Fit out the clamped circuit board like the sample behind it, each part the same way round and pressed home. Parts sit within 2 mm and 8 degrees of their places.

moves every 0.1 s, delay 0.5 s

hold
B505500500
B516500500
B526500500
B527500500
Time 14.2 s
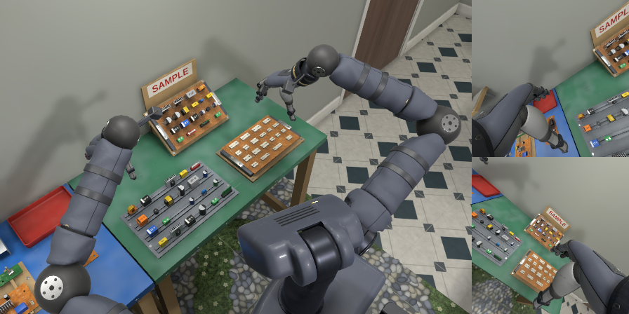C549 R530682451500600500425500566096t515488623i521606624m504606625r487607622l472604602e620660411 L427692408500600500575500434096t515512623i521394624m504394625r487393622l472396602e423675320

B516500500
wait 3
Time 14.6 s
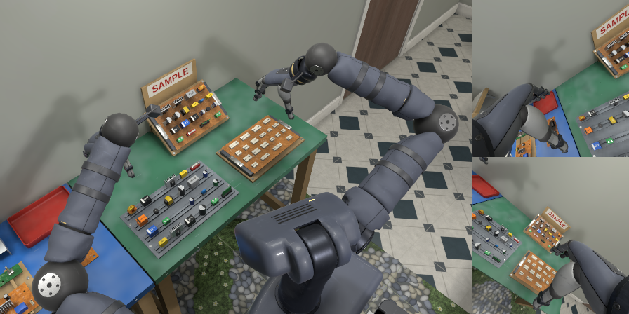C549 R526681454500600500425500566096t515488623i521606624m504606625r487607622l472604602e616660415 L423691412500600500575501434096t515512623i521394624m504394625r487393622l472396602e419675324

hold
hold
hold
hold
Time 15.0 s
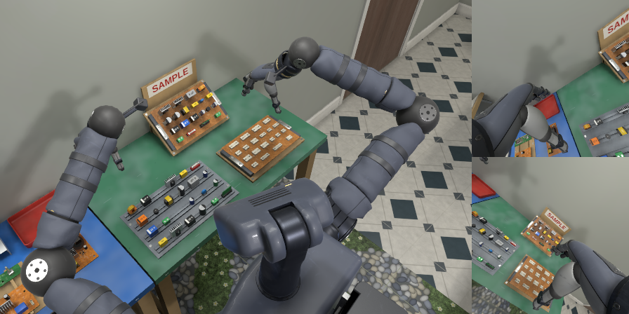C549 R522682457500600500425500566096t515488623i521606624m504606625r487607622l472604602e612660418 L419692415500600500575500434096t515512623i521394624m504394625r487393622l472396602e415675327

hold
hold
hold
Ri499500500m500496500
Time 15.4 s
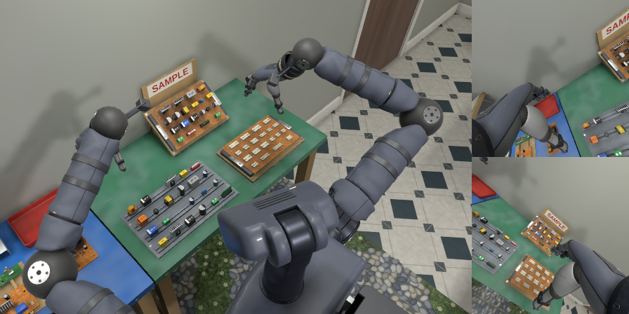C549 R521682458500600500425500566096t515488623i521606624m504606625r487607622l472604602e612660418 L419692416500600500575500434096t515512623i521394624m504394625r487393622l472396602e416675327

Ri497500500m500476497r500484501l500495502
Ri496500500m501449480r500456492l502471507
Ri495500500m502444456r502437465l506442491
Rm502465456r503451448l507441464
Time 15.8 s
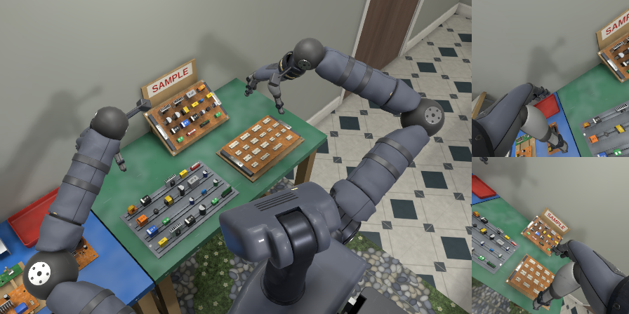C549 R522682457500600500425500566096t515488623i521606624m504606625r487607622l472604602e613660418 L419692415500600500575500434096t515512623i521394624m504394625r487393622l472396602e416675327

Rm501487472r502477457l505466455
Rl501492465
Rm500499495l500500488
Rt500501500i500496501r500501495l501500495 L500500499
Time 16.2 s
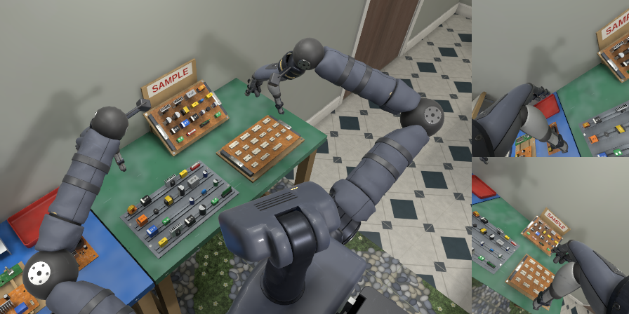C549 R522682457500600500425500566078t515488623i517605624m505557606r488562613l474574608e612660418 L420692415500600500575500434096t515512623i521394624m504394625r487393622l472396602e416675327

Rt500510502i500485502 L497500492
Rt500512501i500483501 L493500480
Rt500515501i500486501r500500499l500500499 L489500468
Rt500511500i500489500 L486500459
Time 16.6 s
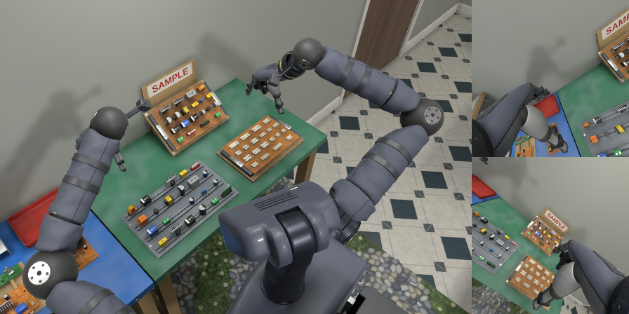C549 R522682457500600500425500566072t515488623i515605624m506544577r490539570l478539562e612660418 L419692415500600500575500434096t515512623i521394624m504394625r487393622l472396602e416675327

Rt500512500i500488500 L484499452
Rt500512500i500489500 L483500448e481506454
Rt500511500i500488500 L483500447e484505452
Rt500510500i500488500 L482500447e487507450
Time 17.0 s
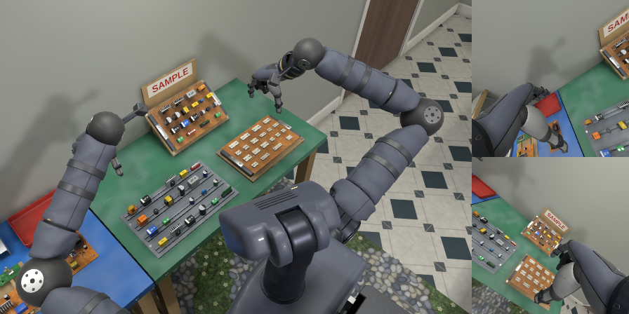C549 R522682458500600500425500566051t515500625i515588625m506544574r490540566l479539560e612660418 L417692407500600500575500434096t515512623i521394624m504394625r487393622l472396602e411676320

Rt500509500i500494500 L482500447
Rt500509500i500495500 L482500446
Rt500500499i500496499 L482500447
Rt501510497i502485496m500500498r500500498l500500499 L482500447
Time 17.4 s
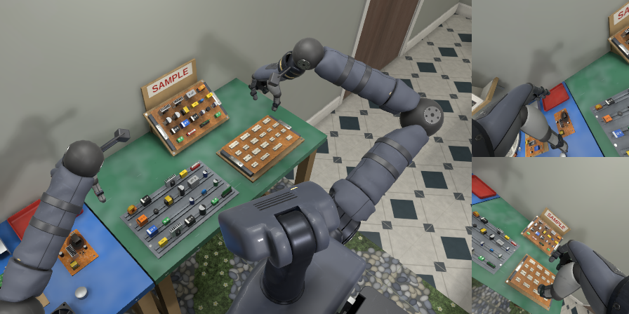C549 R522682457500600500425500566031t515514625i515575626m506544574r490540566l479539560e612660418 L410692386500600501575501434096t515512623i521394624m504394625r487393622l472396602e403680301

Rt500504500i500499500m500499500r500501500l501500500 L483499447
Rt501510498i501492498m500500499r500500499l500500499 L483500447
Rt499496502i498507502m500500501r500500501l500500501 L484500453
Rt499499501 L486500460e513502460
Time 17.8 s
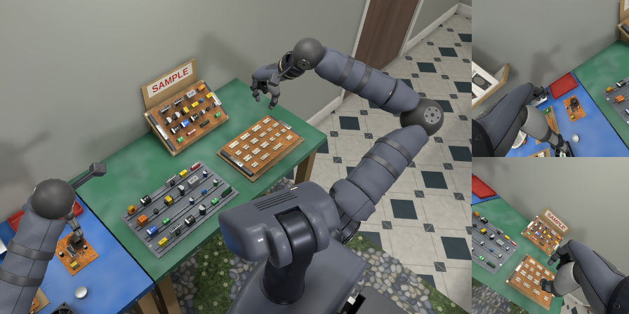C549 R522682457500600500425500566017t515523625i515567626m506544574r490540566l479539560e612660418 L402692362500600501575501434096t515512623i521394624m504394625r487393622l472396602e400684278

L490500470
L493500479
Ri500501500 L496500489
hold
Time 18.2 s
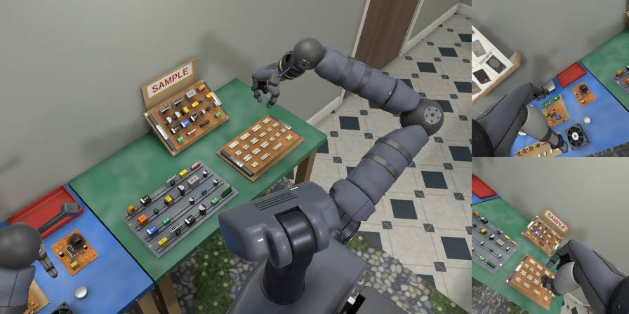C549 R522682457500600500425500566007t516530623i516559624m506544573r490540565l479539559e612660418 L395692340500600500575500434096t515512623i521394624m504394625r487393622l472396602e404687256

hold
hold
hold
R500500500
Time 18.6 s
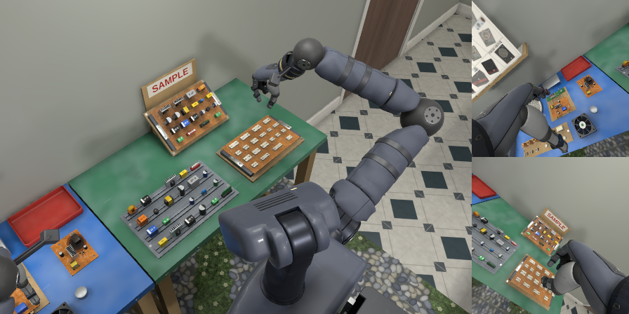C549 R522682457500600500425500566012t515527625i515565626m506544574r490540566l478539560e612660418 L392692330500600500575500434096t515512623i521394624m504394625r487393622l472396602e408688246

R502503503499501501500
R504507507498503502500
R506512511497505503500
R506518515496506503500
R505524517495507504500e502527510
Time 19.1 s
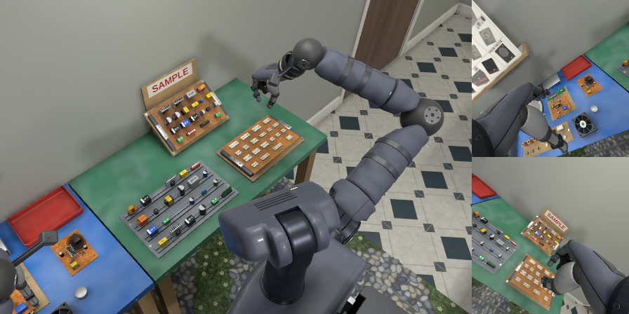C549 R522682457500600500425500566012t515528625i515565625m506544574r490540566l478539560e612660418 L392692330500600500575500434096t515512623i521394624m504394625r487393622l472396602e408688246

R502529518494507505500e500533513
R497534518493507504500e496536516
R490538516492507503500e492537518
R482542513492506503500e486539521
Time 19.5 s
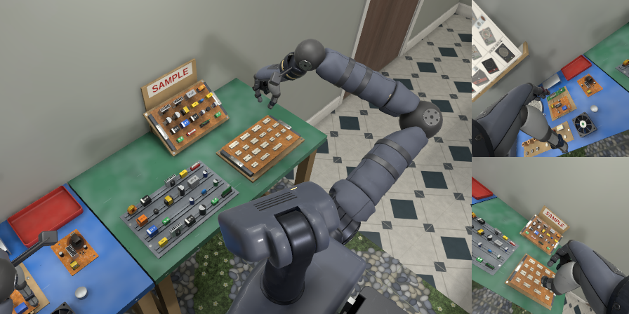C549 R524686461496600496428500570012t515528625i515565625m506544574r490540566l478539560e614666420 L392692330500600500575500434096t515512623i521394624m504394625r487393622l472396602e408688246

R473543509493504502500e480539521
R465542504495502501500e474537523
R457540499496501500500e468531523
R450534494498499499500e460526523 L500500499
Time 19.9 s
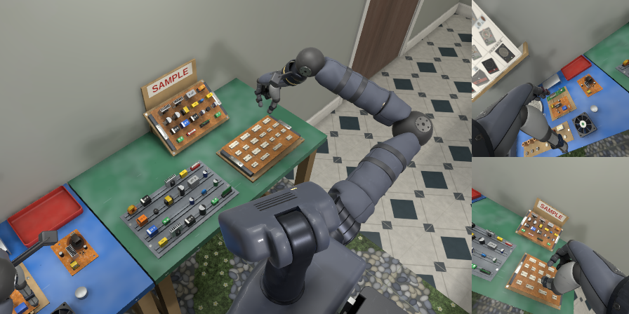C549 R523699468489599487436503577012t515528625i515565625m506544574r490540566l478539560e612682426 L392692330500600500575500434096t515512623i521394624m504394625r487393622l472396602e408688246

R446528489500497497500e457519522
R445525485502496497500e456512519
R446519483505496497500e453505517
R448514481506496496500e455502514
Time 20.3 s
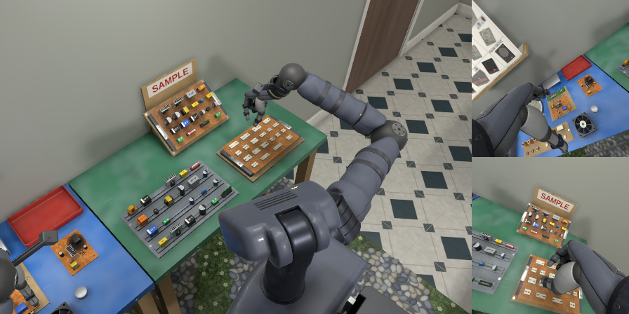C549 R510718471486596478440510579012t515528625i515565625m506544574r490540566l478539560e601697436 L392692330500600500575500434096t515512623i521394624m504394625r487393622l472396602e408688246

R453508481508495496500e457498511
R458504481509495497500e461493508
R464502483509496498500e466489506
R471500486509497498500e470491503
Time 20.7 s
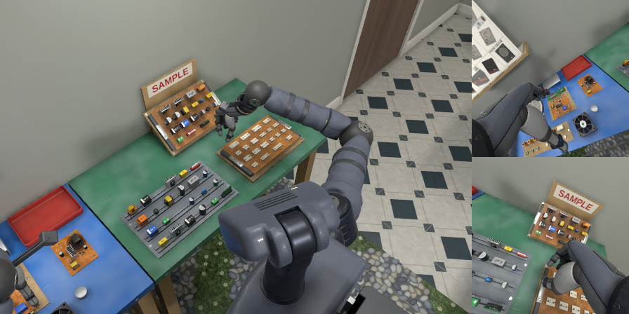C549 R487730466491597478437512577012t515528625i515565625m506544574r490540566l478539560e581703445 L392692330500600500575500434096t515512623i521394624m504394625r487393622l472396602e408688246

R477499489508497498500e477491502
R483499491506498499500e482492501
R490499495504499500500e488497500
R495498498e496499500
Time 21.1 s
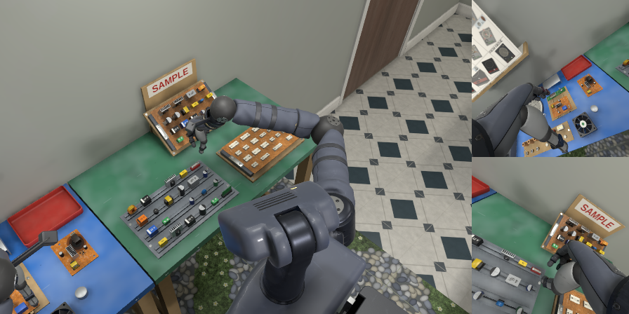C549 R467733458497599489432507573012t515528625i515565625m506544574r490540566l478539560e563701448 L392692330500600500575500434096t515512623i521394624m504394625r487393622l472396602e408688246

Re499499500
hold
hold
hold
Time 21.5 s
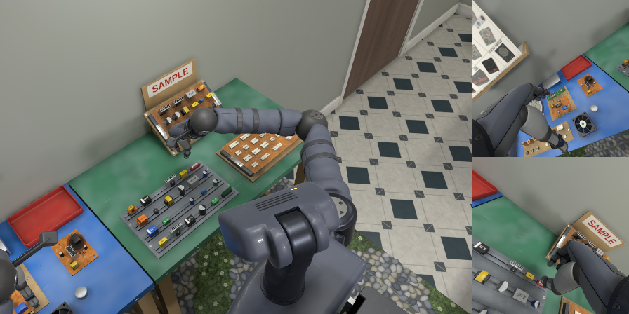C549 R458733454500600499430501571012t515528625i515565625m506544574r490540566l478539560e555698449 L392692330500600500575500434096t515512623i521394624m504394625r487393622l472396602e408688246

R500506499
R500512499
R501519500
R501524500500500499500
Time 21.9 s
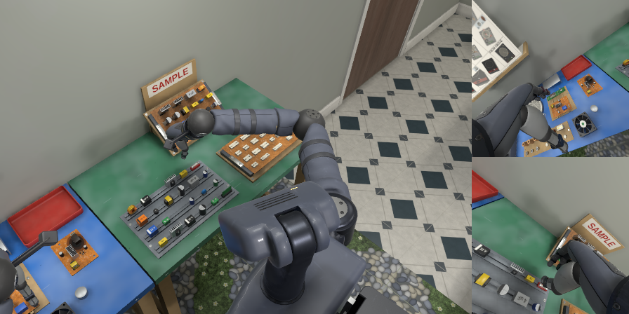C549 R458733454500600500429500571012t515528625i515565625m506544574r490540566l478539560e555698449 L392692330500600500575500434096t515512623i521394624m504394625r487393622l472396602e408688246

R500527500
R500528500
R500524500
R500518500
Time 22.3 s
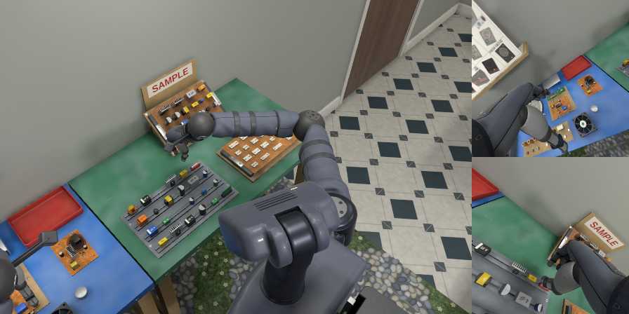C549 R458737453500600500429500571012t515528625i515565625m506544574r490540566l478539560e555700449 L392692330500600500575500434096t515512623i521394624m504394625r487393622l472396602e408688246

R500510499
R500504499
hold
hold
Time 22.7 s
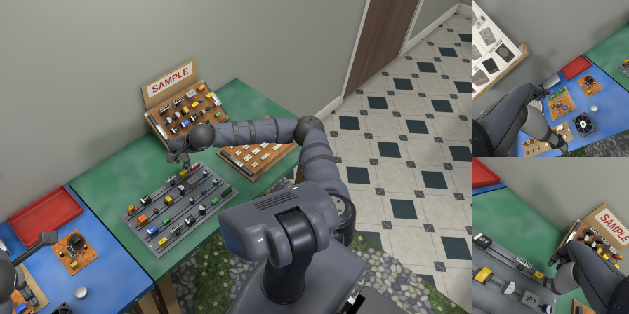C549 R458749453501600500429500571012t515528625i515565625m506544574r490540566l478539560e555704448 L392692330500600500575500434096t515512623i521394624m504394625r487393622l472396602e408688246

R502508500
R502515499
R502514499e503502500
R501509500
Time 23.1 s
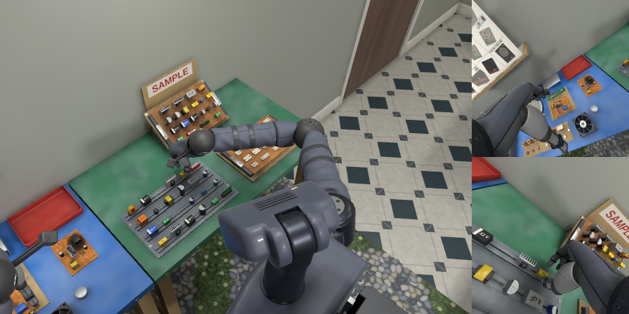C549 R458752453500600500429500571012t515528625i515565625m506544574r490540566l478539560e555706448 L392692330500600500575500434096t515512623i521394624m504394625r487393622l472396602e408688246

R500505500
R500503500
hold
hold
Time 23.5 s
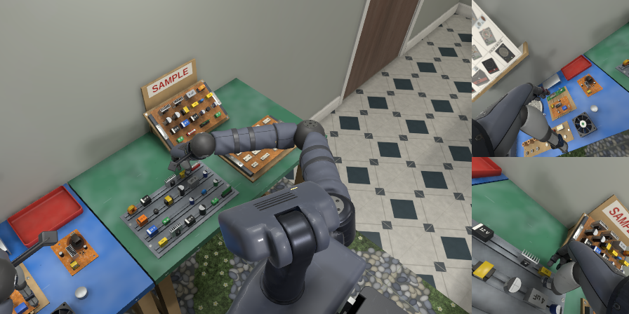C549 R458756453500600500429500571012t515528625i515565625m506544574r490540566l478539560e556707448 L392692330500600500575500434096t515512623i521394624m504394625r487393622l472396602e408688246

hold
Rt500506500i500495500
hold
Ri500495500
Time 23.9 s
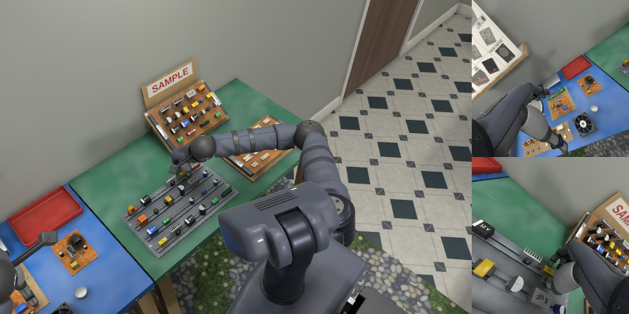C549 R458758453500600500429500571012t515528625i515565625m506544574r490540566l478539560e556707448 L392692330500600500575500434096t515512623i521394624m504394625r487393622l472396602e408688246

Rt500505500i501494500
Rt500505500i501495500
Rt500505500i501494500
Rt500504498i500496498
Rt501508497i501492497m500500498r500501498l501501498
Rt501510496i502489496m500500497r500500497
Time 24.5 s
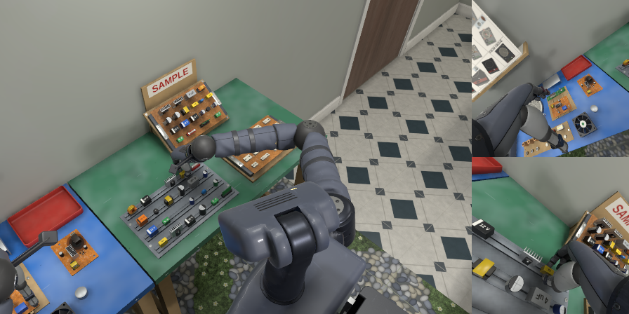C549 R458758453500600500429500571004t515533625i515560626m506544574r490540566l478539560e556707448 L392692330500600500575500434096t515512623i521394624m504394625r487393622l472396602e408688246

Ri502490497l501500497
Rt501510497m500500497r500500497l501500497
Ri501490496m500500497r500500497
R500498500i501489496m500500497r500500497l500500498
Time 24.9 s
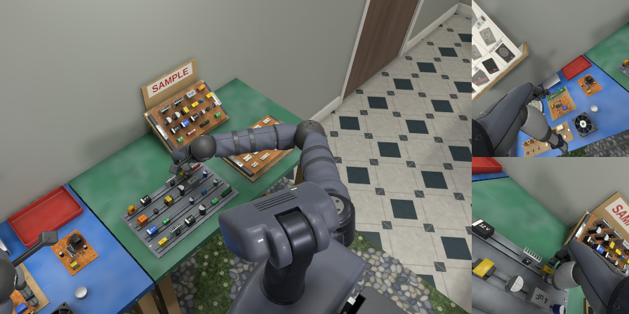C549 R458758453500600500429500571002t515535625i516558626m506544574r490540566l478539560e556707448 L392692330500600500575500434096t515512623i521394624m504394625r487393622l472396602e408688246

R500496500m500500497r500500497l500500498
R500490500
R500482500i502490497m500500497r500501497l500501498
R504476502
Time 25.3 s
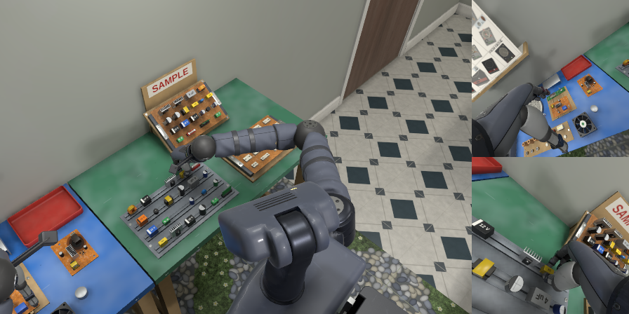C549 R458758453500600500429500571000t515536624i516558626m506544571r490540562l479540556e556707448 L392692330500600500575500434096t515512623i521394624m504394625r487393622l472396602e408688246

R512472507m500500497l500501498
R523475515
R534483522m500501497r500501499
R541492526
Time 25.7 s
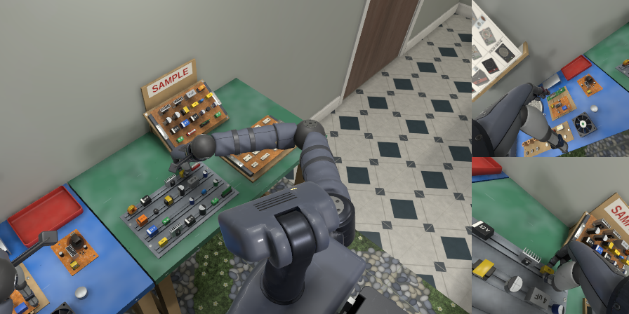C549 R458755453500600500429500571000t515535624i516557625m506544567r490540559l479540554e556706448 L392692330500600500575500434096t515512623i521394624m504394625r487393622l472396602e408688246

R544498528l500501499e546492492
R544500527t502510497r499501499e544491490
R544500527e541493488
R543500528e537495487
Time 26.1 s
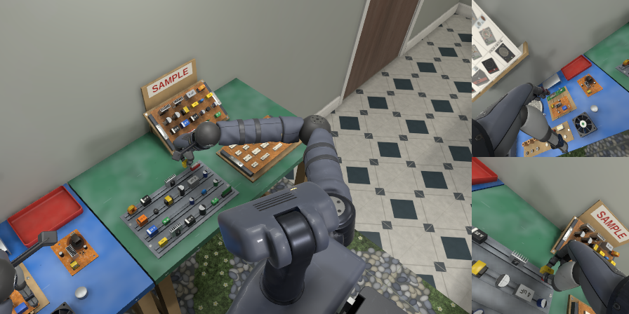C549 R465744458500600500429500571001t515535624i517557626m506544564r490541557l478541552e566702448 L391692330500600500575500434096t515512623i521394624m504394625r487393622l472396602e408688246

R543500528e535492486
R544500528
R544500528
R543500527
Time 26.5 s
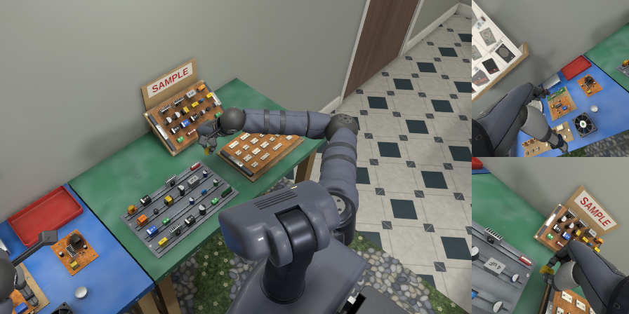C549 R484743470500600500429500571001t515535624i517557626m506545563r490542556l478542551e584699444 L392692330500600500575500434096t515512623i521394624m504394625r487393622l472396602e408688246

R543500527
R541503525
R535506522
R526509517
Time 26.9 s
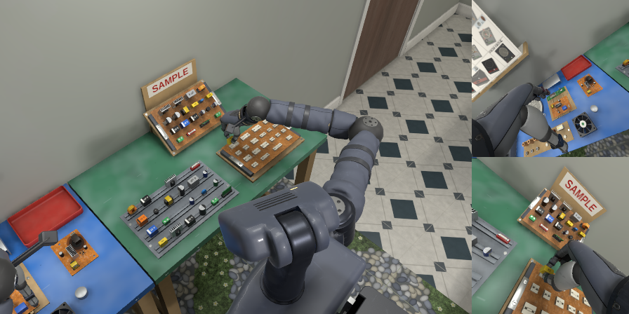C549 R503743482500600500429500571001t515535624i517557626m506545563r490542556l478542551e598696438 L392692330500600500575500434096t515512623i521394624m504394625r487393622l472396602e408688246

R515513510
R507512504
R502507501
hold
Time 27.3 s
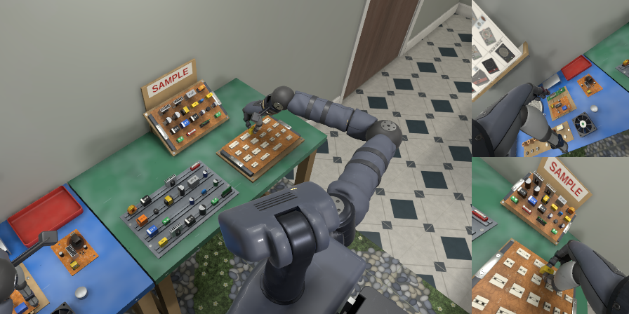C549 R521744493500600500429500571001t515535624i517557626m506545563r490542556l478542551e606693433 L392692330500600500575500434096t515512623i521394624m504394625r487393622l472396602e408688246

hold
hold
hold
R501503500501501502500t502512496i501488495r500501500
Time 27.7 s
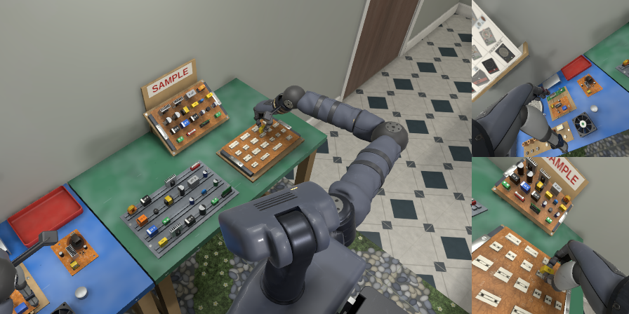C549 R527749497500600500429500571001t515535624i517557626m506545563r490542556l478542551e607693432 L392692330500600500575500434096t515512623i521394624m504394625r487393622l472396602e408688246

R501506500502501503500t502517494i502484493
R501508499i503483493
R501507499
R501508500
R500510500
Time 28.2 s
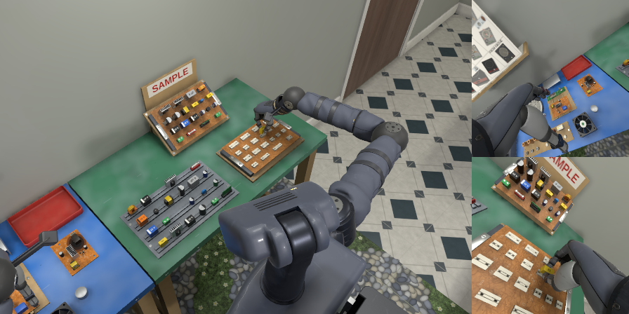C549 R527749497499600501430499571001t516535624i516557626m506545563r490542556l478542551e608693431 L392692330500600500575500434096t515512623i521394624m504394625r487393622l472396602e408688246

R500512500
R500515500
R500515500
hold
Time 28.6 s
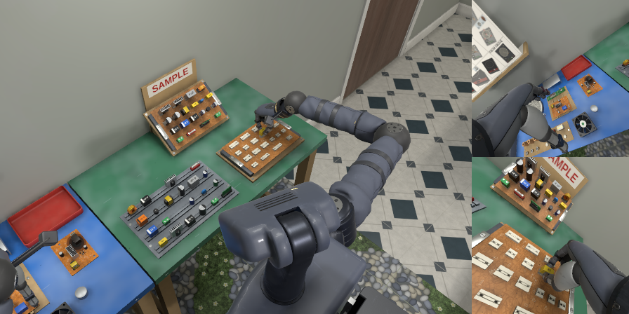C549 R527752497497600502430497571000t516536624i517557625m506545563r490543556l478542551e608693431 L392692330500600500575500434096t515512623i521394624m504394625r487393622l472396602e408688246

hold
R500504499
R500499499
R499499500
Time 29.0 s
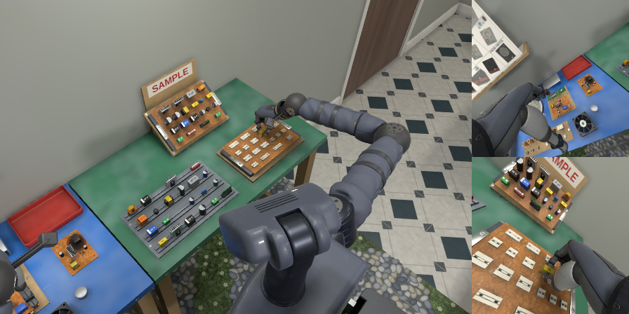C549 R527753497497600503430496572000t516536624i517557625m506545563r490543556l478542551e608693431 L392692329500600500575500434096t515512623i521394624m504394625r487393622l472396602e408688246

hold
hold
hold
Rt501513496i501487495
Rt500504499i500496499
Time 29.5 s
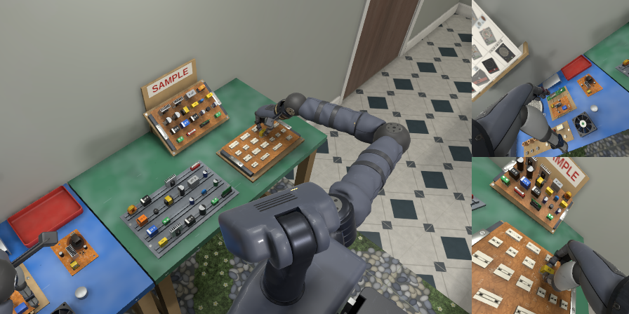C549 R527753497498600502430497572000t516536624i517557625m506545563r490543556l478542551e608693431 L392692330500600500575500434096t515512623i521394624m504394625r487393622l472396602e408688246

Rt500499500i500501500
Rt500498500i500502500
Rt500497500i500503500
Rt500497500i500504500
Ri500503500
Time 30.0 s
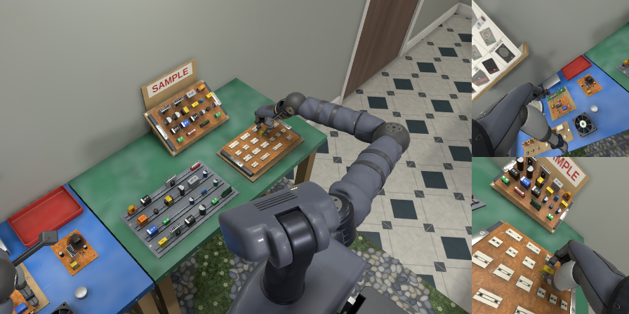C549 R527753497498600502430497571001t516535624i517557625m506545563r490543556l478542551e608693431 L392692330500600500575500434096t515512623i521394624m504394625r487393622l472396602e408688246

Ri499502500m500500502r500499502l500499501
R501499500i499501500m500499506r500500504l500500503
R500493500499500499500i499501500m500499505r500499505l500499504
R499486500498499498500i499501500m500499508r500499503l501498506
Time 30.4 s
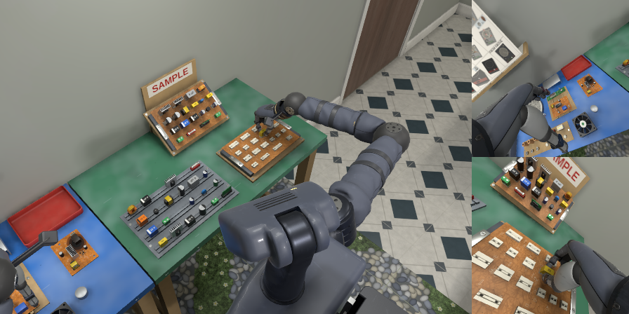C549 R527753497498600502430497571005t515532624i517560626m506545563r490543556l478542551e608693431 L392692330500600500575500434096t515512623i521394624m504394625r487393622l472396602e408688246

R494481497r500497504
R486479492m500500505r500498504l501499502
R473483484l500500502
R461490478m500500502r500500502
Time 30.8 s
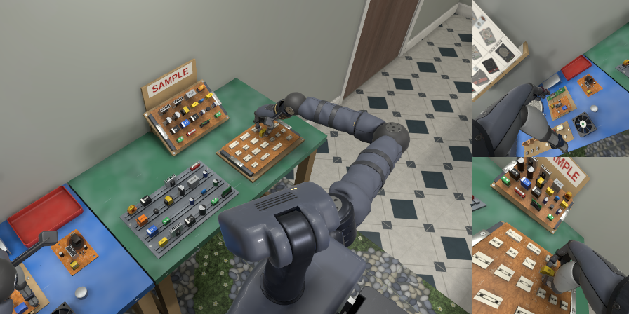C549 R527753497498600501430498571008t515531624i516563626m506544566r490542559l478541553e608693431 L392692330500600500575500434096t515512623i521394624m504394625r487393622l472396602e408688246

R455496475r500500502
R453499474l501500501
R453500473e472503517
R453499472e468505516
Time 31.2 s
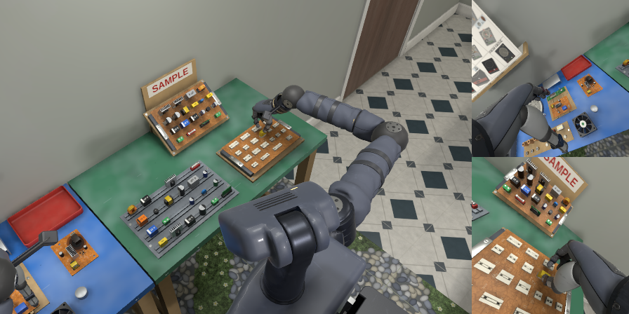C549 R523744495499600500429500571008t515531624i515564626m506544573r490540564l479539558e606694433 L392692330500600500575500434096t515512623i521394624m504394625r487393622l472396602e408688246

R454499473e467506515
R454502472e462506515
R453501473e461507513
R455503474e459507511
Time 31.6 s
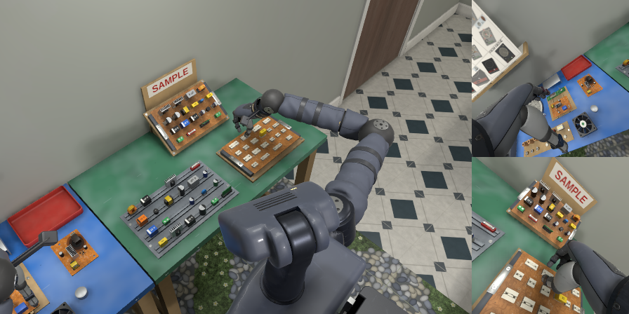C549 R503743484500600500429500571008t515531624i515564626m506544574r490540566l479539559e595696439 L392692330500600500575500434096t515512623i521394624m504394625r487393622l472396602e408688246

R462511478
R472518483
R484520490
R494519496
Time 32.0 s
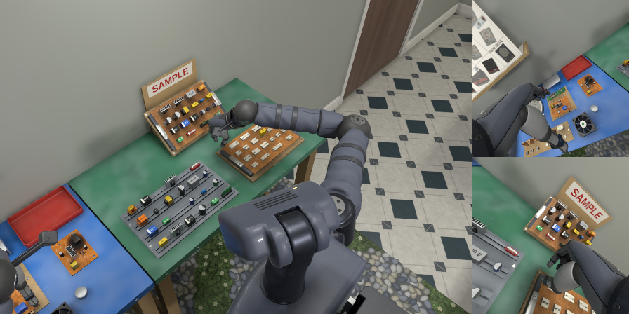C549 R483743472500600500429500571008t515531624i515564626m506544574r490540566l479539560e579699446 L392692330500600500575500434096t515512623i521394624m504394625r487393622l472396602e408688246

R499512499
R500505500
hold
hold
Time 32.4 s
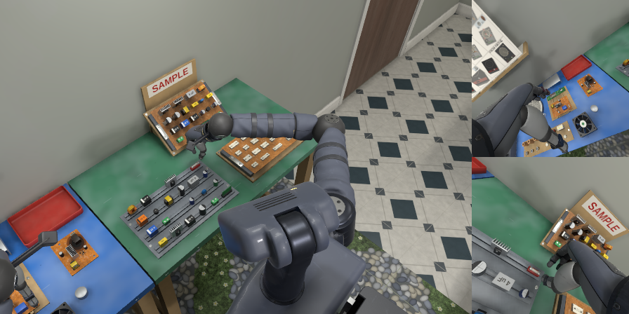C549 R468748463500600500429500571008t515531624i515564626m506544574r490540566l479539560e567703448 L391692330500600500575500434096t515512623i521394624m504394625r487393622l472396602e408688246

hold
R500508500t500497500i500502500
R500516500
R500515500
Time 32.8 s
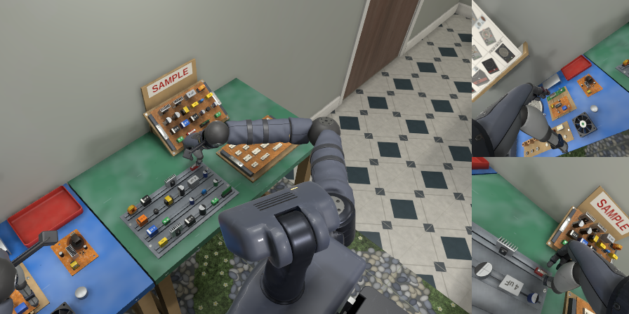C549 R468753462500600500429500571008t515531624i515564626m506544574r490540566l479539560e566704448 L392692330500600500575500434096t515512623i521394624m504394625r487393622l472396602e408688246

R500510500
R500506500
hold
R500501500
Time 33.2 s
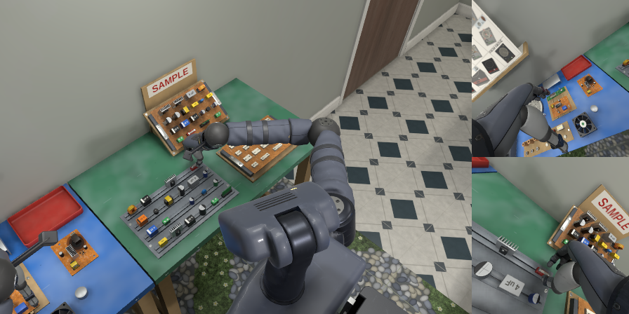C549 R467756462500600500429500571011t515529624i516565626m506544574r490540566l479539560e566705447 L392692330500600500575500434096t515512623i521394624m504394625r487393622l472396602e408688246

hold
hold
hold
Rt500506500i500495500
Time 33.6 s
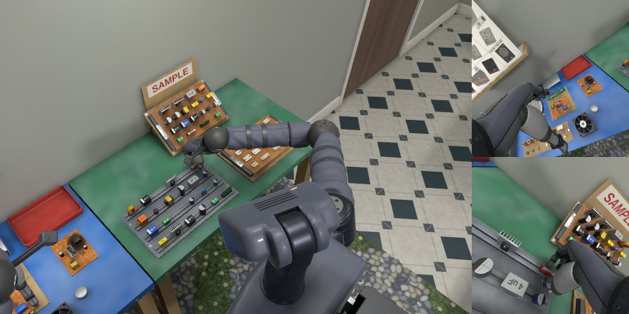C549 R467759462500600500429500571012t515528624i516565626m506544574r490540566l479539560e566707447 L392692330500600500575500434096t515512623i521394624m504394625r487393622l472396602e408688246

hold
Ri500494500
Rt500505500i501494500
Rt500504500i501494500
Rt499500500i501494500
Rt500504498i500495498
Rt501509497i501492496m500500497r500501498l500500498
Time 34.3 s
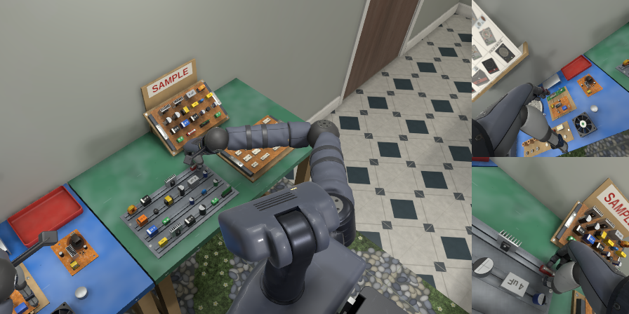C549 R467759462500600500429500571005t515532624i516561626m506544574r490540566l479539560e566707447 L392692330500600500575500434096t515512623i521394624m504394625r487393622l472396602e408688246

Rt501512496i501491496r500500497
Rm500500497l501500497
Rm500500497r500500497
Rm500500497r500500497l501501498
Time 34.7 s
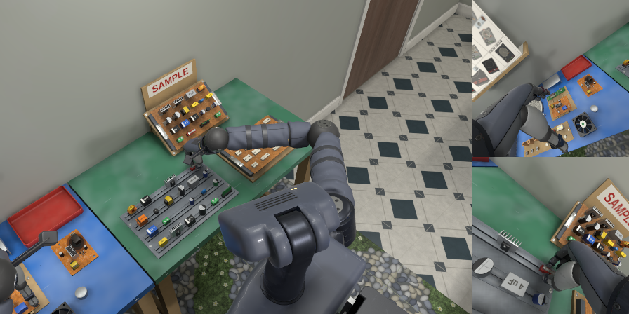C549 R467759462500600500429500571003t515533625i516557627m506544574r490540566l479539560e566707447 L392692330500600500575500434096t515512623i521394624m504394625r487393622l472396602e408688246

R500499500i502490496m500500497r500500497l500500498
R500496500
R500489500m500500497r500500497l500500498
R500482500
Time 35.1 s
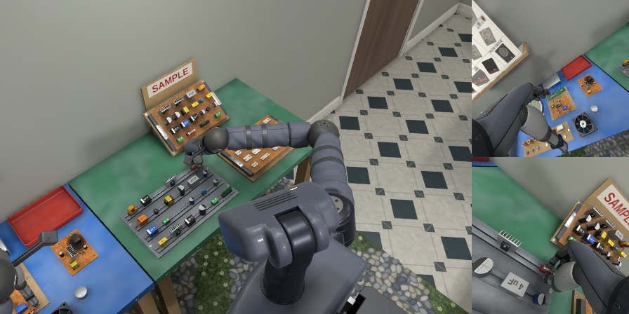C549 R467759462500600500429500571001t515535624i516557625m506544571r490540564l479539557e566707447 L392692330500600500575500434096t515512623i521394624m504394625r487393622l472396602e408688246

R505475500
R514471502t502510497i501490497m500500497r500501498l500501498
R528475504
R542484505
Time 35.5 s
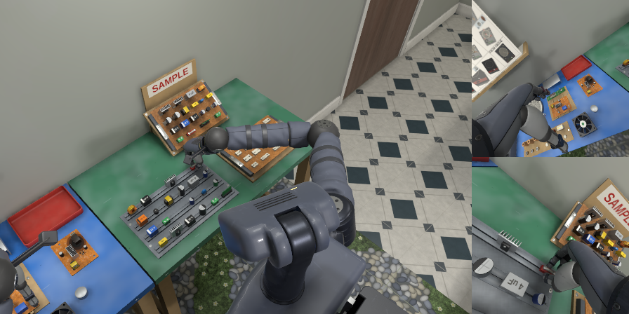C549 R467758462500600500429500571000t515535624i516557625m507544568r490540561l479540555e566706447 L392692330500600500575500434096t515512623i521394624m504394625r487393622l472396602e408688246

R551493507m500501498r500501499l500501499
R553498507
R553500507
R553500507r499501499
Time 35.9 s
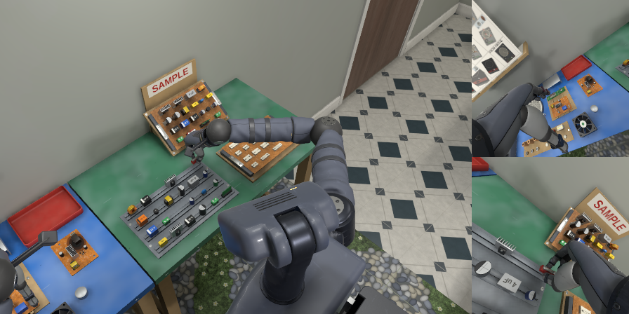C549 R471747463499600500429499571001t515535624i516557625m507544565r490540558l478540553e573702447 L391692330500600500575500434096t515512623i521394624m504394625r487393622l472396602e408688246

R553500507
R552500507
R549503507
R542505506
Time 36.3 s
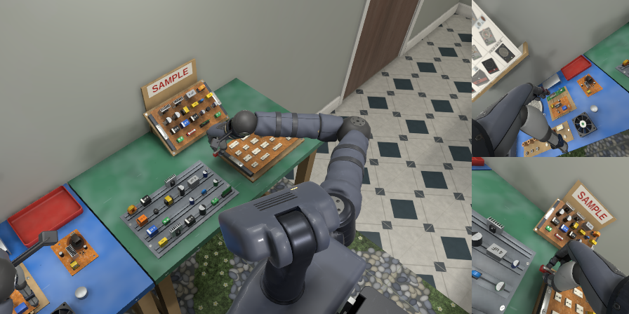C549 R493744466499600500429499571001t515535624i516557625m507545563r490541557l478542551e594697440 L392692330500600500575500434096t515512623i521394624m504394625r487393622l472396602e408688246

R531509504e519494481
R518513503
R509512502
R504508500
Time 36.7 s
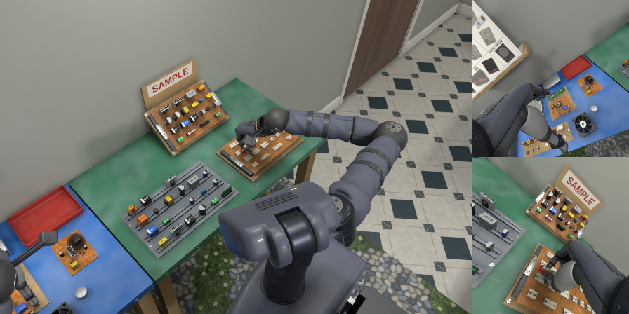C549 R516744469499600500429499571001t516535624i516557625m507545563r490542556l478542551e613691427 L392692330500600500575500434096t515512623i521394624m504394625r487393622l472396602e408688246

hold
R499500500
hold
hold
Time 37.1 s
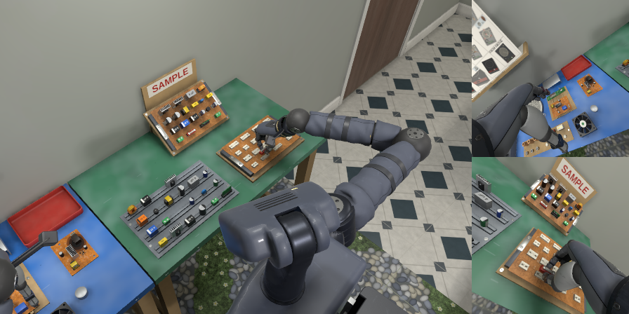C549 R528749471499600500429500571001t516535624i516557625m507545563r490542556l478542551e618689421 L392692330500600500575500434096t515512623i521394624m504394625r487393622l472396602e408688246

hold
R500503500500501500500t501514495i503485494r500501500
R499506499500502501500t501516495i503483494
R499507499t501517494i503483493
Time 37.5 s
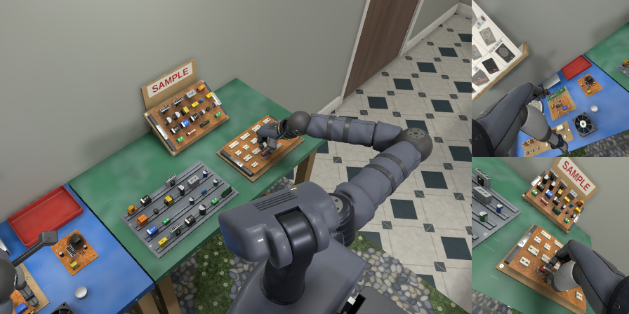C549 R528750471500600500429500571001t516535624i516557625m507545563r490542556l478542551e618689421 L392692330500600500575500434096t515512623i521394624m504394625r487393622l472396602e408688246

R500507500
R501508500t502517494
R501509500
R501512500
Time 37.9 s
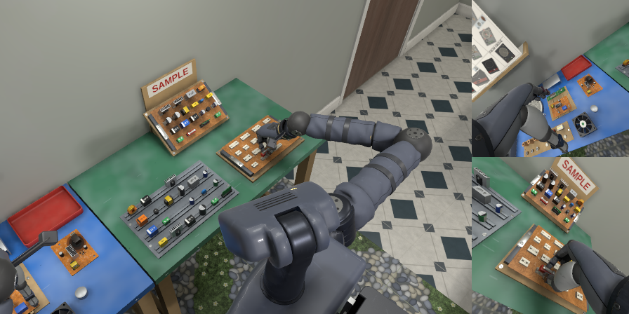C549 R528751471499600500430499572001t515535624i517557625m507545562r490542556l478542551e618689422 L392692330500600500575500434096t515512623i521394624m504394625r487393622l472396602e408688246

R501515500
R500514500
R500510500
hold
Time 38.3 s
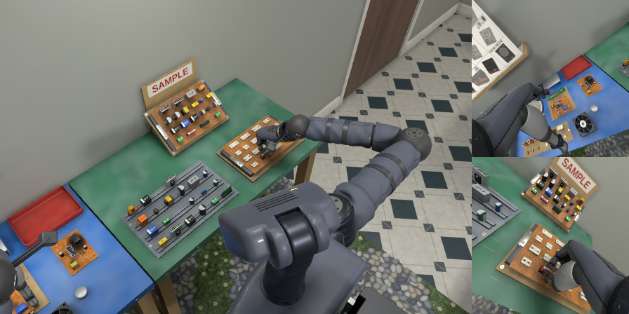C549 R528753471498600501431498572000t515535624i516556625m507545562r490543556l478542551e618689422 L392692329500600500575500434096t515512623i521394624m504394625r487393622l472396602e408688246

hold
R500504500
R500499500
R500499500
hold
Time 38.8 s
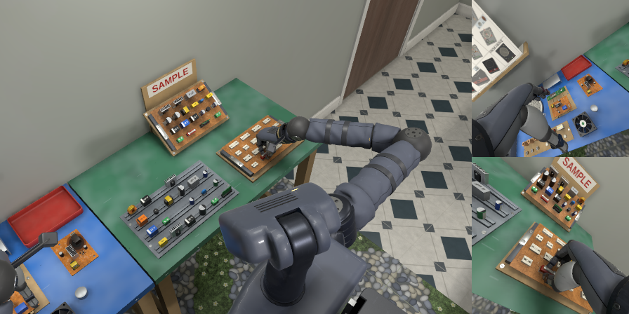C549 R528755471498600501431498572001t515535624i516556625m507545562r490543556l478542551e617689422 L392692329500600500575500434096t515512623i521394624m504394625r487393622l472396602e408688246

hold
hold
Rt501513496i502488496
Rt500504499i500496499
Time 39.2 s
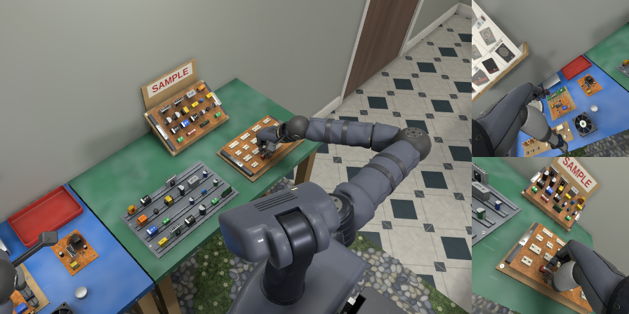C549 R528754471499600500431499572001t515535624i516556625m507545562r490543556l478542551e618689422 L392692330500600500575500434096t515512623i521394624m504394625r487393622l472396602e408688246

Rt500499500i500501500
Rt500498500i500502500
R500500500t500497500i500503500
Rt500497500
hold
Rt500499500i499503500m500500502r500499504l500500502
Ri499503500m500499507l501498505
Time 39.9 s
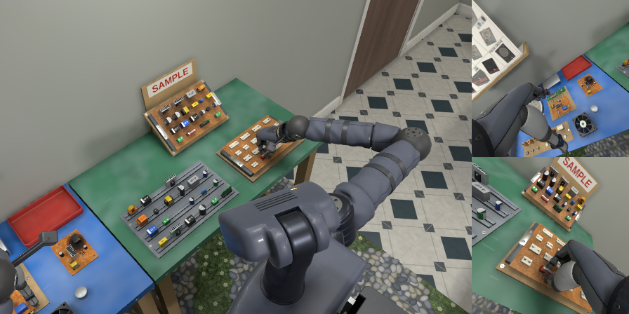C549 R528754471499600500431499572003t515533624i516558625m507545562r490543556l478542551e618689422 L392692330500600500575500434096t515512623i521394624m504394625r487393622l472396602e408688246

Rm500499505r500497505l500499503
R500499500m500499507r500499505l501498505
R500494500500499499500m499500505r500499505
R499488500m499500505r500501503l501499504
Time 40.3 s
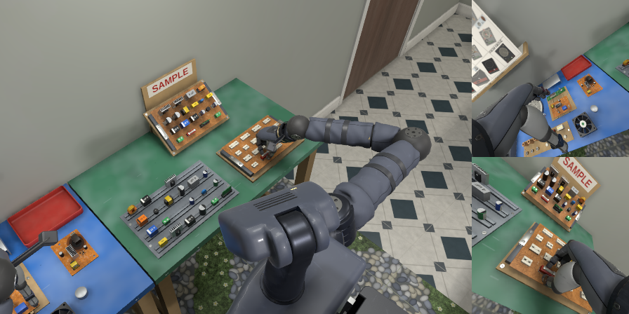C549 R528754471499600500431499572008t515530624i516560625m507545562r490543556l478542551e618689422 L392692330500600500575500434096t515512623i521394624m504394625r487393622l472396602e408688246

R496481496r500500502
R492478491m500500502
R483482481
R473489472
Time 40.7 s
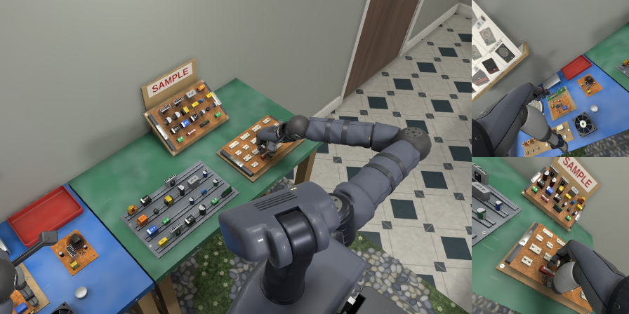C549 R528754471499600500431499572008t515530624i515563625m507544570r490540563l478540557e618689422 L392692330500600500575500434096t515512623i521394624m504394625r487393622l472396602e408688246

R468495467
R466499465
R466500464
R466500464
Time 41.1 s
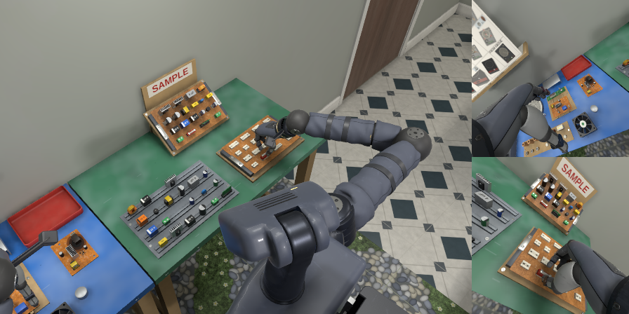C549 R525745468500600500430500572008t515530624i515563625m506544574r490540566l479539559e617689423 L392692330500600500575500434096t515512623i521394624m504394625r487393622l472396602e408688246

R466500464
R466501464e458512525
R466502464e453511524
R468504465e451511521
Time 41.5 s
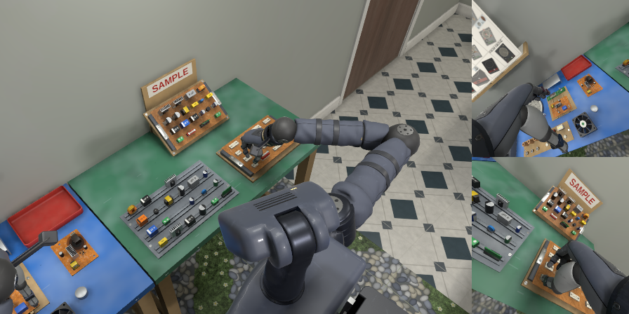C549 R511744454500600500430500571008t515530624i515563625m506544574r490540566l479539559e608693431 L392692330500600500575500434096t515512623i521394624m504394625r487393622l472396602e408688246

R473511471
R479516479
R489518487
R496517494
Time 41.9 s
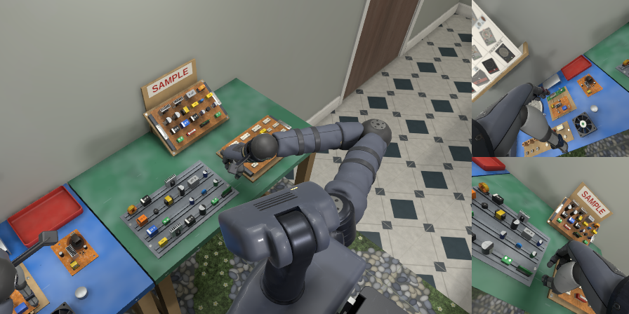C549 R497744438500600500430500572008t515530624i515563625m506544574r490540566l479539559e591698441 L392692330500600500575500434096t515512623i521394624m504394625r487393622l472396602e408688246

R499511499
R500505500
hold
hold
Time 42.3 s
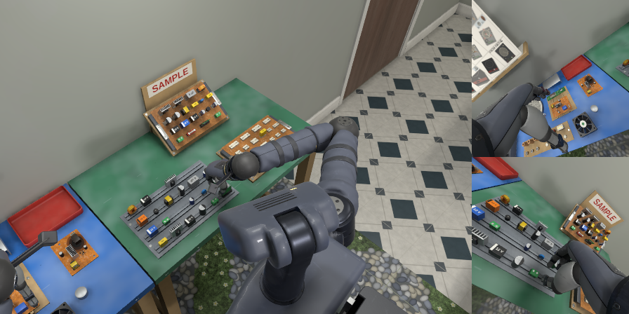C549 R486749426500600500430500571008t515530624i515563625m506544574r490540566l479539559e576703446 L391692330500600500575500434096t515512623i521394624m504394625r487393622l472396602e408688246

hold
R500506500t500497500i500504500
R500512499500499499500
R500512499t500497500i500503500
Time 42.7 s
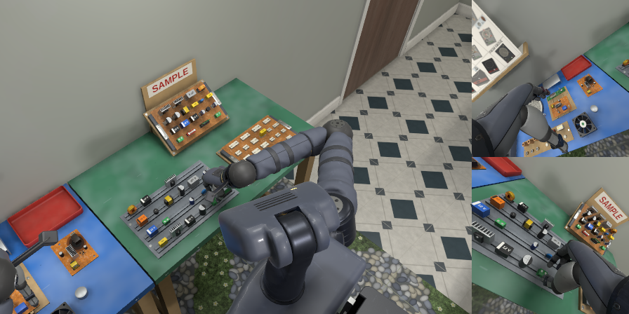C549 R486753426500600500430500571008t515530624i515563625m506544574r490540566l479539559e575705446 L392692330500600500575500434096t515512623i521394624m504394625r487393622l472396602e408688246

R501509500500500500500
R501506500
R500503500
hold
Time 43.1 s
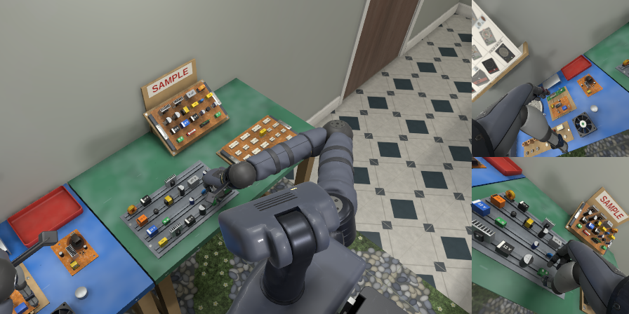C549 R486755426500600500430500571012t515528624i515566625m506544574r490540566l479539559e575706446 L392692330500600500575500434096t515512623i521394624m504394625r487393622l472396602e408688246

R500501500
hold
hold
Rt500505500i500496500
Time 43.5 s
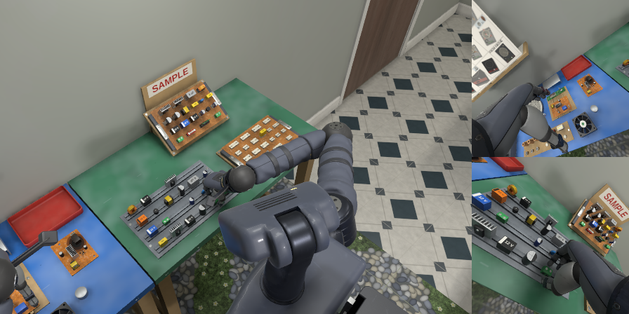C549 R486758426500600500430500571013t515527624i515566625m506544574r490540566l479539559e576707446 L392692330500600500575500434096t515512623i521394624m504394625r487393622l472396602e408688246

Rt500506500i500495500
Ri500495500
Rt500504500i500494500
Rt500504500i500495500
Rt500504500i501494500
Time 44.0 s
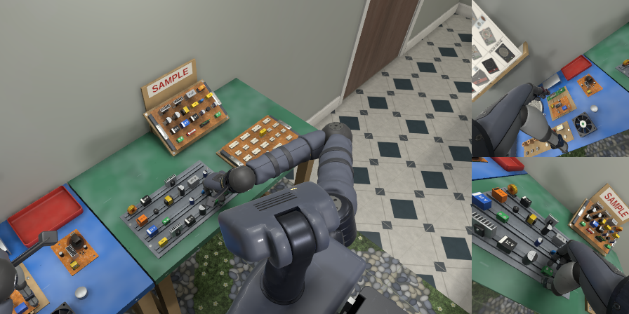C549 R486759426500600500430500571013t515527624i515566625m506544574r490540566l479539559e576707445 L392692330500600500575500434096t515512623i521394624m504394625r487393622l472396602e408688246

Rt501502499i501496499
Rt501507498i501493497m500500498r500500498l500500499
R500500500t501510497i501490496m500500497r500500497l501500497
Rt501511497
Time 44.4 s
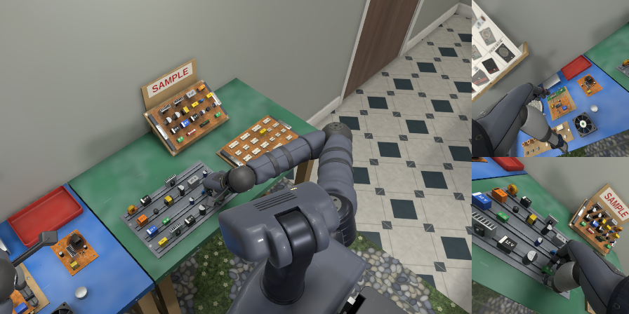C549 R486759426500600500430500571004t515533624i515560626m506544574r490540566l479539559e576707445 L392692330500600500575500434096t515512623i521394624m504394625r487393622l472396602e408688246

R500499500t501511497i502490497m500500497r500500497
R500497500m500500497r500500497l500500498
R500493500m500500497l500500498
R500486500m500500497r500500497l500500498
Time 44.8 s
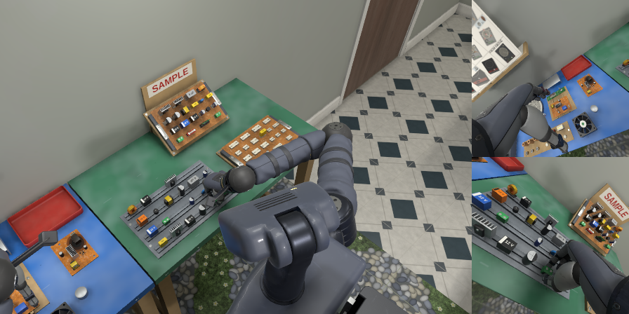C549 R486759426500600500430500571003t515533624i516558625m506544573r490540565l479539559e576707445 L392692330500600500575500434096t515512623i521394624m504394625r487393622l472396602e408688246

R501479501m500500497r500501497l500501498
R506473506
R513472513m500500497r500501498l500501498
R523479525
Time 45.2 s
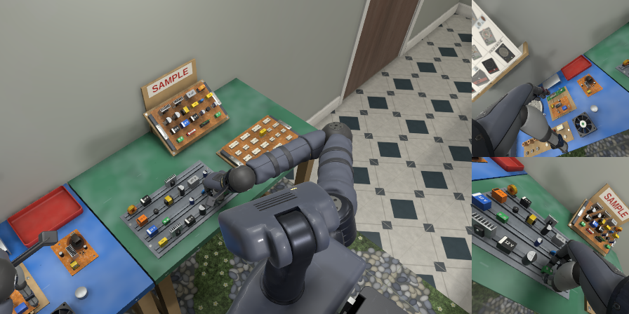C549 R486758426500600500430500571003t515534624i516558626m506544569r490540561l479539556e576707446 L392692330500600500575500434096t515512623i521394624m504394625r487393622l472396602e408688246

R532489535
R537496539m500501498r500501499l500501499
R537499540
R536500539
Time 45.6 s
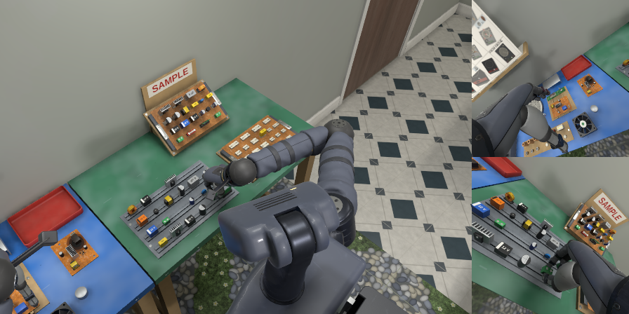C549 R487748428500600500430500571003t515534624i516558626m506544566r490541558l479540553e580702445 L391692330500600500575500434096t515512623i521394624m504394625r487393622l472396602e408688246

R535501538r499501499l500501499
R531503534
R526506528
R517511518
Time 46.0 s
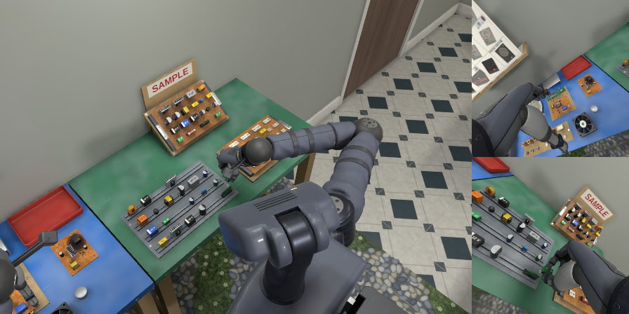C549 R501744442500600500430500571003t515534624i516558626m506545564r490541557l478541552e601695436 L392692330500600500575500434096t515512623i521394624m504394625r487393622l472396602e408688246

R508514510
R503511504
R501505501
hold
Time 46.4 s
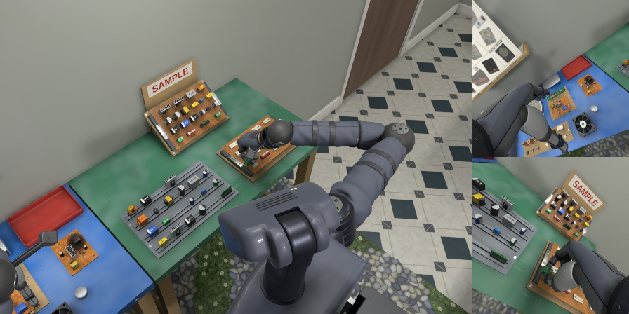C549 R515745458500600500429500571003t515534624i516558626m506545563r490542556l478542551e613690427 L392692330500600500575500434096t515512623i521394624m504394625r487393622l472396602e408688246

R500500499
hold
hold
R500503500500501501500
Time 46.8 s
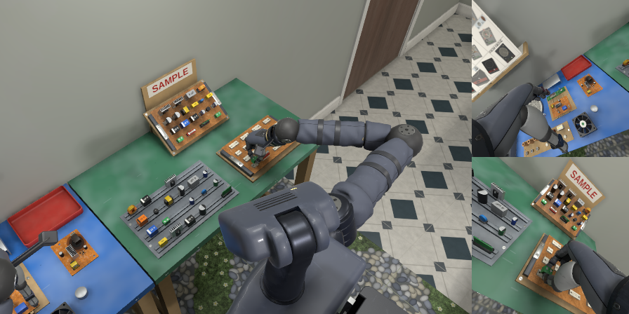C549 R519749462500600500430500571003t515534624i516558626m506545563r490542556l478542551e614690426 L392692330500600500575500434096t515512623i521394624m504394625r487393622l472396602e408688246

R500506500500502501500t502511497r500501500
R501507499500502501500
R500507499
R500506500
R500504500
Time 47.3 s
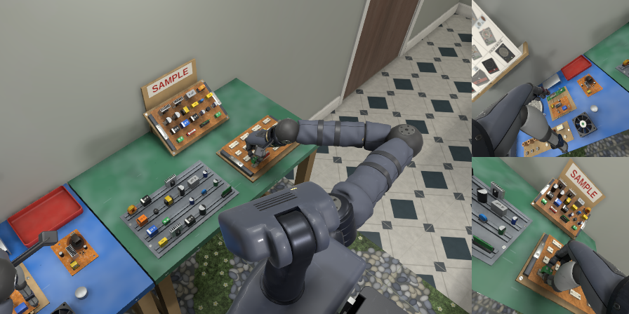C549 R519750462500600500430500571003t515534624i516558626m506545563r490542556l478542551e614690426 L392692330500600500575500434096t515512623i521394624m504394625r487393622l472396602e408688246

hold
hold
R500503500t503517494i502484494m500500501r500500501l501499501
R500505500t504526489i504475489
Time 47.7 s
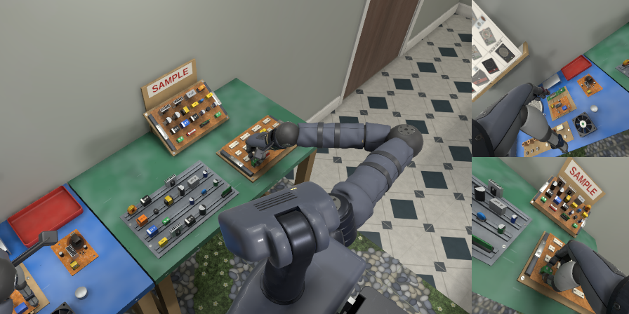C549 R519753462499600500431499573003t515534624i516558626m506545563r490543556l478542551e614690426 L392692330500600500575500434096t515512623i521394624m504394625r487393622l472396602e408688246

R500508500t504528487i505473487
R500511500t504528488m500500499r500500499
R500513500l500501499
R500514500
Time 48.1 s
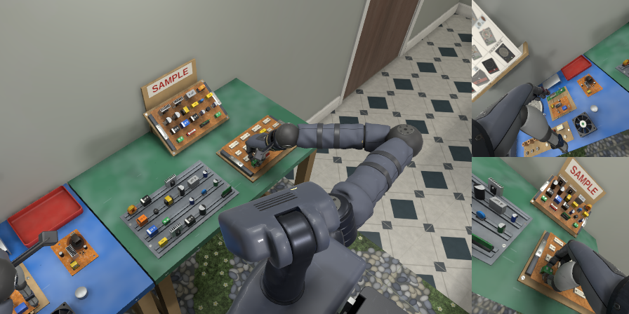C549 R519753462499600500431499573003t515534624i516558626m506545563r490543556l478542551e614690426 L392692330500600500575500434096t515512623i521394624m504394625r487393622l472396602e408688246

Rt503527488i505473487
hold
hold
R500503500
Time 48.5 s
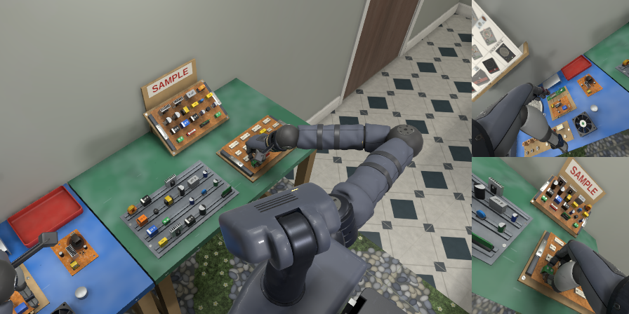C549 R519754462498600501431498573002t515535624i516557625m506545563r490543556l478541551e614690426 L392692329500600500575500434096t515512623i521394624m504394625r487393622l472396602e408688246

R500495500
R499495500
hold
hold
R499497499
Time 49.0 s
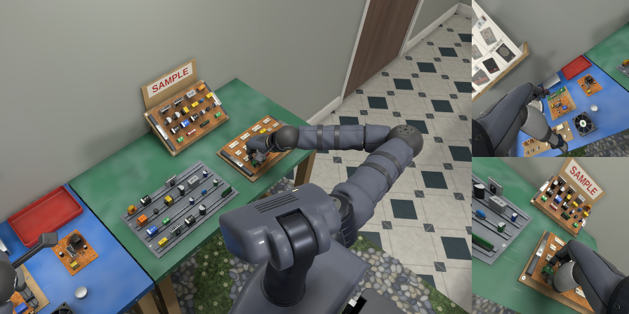C549 R519754462498600501431498573002t515535624i516558625m506545563r490543556l478542551e614690426 L392692329500600500575500434096t515512623i521394624m504394625r487393622l472396602e408688246

hold
hold
Rt502522492i503479491
Rt501507498i501493498
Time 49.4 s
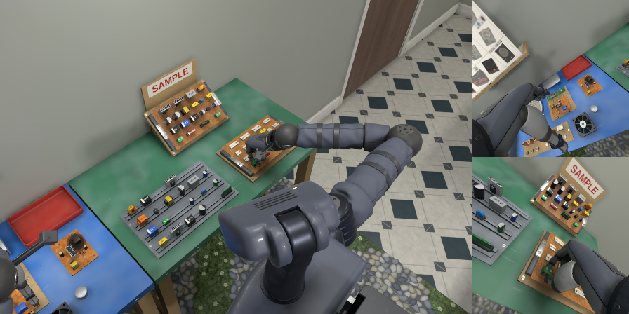C549 R519753462499600500431499573002t515534624i517557625m506545563r490543556l478542551e614690426 L392692330500600500575500434096t515512623i521394624m504394625r487393622l472396602e408688246

Rt500499500i499501500
Rt499498500i497502500
Rt500497499i499503499
Rt500497499i500504499
Rt500497500i499505500m500498503r500498503l500498503
Rm500499504r500498506l500499504
R501500500t500499501m500499508r500499504l501498506
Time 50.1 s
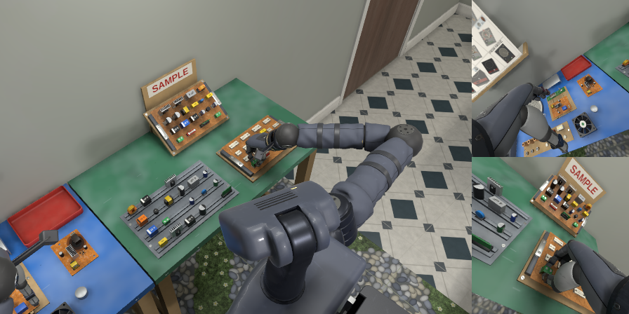C549 R519753462499600500431499573005t515533624i517559626m506545563r490543556l478542551e614690426 L392692330500600500575500434096t515512623i521394624m504394625r487393622l472396602e408688246

R500494500500499499500m500500505r500500503l501499502
R499487500500498499500r500500502l501498503
R494480497500498499500m500500502l501499503
R487477492m500500502r500500502
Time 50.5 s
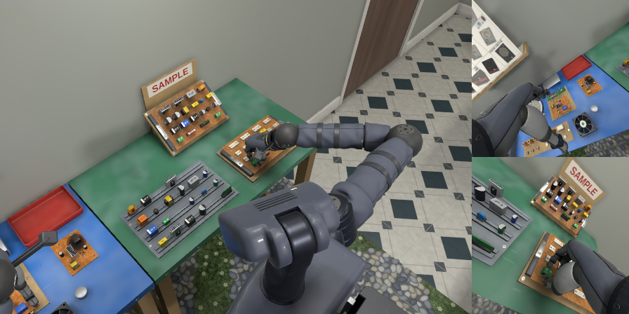C549 R519753462499600500431499573010t515529624i516564625m506544564r490542557l478541552e614690426 L392692330500600500575500434096t515512623i521394624m504394625r487393622l472396602e408688246

R474482485m500500502r500500502
R462489479m500500502r500500502l500500501
R455495475m500500502r500500502e460514530
R452498474m500500502e454513530
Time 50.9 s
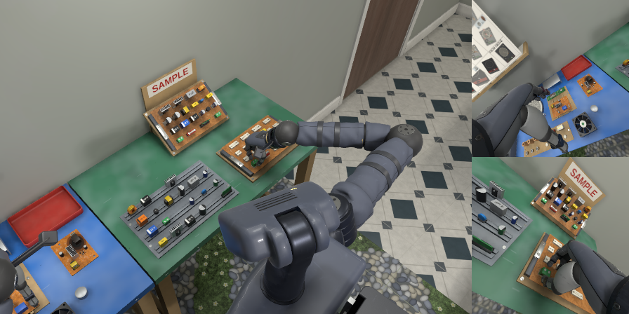C549 R518749462500600500430500571011t515529624i515565626m507544570r490541562l479539557e613690426 L392692330500600500575500434096t515512623i521394624m504394625r487393622l472396602e408688246

R452499473r500499501e449510528
R453500473e446510524
R453500473e441511519
R453501473e439511514
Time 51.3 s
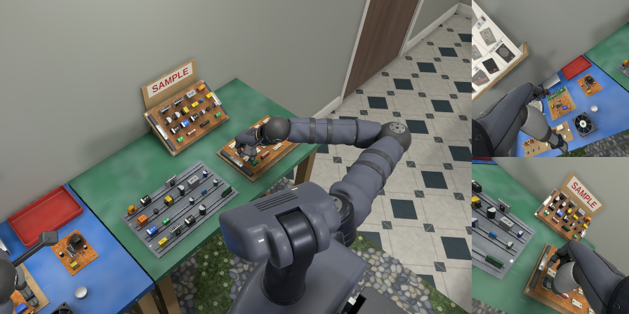C549 R506742454500600500430500571011t515529624i515565626m507543572r490541564l479539559e602695436 L392692330500600500575500434096t515512623i521394624m504394625r487393622l472396602e408688246

R453500473e441509510
R453500474e440506505
R453500473
R453500473
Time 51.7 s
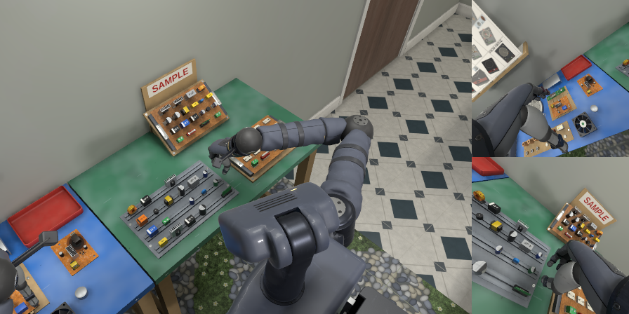C549 R485742443500600500430500571011t515529624i515565626m507543574r490540566l479539559e578700446 L392692330500600500575500434096t515512623i521394624m504394625r487393622l472396602e408688246

R453503473
R455507475
R465515480e463506489
R476522486
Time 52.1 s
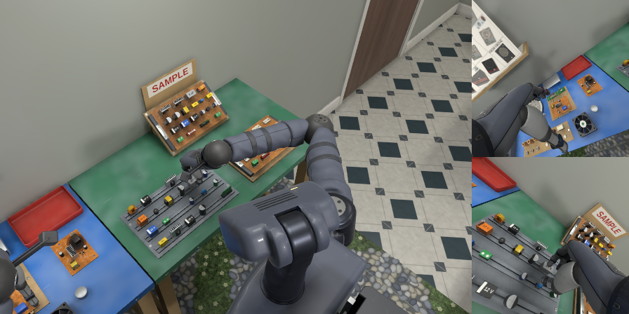C549 R464742431500600500430500571011t515529624i515565626m507543574r490540566l479539559e552703448 L392692330500600500575500434096t515512623i521394624m504394625r487393622l472396602e408688246

R487523493
R495520497
R499513499
hold
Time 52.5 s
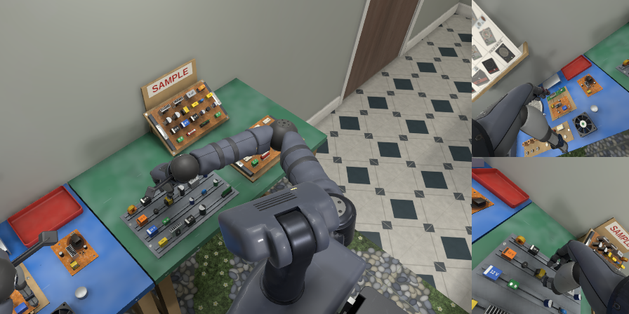C549 R445744419501600500430501571011t515529624i515565626m507543574r490540566l479539559e530705443 L392692330500600500575500434096t515512623i521394624m504394625r487393622l472396602e408688246

R501501501
hold
hold
hold
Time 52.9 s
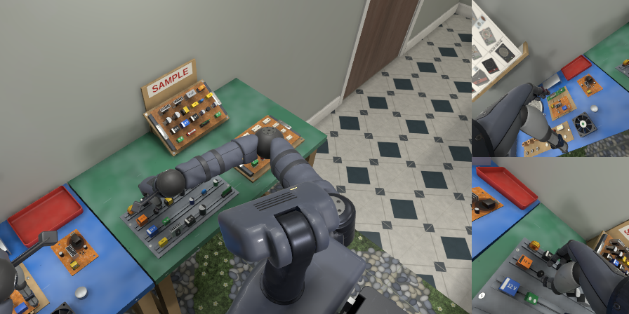C549 R440753416501600500430500571011t515529624i515565626m507543574r490540566l479539559e526710441 L392692330500600500575500434096t515512623i521394624m504394625r487393622l472396602e408688246

R500505500t500497500i500503500
R501509500
R501510500
R501509500
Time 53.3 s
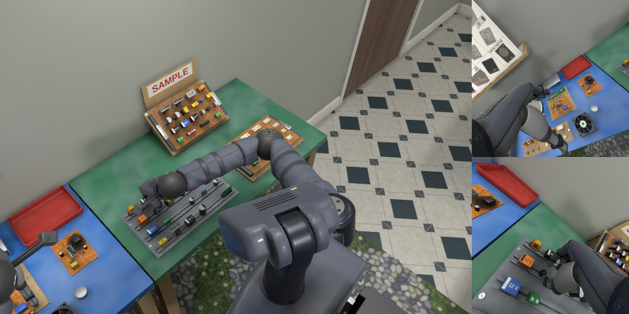C549 R440754417500600500430500571011t515529624i515565626m507543574r490540566l479539559e527710442 L392692330500600500575500434096t515512623i521394624m504394625r487393622l472396602e408688246

R500506500
R500503500
hold
hold
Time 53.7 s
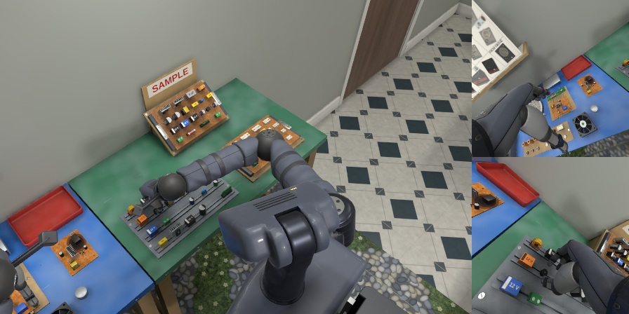C549 R440757417500600500430500571014t515526624i516567626m507543574r490540566l479539559e527711441 L392692330500600500575500434096t515512623i521394624m504394625r487393622l472396602e408688246

hold
Rt500506500i500494500
hold
Rt500506500i500494500
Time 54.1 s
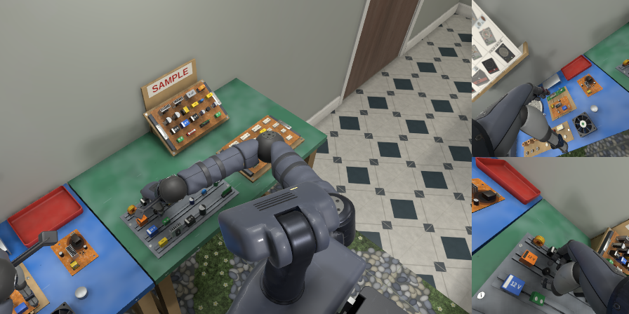C549 R440759417500600500430500571015t515526624i515568626m507543574r490540566l479539559e527712441 L392692330500600500575500434096t515512623i521394624m504394625r487393622l472396602e408688246

Rt500505500i500494500
Rt500505500i500494500
Rt500501500i500497500
Rt500505498i501494498
Rt501509497i502490496m500500497r500500497l500501498
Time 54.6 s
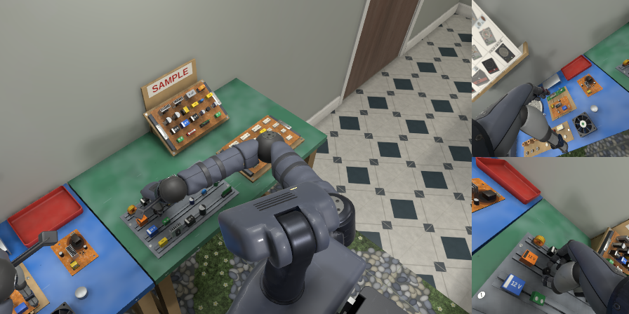C549 R440759417500600500430500571007t515531625i516562626m507543574r490540566l479539559e527712441 L392692330500600500575500434096t515512623i521394624m504394625r487393622l472396602e408688246

Rt501511496i502490496l501500497
Rt501512497i502489497m500500497r500500497
R500499500m500500497r500500497l501501498
R500496500m500500497r500500497l501500498
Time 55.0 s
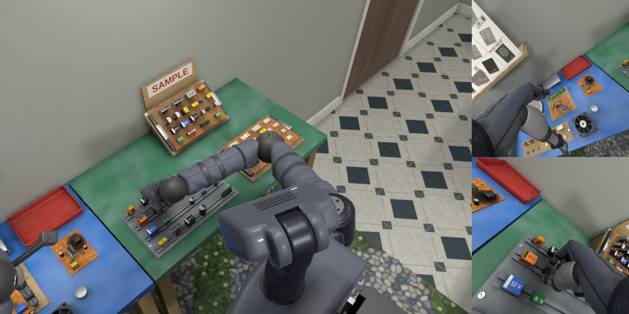C549 R440759417500600500430500571005t515532625i515560626m507543574r490540566l479539559e527712441 L392692330500600500575500434096t515512623i521394624m504394625r487393622l472396602e408688246

R500489500i501489496m500500497l500500498
R500481500m500500497r500500497l500500498
R502473502e501484504
R507466505m500500497r500501497l500501498e505480506
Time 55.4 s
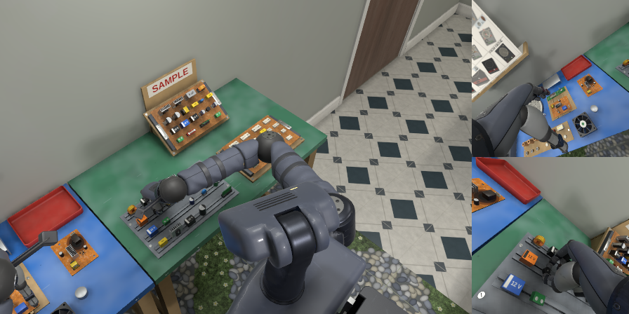C549 R440759417500600500430500571003t515533624i516559626m507544570r490540562l479539556e527712441 L392692330500600500575500434096t515512623i521394624m504394625r487393622l472396602e408688246

R517467513e517483509
R530476523m500500497l500501498e534489512
R539487531e548493513
R543495534m500501498r500501499l500501499e553495510
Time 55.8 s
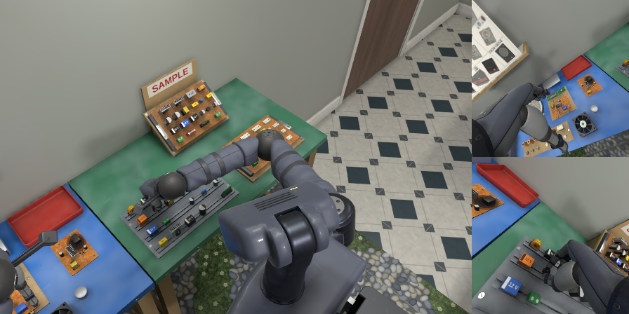C549 R440751417500600500430500571003t515533625i516559626m507544567r490540559l479540554e527708442 L392692330500600500575500434096t515512623i521394624m504394625r487393622l472396602e408688246

R544499534e555496506
R543500533e556496502
R543500533t502511497r499502499e556495498
R543500534e554494494
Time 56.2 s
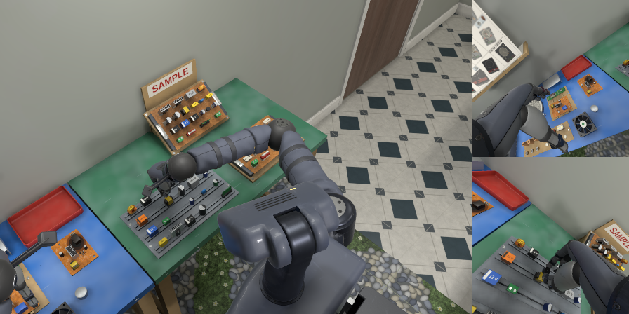C549 R452741426500600500430500571003t515533625i516559626m507544564r490541557l478541552e540703447 L392692330500600500575500434096t515512623i521394624m504394625r487393622l472396602e408688246

R543500534e553494490
R543500534e551492487
R544500533e548491484
R543500534e545491482
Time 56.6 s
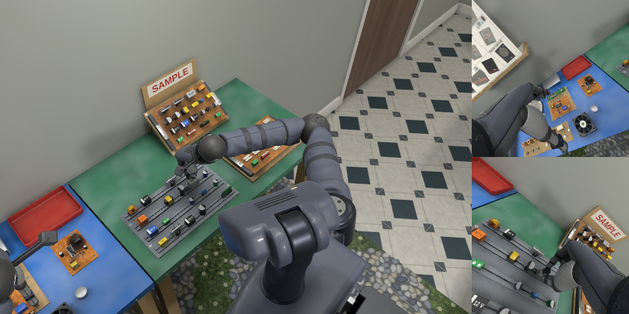C549 R470740441500600500430500571004t515533625i516559626m507545563r490542556l478541551e565701448 L392692330500600500575500434096t515512623i521394624m504394625r487393622l472396602e408688246

R543500534
R543500534
R543500534
R543500533
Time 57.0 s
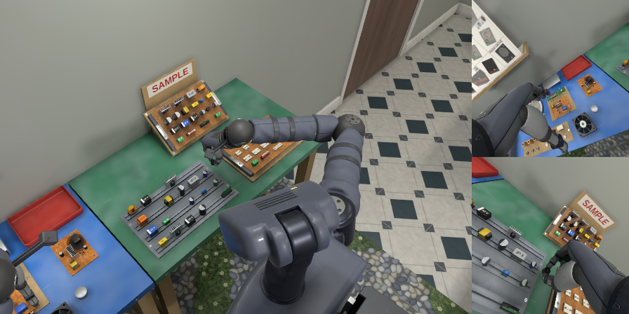C549 R489740456500600500429500571004t515533625i516559626m507545563r490543556l478541551e588698443 L392692330500600500575500434096t515512623i521394624m504394625r487393622l472396602e408688246

R543500533
R543500534
R543501534
R543502534
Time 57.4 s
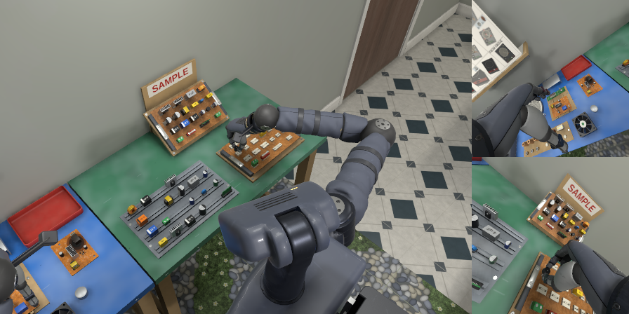C549 R508740471500600500430500571004t515533625i516559626m507545563r490543556l478541551e604694434 L392692330500600500575500434096t515512623i521394624m504394625r487393622l472396602e408688246

R539506530
R532513524
R521518516
R510519508
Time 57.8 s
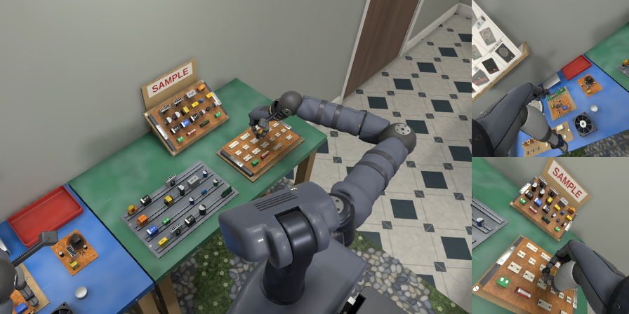C549 R527741485500600500430500571004t515533625i516559626m507545563r490543556l478541551e613691427 L392692330500600500575500434096t515512623i521394624m504394625r487393622l472396602e408688246

R503515503
R500509500
hold
hold
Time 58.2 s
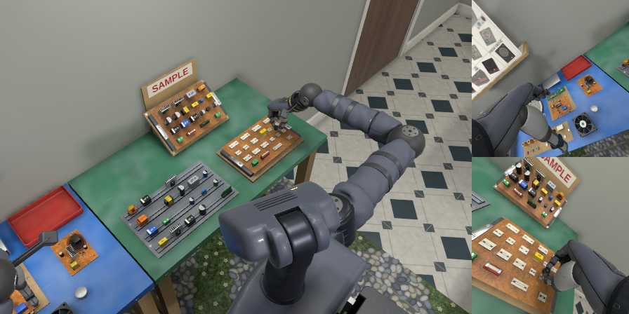C549 R540746496500600500430500571004t515533625i516559626m507545563r490543556l478541551e615690425 L392692330500600500575500434096t515512623i521394624m504394625r487393622l472396602e408688246

hold
R501504501
R501508501500500501500
R500508501
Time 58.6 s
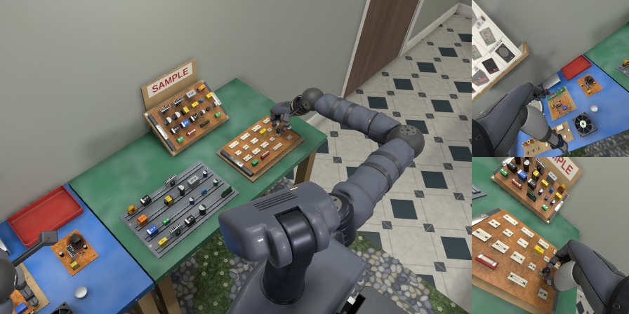C549 R541750497500600500430500571004t515533625i516559626m507545563r490543556l478541551e615690425 L392692330500600500575500434096t515512623i521394624m504394625r487393622l472396602e408688246

R500507501
R500505500
R500504499
hold
R500503500500500500500
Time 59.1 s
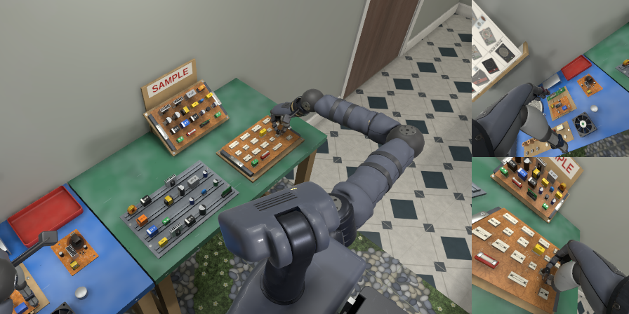C549 R541752497499600500430500571004t515533625i516559626m507545563r490543556l478541551e614690425 L392692330500600500575500434096t515512623i521394624m504394625r487393622l472396602e408688246

hold
hold
R500505499t501514495i502487495
R500507500t502523491i504479491m500500501r500500501l500500501
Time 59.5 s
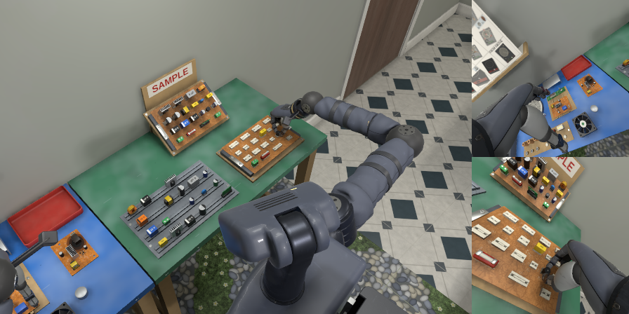C549 R541754497499600500430499571004t515533625i516559626m507545563r490543556l478541551e614690425 L392692330500600500575500434096t515512623i521394624m504394625r487393622l472396602e408688246

R500510500t503528488i505473488
R500512499i505473487
R500514499m500500499r500500499l500500499
R500516500t505527489
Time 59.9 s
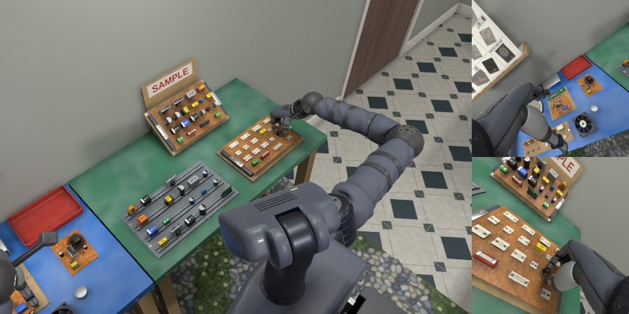C549 R541754497499600501430499571004t515533624i516559625m507545563r490543556l478541551e614690425 L392692330500600500575500434096t515512623i521394624m504394625r487393622l472396602e408688246

hold
R500515499
hold
hold
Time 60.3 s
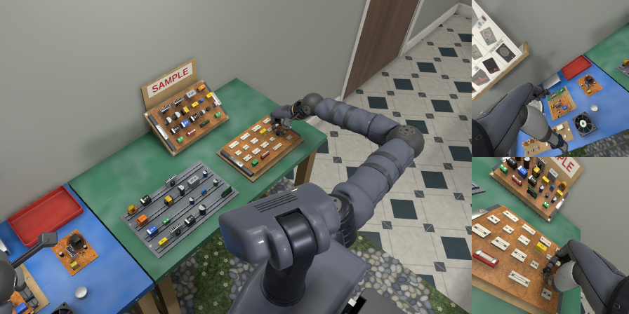C549 R541754497498600501430497571002t514535624i516558625m507545564r490543557l478542552e614690425 L392692329500600500575500434096t515512623i521394624m504394625r487393622l472396602e408688246

hold
R500505499
R500497499
R500496499
R500497499
hold
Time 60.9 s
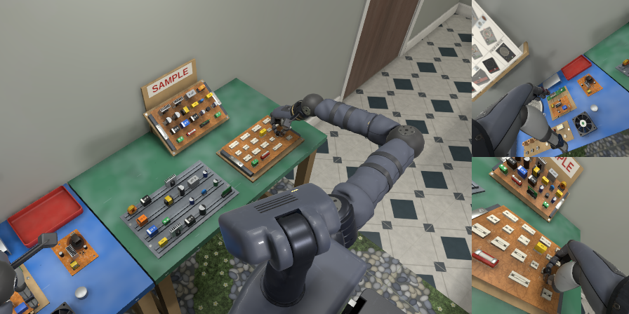C549 R541755498498600502430497571002t514534624i516558625m507545563r490543556l478542551e614690425 L392692329500600500575500434096t515512623i521394624m504394625r487393622l472396602e408688246

R499499499
hold
hold
Rt503521492i504479491
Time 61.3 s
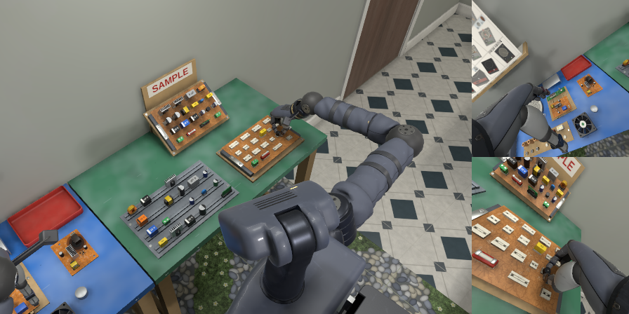C549 R541754498499600500430499571003t514534624i516558625m507545563r490543556l478542551e614690425 L392692330500600500575500434096t515512623i521394624m504394625r487393622l472396602e408688246

Rt501507498i501493498
Rt500499500i500501500
Rt500498500i500502500
Rt501497500i500503500
Rt501496500i500503500
Rt501496500i499505500m500499505r500500503l501499504
Rt501498500i500503500m500499504r500499504l501499503
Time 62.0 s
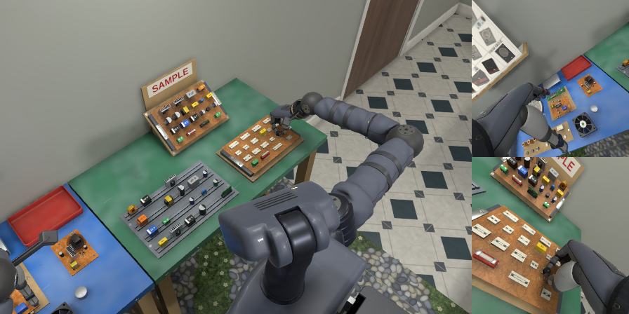C549 R541754497499600500430499571004t513533624i516559625m507545563r490543556l478542551e614690425 L392692330500600500575500434096t515512623i521394624m504394625r487393622l472396602e408688246

Ri500502500m499499508r500498507l501498506
Rr500499504l500500503
R501499500r500501504l500500503
R500493500500500499500m500500502r500500502l500500502
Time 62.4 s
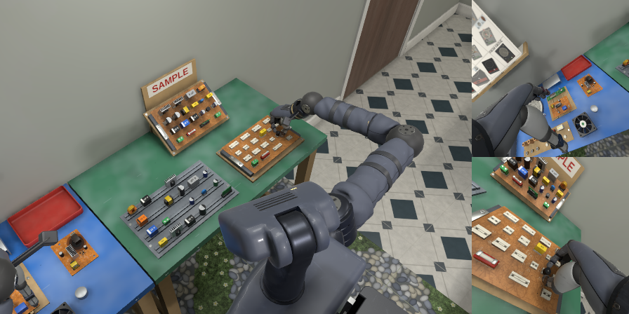C549 R541754497499600500430499571010t514529624i516563625m507544563r490543556l478541551e614690425 L392692330500600500575500434096t515512623i521394624m504394625r487393622l472396602e408688246

R499486499i499500500m500500502r500500502
R497480496500495499500m500500502
R494477492500488500500m500500502r500500501l501500501
R490482486499479500500r500499501
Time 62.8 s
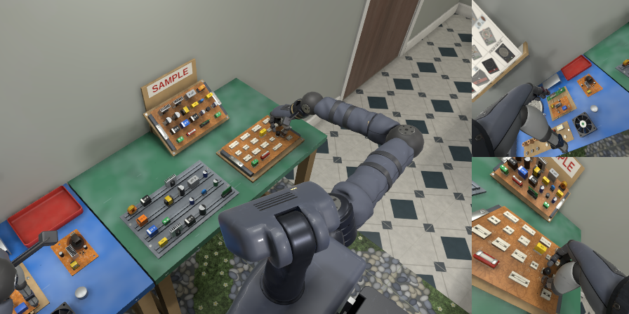C549 R541754497499600500430499571012t515528624i516565626m506543571r490541563l478540557e614690425 L392692330500600500575500434096t515512623i521394624m504394625r487393622l472396602e408688246

R486489480499472500500
R483494478500468500500m500501501r500499501l500499501
R482497477500466500500
R482499476500466500500
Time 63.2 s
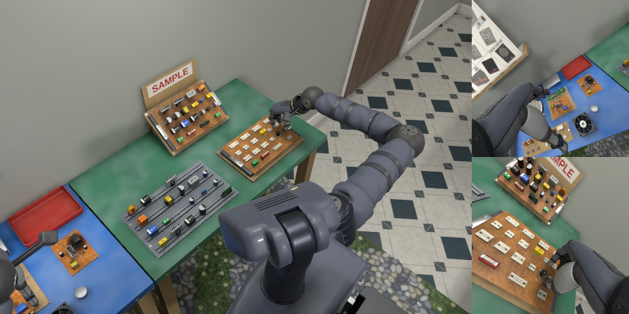C549 R540746496500600500424500565012t515528624i515566626m506543573r490541564l478540558e615689425 L392692330500600500575500434096t515512623i521394624m504394625r487393622l472396602e408688246

R482499476500466500500
R483500477499466500500
R482500477499466500500
R482500477500466500500
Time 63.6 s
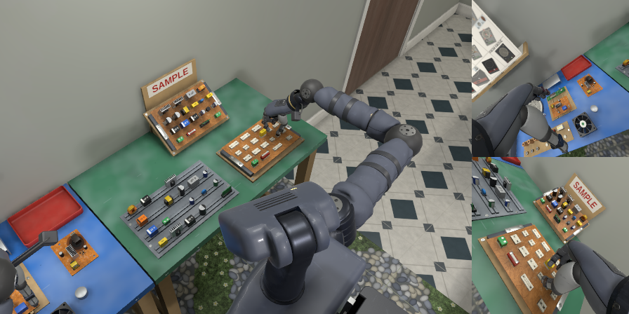C549 R533742486500600500403500524012t515528624i515566626m506543574r490540566l478539560e613691427 L392692330500600500575500434096t515512623i521394624m504394625r487393622l472396602e408688246

R483500476500466500500e478505516
R483500476499466500500e476503516
R482500477499466500500e473503516
R482500477500466500500
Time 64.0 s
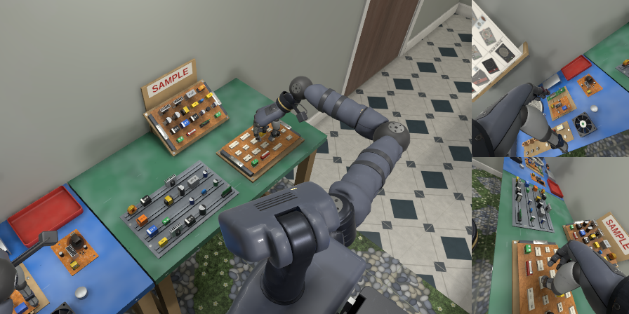C549 R526742476500600500404500474012t515528624i515566626m506544574r490540566l478539560e606694433 L392692330500600500575500434096t515512623i521394624m504394625r487393622l472396602e408688246

R482500477500466500500
R483500476500466500500
R483500476500467499500
R482500476500467499500
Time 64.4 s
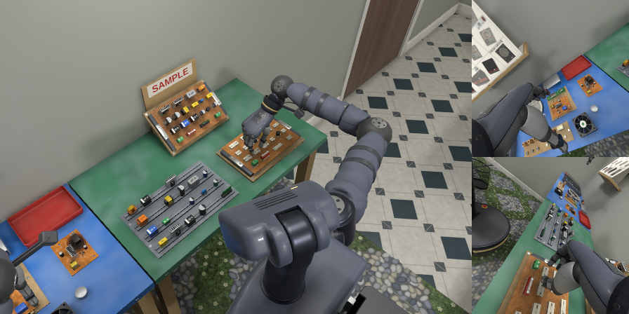C549 R518742466500600500429500429012t515528624i515566626m506544574r490540566l478539560e595695439 L392692330500600500575500434096t515512623i521394624m504394625r487393622l472396602e408688246

R482500477499466500500
R482500477499466500500e465501508
R483500476500467500500e467500506
R483502476500467500500e465496505
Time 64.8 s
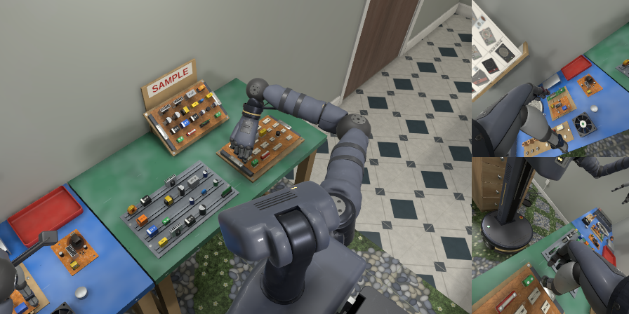C549 R510742455500600500473500404012t515528624i515566626m506544574r490540566l478539560e582698445 L392692330500600500575500434096t515512623i521394624m504394625r487393622l472396602e408688246

R483504476500467500500e464489504
R484507479500470500500e470486502
R487510483500476500500e474487501
R492514489500484500500e482490500
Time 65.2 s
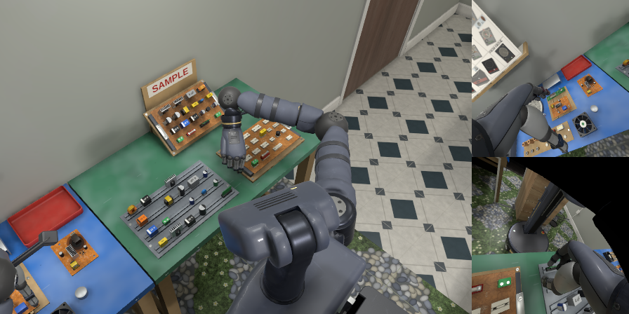C549 R503742445500600500524500403012t515528624i515566626m506544574r490540566l478539560e568699448 L392692330500600500575500434096t515512623i521394624m504394625r487393622l472396602e408688246

R496515494500490500500e489494500
R498511497e494497501
R500506499500499500500e498500500
hold
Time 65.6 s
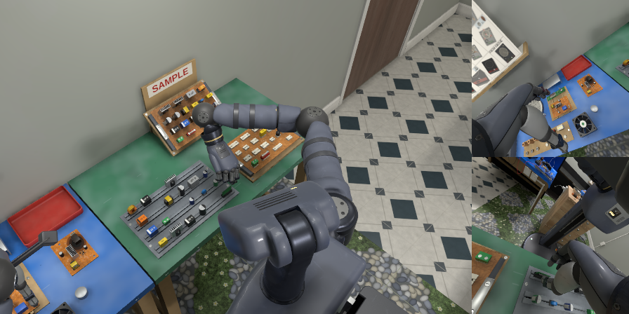C549 R496745436500600500563500423012t515528624i515566626m506544574r490540566l478539560e554694449 L391692330500600500575500434096t515512623i521394624m504394625r487393622l472396602e408688246

hold
hold
R500514500
R500526500
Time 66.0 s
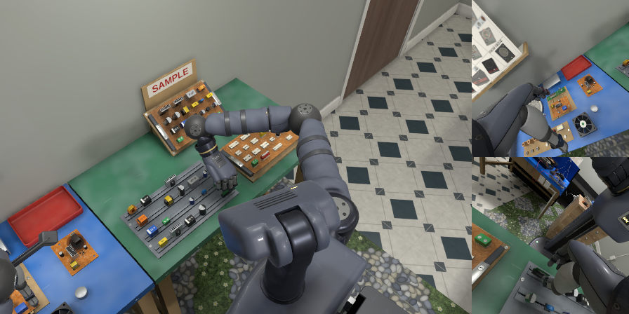C549 R495750434500600500570500429012t515528624i515566626m506544574r490540566l478539560e551692449 L392692330500600500575500434096t515512623i521394624m504394625r487393622l472396602e408688246

R500523500
R500512500
R500505500
R501503500
hold
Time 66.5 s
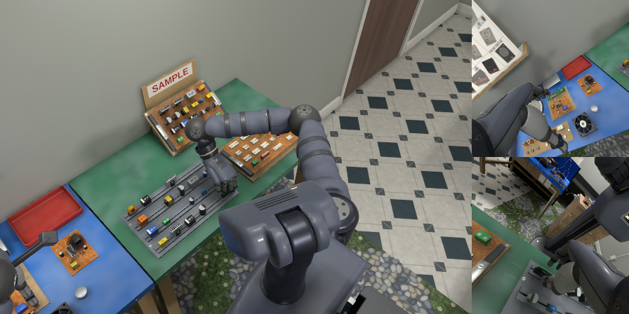C549 R495756434500600500570500429012t515528624i515566626m506544574r490540566l478539560e551695449 L392692330500600500575500434096t515512623i521394624m504394625r487393622l472396602e408688246

hold
hold
Rt500505500i501494500
hold
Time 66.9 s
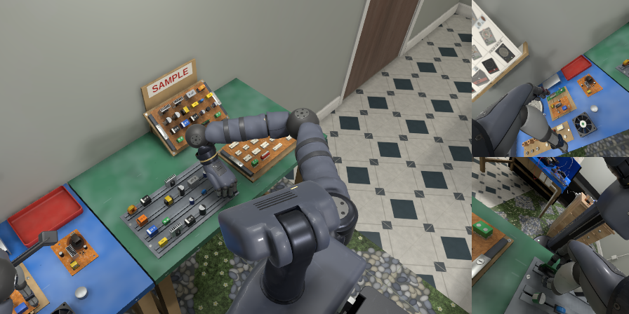C549 R495759434500600500570500429012t515528624i515566626m506544574r490540566l478539560e550697449 L392692330500600500575500434096t515512623i521394624m504394625r487393622l472396602e408688246

Rt500505500i501494500
Rt500504500i500494500
Rt500503499i500496499
Rt501508498i502490497m500500497r500500498l501501498
Rt501510497i502489496r500500497
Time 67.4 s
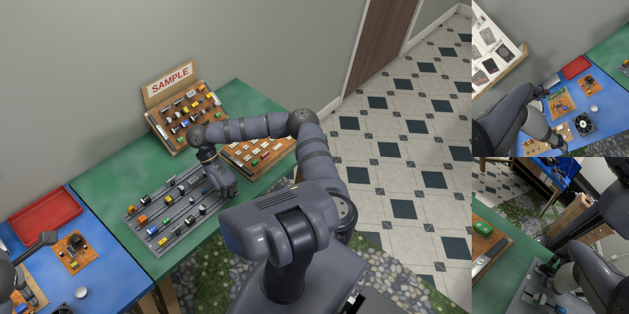C549 R495760434500600500570500429009t515530624i515563626m506544574r490540566l478539560e550697449 L392692330500600500575500434096t515512623i521394624m504394625r487393622l472396602e408688246

Rt501511497i502489497m500500497l501501497
R500499500m500500497r500500497l501500497
R500497500m500500497r500500497
R500491500m500500497l500500498
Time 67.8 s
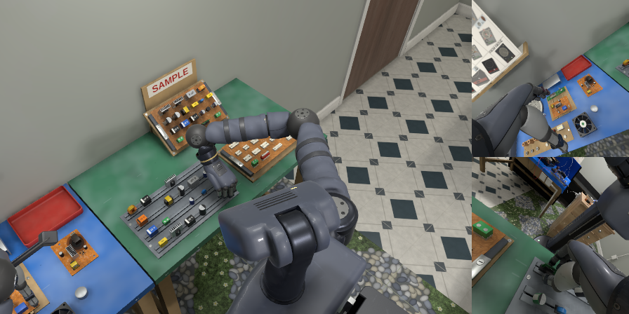C549 R495759434500600500570500429003t515534624i516559626m506544574r490540566l478539560e550697449 L392692330500600500575500434096t515512623i521394624m504394625r487393622l472396602e408688246

R500482501500501500500m500500497r500500497l500500498
R503476504500507500500e509488501
R508474508500516500500m500500497r500501497l500501498e518487501
R512477512500524500500e526491500 Le501499499
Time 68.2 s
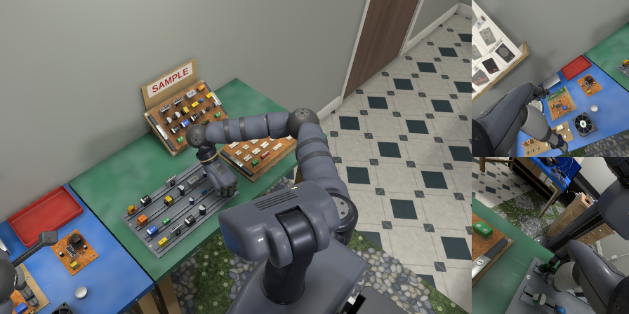C549 R495759434500600500570500429001t515535624i516557626m506544570r490540562l479540556e550696449 L392692330500600500575500434096t515512623i521394624m504394625r487393622l472396602e408688246

R515484516500529500500m500500497l500501498e532495499
R517490517500532500500e535498497 Le499502501
R516494518500533500500m500501498r500501499l500501498
R516498517500532500500 L500501500
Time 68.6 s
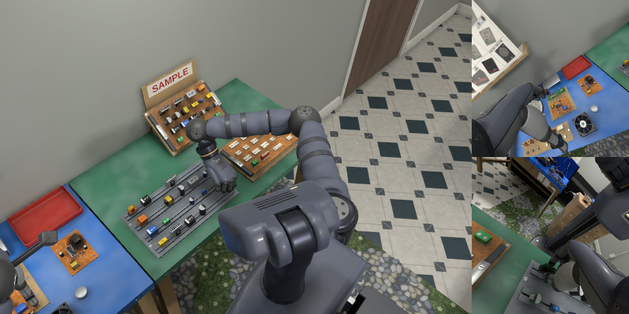C549 R496751435500600500565500424001t515535624i516557626m506544567r490540559l479540554e555692449 L391692330500600500575500434096t515512623i521394624m504394625r487393622l472396602e408687246

R516499517500532500500
R517500517500532500500t502510497r499501499
R517500517500532500500
R517500517500533500500
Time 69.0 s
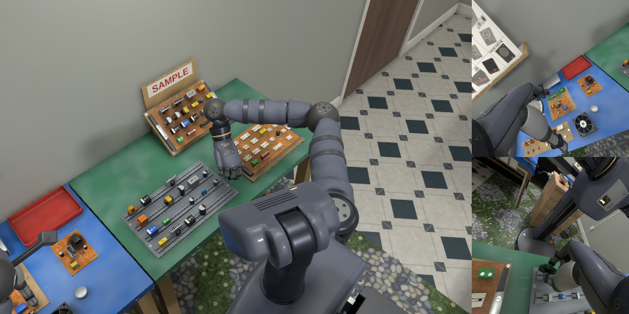C549 R502745442500600500525500403001t515535624i516557626m506544564r490541557l478541552e569691448 L392692330500600500575500434096t515512623i521394624m504394625r487393622l472396602e408688246

R516500517500533500500
R516500517500532500500
R516499517500532500500
R516499517501532500500
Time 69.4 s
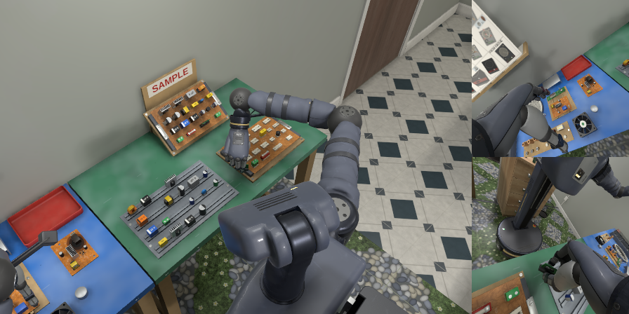C549 R509744450500600500477500403002t515535624i516557626m506545563r490542556l478542551e584692444 L392692330500600500575500434096t515512623i521394624m504394625r487393622l472396602e408688246

R517500517501532500500
R517500517500532500500
R516500517500533501500
R516500517501533501500
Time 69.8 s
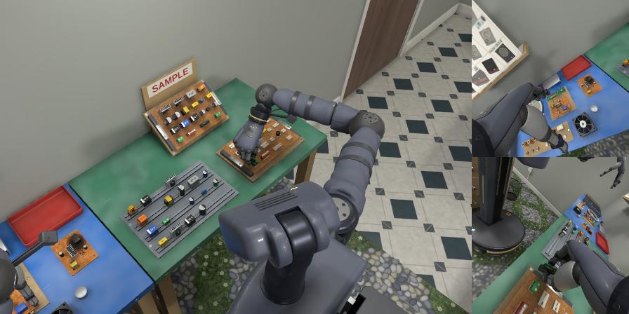C549 R516744457501600499433500425002t515535624i516557626m506545563r490542556l478542551e598693438 L392692330500600500575500434096t515512623i521394624m504394625r487393622l472396602e408688246

R516500517501532500500e520502482
R516500517500532500500e517504483 Le498502501
R516500517500532500500
R516500517500533500500
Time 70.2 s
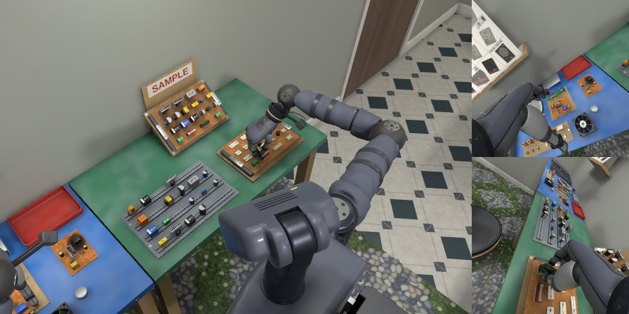C549 R523744465501600499406500466002t515535624i516557626m506545563r490542556l478542551e610693430 L392692330500600500575500434096t515512623i521394624m504394625r487393622l472396602e408688246

R517503517500533500500
R515504516500530500500
R512506514500526500500
R509509510500521500500
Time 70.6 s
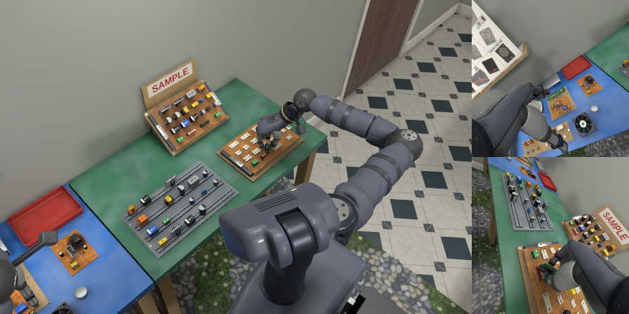C549 R530744473500600500401500514002t515535624i516557626m506545563r490542556l478542551e617694422 L392692330500600500575500434096t515512623i521394624m504394625r487393622l472396602e408688246

R507512507501514500500
R504511504501508500500
R502507501
hold
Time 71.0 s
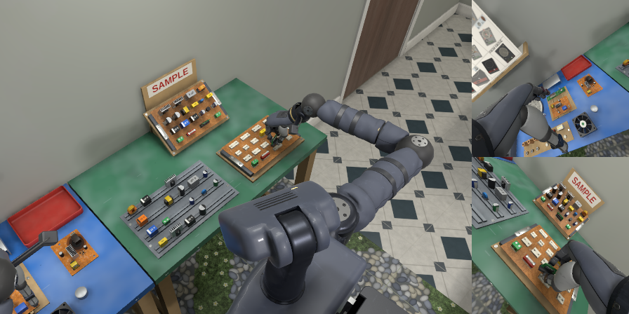C549 R537746480500600499418500557002t515535624i516557626m506545563r490542556l478542551e621693419 L392692330500600500575500434096t515512623i521394624m504394625r487393622l472396602e408688246

hold
hold
R501504500502502501500t503515495i502486494r500501500
R501508500503503502500t502517494i502484493
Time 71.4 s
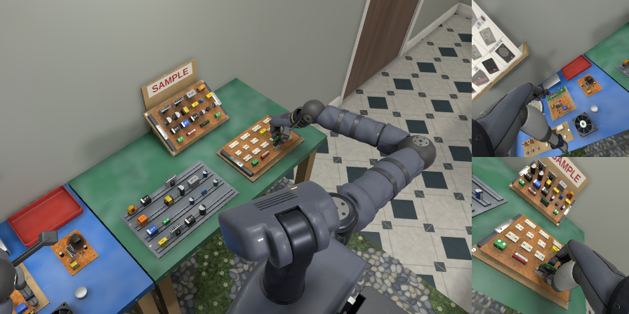C549 R540750483500600500430500571002t515535624i516557626m506545563r490542556l478542551e621693418 L392692330500600500575500434096t515512623i521394624m504394625r487393622l472396602e408688246

R501508499502502502500t502518494i502483493
R500507499501501501500t502518494i503484494
R500508500
R500510500
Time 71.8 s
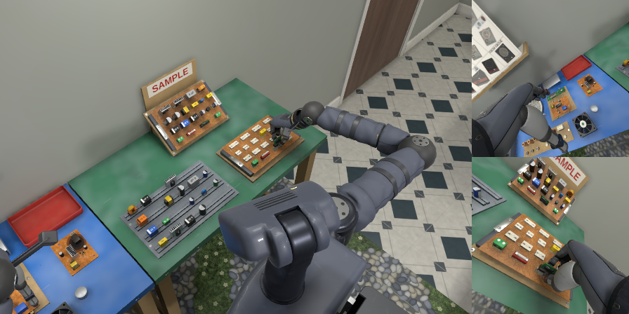C549 R540751483499600501431498572001t516535624i516557626m506545563r490542556l478542551e621692418 L392692330500600500575500434096t515512623i521394624m504394625r487393622l472396602e408688246

R500512500
R500514500
R500512500
Rt501516494i502482493
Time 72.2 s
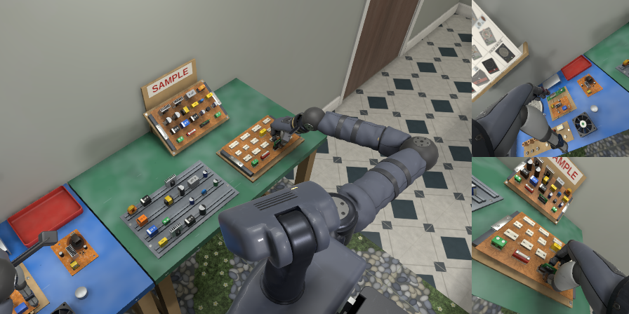C549 R540754483497600504432495573000t515536624i516557626m506545563r490543556l478542551e622692417 L392692330500600500575500434096t515512623i521394624m504394625r487393622l472396602e408688246

hold
hold
hold
R501505500
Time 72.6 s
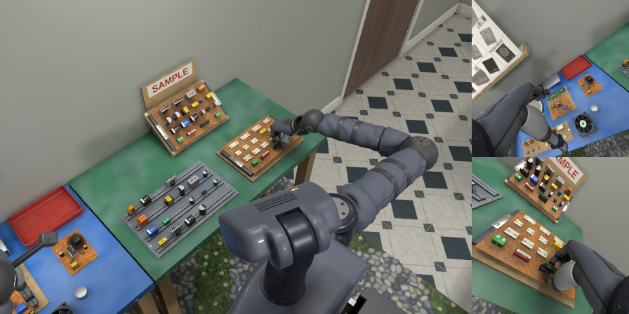C549 R540755483497600505433494574000t515536624i517557626m506545563r490543556l478542551e622692417 L392692329500600500575500434096t515512623i521394624m504394625r487393622l472396602e408688246

R501500500e501503500
R501500500e501503500
Re500501500
hold
R500501500
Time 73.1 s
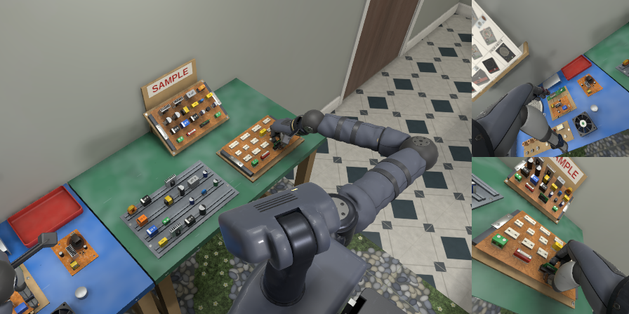C549 R540755482497600504432495574000t514536624i516557626m507545563r490543556l478542551e622692417 L392692329500600500575500434096t515512623i521394624m504394625r487393622l472396602e408688246

Rt501512496i502487495
Rt501504499i501495499
Rt500499500i500501500
Rt500498500i500502500
Rt500497500i500503500
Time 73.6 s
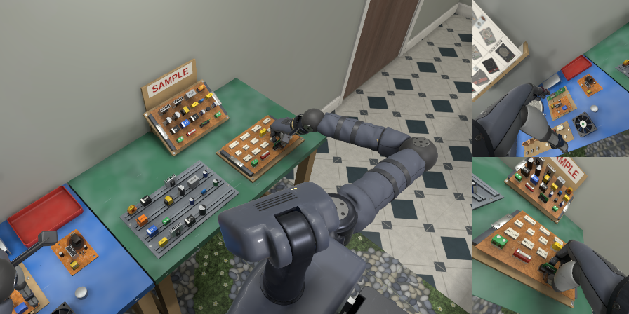C549 R540755483497600504432496573001t514536624i516557626m507545563r490543556l478542551e622693417 L392692330500600500575500434096t515512623i521394624m504394625r487393622l472396602e408688247

Rt500496500i499503500
Rt500497500i499503500
Rt500499500i499503499m500500502r500499502l500499501
Rm500498504r500498503l500499503
Rt501500501m500499508r500499503l501498506
R500499500i500501500m500500505r500499506
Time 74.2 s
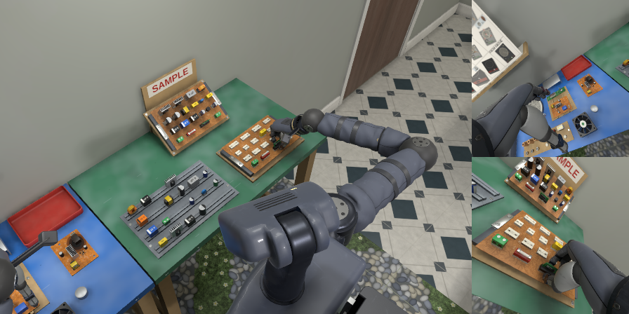C549 R540755482497600503432496573005t514533624i516560626m507545563r490543556l478542551e622693417 L392692330500600500575500434096t515512623i521394624m504394625r487393622l472396602e408689247

R500493501498498498500m500500504r500499505l500499502
R499486501496497497500t500499500m500500502r500500504l500500502
R498477500497497498500m500500502r500500502
R496471497499496499500m500500502r500500502
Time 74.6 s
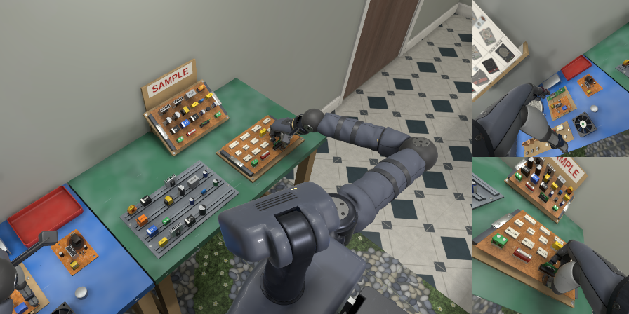C549 R540755482497600503432496573008t514531624i515563625m507544566r490542558l478541553e622693417 L392692330500600500575500434096t515512623i521394624m504394625r487393622l472396602e408688247

R487473488500486500500m499500502l501500502
R476480479500475500500
R469488475500470500500m500500502
R466495473500467500500r500500501
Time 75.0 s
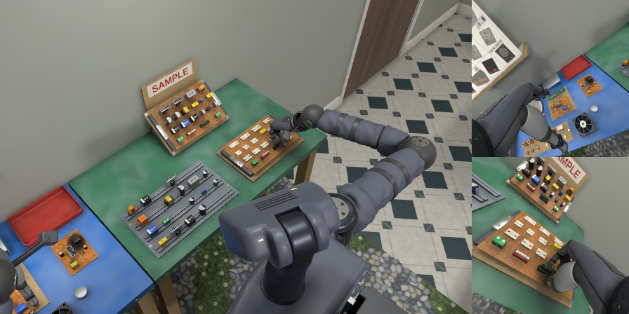C549 R540751483500600500430500572009t515530625i515564625m507544571r490541564l478539557e621693418 L392692330500600500575500434096t515512623i521394624m504394625r487393622l472396602e408688247

R466499473499466500500m500500501
R466500473499467500500
R466500473500467501500
R466500472500467501500
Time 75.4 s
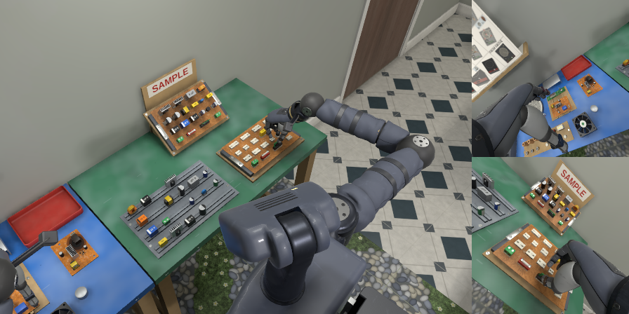C549 R533740476500600500414500551009t515530625i515564625m506544573r490541565l479539559e619693421 L392692330500600500575500434096t515512623i521394624m504394625r487393622l472396602e408688247

R466500472499467500500
R466501473500466500500e464497524 Le501500500
R466501473500466500500
R467499473500467500500
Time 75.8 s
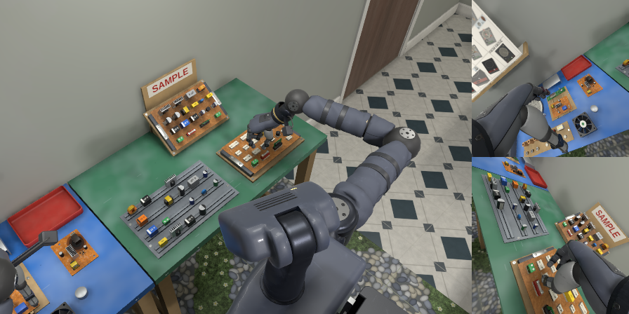C549 R518740464501600500400501504009t515530625i515564625m506543574r490541566l479539559e610693430 L392692330500600500575500434096t515512623i521394624m504394625r487393622l472396602e408688247

R467500472499467500500
R466500472499467500500
R466500472500467500500e446498514 Le500500500
R466500472500467500500e445496510
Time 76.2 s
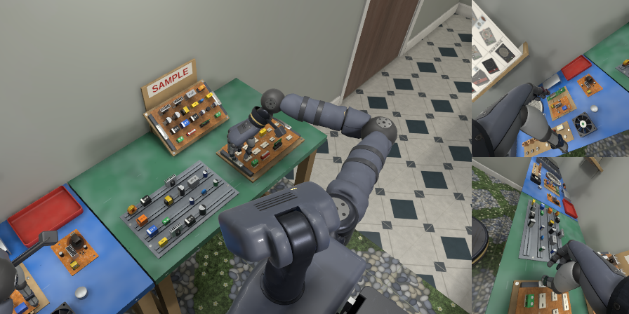C549 R503740452500600500411500454009t515530625i515564625m506543574r490541566l479539559e594692440 L392692330500600500575500434096t515512623i521394624m504394625r487393622l472396602e408688247

R466500473500467500500 Le501498498
R466500473500467500500
R467500472500467500500
R467500472500467500500
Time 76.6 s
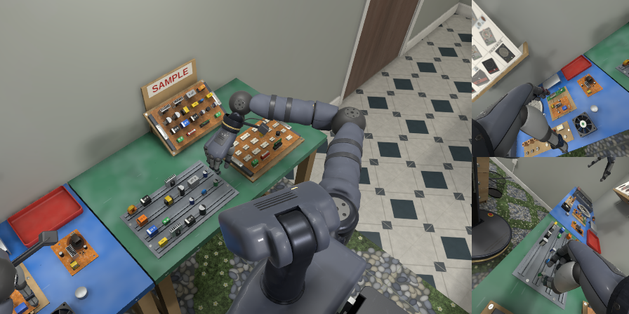C549 R488740440500600500444500417009t515530625i515564625m506543574r490541566l479539559e572692447 L392692330500600500575500434096t515512623i521394624m504394625r487393622l472396602e408688247

R466500472500467500500
R466501472500467500500e439499481
R466505472500467500500e439498474
R468510473500468500500e443502471
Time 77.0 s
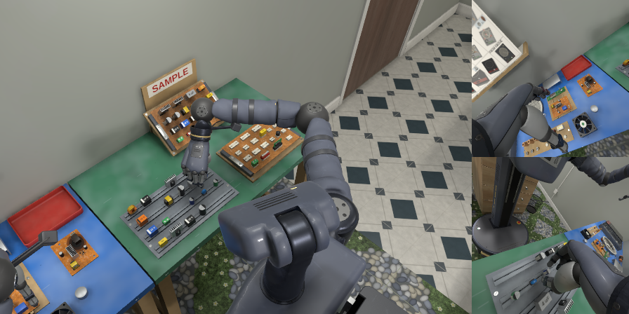C549 R474740428501600500491500400009t515530625i515564625m506543574r490541566l479539559e546692448 L392692330500600500575500434096t515512623i521394624m504394625r487393622l472396602e408688246

R474518479500474501500e457507474
R482525486500482501500
R492526493501491500500
R498520498501497500500
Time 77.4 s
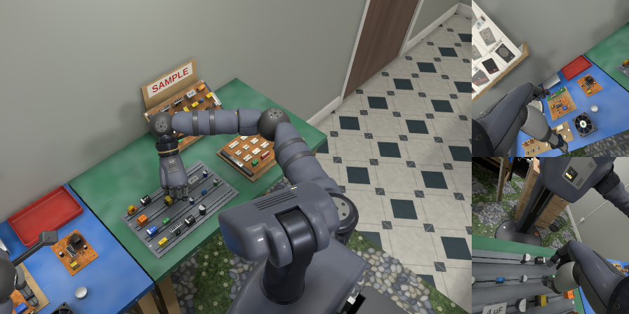C549 R459740416501600499541499409009t515530625i515564625m506543574r490541566l479539559e519692440 L391692330500600500575500434096t515512623i521394624m504394625r487393622l472396602e408688246

R500512500
R500505500
hold
R500501500
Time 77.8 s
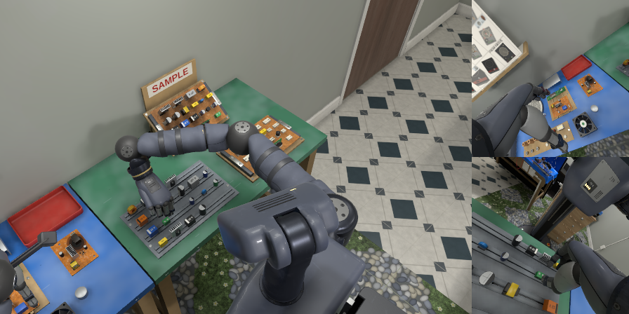C549 R449749407501600499569499428009t515530625i515564625m506543574r490541566l479539559e505696431 L391692330500600500575500434096t515512623i521394624m504394625r487393622l472396602e408688246

hold
hold
R501505499t500497500i500503500
R501510499
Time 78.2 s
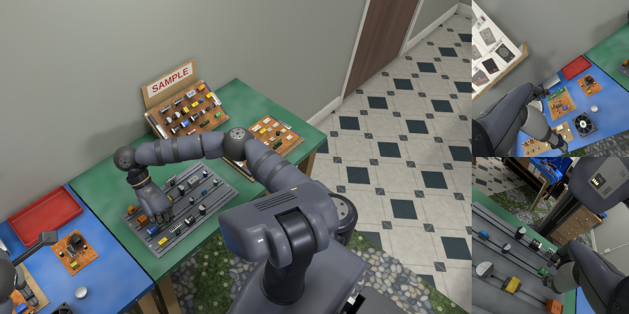C549 R449754407501600500570499429009t515530625i515564625m506543574r490541566l479539559e505698430 L392692330500600500575500434096t515512623i521394624m504394625r487393622l472396602e408688246

R501511499
R500509500500499501500
R500506500
R500503500500500500500
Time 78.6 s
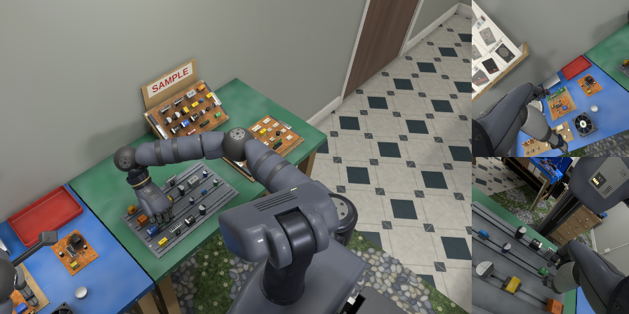C549 R449754407501600500570500428009t515530625i515564625m506543574r490541566l479539559e505698430 L392692330500600500575500434096t515512623i521394624m504394625r487393622l472396602e408688246

hold
hold
hold
Rt500507500i499496500
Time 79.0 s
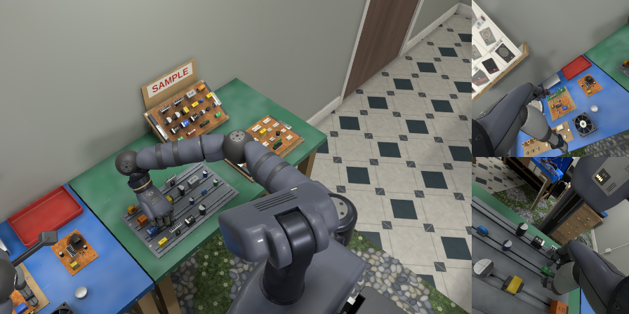C549 R449758407500600500571500429014t515527625i516567625m506544574r490541566l479539559e505701430 L392692330500600500575500434096t515512623i521394624m504394625r487393622l472396602e408688246

hold
Ri500496500
Rt500505500i500495500
Rt500505500
Rt500505500i500495500
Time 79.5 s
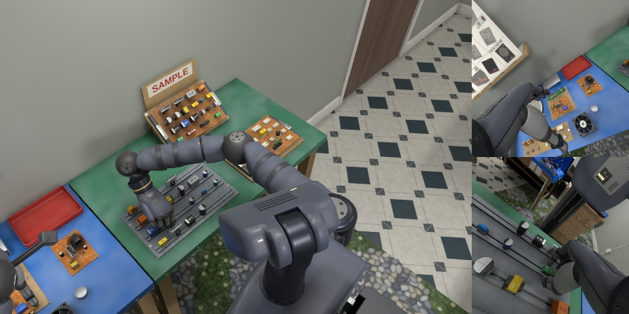C549 R449759407500600500570500429012t515528625i515566625m506544574r490541566l479539559e504701430 L392692330500600500575500434096t515512623i521394624m504394625r487393622l472396602e408688246

Rt500503499i500497499
Rt501507497i501493498m500500498r500500498l500500499
Rt501511496i502490496m500500497r500500497l500500497
hold
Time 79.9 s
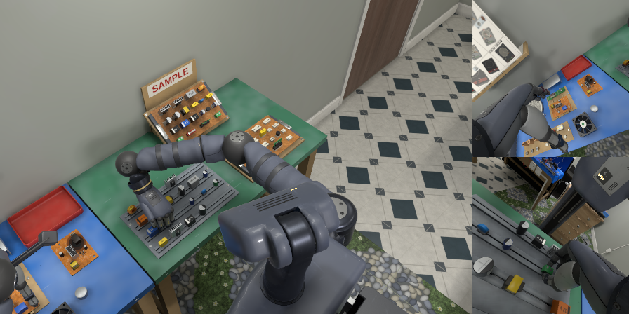C549 R449759407500600500570500429003t515534625i515561626m506544574r490541566l479539559e505701430 L392692330500600500575500434096t515512623i521394624m504394625r487393622l472396602e408688246

Rt501511497i502490497m500500497r500500497
Rm500500497r500500497l501501498
R500498500m500500497l501501498
R500496500m500500497r500500497l501501498
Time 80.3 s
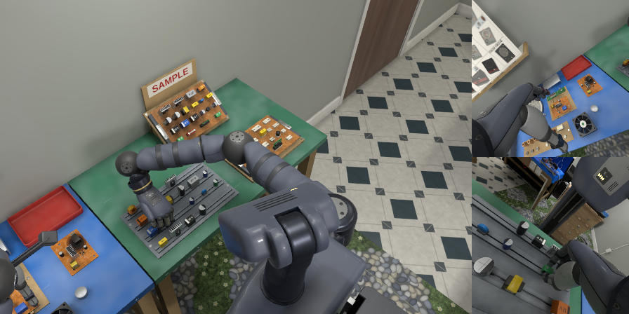C549 R449759407500600500570500429002t515536624i516560625m506544573r490541565l479539558e505701430 L392692330500600500575500434096t515512623i521394624m504394625r487393622l472396602e408688246

R501490500m500500497l500500498
R501482500e501487502
R501473501500501500500m500500497r500501497l500500498
R503465503500503500500
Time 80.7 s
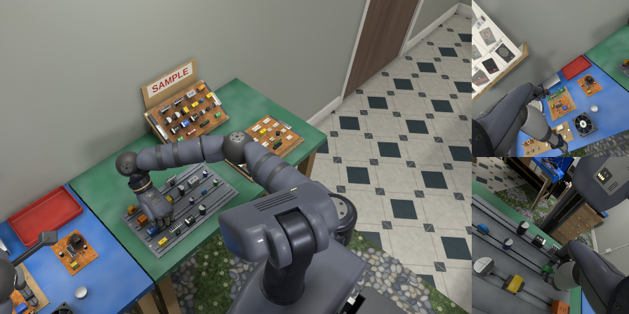C549 R449759407500600500570500429001t515536624i516560625m506544569r490541561l479540555e505701430 L392692330500600500575500434096t515512623i521394624m504394625r487393622l472396602e408688246

R512464510500510500500
R524470520500521500500m500501498r500501498l500501499
R534481528499529500500e554491531
R537492531499532500500e561495528 Le500500499
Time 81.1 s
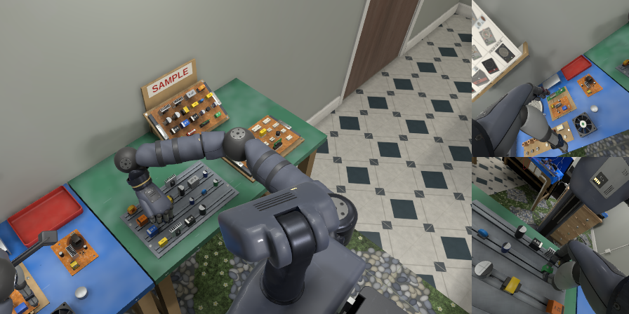C549 R449751407500600500570500429001t515536624i516560626m506544566r490541559l479540553e505696431 L392692330500600500575500434096t515512623i521394624m504394625r487393622l472396602e408688246

R538498532500533500500e564498523
R538500531500533499500
R537499531499533500500
R538500531499533500500
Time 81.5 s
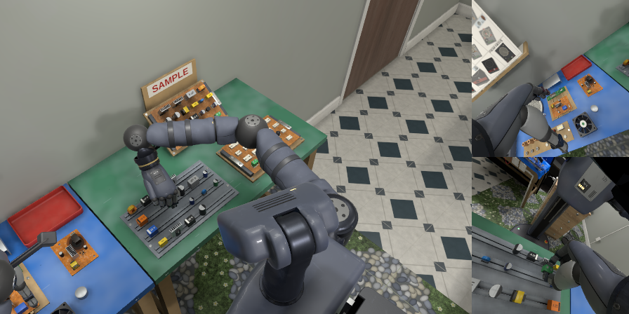C549 R458739415500600500548500412002t515536624i516560626m506545563r490542556l478541551e520691440 L391692330500600500575500434096t515512623i521394624m504394625r487393622l472396602e408687246

R538500532500533500500
R538500532500533500500e560498495
R537500531500533500500
R537499531500532500500
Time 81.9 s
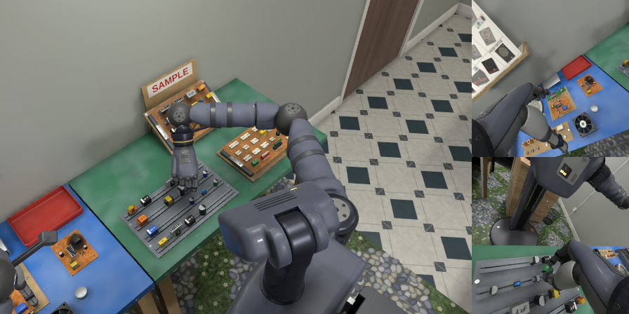C549 R474738429500600500500500400002t515536624i516560626m506545563r490542556l478541551e548691449 L391692330500600500575500434096t515512623i521394624m504394625r487393622l472396602e408688246

R538500532500532500500
R538500532500533500500
R538500531500533500500t502510497r499501500
R537500531500533500500
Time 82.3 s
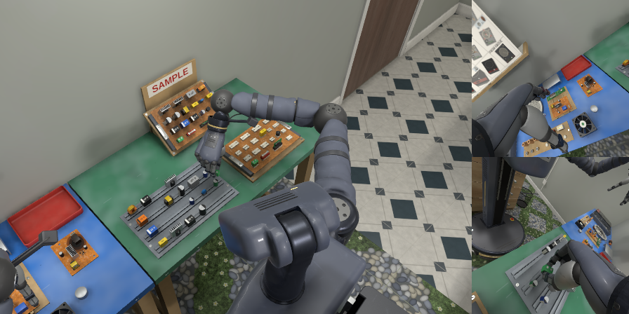C549 R491738443500600500451500413002t515536624i516560626m506545563r490542556l478541551e575691447 L392692330500600500575500434096t515512623i521394624m504394625r487393622l472396602e408688246

R537500531500533500500
R538500531500533499500
R538500531500532499500
R537500531501532500500
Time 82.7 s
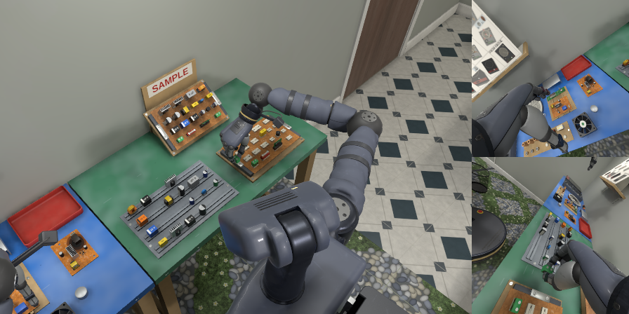C549 R507738457500600500415500447002t515536624i516560626m506545563r490542556l478541551e596692439 L392692330500600500575500434096t515512623i521394624m504394625r487393622l472396602e408688246

R537499531501533500500e523502479
R538499531500533500500e518504482 Le499501501
R537501532500533500500
R537504532501533499500
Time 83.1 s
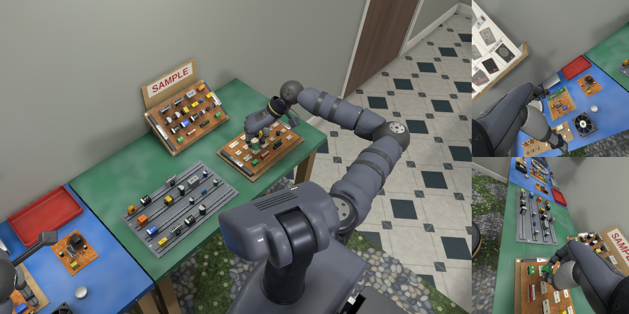C549 R523738470500600499400500494002t516536625i516560626m506545563r490543556l478541551e611693429 L392692330500600500575500434096t515512623i521394624m504394625r487393622l472396602e408688246

R533510528501529499500
R525518521500522500500
R515523513500514500500
R507523505
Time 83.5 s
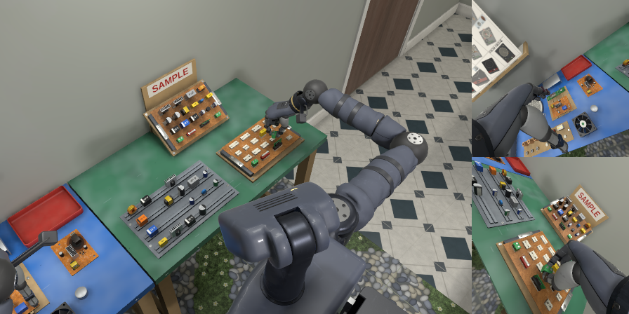C549 R540738484499600499409500542002t516536625i516560626m506545563r490543556l478541551e619693421 L392692330500600500575500434096t515512623i521394624m504394625r487393622l472396602e408688247

R502517500501501499500
R500508499
R499502500
R499501500500500500500
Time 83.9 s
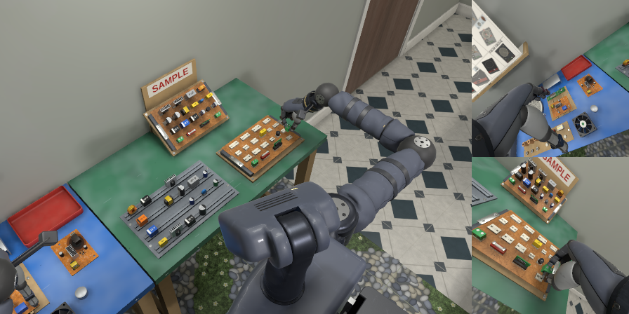C549 R551745494499600499429500570002t516536625i516560626m506545563r490543556l478541551e621693418 L392692330500600500575500434096t515512623i521394624m504394625r487393622l472396602e408688247

hold
hold
hold
R501503499502500503500
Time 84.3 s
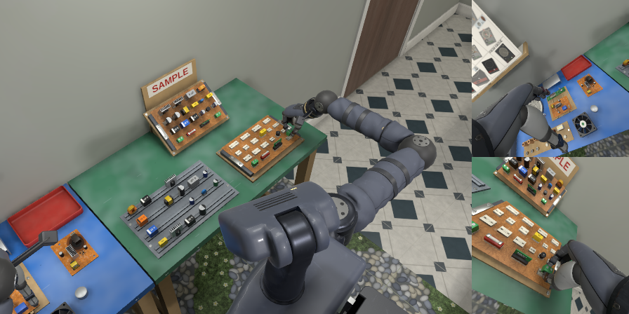C549 R551750494500600500430500571002t516536625i516560626m506545563r490543556l478541551e621692418 L392692330500600500575500434096t515512623i521394624m504394625r487393622l472396602e408688247

R502506498503499505500
R503507498
R501506500501500501500
R500506501
R500504500
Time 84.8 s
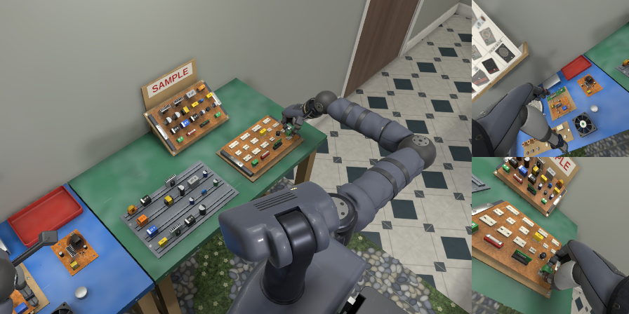C549 R551750494499600500430499571002t516536625i516560626m506545563r490543556l478541551e621692418 L392692330500600500575500434096t515512623i521394624m504394625r487393622l472396602e408688246

R500502500
hold
hold
R500503500t502513496i501487496
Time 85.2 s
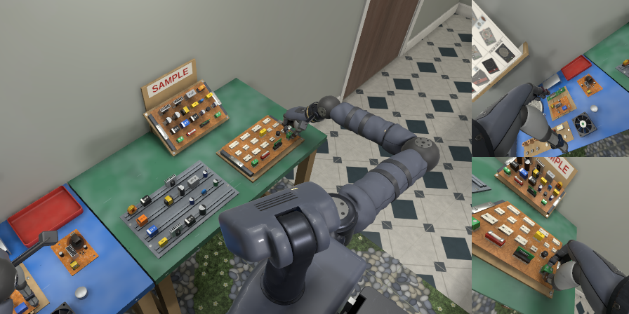C549 R552753494495600503430495571002t516536625i516560626m506545563r490543556l478541551e622692416 L392692330500600500575500434096t515512623i521394624m504394625r487393622l472396602e408688247

R500505500t503521492i503478491m500500501r500500501
R500508500t504527488i505473487
R500511500t504528488m500500499r500501500
R500513500m500500499r500500499
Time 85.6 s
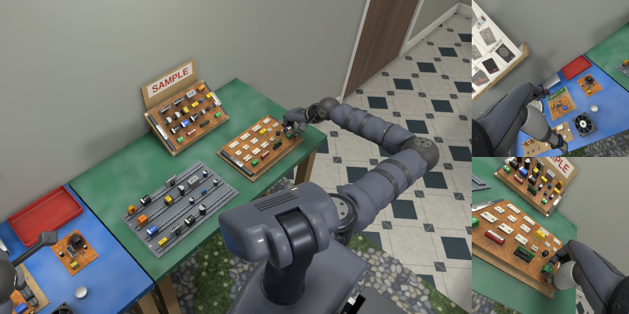C549 R552753494495600503430494571002t516536624i516560626m506545563r490543556l478541551e622692416 L392692330500600500575500434096t515512623i521394624m504394625r487393622l472396602e408688247

R500514500
R500514500t503528488r500500499
hold
hold
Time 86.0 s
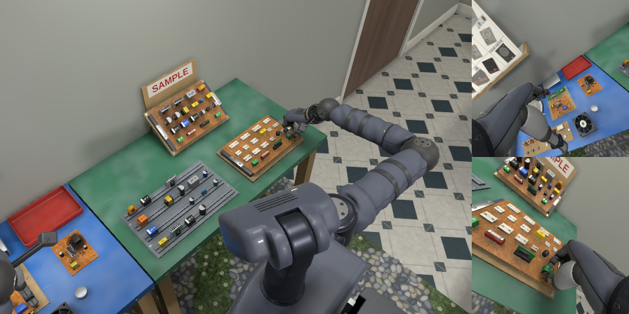C549 R551754494495600504430494571000t516537624i516559625m506545564r490543557l478541551e622692417 L392692329500600500575500434096t515512623i521394624m504394625r487393622l472396602e408688246

R500504500e501503500
R500496500e501503499
R500495500e501501499
Re501500500
hold
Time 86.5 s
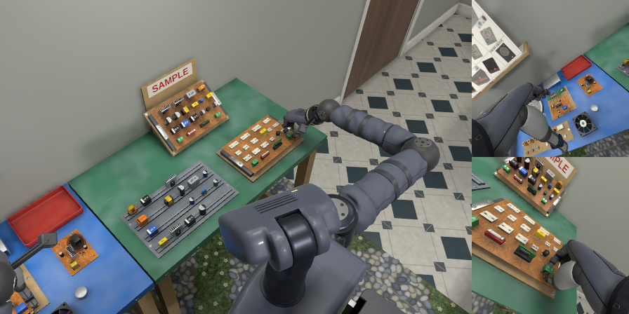C549 R552754494495600504430493571000t515537624i516559625m506545563r490543556l478541551e622692417 L392692329500600500575500434096t515512623i521394624m504394625r487393622l472396602e408688246

R499497500
hold
hold
hold
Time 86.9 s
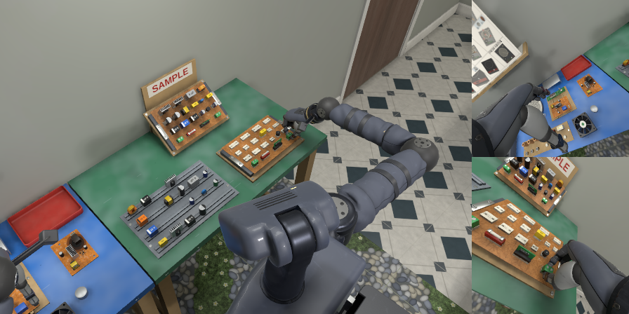C549 R552754494496600503430495571000t515537624i516560625m506545563r490543556l478541551e622693416 L392692330500600500575500434096t515512623i521394624m504394625r487393622l472396602e408689247

Rt501515495i502486495
Rt500501500i500500501
Rt500499500i500502500
Rt500498500i500503500
Rt500497499i500503499
Rt500497499i499504499
Ri499501500
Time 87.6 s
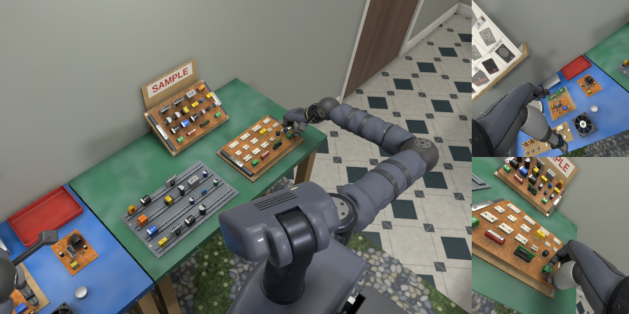C549 R552754494496600503430495571002t515536625i516560625m506545563r490543556l478541551e622693416 L392692330500600500575500434096t515512623i521394624m504394625r487393622l472396602e408688247

Rt500496500m500500502r500499502l500499502
R501498500499500499500m500499507r500500504l501498505
R500491500497501496500t500498500m500499505r500499504l500499504
R498483500497501496500i501500500m500498505r500498506
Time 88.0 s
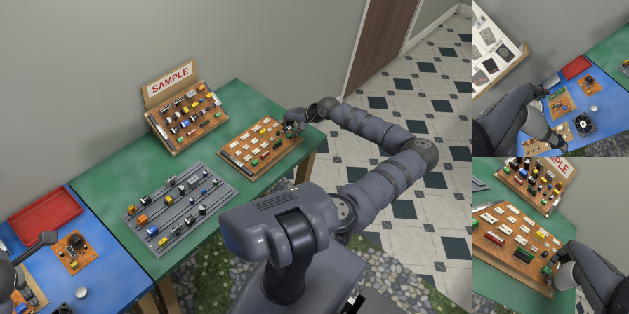C549 R551753494495600503430494571007t515532624i515564625m506545563r490543556l478541551e622693416 L392692330500600500575500434096t515512623i521394624m504394625r487393622l472396602e408688247

R496475498i500501500m500500505l500500502
R489474491i500501500m500500505r500500503
R477478481i499500500m500501504r500500502
R466486473i500499500r500500502l501500502
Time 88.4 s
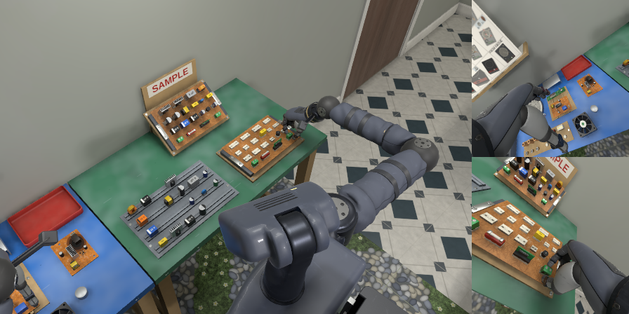C549 R552751494498600501430498571010t515529624i515564625m507544568r490542560l478540555e622693417 L392692330500600500575500434096t515512623i521394624m504394625r487393622l472396602e408688247

R460494470
R459499469
R458500468l500500501
R459500468
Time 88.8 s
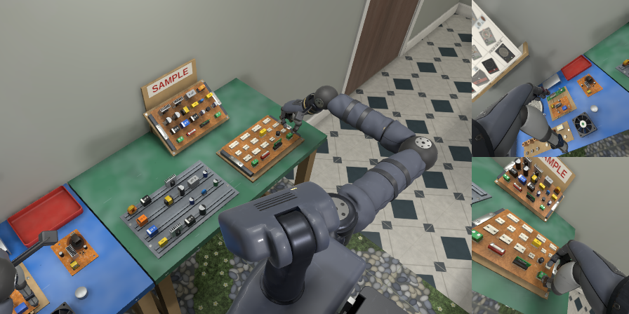C549 R546741490499600500430499572011t515529624i515565625m507543573r490541564l478540557e621692417 L392692330500600500575500434096t515512623i521394624m504394625r487393622l472396602e408688247

R459500468
R459500468
R458500468
R459500469
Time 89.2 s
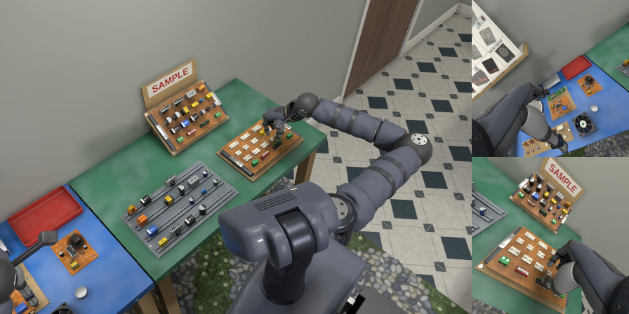C549 R529740476500600500430500572010t515529624i515564625m507544574r490541566l479540558e618692422 L392692330500600500575500434096t515512623i521394624m504394625r487393622l472396602e408688247

R459500469e465500526
R459500468e460497525 Le502497498
R459500468500499500500
R459502468
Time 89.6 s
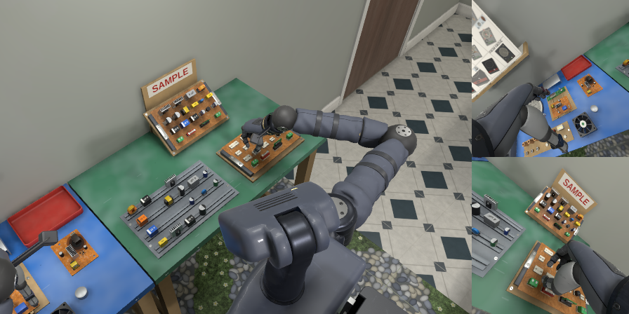C549 R511740462500600500430500572010t515529624i515564625m507544574r490541566l478540559e608693431 L392692330500600500575500434096t515512623i521394624m504394625r487393622l472396602e408688247

R459506469
R465513473
R475520480
R486524488
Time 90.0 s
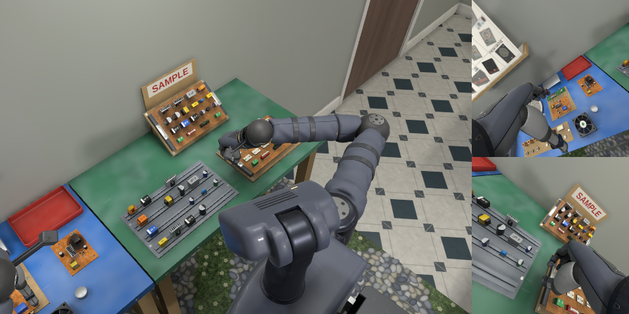C549 R493740448500600500430500571010t515529624i515564625m507544574r490541566l478540559e592693441 L392692330500600500575500434096t515512623i521394624m504394625r487393622l472396602e408688246

R494522495
R498516498
R500508499
R500502500500500500500
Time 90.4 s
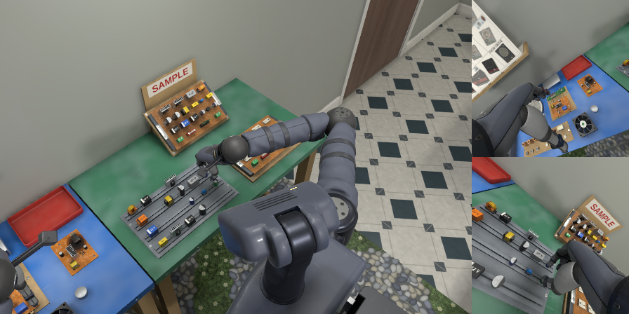C549 R478745436500600500430500571010t515529624i515564625m507544574r490541566l478540559e572695447 L391692330500600500575500434096t515512623i521394624m504394625r487393622l472396602e408688246

hold
hold
R500507500t500502500i500498500e499500500
R500514499t500504499i500495499e498502500
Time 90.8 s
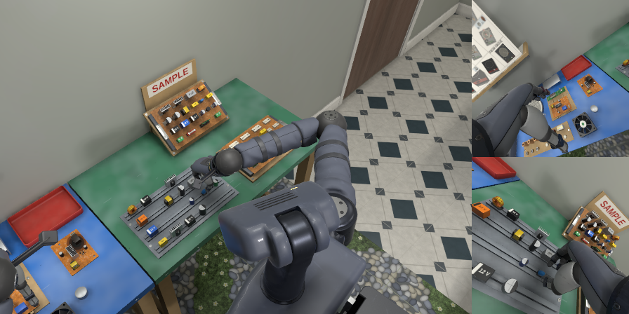C549 R477752435500600500430500571010t515529624i515564625m507544574r490541566l478540559e570698448 L392692330500600500575500434096t515512623i521394624m504394625r487393622l472396602e408688246

R500513499t500502500i500499500
R500509500t501505499i501494498
R500505500t500499501i500502501
R500503500
Ri499503501
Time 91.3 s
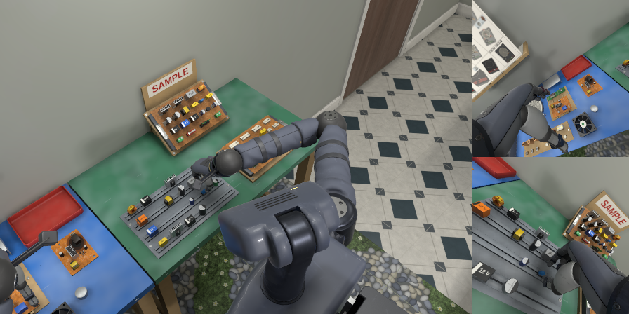C549 R477754435500600500430500571009t515530624i515564626m507544574r490541566l478540559e569698448 L392692330500600500575500434096t515512623i521394624m504394625r487393622l472396602e408688246

hold
R501500500
hold
hold
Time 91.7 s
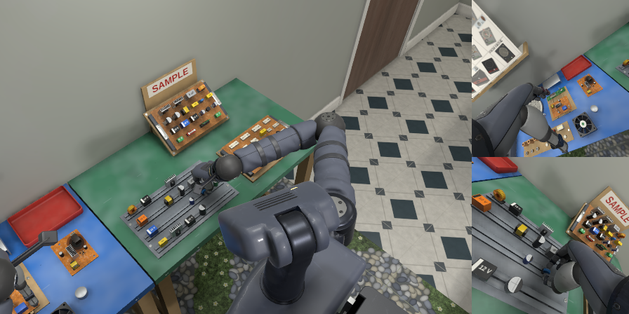C549 R477758435500600500430500571005t515532624i516561625m507544574r490541566l478540559e569700448 L392692330500600500575500434096t515512623i521394624m504394625r487393622l472396602e408688246

R500500500
Rt500506500i501495500
hold
Rt500506500i501494500
Rt500506500i500494500
Rt500505500i500495500
Rt500504499i500497499
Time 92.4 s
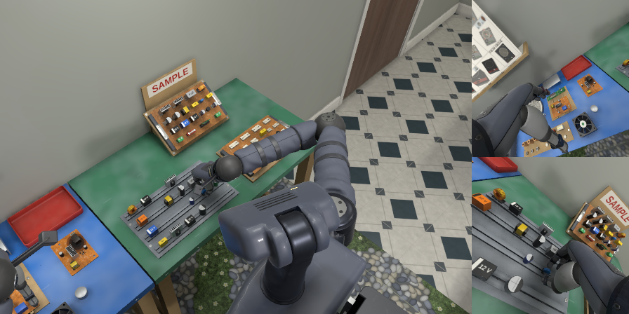C549 R477758435500600500430500571007t515531625i515562626m507544574r490541566l478540559e569700448 L392692330500600500575500434096t515512623i521394624m504394625r487393622l472396602e408688246

Rt501508497i501493497m500500498r500500498l501500499
Rt501511495i502490495m500500497r500500497l501500497
Rt501510496m500500497
Rt501511496i502488496m500500497r500500497
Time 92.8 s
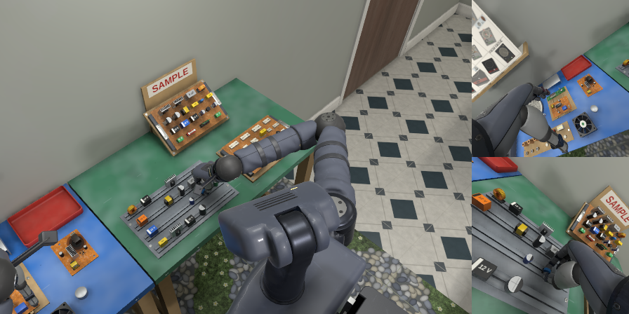C549 R477758435500600500430500571000t515537625i516556626m507544574r490541566l478540559e569700448 L392692330500600500575500434096t515512623i521394624m504394625r487393622l472396602e408688246

R500498500t501511497m500500497r500500497l500500498
R500496500m500500497l500500498
R500490500m500500497r500500497l500501498
R500482500
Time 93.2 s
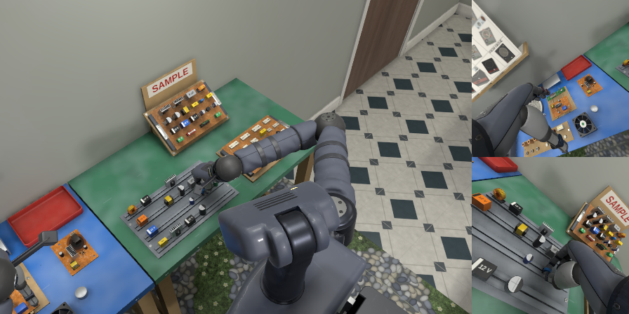C549 R477758435500600500430500571000t515538624i516556625m507544571r490540563l479540557e569700448 L392692330500600500575500434096t515512623i521394624m504394625r487393622l472396602e408688246

R501474502m500500497r500501497l500501498
R505467505
R512467514
R523476527m500501498r500501498l500501498
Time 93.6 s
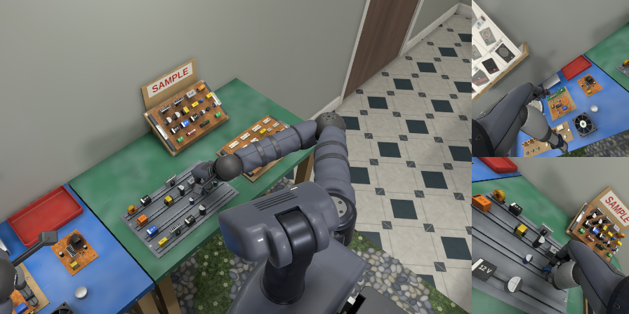C549 R477756435500600500430500571000t515537625i516555626m507544568r490540560l479540554e569699448 L392692330500600500575500434096t515512623i521394624m504394625r487393622l472396602e408688246

R531486537
R534494540
R534499540m500500499r499502499
R533500540
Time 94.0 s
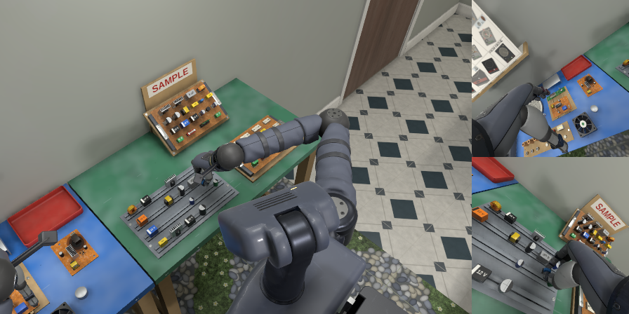C549 R479743438500600500430500571000t515537625i516555626m507544565r490541558l478541552e574695447 L391692330500600500575500434096t515512623i521394624m504394625r487393622l472396602e408688246

R534500541
R534500541
R534500540
R534500540
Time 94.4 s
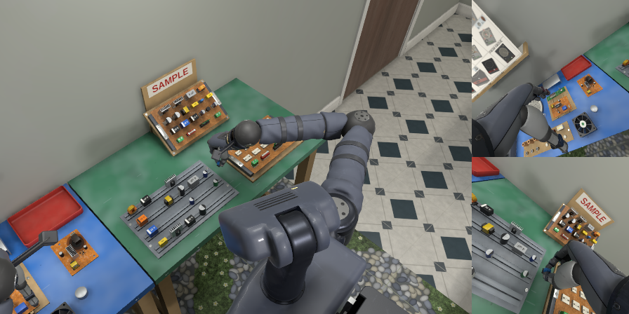C549 R493740454500600500430500571000t515537625i516555626m507545563r490542556l478542551e592693441 L392692330500600500575500434096t515512623i521394624m504394625r487393622l472396602e408688246

R534500540
R534500540
R534501540
R534502541
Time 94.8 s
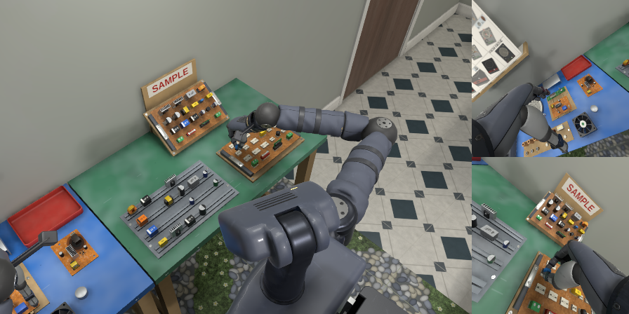C549 R508740472500600500430500571000t515537625i516555626m507545563r490543556l478542551e603693435 L392692330500600500575500434096t515512623i521394624m504394625r487393622l472396602e408688246

R531506537
R525513529
R516517519
R507519509
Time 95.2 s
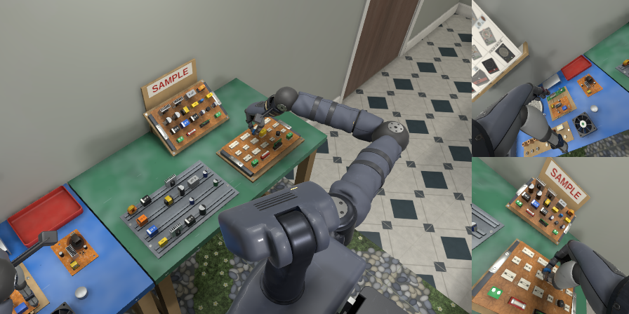C549 R522740490500600500430500571000t515537625i516555626m507545563r490543556l478542551e608693431 L392692330500600500575500434096t515512623i521394624m504394625r487393622l472396602e408688246

R502515502
R501508500
R500502500
hold
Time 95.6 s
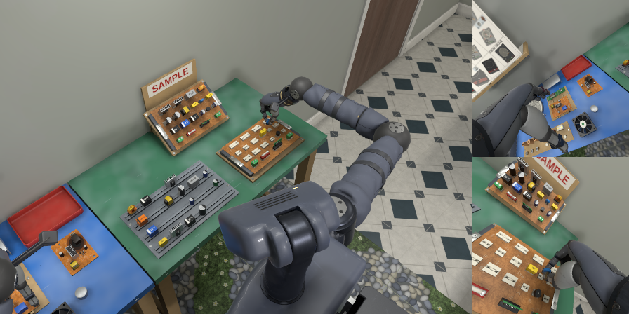C549 R533745503500600499430500571000t514537625i516555626m507545563r490543556l478542551e608693431 L392692330500600500575500434096t515512623i521394624m504394625r487393622l472396602e408688246

hold
hold
R500504499501501501500
R500507499502502502500t503512496i502489496
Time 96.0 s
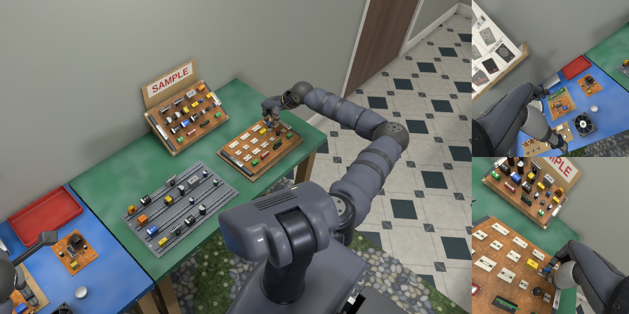C549 R534749504500600500430500571000t514537625i516555626m507545563r490543556l478542551e608693431 L392692330500600500575500434096t515512623i521394624m504394625r487393622l472396602e408688246

R500507499502502502500
R501507500
R501506500
R500504500
hold
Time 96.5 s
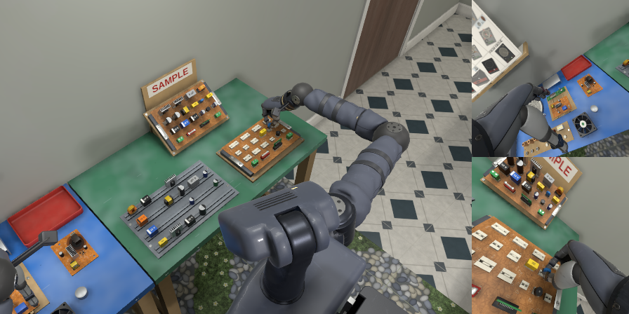C549 R533751503498600501431498572000t515537625i516555626m507545563r490543556l478542551e608693431 L392692330500600500575500434096t515512623i521394624m504394625r487393622l472396602e408688246

hold
R499504500t503518493i503482493m500500501r500499501l501500501
R499506500t504527488i505474487
R500508499t504529487i505472486
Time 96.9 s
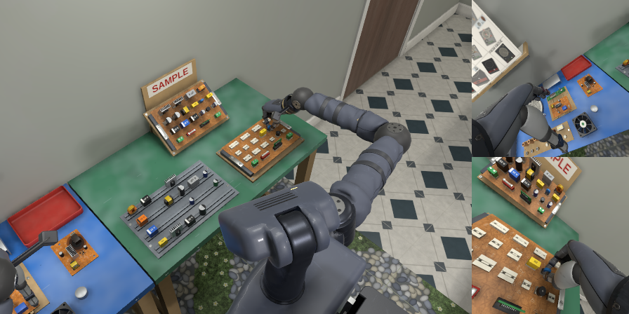C549 R534753504498600502431497573000t515538624i516555626m507545563r490543556l478542551e609693431 L392692330500600500575500434096t515512623i521394624m504394625r487393622l472396602e408688246

R500511500m500500499r500501500
R500514500r500501499
R500515500l500500499
hold
hold
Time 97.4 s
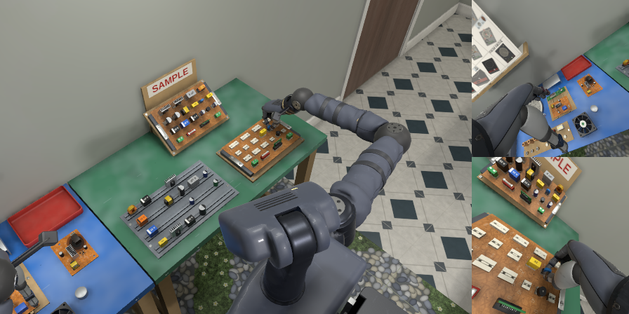C549 R534753504497600503431496573000t515538624i516555625m507545564r490542557l478542551e608693431 L392692330500600500575500434096t515512623i521394624m504394625r487393622l472396602e408688246

hold
R500504500
R500495500
R499495500
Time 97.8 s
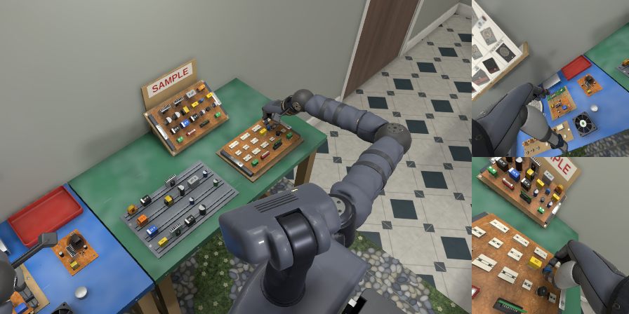C549 R534753504497600504432495573000t514538624i517555625m507545563r490543556l478542551e608693431 L392692329500600500575500434096t515512623i521394624m504394625r487393622l472396602e408688246

R499495499
R499496499
hold
R499497499
hold
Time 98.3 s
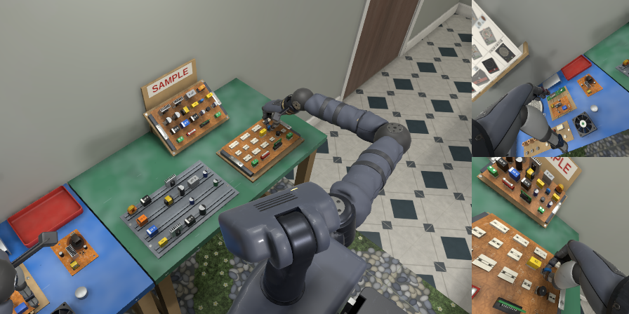C549 R534753504498600502431497573000t515538624i517554625m507545563r490543556l478542551e609693431 L392692330500600500575500434096t515512623i521394624m504394625r487393622l472396602e408688246

hold
Rt501515494i502485494
Rt500499500i500499500
Rt500498500i500501500
Rt500498500i500503500
Rt501498500i500504500
Rt501497500i500505500m500500502r500499502l500499501
Rt501498500i500503500m500497504r500497504l501498505
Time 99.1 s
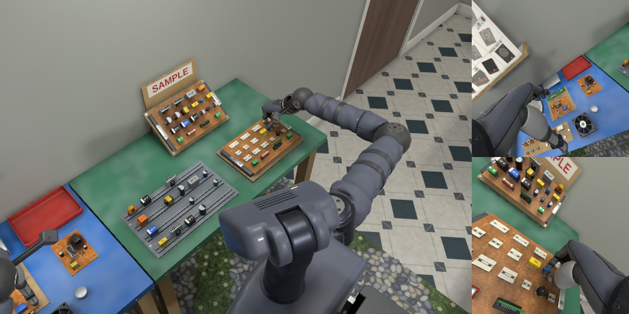C549 R534753504498600502431497573000t514538624i516555626m507545563r490543556l478542551e609693431 L392692330500600500575500434096t515512623i521394624m504394625r487393622l472396602e408688246

Ri499501500m500500505r500499505l500499504
Rm500498506r500499503l501498504
Rm499500507r500499506l500499504
R500497500499499499500r500499505l501499504
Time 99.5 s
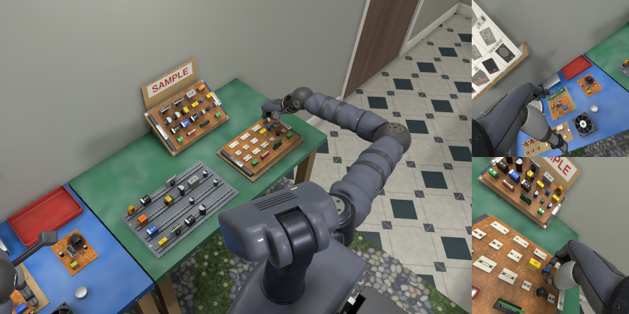C549 R533752503497600502431497573003t514534625i516558626m507545563r490543556l478542551e609693431 L392692330500600500575500434096t515512623i521394624m504394625r487393622l472396602e408688246

R500490500498498498500m499501503
R497483497498498498500m500501502r500500502l501500502
R493478491
R485479481
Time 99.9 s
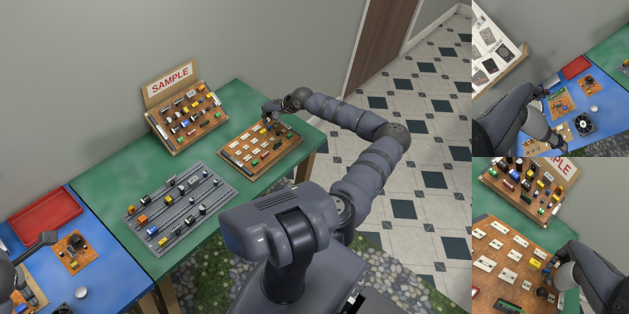C549 R534752503498600502431497573004t515533625i516560626m507543569r490541561l478540555e609693431 L392692330500600500575500434096t515512623i521394624m504394625r487393622l472396602e408688246

R476485469
R470492461
R468498457
R467500456
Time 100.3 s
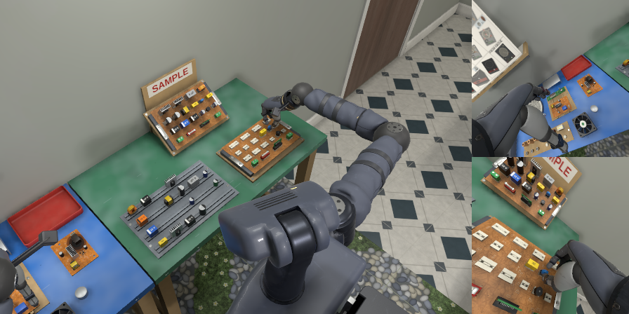C549 R533747502500600500430500571004t515533625i515560626m506544574r490540566l479539559e608693431 L392692330500600500575500434096t515512623i521394624m504394625r487393622l472396602e408688246

R466500456
R466500456
R467500455
R467500455
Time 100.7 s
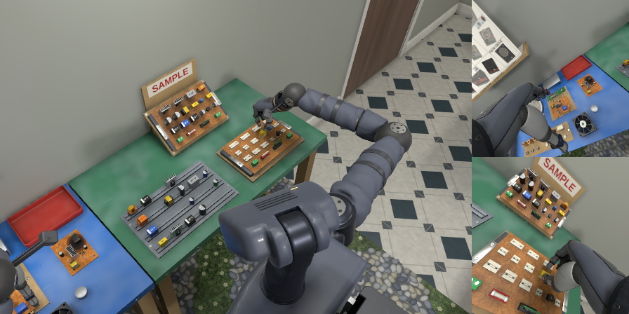C549 R522741488500600500430500571004t515533625i515560626m506544574r490540566l479539560e608692431 L392692330500600500575500434096t515512623i521394624m504394625r487393622l472396602e408688246

R467500456e474503517
R467500456e468502518
R466500456
R466501456
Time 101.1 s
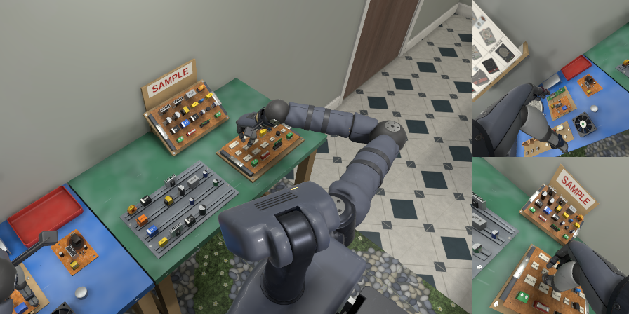C549 R508741469500600500430500571004t515533625i515560626m506544574r490540566l479539560e603694435 L392692330500600500575500434096t515512623i521394624m504394625r487393622l472396602e408688246

R467500456
R467500456
R467500456e442502511
R467500456
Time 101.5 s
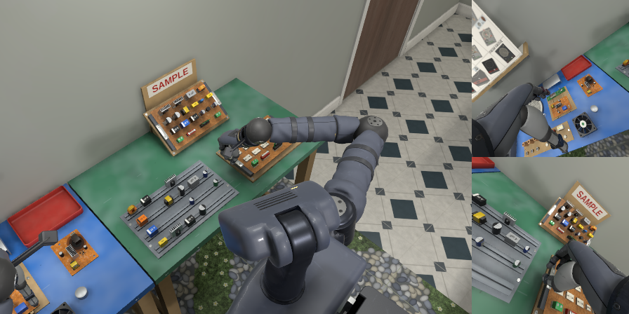C549 R494741450500600500430500571004t515533625i515560626m506544574r490540566l479539560e590696442 L392692330500600500575500434096t515512623i521394624m504394625r487393622l472396602e408688246

R467499456
R467500455
R467500455
R467501456e438503486
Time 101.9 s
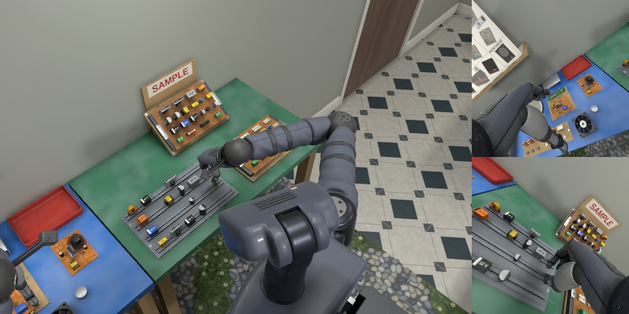C549 R479742430500600500430500571004t515533625i515560626m506544574r490540566l479539560e567698448 L392692330500600500575500434096t515512623i521394624m504394625r487393622l472396602e408688246

R467503456e440500481
R471508461
R477515469
R485520480
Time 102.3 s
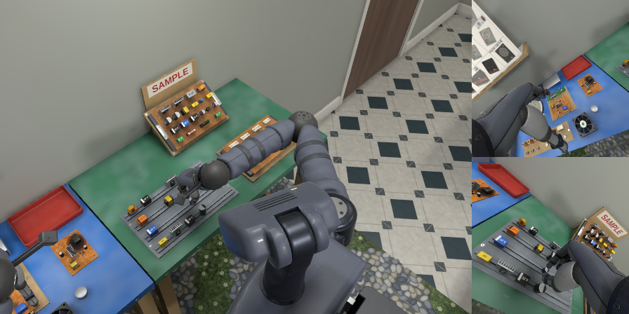C549 R465742411500600500430500571004t515533625i515560626m506544574r490540566l479539560e539700447 L392692330500600500575500434096t515512623i521394624m504394625r487393622l472396602e408688246

R493521491
R498516497
R500509499
hold
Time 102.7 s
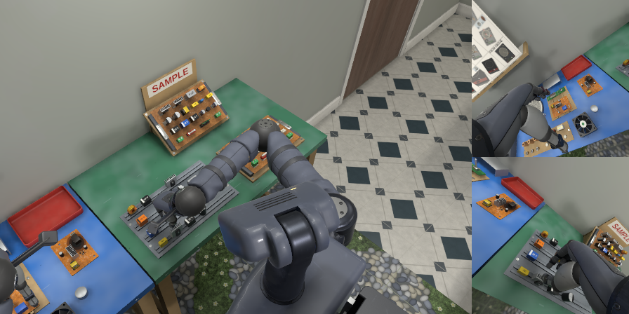C549 R452744393500600500430500571004t515533625i515560626m506544574r490540566l479539560e517702438 L391692330500600500575500434096t515512623i521394624m504394625r487393622l472396602e408688246

hold
hold
R501502500t500497500i500503500
R501505500t500495500i500506500
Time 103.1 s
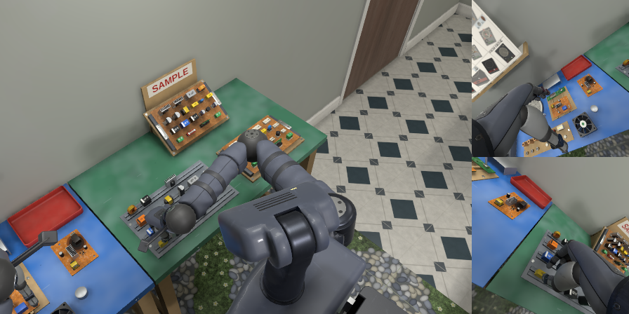C549 R449752389500600500430500571004t515533625i515560626m506544574r490540566l479539560e515706436 L392692330500600500575500434096t515512623i521394624m504394625r487393622l472396602e408688246

R501508500
R501510500
R501510500
R500508500
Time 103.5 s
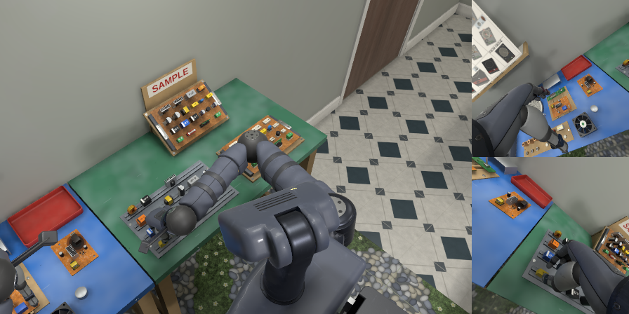C549 R449752389500600500430500571005t515532625i515561626m506544574r490540566l479539560e515707436 L392692330500600500575500434096t515512623i521394624m504394625r487393622l472396602e408688246

R500505500
R500503500
hold
hold
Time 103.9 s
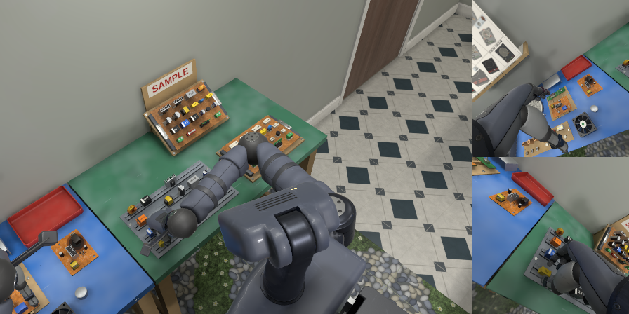C549 R449756389500600500430500571012t515528625i516566626m506544574r490540566l479539560e515709436 L392692330500600500575500434096t515512623i521394624m504394625r487393622l472396602e408688246

hold
Rt500506500i500493500
hold
Rt500506500i500493500
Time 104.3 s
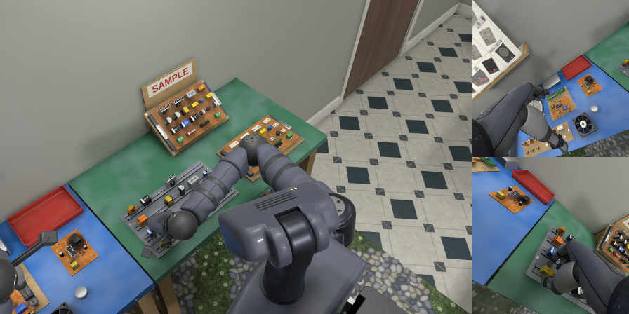C549 R449758389500600500430500571012t515528625i516566626m506544574r490540566l479539560e516710436 L392692330500600500575500434096t515512623i521394624m504394625r487393622l472396602e408688246

Rt500505500i501493500
Rt500505500i501493500
Rt500503499i501496499
Rt500507497i501492496m500500498r500500498l500500499
Rt501511496i502489495m500500497r500500497l500500497
Rt501512496m500500497l501500497
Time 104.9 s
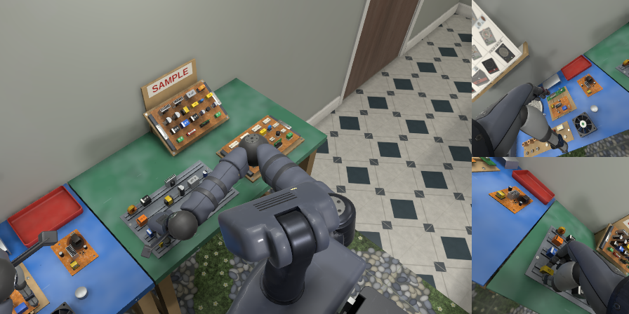C549 R449758389500600500430500571003t515534625i516559626m506544574r490540566l479539560e516710436 L392692330500600500575500434096t515512623i521394624m504394625r487393622l472396602e408688246

Rt501514496i502488496m500500497r500500497
R500498500m500500497r500500497l501501497
R500496500t502512497m500500497
R500490500i502487496m500500497r500500497e498492500
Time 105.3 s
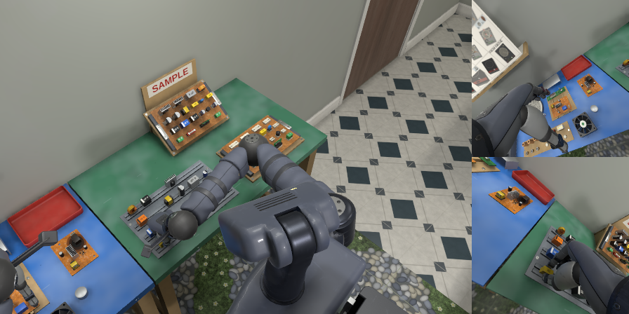C549 R449758389500600500430500571002t515534625i516556627m506544573r490540565l479539559e516710436 L392692330500600500575500434096t515512623i521394624m504394625r487393622l472396602e408688246

R500482500m500500497r500501497l500500498e498486502
R501473502
R504466505m500500497r500501497l500500498
R512467515
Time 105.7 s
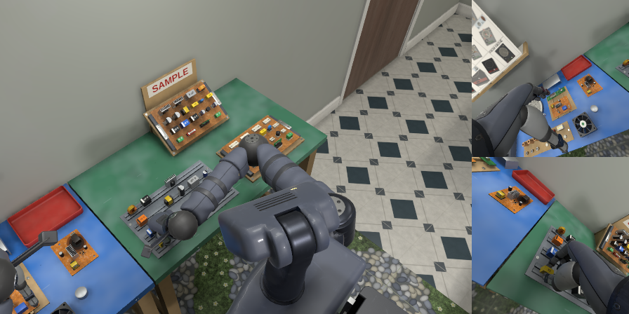C549 R449757389500600500430500571000t515535624i516557626m506544569r490540562l479539555e516710436 L392692330500600500575500434096t515512623i521394624m504394625r487393622l472396602e408688246

R523476529
R530486539m500501498r500501499l500501499
R533494543e556493519
R533499543e561495516
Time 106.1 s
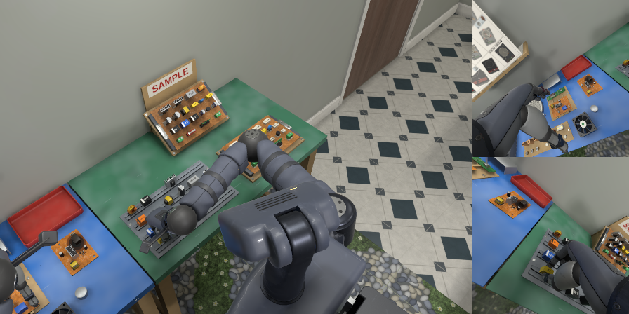C549 R449748390500600500430500571001t515535625i516557626m506544566r490541559l479540553e516703437 L391692330500600500575500434096t515512623i521394624m504394625r487393622l472396602e408688246

R533500543r499501499l500501499e562497510
R533500543e563497505
R534500543
R534500543
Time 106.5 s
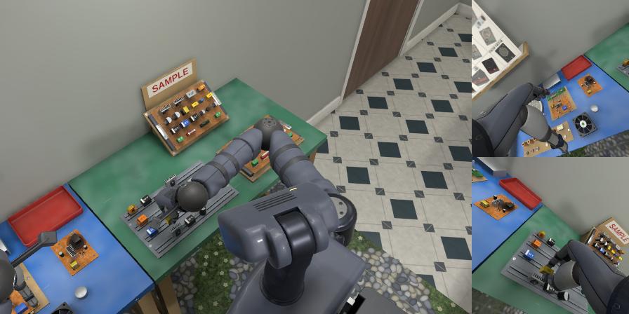C549 R459739403500600500430500571001t515535625i516557626m506545564r490541557l479540552e535699446 L392692330500600500575500434096t515512623i521394624m504394625r487393622l472396602e408688246

R533500543
R533500543
R533500544
R533500544
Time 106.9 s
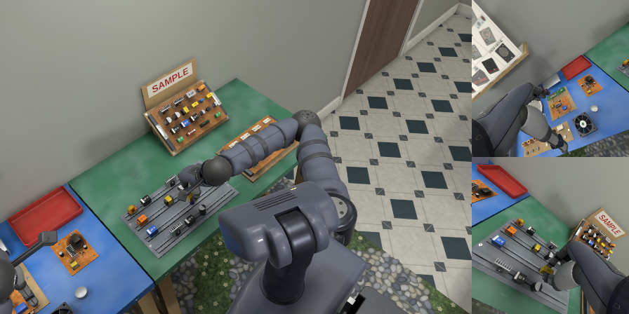C549 R473739422500600500430500571001t515535625i516557626m506545563r490542556l478542551e562698449 L391692330500600500575500434096t515512623i521394624m504394625r487393622l472396602e408688246

R533500543
R533500543
R533500543
R533500543
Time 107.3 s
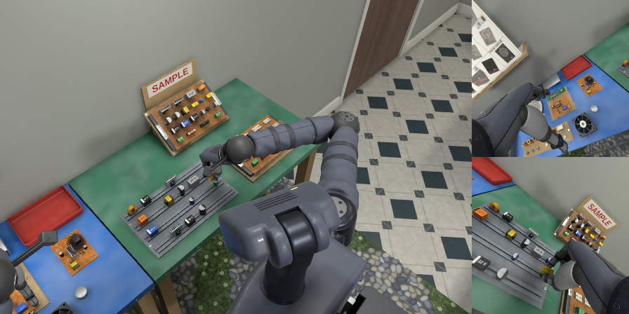C549 R488739441500600500430500571001t515535625i516557626m506545563r490542556l478542551e587696443 L392692330500600500575500434096t515512623i521394624m504394625r487393622l472396602e408688246

R533500543
R533500543
R533500543
R533499543
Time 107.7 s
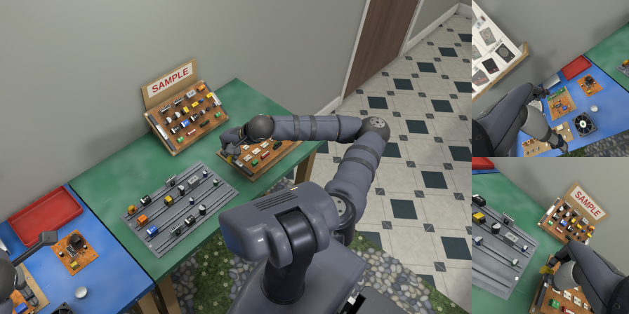C549 R502739460500600500430500571001t515535625i516557626m506545563r490542556l478542551e602694435 L392692330500600500575500434096t515512623i521394624m504394625r487393622l472396602e408688246

R533499543
R533501543
R533503543
R529507539
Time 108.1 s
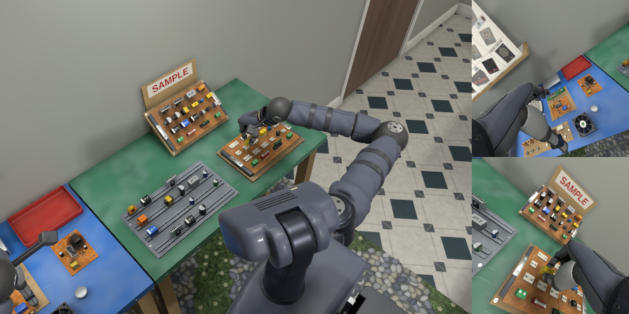C549 R516739479500600499430500571001t515535625i516557626m506545563r490542556l478542551e609692430 L392692330500600500575500434096t515512623i521394624m504394625r487393622l472396602e408688246

R523513531
R516518521
R508519510
R503515502
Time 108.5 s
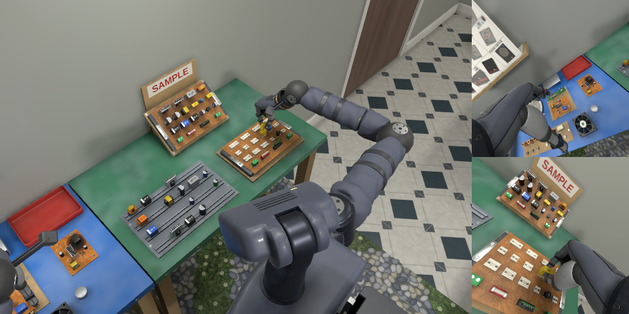C549 R531740498500600499430500571001t515535625i516557626m506545563r490542556l478542551e609692430 L392692330500600500575500434096t515512623i521394624m504394625r487393622l472396602e408688246

R500508500
hold
R500501500
hold
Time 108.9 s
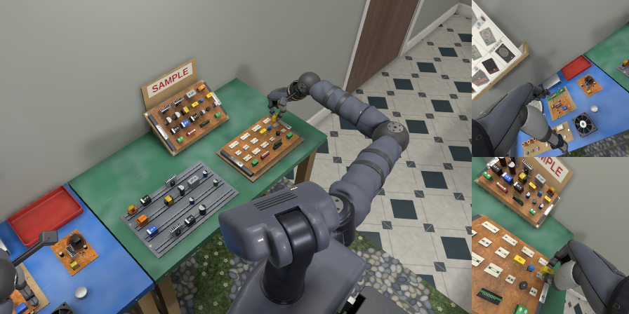C549 R540746510500600499430500571001t515535625i516557626m506545563r490542556l478542551e607693432 L392692330500600500575500434096t515512623i521394624m504394625r487393622l472396602e408688246

Rt503512497r500501500
hold
R500501499500501500500t504517494i503483493l500500501
R500505500t503519493i503481492
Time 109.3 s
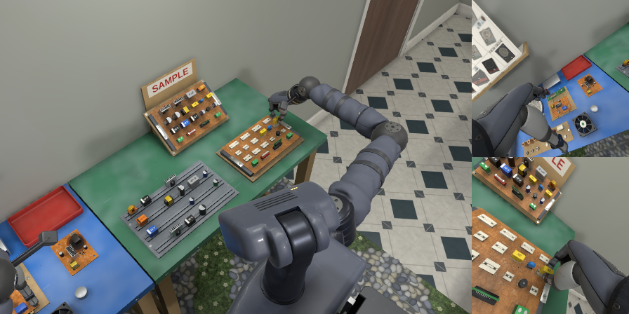C549 R540749510500600500430500571001t515535625i516557626m506545563r490542556l478542551e607693432 L392692330500600500575500434096t515512623i521394624m504394625r487393622l472396602e408688246

R500507500500501500500t502520493
R499507500t502519493
R499507500i504481492l501500500
R500508500
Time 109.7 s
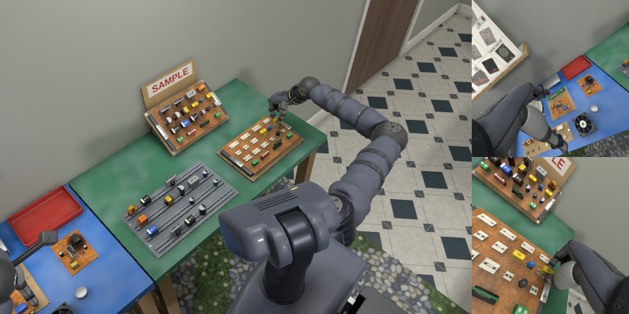C549 R540749510500600500430500571001t516535625i516557626m506545563r490543556l478542551e607693432 L392692330500600500575500434096t515512623i521394624m504394625r487393622l472396602e408688246

R500511500
R499515499i499479491
R499516498
R499515498t499519493i498481492
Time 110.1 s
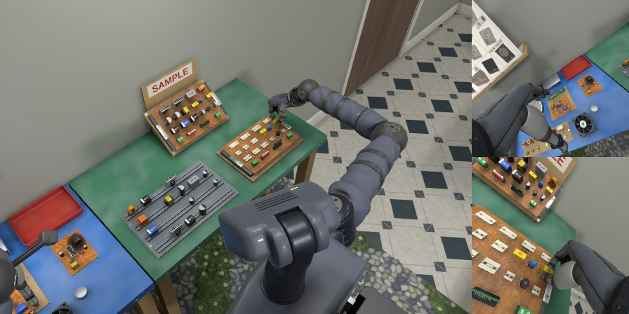C549 R540752510500600500431500572000t516535625i516556626m506545563r490543556l478542551e607694432 L392692330500600500575500434096t515512623i521394624m504394625r487393622l472396602e408688246

R500512500499500499500
hold
hold
hold
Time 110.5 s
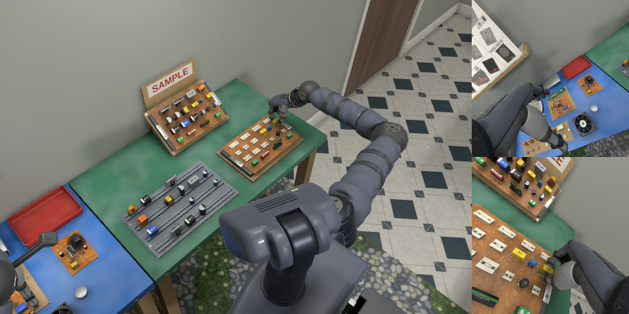C549 R540753510499600501431499572000t515535624i516556626m506545563r490543556l478542551e607694432 L392692329500600500575500434096t515512623i521394624m504394625r487393622l472396602e408688246

R501504500
R501499500
R500499500
R500499500
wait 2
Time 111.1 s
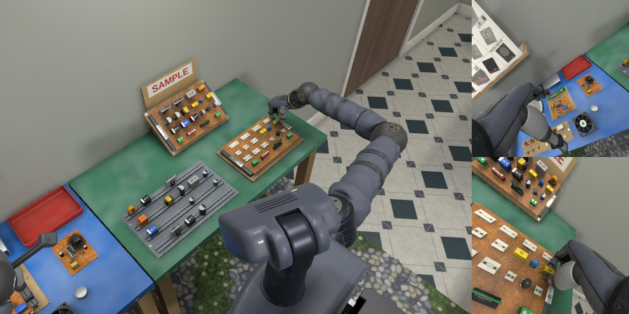C549 R540753510499600501431499573000t514535624i516556626m506545563r490543556l478542551e607694432 L392692329500600500575500434096t515512623i521394624m504394625r487393622l472396602e408688246

Rt502514496i503485495
Rt501505499i501495499
Rt500499500i500501500
Rt500498500i499502500
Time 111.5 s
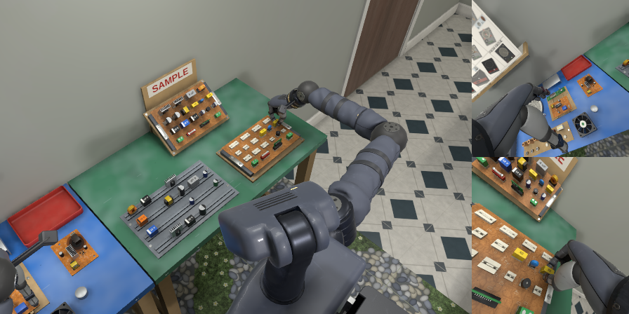C549 R540753510500600500431500572001t514535624i516556626m506545563r490543556l478542551e607694432 L392692330500600500575500434096t515512623i521394624m504394625r487393622l472396602e408688246

Rt500497499i499503499
Rt500496499i499504499
Rt500495500i499506499m500498503r500498503l501498502
Rt500498500i499504500m500499503r500499503l501497503
R500499500i500502500m500499507r500498506l500498506
R500493500500499500500m500500504l500500504
R499486499500497500500l500500503
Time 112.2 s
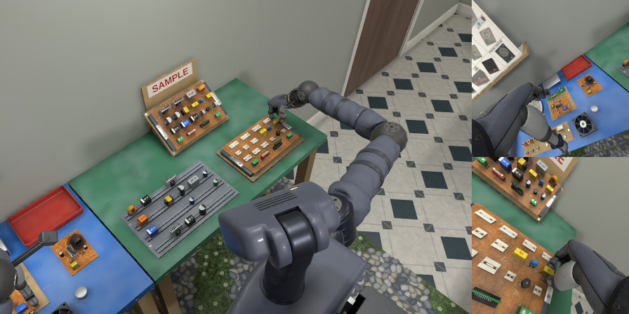C549 R540753510500600500431500572005t515532624i516559626m506545563r490543556l478542551e607694432 L392692330500600500575500434096t515512623i521394624m504394625r487393622l472396602e408688246

R496480496500493500500m500500502r500500502l501500502
R492477492500488500500m500500502r500500502l500500502
R485482487500479500500m500500502r500500502
R479489482500471500500m500500502r500500502l500500502
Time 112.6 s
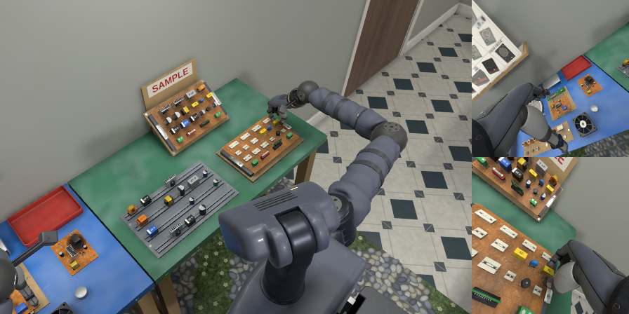C549 R540752510500600500431500572010t515529624i515564626m506544568r490541561l478539556e607694432 L392692330500600500575500434096t515512623i521394624m504394625r487393622l472396602e408688246

R477494480500467500500m500500502
R476497479500466500500m500500502
R476499478499466500500m500500502r500499501
R476500478499466500500
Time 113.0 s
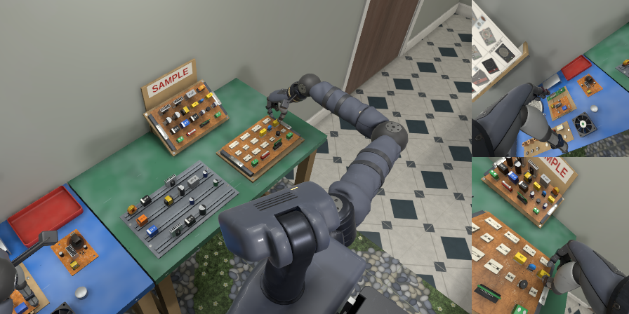C549 R538744508500600500421500562009t515530624i515564625m507543570r490541564l478539558e606693432 L392692330500600500575500434096t515512623i521394624m504394625r487393622l472396602e408688246

R476500479500466500500
R476500479500466500500
R476500479500466500500e469503515
R476501479500466500500
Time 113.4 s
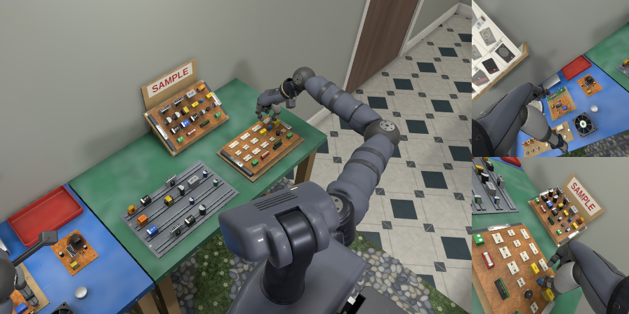C549 R527742499500600500401500517009t515530624i515564625m507543573r490541565l478539560e600696437 L392692330500600500575500434096t515512623i521394624m504394625r487393622l472396602e408688246

R476500479500466500500
R476500478500466499500
R476500478500466499500
R476500478499466500500
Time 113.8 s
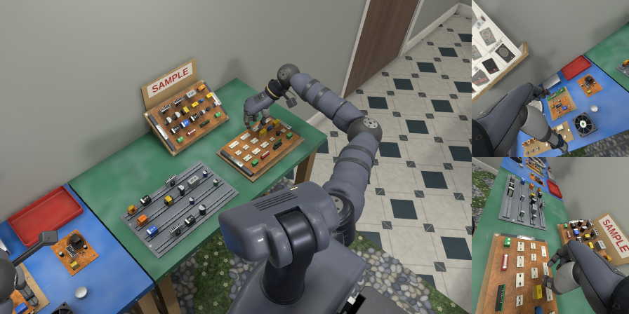C549 R517742489500600500406500466009t515530624i515564625m507543574r490540566l478539560e588698443 L392692330500600500575500434096t515512623i521394624m504394625r487393622l472396602e408688246

R476500479499466500500
R476500479500466500500e461498504
R476500478500466500500e462497502
R476500478500466499500e461495500
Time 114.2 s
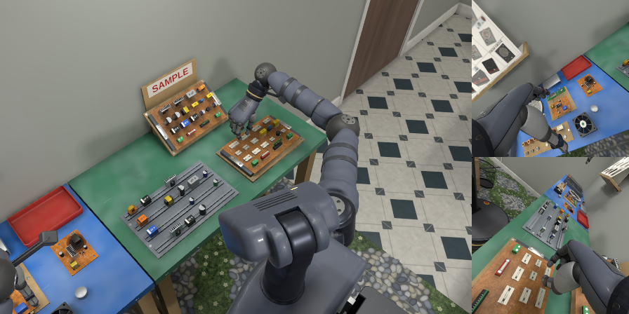C549 R507742480500600500435500424009t515530624i515564625m507543574r490540566l478539560e573700447 L392692330500600500575500434096t515512623i521394624m504394625r487393622l472396602e408688246

R476500479500466499500e463488498
R476500479500466500500e463480498
R476502478500466500500e465478496
R477505479500467500500e465480493 Le501498498
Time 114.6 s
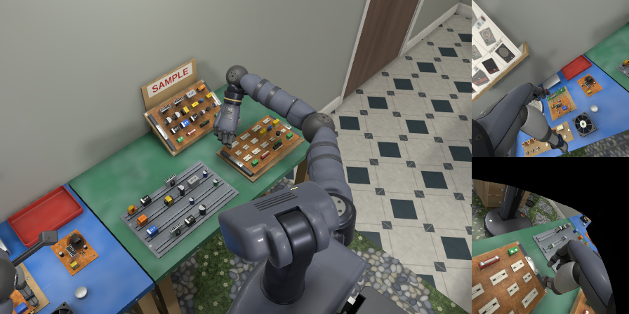C549 R496742470500600500481500402009t515530624i515564625m507543574r490540566l478539560e556700449 L392692330500600500575500434096t515512623i521394624m504394625r487393622l472396602e408688246

R479511481500471500500e469487492
R483516485500476500500e474499493
R489519490500484500500e483503495
R495519495500492500500e491501497 Le499503502
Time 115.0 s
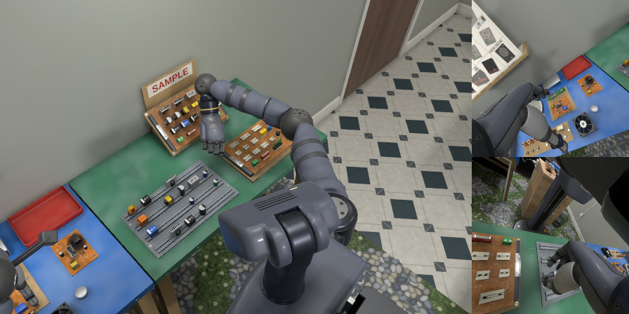C549 R486742461500600500533500405009t515530624i515564625m507543574r490540566l478539560e540693447 L392692330500600500575500434096t515512623i521394624m504394625r487393622l472396602e408688246

R499512498e495500499
R500505500e500499499
Le500500500
hold
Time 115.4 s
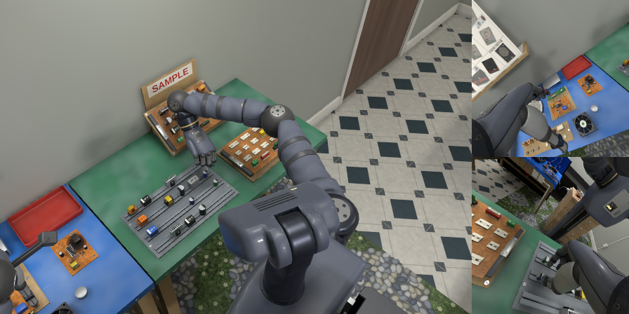C549 R477747453501600500568500426009t515530624i515564625m507543574r490540566l478539560e529691444 L391692330500600500575500434096t515512623i521394624m504394625r487393622l472396602e408687246

hold
hold
R500506500t500496500i499504500
R500512500
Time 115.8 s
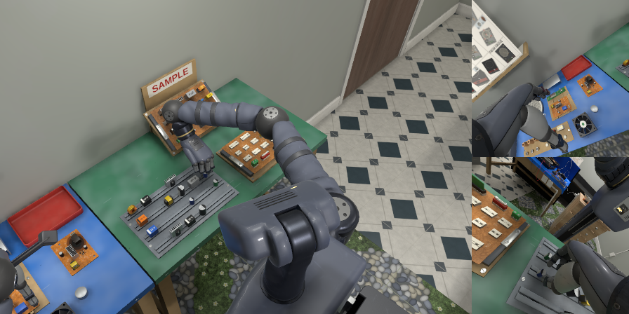C549 R477752453501600500570500429009t515530624i515564625m507543574r490540566l478539560e528690444 L392692330500600500575500434096t515512623i521394624m504394625r487393622l472396602e408688246

R500512500i500503500
R500509500
R500506500
R500503500
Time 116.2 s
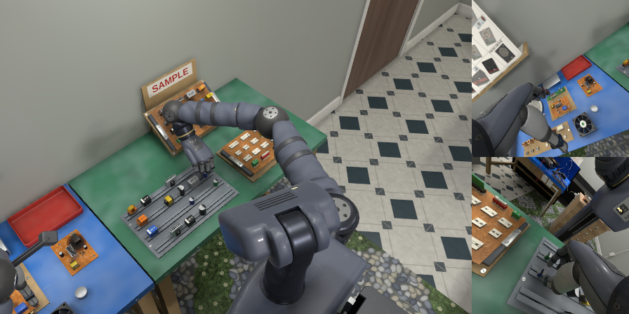C549 R477752453500600500570500429009t515530624i515564625m507543574r490540566l478539560e528690444 L392692330500600500575500434096t515512623i521394624m504394625r487393622l472396602e408688246

hold
hold
hold
Rt501504500i500495500
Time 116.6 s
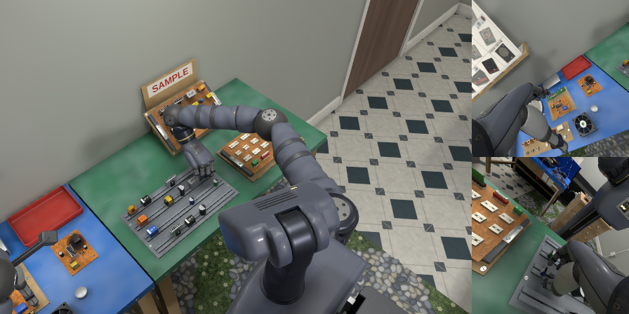C549 R477757453501600500570500429015t515526624i515567625m507543574r490540566l478539560e527693444 L392692330500600500575500434096t515512623i521394624m504394625r487393622l472396602e408688246

hold
Rt500504500i500495500
Rt500504500i500494500
hold
Rt500503500i501494500
Rt500501500i500497499
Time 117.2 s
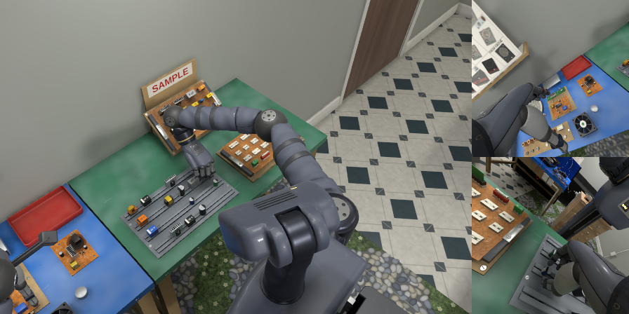C549 R477757453500600500570500429012t515527624i515565626m507543574r490540566l478539560e527693444 L392692330500600500575500434096t515512623i521394624m504394625r487393622l472396602e408688246

Rt500505499i501494498m500500499r500500499l501500498
Rt501508498i502491497m500500497r500500497l501500497
Rt501509497
Rt501510497i502491497m500500497r500500497l501500497
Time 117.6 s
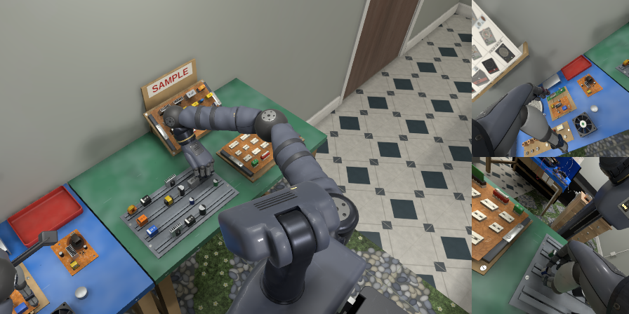C549 R477757453500600500570500429006t515531624i515560626m507543574r490540566l478539560e527693444 L392692330500600500575500434096t515512623i521394624m504394625r487393622l472396602e408688246

Ri501490497m500500497r500500497
R500498500m500500497l501500498
R500496500m500500497r500500497l500500498
R500489500m500500497l500500498
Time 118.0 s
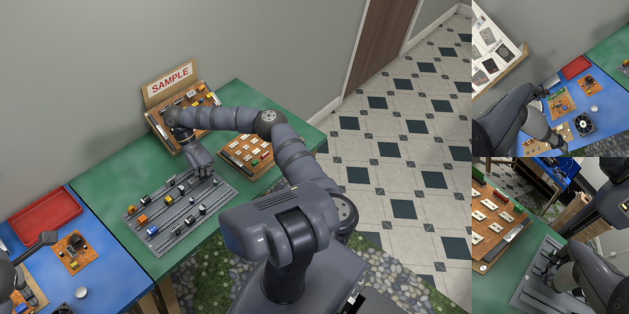C549 R477757453500600500570500429005t515532624i516558626m507543572r490540564l479539558e527693444 L392692330500600500575500434096t515512623i521394624m504394625r487393622l472396602e408688246

R500481500m500500497r500501497l500500498
R502473501500503500500
R506467504500509500500t501510497m500500497r500501498l500501498
R512468508500518500500
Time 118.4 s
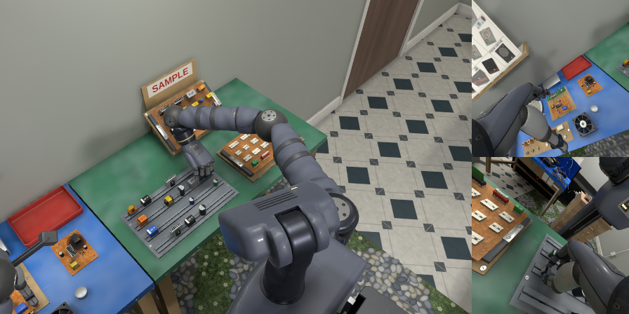C549 R477757453500600500570500429004t515532624i516558626m507544569r490540561l479539555e527692444 L392692330500600500575500434096t515512623i521394624m504394625r487393622l472396602e408688246

R519477512500527500500
R522487514499532500500i502489496m500501499r500501499l500501499e536494507
R523494515499534500500
R522497515500535500500
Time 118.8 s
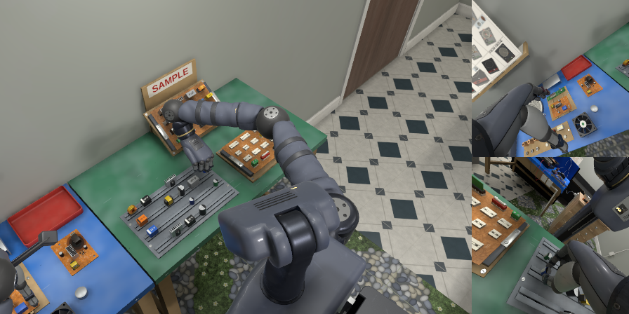C549 R477748453500600500568500426004t515532624i516558626m507544565r490540558l479539553e530688445 L391692330500600500575500434096t515512623i521394624m504394625r487393622l472396602e408688246

R522498514500535500500i501490497r499501499l500501499
R523499514500534500500
R523500515500534500500e544501498
R523500515500534500500e543500496
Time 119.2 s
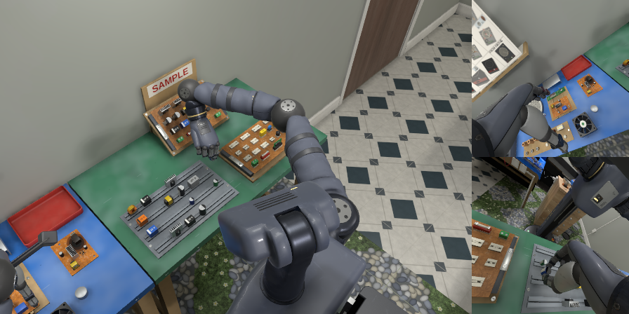C549 R485739458500600500533500405004t515532624i516558626m507544563r490541557l478541551e545686448 L392692330500600500575500434096t515512623i521394624m504394625r487393622l472396602e408688246

R523500514500534501500e545500493
R523500514500534501500
R523500515500534500500
R522500515500534500500
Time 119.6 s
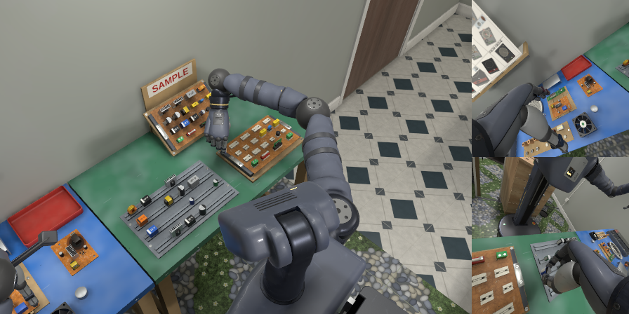C549 R495738465500600500481500402004t515532624i516558626m507545563r490542556l478542551e563687448 L392692330500600500575500434096t515512623i521394624m504394625r487393622l472396602e408688246

R522499515500534500500
R522499514500534500500
R523500514500535500500
R523500514500535500500
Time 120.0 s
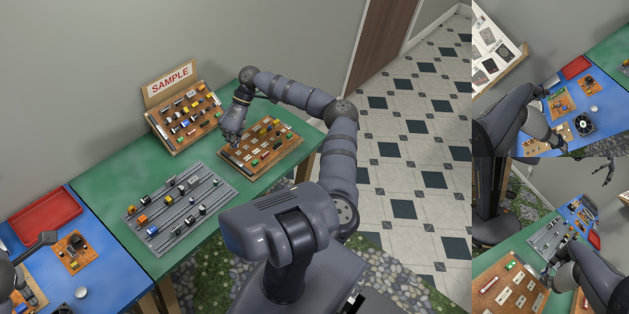C549 R505738471500600500435500424004t515532624i516558626m507545563r490542556l478542550e582688445 L392692330500600500575500434096t515512623i521394624m504394625r487393622l472396602e408688246

R522500515500534500500
R522500515501534500500
R522500514501534500500
R522501514500534500500
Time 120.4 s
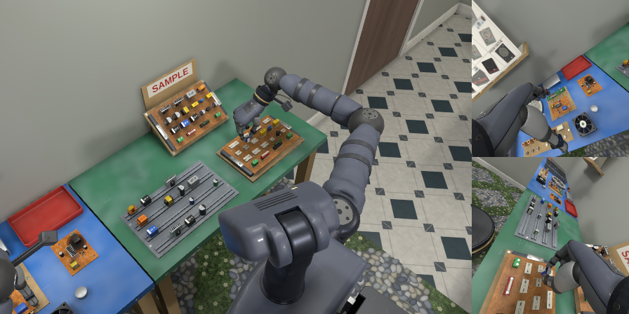C549 R514738478500600499406500467004t515532624i516558626m507545563r490542556l478542550e598690438 L392692330500600500575500434096t515512623i521394624m504394625r487393622l472396602e408688246

R523504514500534500500
R521508513500532500500e513506487
R517513511500528500500e508505491
R511516508500519500500e503503495
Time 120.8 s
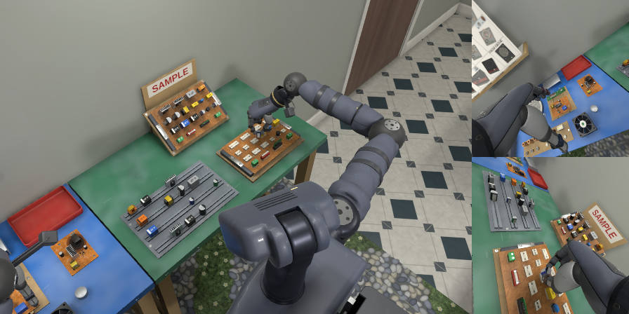C549 R524738484500600500402500518004t515532624i516558626m507545563r490542556l478542550e609693430 L392692330500600500575500434096t515512623i521394624m504394625r487393622l472396602e408688246

R505519504500509500500e502501498
R501516501
R500510500
R500503500
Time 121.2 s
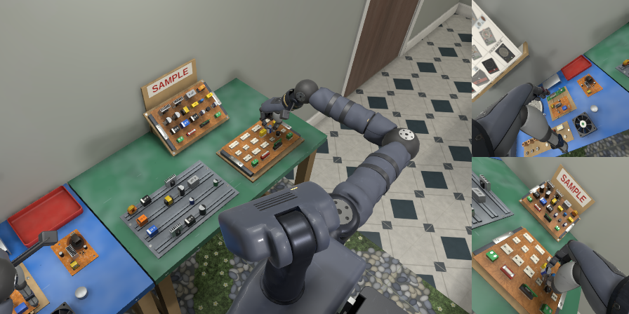C549 R533741490500600500422500562004t515532624i516558626m507545563r490542556l478542550e615695425 L392692330500600500575500434096t515512623i521394624m504394625r487393622l472396602e408688246

hold
hold
R500504500t502514496i503485494r500501500l500500501
R500508501500501501500t502516495i503483493
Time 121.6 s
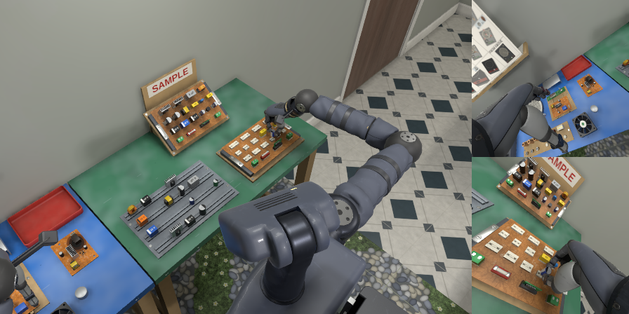C549 R535748492500600500430500572004t515532624i516558626m507545563r490542556l478542550e615695425 L392692330500600500575500434096t515512623i521394624m504394625r487393622l472396602e408688246

R500508501t502517495i503482493
R501507500l501500500
R501508500i503484494
R501510500
R500513500
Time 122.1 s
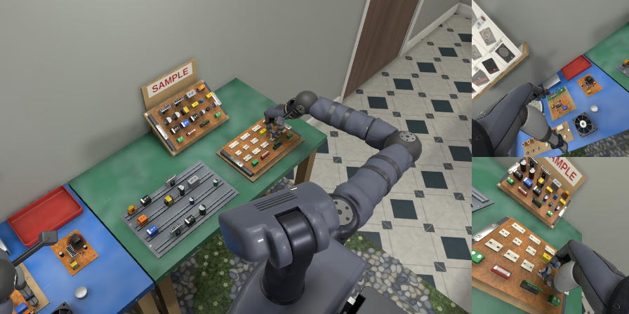C549 R535749492500600500430500572004t515532624i516558626m507545563r490542556l478542551e615695425 L392692330500600500575500434096t515512623i521394624m504394625r487393622l472396602e408688246

R501515500
R501514500
hold
hold
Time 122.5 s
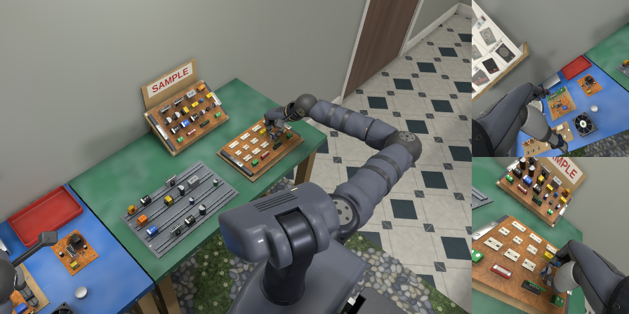C549 R535751492499600500431499572004t515533624i516557625m507545563r490543556l478542551e615695425 L392692330500600500575500434096t515512623i521394624m504394625r487393622l472396602e408688246

hold
R501504499
R501499499t504517495
R500499499
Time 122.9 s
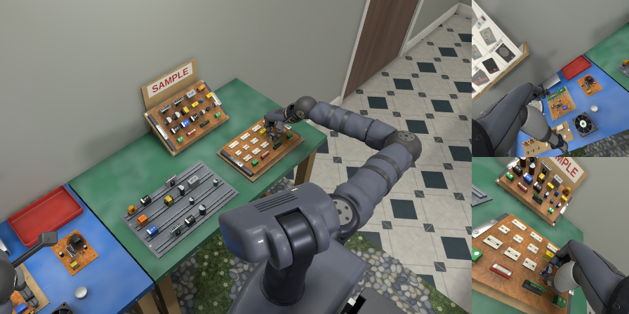C549 R535753492498600501431498572003t514533624i516557625m507545563r490543556l478542551e615695425 L392692329500600500575500434096t515512623i521394624m504394625r487393622l472396602e408688246

hold
hold
hold
Rt503513496i502487495
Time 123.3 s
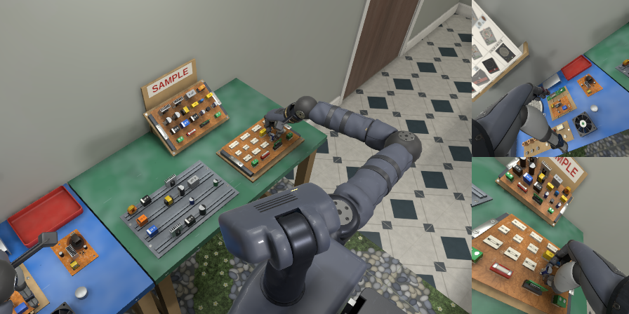C549 R536753492499600500431499572003t515533624i516557625m507545563r490543556l478542551e615695425 L392692330500600500575500434096t515512623i521394624m504394625r487393622l472396602e408688246

Rt501504499i500496499
Rt500499500i500501500
Rt500498500i500502500
Rt500497500i500503500
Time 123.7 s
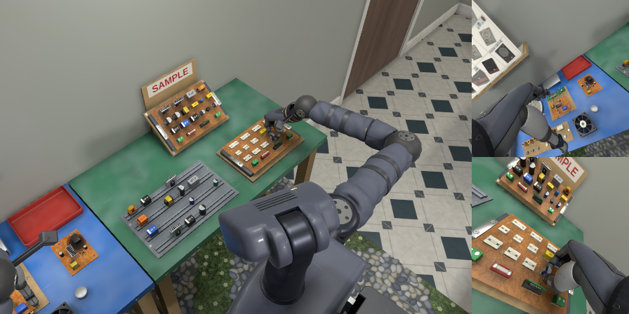C549 R536753492499600500431499572004t515533624i516558626m507545563r490543556l478542551e615695425 L392692330500600500575500434096t515512623i521394624m504394625r487393622l472396602e408688246

Rt501496500i500504500
Rt500496500i499506500m500501503r500499502l501498502
Rt500499500i499504500m500499504r500498506l500499503
Rm499499508r500499504l501498506
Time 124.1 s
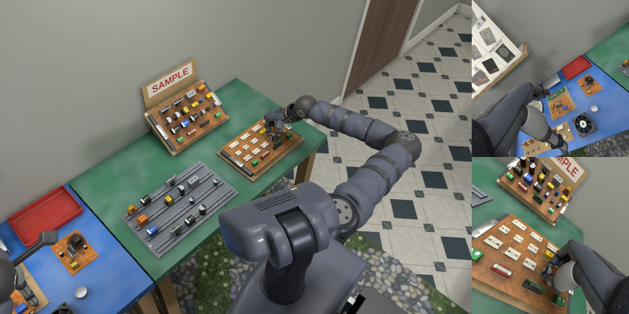C549 R536753492499600500431499572006t514531624i516560626m507545563r490543556l478542551e615695425 L392692330500600500575500434096t515512623i521394624m504394625r487393622l472396602e408688246

Rr500499503l500499505
R500499500m499501504r500500502l500499502
R500493500500499499500m500500502l500500502
R500486500500498499500m500500502r500500502
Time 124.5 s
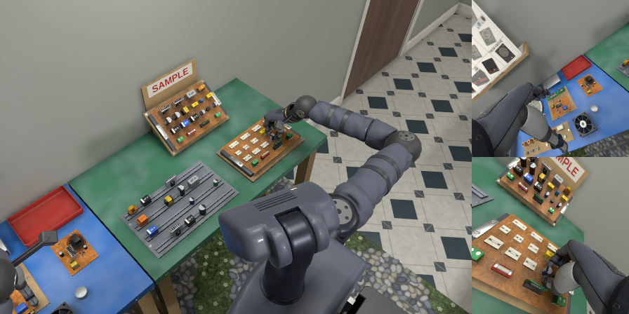C549 R535753492499600500431500572013t515528624i516565626m507545565r490542558l479541553e615695425 L392692330500600500575500434096t515512623i521394624m504394625r487393622l472396602e408688246

R498479498500496499500m500500502r500500502
R495474495500493500500m500500502r500500502l500500501
R487477488500484500500m500500502r500500502
R480484481500474500500l501500501
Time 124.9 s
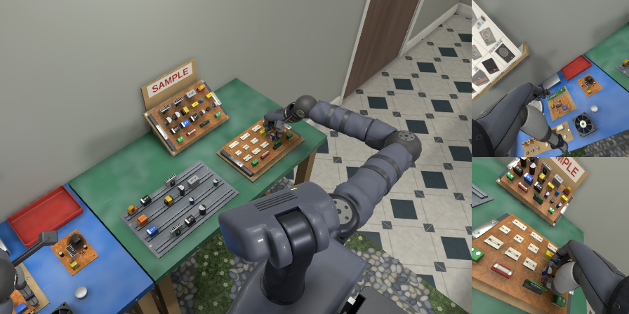C549 R536752492500600500430500572012t515528624i515566626m506544571r490541562l478539557e615695425 L392692330500600500575500434096t515512623i521394624m504394625r487393622l472396602e408688246

R476492477500469500500
R476497476500468500500r500499501
R475499476500468500500
R476500477499468500500
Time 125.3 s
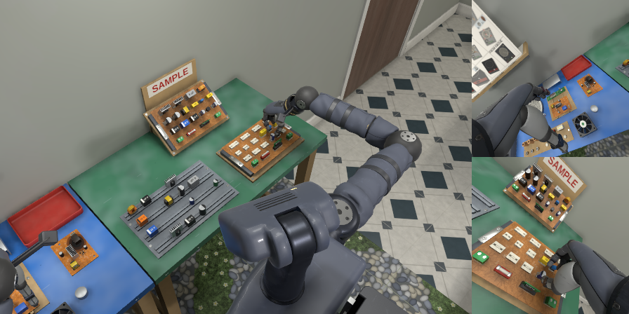C549 R533742489500600500421500562012t515528624i515566626m506544574r490541564l478539559e614695425 L392692330500600500575500434096t515512623i521394624m504394625r487393622l472396602e408688246

R476500477499467500500
R475500476500467500500
R475500476500467501500e475491517 Le501500500
R476500476499468500500
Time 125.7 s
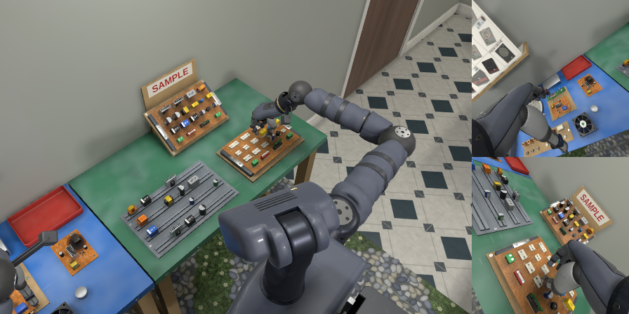C549 R522740479500600501402500519012t515528624i515566626m506544574r490540566l479540559e610693430 L392692330500600500575500434096t515512623i521394624m504394625r487393622l472396602e408688246

R476499476500468500500
R476501476500468500500
R475500477500468500500e464494515
R475500476499467500500e461493514
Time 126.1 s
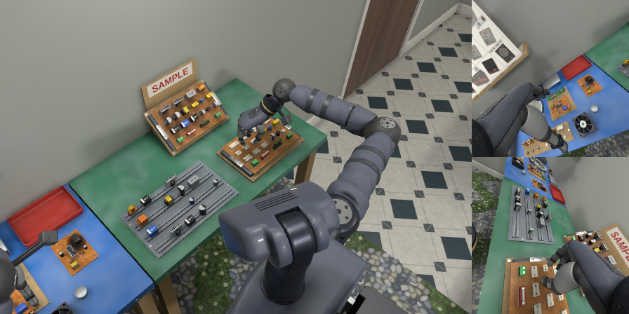C549 R512740469500600500405500470012t515528624i515566626m506544574r490540566l479540559e600691437 L392692330500600500575500434096t515512623i521394624m504394625r487393622l472396602e408688246

R475500476500467500500e460495512
R476501476500468500500e458494510
R476500476500468500500
R475499476500468500500
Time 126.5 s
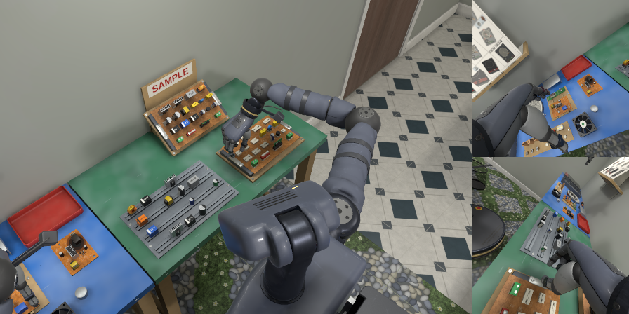C549 R501740458500600500430500429012t515528624i515566626m506544574r490540566l479540559e586688444 L392692330500600500575500434096t515512623i521394624m504394625r487393622l472396602e408688246

R475500476500468499500
R476500476500468500500
R476500476500468500500e453496497
R476501476500468500500
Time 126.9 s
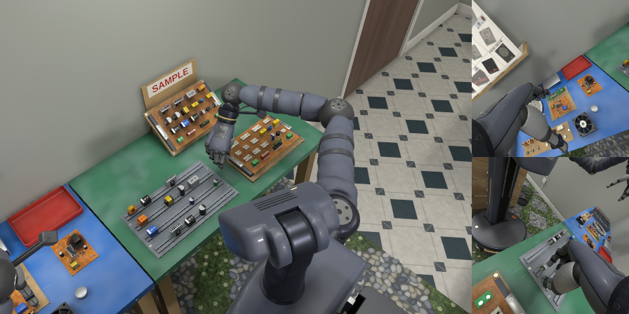C549 R491740448500600500472500404012t515528624i515566626m506544574r490540566l479540559e567686448 L392692330500600500575500434096t515512623i521394624m504394625r487393622l472396602e408688247

R476504476500468500500
R476508477500469500500
R479516480500473500500e459503488
R484522484500479500500e469505489
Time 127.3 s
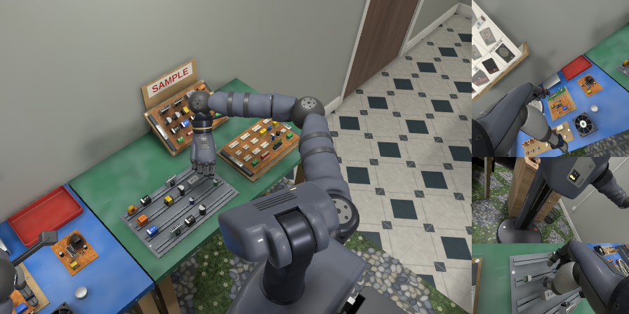C549 R480740437500600500521500402012t515528624i515566626m506544574r490540566l479540559e547685448 L392692330500600500575500434096t515512623i521394624m504394625r487393622l472396602e408688247

R492522491500488500500e482510494 Le501498498
R497519497500495500500
R500512500
R501506500
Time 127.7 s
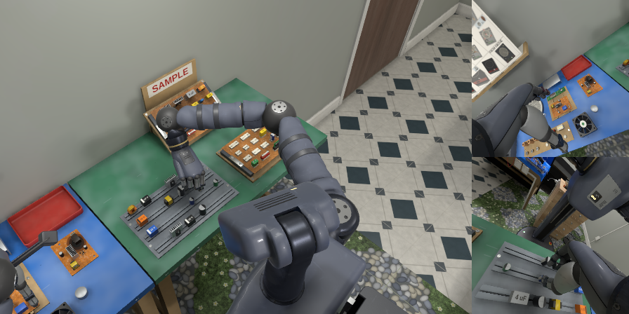C549 R470744427500600500562500421012t515528624i515566626m506544574r490540566l479540559e528686444 L391692330500600500575500434096t515512623i521394624m504394625r487393622l472396602e408688247

hold
hold
hold
hold
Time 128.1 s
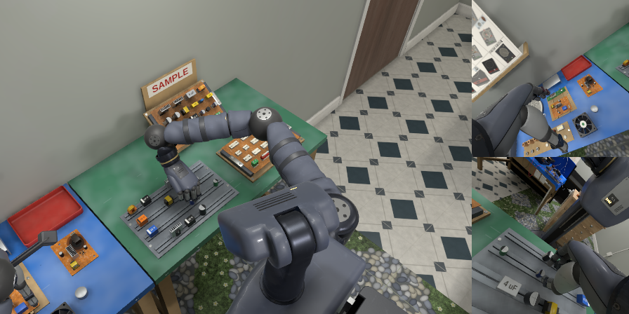C549 R468752425500600499571499429012t515528624i515566626m506544574r490540566l479540559e523690442 L392692330500600500575500434096t515512623i521394624m504394625r487393622l472396602e408688246

R499506500501500500500t500498500i499502500
R499512500
R500512500i500502500
R500509500
R500506500
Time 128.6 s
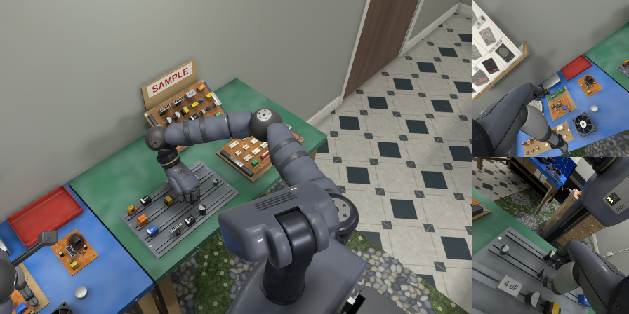C549 R468752425500600500571500429012t515528624i515566626m506544574r490540566l479540559e523690442 L392692330500600500575500434096t515512623i521394624m504394625r487393622l472396602e408688246

R500503500
R500501500
hold
hold
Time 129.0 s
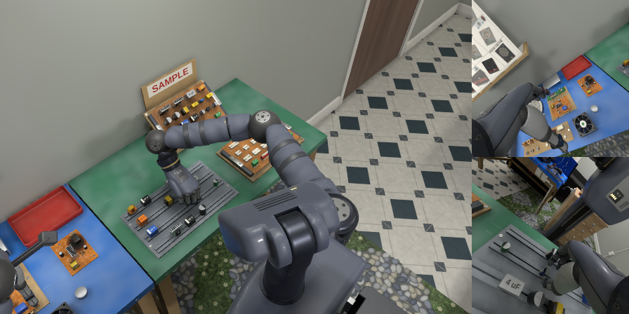C549 R467756425500600500571500429014t515526624i515567626m506544574r490540566l479540559e522693442 L391692330500600500575500434096t515512623i521394624m504394625r487393622l472396602e408688246

Rt500506500i500493500
hold
Ri500493500
Rt501505500i501493500
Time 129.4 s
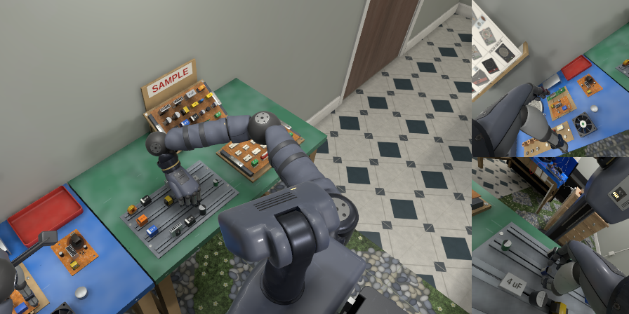C549 R467757425500600500571500429015t515526624i515568626m506544574r490540566l479540559e522693442 L392692330500600500575500434096t515512623i521394624m504394625r487393622l472396602e408688246

Ri501493500
Rt500501500i500496499
Rt501506498i501493497m500500498r500500499l500500499
Rt501511496i502489495m500500497r500500497l500500497
Ri502490496
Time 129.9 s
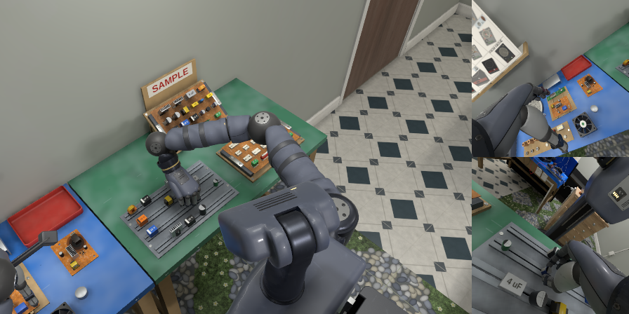C549 R467757425500600500571500429006t515532625i516560626m506544574r490540566l479540559e522693442 L392692330500600500575500434096t515512623i521394624m504394625r487393622l472396602e408688246

Rt501512497i502489497m500500497r500500497
R500498500m500500497r500500497l501501498
R500496500m500500497l501501498
R500490500m500500497r500500497l501501498
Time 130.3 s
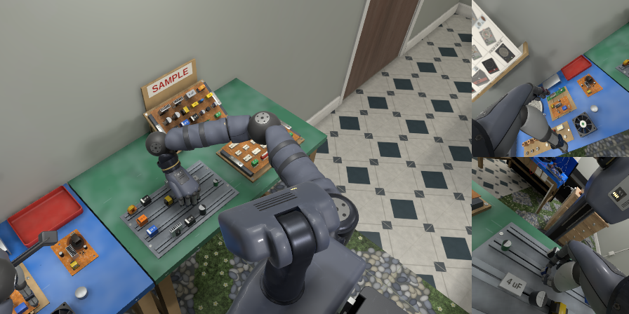C549 R467757425500600500571500429004t515532625i516558626m506544573r490540565l479540558e522693442 L392692330500600500575500434096t515512623i521394624m504394625r487393622l472396602e408688246

R500482500i501488496m500500497r500500497l500500498e501489500
R501473501500501500500e504484501 Le500500500
R504466503500503500500t501510497m500500497r500501497l500500498e508482502
R510465509500511500500 Le501497498
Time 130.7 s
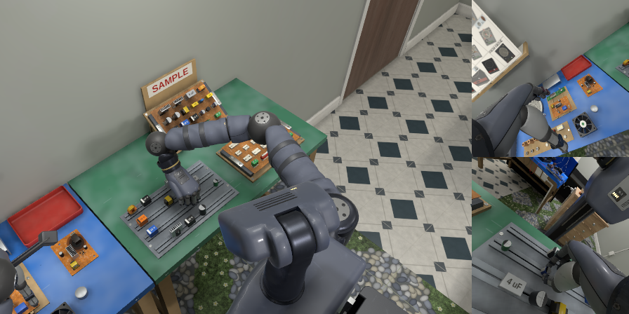C549 R467757425500600500571500429003t515533624i516559626m506544569r490540561l479540555e522693442 L392692330500600500575500434096t515512623i521394624m504394625r487393622l472396602e408688246

R520471518500522500500
R526480526499530500500i502489496m500501498r500501499l500501499
R529492529499532500500
R529497528500532500500
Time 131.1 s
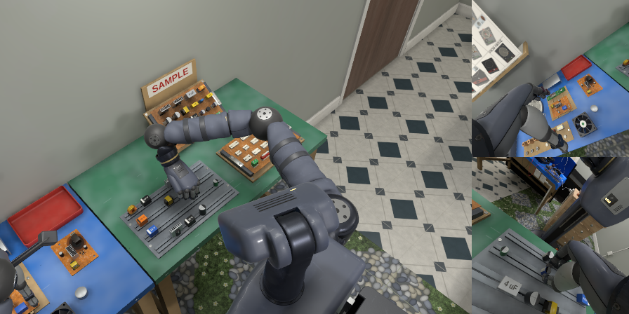C549 R468746426500600501569501428004t515533625i516558626m506544566r490540558l479540553e524686442 L391692330500600500575500434096t515512623i521394624m504394625r487393622l472396602e408688246

R529499527500533500500m500500499r499502499
R529499527500533500500e549502502
R529500528500532500500e549501498
R529500528500532500500e548502495
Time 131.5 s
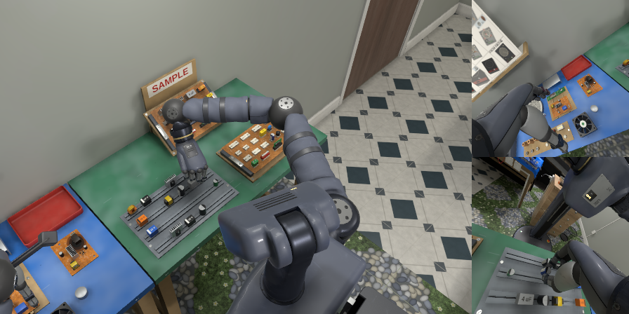C549 R478737435500600500536500407004t515532625i516558626m506545564r490541557l478541552e542683447 L392692330500600500575500434096t515512623i521394624m504394625r487393622l472396602e408688246

R529500528500532500500e546505493
R529500528500532500500e543505491
R529500528500533500500e543505488
R528500527500533500500e539505487
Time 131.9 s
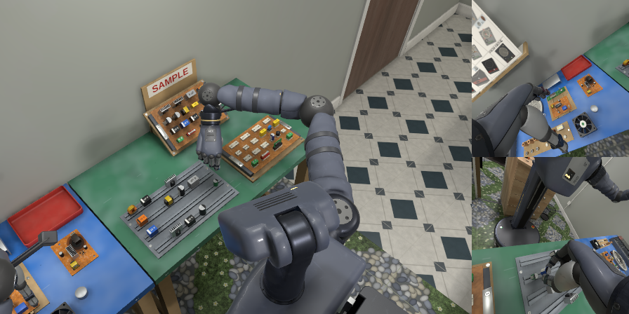C549 R490737448500600500487500401004t515532625i516558626m506545563r490543556l478542551e563685448 L392692330500600500575500434096t515512623i521394624m504394625r487393622l472396602e408688246

R528499527500532500500
R529500527501532500500
R529499528501532500500
R529499528500532501500
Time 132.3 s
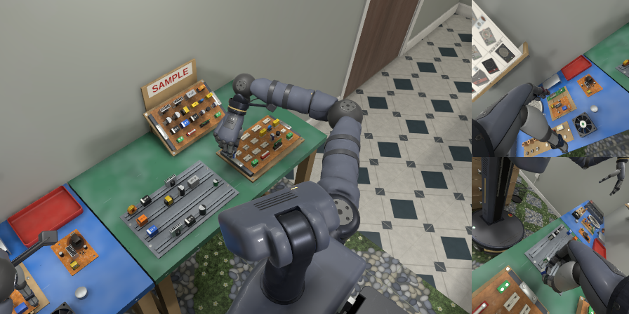C549 R503737460500600500441500419004t515532625i516558626m506545563r490543556l478542551e582687445 L392692330500600500575500434096t515512623i521394624m504394625r487393622l472396602e408688246

R528500528500533500500t501512497
R528501527501533500500
R528500527501532500500
R529499527500532500500
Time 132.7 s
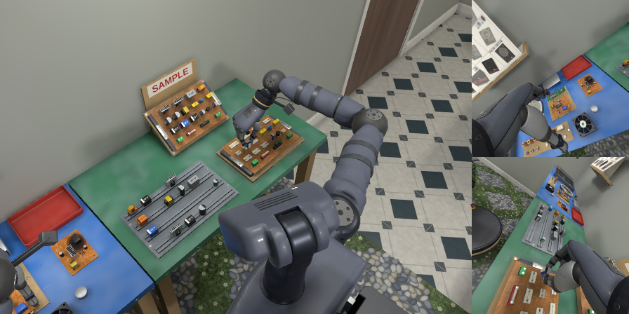C549 R515737472500600500410500456004t515533625i516558626m506545563r490543556l478542551e597690438 L392692330500600500575500434096t515512623i521394624m504394625r487393622l472396602e408688246

R529500528500532500500
R529502528501533500500
R528504528501533500500
R525510524500529500500e506504493
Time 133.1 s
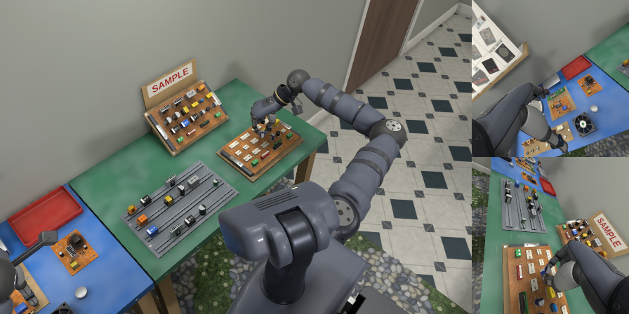C549 R528737484500600500400500505004t515533625i516558626m506545563r490543556l478542551e608693431 L392692330500600500575500434096t515512623i521394624m504394625r487393622l472396602e408688246

R520518520500523499500e503504496
R514522513500516499500e502502497
R506521506e501501498
R502516501501502500500
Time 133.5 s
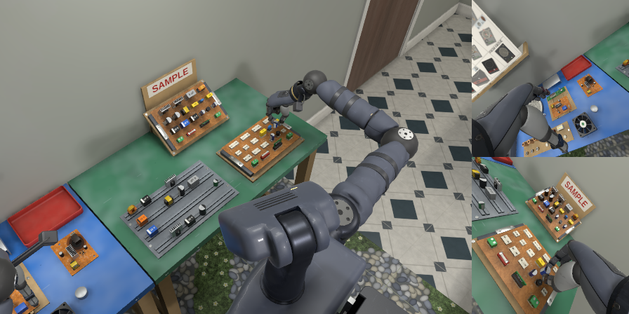C549 R540737497499600500414499551004t515533625i516558626m506545563r490543556l478542551e614694426 L392692330500600500575500434096t515512623i521394624m504394625r487393622l472396602e408688246

R500508500
R500503500
hold
hold
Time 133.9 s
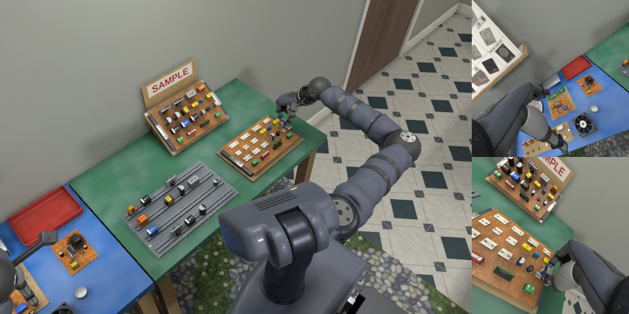C549 R546746503500600500429500571004t515533625i516558626m506545563r490543556l478542551e615695425 L392692330500600500575500434096t515512623i521394624m504394625r487393622l472396602e408688246

hold
R499497499t502513496
R499493499
R496487498
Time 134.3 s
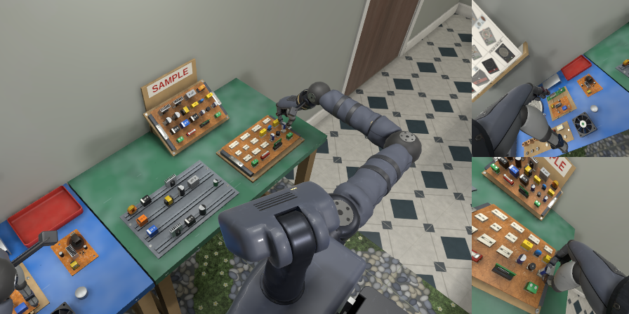C549 R547748503500600500430500571004t515533625i516558626m506545563r490543556l478542551e615695425 L392692330500600500575500434096t515512623i521394624m504394625r487393622l472396602e408688246

R491483496i502489496
R480487491
R470493486
R462500481499500500500
R457503479
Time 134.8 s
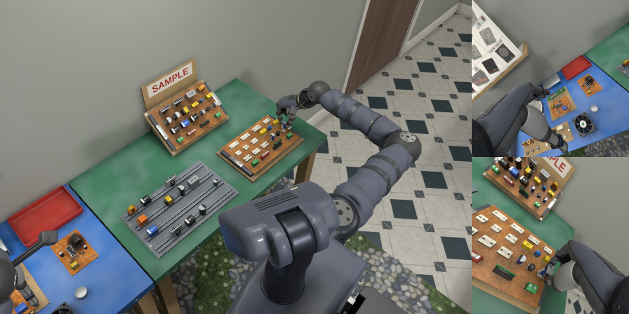C549 R546745502500600501430500571003t515533625i516558626m506545563r490543556l478542551e615695425 L392692330500600500575500434096t515512623i521394624m504394625r487393622l472396602e408688246

R455505478
R454505478
R454505478
R455504478
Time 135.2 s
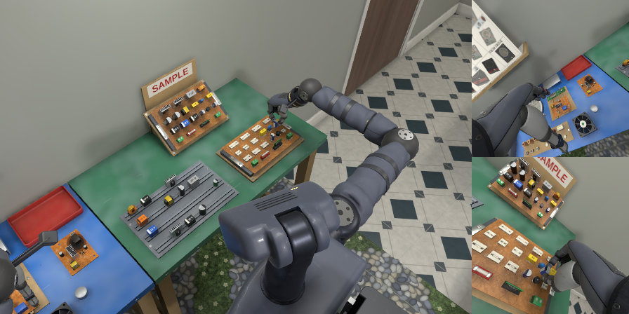C549 R534742497500600500430500571003t515533624i516558626m506545563r490543556l478542551e612694428 L392692330500600500575500434096t515512623i521394624m504394625r487393622l472396602e408688246

R455504478e473494516
R455505478500500501500e470491516
R455504478
R455504478
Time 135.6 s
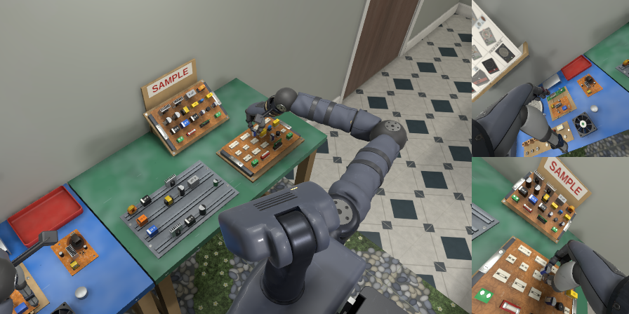C549 R514744487500600500430500571003t515533624i516558626m506545563r490543556l478542551e603692434 L392692330500600500575500434096t515512623i521394624m504394625r487393622l472396602e408688246

R455505478
R457505479
R463506482
R470508485499500501500
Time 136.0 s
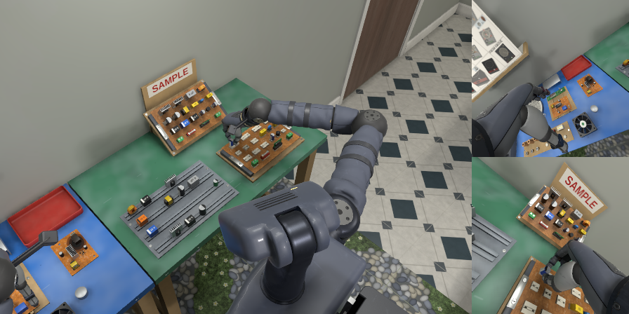C549 R495746477499600500430500571003t515533624i516558626m506545563r490543556l478542551e591689442 L392692330500600500575500434096t515512623i521394624m504394625r487393622l472396602e408688246

R480511490
R489512495
R495510498
R499505499
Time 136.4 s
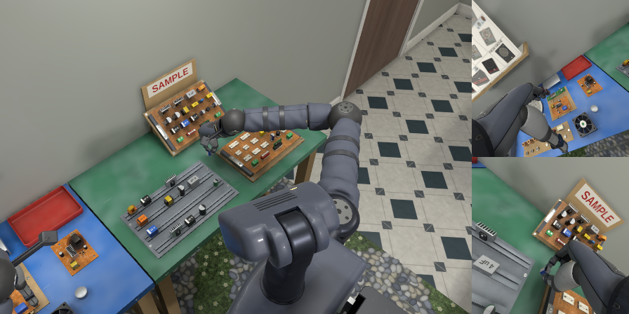C549 R476748468499600500430500571003t515533624i516558626m506545563r490543556l478542551e574688447 L391692330500600500575500434096t515512623i521394624m504394625r487393622l472396602e408688246

R500502500
hold
hold
hold
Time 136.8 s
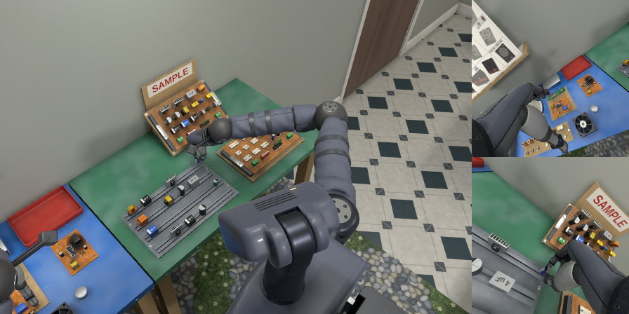C549 R470753465499600499430500571003t515533624i516558626m506545563r490543556l478542551e568690448 L392692330500600500575500434096t515512623i521394624m504394625r487393622l472396602e408688246

R502502499502500500500e499498500
R502503499504500500500e500499500
R501504499e501501500
R501505500e501502500
R500504500
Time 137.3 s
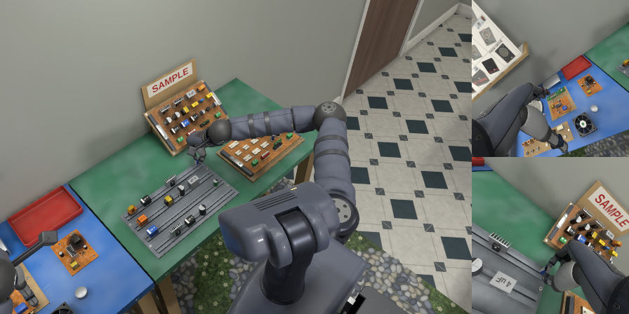C549 R470754465499600499430500571003t515533624i516558626m506545563r490543556l478542551e568690448 L392692330500600500575500434096t515512623i521394624m504394625r487393622l472396602e408688246

R500503500
R500503500
R500502500
hold
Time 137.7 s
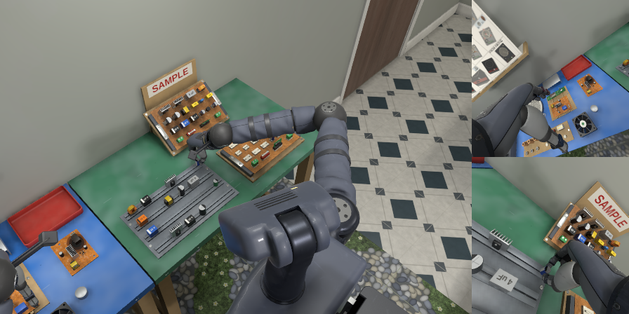C549 R471755465499600502430497571003t515533624i516558626m506545563r490543556l478542551e568690448 L392692330500600500575500434096t515512623i521394624m504394625r487393622l472396602e408688246

hold
hold
R501500500t501506498i500494498
Rt500499500i500499500
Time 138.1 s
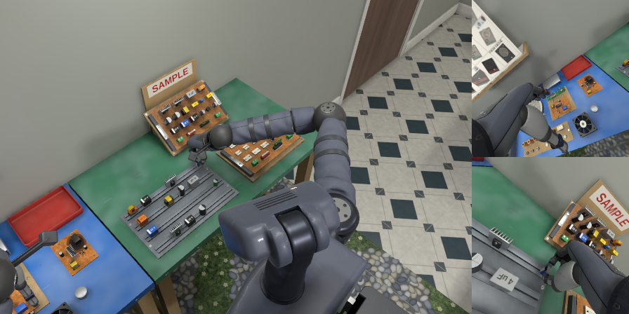C549 R471757465499600502430497571003t515533624i516558626m506545563r490543556l478542551e568691448 L392692330500600500575500434096t515512623i521394624m504394625r487393622l472396602e408688246

Rt500498500i500501500
R500500500t500497500i500503500
Rt500497500i500504500
Rt500495500i499507500m500500502r500499502l500499502
Rt500497500i499505500m500501504r501497503l500498504
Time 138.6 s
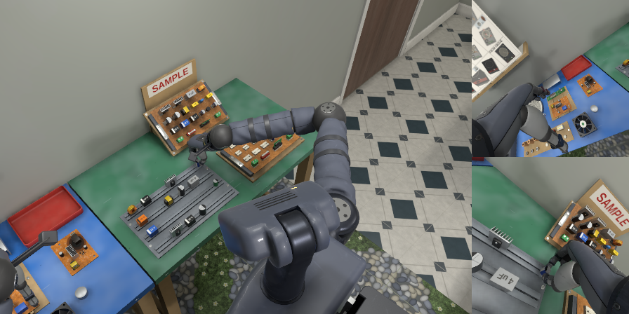C549 R471757465499600502430497571004t515533624i516559626m506545563r490543556l478542551e568691448 L392692330500600500575500434096t515512623i521394624m504394625r487393622l472396602e408688246

Rt500499500m500499504r500498506l500499503
Rm500498507r500499504l501498503
Rm500499506l501498503
Rm500501504r500500502
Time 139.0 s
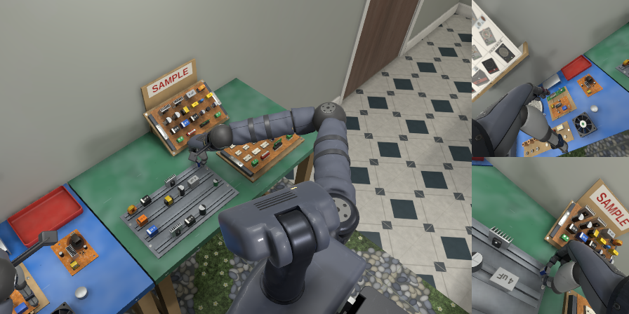C549 R471757465499600502430497571011t515529625i516563626m506545563r490543556l478541552e568691448 L392692330500600500575500434096t515512623i521394624m504394625r487393622l472396602e408688246

Rm500500502r500500502l500500502
R500498500m500500502r500500502
R500495500r500500502l501500501
R500490499m500500502r500500502l501500502
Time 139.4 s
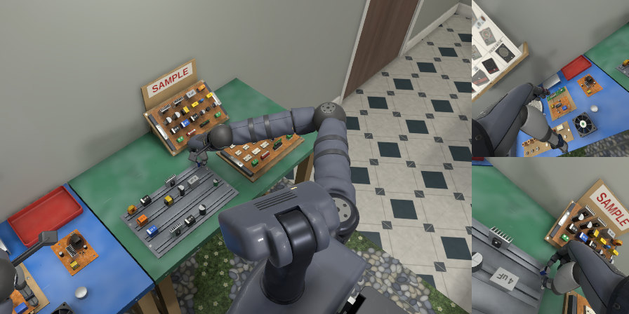C549 R471757465499600502430497571013t515528625i515566626m506543570r490540562l479539556e568691448 L392692330500600500575500434096t515512623i521394624m504394625r487393622l472396602e408688246

R500485499r500500502
R500487499l500501501
R498493499498500499500
R498498500497500498500
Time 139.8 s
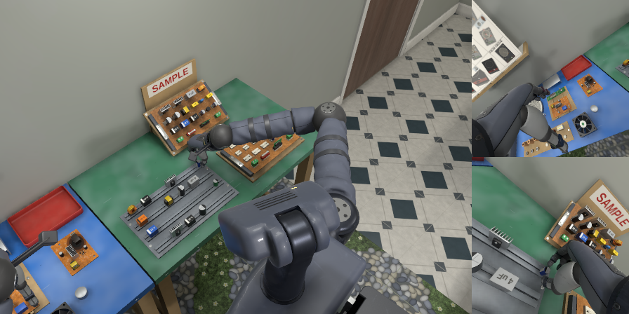C549 R471756465499600502430497571013t515528625i515566626m507544573r490540564l478539558e568690448 L392692330500600500575500434096t515512623i521394624m504394625r487393622l472396602e408688246

R498501500
hold
hold
R500500500
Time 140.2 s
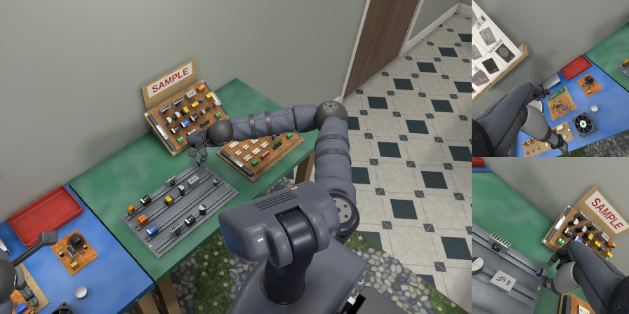C549 R470751465499600501430499571013t515528625i515566626m507544574r490540566l479539560e568689448 L392692330500600500575500434096t515512623i521394624m504394625r487393622l472396602e408688246

hold
hold
R501507500t500498500i500502500
R501513500
R501513501
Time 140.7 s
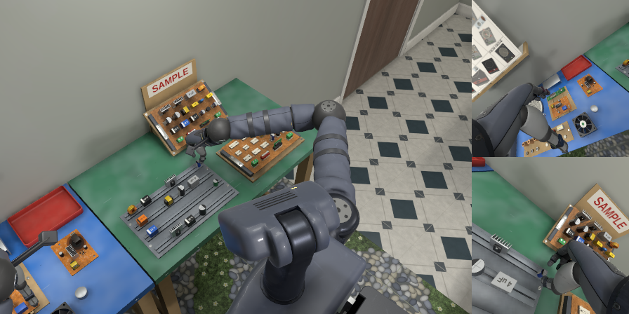C549 R470752465500600500430500571013t515528625i515566626m507544574r490540566l479539560e567689448 L392692330500600500575500434096t515512623i521394624m504394625r487393622l472396602e408688246

R500509501
R500505500
R500503499e499498500
hold
hold
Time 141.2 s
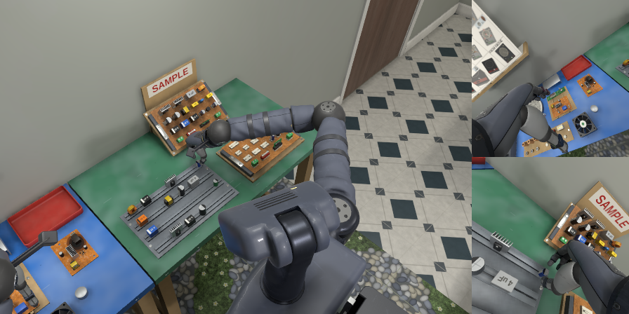C549 R470755465500600500430501571015t515526625i515568626m507544574r490540566l479539560e567690448 L392692330500600500575500434096t515512623i521394624m504394625r487393622l472396602e408688246

hold
Rt500506500i500493500
hold
Rt500506500i500493500
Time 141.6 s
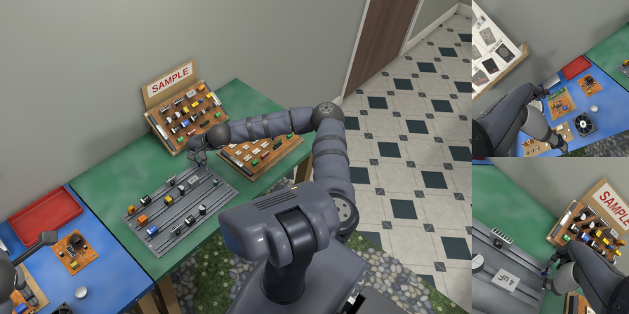C549 R470757465500600500430500571015t515526625i515568626m507544574r490540566l479539560e566690448 L392692330500600500575500434096t515512623i521394624m504394625r487393622l472396602e408688246

Rt500505500i501493500
Rt500505500i501493500
Rt500502499i501496499
Rt501506498i501493497m500500499r500500499l500500499
Rt501511496i502489495m500500497r500500497l500500497
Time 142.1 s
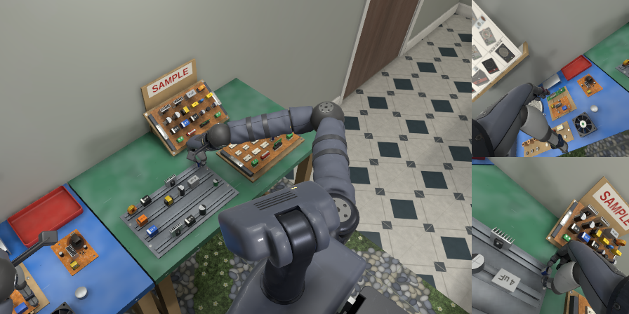C549 R470757465500600500430500571008t515531625i515562626m507544574r490540566l479539560e566690448 L392692330500600500575500434096t515512623i521394624m504394625r487393622l472396602e408688246

Rl501500497
Rt501512497m500500497r500500497
R500499500t501510497i501491497m500500497r500500497l501501498
R500496500t500506499i500494499m500500497l500500498
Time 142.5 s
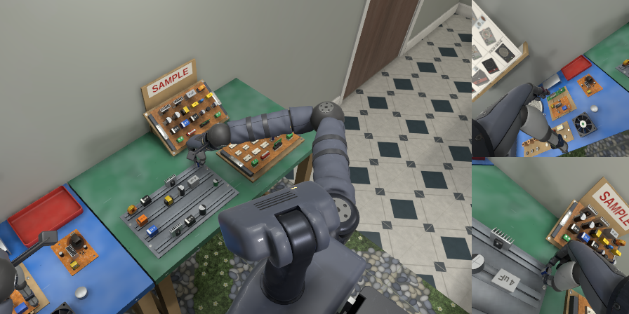C549 R470757465500600500430500571005t515532625i516559627m507544574r490540566l479539560e566690448 L392692330500600500575500434096t515512623i521394624m504394625r487393622l472396602e408688246

R501490500t500505499i500495499m500500497r500500497l500500498
R501483500m500500497r500501498l500501498
R503475502i501494498l500501499
R508469504r500501500
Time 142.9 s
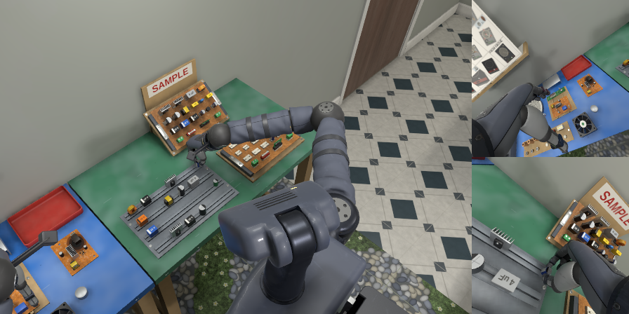C549 R470757465500600500430500571004t515533624i516559625m507544571r490540562l479539557e566690448 L392692330500600500575500434096t515512623i521394624m504394625r487393622l472396602e408688246

R518468508
R531474514
R540483519
R544492522t501506498m500500501l500500501
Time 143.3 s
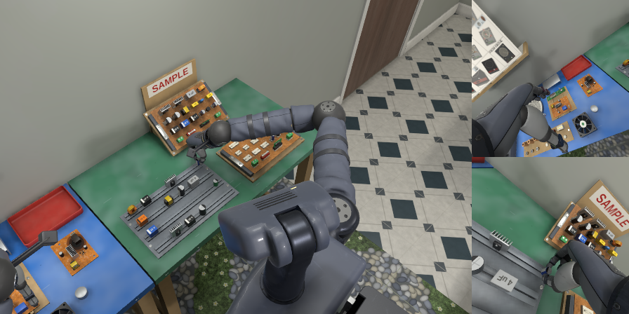C549 R470752465500600500430500571005t515532625i516559626m507544567r490541559l479540554e568688448 L392692330500600500575500434096t515512623i521394624m504394625r487393622l472396602e408688246

R545498522
R545500522
R545500522
R546500522
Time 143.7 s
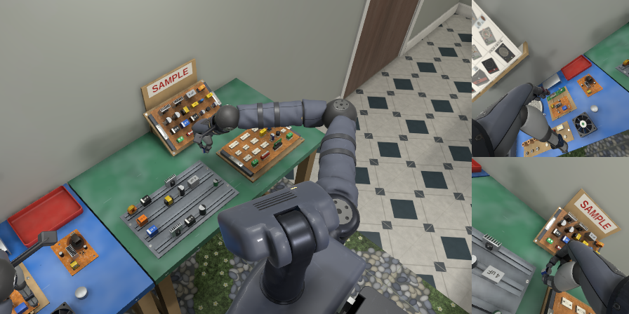C549 R480740470500600500430500571005t515532625i516559626m507544567r490541560l478541554e581687445 L391692330500600500575500434096t515512623i521394624m504394625r487393622l472396602e408688246

R546500522
R545500522
R545500522
R546500522
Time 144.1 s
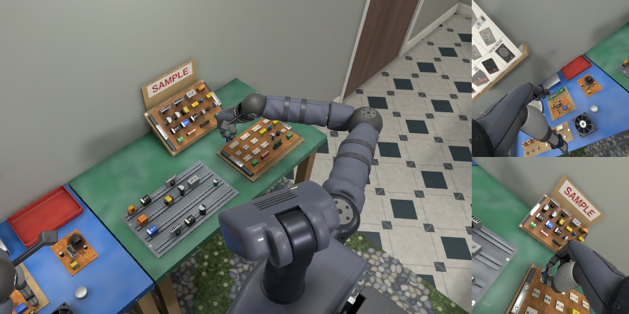C549 R500739479500600500430500571005t515532624i516559626m507544568r490541560l478541555e596690439 L392692330500600500575500434096t515512623i521394624m504394625r487393622l472396602e408688246

R545501522e517507486
R545503522e514509488 Le498502502
R540507520
R532513516
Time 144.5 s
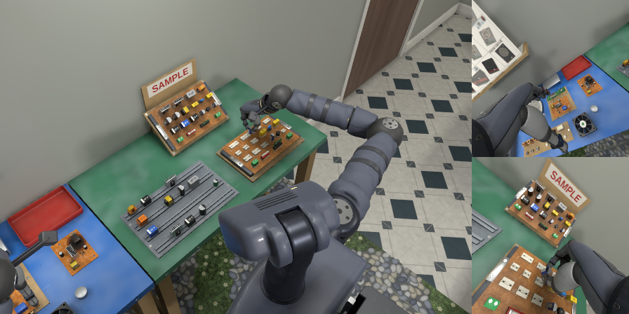C549 R520739489500600500430500571005t515532624i516559626m507544568r490541560l478541555e607692431 L392692330500600500575500434096t515512623i521394624m504394625r487393622l472396602e408688246

R521518510t501507498i501493498
R510519505t501506499i501494499
R502515501
R500508500
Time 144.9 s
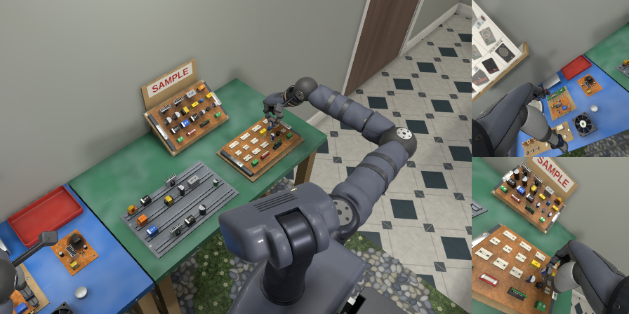C549 R539739499500600500430500571005t515532624i516559626m507544568r490541560l478541555e614695426 L392692330500600500575500434096t515512623i521394624m504394625r487393622l472396602e408688246

Ri501494498
R500500500
hold
hold
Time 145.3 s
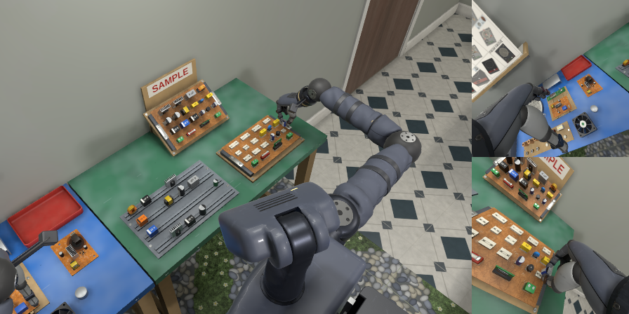C549 R547747503500600500430500571005t515532624i516559626m507544568r490541560l478541555e615696425 L392692330500600500575500434096t515512623i521394624m504394625r487393622l472396602e408688246

R500503500501499501500t501508498i501493498
R500507500502498502500t500509497i501491497m500500499r500501499l501500499
R500508500m500500498r500501498l501500498
R500507500m500500497l500501498
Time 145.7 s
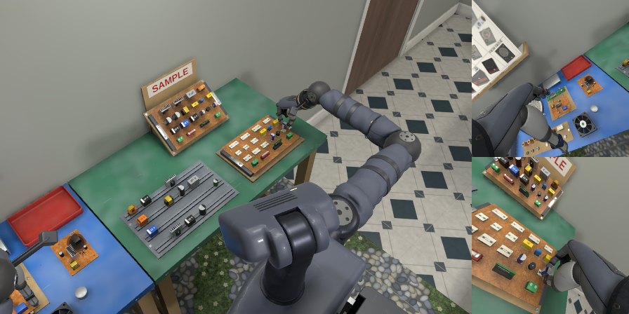C549 R547748503500600500430500571005t516532625i516559626m507544568r490541560l478541555e615696425 L392692330500600500575500434096t515512623i521394624m504394625r487393622l472396602e408688246

R500507500t501509498r499501498l500501498
R500509500i501491497m500500498
R501512500500500500500t502511497i502489496l500500499
R501513500t502513496i502488496m500501498r500500499l500500499
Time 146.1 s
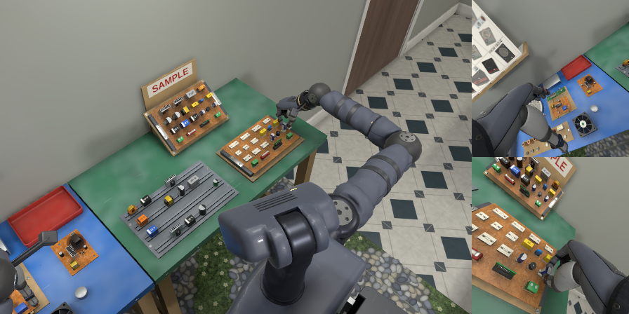C549 R547750503499600501428498570004t516533624i516559626m507544567r490542559l479541554e615696425 L392692330500600500575500434096t515512623i521394624m504394625r487393622l472396602e408688246

R501510500t502515495i502487495
Rt502517495i502485495
Rt502518494i503484494r500501499
hold
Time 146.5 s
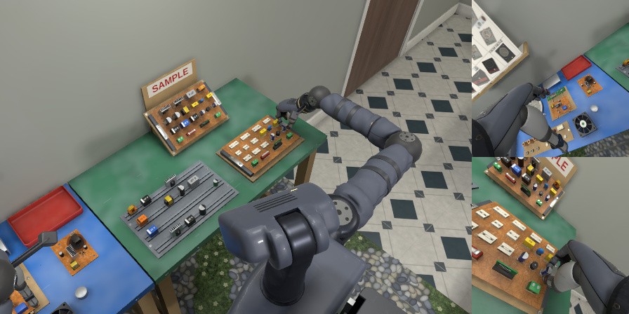C549 R546752503498600502428497570004t515533624i516558626m507544565r490543557l478542552e615696425 L392692330500600500575500434096t515512623i521394624m504394625r487393622l472396602e408688246

Ri503483494
hold
hold
R501502499
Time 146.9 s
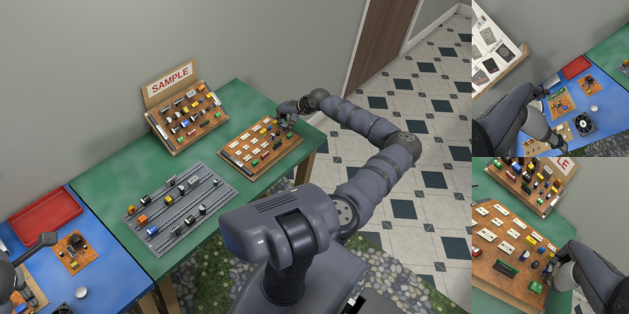C549 R546753503498600503428497570003t515533624i516558625m507545563r490542556l478542551e615696425 L392692330500600500575500434096t515512623i521394624m504394625r487393622l472396602e408688246

R501498499
R500497500
Rt502514495i502485494
Rt502509498i501490497
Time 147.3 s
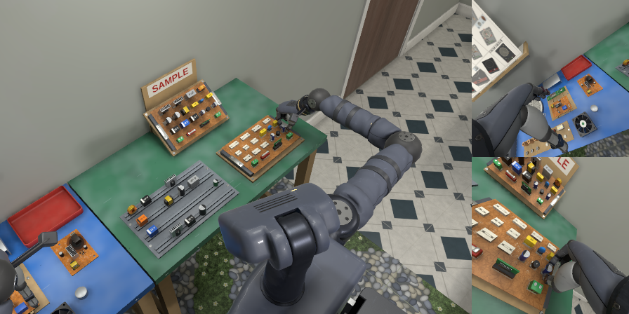C549 R546754503498600503428497570003t515534624i516558626m507545563r490543556l478542551e615696425 L392692330500600500575500434096t515512623i521394624m504394625r487393622l472396602e408688246

Rt502511497i502489496
Rt501510497i501491497
Rt500504499i500497499
Rt500499500i500501500
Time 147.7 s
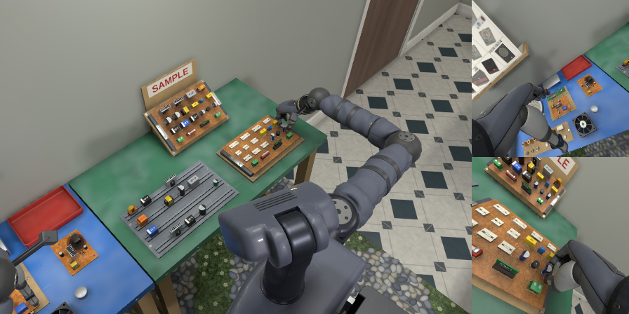C549 R546753503498600502428498570003t515534624i516558626m507545563r490543556l478542551e615696425 L392692330500600500575500434096t515512623i521394624m504394625r487393622l472396602e408688246

Rt500498500i500502500
Rt500497500i500503500
Rt500496500i499504500
Ri499505500m500498503r500498503l501498502
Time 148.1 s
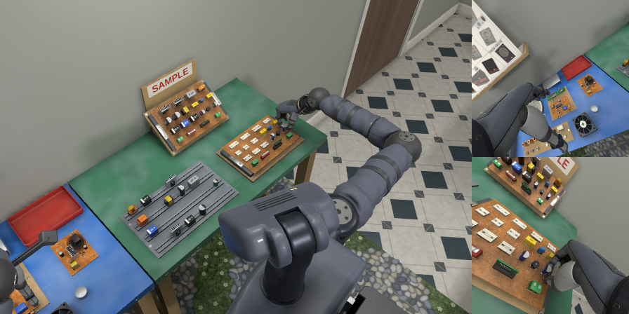C549 R546753503498600502428498570004t515533624i516559626m507545563r490543556l478542551e615696425 L392692330500600500575500434096t515512623i521394624m504394625r487393622l472396602e408688246

Rt500498500m500499503r500499503l501497503
Rm499499507r500498507l501498505
Rm499500504r500499504
R500499500
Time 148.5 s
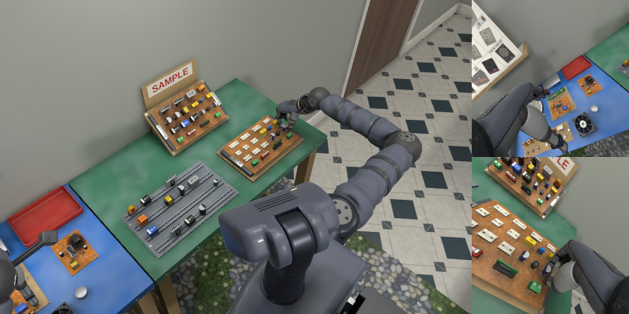C549 R546753503498600502428497570009t515530625i516562626m507545563r490543556l478542551e615696425 L392692330500600500575500434096t515512623i521394624m504394625r487393622l472396602e408688246

R500494500499501499500m500500502r500500502l500500502
R500487499498502498500m500500502
R497478497m500500502r500500502l500500502
R493473492m500500502r500500502
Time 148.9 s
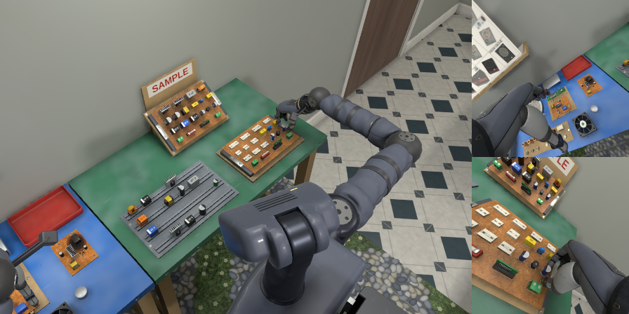C549 R547753503498600502428497570012t515528625i515566626m506544569r490541562l479539556e615696425 L392692330500600500575500434096t515512623i521394624m504394625r487393622l472396602e408688246

R484476481m500500502l500500502
R474482469m500500502
R468491462m500500502r500499501e502503498 Le499500500
R466497459m500500502e500502500
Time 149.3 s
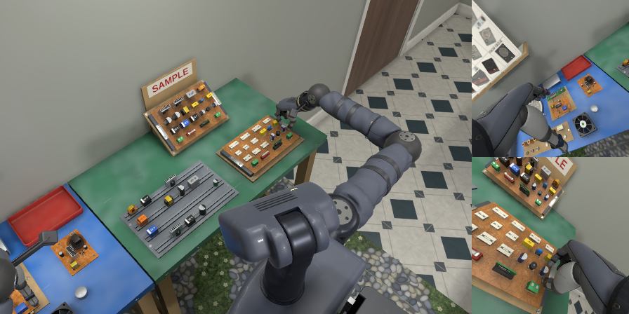C549 R546747502500600500430500571012t515528625i515566626m506543570r490541564l478539558e615695425 L392692330500600500575500434096t515512623i521394624m504394625r487393622l472396602e408688246

R465499459e496500503
R466501459
R465500459
R465500458
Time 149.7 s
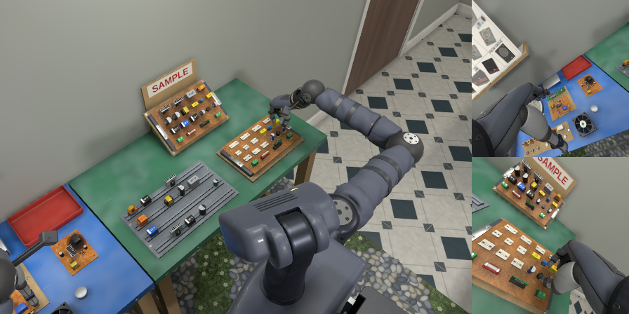C549 R536739490500600500430500571012t515528625i515566626m506543573r490541565l478539560e616696424 L392692330500600500575500434096t515512623i521394624m504394625r487393622l472396602e408688246

R465500458
R465500459
R465500459
R465500459
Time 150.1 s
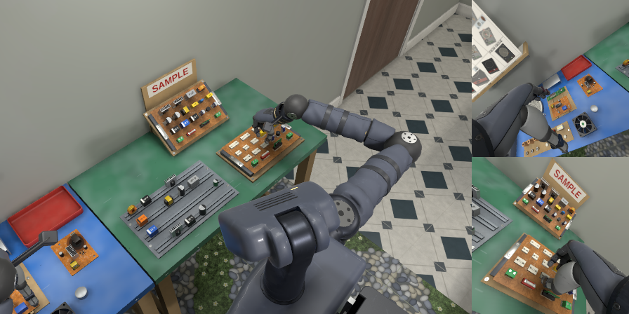C549 R521739472500600501430500571012t515528625i515566626m506543574r490540566l478539560e614695426 L392692330500600500575500434096t515512623i521394624m504394625r487393622l472396602e408688246

R465500458e463487522
R465500459
R466499459
R466500458
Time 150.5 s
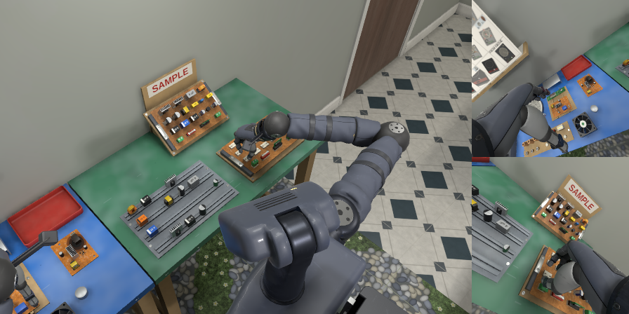C549 R506739454500600500430500571012t515528625i515566626m506543574r490540566l478539560e605692434 L392692330500600500575500434096t515512623i521394624m504394625r487393622l472396602e408688246

R465500459
R465501459
R465503459
R467507461e436493501
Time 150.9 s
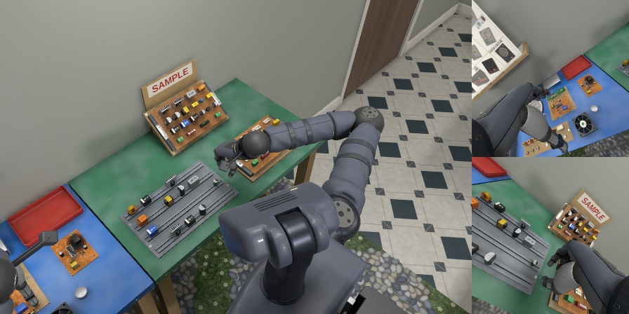C549 R491739436500600500430500571012t515528625i515566626m506543574r490540566l478539560e586686443 L392692330500600500575500434096t515512623i521394624m504394625r487393622l472396602e408688247

R474515468
R482523478
R491524488
R497520496
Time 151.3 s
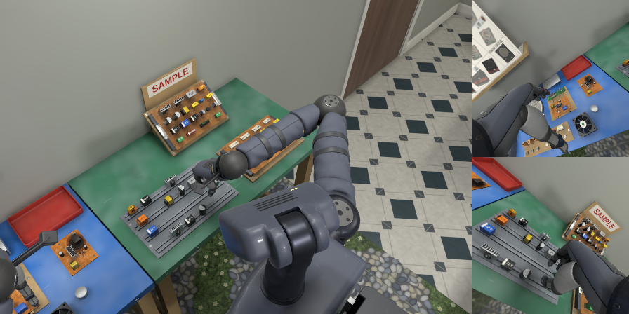C549 R476740418500600500430500571012t515528625i515566626m506543574r490540566l478539560e559683448 L392692330500600500575500434096t515512623i521394624m504394625r487393622l472396602e408688247

R499512499
R500505500
R500501500
hold
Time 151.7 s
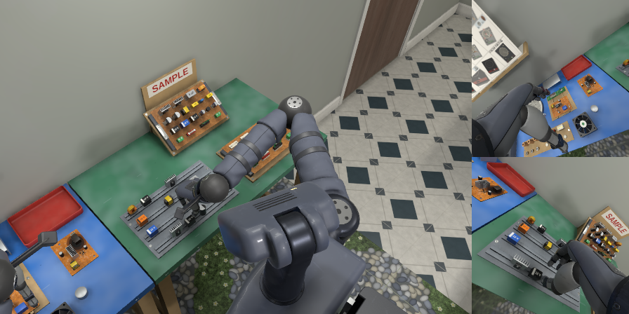C549 R468748408501600500430500571012t515528625i515566626m506543574r490540566l478539560e541685447 L391692330500600500575500434096t515512623i521394624m504394625r487393622l472396602e408688246

hold
R501507500t500496500i500504500
R501513500
R500513500e498505500
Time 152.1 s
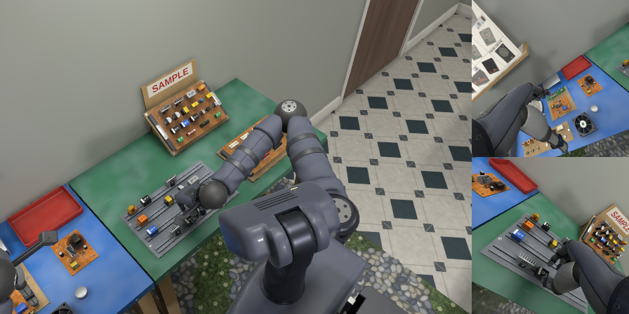C549 R467751407500600500430500571012t515528625i515566626m506543574r490540566l478539560e540687447 L392692330500600500575500434096t515512623i521394624m504394625r487393622l472396602e408688246

R500509500e497502499
R500505500
R500503500
hold
hold
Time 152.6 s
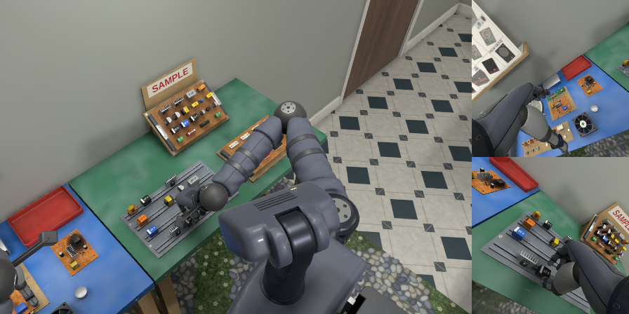C549 R467755407500600500430500571017t515524625i515569626m506543574r490540566l478539560e540689447 L392692330500600500575500434096t515512623i521394624m504394625r487393622l472396602e408688246

hold
Rt500507500i500493500
hold
Ri500493500
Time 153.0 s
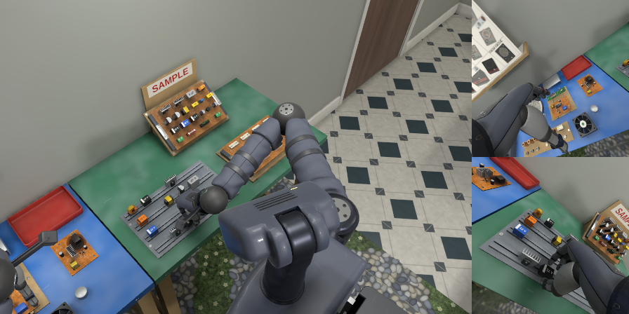C549 R467757407500600500430500571018t515524625i515570626m506543574r490540566l478539560e539690447 L392692330500600500575500434096t515512623i521394624m504394625r487393622l472396602e408688246

Rt500505500i501492500
Rt500501500i501493500
Rt500503499i501495499
Rt501508498i501492497m500500498r500500498l501500498
Rt501513496i501490496m500500497r500500497
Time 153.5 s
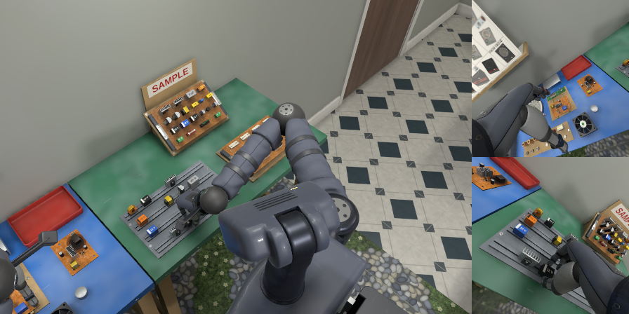C549 R467757407500600500430500571010t515529625i515564626m506543574r490540566l478539560e539690447 L392692330500600500575500434096t515512623i521394624m504394625r487393622l472396602e408688246

Rm500500497l501501497
Rt501513496i502489496m500500497r500500497l501501497
R500499499t501512497m500500497r500500497
R500496499i502488496m500500497r500500497l500500498
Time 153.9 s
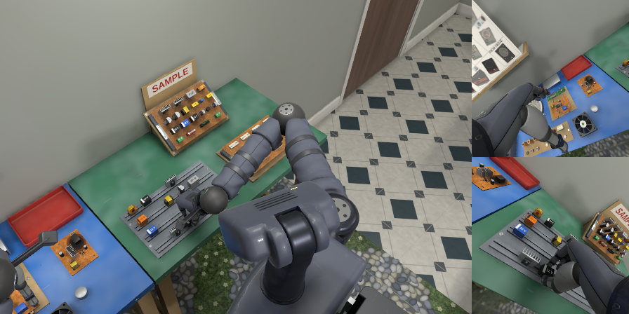C549 R467757407500600500430500571008t515529625i516561627m506543574r490540566l478539560e539690447 L392692330500600500575500434096t515512623i521394624m504394625r487393622l472396602e408688246

R500490500m500500497r500500497l500500498
R500483500
R502475502m500500497r500501497l500501498
R505469506
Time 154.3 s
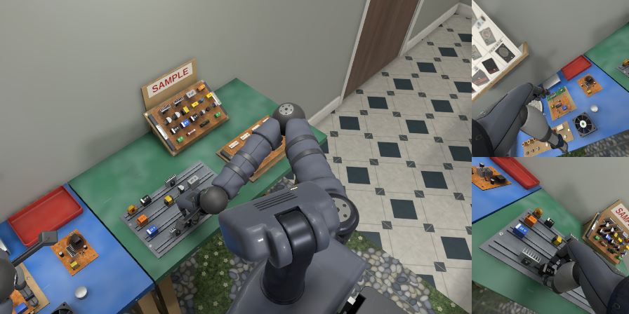C549 R467757407500600500430500571006t515531624i515561626m506544570r490540562l479540556e539690447 L392692330500600500575500434096t515512623i521394624m504394625r487393622l472396602e408688246

R512471516m500500497l500501498e528483502
R521480529e546489503
R528490537m500501498r499501499e558499502
R531496540e561505498
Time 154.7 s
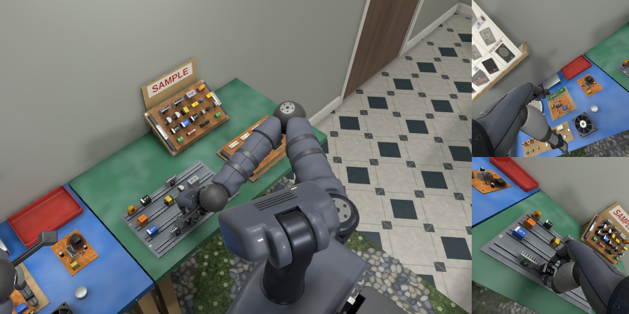C549 R467752407500600500430500571007t515531624i516561626m507544567r490540559l479540554e541687447 L392692330500600500575500434096t515512623i521394624m504394625r487393622l472396602e408688246

R531499541
R530500541r500501499l500501499
R530500541
R531500541
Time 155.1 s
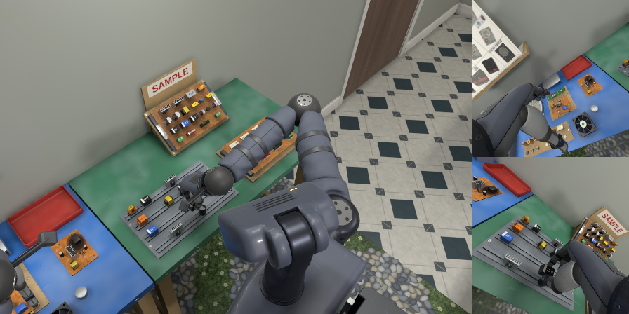C549 R474741416500600500430500571007t515531624i516561626m507544564r490541557l478541552e559682448 L391692330500600500575500434096t515512623i521394624m504394625r487393622l472396602e408688246

R531500541
R530500540
R530500540
R530501541
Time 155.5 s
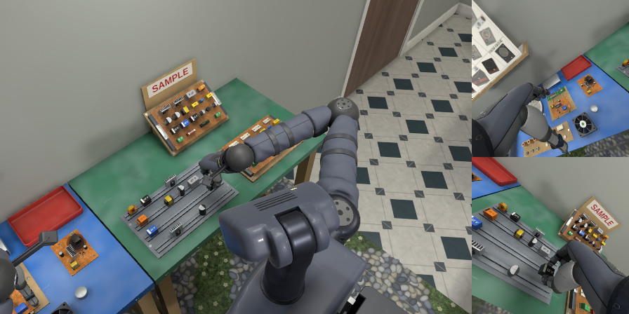C549 R487741434500600500430500571007t515531624i516561626m507545563r490542556l478542551e584687444 L392692330500600500575500434096t515512623i521394624m504394625r487393622l472396602e408688246

R528504537
R523509531
R516513522
R509516512
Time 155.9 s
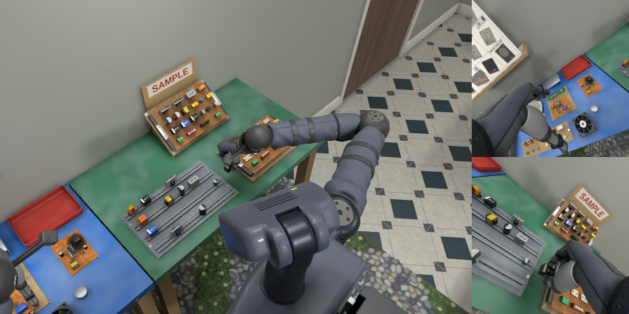C549 R500741452500600500430500571007t515531624i516561626m507545563r490542556l478542551e601691436 L392692330500600500575500434096t515512623i521394624m504394625r487393622l472396602e408688246

R504513505
R501507502
R500502500
hold
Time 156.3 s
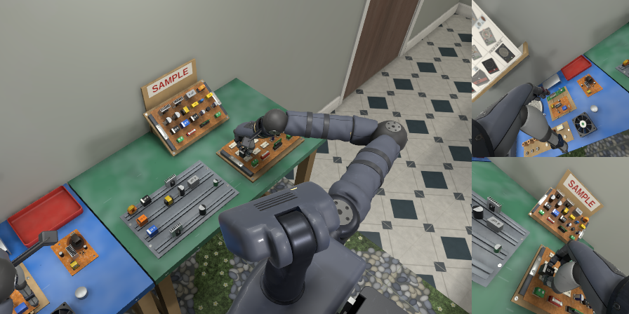C549 R511744467500600500430500571007t515531624i516561626m507545563r490542556l478542551e608693431 L392692330500600500575500434096t515512623i521394624m504394625r487393622l472396602e408688246

hold
hold
R500504500499502500500t503517495i503484495r500501500
R500507501498504500500t503519494i503482494
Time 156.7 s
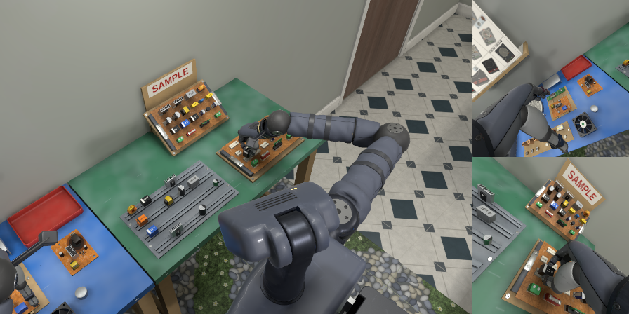C549 R513748469500600500430500571007t515531624i516561626m507545563r490542556l478542551e608694431 L392692330500600500575500434096t515512623i521394624m504394625r487393622l472396602e408688246

R500508501
R500507500499501500500i502481493
R500508500
R500510500
R501513500
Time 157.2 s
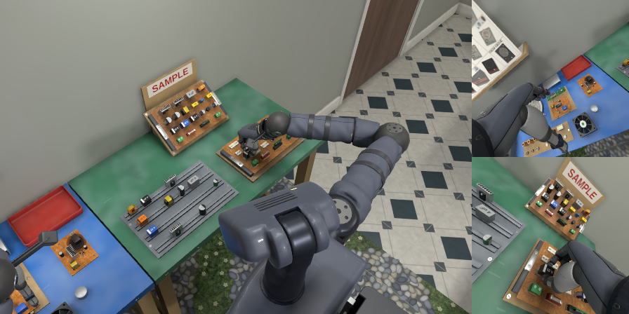C549 R513750469500600499432501573007t516531624i516561626m507545563r490543556l478542551e608694431 L392692330500600500575500434096t515512623i521394624m504394625r487393622l472396602e408688246

R501515500
R501514500
hold
hold
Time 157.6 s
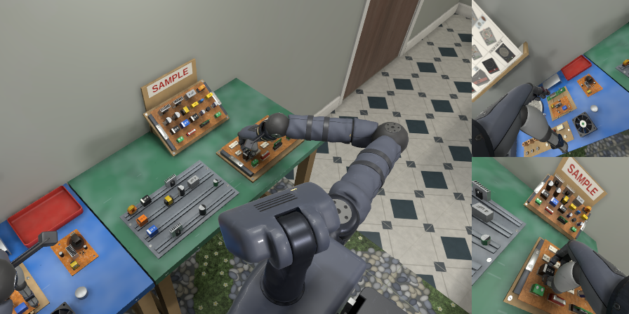C549 R513752469500600498432501574006t515531624i515560626m507545563r490543556l478542551e607694432 L392692330500600500575500434096t515512623i521394624m504394625r487393622l472396602e408688246

R501504500
R501499500
R500499500t502519494i503481493
R500499499
hold
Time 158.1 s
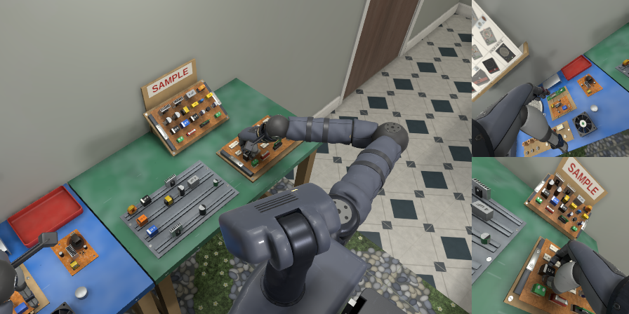C549 R513753469499600499432500574007t515531624i515560625m507545563r490543556l478542551e607694432 L392692329500600500575500434096t515512623i521394624m504394625r487393622l472396602e408688246

hold
Rt501514496i502486495
Rt501505499i501495499
Rt500499500i500501500
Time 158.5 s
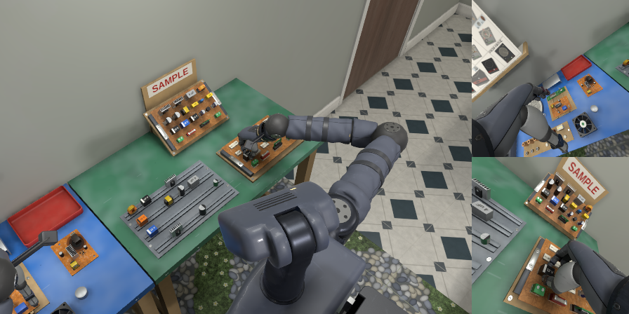C549 R513752470500600498432502574007t515531624i515560626m507545563r490543556l478542551e607694432 L392692330500600500575500434096t515512623i521394624m504394625r487393622l472396602e408688246

Rt500498500i500502500
Rt500497500i499503500
Rt500496500i499504500
Ri500506500m500500502r500498503l500498504
Rt501498500i500504500m500499507r500498506l500499503
Rt501500500m500499505r500499504l501498506
Rr500500502l501500503
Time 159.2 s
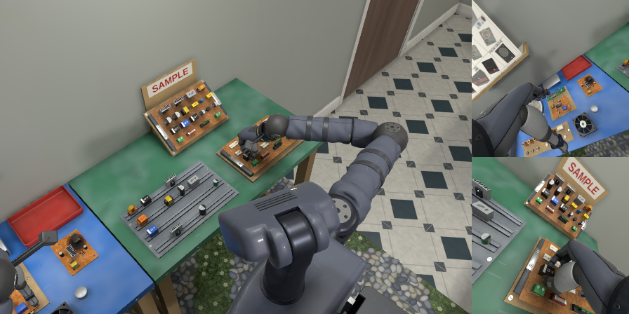C549 R513752469500600498432502574010t514529625i515563626m507545563r490543556l478542551e607694432 L392692330500600500575500434096t515512623i521394624m504394625r487393622l472396602e408688246

R500499500500499500500m500499504r500500502l500500503
R500493500501498500500l500500502
R500486500502497500500r500500502
R495480497502498500500m499500502r500500502
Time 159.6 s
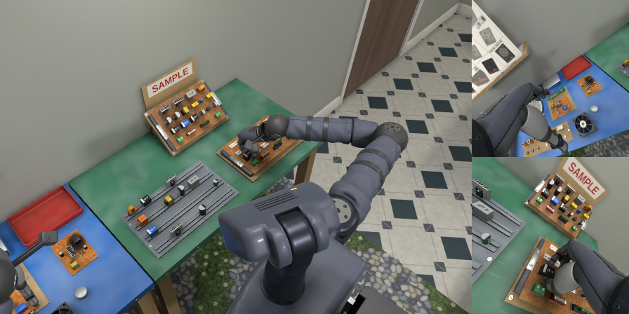C549 R513752469500600498432502574016t515526625i515568626m507544567r490541560l478541554e607694432 L392692330500600500575500434096t515512623i521394624m504394625r487393622l472396602e408688246

R487477492r500500502l500500501
R472481485m500501502r500500502
R460488480e468489520
R454495477r500499501l501499501e460486523
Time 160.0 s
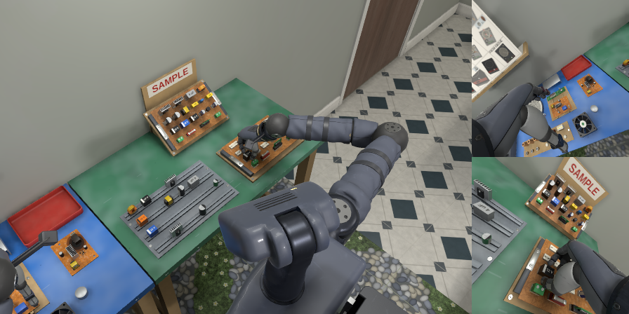C549 R513750469500600499431501572015t515526625i515568626m507542572r490541562l478540558e608694431 L392692330500600500575500434096t515512623i521394624m504394625r487393622l472396602e408688246

R452498475r500499501e455487523
R452500474e452488520
R452500474 Le500500500
R451499475
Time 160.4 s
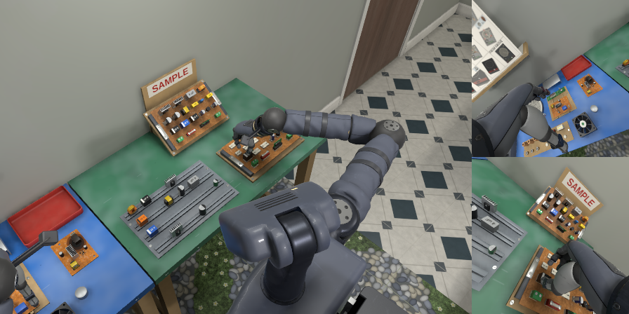C549 R504742465500600500430500571015t515526625i515568626m506543573r490541565l478540559e600691437 L392692330500600500575500434096t515512623i521394624m504394625r487393622l472396602e408688246

R451499475
R452501474
R452500475
R452500475
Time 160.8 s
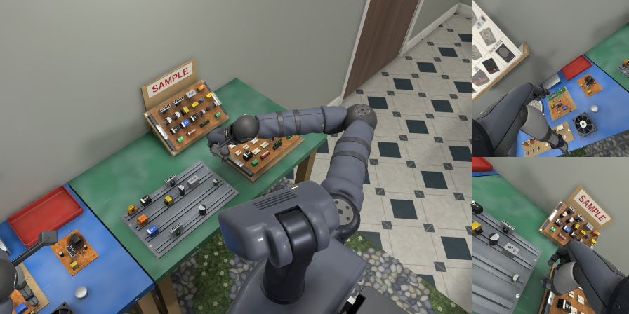C549 R484741454500600500430500571015t515526625i515568626m507543574r490540566l479539560e579685446 L392692330500600500575500434096t515512623i521394624m504394625r487393622l472396602e408688246

R452500475
R452502474e446498490
R453505475e449500487
R461511480e458504487
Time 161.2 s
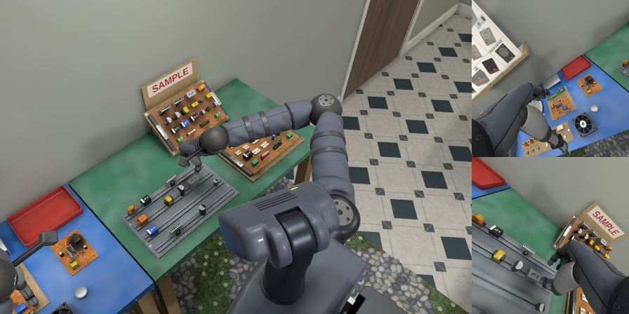C549 R462741443500600500430500571015t515526625i515568626m507543574r490540566l479539560e554682448 L392692330500600500575500434096t515512623i521394624m504394625r487393622l472396602e408688246

R472518485
R484521492
R494519497
R499512500
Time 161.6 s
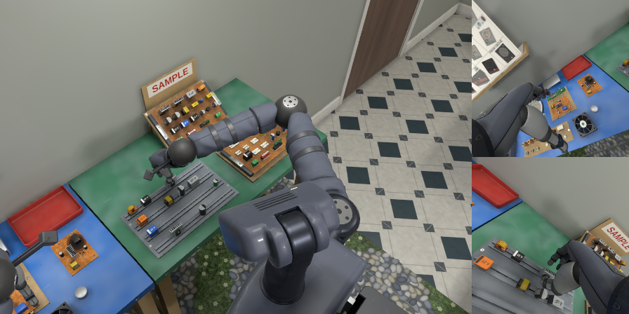C549 R441742432501600500430501571015t515526625i515568626m507543574r490540566l479539560e531682444 L392692330500600500575500434096t515512623i521394624m504394625r487393622l472396602e408688246

R500505500
hold
hold
hold
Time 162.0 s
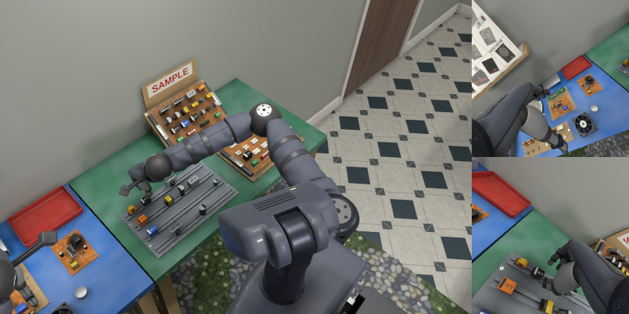C549 R431749426501600500430501571015t515526625i515568626m507543574r490540566l479539560e521686441 L391692330500600500575500434096t515512623i521394624m504394625r487393622l472396602e408688246

R501507500t500498500i500501500
R501513500500499500500
R500513500
R500509500
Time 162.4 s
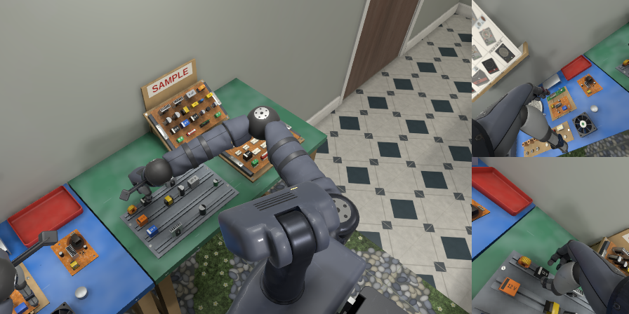C549 R431752426500600500430500571015t515526625i515568626m507543574r490540566l479539560e521687441 L392692330500600500575500434096t515512623i521394624m504394625r487393622l472396602e408688246

R500506499
R500503500
hold
hold
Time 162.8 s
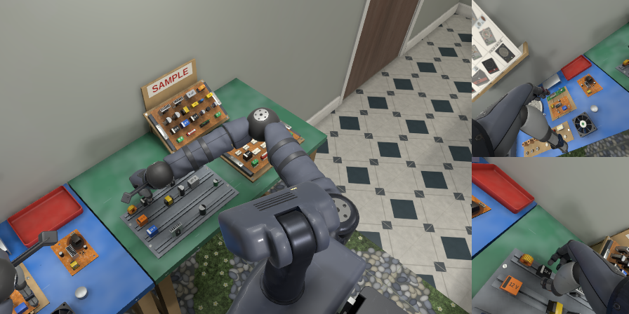C549 R431756426500600500429500571017t515524625i515569626m507543574r490540566l479539560e521690441 L392692330500600500575500434096t515512623i521394624m504394625r487393622l472396602e408688246

hold
Rt500506500i500492500
hold
Rt500506499i500492499
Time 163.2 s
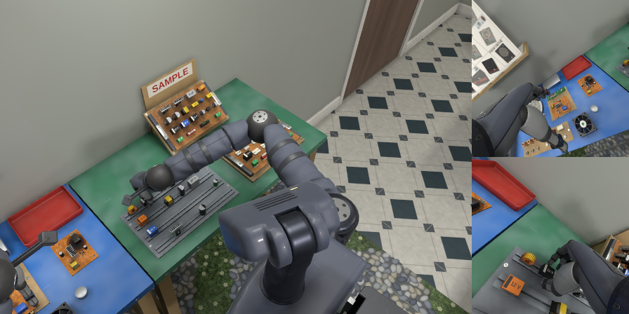C549 R431757426500600500429500571018t515524625i515569626m507543574r490540566l479539560e521691441 L392692330500600500575500434096t515512623i521394624m504394625r487393622l472396602e408688246

Rt500505499i501492499
Rt500501499i501496499
Rt500505499i501493498m500500499r500500499l500500499
Rt501510497i502489496m500500497r500500497l500500497
Rt501511497l501500497
Rt501511497m500500497r500500497
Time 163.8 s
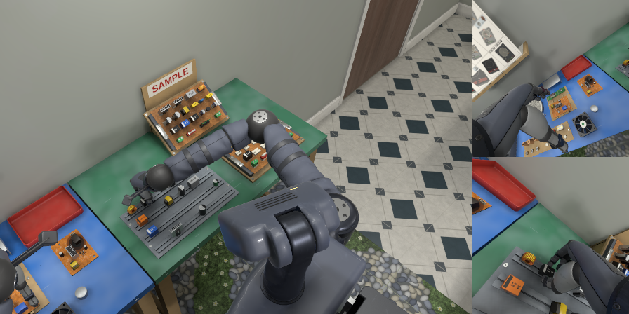C549 R431757426500600500429500571009t515529624i515562626m507543574r490540566l479539560e521691441 L392692330500600500575500434096t515512623i521394624m504394625r487393622l472396602e408688246

Rm500500497r500500497l501501497
R501498500m500500497
R501496500m500500497r500500497
R500489500m500500497r500500497l500500498e501491500
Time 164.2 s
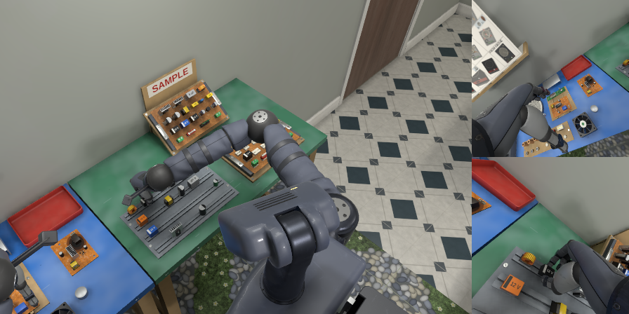C549 R431757426500600500429500571008t515529624i516560625m507544572r490540564l479539558e521691441 L392692330500600500575500434096t515512623i521394624m504394625r487393622l472396602e408688246

R500481500e502486500
R503473501m500500497r500501498l500500498
R508466504
R518465510m500500497r499501498l500501499
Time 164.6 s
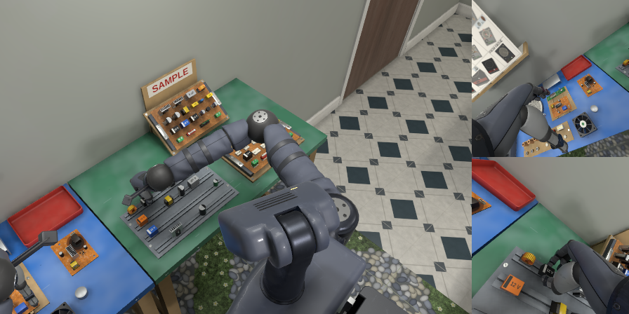C549 R431757426500600500429500571007t515530624i516560625m507544569r490540561l479540555e521690441 L391692330500600500575500434096t515512623i521394624m504394625r487393622l472396602e408688246

R531470519
R540480524e546490513
R545491527m500501499r500502499l500501499e552495512
R547499528e553501509
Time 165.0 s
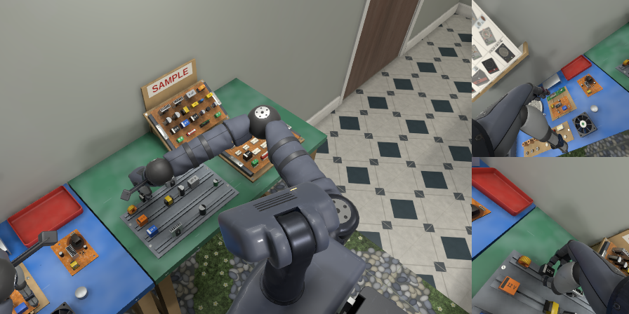C549 R432748426500600500429500571007t515530624i516560625m507544566r491540558l479540553e524684442 L391692330500600500575500434096t515512623i521394624m504394625r487393622l472396602e408688246

R547500528e555506506
R547500528e554506502
R547501528e554506498
R547500528e553507494
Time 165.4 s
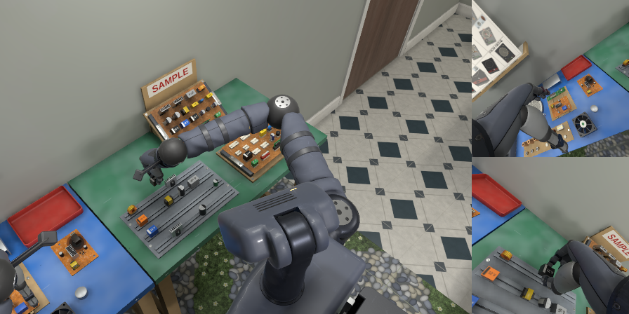C549 R445737435500600500429500571007t515530624i516560625m507544563r490541557l478541552e542680447 L392692330500600500575500434096t515512623i521394624m504394625r487393622l472396602e408688246

R547500528e552510491
R547500528e551509487
R547500528
R547500527
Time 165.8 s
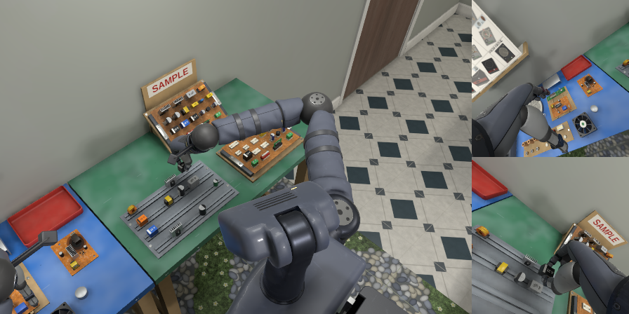C549 R466737447500600500429500571008t515530624i516560625m507545563r490543556l478542551e566682448 L392692330500600500575500434096t515512623i521394624m504394625r487393622l472396602e408688246

R547499528
R547500528
R547500528t502510498
R547502528
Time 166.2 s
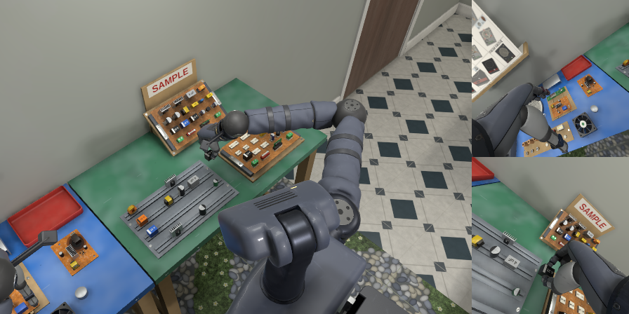C549 R487737460500600500429500571008t515530624i516560625m507545563r490543556l478542551e588687443 L392692330500600500575500434096t515512623i521394624m504394625r487393622l472396602e408688246

R546504528
R540509524
R530518518
R518523511
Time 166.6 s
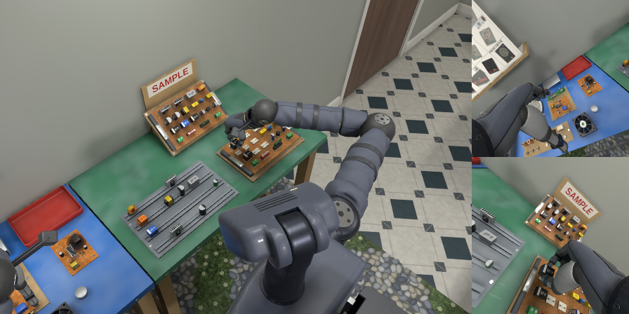C549 R507737472500600500429500571008t515530624i516560625m507545563r490543556l478542551e604692434 L392692330500600500575500434096t515512623i521394624m504394625r487393622l472396602e408688246

R507522505
R502517501500501500500
R500509499
hold
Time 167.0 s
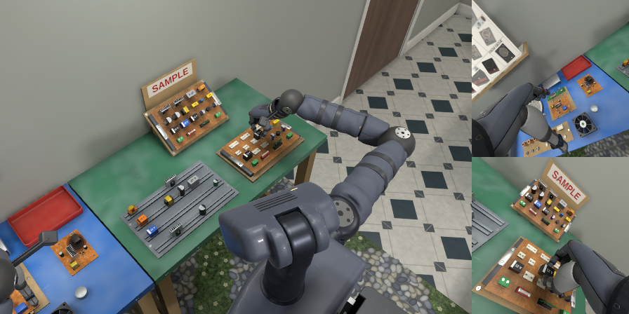C549 R525740483500600500429500571008t516530624i516560625m507545563r490543556l478542551e613695426 L392692330500600500575500434096t515512623i521394624m504394625r487393622l472396602e408688246

R500500500
hold
hold
hold
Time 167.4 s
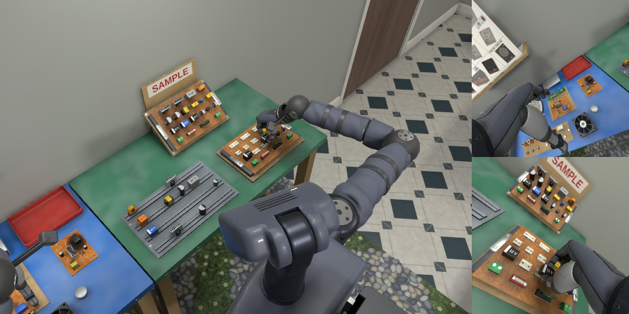C549 R528748485500600500430500571008t516530624i516560625m507545563r490543556l478542551e614695426 L392692330500600500575500434096t515512623i521394624m504394625r487393622l472396602e408688246

R500503500499499500500t502515495i502486495
R499506501498499499500t502517494i502484494
R499507501t502518494i503483494
R499507500499500500500i503483494
R500508500t502517495
R501510500
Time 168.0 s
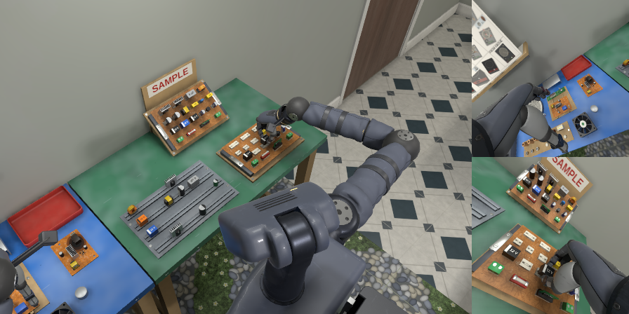C549 R528749485500600500430500571008t516530624i516560625m507545563r490543556l478542551e614695426 L392692330500600500575500434096t515512623i521394624m504394625r487393622l472396602e408688246

R501512500
R501515500
R500514500
hold
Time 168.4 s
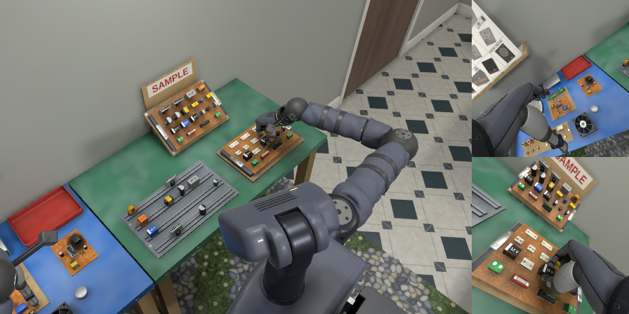C549 R528751485500600498429502571007t516531624i516560625m507545563r490543556l478542551e613695427 L392692330500600500575500434096t515512623i521394624m504394625r487393622l472396602e408688246

Rt501517495i503483494
hold
hold
R501504500
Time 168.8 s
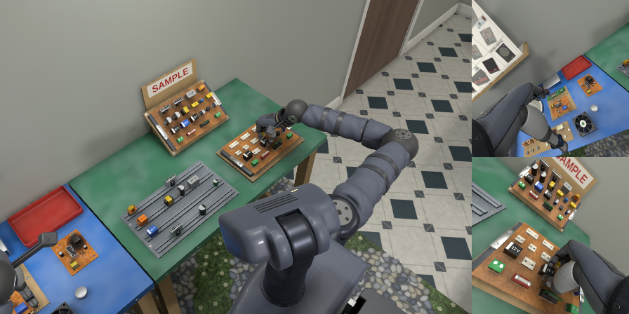C549 R528753485500600498429501571007t516530624i516559625m507545563r490543556l478542551e613695427 L392692329500600500575500434096t515512623i521394624m504394625r487393622l472396602e408688246

R501499500
R500499500
hold
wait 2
Rt500513496i501487495
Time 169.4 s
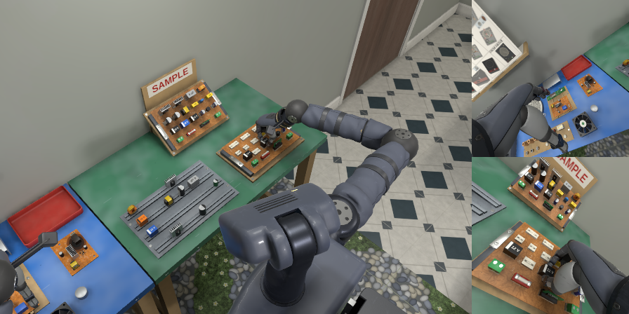C549 R528753485500600498429502571007t516530624i517559625m507545563r490543556l478542551e613695427 L392692330500600500575500434096t515512623i521394624m504394625r487393622l472396602e408688246

Rt500504499i500495499
Rt500499500i500501500
Rt500498500i500502500
Rt500497500i500503500
Rt500496500i500504500
hold
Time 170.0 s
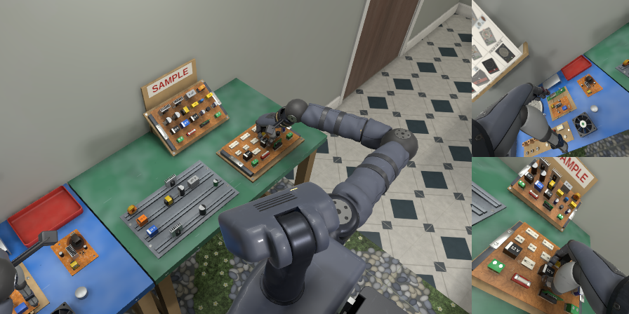C549 R528753485500600497429502571008t516530624i516560625m507545563r490543556l478542551e613695427 L392692330500600500575500434096t515512623i521394624m504394625r487393622l472396602e408688246

Rt500499500i500504500m500499505r500498503l500499501
Rt500501500i499503500m500498507r500498506l501498505
Rm499499509r500498506l500499504
R500498500m499500506r500500503l500499503
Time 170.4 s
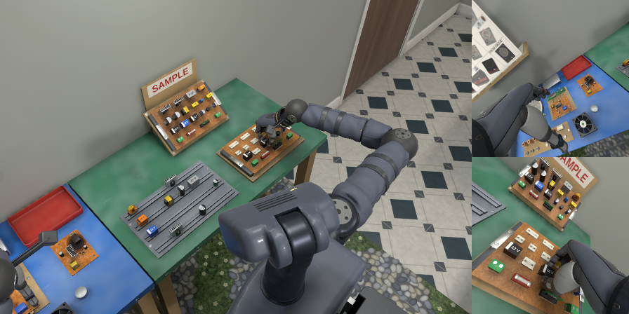C549 R528753485500600497429502571012t515527624i516562626m507545563r490543556l478542551e613695427 L392692330500600500575500434096t515512623i521394624m504394625r487393622l472396602e408688246

R500493500501500500500m499501504r500500502l500500502
R500486499503500501500m500500502r500500502
R498478497m500500502
R493473493r500500502l500500502
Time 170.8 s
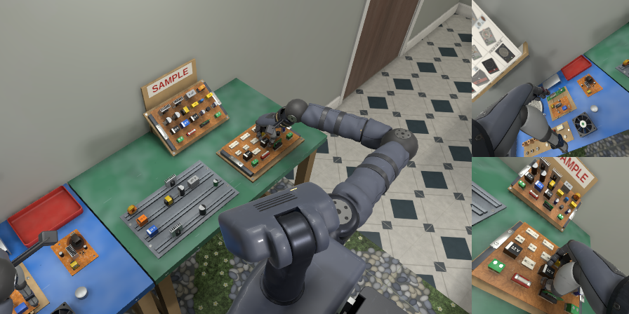C549 R528753485501600497429502571015t515525624i516567626m507543568r490541560l478540554e613695427 L392692330500600500575500434096t515512623i521394624m504394625r487393622l472396602e408688246

R482478482r500500502
R471485471r500500502
R464492465l501500501
R461497463l501500501
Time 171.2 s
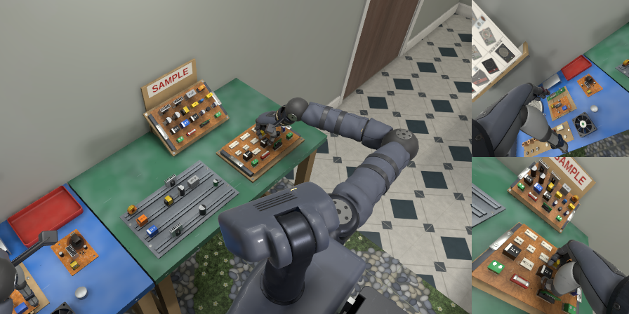C549 R528748485500600500429500571015t516526624i515568626m506543573r490540563l478540556e614695426 L392692330500600500575500434096t515512623i521394624m504394625r487393622l472396602e408688246

R461500463
R462501463e473490520 Le501500500
R461500462l500499501e468487521 Le501500500
R461499462e462488521
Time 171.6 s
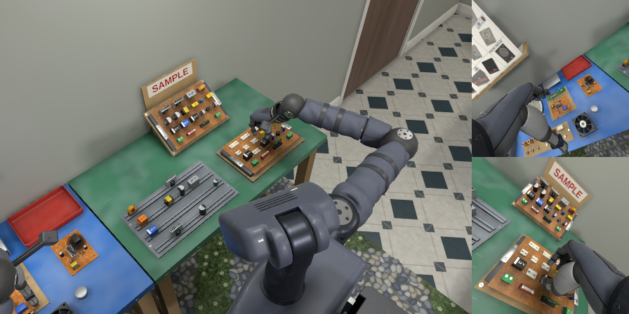C549 R519740476500600500429500571015t515526624i515568626m506543574r490540565l478540558e610694429 L392692330500600500575500434096t515512623i521394624m504394625r487393622l472396602e408688246

R462500462e459490520
R461500462e455489519
R461500463e450489517
R461500462e447489514
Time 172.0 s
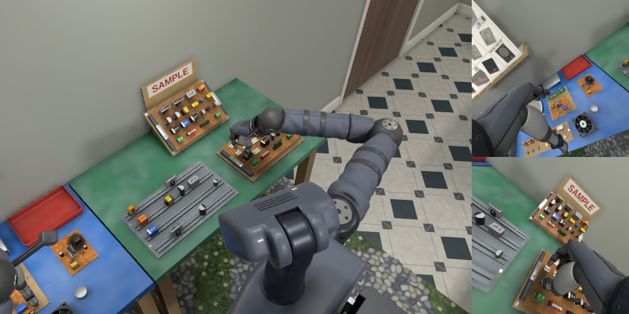C549 R502740459500600500429500571015t515526624i515568626m506543574r490540566l479540559e599690437 L392692330500600500575500434096t515512623i521394624m504394625r487393622l472396602e408688246

R461500462e444488510
R462500462
R462499463
R461500462
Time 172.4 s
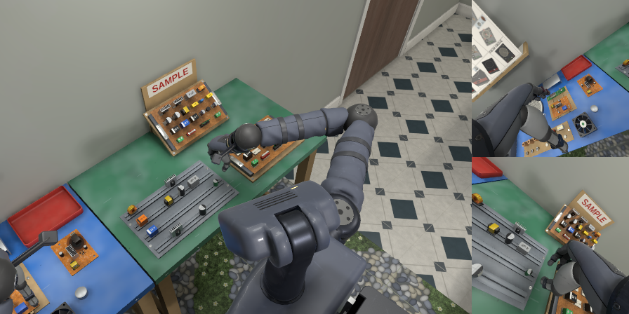C549 R485740443500600500429500571015t515526624i515568626m506543574r490540566l479539560e579685446 L392692330500600500575500434096t515512623i521394624m504394625r487393622l472396602e408688246

R461500462e440494492
R461500462e443494488
R462502463e444497483
R464507464e448503481
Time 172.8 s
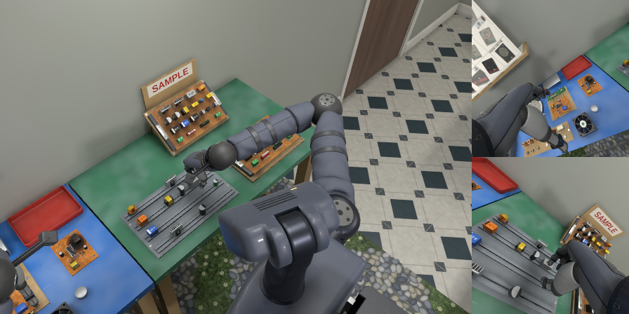C549 R469740426500600500429500571015t515526624i515568626m506543574r490540566l479539560e554681448 L392692330500600500575500434096t515512623i521394624m504394625r487393622l472396602e408688247

R471516472e459508483
R480523480
R490523490
R496519496
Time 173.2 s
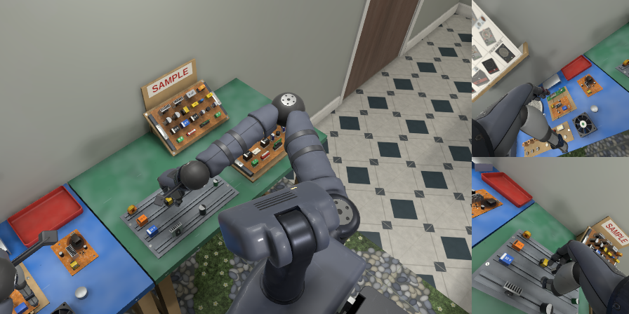C549 R452740410500600500429500571015t515526624i515568626m506543574r490540566l479539560e528679443 L392692330500600500575500434096t515512623i521394624m504394625r487393622l472396602e408688247

R500512499
R500505500
R500502500
hold
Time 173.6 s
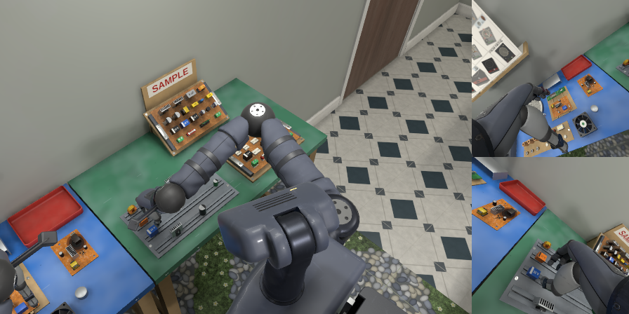C549 R440747399500600500429500571015t515526624i515568626m506543574r490540566l479539560e515684437 L391692330500600500575500434096t515512623i521394624m504394625r487393622l472396602e408688247

hold
hold
R501506500t500498500i500502500
R500512501
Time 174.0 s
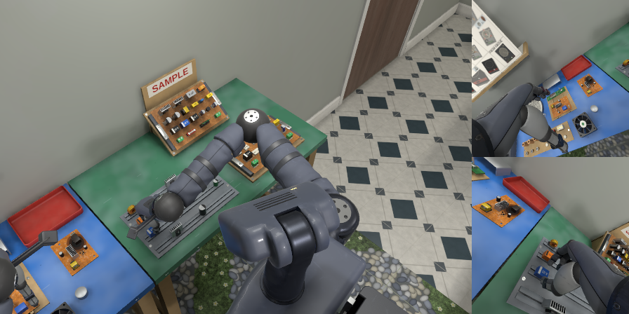C549 R440752398500600500429500571015t515526624i515568626m506543574r490540566l479539560e514686437 L392692330500600500575500434096t515512623i521394624m504394625r487393622l472396602e408688247

R500513501
R500509500
R500506499
R501503500
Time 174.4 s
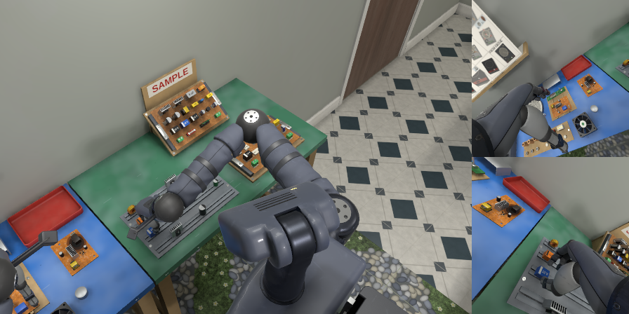C549 R440753398500600500429500571015t515526624i515568626m506543574r490540566l479539560e514687437 L392692330500600500575500434096t515512623i521394624m504394625r487393622l472396602e408688247

R501501500
hold
R500500500
hold
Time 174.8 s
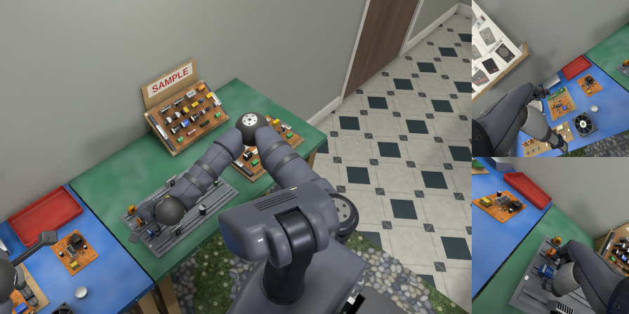C549 R440757398500600500429500571018t515524624i515569626m506543574r490540566l479539560e513690437 L392692330500600500575500434096t515512623i521394624m504394625r487393622l472396602e408688247

Rt500504500i500495500
R500500500t500505500i500494500
Ri500494500
Rt500504500i500493500
Rt499504500i500493500
Ri500493499
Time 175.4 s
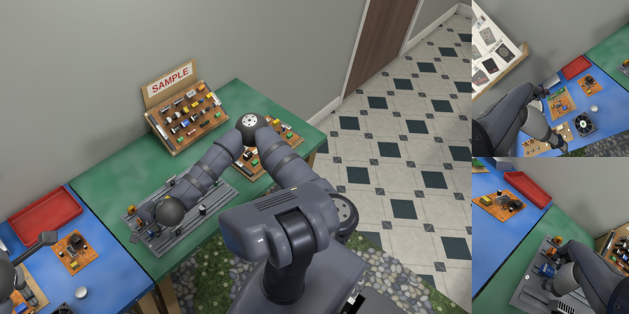C549 R440757398500600500429500571017t515524624i515569626m506543574r490540566l479539560e513690437 L392692330500600500575500434096t515512623i521394624m504394625r487393622l472396602e408688247

Rt500502499i501495498
Rt501507498i502491497m500500498r500500498l500501498
Rt501510497i502489496m500500497r500500497l501500497
Rt501511497i501490497l501501497
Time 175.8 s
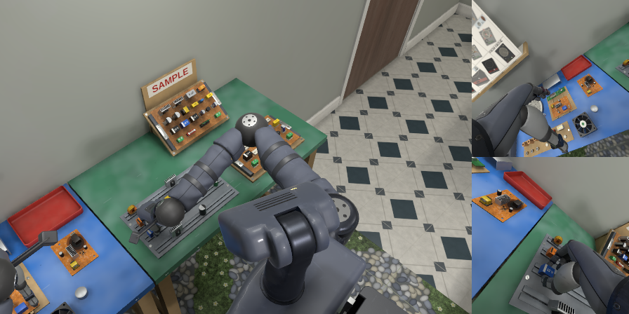C549 R440757398500600500429500571009t515529624i515562626m506543574r490540566l479539560e513690437 L392692330500600500575500434096t515512623i521394624m504394625r487393622l472396602e408688247

Ri501489497m500500497r500500497l501501497
R500497500m500500497r500500497e499495499
R500493500m500500497l500500498
R501485499m500500497r500500497l500500498
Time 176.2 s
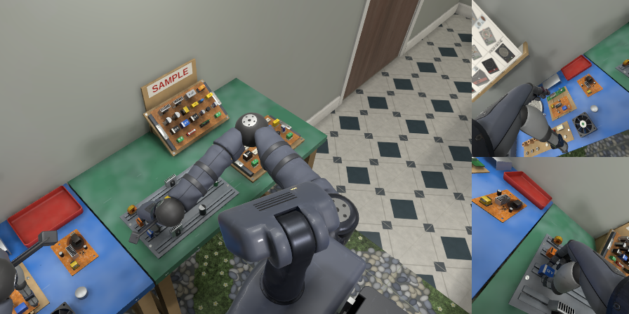C549 R440757398500600500429500571008t515529624i516560626m506543573r490540564l479539558e513690437 L392692330500600500575500434096t515512623i521394624m504394625r487393622l472396602e408688247

R501478500
R504470504m500500497r500501497l500501498
R509466509e516478506
R520470519m500500497r500501498l500501498
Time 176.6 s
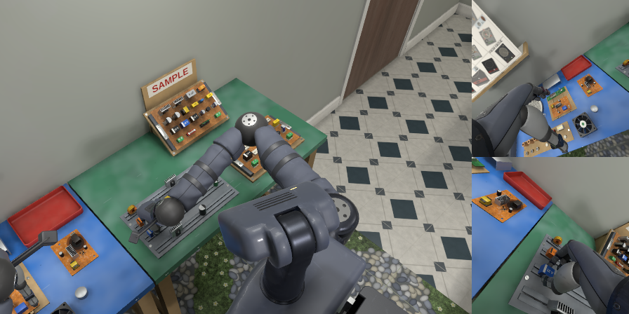C549 R440756398500600500429500571007t515530624i515560626m506544569r490540561l479540555e513688437 L392692330500600500575500434096t515512623i521394624m504394625r487393622l472396602e408688246

R530478529
R536489535m500501497r499501499
R538496537
R539499538e558503513
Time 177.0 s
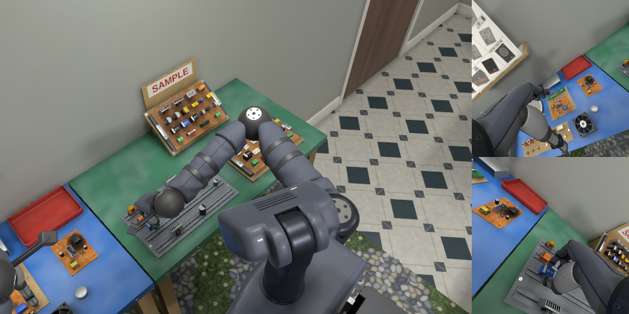C549 R442744400500600500429500571007t515530624i515560626m506544566r490541558l479541553e517682438 L391692330500600500575500434096t515512623i521394624m504394625r487393622l472396602e408688246

R539500537r500501499l500501499e558503508
R539500536e557504503
R538500537500501499500
R538500537
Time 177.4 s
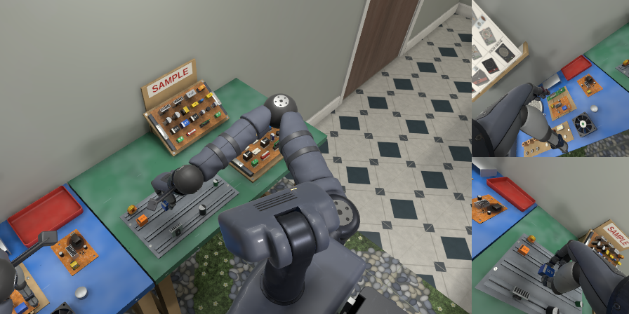C549 R456738414499600500429500571008t515530624i515560626m506545563r490542557l478541551e538680446 L392692330500600500575500434096t515512623i521394624m504394625r487393622l472396602e408688247

R538500537
R539500537
R539500537
R538500537
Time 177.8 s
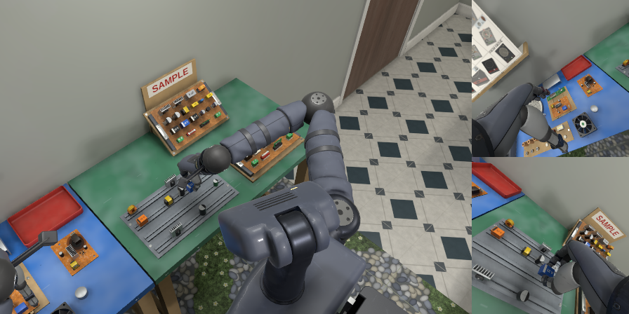C549 R473738430500600500430500571008t515530624i515560626m506545563r490543556l478542551e564682448 L392692330500600500575500434096t515512623i521394624m504394625r487393622l472396602e408688246

R538500537
R538500537
R538500537
R539502536
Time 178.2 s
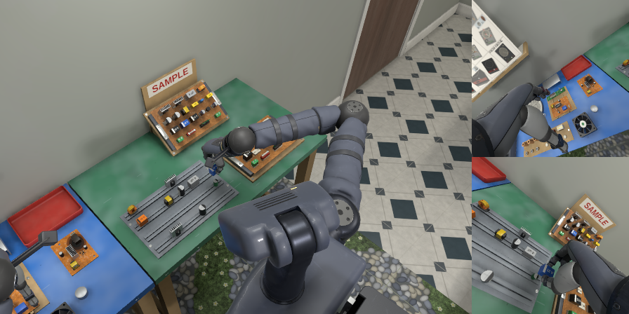C549 R490738447500600500430500571008t515530624i515560626m506545563r490543556l478542551e587687443 L392692330500600500575500434096t515512623i521394624m504394625r487393622l472396602e408688246

R537504535
R531510530
R523517522
R513520512
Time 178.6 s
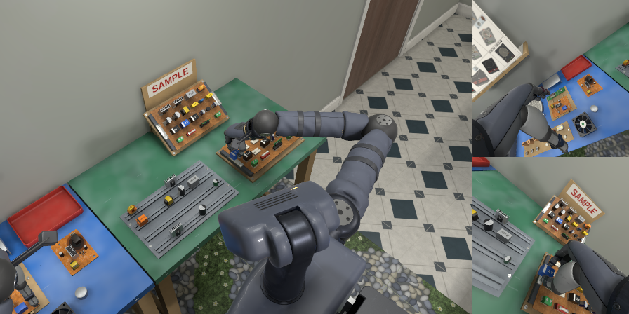C549 R506738463500600500430500571008t515530624i515560626m506545563r490543556l478542551e604692434 L392692330500600500575500434096t515512623i521394624m504394625r487393622l472396602e408688246

R504519504
R501512501
R500505500
hold
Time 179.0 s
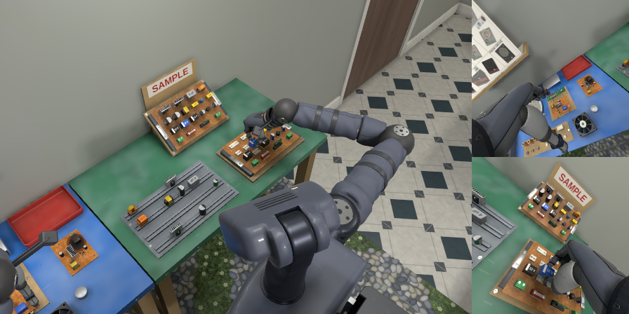C549 R520743476500600500430500571008t515530624i515560626m506545563r490543556l478542551e611694428 L392692330500600500575500434096t515512623i521394624m504394625r487393622l472396602e408688246

hold
hold
R499504500500500501500t502515496i503485495
R498507501499499502500t502517495i503483493
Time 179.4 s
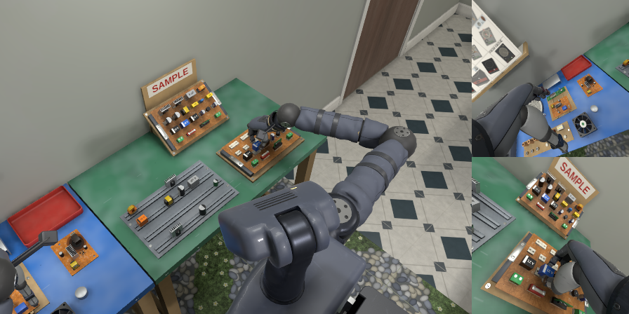C549 R521748477500600500430500571008t515530624i515560626m506545563r490543556l478542551e612694428 L392692330500600500575500434096t515512623i521394624m504394625r487393622l472396602e408688246

R499508501t502518494i503482493
R500507500
R500508500t502518495
R500510500
R501513500
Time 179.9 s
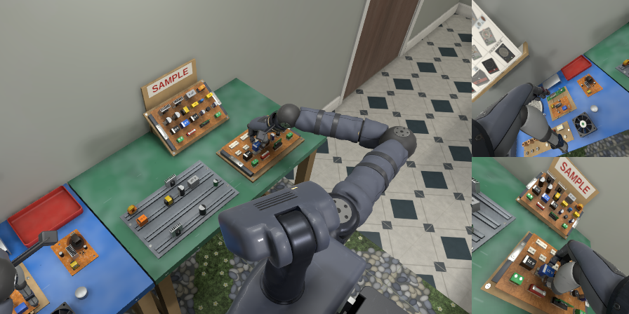C549 R521750477499600500430500571008t515530624i516560626m506545563r490543556l478542551e612694428 L392692330500600500575500434096t515512623i521394624m504394625r487393622l472396602e408688246

R501515500
R501514500
hold
hold
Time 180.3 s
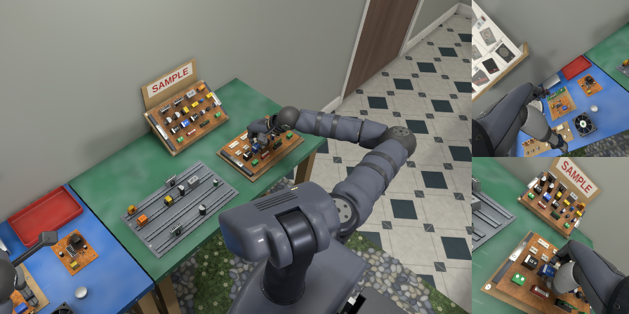C549 R520751477498600500429499571007t515530624i516559625m506545563r490543556l478542551e611694428 L392692330500600500575500434096t515512623i521394624m504394625r487393622l472396602e408688246

R501504499
R501499499
R500499500
hold
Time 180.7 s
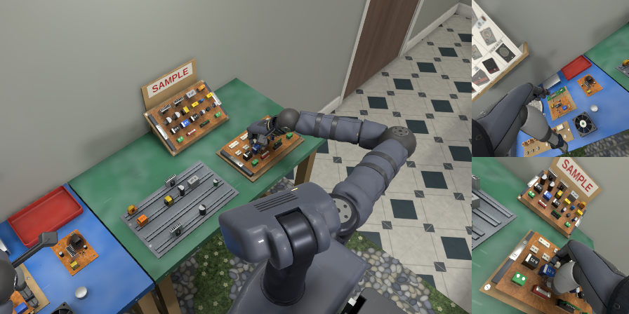C549 R520753477498600500429498571007t515530624i516559625m506545563r490543556l478542551e611694428 L392692329500600500575500434096t515512623i521394624m504394625r487393622l472396602e408688246

hold
Rt500509498i501491497
Rt500499500i500499500
Rt500498500i500501500
Rt500497500i500503500
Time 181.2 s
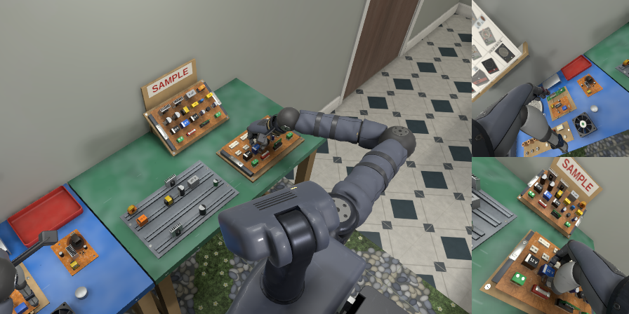C549 R520753477499600499429500571008t515530624i516559625m506545563r490543556l478542551e611694428 L392692330500600500575500434096t515512623i521394624m504394625r487393622l472396602e408688246

Rt500497500i499503500
Rt500496500i499507500m500500502r500499502l500499501
Rt500499500m500497504r500497503l501497503
Rm500500505r500498506l501498506
Ri500501500m500498506r500499504l500499504
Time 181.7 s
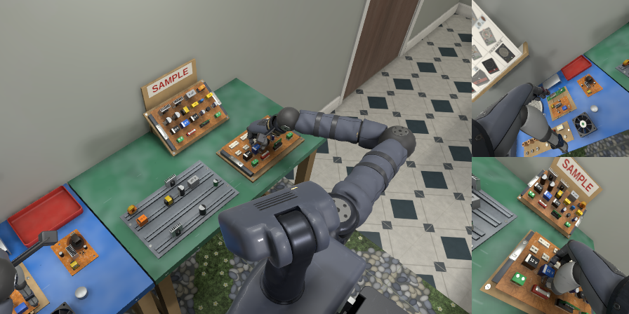C549 R520752477499600499429500571011t515527625i516561626m506545563r490543556l478542551e611694428 L392692330500600500575500434096t515512623i521394624m504394625r487393622l472396602e408688246

Rt500501500m500501507r500500503l500500503
R500496500m500500506r500500502l500500502
R500490500501500499500r500500502
R498483498r500500502l500500502
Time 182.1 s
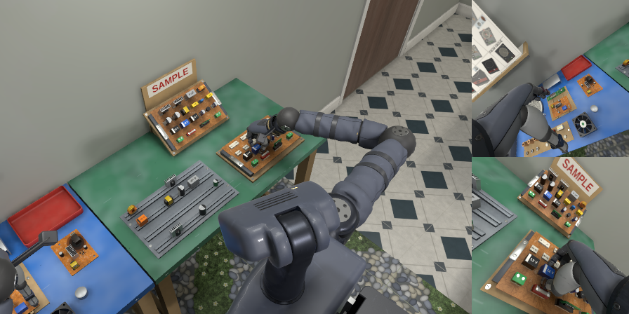C549 R520753477499600499429500571016t515525625i515568626m506543566r490540559l478540554e611694428 L392692330500600500575500434096t515512623i521394624m504394625r487393622l472396602e408688246

R494478495500501499500m500500501r500500502
R484478488r500500502
R471484479r500500502l501500501
R462491474
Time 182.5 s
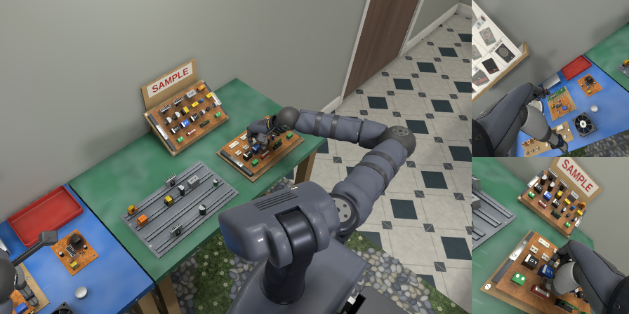C549 R520751477499600500429500571015t515526625i515568626m507543573r490540563l478540557e611694428 L392692330500600500575500434096t515512623i521394624m504394625r487393622l472396602e408688246

R458497471
R458499470l500499501
R458500469e463493520
R458500469e460492520
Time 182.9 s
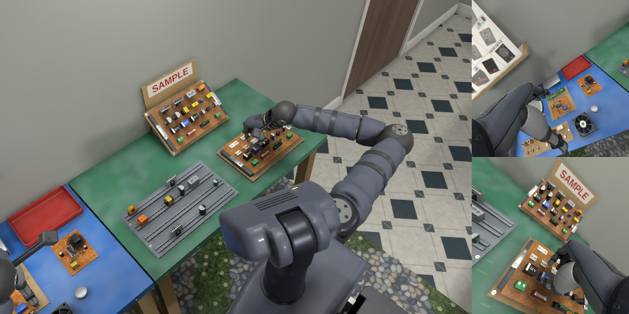C549 R513742472500600500430500571015t515526625i515568626m507543574r490540565l478540559e608693431 L392692330500600500575500434096t515512623i521394624m504394625r487393622l472396602e408688246

R458499470e455491518
R458500470e452494516
R457500470e452496514
R457500470e450496511
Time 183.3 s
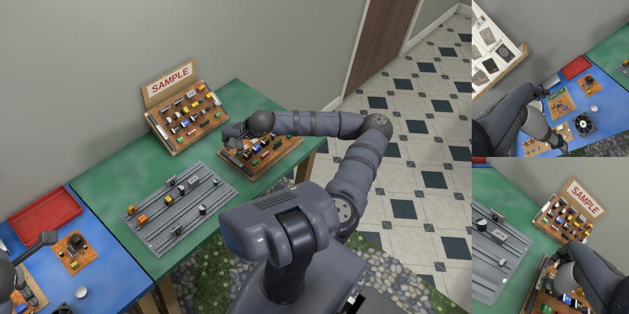C549 R495741459500600500430500571015t515526625i515568626m507543574r490540566l479539560e594691440 L392692330500600500575500434096t515512623i521394624m504394625r487393622l472396602e408688246

R458500470e448496507
R458501469e447495503
R458502470
R462506473
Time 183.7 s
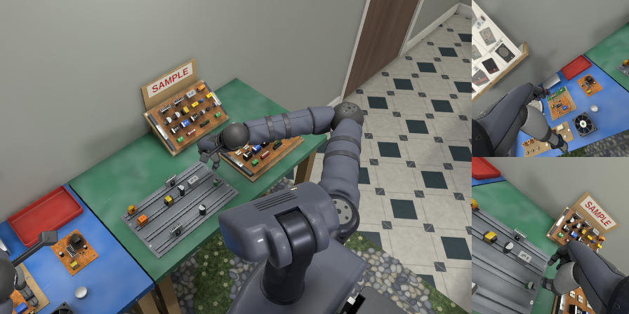C549 R477741446500600500430500571015t515526625i515568626m507543574r490540566l478539560e573688447 L392692330500600500575500434096t515512623i521394624m504394625r487393622l472396602e408688246

R470514478
R481519486
R491520493
R497515498
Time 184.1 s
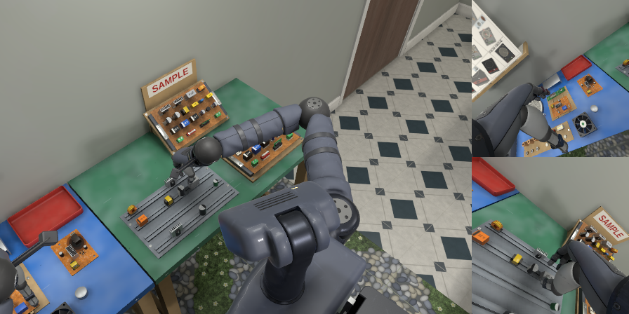C549 R459742433500600500430500571015t515526625i515568626m507543574r490540566l478539560e550686448 L392692330500600500575500434096t515512623i521394624m504394625r487393622l472396602e408688247

R500508500
hold
hold
R500500500
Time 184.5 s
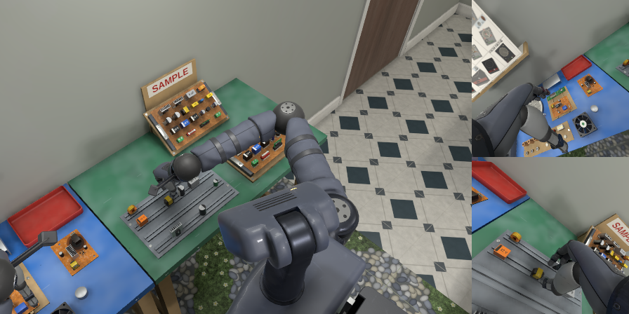C549 R449749426500600500430500571015t515526625i515568626m507543574r490540566l478539560e538690447 L391692330500600500575500434096t515512623i521394624m504394625r487393622l472396602e408688247

hold
hold
R500507500500499500500t500497500i500503500
R500513500
R501513500e499503500
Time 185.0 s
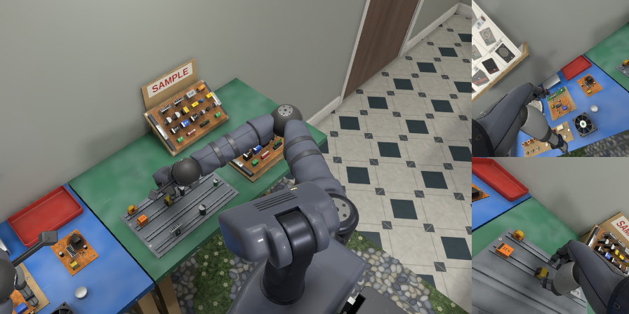C549 R449751426500600500430500571015t515526625i515568626m507543574r490540566l478539560e537691447 L392692330500600500575500434096t515512623i521394624m504394625r487393622l472396602e408688247

R501509500
R500505500
R500503500
R500501500
hold
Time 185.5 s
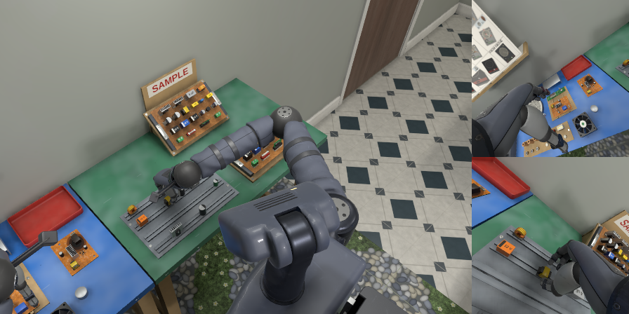C549 R449755426500600500429500571019t515523625i515570626m507543574r490540566l478539560e537693447 L392692330500600500575500434096t515512623i521394624m504394625r487393622l472396602e408688246

hold
Rt500506500i500494500
Rt500507500i500493500
Ri500493500
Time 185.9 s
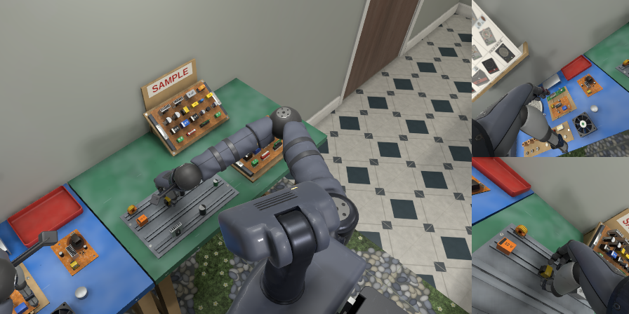C549 R449757426500600500429500571020t515523625i515571626m507543574r490540566l478539560e537693447 L392692330500600500575500434096t515512623i521394624m504394625r487393622l472396602e408688246

Rt500506500i501493500
Rt500505500i501493500
Rt500501499i500497499
Rt501505498i501493498m500500499r500500499l501500499
Rt501510497i502490496m500500497r500500497l501500497
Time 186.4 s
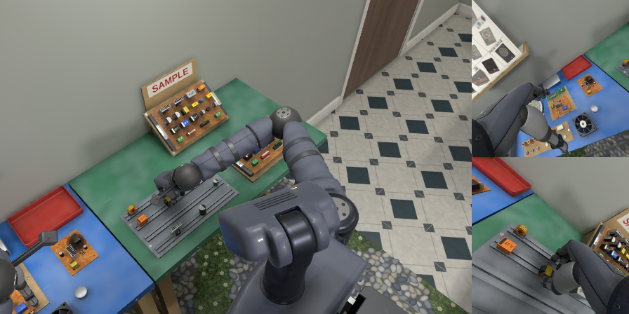C549 R449757426500600500429500571011t515529625i515565626m507543574r490540566l478539560e537693447 L392692330500600500575500434096t515512623i521394624m504394625r487393622l472396602e408688246

Rt501512497i502490497
Rt501512497i502489497m500500497r500500497l501500497
Ri501490497m500500497r500500497l501501497
R500497500m500500497
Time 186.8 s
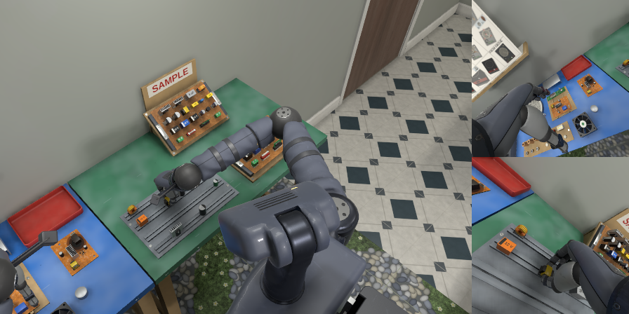C549 R449757426500600500429500571009t515529625i515562626m507543574r490540566l479539560e537693447 L392692330500600500575500434096t515512623i521394624m504394625r487393622l472396602e408688246

R500493500m500500497r500500497l500500498
R500486500m500500497r500500497l500500498
R501479500
R502470502t501511497m500500497r500501498l500501498
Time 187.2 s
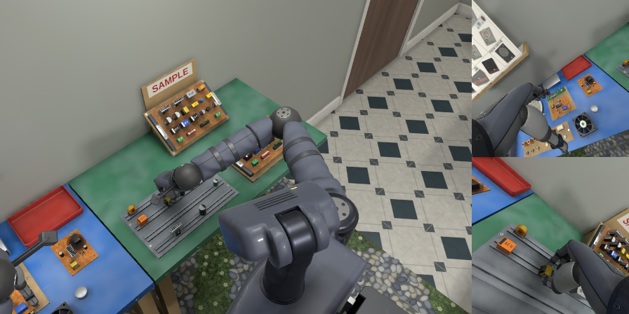C549 R449757426500600500429500571007t515530624i516562626m507544570r490540562l479539556e537693447 L392692330500600500575500434096t515512623i521394624m504394625r487393622l472396602e408688246

R506466506
R517470515m500500497r500501498e524483503
R529478525
R536487532m500501498r499501499l500501499
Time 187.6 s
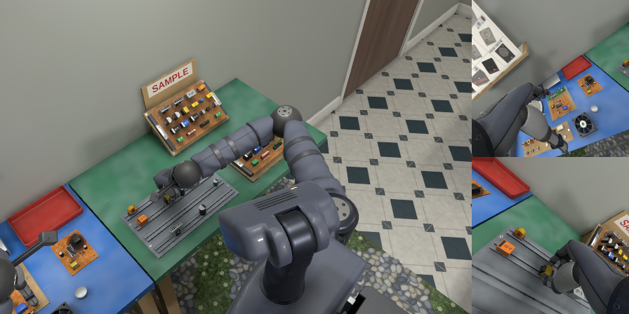C549 R449751426500600500429500571008t515530624i516561626m507544567r490540559l479539553e538691447 L392692330500600500575500434096t515512623i521394624m504394625r487393622l472396602e408688246

R538495534
R538499534
R538500533r500502499l500501499e547503495
R537500534e544501492
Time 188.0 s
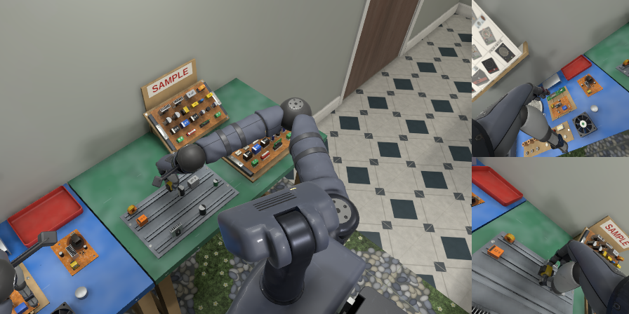C549 R456739432500600500429500571007t515530624i516561626m507544564r490541557l479540552e548685448 L391692330500600500575500434096t515512623i521394624m504394625r487393622l472396602e408688247

R538500534
R538500534
R538500534
R538500534
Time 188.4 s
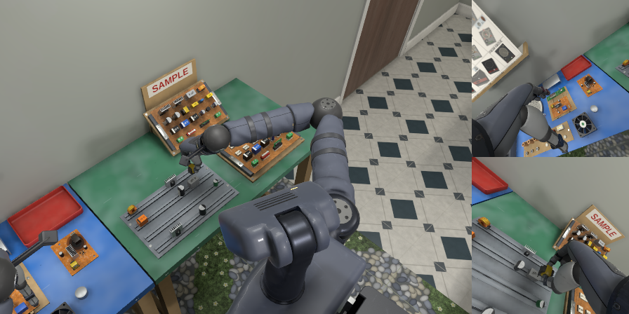C549 R472738447500600500429500571008t515530624i516561626m507545563r490542556l478541551e570687448 L392692330500600500575500434096t515512623i521394624m504394625r487393622l472396602e408688246

R538500534
R538500534
R538500534
R537501534
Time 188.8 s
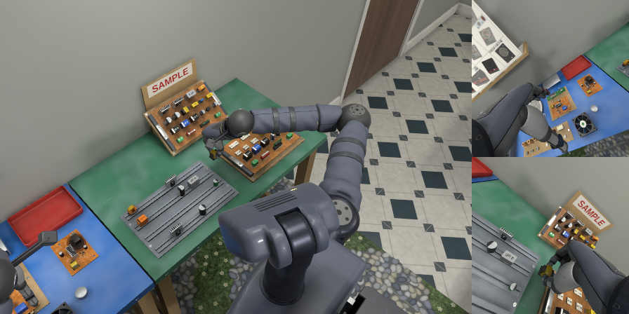C549 R489738462500600500429500571008t515530624i516561626m507545563r490543556l478542551e588689443 L392692330500600500575500434096t515512623i521394624m504394625r487393622l472396602e408689247

R536505533
R530511527501501500500
R522517519
R512520510
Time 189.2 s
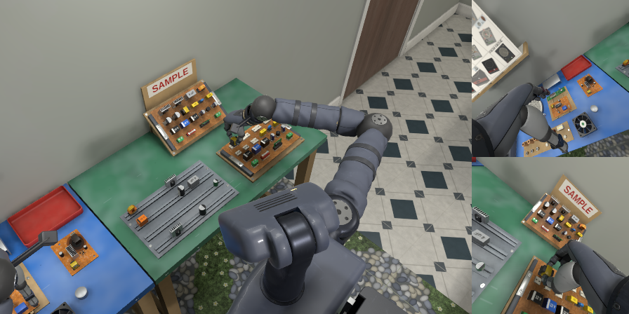C549 R505738477500600499429500571008t515530624i516561626m507545563r490543556l478542551e600692437 L392692330500600500575500434096t515512623i521394624m504394625r487393622l472396602e408689247

R504518504
R500511501
R500505500
hold
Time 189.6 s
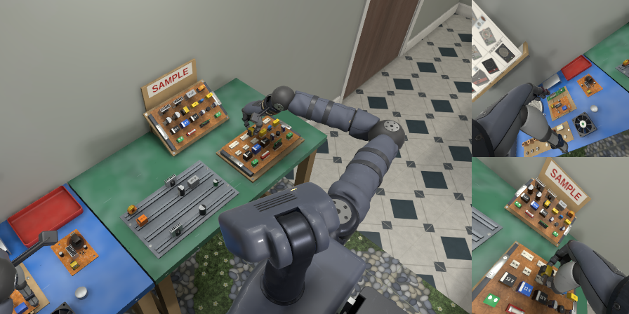C549 R518742489500600500430500571008t515530624i516561626m507545563r490543556l478542551e606693433 L392692330500600500575500434096t515512623i521394624m504394625r487393622l472396602e408689247

hold
hold
R500503499499499501500
R500507499499499502500
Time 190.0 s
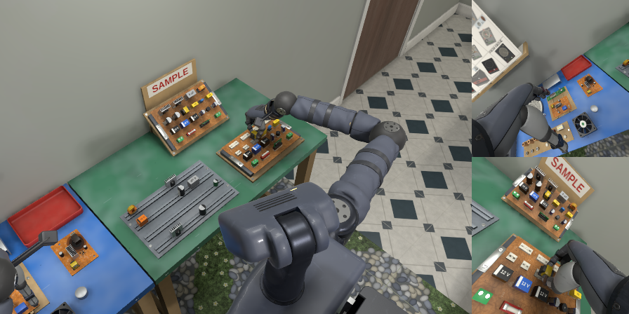C549 R519748490500600500430500571008t515530624i516561626m507545563r490543556l478542551e606694433 L392692330500600500575500434096t515512623i521394624m504394625r487393622l472396602e408689247

R501508500499500502500
R500507500
R500506500
R500504500
hold
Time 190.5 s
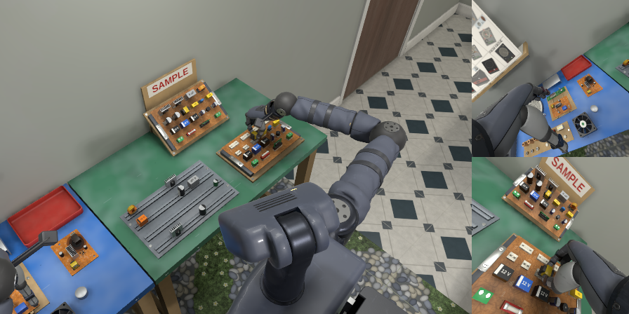C549 R519749490499600500429500571008t515530624i516561626m507545563r490543556l478542551e606694432 L392692330500600500575500434096t515512623i521394624m504394625r487393622l472396602e408689247

hold
R500504500t502514496i502486495m500500501l500500501
R500506500t503522492i504478491r500500501
R500509500t504528489i505473488
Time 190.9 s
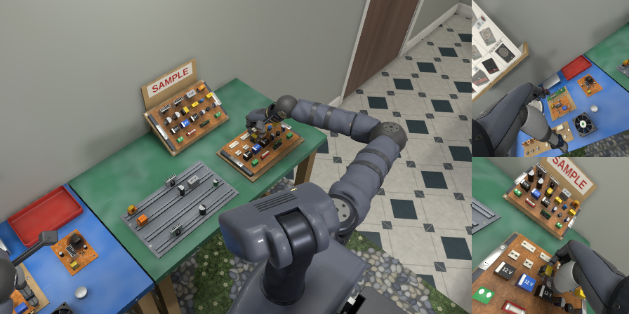C549 R519751490497600499429499571008t515530624i516561626m507545563r490543556l478542551e606694432 L392692330500600500575500434096t515512623i521394624m504394625r487393622l472396602e408689247

R500512500t504529489i505473488
R500514499m500500499r500500499
R500515500t504528489
R500515500t503528489i505473488
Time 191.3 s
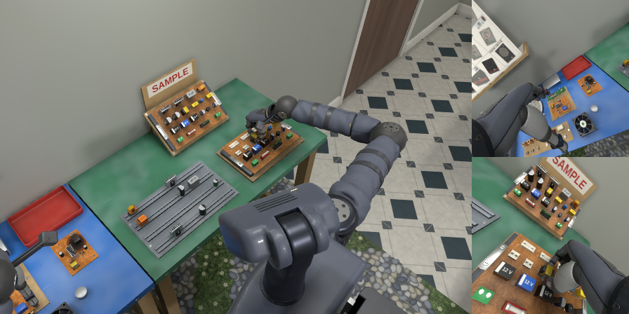C549 R519752490497600499429499571007t515531624i516561625m507545563r490543556l478542551e606694432 L392692330500600500575500434096t515512623i521394624m504394625r487393622l472396602e408689247

hold
hold
R500504500
R500496500
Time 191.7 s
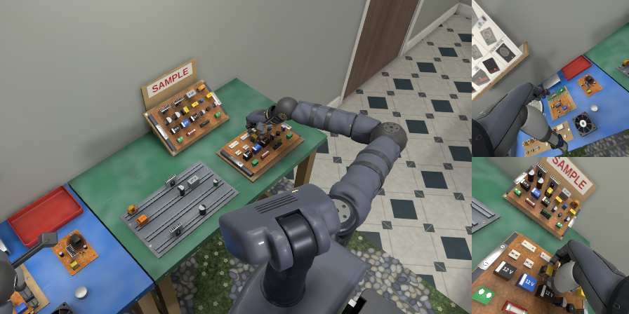C549 R519752490496600500430498571007t515531624i515560625m507545563r490543556l478542551e606694432 L392692329500600500575500434096t515512623i521394624m504394625r487393622l472396602e408689247

R500495500
hold
hold
R499497499
hold
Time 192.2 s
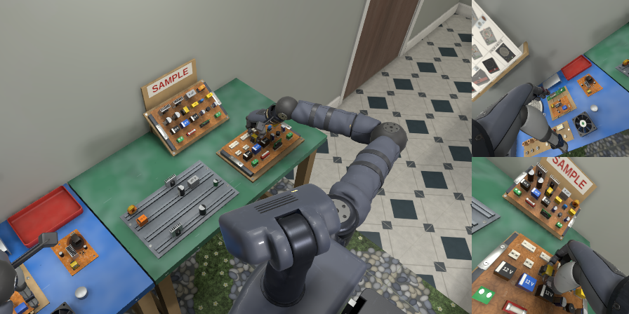C549 R519752490498600499430499571007t515531624i516561625m507545563r490543556l478542551e606694432 L392692330500600500575500434096t515512623i521394624m504394625r487393622l472396602e408689247

hold
Rt501515496i502485495
Rt500499500i500499500
Rt500498500i500501500
Rt500498500i500503500
Rt500497500i500504500
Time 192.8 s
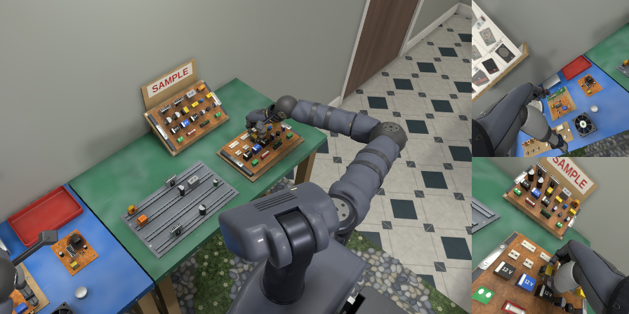C549 R519752490498600499429499571007t515531624i516561625m507545562r490543556l478542551e606694432 L392692330500600500575500434096t515512623i521394624m504394625r487393622l472396602e408689247

R501501500t501495500i500506500m500500502r500499502l500500501
Rt500497500m500499507r500497503l501497503
Ri499503500m500498508r500498506l500498503
Rm499499507r500499504l501498505
Rm499500505l501499504
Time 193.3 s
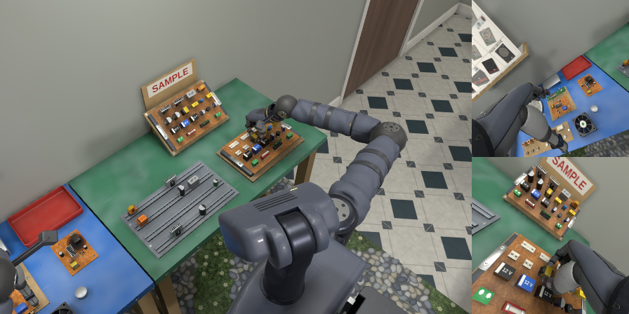C549 R519751489497600499429499571011t515528625i516563626m507545562r490543556l478542551e606694432 L392692330500600500575500434096t515512623i521394624m504394625r487393622l472396602e408689247

R500497500500500499500t500498500m500500502r500501504l501499504
R500492500501500498500m500500502
R497484497501500498500m500501502r500500502
R492478493r500500502l500500501
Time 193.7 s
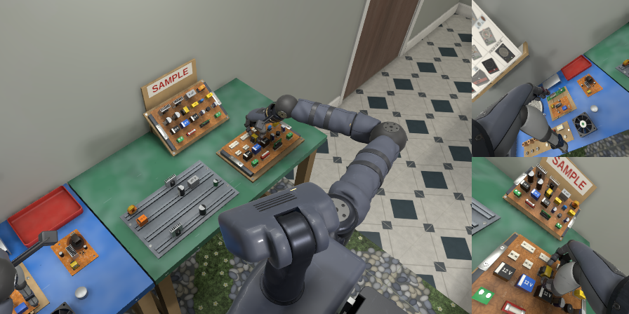C549 R519751490497600499429499571015t515526624i515569626m507543569r490540560l478540554e606694432 L392692330500600500575500434096t515512623i521394624m504394625r487393622l472396602e408689247

R482479487t500501500r500499501e493495505
R470485479e486494510
R462492473e481494512
R460498470e477495514
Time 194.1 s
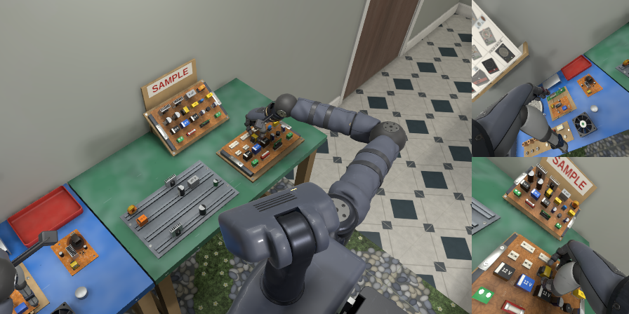C549 R519749490499600499429500571017t515525624i515569626m506543573r490541564l479539559e606694433 L392692330500600500575500434096t515512623i521394624m504394625r487393622l472396602e408689247

R459500469e473495515 Le501499499
R458500469e468495516
R458499470
R459500470
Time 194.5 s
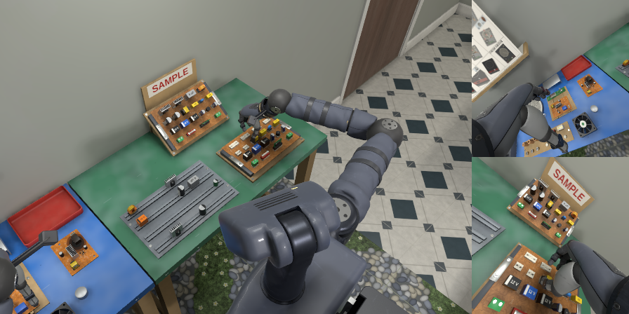C549 R510741482500600500429500571017t515525624i515569626m506544574r490540566l478539559e601692436 L392692330500600500575500434096t515512623i521394624m504394625r487393622l472396602e408688246

R459500469
R459500469e458493511
R459500469e454492509
R458499470
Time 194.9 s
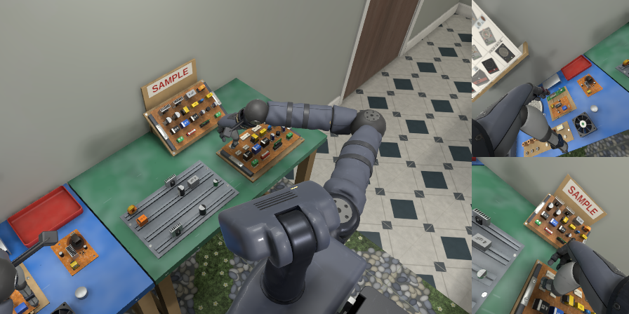C549 R492741469500600500429500571016t515525624i515569626m506544574r490540566l478539559e588689443 L392692330500600500575500434096t515512623i521394624m504394625r487393622l472396602e408688246

R458500469
R459501469
R459500469
R459500470e449496494
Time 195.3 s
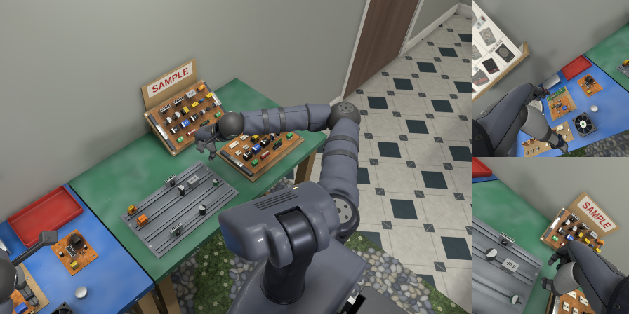C549 R474741456500600500429500571016t515525624i515569626m506544574r490540566l478539559e570687448 L392692330500600500575500434096t515512623i521394624m504394625r487393622l472396602e408688246

R459500470e450496491
R459499469e451498488
R459500469e452500485
R459502470e454499482
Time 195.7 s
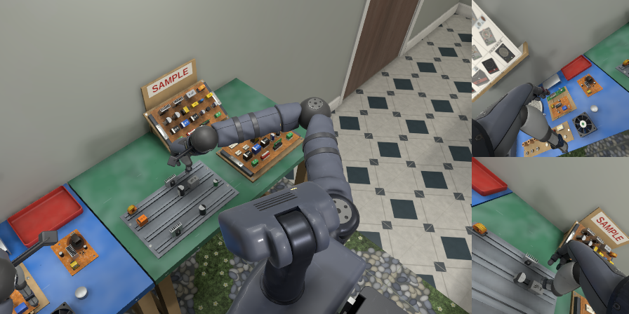C549 R456741442500600500429500571016t515525624i515569626m506544574r490540566l478539559e548687448 L392692330500600500575500434096t515512623i521394624m504394625r487393622l472396602e408688246

R463507472
R470513477
R480517485
R491518493
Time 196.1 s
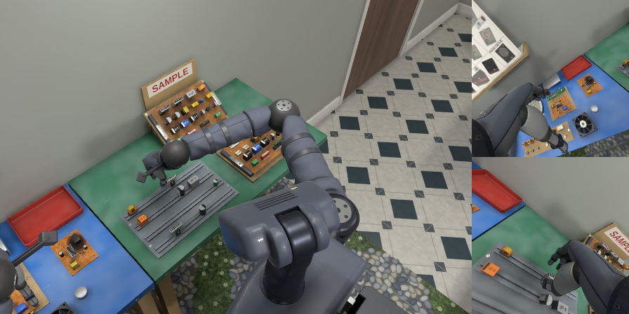C549 R438741429500600500429501571016t515525624i515569626m506544574r490540566l478539559e527685443 L392692330500600500575500434096t515512623i521394624m504394625r487393622l472396602e408688246

R497514498
R499508500
R500503500
hold
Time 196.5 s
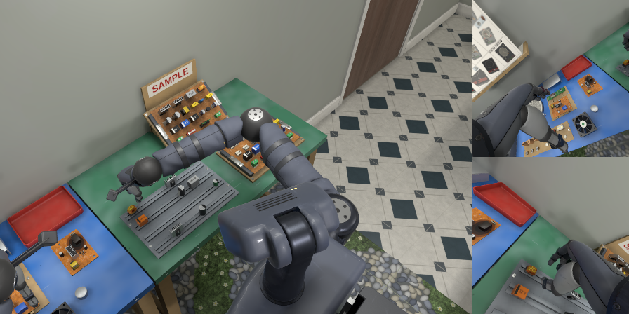C549 R423745417501600500429501571016t515525624i515569626m506544574r490540566l478539559e512688436 L391692330500600500575500434096t515512623i521394624m504394625r487393622l472396602e408688246

hold
hold
R501506501t500502500i500495499
R501512501t500507499i501491498m500500498r500500499l500501499
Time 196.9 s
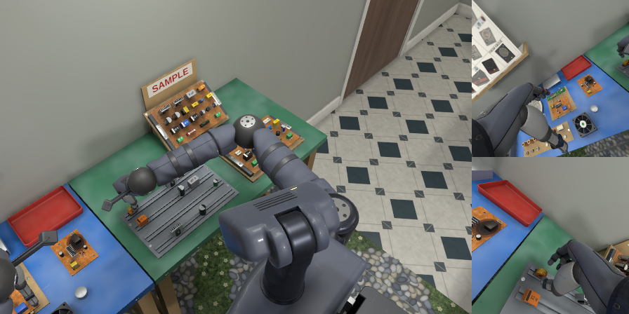C549 R421750416500600500429500571016t515525624i515569626m506544574r490540566l478539559e511691435 L392692330500600500575500434096t515512623i521394624m504394625r487393622l472396602e408688246

R500513501t500502500i500496499m500499500r500500501l501500500
R500509500i500501500
R500506500m500500501r500500501l500500501
hold
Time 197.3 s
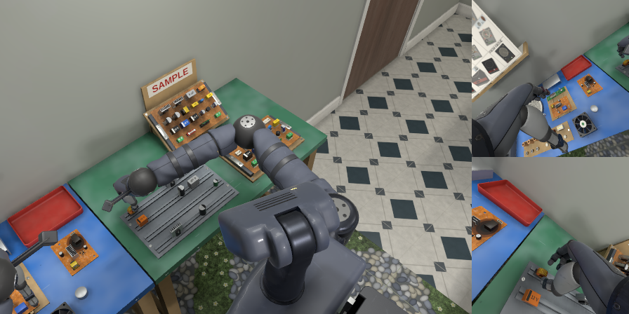C549 R422751416500600500429500571016t515526624i515568626m506544574r490540566l478539559e511691435 L392692330500600500575500434096t515512623i521394624m504394625r487393622l472396602e408688246

R500501500t500499500
hold
hold
hold
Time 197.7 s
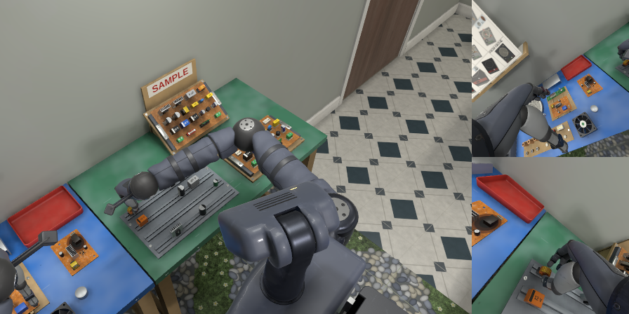C549 R422755417500600500429500571011t515528624i516565625m506543574r490540566l479539560e511694435 L392692330500600500575500434096t515512623i521394624m504394625r487393622l472396602e408688246

Rt500505500i500497500
hold
Ri500497500
Rt500504500i500496500
Rt500504500
Rt500504500i500496500
Rt500504500i500496500
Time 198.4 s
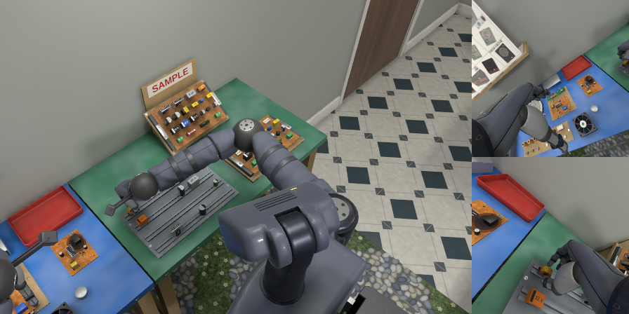C549 R421755417500600500429500571010t515529624i516565625m506544574r490540566l478539560e511694435 L392692330500600500575500434096t515512623i521394624m504394625r487393622l472396602e408688246

Rt500499500
Rt500503499i500497499l501500499
Rt501508497i501494497m500500497r500500497l501500497
Rt501512496i501492497
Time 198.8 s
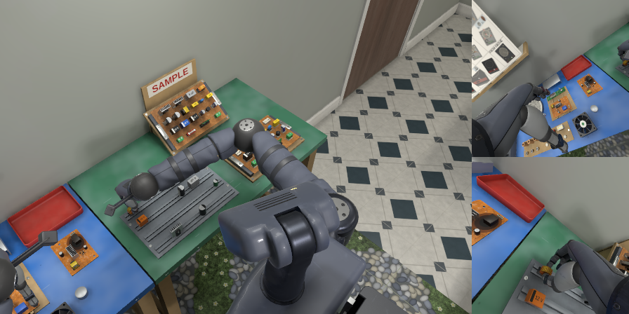C549 R421755417500600500429500571003t515534624i516560625m506544574r490540566l478539560e511694435 L392692330500600500575500434096t515512623i521394624m504394625r487393622l472396602e408688246

Rt501510497m500500497r500500497
Rm500500497r500500497l501500497
Rm500500497r500500497
R500499500m500500497r500500497
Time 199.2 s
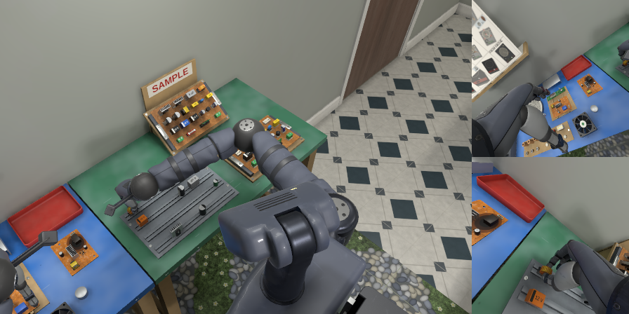C549 R421755417500600500429500571002t515534624i516558625m506544574r490540566l479539559e511694435 L392692330500600500575500434096t515512623i521394624m504394625r487393622l472396602e408688246

R500496500m500500497r500500497l500500498
R501489500
R501482500m500500497r500501497l500500498e502487501
R503474502
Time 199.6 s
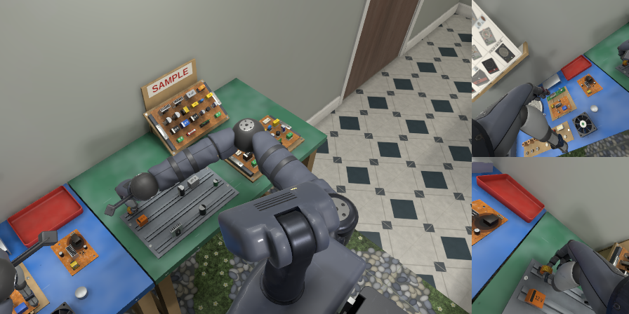C549 R421755417500600500429500571000t515536624i516559625m506544570r490540562l479539556e511694435 L392692330500600500575500434096t515512623i521394624m504394625r487393622l472396602e408688246

R507466506m500500497l500501499
R516466514
R526472524m500501498r499501499l500501499
R535482531e538490517
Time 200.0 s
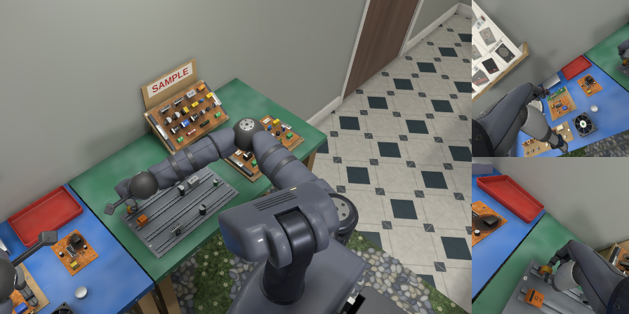C549 R422752417500600500429500571000t515536624i516559625m507544567r491540559l479539553e512691436 L391692330500600500575500434096t515512623i521394624m504394625r487393622l472396602e408688246

R539492534e544494517
R540498535r500501499l500501499e546499515
R540500535e546502512
R540500535e546503509
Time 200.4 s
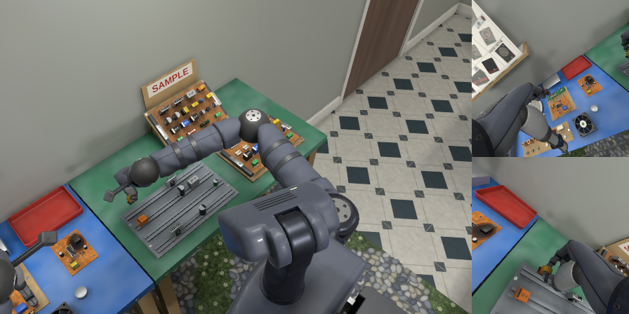C549 R426739421500600500429500571000t515536624i516559625m507544564r491541557l479540552e520685440 L391692330500600500575500434096t515512623i521394624m504394625r487393622l472396602e408688246

R540500536e547502506
R540500536
R540499535
R540500535
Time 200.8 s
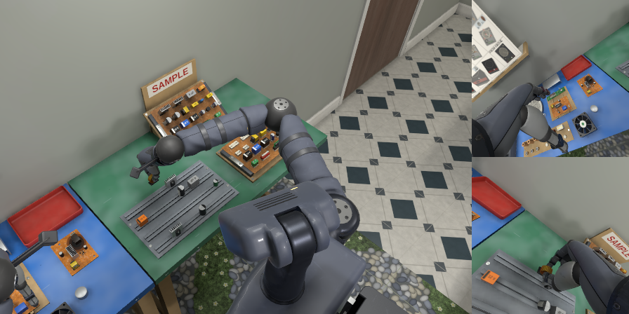C549 R443736436500600500429500571001t515536624i516559625m507545563r490542556l478541551e540684447 L392692330500600500575500434096t515512623i521394624m504394625r487393622l472396602e408688246

R540500535
R540500535
R540499535
R540500535e535502490
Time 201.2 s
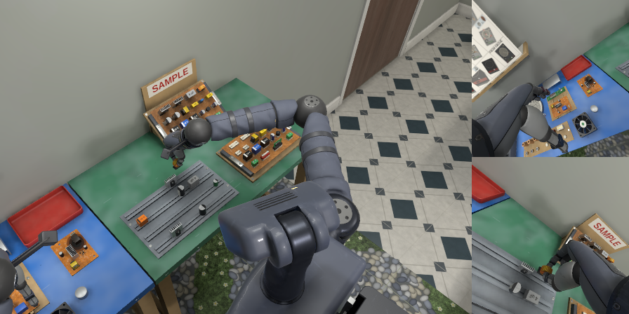C549 R460736452500600500429500571001t515536624i516559625m507545563r490542556l478541551e561685449 L392692330500600500575500434096t515512623i521394624m504394625r487393622l472396602e408688246

R540500536e530502490
R540499536e529503489
R540500535
R540500535
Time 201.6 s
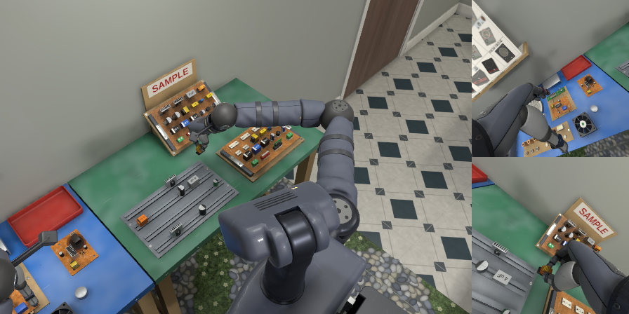C549 R478736467500600500429500571001t515536624i516559625m507545563r490542556l478541551e579688446 L392692330500600500575500434096t515512623i521394624m504394625r487393622l472396602e408688246

R540500535
R540500535
R539499535
R539501536
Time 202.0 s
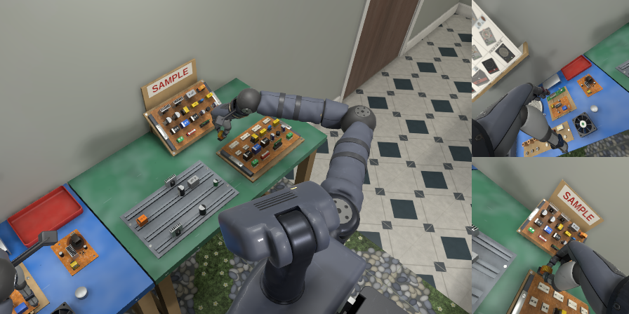C549 R495736483500600499429500571001t515536624i516559625m507545563r490542556l478541551e591689441 L392692330500600500575500434096t515512623i521394624m504394625r487393622l472396602e408688246

R540503536
R536508531
R528515524
R517520515501501499500
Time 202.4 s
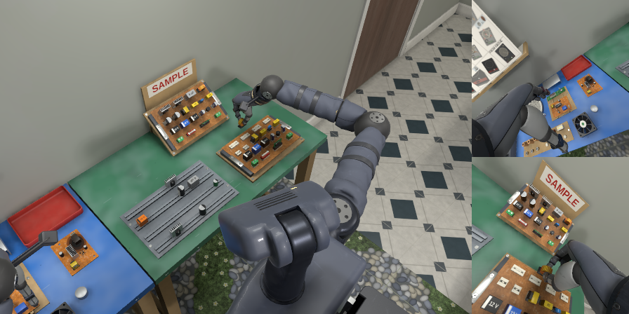C549 R512736498500600499429500571001t515536624i516559625m507545563r490542556l478541551e598691438 L392692330500600500575500434096t515512623i521394624m504394625r487393622l472396602e408688246

R507521507
R502516502
R501508500
hold
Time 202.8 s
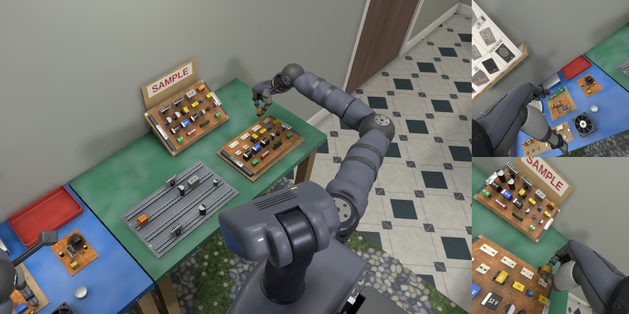C549 R528738512500600499429500571001t515536624i516559625m507545563r490542556l478541551e599692437 L392692330500600500575500434096t515512623i521394624m504394625r487393622l472396602e408688246

R500500499
hold
hold
hold
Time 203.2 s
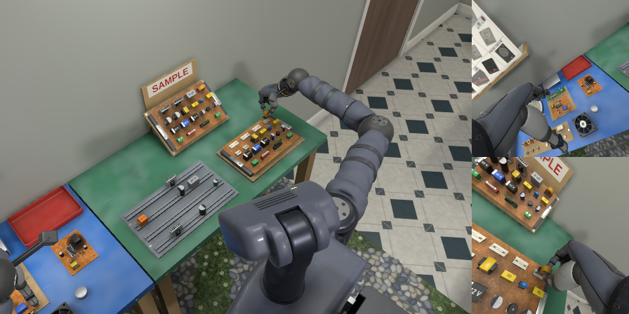C549 R532746516501600500430501571001t515536624i516559625m507545563r490542556l478541551e599693437 L392692330500600500575500434096t515512623i521394624m504394625r487393622l472396602e408688246

R500503500502500503500i502491497r500501500
R501507499503500505500
R502508499
R501507499501500501500
R499505500
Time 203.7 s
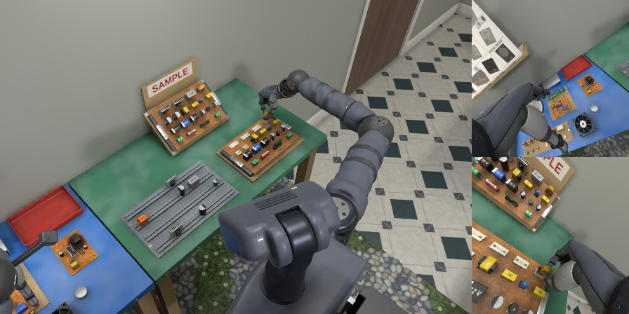C549 R532746515501600500430500571001t515536624i516559625m507545563r490542556l478541551e599693437 L392692330500600500575500434096t515512623i521394624m504394625r487393622l472396602e408688246

R500504500
hold
hold
hold
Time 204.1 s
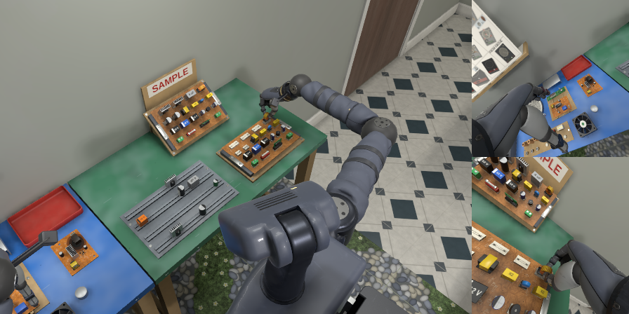C549 R532749515496600503430495571001t515536624i517559625m507545563r490543556l478541551e601693436 L392692330500600500575500434096t515512623i521394624m504394625r487393622l472396602e408688246

R499503500t501511497i501488496
R500505500t503520493i503480492m500500501r500500501l500500501
R500508499t503526489i504475488
R500511500t504526489m499500500r499500500
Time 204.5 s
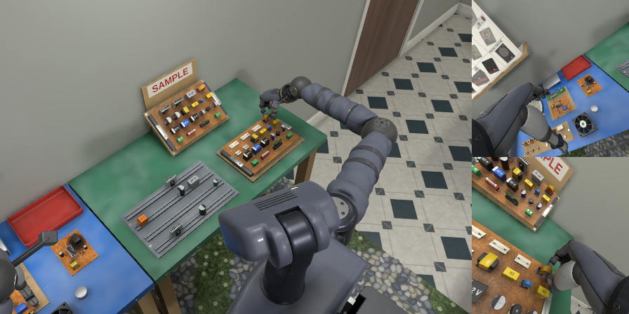C549 R532750515496600503430495571001t515536624i517559625m507545563r490543556l478541551e601694436 L392692330500600500575500434096t515512623i521394624m504394625r487393622l472396602e408688246

R500513500i504474488m500500499
R500515500l500500499
hold
R500514500499499499500t504526488i505475488
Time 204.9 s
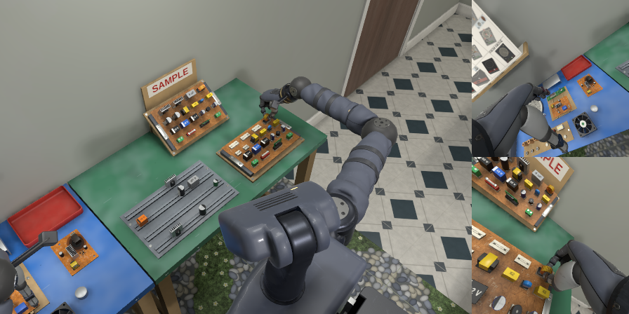C549 R532750515496600504430494571000t515537624i517558625m507545563r490543556l478541551e601694436 L392692330500600500575500434096t515512623i521394624m504394625r487393622l472396602e408688246

hold
hold
R500504500
R500495500
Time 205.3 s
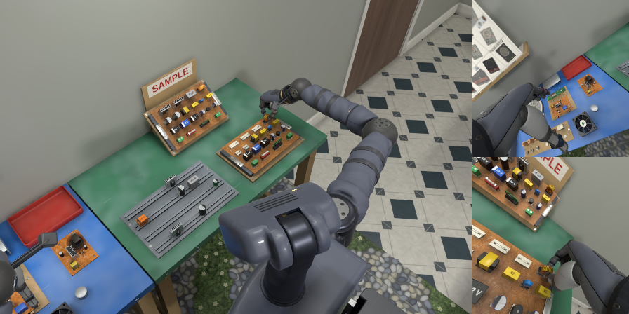C549 R532751515495600504430493571000t514537624i516558625m507545563r489543556l478541551e601694436 L392692329500600500575500434096t515512623i521394624m504394625r487393622l472396602e408688246

R499494501
hold
hold
R499497500
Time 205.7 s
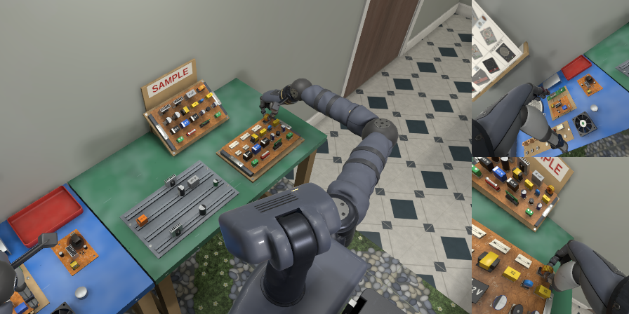C549 R532751515495600505430493571000t514538623i516558625m507545563r489543556l478541551e601694436 L392692329500600500575500434096t515512623i521394624m504394625r487393622l472396602e408688246

hold
hold
Rt501514495i502487495
Rt500499500i500499500
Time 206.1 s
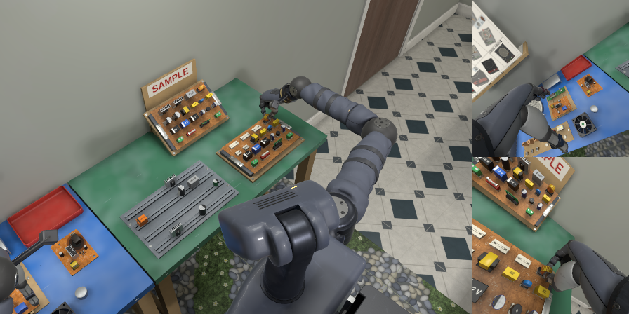C549 R532750515496600503430495571000t515537624i516558625m507545563r489543556l478541551e601694436 L392692330500600500575500434096t515512623i521394624m504394625r487393622l472396602e408688246

Rt500498500i500501500
Rt500498500i500503500
Rt500498500i499504500
hold
Ri500501500
Rt501497500i500501500m500500502r500498502l500499501
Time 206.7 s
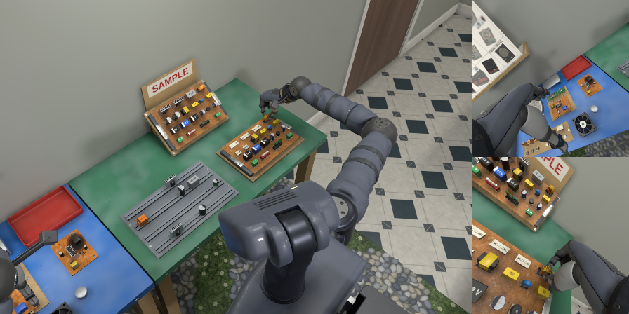C549 R532750515496600504430494571003t514534624i516558625m507545563r489543556l478541551e601694436 L392692330500600500575500434096t515512623i521394624m504394625r487393622l472396602e408688246

R500497499499500499500i500501500m500500504r500499504l501498505
R500490500497500496500m500499505r501497505l501499504
R497483498496496496500i500501500m500499508r500499506l501499503
R493479492498490498500l500500502
R488480486500483499500m499501504r500501503
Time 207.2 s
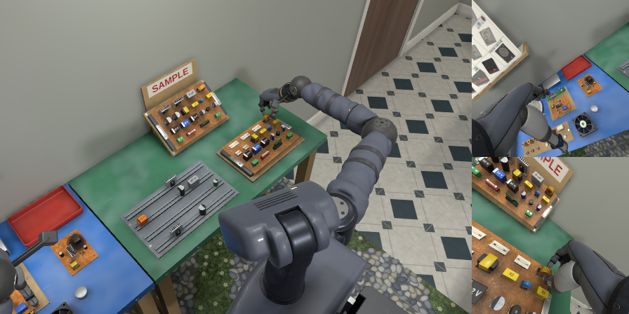C549 R532750515496600504430494571006t514532624i515562625m507545563r489543556l478541551e601694436 L392692330500600500575500434096t515512623i521394624m504394625r487393622l472396602e408688246

R482486479500475499500m499500502r500500502l500500502e495495503 Le501500500
R477492475500469500500m500500502r500500502e490496505
R475496474500466500500l501500502e488498506
R476500473499465500500r500500501e484499508
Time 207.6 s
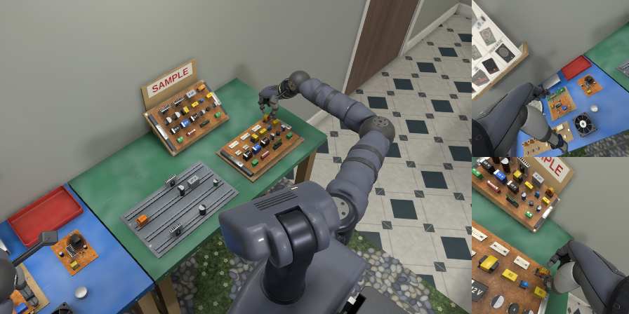C549 R531744514500600500427500568009t515530624i515564625m507544570r490540562l478540555e599693437 L392692330500600500575500434096t515512623i521394624m504394625r487393622l472396602e408688246

R476500473499465500500l501500502
R476500473499466500500
R475500473500466500500
R475500473500466501500
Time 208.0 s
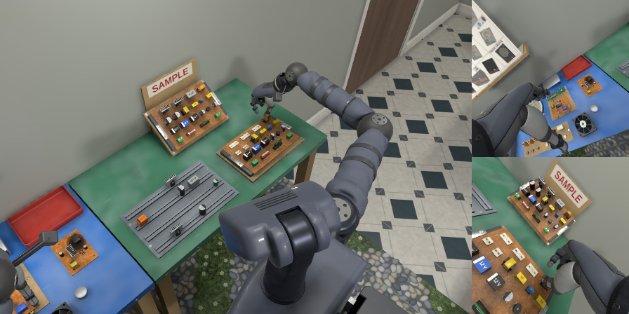C549 R523739505500600500406500535009t515530624i516564625m506544573r490540565l478539557e596692439 L392692330500600500575500434096t515512623i521394624m504394625r487393622l472396602e408688246

R476500473499466500500
R476500473499466500500e467498509
R475500473500466500500e466497509
R475500473500466500500e466498506
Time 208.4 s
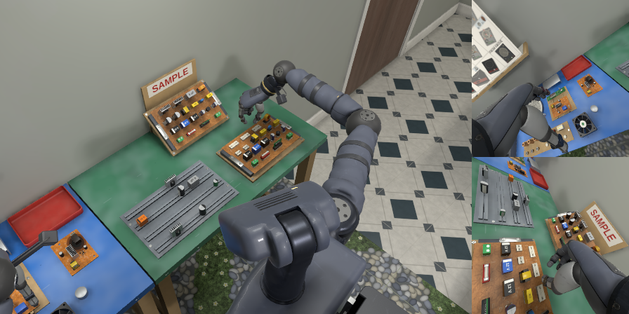C549 R512739493500600500401500483009t515530624i516564625m507544574r490540566l479539559e587691443 L392692330500600500575500434096t515512623i521394624m504394625r487393622l472396602e408688246

R476500472500466500500
R476500473500466500500
R476500473500466499500
R475500473500466499500
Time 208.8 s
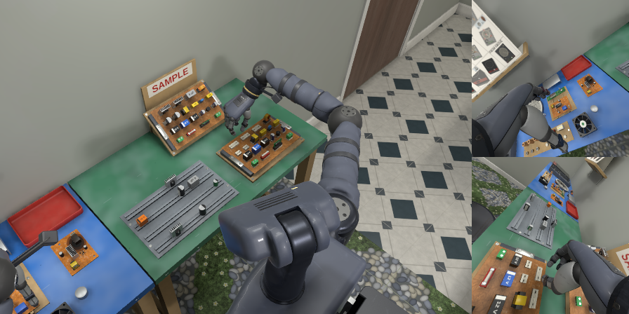C549 R502739481500600500423500437009t515530624i516564625m507544574r490540566l479539559e573691447 L392692330500600500575500434096t515512623i521394624m504394625r487393622l472396602e408688246

R475500473500466500500e460498498
R475500473499466500500e458497496
R476500473500466500500e460496494
R476502472500466500500e461497492
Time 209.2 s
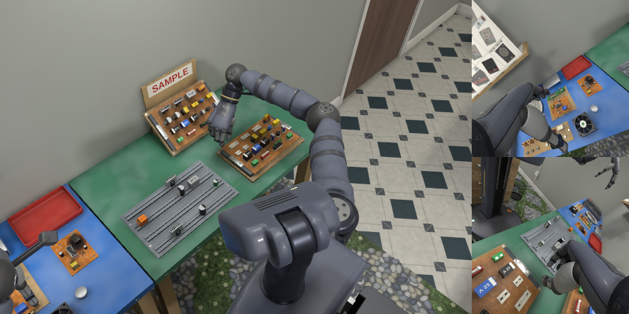C549 R491739470500600500464500407009t515530624i516564625m507544574r490540566l479539559e557691449 L392692330500600500575500434096t515512623i521394624m504394625r487393622l472396602e408688246

R475504472500466500500e461491489
R477509475500469500500e462488488
R481515479500473500500e470493488
R487520485500481500500
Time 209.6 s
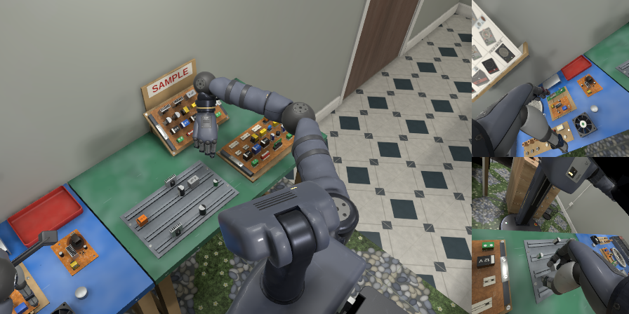C549 R480739458500600500516500401009t515530624i516564625m507544574r490540566l479539559e540690447 L392692330500600500575500434096t515512623i521394624m504394625r487393622l472396602e408688246

R494521493500490500500
R498516498
R500509499500499500500
hold
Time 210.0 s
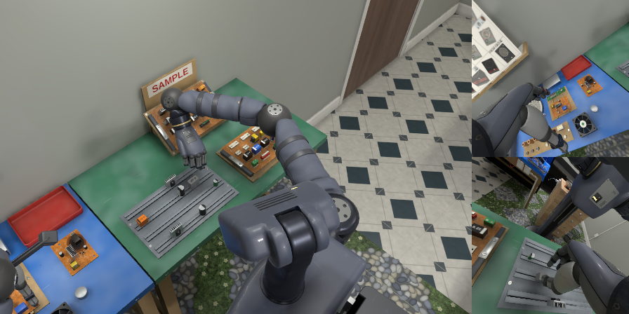C549 R470742446500600500560500420009t515530624i516564625m507544574r490540566l479539559e525687442 L391692330500600500575500434096t515512623i521394624m504394625r487393622l472396602e408688246

R500500500
hold
hold
hold
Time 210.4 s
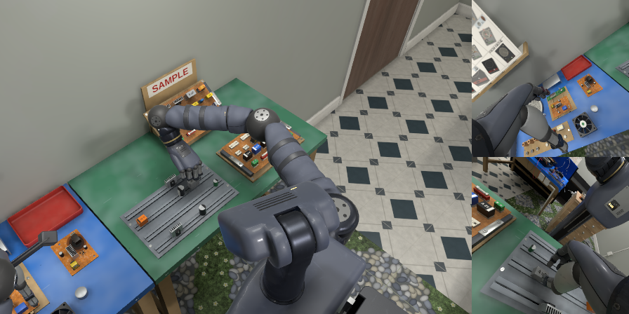C549 R468750443500600499571500429009t515530624i516564625m507544574r490540566l479539559e521690441 L392692330500600500575500434096t515512623i521394624m504394625r487393622l472396602e408688246

R500502500t500494500i500506500
R500505501
R500509501
R500511500i499502500
R500510500
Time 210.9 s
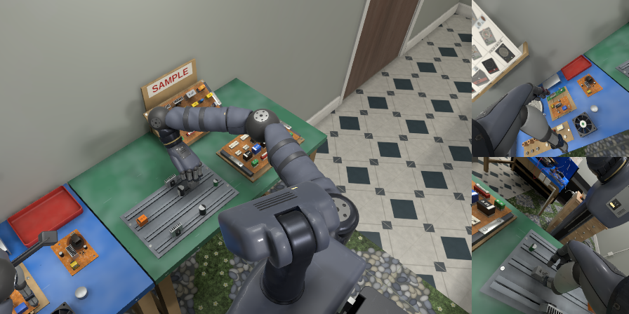C549 R468750443500600500571500429009t515530624i516564625m507544574r490540566l479539559e521690441 L392692330500600500575500434096t515512623i521394624m504394625r487393622l472396602e408688246

R500507500
R500505500
R500503500
hold
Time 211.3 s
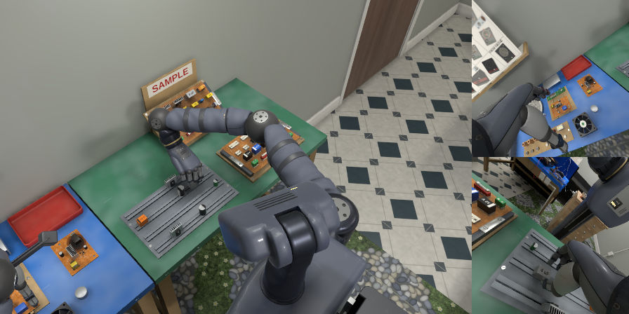C549 R468753443500600500571500429018t515524624i516569625m507544574r490540566l479539559e521692441 L392692330500600500575500434096t515512623i521394624m504394625r487393622l472396602e408688246

hold
Rt500504500i500497500
Ri500496500
Rt500504500i500496500
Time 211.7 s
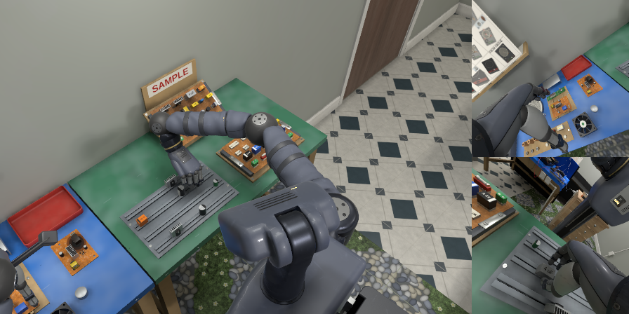C549 R467756443500600500571500429018t515524624i515570625m507544574r490540566l479539559e520693441 L392692330500600500575500434096t515512623i521394624m504394625r487393622l472396602e408688246

Rt500504500i500496500
Ri500496500
Rt500503500i501496500
Rt500503500i501495500
Rt500499500i500499500
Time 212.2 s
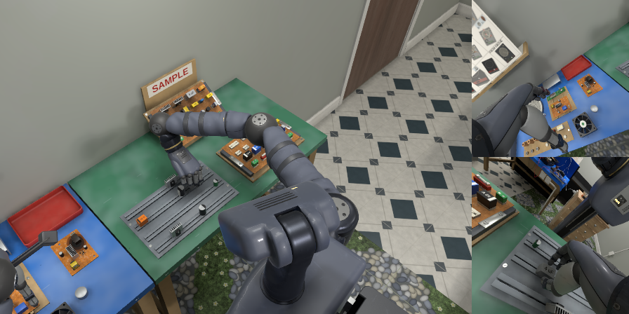C549 R467756443500600500571500429014t515527624i515567625m507544574r490540566l479539559e520693441 L392692330500600500575500434096t515512623i521394624m504394625r487393622l472396602e408688246

Rt500503499i500496499
Rt501508498i501492497m500500497r500500497l500500497
Rt501510497i501491497
Rt501510497m500500497r500500497l501500497
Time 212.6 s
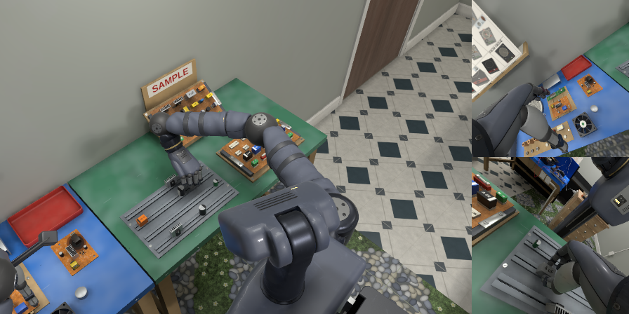C549 R467756443500600500571500429009t515530624i515563625m507544574r490540566l479539559e520693441 L392692330500600500575500434096t515512623i521394624m504394625r487393622l472396602e408688246

Rm500500497r500500497l501501498
R500498500m500500497l501501498
R500493500i501491498m500500497r500500497l500500498
R500485500m500500497r500500497l500500498
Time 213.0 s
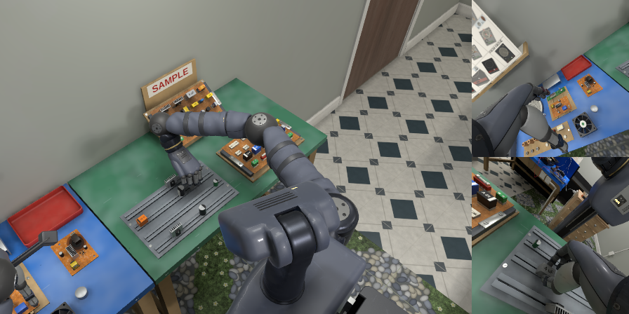C549 R467756443500600500571500429008t515530624i516561625m507544573r490540565l479540558e520693441 L392692330500600500575500434096t515512623i521394624m504394625r487393622l472396602e408688246

R501477500500501500500e504487501
R504469503500506500500m500500497r500501497l500501498e507483503
R508467508501512500500e514483505
R513474515500522500500m500500497l500501498e522489508
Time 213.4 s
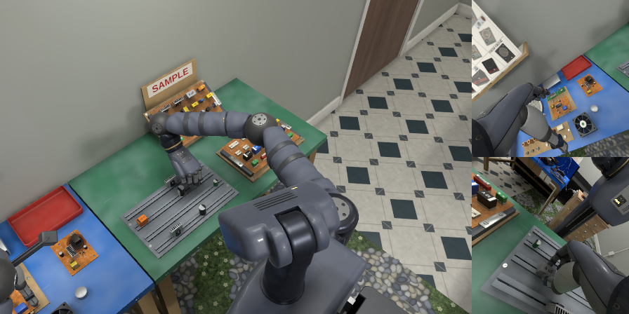C549 R467755444500600500571500429007t516531624i515562625m507544569r490540561l479540555e521693441 L392692330500600500575500434096t515512623i521394624m504394625r487393622l472396602e408688246

R518484521500530500500e529496511
R521492524500533500500t500508498m500501498r500501499e535499511
R522497524499534500500e537501510
R521499523499534500500e538502508
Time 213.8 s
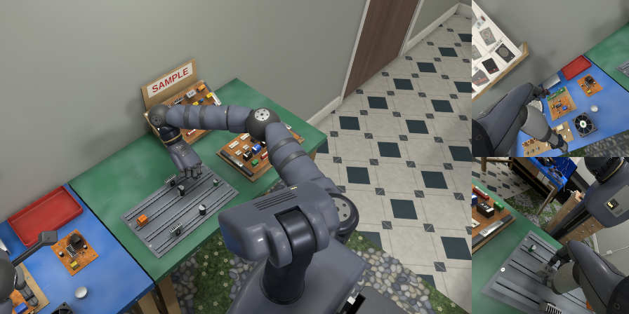C549 R468744444500600500566500425007t516531624i515562626m507544566r490540558l479541553e524687442 L391692330500600500575500434096t515512623i521394624m504394625r487393622l472396602e408688246

R520499523500534500500t501509498r499502499e539502506
R521500523501534500500e541500504
R521500523500534500500
R521500523500534501500
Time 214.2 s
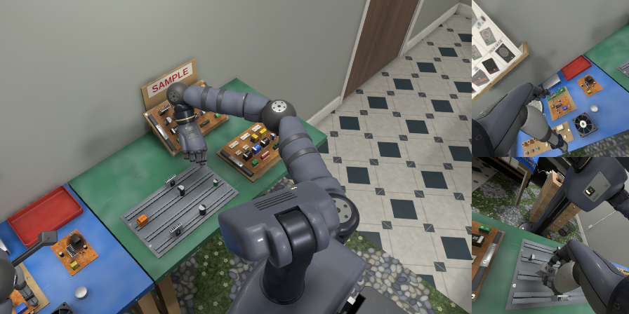C549 R476738454500600500528500404007t515531624i515562626m507545563r490541557l478541551e538686447 L392692330500600500575500434096t515512623i521394624m504394625r487393622l472396602e408688246

R521499523500534501500
R521499523500534500500
R520500523500534500500e537499494
R520500523500534500500e535498493
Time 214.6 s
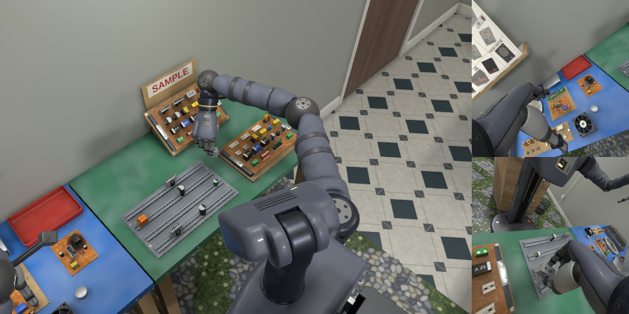C549 R485738464501600500476500403008t515531624i515561626m507545563r490543556l478542551e555686449 L392692330500600500575500434096t515512623i521394624m504394625r487393622l472396602e408688246

R521500523500534500500
R521500523501534500500
R521499523501534500500
R521499523500534500500
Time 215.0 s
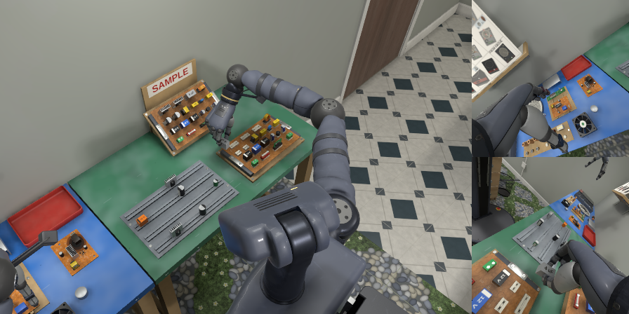C549 R494738474500600500431500427007t515531624i515562626m507545563r490543556l478542551e572687447 L392692330500600500575500434096t515512623i521394624m504394625r487393622l472396602e408688246

R520500523500534500500
R520500523500534500500
R521500523501534500500
R521502523501534500500
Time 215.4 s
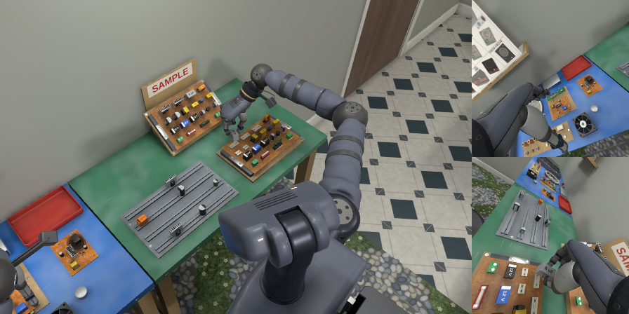C549 R503738484500600500404500471007t515531624i515562626m507545563r490543556l478542551e586688443 L392692330500600500575500434096t515512623i521394624m504394625r487393622l472396602e408688246

R520504522500533500500
R517508520500529500500
R514512517500525500500
R509516510500516500500
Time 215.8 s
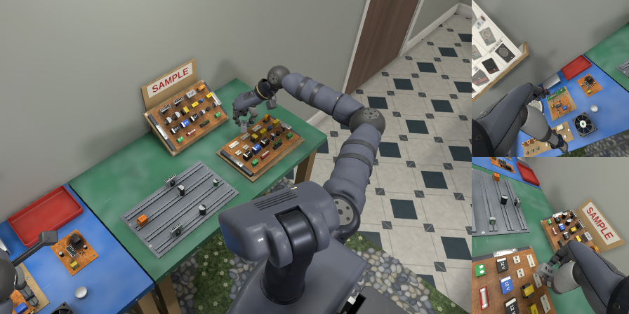C549 R512738494500600499402500522007t515531624i515562626m507545563r490543556l478542551e596689439 L392692330500600500575500434096t515512623i521394624m504394625r487393622l472396602e408688246

R504518504500507500500
R501513501
R500505500
R500501500
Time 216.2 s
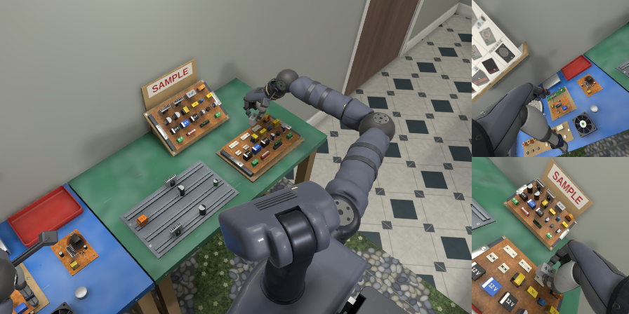C549 R520741504500600500422500563007t515531624i515562626m507545563r490543556l478542551e599690437 L392692330500600500575500434096t515512623i521394624m504394625r487393622l472396602e408688246

hold
hold
R500503500501500500500t501511497i502489496
R501507500501499501500t502515495i503484494
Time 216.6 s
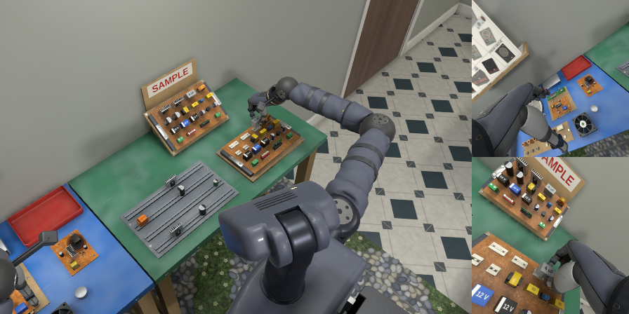C549 R522747506500600499430500571007t515531624i515562626m507545563r490543556l478542551e599691437 L392692330500600500575500434096t515512623i521394624m504394625r487393622l472396602e408688246

R501508500
R501507500t502517495i503484494
R500508500
R500510500
R500513500
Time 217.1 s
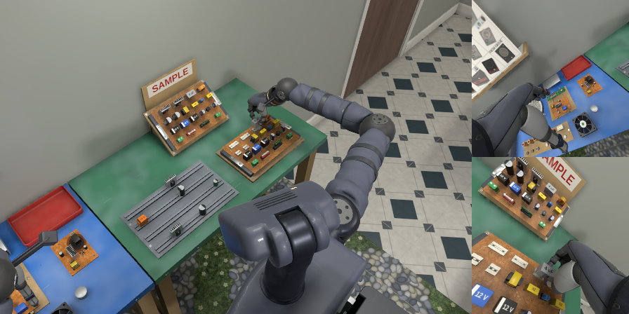C549 R522748506500600500429500571007t515531624i515561625m507545563r490543556l478542551e599691437 L392692330500600500575500434096t515512623i521394624m504394625r487393622l472396602e408688246

R500515500
hold
R500511500
hold
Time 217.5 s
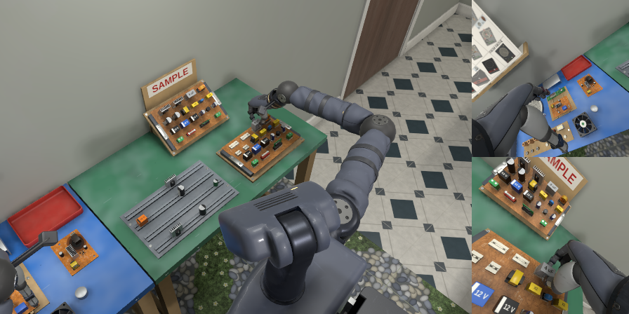C549 R522750506498600501429498570007t516531624i516561625m507545563r490543556l478542551e599692437 L392692330500600500575500434096t515512623i521394624m504394625r487393622l472396602e408688246

hold
R500504500
R500498500
R500498500
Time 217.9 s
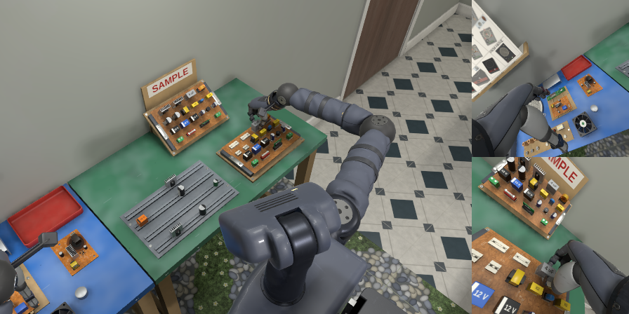C549 R522751506498600501429498570007t516531624i517560625m507545563r490543556l478542551e599692437 L392692329500600500575500434096t515512623i521394624m504394625r487393622l472396602e408688246

hold
hold
hold
Rt500513496i501488496
Rt500504499i500496499
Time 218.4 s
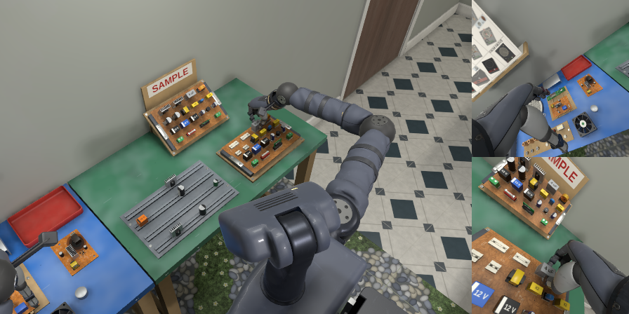C549 R522751506499600500429499570007t516531624i517560625m507545563r490543556l478542551e599692437 L392692330500600500575500434096t515512623i521394624m504394625r487393622l472396602e408688246

Rt500499500i500501500
Rt500498500i500502500
Rt500497500i500503500
Ri500503500
hold
Rt500499500i500502500m500499505r500499502l501498502
R500499500t500499500m499499506r500498506l501498506
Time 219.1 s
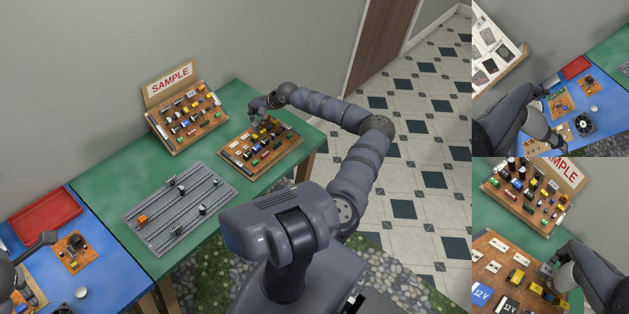C549 R522751506499600500429499570010t516529624i516562625m507545563r490543556l478542551e599692437 L392692330500600500575500434096t515512623i521394624m504394625r487393622l472396602e408688246

R500493500500501499500i499502500m499500506r500499504l500499504
R499486499m499500506r501497504l500499503
R494480495500501499500m500499505r501498504l500500502
R488477490
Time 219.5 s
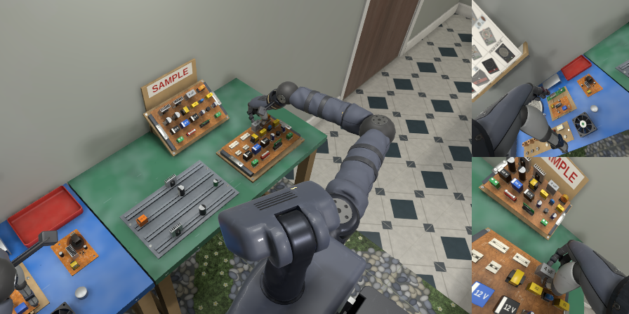C549 R522750506499600500429499570013t516527624i516565625m507545563r490543556l478542551e599692437 L392692330500600500575500434096t515512623i521394624m504394625r487393622l472396602e408688246

R476481480m500500502r500500502
R466489471m500500502r499500502l500500502
R459495466r499501501
R458499465m500500501r500501501
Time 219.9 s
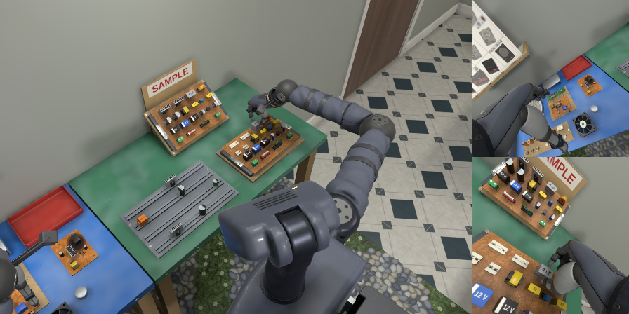C549 R521746506500600501430499571015t515527624i515568625m506544571r490540561l478539556e599691437 L392692330500600500575500434096t515512623i521394624m504394625r487393622l472396602e408688246

R457500464r500501501l501500501e479493510
R458500464e475492511
R458500465e473493511
R458501465e469493511
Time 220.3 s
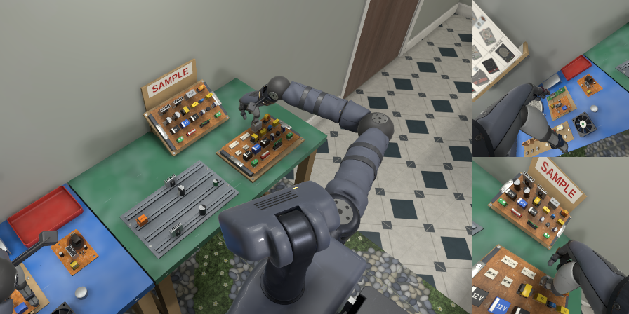C549 R510740496500600501430500571014t515526624i515568625m506543574r490539565l478539558e596690439 L392692330500600500575500434096t515512623i521394624m504394625r487393622l472396602e408688246

R457500464
R457500464
R458500464
R458500465
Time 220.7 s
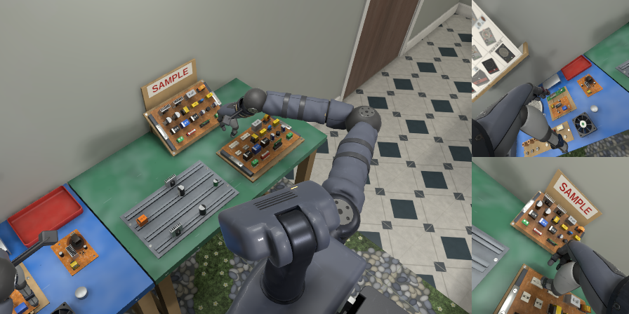C549 R492740480500600501430500571014t515526624i515568625m506543574r490540566l479539559e585687444 L392692330500600500575500434096t515512623i521394624m504394625r487393622l472396602e408688246

R458501465e454493503
R459503466e455495501
R465508470e460499499
R473515477e467504498
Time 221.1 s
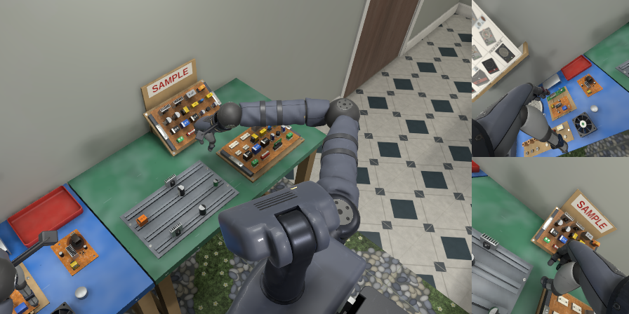C549 R473740464500600500430500571014t515526624i515568625m506543574r490540566l479539559e569685448 L392692330500600500575500434096t515512623i521394624m504394625r487393622l472396602e408688246

R484519487e481508499
R493518494e492508500
R498512498e497504500
R500505499
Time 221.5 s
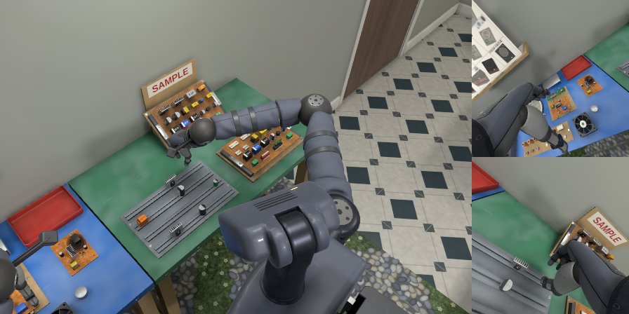C549 R455741449500600500430500571014t515526624i515568625m506543574r490540566l479539559e550683448 L391692330500600500575500434096t515512623i521394624m504394625r487393622l472396602e408688246

R500501500
hold
hold
hold
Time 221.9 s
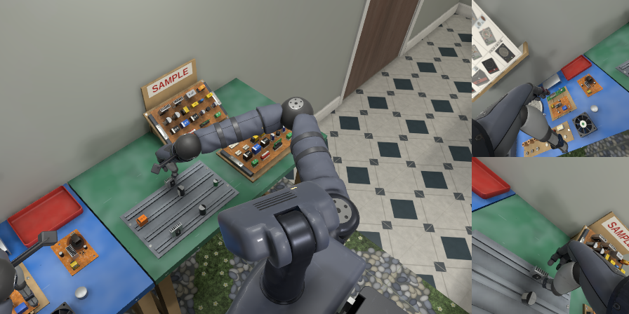C549 R449748444501600500430500571014t515526624i515568625m506543574r490540566l479539559e544686448 L392692330500600500575500434096t515512623i521394624m504394625r487393622l472396602e408688246

R501510500t500499500i500501500
R501519500499499500500
R500517500
R500510501
R500506500
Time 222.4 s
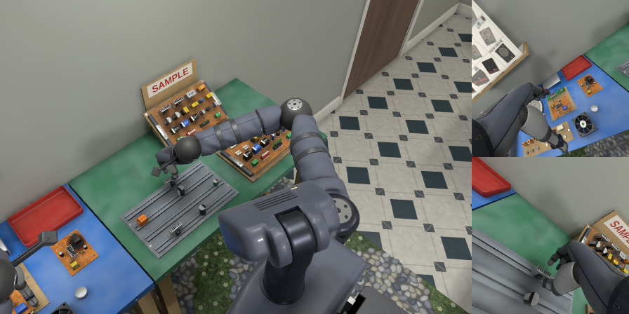C549 R449749444500600500430500571014t515526624i515568625m506543574r490540566l479539559e544686448 L392692330500600500575500434096t515512623i521394624m504394625r487393622l472396602e408688246

hold
hold
R500500500
hold
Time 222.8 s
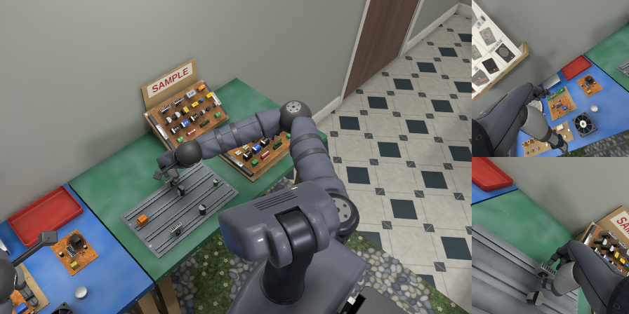C549 R449755444500600499429501571016t515526624i515569625m506543574r490540566l479539559e543689448 L392692330500600500575500434096t515512623i521394624m504394625r487393622l472396602e408688246

hold
Rt500505500i500496500
hold
Ri500496500
Rt500504500i500495500
Rt500504500
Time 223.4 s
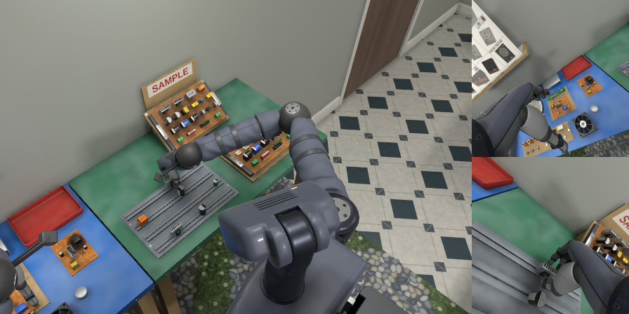C549 R449756444500600500429501571016t515526624i515569625m506543574r490540566l479539559e543690448 L392692330500600500575500434096t515512623i521394624m504394625r487393622l472396602e408688246

Ri500495500
Rt499500500i500499500
Rt500504499i501495499m500500499r500500499
Rt500509497i501492497m500500497r500500497l500500497
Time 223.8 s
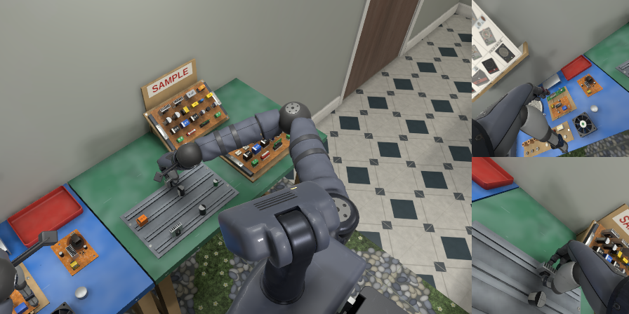C549 R449756444500600500429501571009t515530624i516564625m506543574r490540566l479539559e543690448 L392692330500600500575500434096t515512623i521394624m504394625r487393622l472396602e408688246

Rt501511497i501490497
Rt501511497i501490497m500500497r500500497
Rm500500497r500500497l501501498
R500498500m500500497l501501498
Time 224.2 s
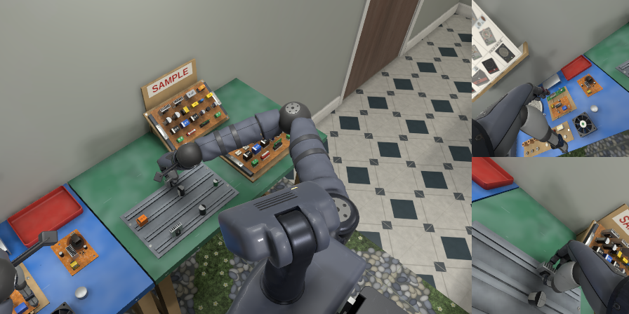C549 R449756444500600500429501571007t515531625i516562626m506543574r490540566l479539559e543690448 L392692330500600500575500434096t515512623i521394624m504394625r487393622l472396602e408688246

R500496500m500500497r500500497l501501498
R501489500m500500497r500500497l500500498
R502481500
R507475505m500500497r500501497l500500498
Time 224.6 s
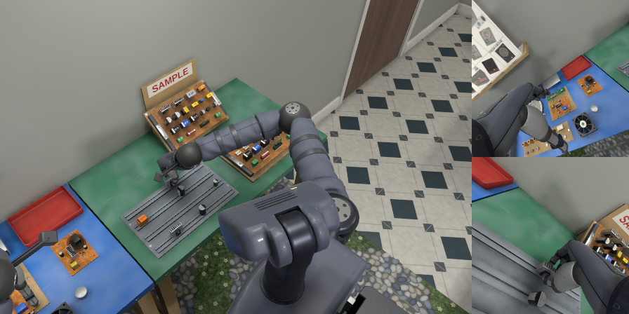C549 R449756444500600500429501571005t515533624i515561625m506544571r490540562l479540556e543690448 L392692330500600500575500434096t515512623i521394624m504394625r487393622l472396602e408688246

R515471512e519485501
R526475520m500500497l500501498e530487501
R536485528e542496501
R542494533m500501498r500501499e546501499
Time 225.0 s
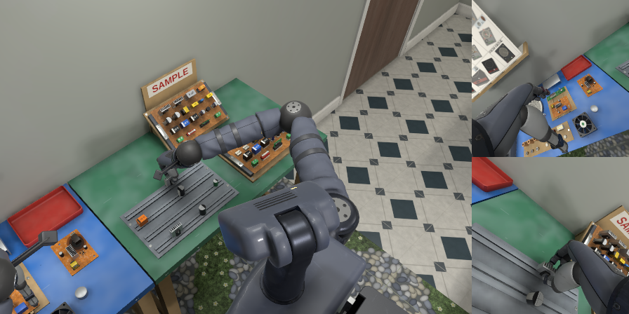C549 R449752444500600500429501571005t515533624i515561625m506544567r490540559l479540554e544688448 L392692330500600500575500434096t515512623i521394624m504394625r487393622l472396602e408688246

R544498535
R545500535
R544500534r499501499
R544500534
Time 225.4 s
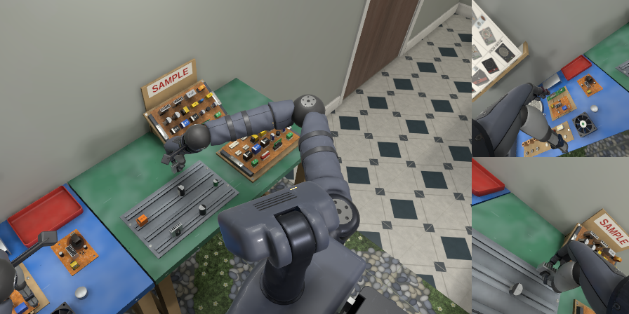C549 R460742453500600500429500571005t515533624i515561625m507544564r490541557l478541552e557684449 L391692330500600500575500434096t515512623i521394624m504394625r487393622l472396602e408688246

R544500534
R541502532
R535505527
R526509520
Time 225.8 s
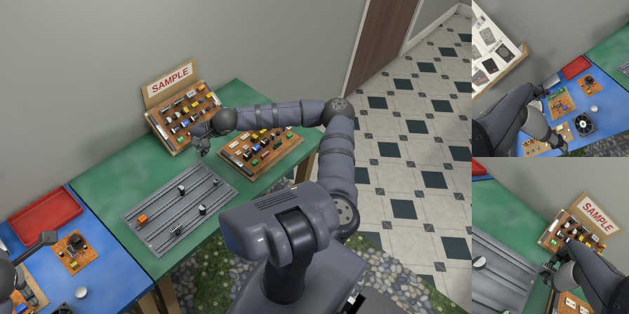C549 R479741468500600500429500571005t515533624i515561625m507545563r490542556l478541551e577686446 L392692330500600500575500434096t515512623i521394624m504394625r487393622l472396602e408688246

R516512513501501500500
R508512506
R503507502
R500503500
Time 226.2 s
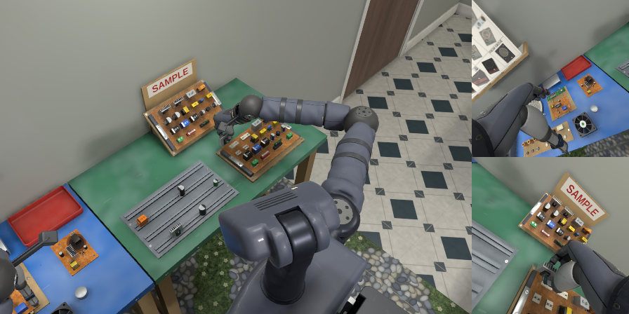C549 R496743481500600499429501571005t515533624i515561625m507545563r490542556l478541551e591690441 L392692330500600500575500434096t515512623i521394624m504394625r487393622l472396602e408688246

hold
hold
hold
R500503500501500502500
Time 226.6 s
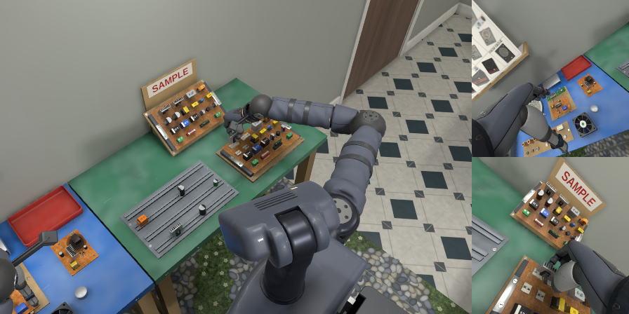C549 R501747485500600500430500571005t515533624i515561625m507545563r490542556l478541551e594691440 L392692330500600500575500434096t515512623i521394624m504394625r487393622l472396602e408688246

R501506499502500503500
R501508499
R500507499
R500505500
R500504500e500498499
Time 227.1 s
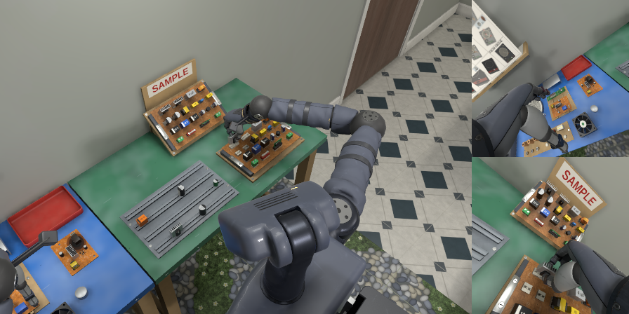C549 R501747485500600500430500571005t515533624i515561625m507545563r490542556l478541551e594691440 L392692330500600500575500434096t515512623i521394624m504394625r487393622l472396602e408688246

Re500497499
hold
hold
hold
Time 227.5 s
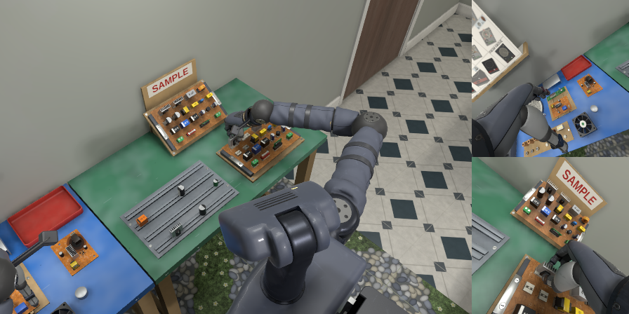C549 R501751485498600502430497571005t515533624i515561625m507545563r490542556l478541551e595692440 L392692330500600500575500434096t515512623i521394624m504394625r487393622l472396602e408688246

R500503500t502513496i502488496
R500506500t503522492i504480492m500500501r500500501
R500509500t504528488i505474488
R500511500r500501500
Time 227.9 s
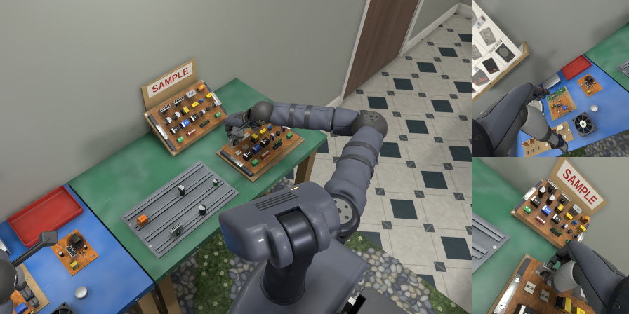C549 R501751485497600502430497571005t515533624i515561625m507545563r490542556l478541551e595691440 L392692330500600500575500434096t515512623i521394624m504394625r487393622l472396602e408688246

R499513500m500500499
R500515500
Rt503527489i505474488
R500514500
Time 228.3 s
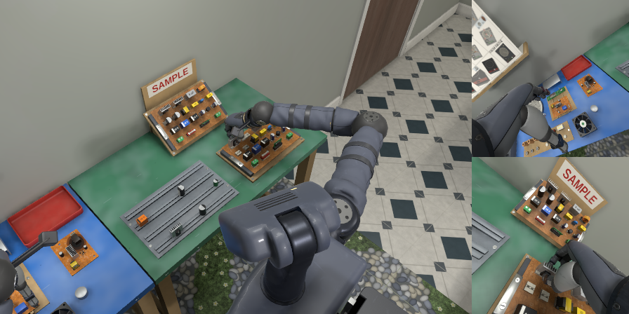C549 R501751485497600502430496571004t516533624i517560625m507545564r490542557l478541551e594691440 L392692330500600500575500434096t515512623i521394624m504394625r487393622l472396602e408688246

hold
hold
R500504501
R500495500
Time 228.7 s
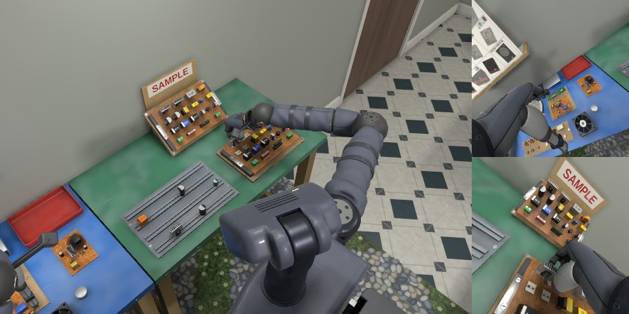C549 R501752485496600503430495571004t515533624i516560625m507545563r490543556l478541551e594691440 L392692329500600500575500434096t515512623i521394624m504394625r487393622l472396602e408688246

R500495500
hold
hold
R499497500
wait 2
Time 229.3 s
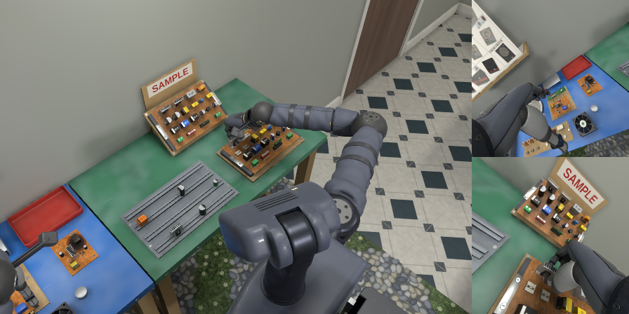C549 R501751485498600502430497571005t515533624i516560625m507545563r490543556l478541551e595691440 L391692330500600500575500434096t515512623i521394624m504394625r487393622l472396602e408688246

Rt501515495i502487495
Rt499500500i500499500
Rt500499500i500501500
Rt500498500i500503500
Rt501498500i500504500
hold
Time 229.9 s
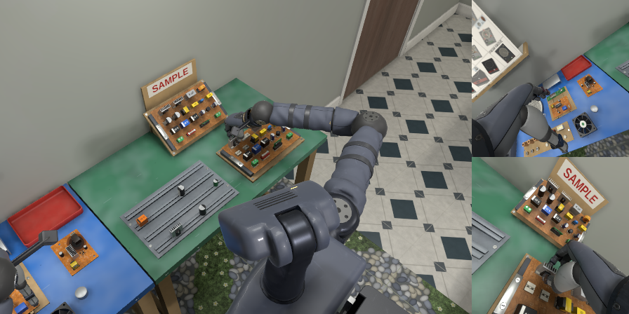C549 R501751485498600502430497571005t515533624i516560625m507545563r490543556l478541551e594691440 L392692330500600500575500434096t515512623i521394624m504394625r487393622l472396602e408688246

Rt500498500
Rm500499503r500499502l500499501
R500498500i500501500m500500504r500498504l501497503
R500491500498500498500m500497506r500497505l501498505
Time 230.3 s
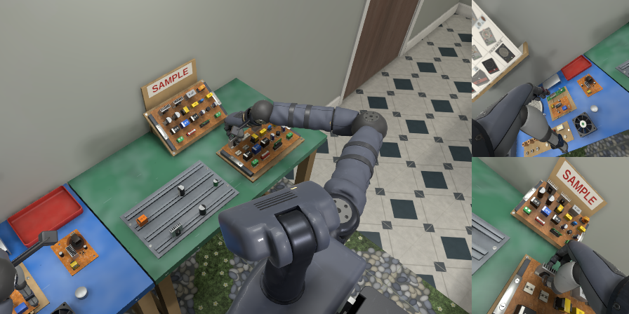C549 R501750485497600502430497571010t515529624i516563625m507545563r490543556l478541551e594691440 L392692330500600500575500434096t515512623i521394624m504394625r487393622l472396602e408688246

R499483498498500497500m500499507r500499506
R497476495i499501500m500500504r500500504
R493476485m500501504r500501503l500500502
R486481471r500500502
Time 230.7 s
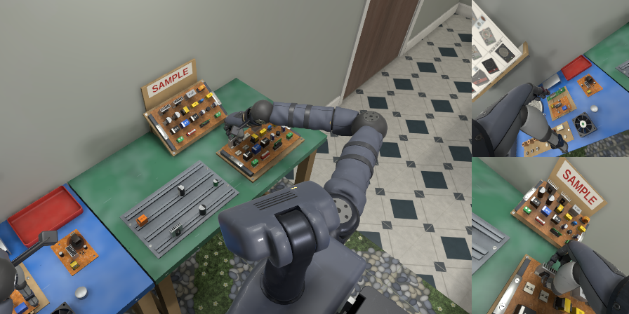C549 R501750485498600502430497571012t515528624i516565625m507544565r490542558l478540552e594691440 L392692330500600500575500434096t515512623i521394624m504394625r487393622l472396602e408688246

R480489461l500500502e493493503
R477495456m499500502
R477498454r500499501l500500502
R477501454499499500500
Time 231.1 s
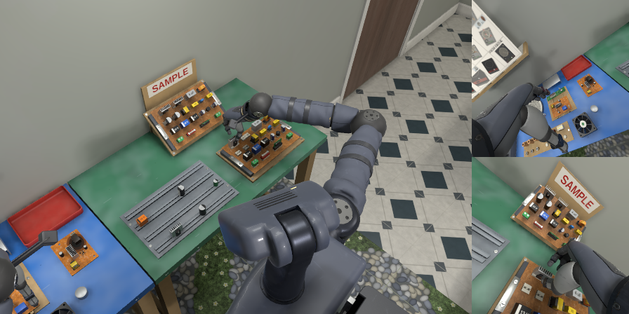C549 R499741482500600500430500571012t515528624i515566625m507543571r490541564l479539557e594690440 L392692330500600500575500434096t515512623i521394624m504394625r487393622l472396602e408688246

R477501454
R477500454
R477500454e468490509
R477500454
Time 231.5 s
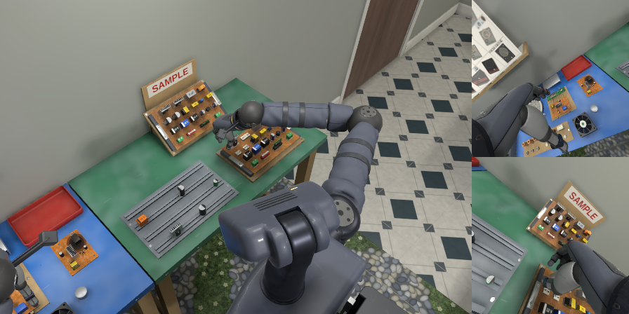C549 R490738464500600501430500571012t515528624i515567625m506543574r490541565l478539559e589687442 L392692330500600500575500434096t515512623i521394624m504394625r487393622l472396602e408688246

R477499454
R477500453
R477500454e450492502
R477500454e448491499
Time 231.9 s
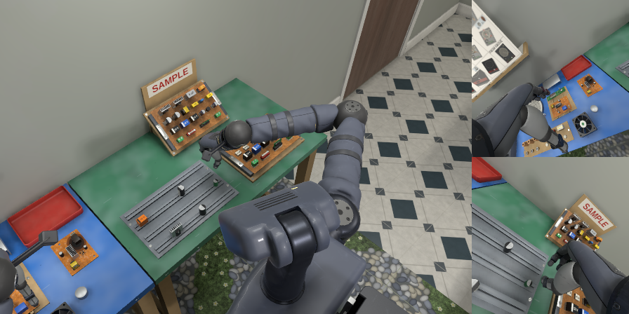C549 R480738443500600500429500571012t515528624i515567625m506543574r490540566l478539560e577685446 L392692330500600500575500434096t515512623i521394624m504394625r487393622l472396602e408688246

R477501454e446492495
R477504454e443495490
R480509460
R484516468
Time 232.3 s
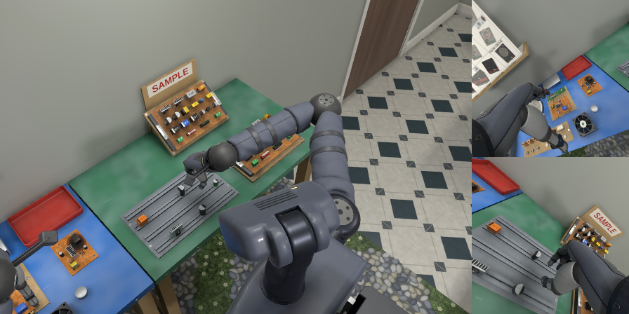C549 R470738423500600500429500571012t515528624i515567625m506543574r490540566l478539560e557681448 L392692330500600500575500434096t515512623i521394624m504394625r487393622l472396602e408688246

R490520480
R496520490
R499515497
R500507499
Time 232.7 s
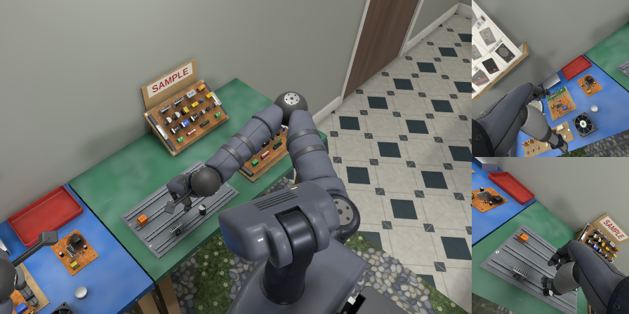C549 R461740404500600500429500571012t515528624i515567625m506543574r490540566l478539560e534679445 L391692330500600500575500434096t515512623i521394624m504394625r487393622l472396602e408688246

R500503500
hold
hold
hold
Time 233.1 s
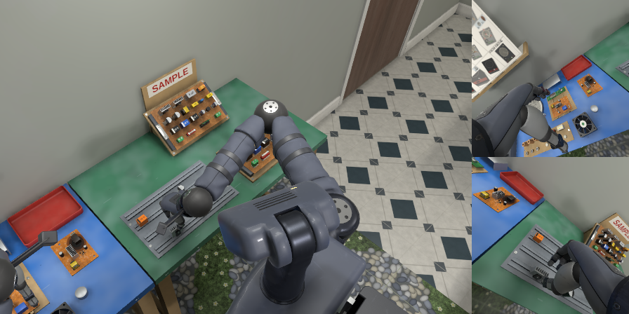C549 R458748398500600500429500571012t515527624i515567625m506543574r490540566l478539560e526684443 L392692330500600500575500434096t515512623i521394624m504394625r487393622l472396602e408688246

R501510500t500498500i500502500
R501519500e497509499
R500518500t500498500e497508499
R500511500e498506499
R500505500e499502500
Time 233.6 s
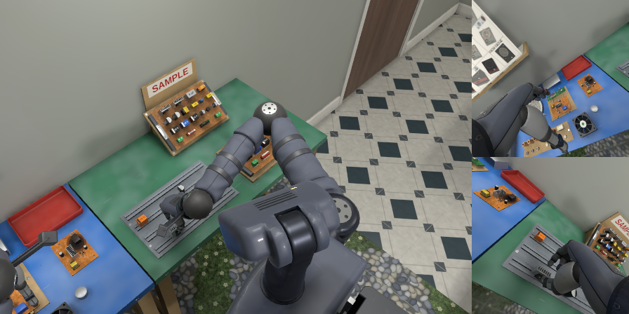C549 R458749398500600500429500571012t515527624i515567625m506543574r490540566l478539560e526685443 L392692330500600500575500434096t515512623i521394624m504394625r487393622l472396602e408688246

R500502500
hold
hold
hold
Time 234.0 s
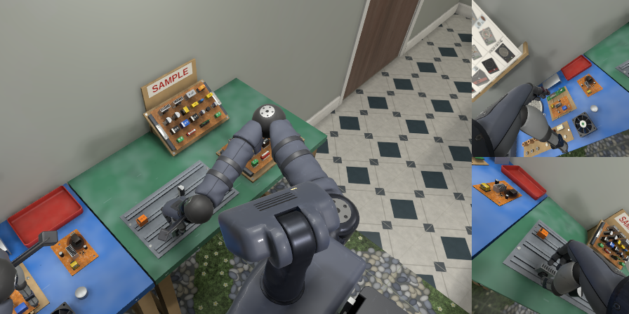C549 R458755398500600500429500571015t515526624i515568625m506543574r490540566l478539560e525688442 L391692330500600500575500434096t515512623i521394624m504394625r487393622l472396602e408688246

hold
Rt500505500i500496500
Rt500506500i500495500
hold
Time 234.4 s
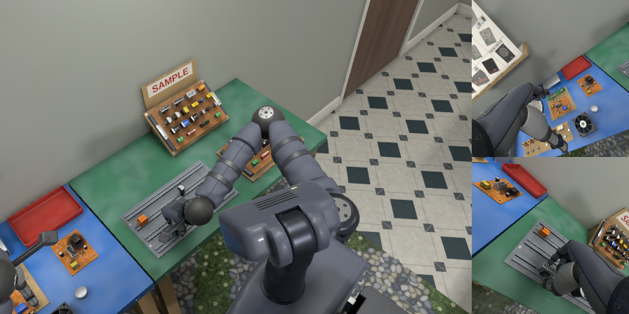C549 R458756398500600500429500571016t515525624i515568625m506543574r490540566l478539560e525688442 L392692330500600500575500434096t515512623i521394624m504394625r487393622l472396602e408688246

Rt500505500i500495500
Rt500504500i500495500
Rt500505500i500495500
Rt500502499i500497499
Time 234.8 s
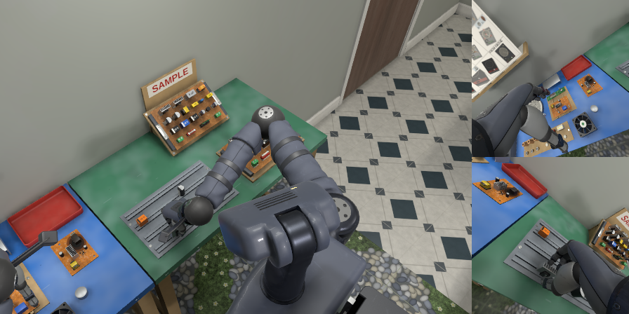C549 R458756398500600500429500571011t515529624i515566625m506543574r490540566l478539560e525688442 L392692330500600500575500434096t515512623i521394624m504394625r487393622l472396602e408688246

Rt501507498i501494498m500500499r500501499l501500499
Rt501511496i502490496m500500497r500500497l501500497
hold
Rt501511497m500500497r500500497
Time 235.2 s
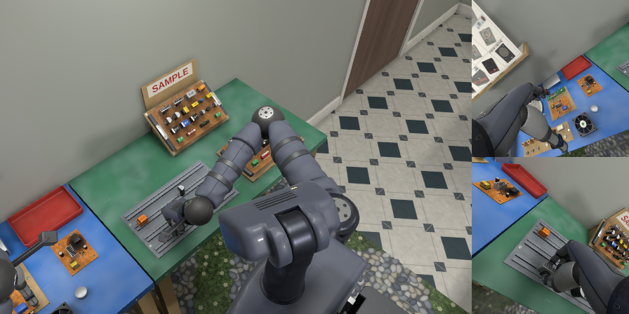C549 R458756398500600500429500571006t515532625i515562626m506543574r490540566l478539560e525688442 L392692330500600500575500434096t515512623i521394624m504394625r487393622l472396602e408688246

Ri501490497m500500497r500500497l501501497
Rm500500497
R500497500m500500497r500500497
R500493500m500500497r500500497l500500498
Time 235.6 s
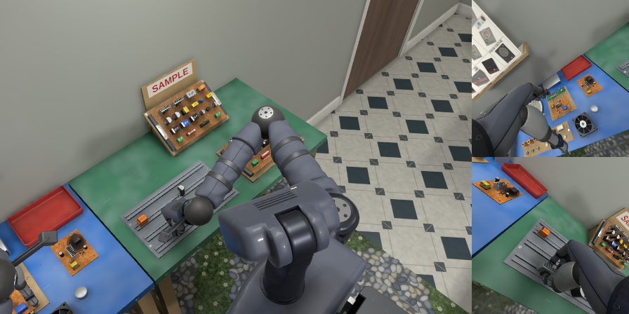C549 R458756398500600500429500571005t515533624i516561625m506543572r490540564l479539557e525688442 L392692330500600500575500434096t515512623i521394624m504394625r487393622l472396602e408688246

R501486500
R501478501m500500497r500501497l500500498
R502469505
R506463510m500500497l500501499
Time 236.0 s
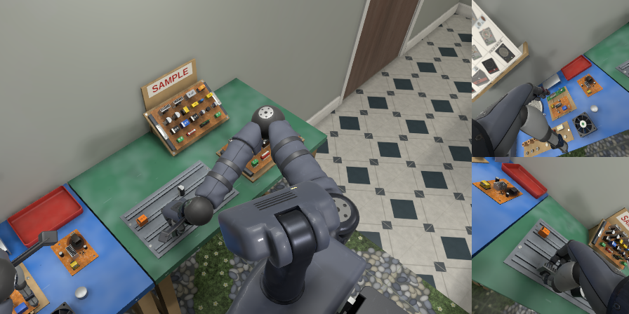C549 R458756398500600500429500571005t515533624i515561625m506543568r490540561l479540555e525688442 L392692330500600500575500434096t515512623i521394624m504394625r487393622l472396602e408688246

R513464521e532480507
R519471533m500501498r499501499l500501499e545485509
R523483542e555495510
R526494546e557504507
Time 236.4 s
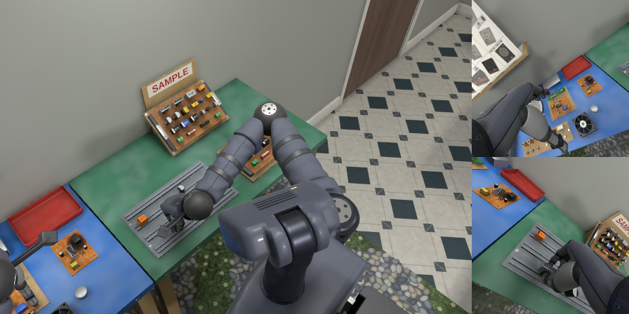C549 R458747399500600500429500571005t515533624i515561625m506544565r490541557l479540552e527683443 L391692330500600500575500434096t515512623i521394624m504394625r487393622l472396602e408688246

R526499548m500501500r500502499l500501500e558509504
R526500547500501500500e555510500
R526500547e551509496
R527500547
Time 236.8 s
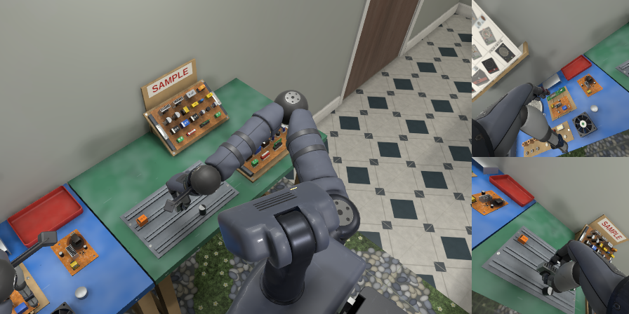C549 R466734412500600500429500571005t515533624i515561625m506544563r490541556l478541551e545678447 L392692330500600500575500434096t515512623i521394624m504394625r487393622l472396602e408688246

R527500547
R526500548
R526500548
R526500547
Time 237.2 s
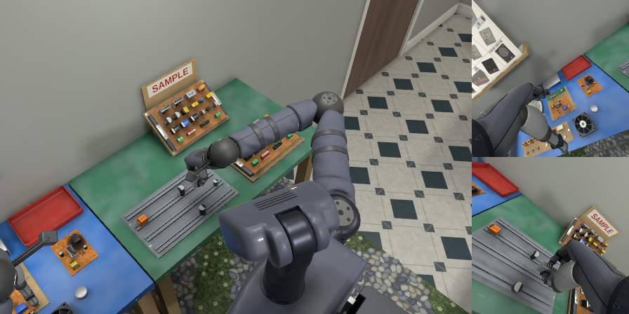C549 R477734433500600499430500571005t515533624i515561625m506545563r490543556l478542551e569681447 L392692330500600500575500434096t515512623i521394624m504394625r487393622l472396602e408688246

R526500547
R527500547
R527500547
R526500547
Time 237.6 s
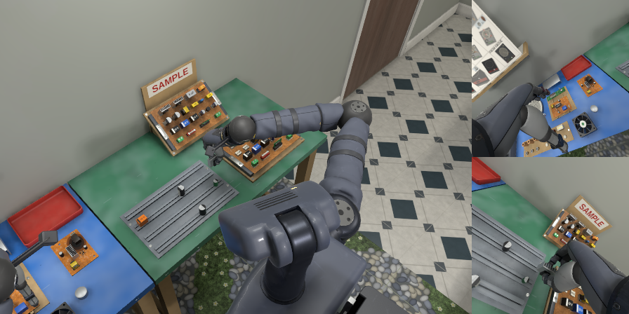C549 R488734454500600499430500571005t515533624i515561625m506545563r490543556l478542551e587686443 L392692330500600500575500434096t515512623i521394624m504394625r487393622l472396602e408688246

R526503547
R525507545
R519517534
R512525520
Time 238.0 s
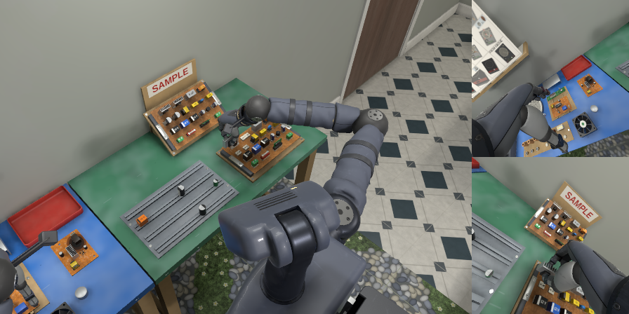C549 R500734474500600499430501571005t515533624i515561625m506545563r490543556l478542551e596689439 L392692330500600500575500434096t515512623i521394624m504394625r487393622l472396602e408688246

R505525509e500500500
R501520502
R500512500
R500506499
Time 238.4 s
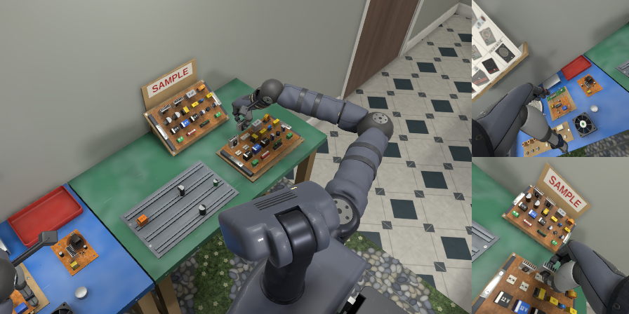C549 R510738493500600499430501571005t515533624i515561625m506545563r490543556l478542551e598691438 L392692330500600500575500434096t515512623i521394624m504394625r487393622l472396602e408688246

hold
hold
hold
hold
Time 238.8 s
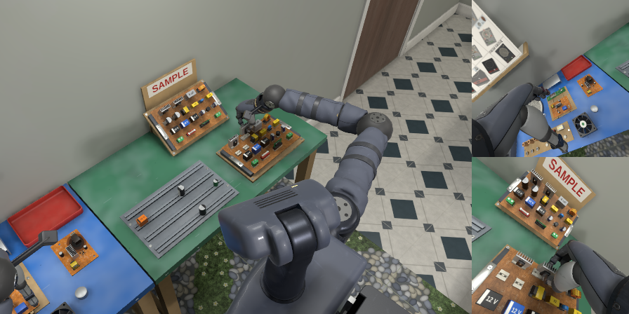C549 R511747495500600499430500571005t515533624i515561625m506545563r490543556l478542551e598691438 L392692330500600500575500434096t515512623i521394624m504394625r487393622l472396602e408687246

R500503500502500501500
R501506500503501502500
R501507499
R500507499501500500500
R500506500
R500504500
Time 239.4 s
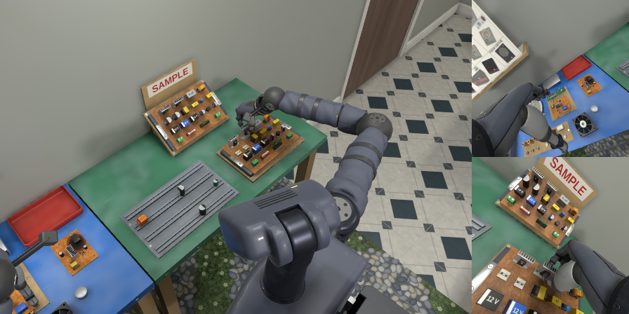C549 R511747495500600500430500571005t515533624i515561625m506545563r490543556l478542551e598691438 L392692330500600500575500434096t515512623i521394624m504394625r487393622l472396602e408687246

R500502500
hold
hold
R500504500t502517494i503483494m500500501r500500501
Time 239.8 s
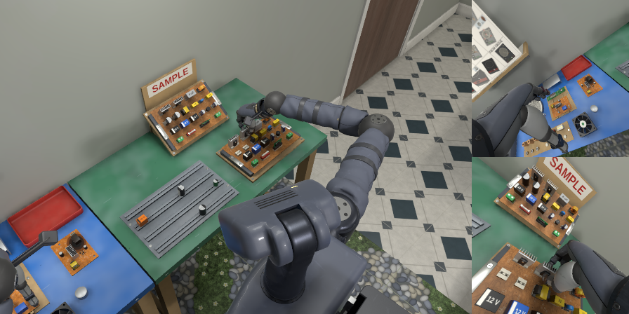C549 R511750495499600503430497572005t515533624i515561625m506545563r490543556l478542551e599692438 L392692330500600500575500434096t515512623i521394624m504394625r487393622l472396602e408687246

R500506500t503526489i505475489
R500509500t503528488i505473488
R500511500
R500513500r500500499
R500515501m500500499
R500515501
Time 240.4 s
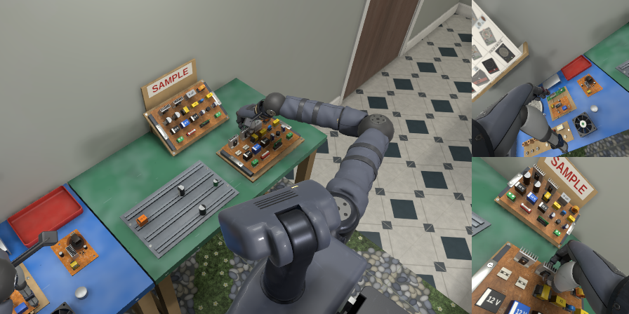C549 R511751495498600503430497572005t515534624i515561625m506545563r490543556l478542551e599692438 L392692330500600500575500434096t515512623i521394624m504394625r487393622l472396602e408687246

hold
hold
R500504501
R500495501
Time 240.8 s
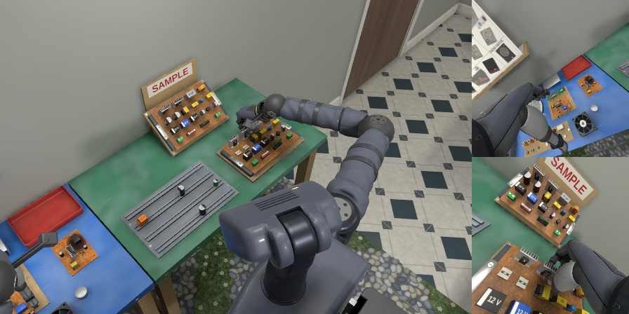C549 R511751495498600504431496572004t515534624i516561625m506545563r490543556l478542551e598692438 L392692329500600500575500434096t515512623i521394624m504394625r487393622l472396602e408687246

R500495501
R500495500
R499496499
R499497500
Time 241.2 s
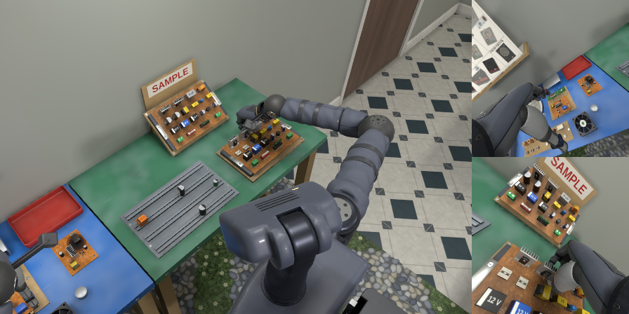C549 R511751495498600504431496572004t515534624i516561625m506545562r490543556l478542551e598692438 L392692329500600500575500434096t515512623i521394624m504394625r487393622l472396602e408687246

hold
hold
Rt501515495i502486495
Rt500501500i500500501
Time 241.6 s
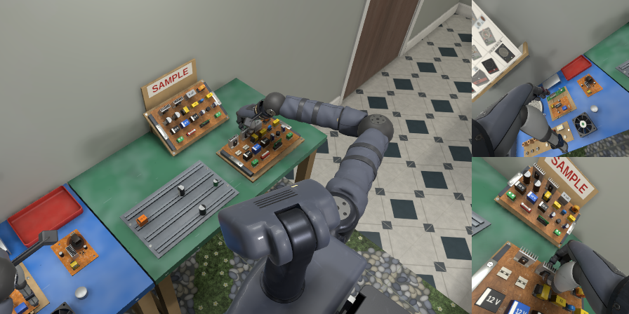C549 R511751495499600503430497572004t515534624i516560625m506545562r490543556l478542551e599692438 L392692330500600500575500434096t515512623i521394624m504394625r487393622l472396602e408687246

Rt500499500i500502500
Rt500498500i500503500
Rt500497499i500504499
hold
Ri500501500
Rt500498500i499501500m500499504r500499504l501498502
R500497499499500500500m500498507l500499503
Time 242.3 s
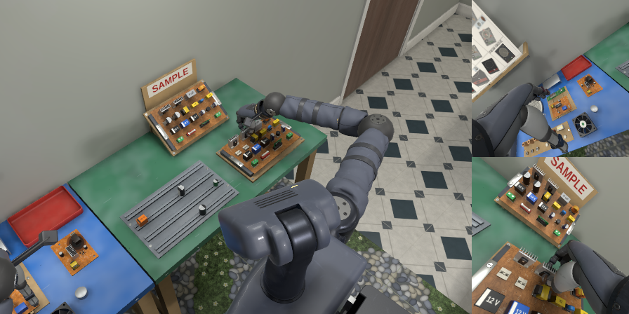C549 R511750495498600503430497572008t515531625i516562626m506545562r490543556l478542551e599692437 L392692330500600500575500434096t515512623i521394624m504394625r487393622l472396602e408687246

R500491500497499499500i499501500m500498508r500498507l501498505
R498483498497499498500m500500503l500499504
R495476494m500500502r500501503
R487476485m500500502r500500502l500500502
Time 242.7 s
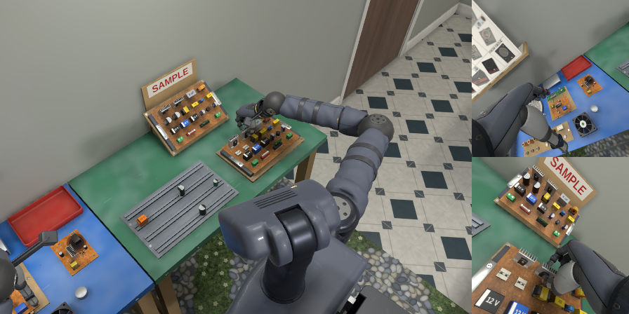C549 R511750495498600503430497572012t515528624i516565625m506545562r490543556l478542551e599692438 L392692330500600500575500434096t515512623i521394624m504394625r487393622l472396602e408687246

R476483473m500500502r500500502
R468491464m500500502l500500502e488493506 Le501500500
R464497460m500500502
R463498460m500500502r500499501l501500501
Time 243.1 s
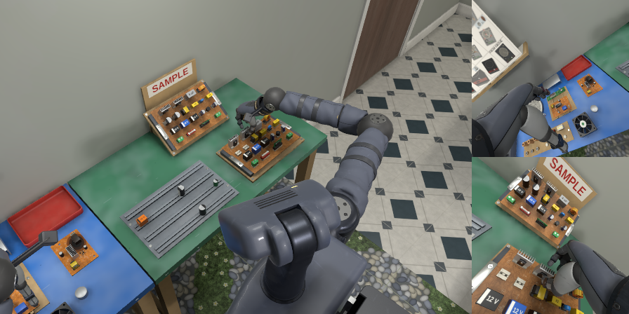C549 R511745494500600500430500571013t515527624i515566625m506543569r490541563l478540556e598691438 L392692330500600500575500434096t515512623i521394624m504394625r487393622l472396602e408687246

R463500459
R464500459m500501502e471494511
R464501459e469490510
R464500459e464491510
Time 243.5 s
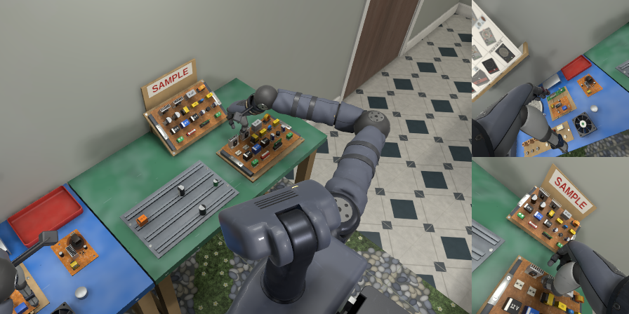C549 R500739482500600500430500571013t515527624i515566625m506543571r490541565l478540558e593688440 L392692330500600500575500434096t515512623i521394624m504394625r487393622l472396602e408687246

R464499459e461493509
R464501459e458495508
R464504459e453495505
R467509464e457497503
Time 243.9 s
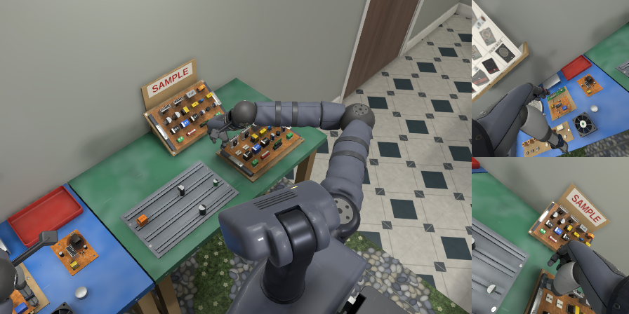C549 R484738464500600500430500571013t515527624i515566625m507543574r490540566l479540559e580686445 L392692330500600500575500434096t515512623i521394624m504394625r487393622l472396602e408688246

R474516472e465502501
R484520482
R493521491
R498515497
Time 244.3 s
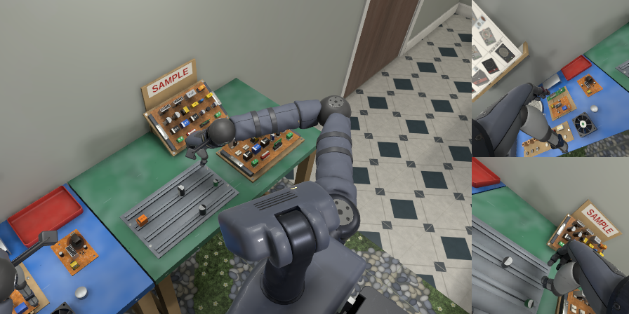C549 R468739446500600500430500571013t515527624i515566625m507543574r490540566l479540559e562683448 L392692330500600500575500434096t515512623i521394624m504394625r487393622l472396602e408687246

R500509499
hold
hold
hold
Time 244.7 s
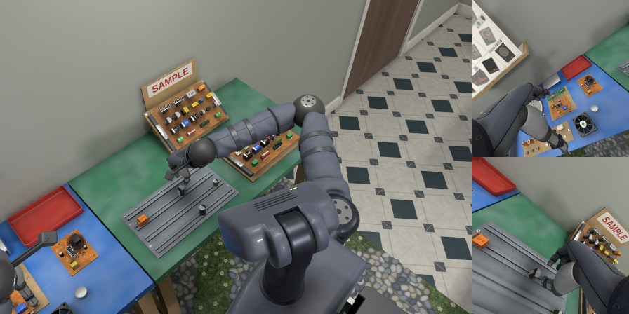C549 R459746435501600500430500571013t515527624i515566625m507543574r490540566l479540559e550685448 L391692330500600500575500434096t515512623i521394624m504394625r487393622l472396602e408687246

hold
R500507500t500496500i500505500
R500514500
R500514500i500504500
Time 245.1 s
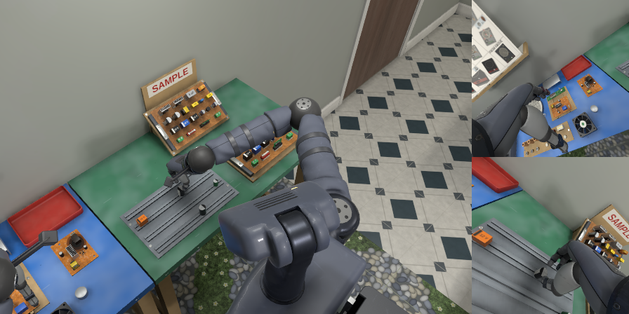C549 R458749435500600500430500571013t515527624i515566625m507543574r490540566l479540559e550686448 L392692330500600500575500434096t515512623i521394624m504394625r487393622l472396602e408687246

R500510500
R500506500
hold
R500501500
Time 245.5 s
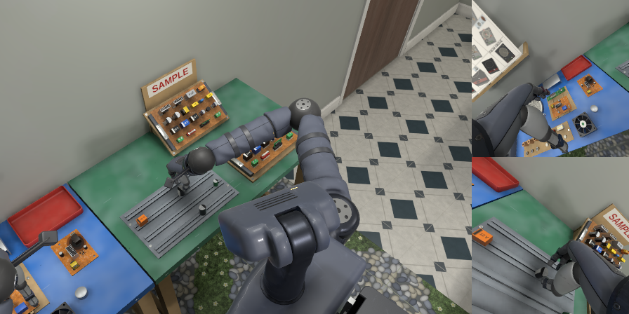C549 R458752435500600500430500571017t515525624i515570625m507544574r490540566l479540559e549688449 L392692330500600500575500434096t515512623i521394624m504394625r487393622l472396602e408687246

hold
hold
hold
Rt500504500i500496500
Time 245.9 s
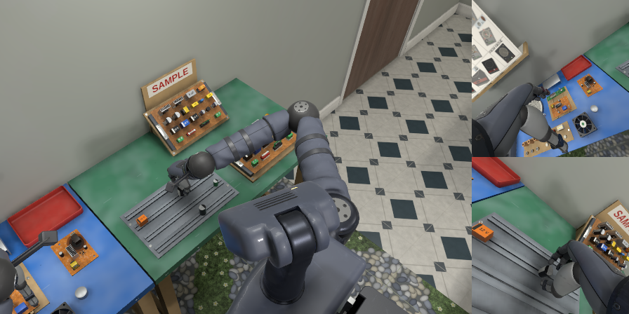C549 R458755435500600500430500571019t515523624i515571625m507544574r490540566l479540559e549689449 L392692330500600500575500434096t515512623i521394624m504394625r487393622l472396602e408687246

hold
Ri500496500
Rt500503500i500496500
Ri500496500
Rt500503501i500496500
Ri500495500
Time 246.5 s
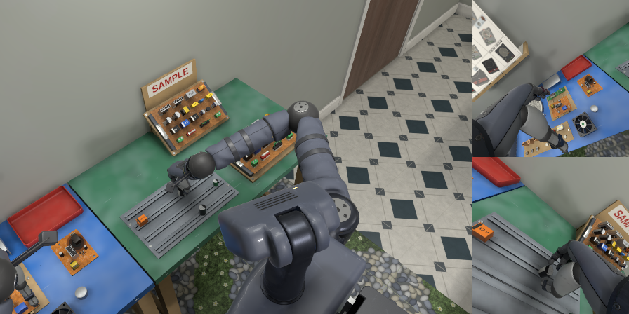C549 R458755435500600500430500571017t515525624i515569625m507544574r490540566l479540559e549690449 L392692330500600500575500434096t515512623i521394624m504394625r487393622l472396602e408687246

Rt500504500i499500500
Rt500503499i500497499
Rt501507498i501493498m500500497r500500498l500500499
Rt501508497i502489497r500500497l500500497
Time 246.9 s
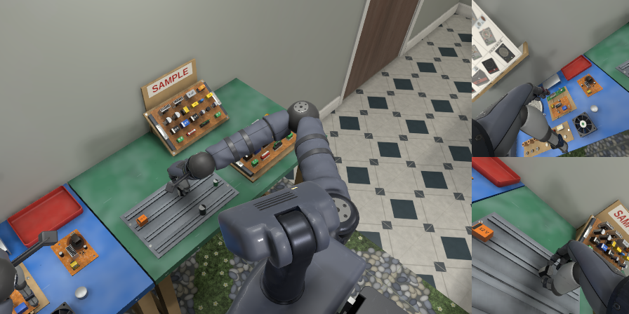C549 R458755435500600500430500571011t515528624i515565625m507544574r490540566l479540559e549690449 L392692330500600500575500434096t515512623i521394624m504394625r487393622l472396602e408687246

Rm500500497
Rt501510497i502490497m500500497r500500497
Rm500500497r500500497l501501498
R500498500m500500497l501501498
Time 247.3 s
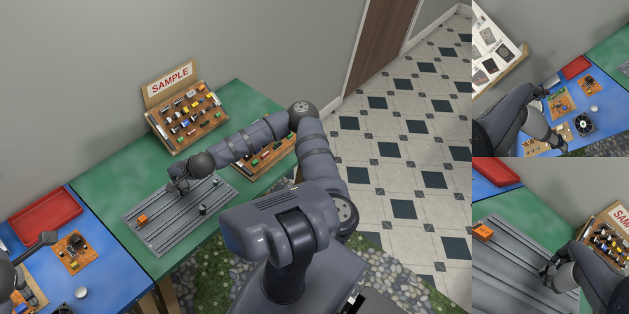C549 R458755435500600500430500571009t515530624i515564625m507544574r490540566l479540559e549690449 L392692330500600500575500434096t515512623i521394624m504394625r487393622l472396602e408687246

R500496500m500500497r500500497l500501498
R501490500
R501483500m500500497r500501497l500500498
R503474502e507487500
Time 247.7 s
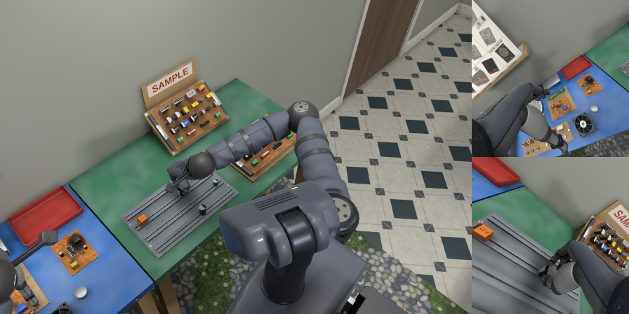C549 R458755435500600500430500571008t515530624i516562625m507544570r490540562l479540556e549690449 L392692330500600500575500434096t515512623i521394624m504394625r487393622l472396602e408687246

R506468505m500500497l500501498e513483500
R514466512r499501498l500501498e521484499
R525471521e535491499
R533480528m500501498r499501499e545497498
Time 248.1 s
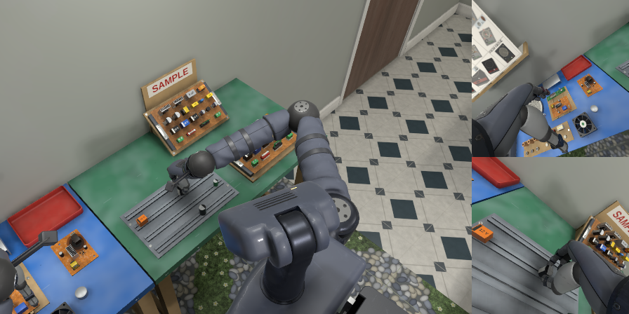C549 R458752435500600500430500571008t515530624i516562625m507544567r490540559l479541554e550688449 L392692330500600500575500434096t515512623i521394624m504394625r487393622l472396602e408687246

R537491532e546502495
R539498533
R539500533
R539500533
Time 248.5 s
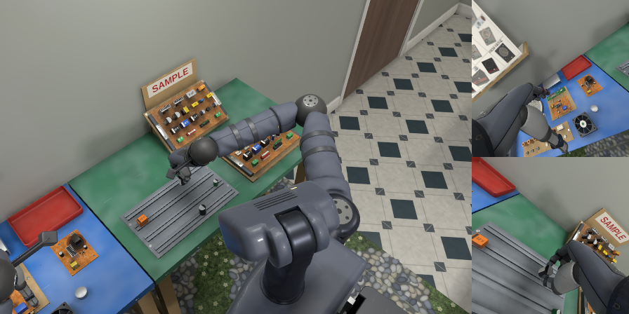C549 R463739439500600500430500571008t515530624i516562625m507544564r490541557l478542551e559682448 L391692330500600500575500434096t515512623i521394624m504394625r487393622l472396602e408687246

R539500533
R539501533
R538503533
R533509529
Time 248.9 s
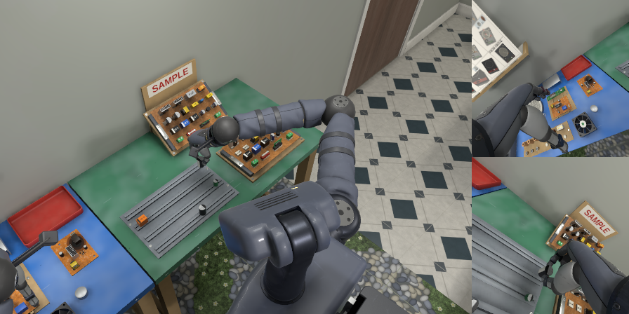C549 R479735453500600500430500571009t515530624i516562625m507545562r490542556l478542551e579685445 L392692330500600500575500434096t515512623i521394624m504394625r487393622l472396602e408687246

R524517521
R514521512
R506520505
R501515501
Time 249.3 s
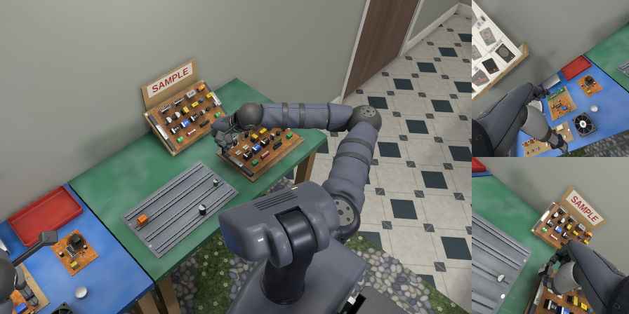C549 R496736467500600500430500571009t515530624i516562625m507545562r490542556l478542551e595689439 L392692330500600500575500434096t515512623i521394624m504394625r487393622l472396602e408687246

R500508500
hold
hold
R500500499
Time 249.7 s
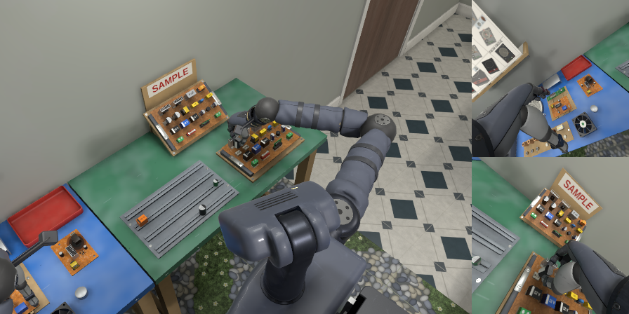C549 R505743475500600500430501571009t515530624i516562625m507545562r490542556l478542551e600691437 L392692330500600500575500434096t515512623i521394624m504394625r487393622l472396602e408687246

hold
hold
R500503500501500501500t502515496i501486496m500500501r500501500
R500506500502499501500t503517495i502484495
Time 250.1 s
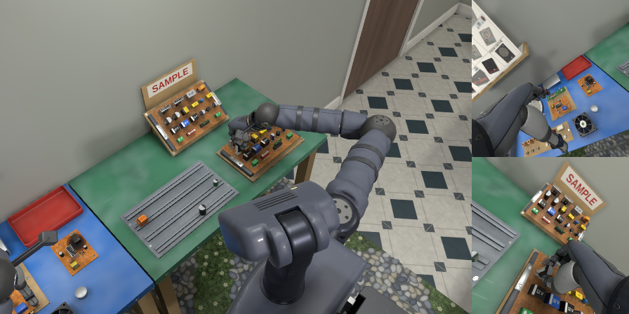C549 R505746475500600500430500571009t515530624i516562625m507545562r490542556l478542551e600692437 L392692330500600500575500434096t515512623i521394624m504394625r487393622l472396602e408687246

R500508499
R500508500t501514496i502486495
R500508500t500509498i501491497m500500499r500501499
R501509500t501510498i502489497
R501512500t502512497i502488496
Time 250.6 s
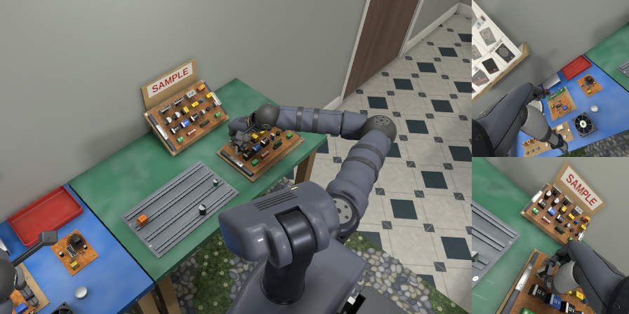C549 R505747475500600501429499571008t516531624i515562625m507545563r490542556l478542551e600692436 L392692330500600500575500434096t515512623i521394624m504394625r487393622l472396602e408687246

R501514501t502514496i502486496
R500511501t502516495i503484495
Rm500500501
R501506499t502516495
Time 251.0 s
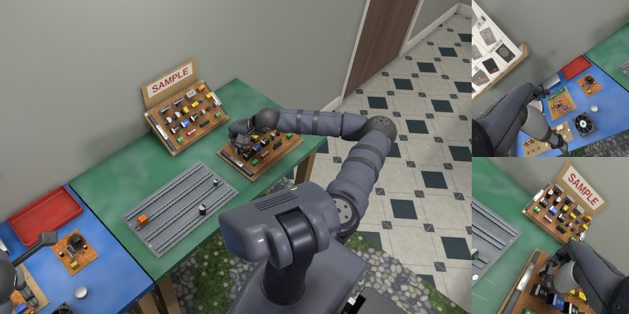C549 R505749475499600502429498570008t515530624i515562625m507545562r490543556l478542551e600692436 L392692330500600500575500434096t515512623i521394624m504394625r487393622l472396602e408687246

hold
hold
R501501500
R501498500
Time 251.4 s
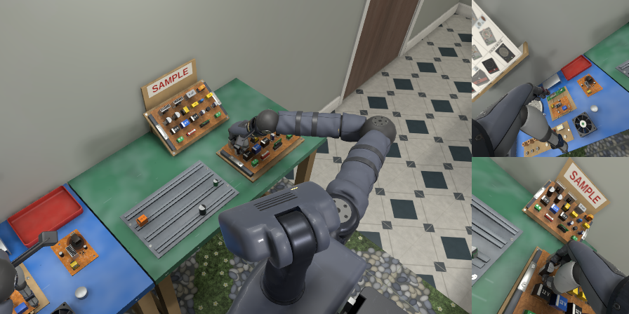C549 R505752475499600502429498570007t515531624i516562625m507545562r490543556l478542551e600693437 L392692330500600500575500434096t515512623i521394624m504394625r487393622l472396602e408687246

R500498500
Rt501513496i501486495
Rt501508498i500491497
Rt501507498i500492497
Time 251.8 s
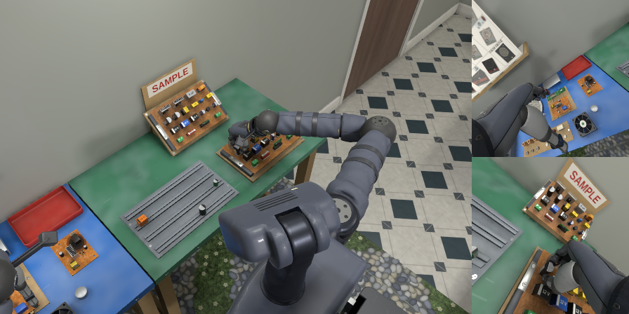C549 R505752475499600502429498571007t516532624i516562625m507545563r490543556l478542551e600693437 L392692330500600500575500434096t515512623i521394624m504394625r487393622l472396602e408687246

Rt501506498i501493498
Rt500503499i500498499
Rt500500499i500501500
Rt500499500i500502500
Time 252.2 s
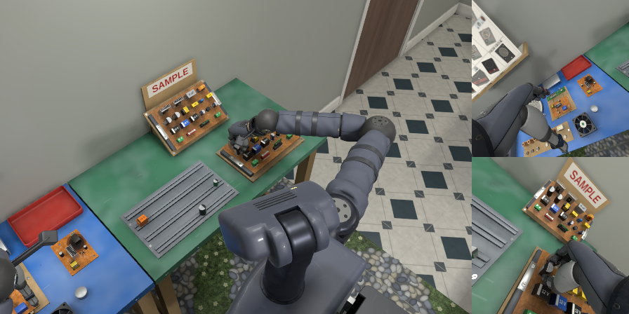C549 R505751475499600502429499570007t516531624i516562625m507545563r490543556l478542551e600693437 L392692330500600500575500434096t515512623i521394624m504394625r487393622l472396602e408687246

Rt500497500i500503500
Rt500496500i500504500
hold
Rt500498500
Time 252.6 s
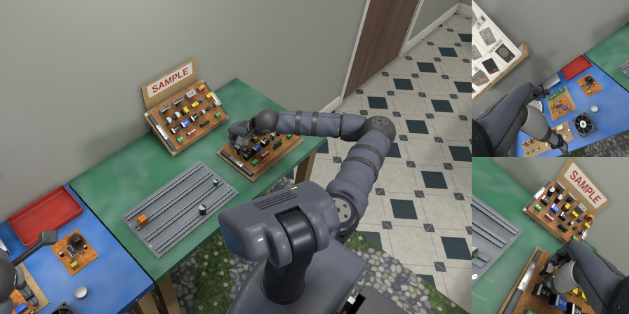C549 R505751475499600502429499570009t515530624i515563625m507545563r490543556l478542551e600692437 L392692330500600500575500434096t515512623i521394624m504394625r487393622l472396602e408687246

R500499500i500504501
R500493500499501500500i500505501
R500486500498500499500
R498479497499495499500i500504500
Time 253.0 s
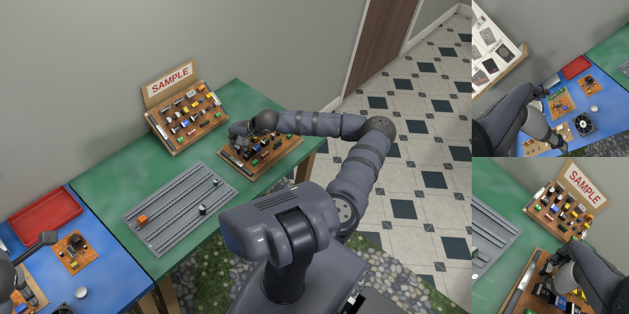C549 R505751475499600502429498571012t515527624i516564625m507545563r490543556l478542551e600692437 L392692330500600500575500434096t515512623i521394624m504394625r487393622l472396602e408687246

R496476493500490500500i500501500m500499505r500499502l500499501
R494482487500481500500i500499500m500499506r500498506l501498505
R492489482500472500500m499500506r500498505l500499504
R490494479500467500500m499500506r500499507l500499503e498497500
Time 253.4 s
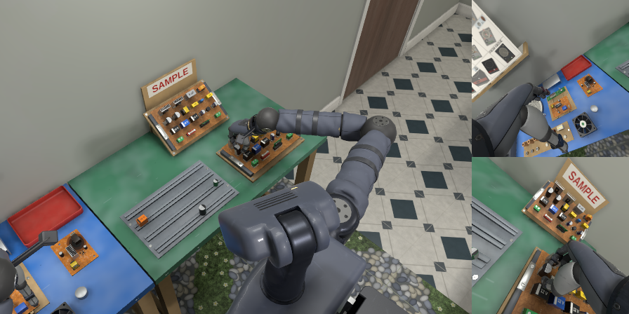C549 R505748475500600500429500571016t515526624i516569626m507545563r490543556l478542551e600692437 L392692330500600500575500434096t515512623i521394624m504394625r487393622l472396602e408687246

R489496478500466500500i499500500m500500502r500499505l501498503e495496502
R489498478500466500500m500500502r500499504l501498503e491496505
R489500477499466500500m500500502r500500502e489497506
R489500478499465500500r500500501l500500502e484497509
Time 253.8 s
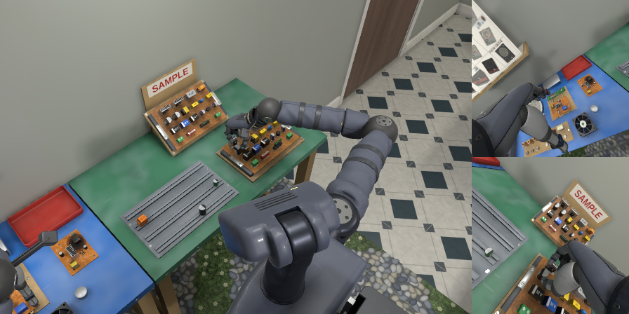C549 R503741470500600500413500549016t515526624i516569626m507544569r490541560l478540554e601691436 L392692330500600500575500434096t515512623i521394624m504394625r487393622l472396602e408687246

R489500478500465500500m500500502e481497510
R489500478500465500500e477496511
R489500477500466500500m500500501l500501501
R489501477500466500500
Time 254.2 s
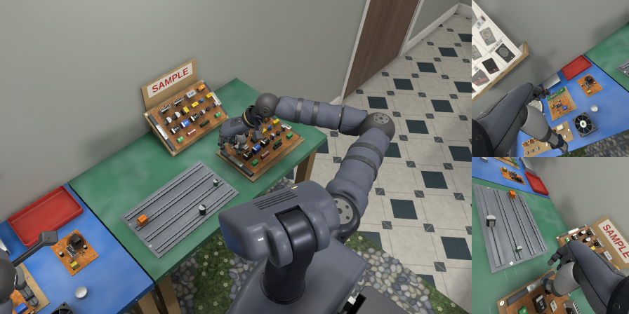C549 R498739460500600500400500500016t515526624i515569626m506544572r490540565l479538558e597690438 L392692330500600500575500434096t515512623i521394624m504394625r487393622l472396602e408687246

R490501478500466500500
R489500478500465500500
R489500478500465500500e465497509
R489500477500466500500e465495507
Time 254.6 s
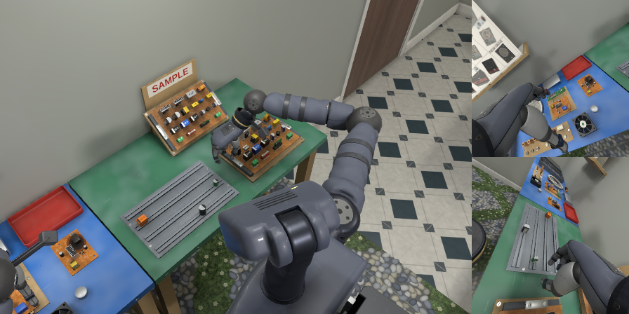C549 R493739450500600500413500450016t515526624i515569626m506544574r490540566l479538559e588688443 L392692330500600500575500434096t515512623i521394624m504394625r487393622l472396602e408687246

R489499477500466500500
R489499478500466499500
R489500478500466499500
R489501477500466500500
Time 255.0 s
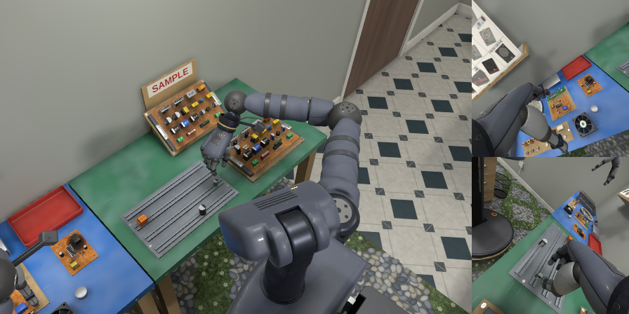C549 R488740440500600500450500413016t515526624i515569626m506543574r490540566l478539560e574688447 L392692330500600500575500434096t515512623i521394624m504394625r487393622l472396602e408687246

R489502477500466500500e461496498
R490504478500466499500
R490506478500467499500
R490510480500471500500
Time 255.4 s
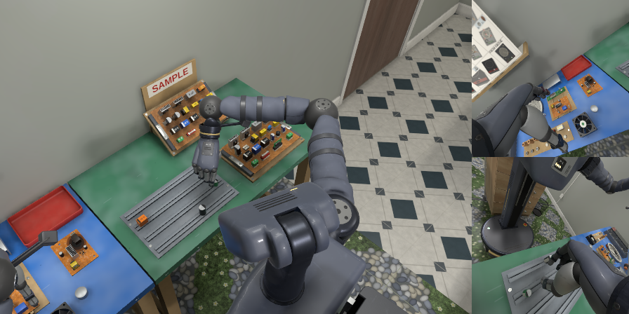C549 R484739431500600500500500400016t515526624i515569626m506543574r490540566l478539560e557687449 L392692330500600500575500434096t515512623i521394624m504394625r487393622l472396602e408688246

R492513484500476500500
R496516490500484500500e480503495
R498517494500491500500e488505497
R499512497500496500500e496505499
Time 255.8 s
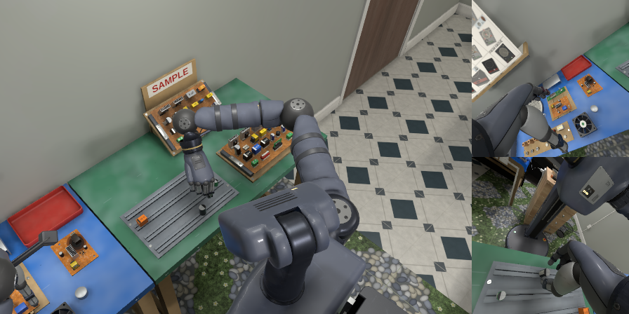C549 R479741421500600500549500413016t515526624i515569626m506543574r490540566l478539560e541687447 L392692330500600500575500434096t515512623i521394624m504394625r487393622l472396602e408688246

R500506500
hold
hold
hold
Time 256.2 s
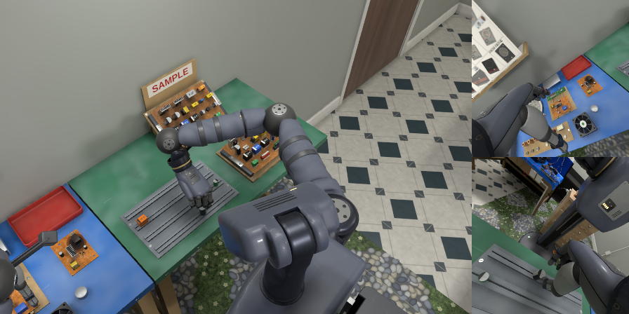C549 R477748416500600500570500429016t515526624i515569626m506543574r490540566l478539560e532689445 L391692330500600500575500434096t515512623i521394624m504394625r487393622l472396602e408688246

R500507500t500497501i500502500
R500514501
R500514501
R500510500t500499500
R500506500
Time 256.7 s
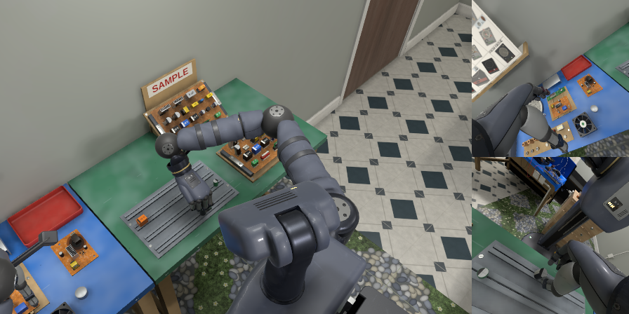C549 R477749416500600500571500429016t515526624i515569626m506543574r490540566l478539560e531690445 L392692330500600500575500434096t515512623i521394624m504394625r487393622l472396602e408687246

R500503500
hold
hold
hold
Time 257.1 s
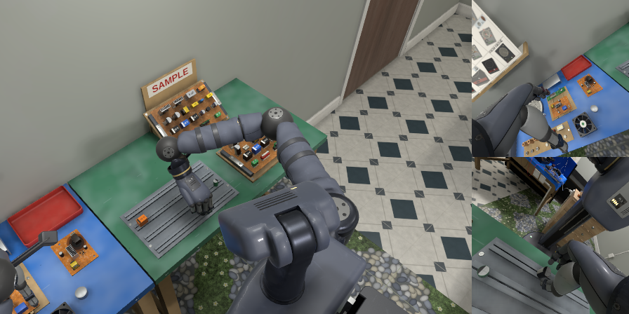C549 R477754416500600500571500429020t515523625i515571626m506544574r490540566l478539560e531693445 L392692330500600500575500434096t515512623i521394624m504394625r487393622l472396602e408687246

Rt500506500i500494500
hold
Rt500506500i500494500
Rt500505500i500493500
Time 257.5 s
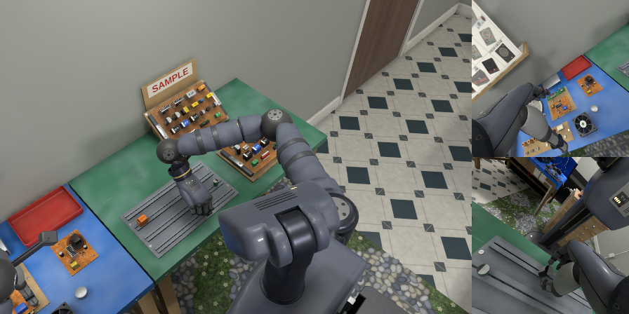C549 R477755416500600500571500429020t515523625i515571626m506544574r490540566l478539560e531693445 L392692330500600500575500434096t515512623i521394624m504394625r487393622l472396602e408687246

Rt500505500i501493500
Rt500502500i500497500
Rt500504498i501495498
Rt501509497i502491497m500500497r500500497l501500498
Rt501511496i502489496
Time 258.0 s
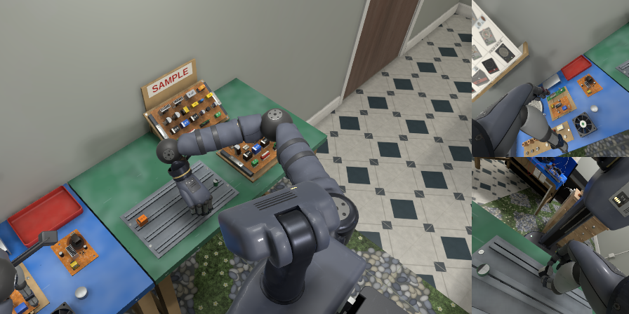C549 R477755416500600500571500429010t515529625i515564626m506544574r490540566l478539560e531693445 L392692330500600500575500434096t515512623i521394624m504394625r487393622l472396602e408687246

Rt501511497m500500497r500500497l501500497
Rm500500497r500500497l501500497
Rm500500497r500500497
R500498500m500500497r500500497l500500498
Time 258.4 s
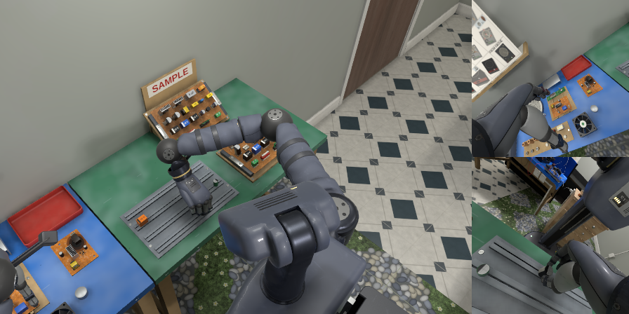C549 R477755416500600500571500429009t515529624i516562626m506544574r490540565l479539559e531693445 L392692330500600500575500434096t515512623i521394624m504394625r487393622l472396602e408687246

R500496500m500500497r500500497l500500498
R500489500
R501481500500501500500m500500497r500501497l500501498
R502473503500505500500e508486502
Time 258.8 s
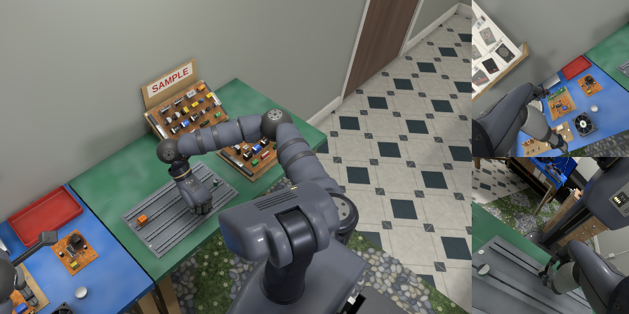C549 R477755416500600500571500429008t515530624i516562625m506544569r490540561l479539556e531693445 L392692330500600500575500434096t515512623i521394624m504394625r487393622l472396602e408687246

R504465508500511500500m500500497l500501498e514481503
R508465514500519500500e523483505
R512473520500528500500m500501498r499501499l500501499e535491507
R514483525499533500500e540494506
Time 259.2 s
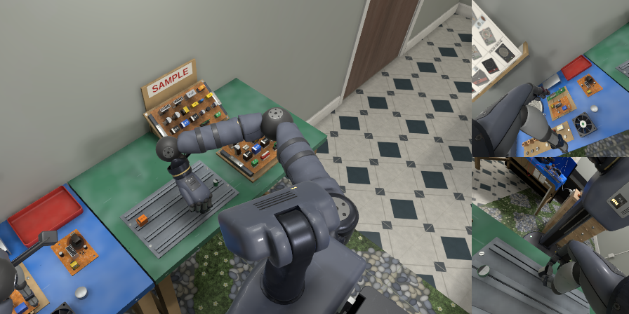C549 R477751416500600500570500429008t515530624i516562625m507544566r490540558l479539553e531692445 L392692330500600500575500434096t515512623i521394624m504394625r487393622l472396602e408687246

R514491526499534500500
R513496525500534500500t502511497r500502499
R513498525500534500500
R514500525500535500500
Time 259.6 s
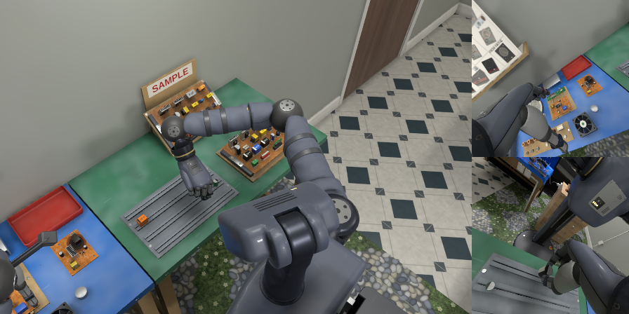C549 R480737422500600501548500412008t515530624i516562625m507544563r490541557l478541551e541685447 L391692330500600500575500434096t515512623i521394624m504394625r487393622l472396602e408687246

R514500525500535500500e542501496
R514500525500534500500e540500494
R514500525501534500500e539500492
R513500524501534500500
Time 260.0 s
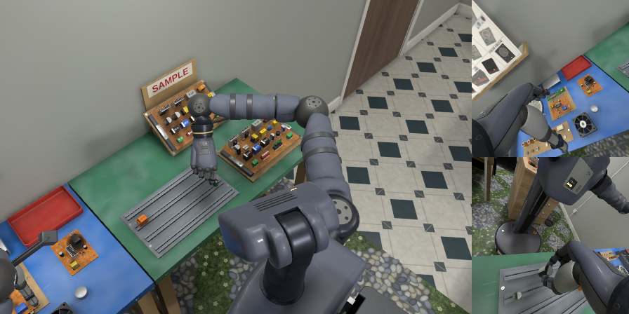C549 R485734433500600500498500400009t516530624i516562625m507545563r490543556l478541551e559686449 L391692330500600500575500434096t515512623i521394624m504394625r487393622l472396602e408688246

R513500524500534501500
R514500525500534501500
R514500526500534500500
R514499525500534500500
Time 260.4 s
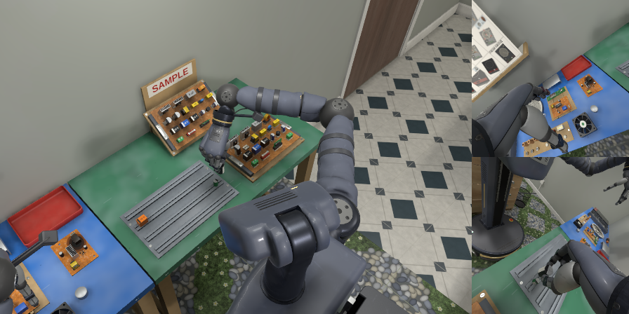C549 R491734444501600500448500415009t516530624i516562625m507545563r490543556l478541551e576686446 L392692330500600500575500434096t515512623i521394624m504394625r487393622l472396602e408687246

R513499524500534500500
R513500524501534500500
R513500525501534500500
R514500525500535500500
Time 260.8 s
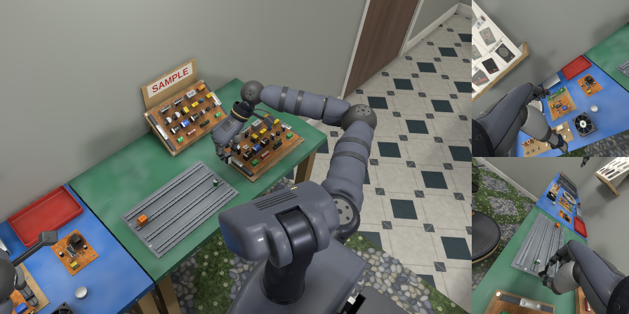C549 R497735455500600500412500452009t516530624i516562625m507545563r490543556l478541551e590688442 L392692330500600500575500434096t515512623i521394624m504394625r487393622l472396602e408687246

R514500525500535500500
R513502524500534500500
R513505525500534500500
R511510522500531500500
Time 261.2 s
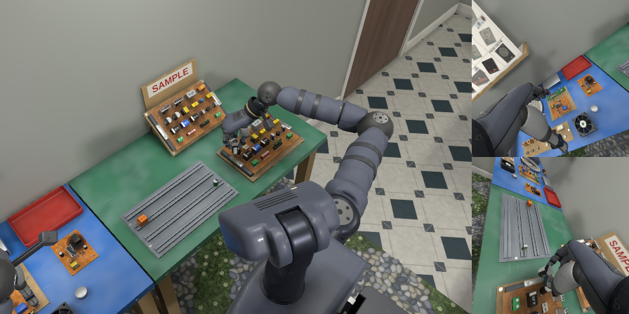C549 R503735466500600500400500501009t516530624i516562625m507545563r490543556l478541551e600690437 L392692330500600500575500434096t515512623i521394624m504394625r487393622l472396602e408687246

R509517517500525500500
R506522511500516499500
R503521505500507499500
R501517501
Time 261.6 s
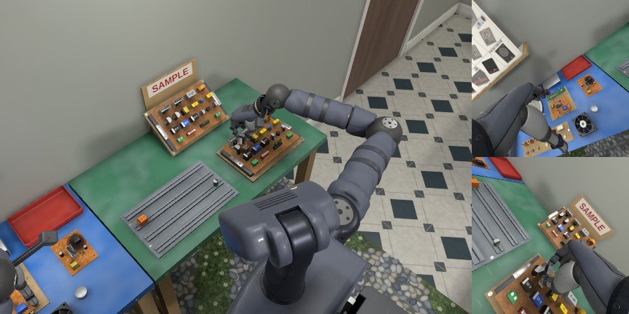C549 R509736477500600500414500551009t516530624i516562625m507545563r490543556l478541551e604691434 L392692330500600500575500434096t515512623i521394624m504394625r487393622l472396602e408687246

R500509500
R500503499501500500500
hold
R500500500
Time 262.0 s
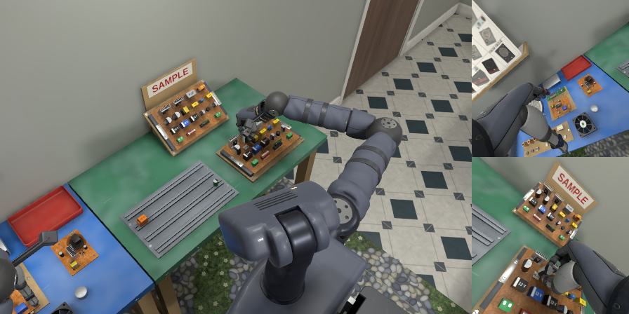C549 R512744482500600499429501571009t516530624i516562625m507545563r490543556l478541551e603692434 L392692330500600500575500434096t515512623i521394624m504394625r487393622l472396602e408687246

hold
hold
R500503500t501515496i502485495
R501506500499499499500t501517495i502483494
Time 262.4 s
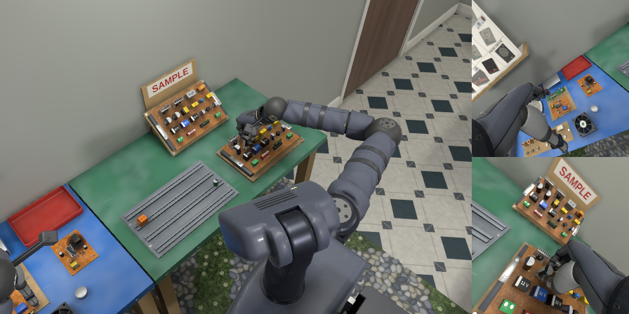C549 R512746482500600500430500571009t516530624i516562625m507545563r490543556l478541551e603692434 L392692330500600500575500434096t515512623i521394624m504394625r487393622l472396602e408687246

R501508500
R500508500500499499500i503483494
R500508499
R500509499
R500512500
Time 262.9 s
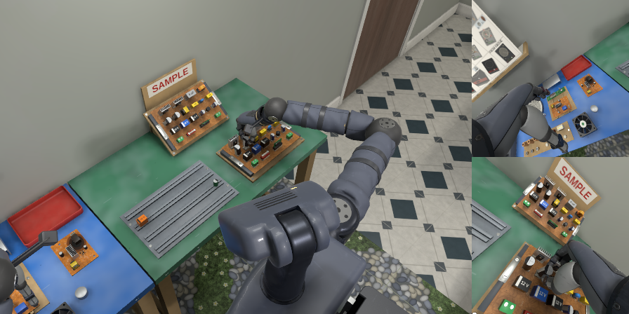C549 R512748482501600500429501571008t516530624i515562625m507545563r490543556l478541551e603692435 L392692330500600500575500434096t515512623i521394624m504394625r487393622l472396602e408687246

R501514500
R502513500
hold
hold
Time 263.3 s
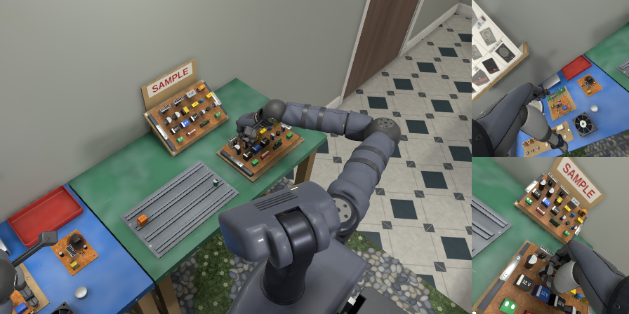C549 R512749482501600500429501570008t516531624i515561625m507545563r490543556l478541551e603692435 L392692330500600500575500434096t515512623i521394624m504394625r487393622l472396602e408687246

hold
R501504499
R501499499
R500498500
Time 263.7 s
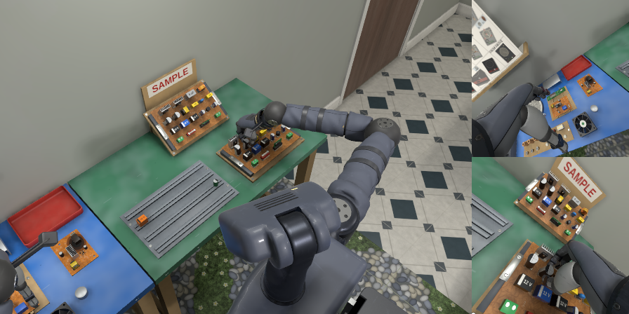C549 R512751482501600501429500570008t515530624i516561625m507545563r490543556l478541551e603693435 L392692329500600500575500434096t515512623i521394624m504394625r487393622l472396602e408687246

hold
hold
R500499499
Rt502513496i502488496
Rt501505499i501496499
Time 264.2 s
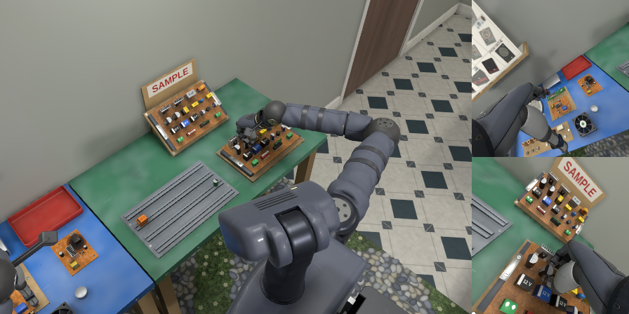C549 R512751482502600500429501570008t515530624i516561625m507545563r490543556l478541551e603693435 L392692330500600500575500434096t515512623i521394624m504394625r487393622l472396602e408687246

Rt500499500i500501500
Rt500498500i500502500
Rt500497500i500503500
Rt500496500i500503500
Rt500497500
Ri499503500m500499503r500499502l500499502
hold
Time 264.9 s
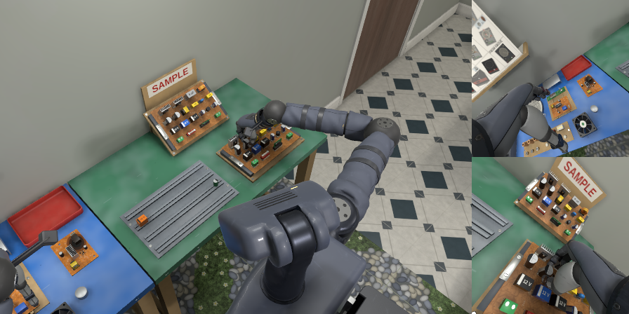C549 R512750482502600500429501570010t515529624i516563625m507545563r490543556l478541551e603693435 L392692330500600500575500434096t515512623i521394624m504394625r487393622l472396602e408687246

Ri499503500
R500499500i499504500r500500501
R500494500500501501500i500504500
R500488501500502502500
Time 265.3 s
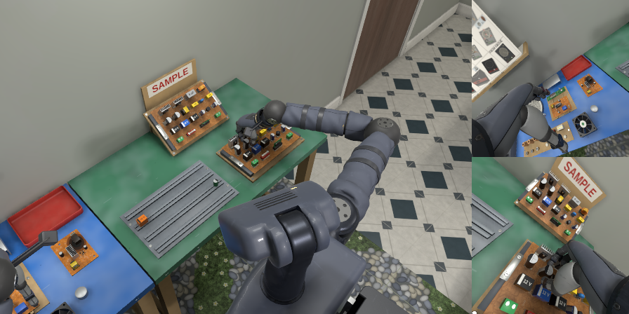C549 R512750482502600500429501570014t515526624i516565625m507545563r490543556l478541551e603693435 L392692330500600500575500434096t515512623i521394624m504394625r487393622l472396602e408687246

R501479501m500500501r500500501l501500501
R503472501i500499500m500500504r500500502l500500502
R513468504m500500506l500500503
R524468507m500500506r500497504l500500503
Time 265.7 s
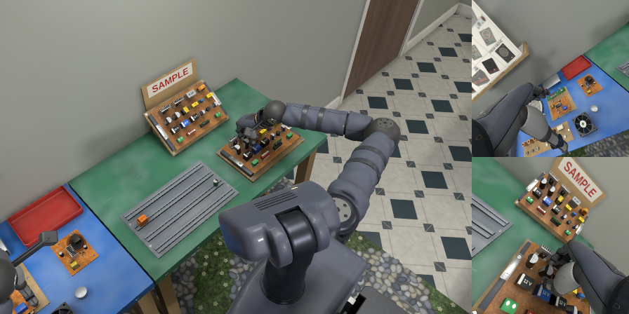C549 R512750482502600500429501570014t515526624i515566625m507544566r490542558l478540553e603693435 L392692330500600500575500434096t515512623i521394624m504394625r487393622l472396602e408687246

R534473510m500500502r500498504l500500503
R541479513m499500502
R544485514m499500502r500500502
R544489514r500500502l501500501
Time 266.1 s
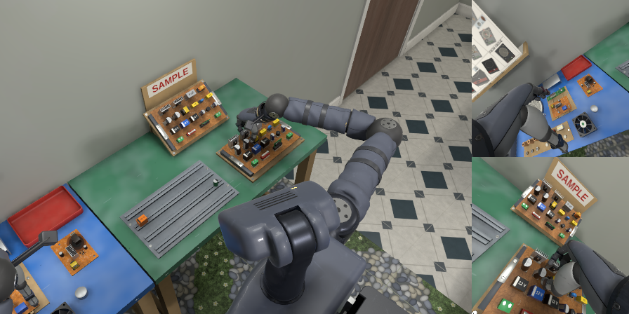C549 R513740482500600500430500571017t515525624i515569625m507544568r490542560l478540554e605692433 L392692330500600500575500434096t515512623i521394624m504394625r487393622l472396602e408687246

R543490514r500500502
R541490513m500500501e510507487
R535492511l500499501
R528494509
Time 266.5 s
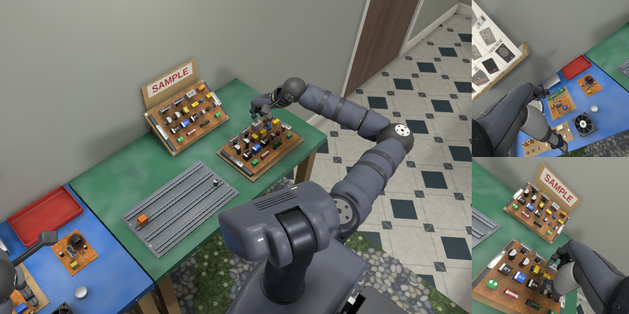C549 R528729487500600500430500571016t515525624i515568625m506544572r490540564l478540558e613693427 L392692330500600500575500434096t515512623i521394624m504394625r487393622l472396602e408687246

R520495506
R513497504
R506498502
hold
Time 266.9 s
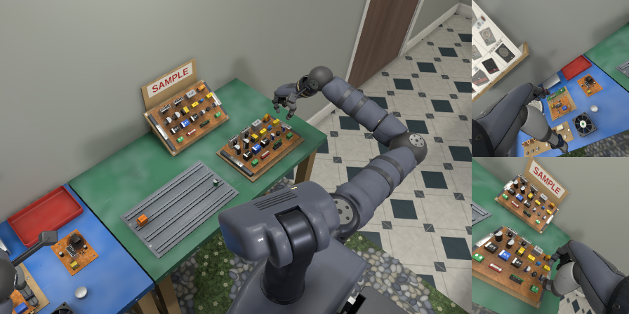C549 R546725493500600500430500571016t515525624i515568625m506543574r490540566l479540559e618695421 L392692330500600500575500434096t515512623i521394624m504394625r487393622l472396602e408687246

R500500500l501500500
hold
R499500500500499500500t500504500i500498500
R496501498500496500500t500505500i500497500
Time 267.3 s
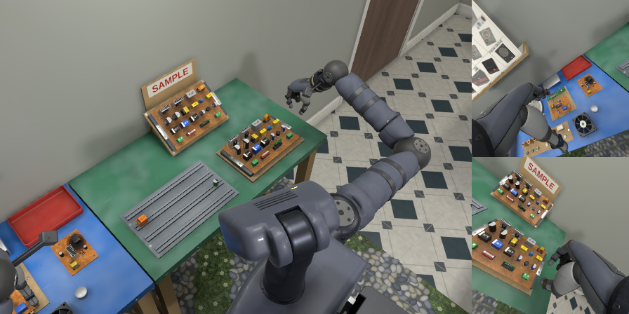C549 R554723496500600500430500571016t515525624i515568625m506543574r490540566l478539559e620696420 L392692330500600500575500434096t515512623i521394624m504394625r487393622l472396602e408687246

R491502496501492500500
R485503493500487500500t500504500i500496500
R479504491500482500500t500504500
R473505489500476500500i500496500
R469506487500472500500t500504500i500496500
R466507485500470500500t500504500i500496500
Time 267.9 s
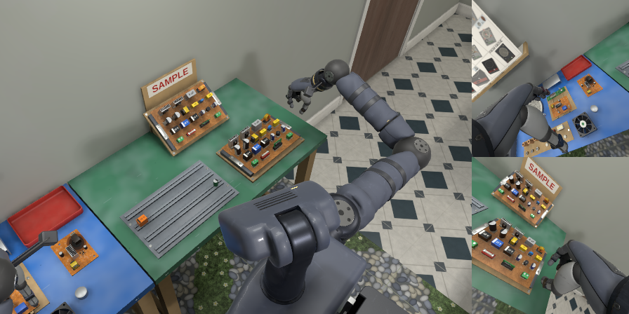C549 R553723495500600500427500568012t515529624i515567625m506543574r490540566l479539559e619696420 L392692330500600500575500434096t515512623i521394624m504394625r487393622l472396602e408687246

R465508484500469500500t500504500i500496500
R465508485500468500500t500504500i500496500
R465507485500468500500t500504500i500496500
R465508485500468500500t500504500i501496500
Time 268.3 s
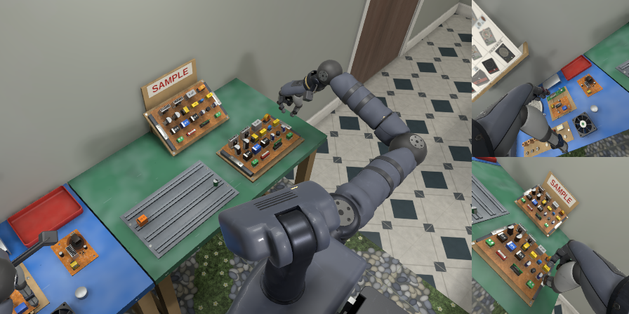C549 R543725491500600500410500543006t515533624i516563625m506543574r490540566l479539559e615694425 L392692330500600500575500434096t515512623i521394624m504394625r487393622l472396602e408687246

R465508485499468500500t500504500i501496500
R465510485499468500500t500504500i501496500
R466512485500469500500i500496500e461493518
R471513487500473501500t500504499i500496499e465495515
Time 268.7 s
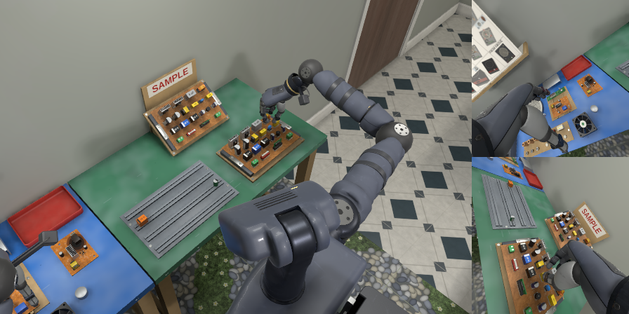C549 R528729484500600500400500497000t515537624i516558625m506543574r490540566l479539559e605691434 L392692330500600500575500434096t515512623i521394624m504394625r487393622l472396602e408687246

R477512490500479501500t501509497i501492497m500500497r500501498l500500498
R485516493500488500500t500508497r500500497
R492516496t500505498i501495498m500500497r500500497l500500497
R497511499m500500497r500500497
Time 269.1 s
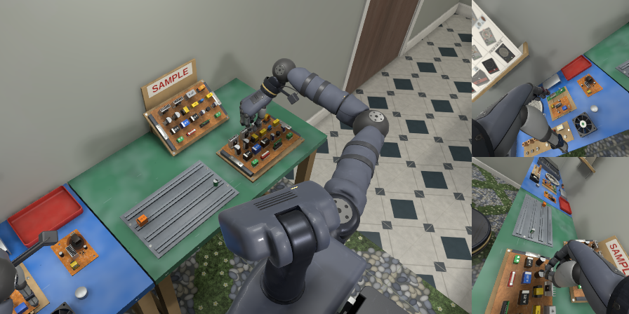C549 R513733478500600500413500451000t515541625i517554626m506543574r490540566l479539559e589689442 L392692330500600500575500434096t515512623i521394624m504394625r487393622l472396602e408687246

R499504500500500500500i501496499m500500497l500501498
Rr500501498l500501498
hold
Rt500504499
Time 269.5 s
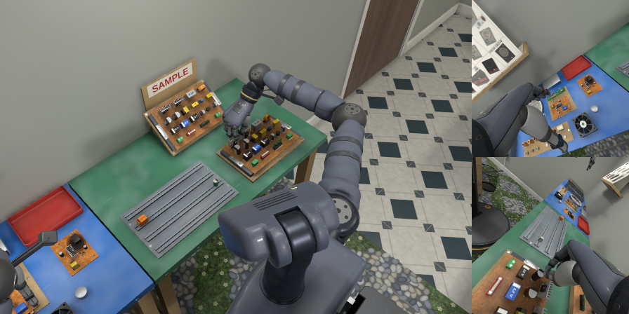C549 R504739474500600500429500430000t515543624i516553625m506543572r490540564l479539558e580689446 L391692330500600500575500434096t515512623i521394624m504394625r487393622l472396602e408687246

hold
R500501500i500496499
R500505500
R500509501
R501510501
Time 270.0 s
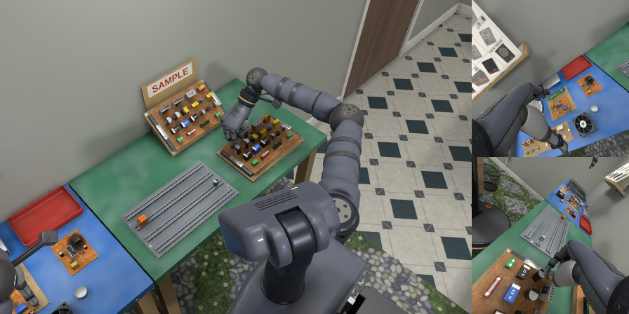C549 R504741474500600500429500430000t515542624i517553626m506543569r490541561l478540555e580690446 L392692330500600500575500434096t515512623i521394624m504394625r487393622l472396602e408687246

R501508501
R501506501t501504498
R502506502t501505498i502495498
R502507503t501509496i502491496m500501498r500501499l500500499
R502508503m500500497r500501498l500501498
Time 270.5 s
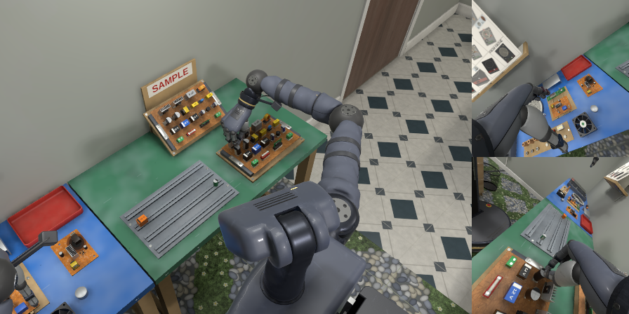C549 R504744474500600500429500430000t515542624i516553626m506543568r490541561l478540555e579691446 L392692330500600500575500434096t515512623i521394624m504394625r487393622l472396602e408687246

R502509503r500501497
R502510502t500507497m500500497l500501498
R501510501t500507497i501492497r499501498
R501510501i501492497r499501498l500500499
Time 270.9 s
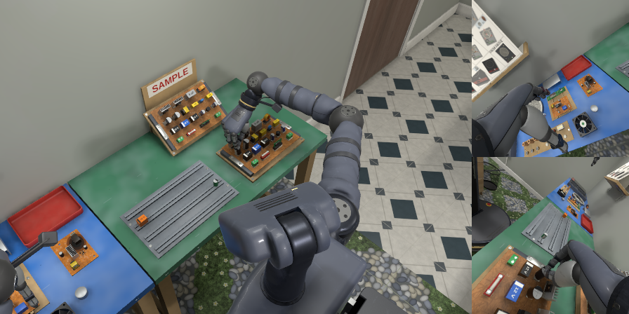C549 R504745474500600500429500430000t515543623i517554626m506544568r490541560l478540554e579691446 L392692330500600500575500434096t515512623i521394624m504394625r487393622l472396602e408687246

Rt500509497m500501498l500500499
hold
R501506501t501510497i501492497
R501502501
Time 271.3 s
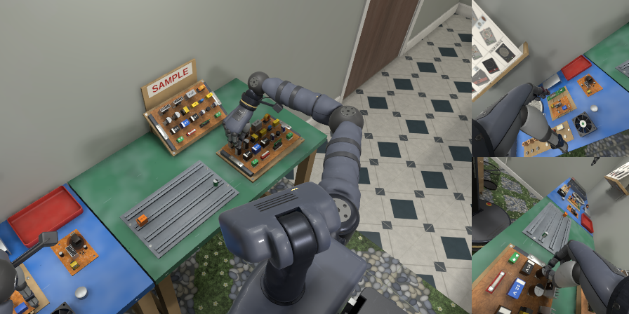C549 R505746475500600500429500430000t515542623i517552625m506544564r490542558l478542552e579692446 L392692329500600500575500434096t515512623i521394624m504394625r487393622l472396602e408687246

R500498501t501510497
R500492501t501510497
R500485500t501511497i501490497
R500483499
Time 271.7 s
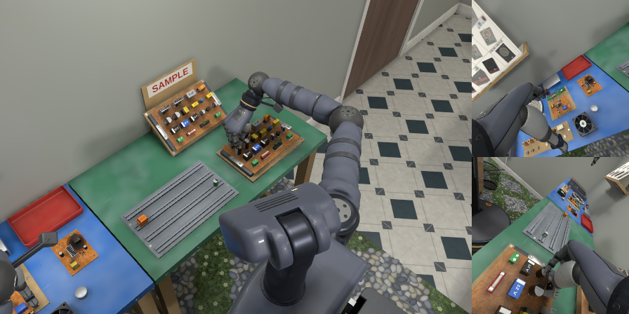C549 R505746475500600500429500430000t515542624i517552625m506545563r490543556l478542551e579692446 L392692329500600500575500434096t515512623i521394624m504394625r487393622l472396602e408688246

R500489500t501510497
hold
hold
hold
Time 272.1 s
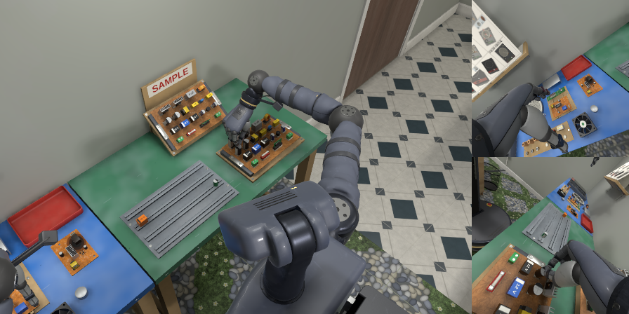C549 R505743475500600500429500430000t515543624i517553625m506545563r490543556l478542551e580691446 L392692330500600500575500434096t515512623i521394624m504394625r487393622l472396602e408687246

R501494500t501504499i501495498
R504489502t501503499i501496499m500499502r500499501l501499501
R513488508m500499504r500499503l501499502e505495498
R523490514i501496499l501499503e505495499
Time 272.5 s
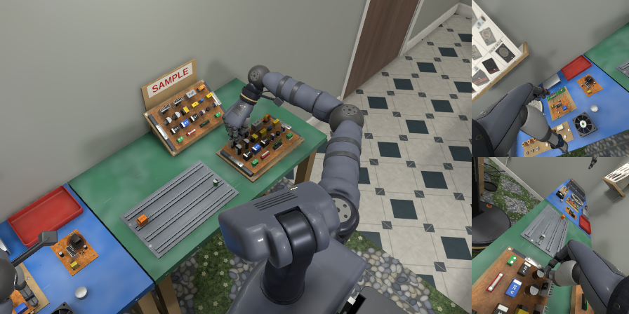C549 R505740475500600500429500430000t515543624i516553626m506545562r490543556l478542551e580690446 L392692330500600500575500434096t515512623i521394624m504394625r487393622l472396602e408687246

R532494521m500500503e508498497
R538497525r500500501e507500497
R542499527r500500501e504500499
R543500528m500500501
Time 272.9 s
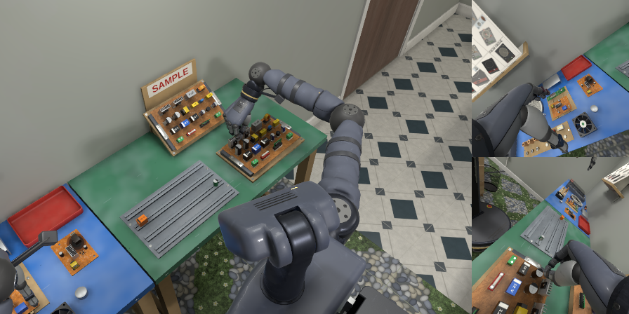C549 R507736477500600500429500430000t515542624i517554626m506544564r490542557l478541552e581689445 L391692330500600500575500434096t515512623i521394624m504394625r487393622l472396602e408687246

R544501528t500503498i500497498l500500501
R542504527
R536509523
R527514518i501497499
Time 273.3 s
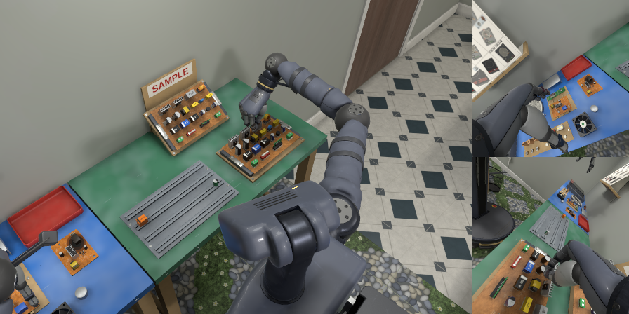C549 R523734487500600500429500430000t515542624i517553626m506544567r490542560l479540554e583689444 L392692330500600500575500434096t515512623i521394624m504394625r487393622l472396602e408687246

R516518511
R507517506l501500500
R502511502
R500505500
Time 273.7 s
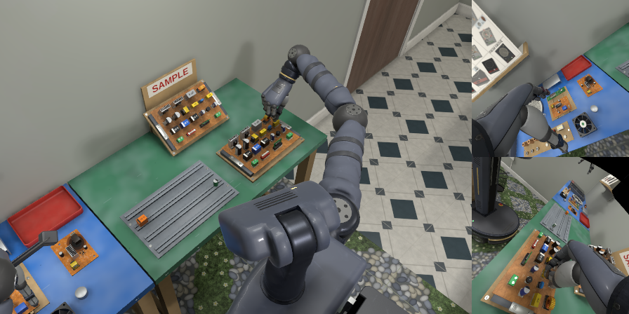C549 R541736499499600499429499430000t515542624i516554625m506544568r490542560l478540555e580690446 L392692330500600500575500434096t515512623i521394624m504394625r487393622l472396602e408687246

hold
hold
R501506500
R501512500
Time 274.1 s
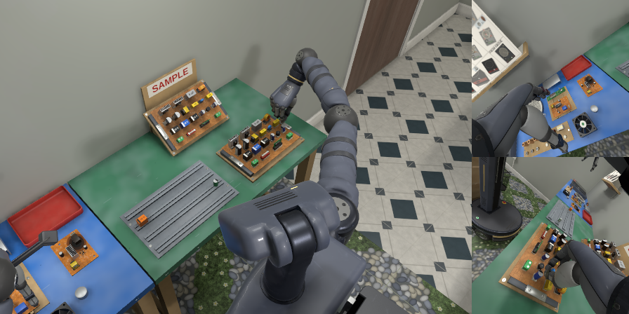C549 R545743502500600500429500430000t515542623i517554625m506544568r490542560l479540555e576692447 L392692330500600500575500434096t515512623i521394624m504394625r487393622l472396602e408687246

R500512500
R500508500
R501506501
R502505501
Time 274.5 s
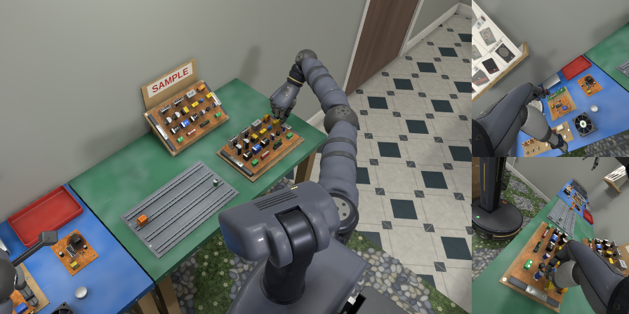C549 R545744502500600500429500430000t515542623i517554625m506544568r490542560l479540555e576693447 L392692330500600500575500434096t515512623i521394624m504394625r487393622l472396602e408687246

R502505501t501504499i501495499
R502507502t501508497i501491497m500500499r500500499l500500499
R502508503i501490496m500500497r500500498l500501498
R502509503i501489496r500501497
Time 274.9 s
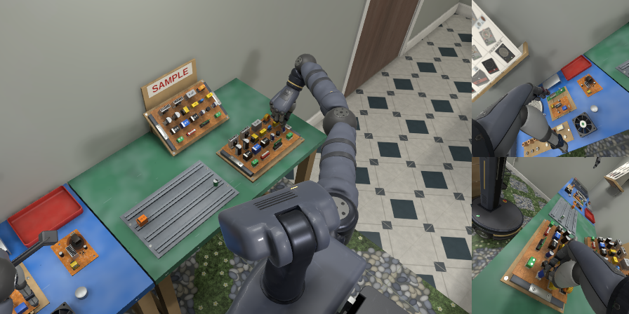C549 R546748502500600500429500430000t515543623i517554625m506544568r490542560l479540555e576694447 L392692330500600500575500434096t515512623i521394624m504394625r487393622l472396602e408687246

R502510503t501508498m500500497l500501498
Rt502508498m500501498r500501498l500501498
R502511503m500501498
R502510503
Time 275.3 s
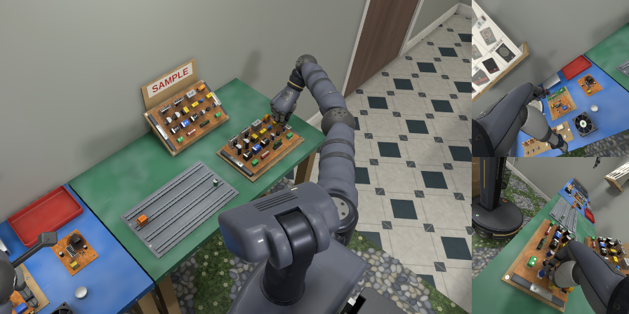C549 R546748502500600500429500430000t514544623i517555626m506544567r490542559l478541554e574695447 L392692329500600500575500434096t515512623i521394624m504394625r487393622l472396602e408687246

R502507503
R502503503
R502499502t502508498i501488496r500500499
R502494502
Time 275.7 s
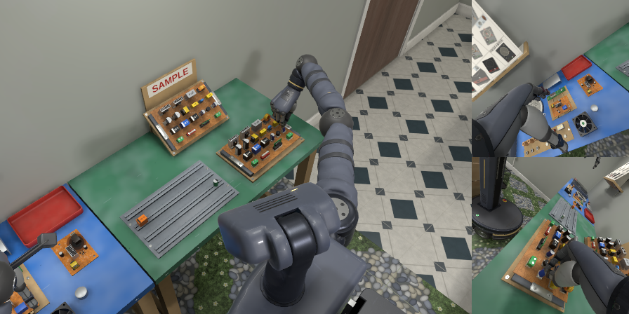C549 R546748502499600500429499430000t514545623i517555626m506545564r490543557l478542551e573695447 L392692329500600500575500434096t515512623i521394624m504394625r487393622l472396602e408687246

R501487501
R499483499i502489496e502489500 Le500501500
R499488499
hold
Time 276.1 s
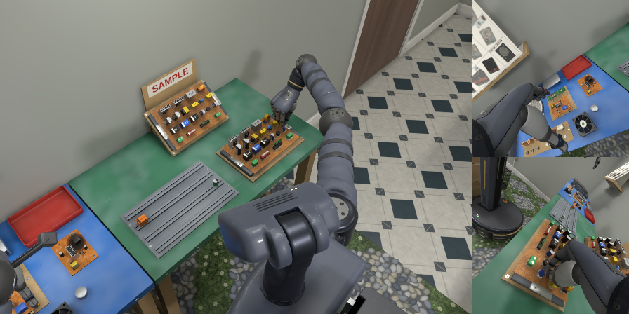C549 R546748503500600500429500430000t514544623i517554626m506545563r490543556l478542551e574695447 L391692330500600500575500434096t515512623i521394624m504394625r487393622l472396602e408687246

hold
hold
R500500499500502500500
R499499498501505501500t502502498i501496498m500500502r500499502l501499501
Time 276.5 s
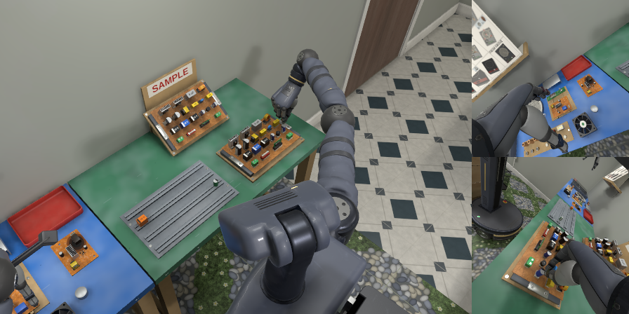C549 R547742503500600500429500430000t514544624i516554626m506545563r490543556l478542551e574691447 L392692330500600500575500434096t515512623i521394624m504394625r487393622l472396602e408688246

R500499499501509501500t501490500i500507500m500500504r500499504l501497503
R501500499501513501500t501482500i499515500m500497508r500498508l500498505
R500501500501517502500t500483500m500499508l500499504
R500501499501520502500l500500503
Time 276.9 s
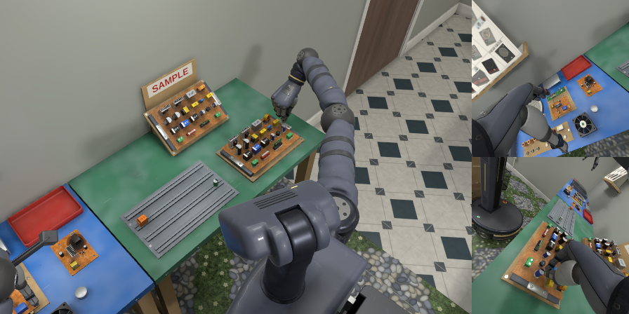C549 R546743503500600500428500431000t514544624i517554626m506545563r490543556l478542551e575691447 L392692330500600500575500434096t515512623i521394624m504394625r487393622l472396602e408688246

R500501499502523502500i499504500m500500502r500500502
R500500499503525502500t500499500m500500502r500500502l500500502
R500500498502526502500
R500501498502526502500l500500502
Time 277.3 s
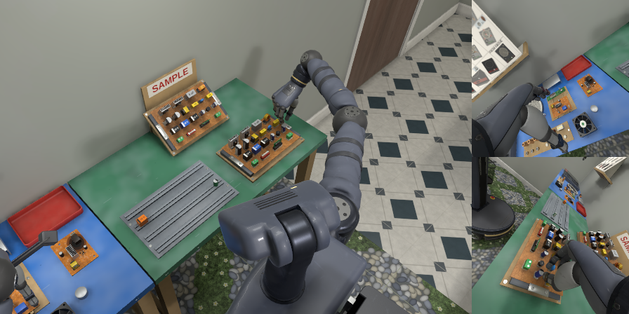C549 R546743503499600501416500445010t515529624i516565626m506543571r490541563l478540556e585691444 L392692330500600500575500434096t515512623i521394624m504394625r487393622l472396602e408688246

R499501499503526502500
R499501499503526501500l501500501
R499501499503526500500
R500501499503526500500e518503484
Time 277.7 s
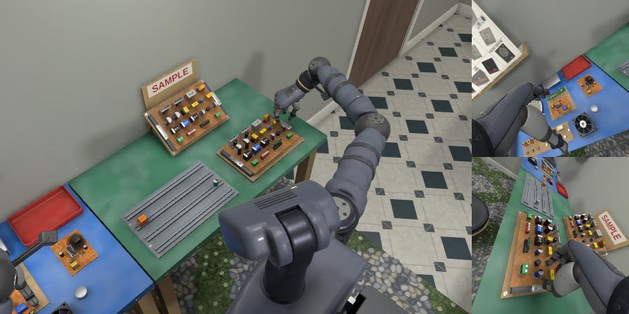C549 R546743502498600505402499479016t515525624i515569626m506544574r490541565l478540558e600692437 L392692330500600500575500434096t515512623i521394624m504394625r487393622l472396602e408688246

R500501499503525500500
R499501499502525500500
R498501499502526500500
R499501499503525500500e506502494 Le499500500
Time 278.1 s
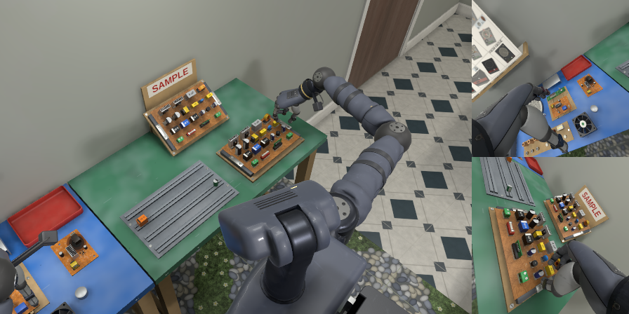C549 R546744502500600510402498518016t515525624i515569626m506544574r490541566l479540559e611692429 L392692330500600500575500434096t515512623i521394624m504394625r487393622l472396602e408688246

R499500499503522500500 Le501497499
R499500500502519500500
R499502500501514499500
R499501500501510499500
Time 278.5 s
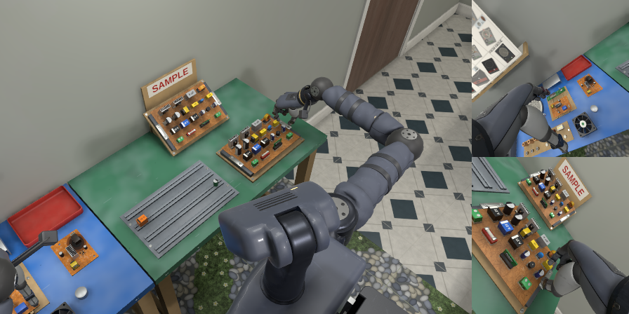C549 R546744502505599512416497553016t515525624i515569626m506544574r490541566l479540559e616693424 L392692330500600500575500434096t515512623i521394624m504394625r487393622l472396602e408688246

R500502500500506500500
R500502500
R500502500
hold
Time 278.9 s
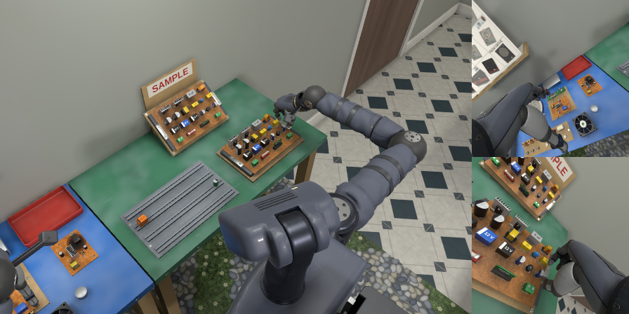C549 R546744502509599514434495575016t515525624i515569626m506544574r490541566l479540559e616693423 L392692330500600500575500434096t515512623i521394624m504394625r487393622l472396602e408687246

hold
hold
R501503501497494499500
R501507501495489499500
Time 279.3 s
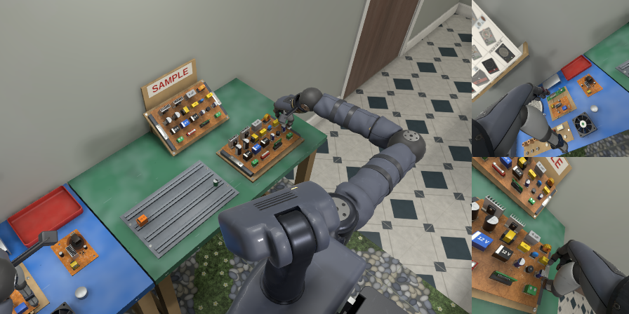C549 R545745502509599513438495578016t515525624i515569626m506544574r490541566l479540559e616693424 L392692330500600500575500434096t515512623i521394624m504394625r487393622l472396602e408687246

R501510502496492499500
R501511501
R500509501
R501507501
R501505500
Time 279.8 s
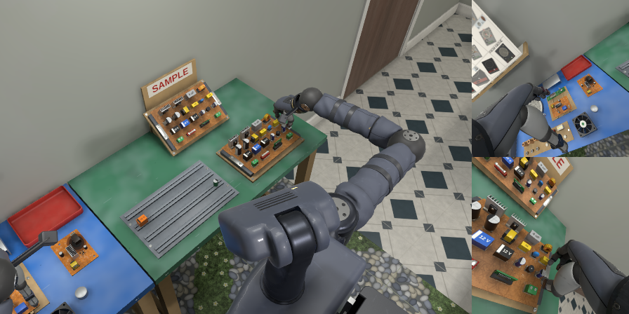C549 R546746502510599511433498574016t515525624i515569626m506544574r490541566l479540559e615693424 L392692330500600500575500434096t515512623i521394624m504394625r487393622l472396602e408687246

R500504500
R500502500
hold
hold
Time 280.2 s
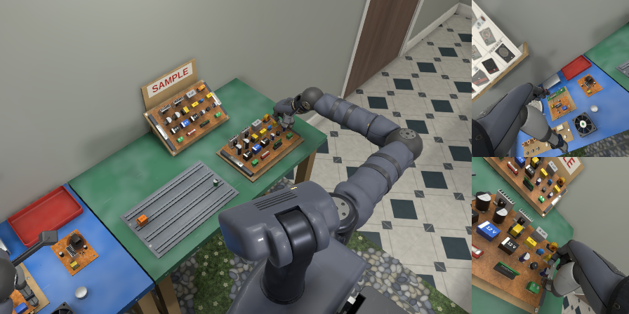C549 R546750502510599509430500571016t515525624i515569626m506544574r490541566l479540559e615693425 L392692330500600500575500434096t515512623i521394624m504394625r487393622l472396602e408687246

Rt500503501i500495500
hold
Rt500504500i500495500
Rt500505500i500495500
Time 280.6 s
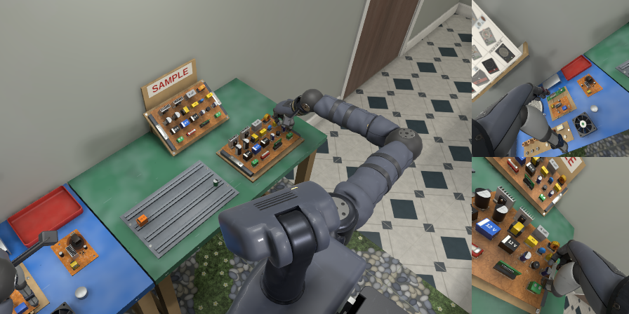C549 R546752502510599509430500571016t515525624i515569626m506544574r490541566l479540559e614693425 L392692330500600500575500434096t515512623i521394624m504394625r487393622l472396602e408687246

Rt500505500i500495500
Rt500504500i500495500
Rt500505500i501495500
Rt500503499i501496499
Rt501509497i502491497m500500498r500500498l500500499
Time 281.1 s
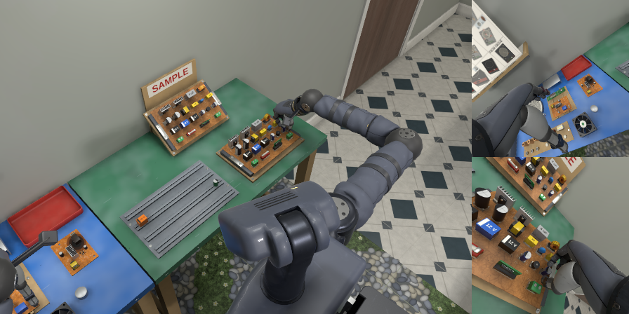C549 R546752502510599509430500571010t515529624i515564626m506544574r490541566l479540559e615693425 L392692330500600500575500434096t515512623i521394624m504394625r487393622l472396602e408687246

Rt501514495i502486494m500500497r500500497l500500497
Rt501516495i502485494
Ri502484494m500500497r500500497
Rt502516494m500500497r500500497l501501498
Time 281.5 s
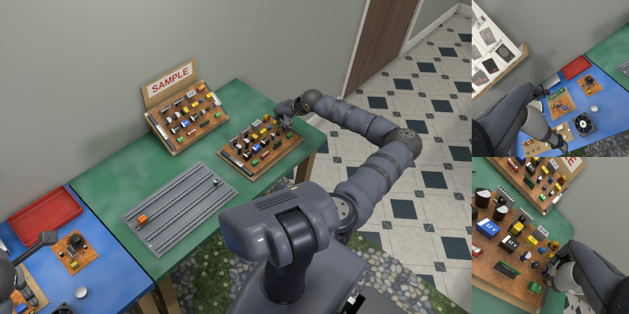C549 R546752502510599509430500571005t515532625i516560626m506544574r490541566l479540559e615693425 L392692330500600500575500434096t515512623i521394624m504394625r487393622l472396602e408687246

R500497499i503484494m500500497l501501498
R499495499t502517495i503483494m500500497r500500497l501501498
R499493499m500500497l500500498
R499491500499500502500m500500497r500501497l500500498
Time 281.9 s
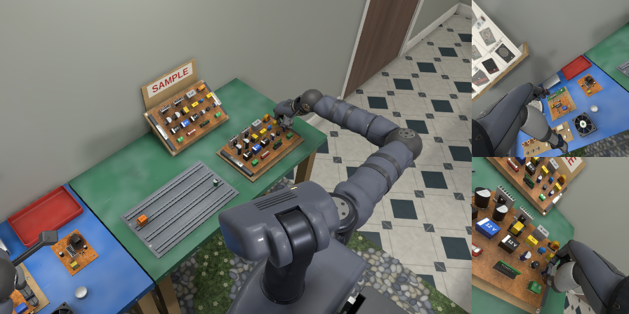C549 R546752502510599509430500571003t515533624i516559625m506544571r490540563l479540556e615693425 L392692330500600500575500434096t515512623i521394624m504394625r487393622l472396602e408687246

R501491500497500504500t502517494m500500497l500500498
R503495501494500506500
R503498503493500506500m500500497r500501498l500501499
R502499503495500505500
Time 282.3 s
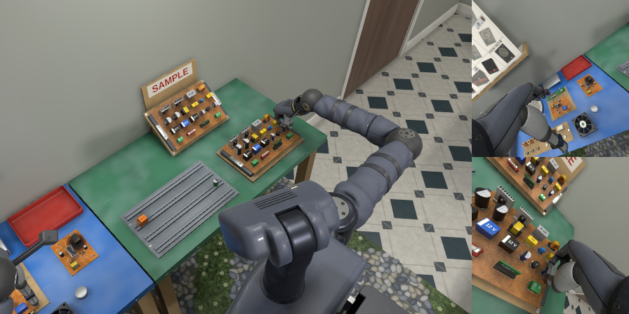C549 R546751502510599509430501571003t515534624i516559626m506544567r490540560l479541554e615693425 L392692330500600500575500434096t515512623i521394624m504394625r487393622l472396602e408687246

hold
Rm500501499r499501499l500500499
hold
hold
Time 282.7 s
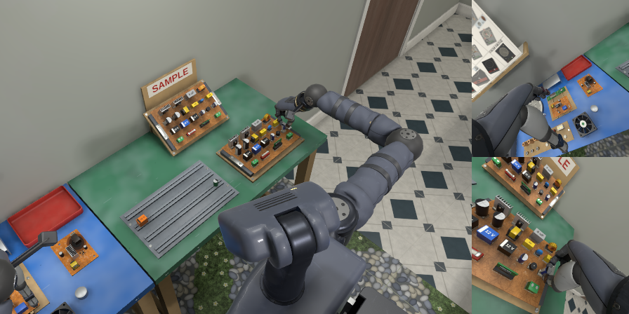C549 R546749503502600502430500571003t515534624i516559626m506544564r490541557l479541552e615693425 L392692330500600500575500434096t515512623i521394624m504394625r487393622l472396602e408687246

R501503501501499500500
R502506501
R502507500
R500506500
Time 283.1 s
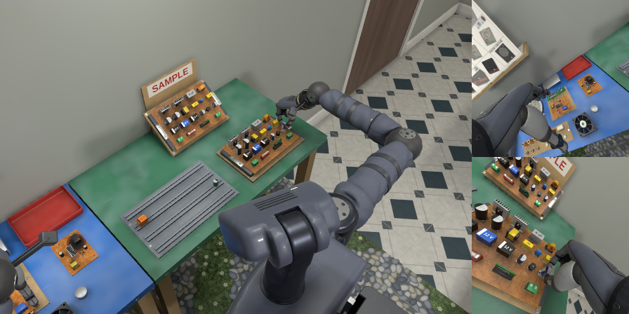C549 R546748503500600500430500571003t515534624i516559626m507545562r490542556l478542551e614693425 L392692330500600500575500434096t515512623i521394624m504394625r487393622l472396602e408687246

R500506500
R500506500500500500500
R500507500
R500509500
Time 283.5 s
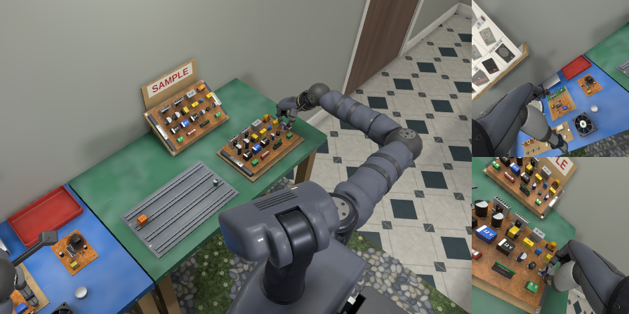C549 R547750503500600501429499570003t515534624i516559626m507545562r490543556l478541551e615693425 L392692330500600500575500434096t515512623i521394624m504394625r487393622l472396602e408687246

R500510500
R501511500
R501511500
hold
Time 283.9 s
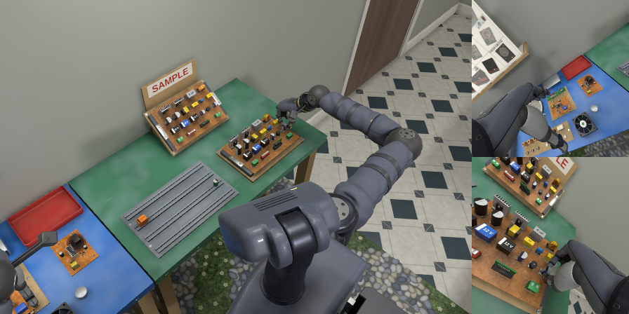C549 R547751503500600502429499571003t515534624i516559626m507545562r490543556l478541551e614693425 L392692330500600500575500434096t515512623i521394624m504394625r487393622l472396602e408687246

hold
R501502500
R501498500
R500497500
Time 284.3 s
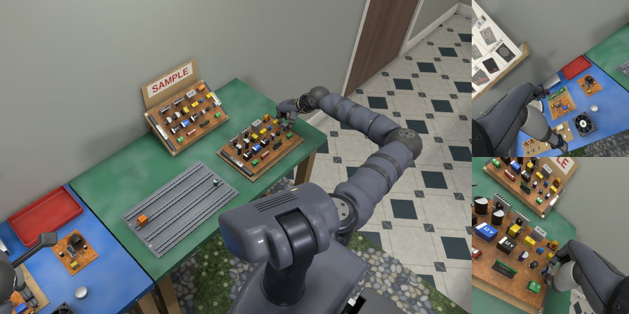C549 R547753503499600502429498571003t515534624i516559626m507545562r490543556l478541551e614693425 L392692329500600500575500434096t515512623i521394624m504394625r487393622l472396602e408687246

hold
hold
Rt501513496i502487495
Rt501504499i501495499
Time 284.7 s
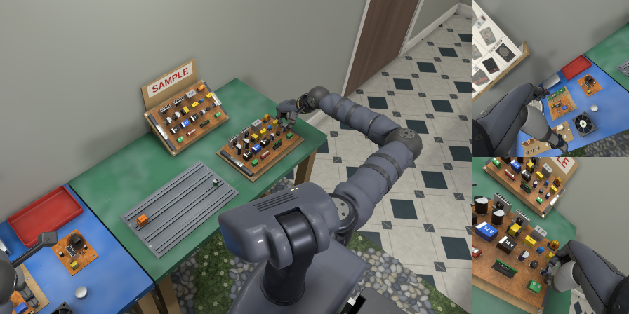C549 R547752503500600501429499570003t515534624i516559626m507545562r490543556l478541551e614693425 L392692330500600500575500434096t515512623i521394624m504394625r487393622l472396602e408688246

Rt500499500i500501500
Rt500498500i500502500
Rt500497500i500503500
Rt500496500i499504500
Ri499505500m500499505r500500503l500499504
Rt500498500m500499504r500499504l500499503
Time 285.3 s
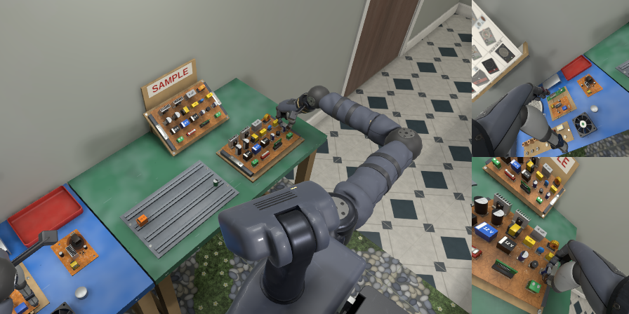C549 R547752503500600501429499570005t516533624i516559626m507545562r490543556l478541551e614693425 L392692330500600500575500434096t515512623i521394624m504394625r487393622l472396602e408687246

Rm500499508r500498507l501498506
Rm500500504r500499504l500500503
R500499500i500499499r500501504l500500503
R500494500m500500502r500500502l500500502
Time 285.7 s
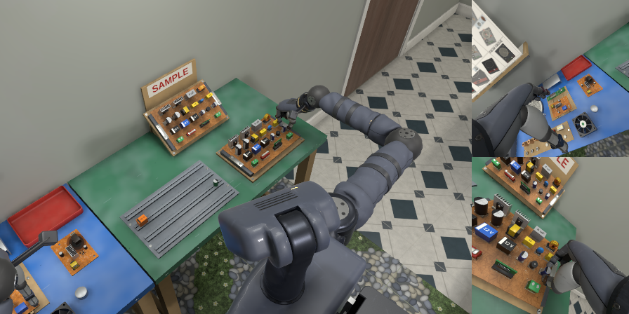C549 R547752503500600501429499571010t515529624i515563626m507545562r490543556l478541551e614693425 L392692330500600500575500434096t515512623i521394624m504394625r487393622l472396602e408687246

R500486500499501500500r500500502
R501476500m500500502
R501468499499500500500m499500502r500500502l501500501
R505460494m499500502
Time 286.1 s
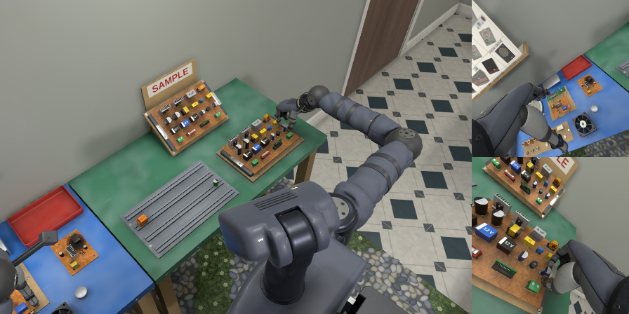C549 R547752503500600501429499571012t515528624i515566626m507544570r490541562l478540556e614693425 L392692330500600500575500434096t515512623i521394624m504394625r487393622l472396602e408687246

R511456490m500500502r500499501
R514462487m500500502l500499501e509504490 Le500499500
R514471486
R512481489
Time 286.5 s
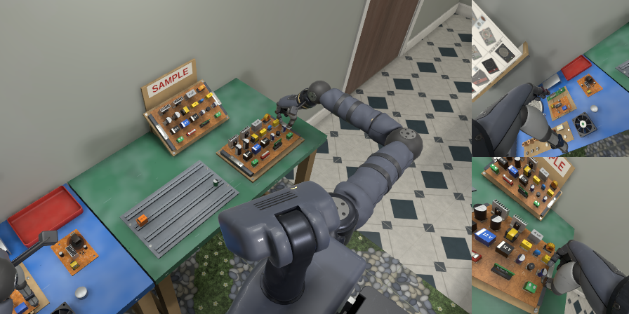C549 R547744503500600500430500571012t515528624i515566625m507544571r490541564l478540558e615693425 L392692330500600500575500434096t515512623i521394624m504394625r487393622l472396602e408687246

R508488493
R504495497
R501499499
hold
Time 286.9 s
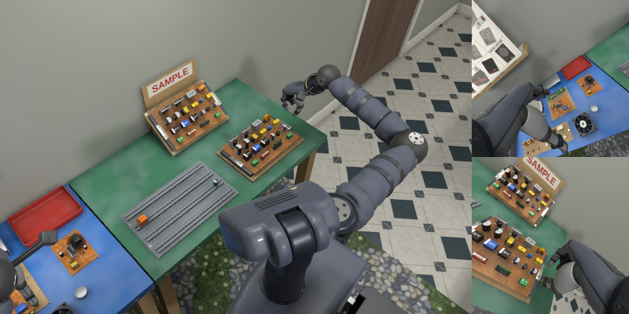C549 R552727498500600500430500571012t515528624i515566625m506543574r490540566l478539559e619694421 L392692330500600500575500434096t515512623i521394624m504394625r487393622l472396602e408687246

hold
hold
hold
hold
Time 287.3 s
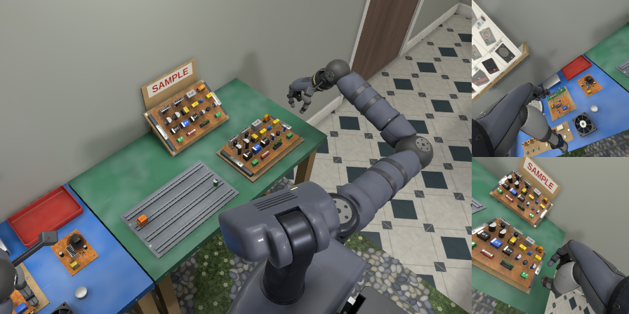C549 R555723496500600500430500571012t515528624i515566625m506543574r490540566l478539560e620694419 L392692330500600500575500434096t515512623i521394624m504394625r487393622l472396602e408687246

hold
hold
hold
hold
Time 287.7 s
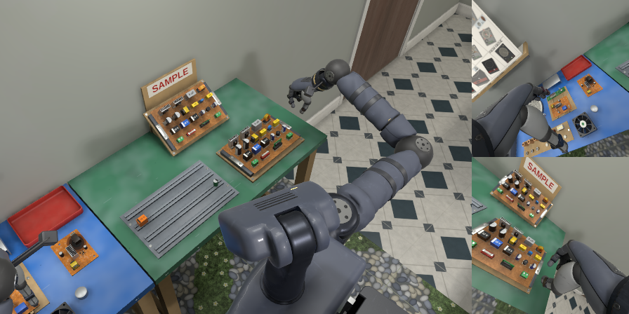C549 R555723496500600500430500571012t515528624i515566625m506543574r490540566l478539560e620694419 L392692330500600500575500434096t515512623i521394624m504394625r487393622l472396602e408687246

hold
hold
hold
hold
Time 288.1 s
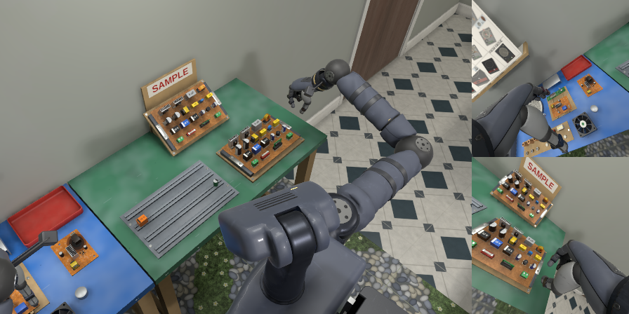C549 R555723496500600500430500571012t515528624i515566625m506543574r490540566l478539560e620694419 L392692330500600500575500434096t515512623i521394624m504394625r487393622l472396602e408687246

done
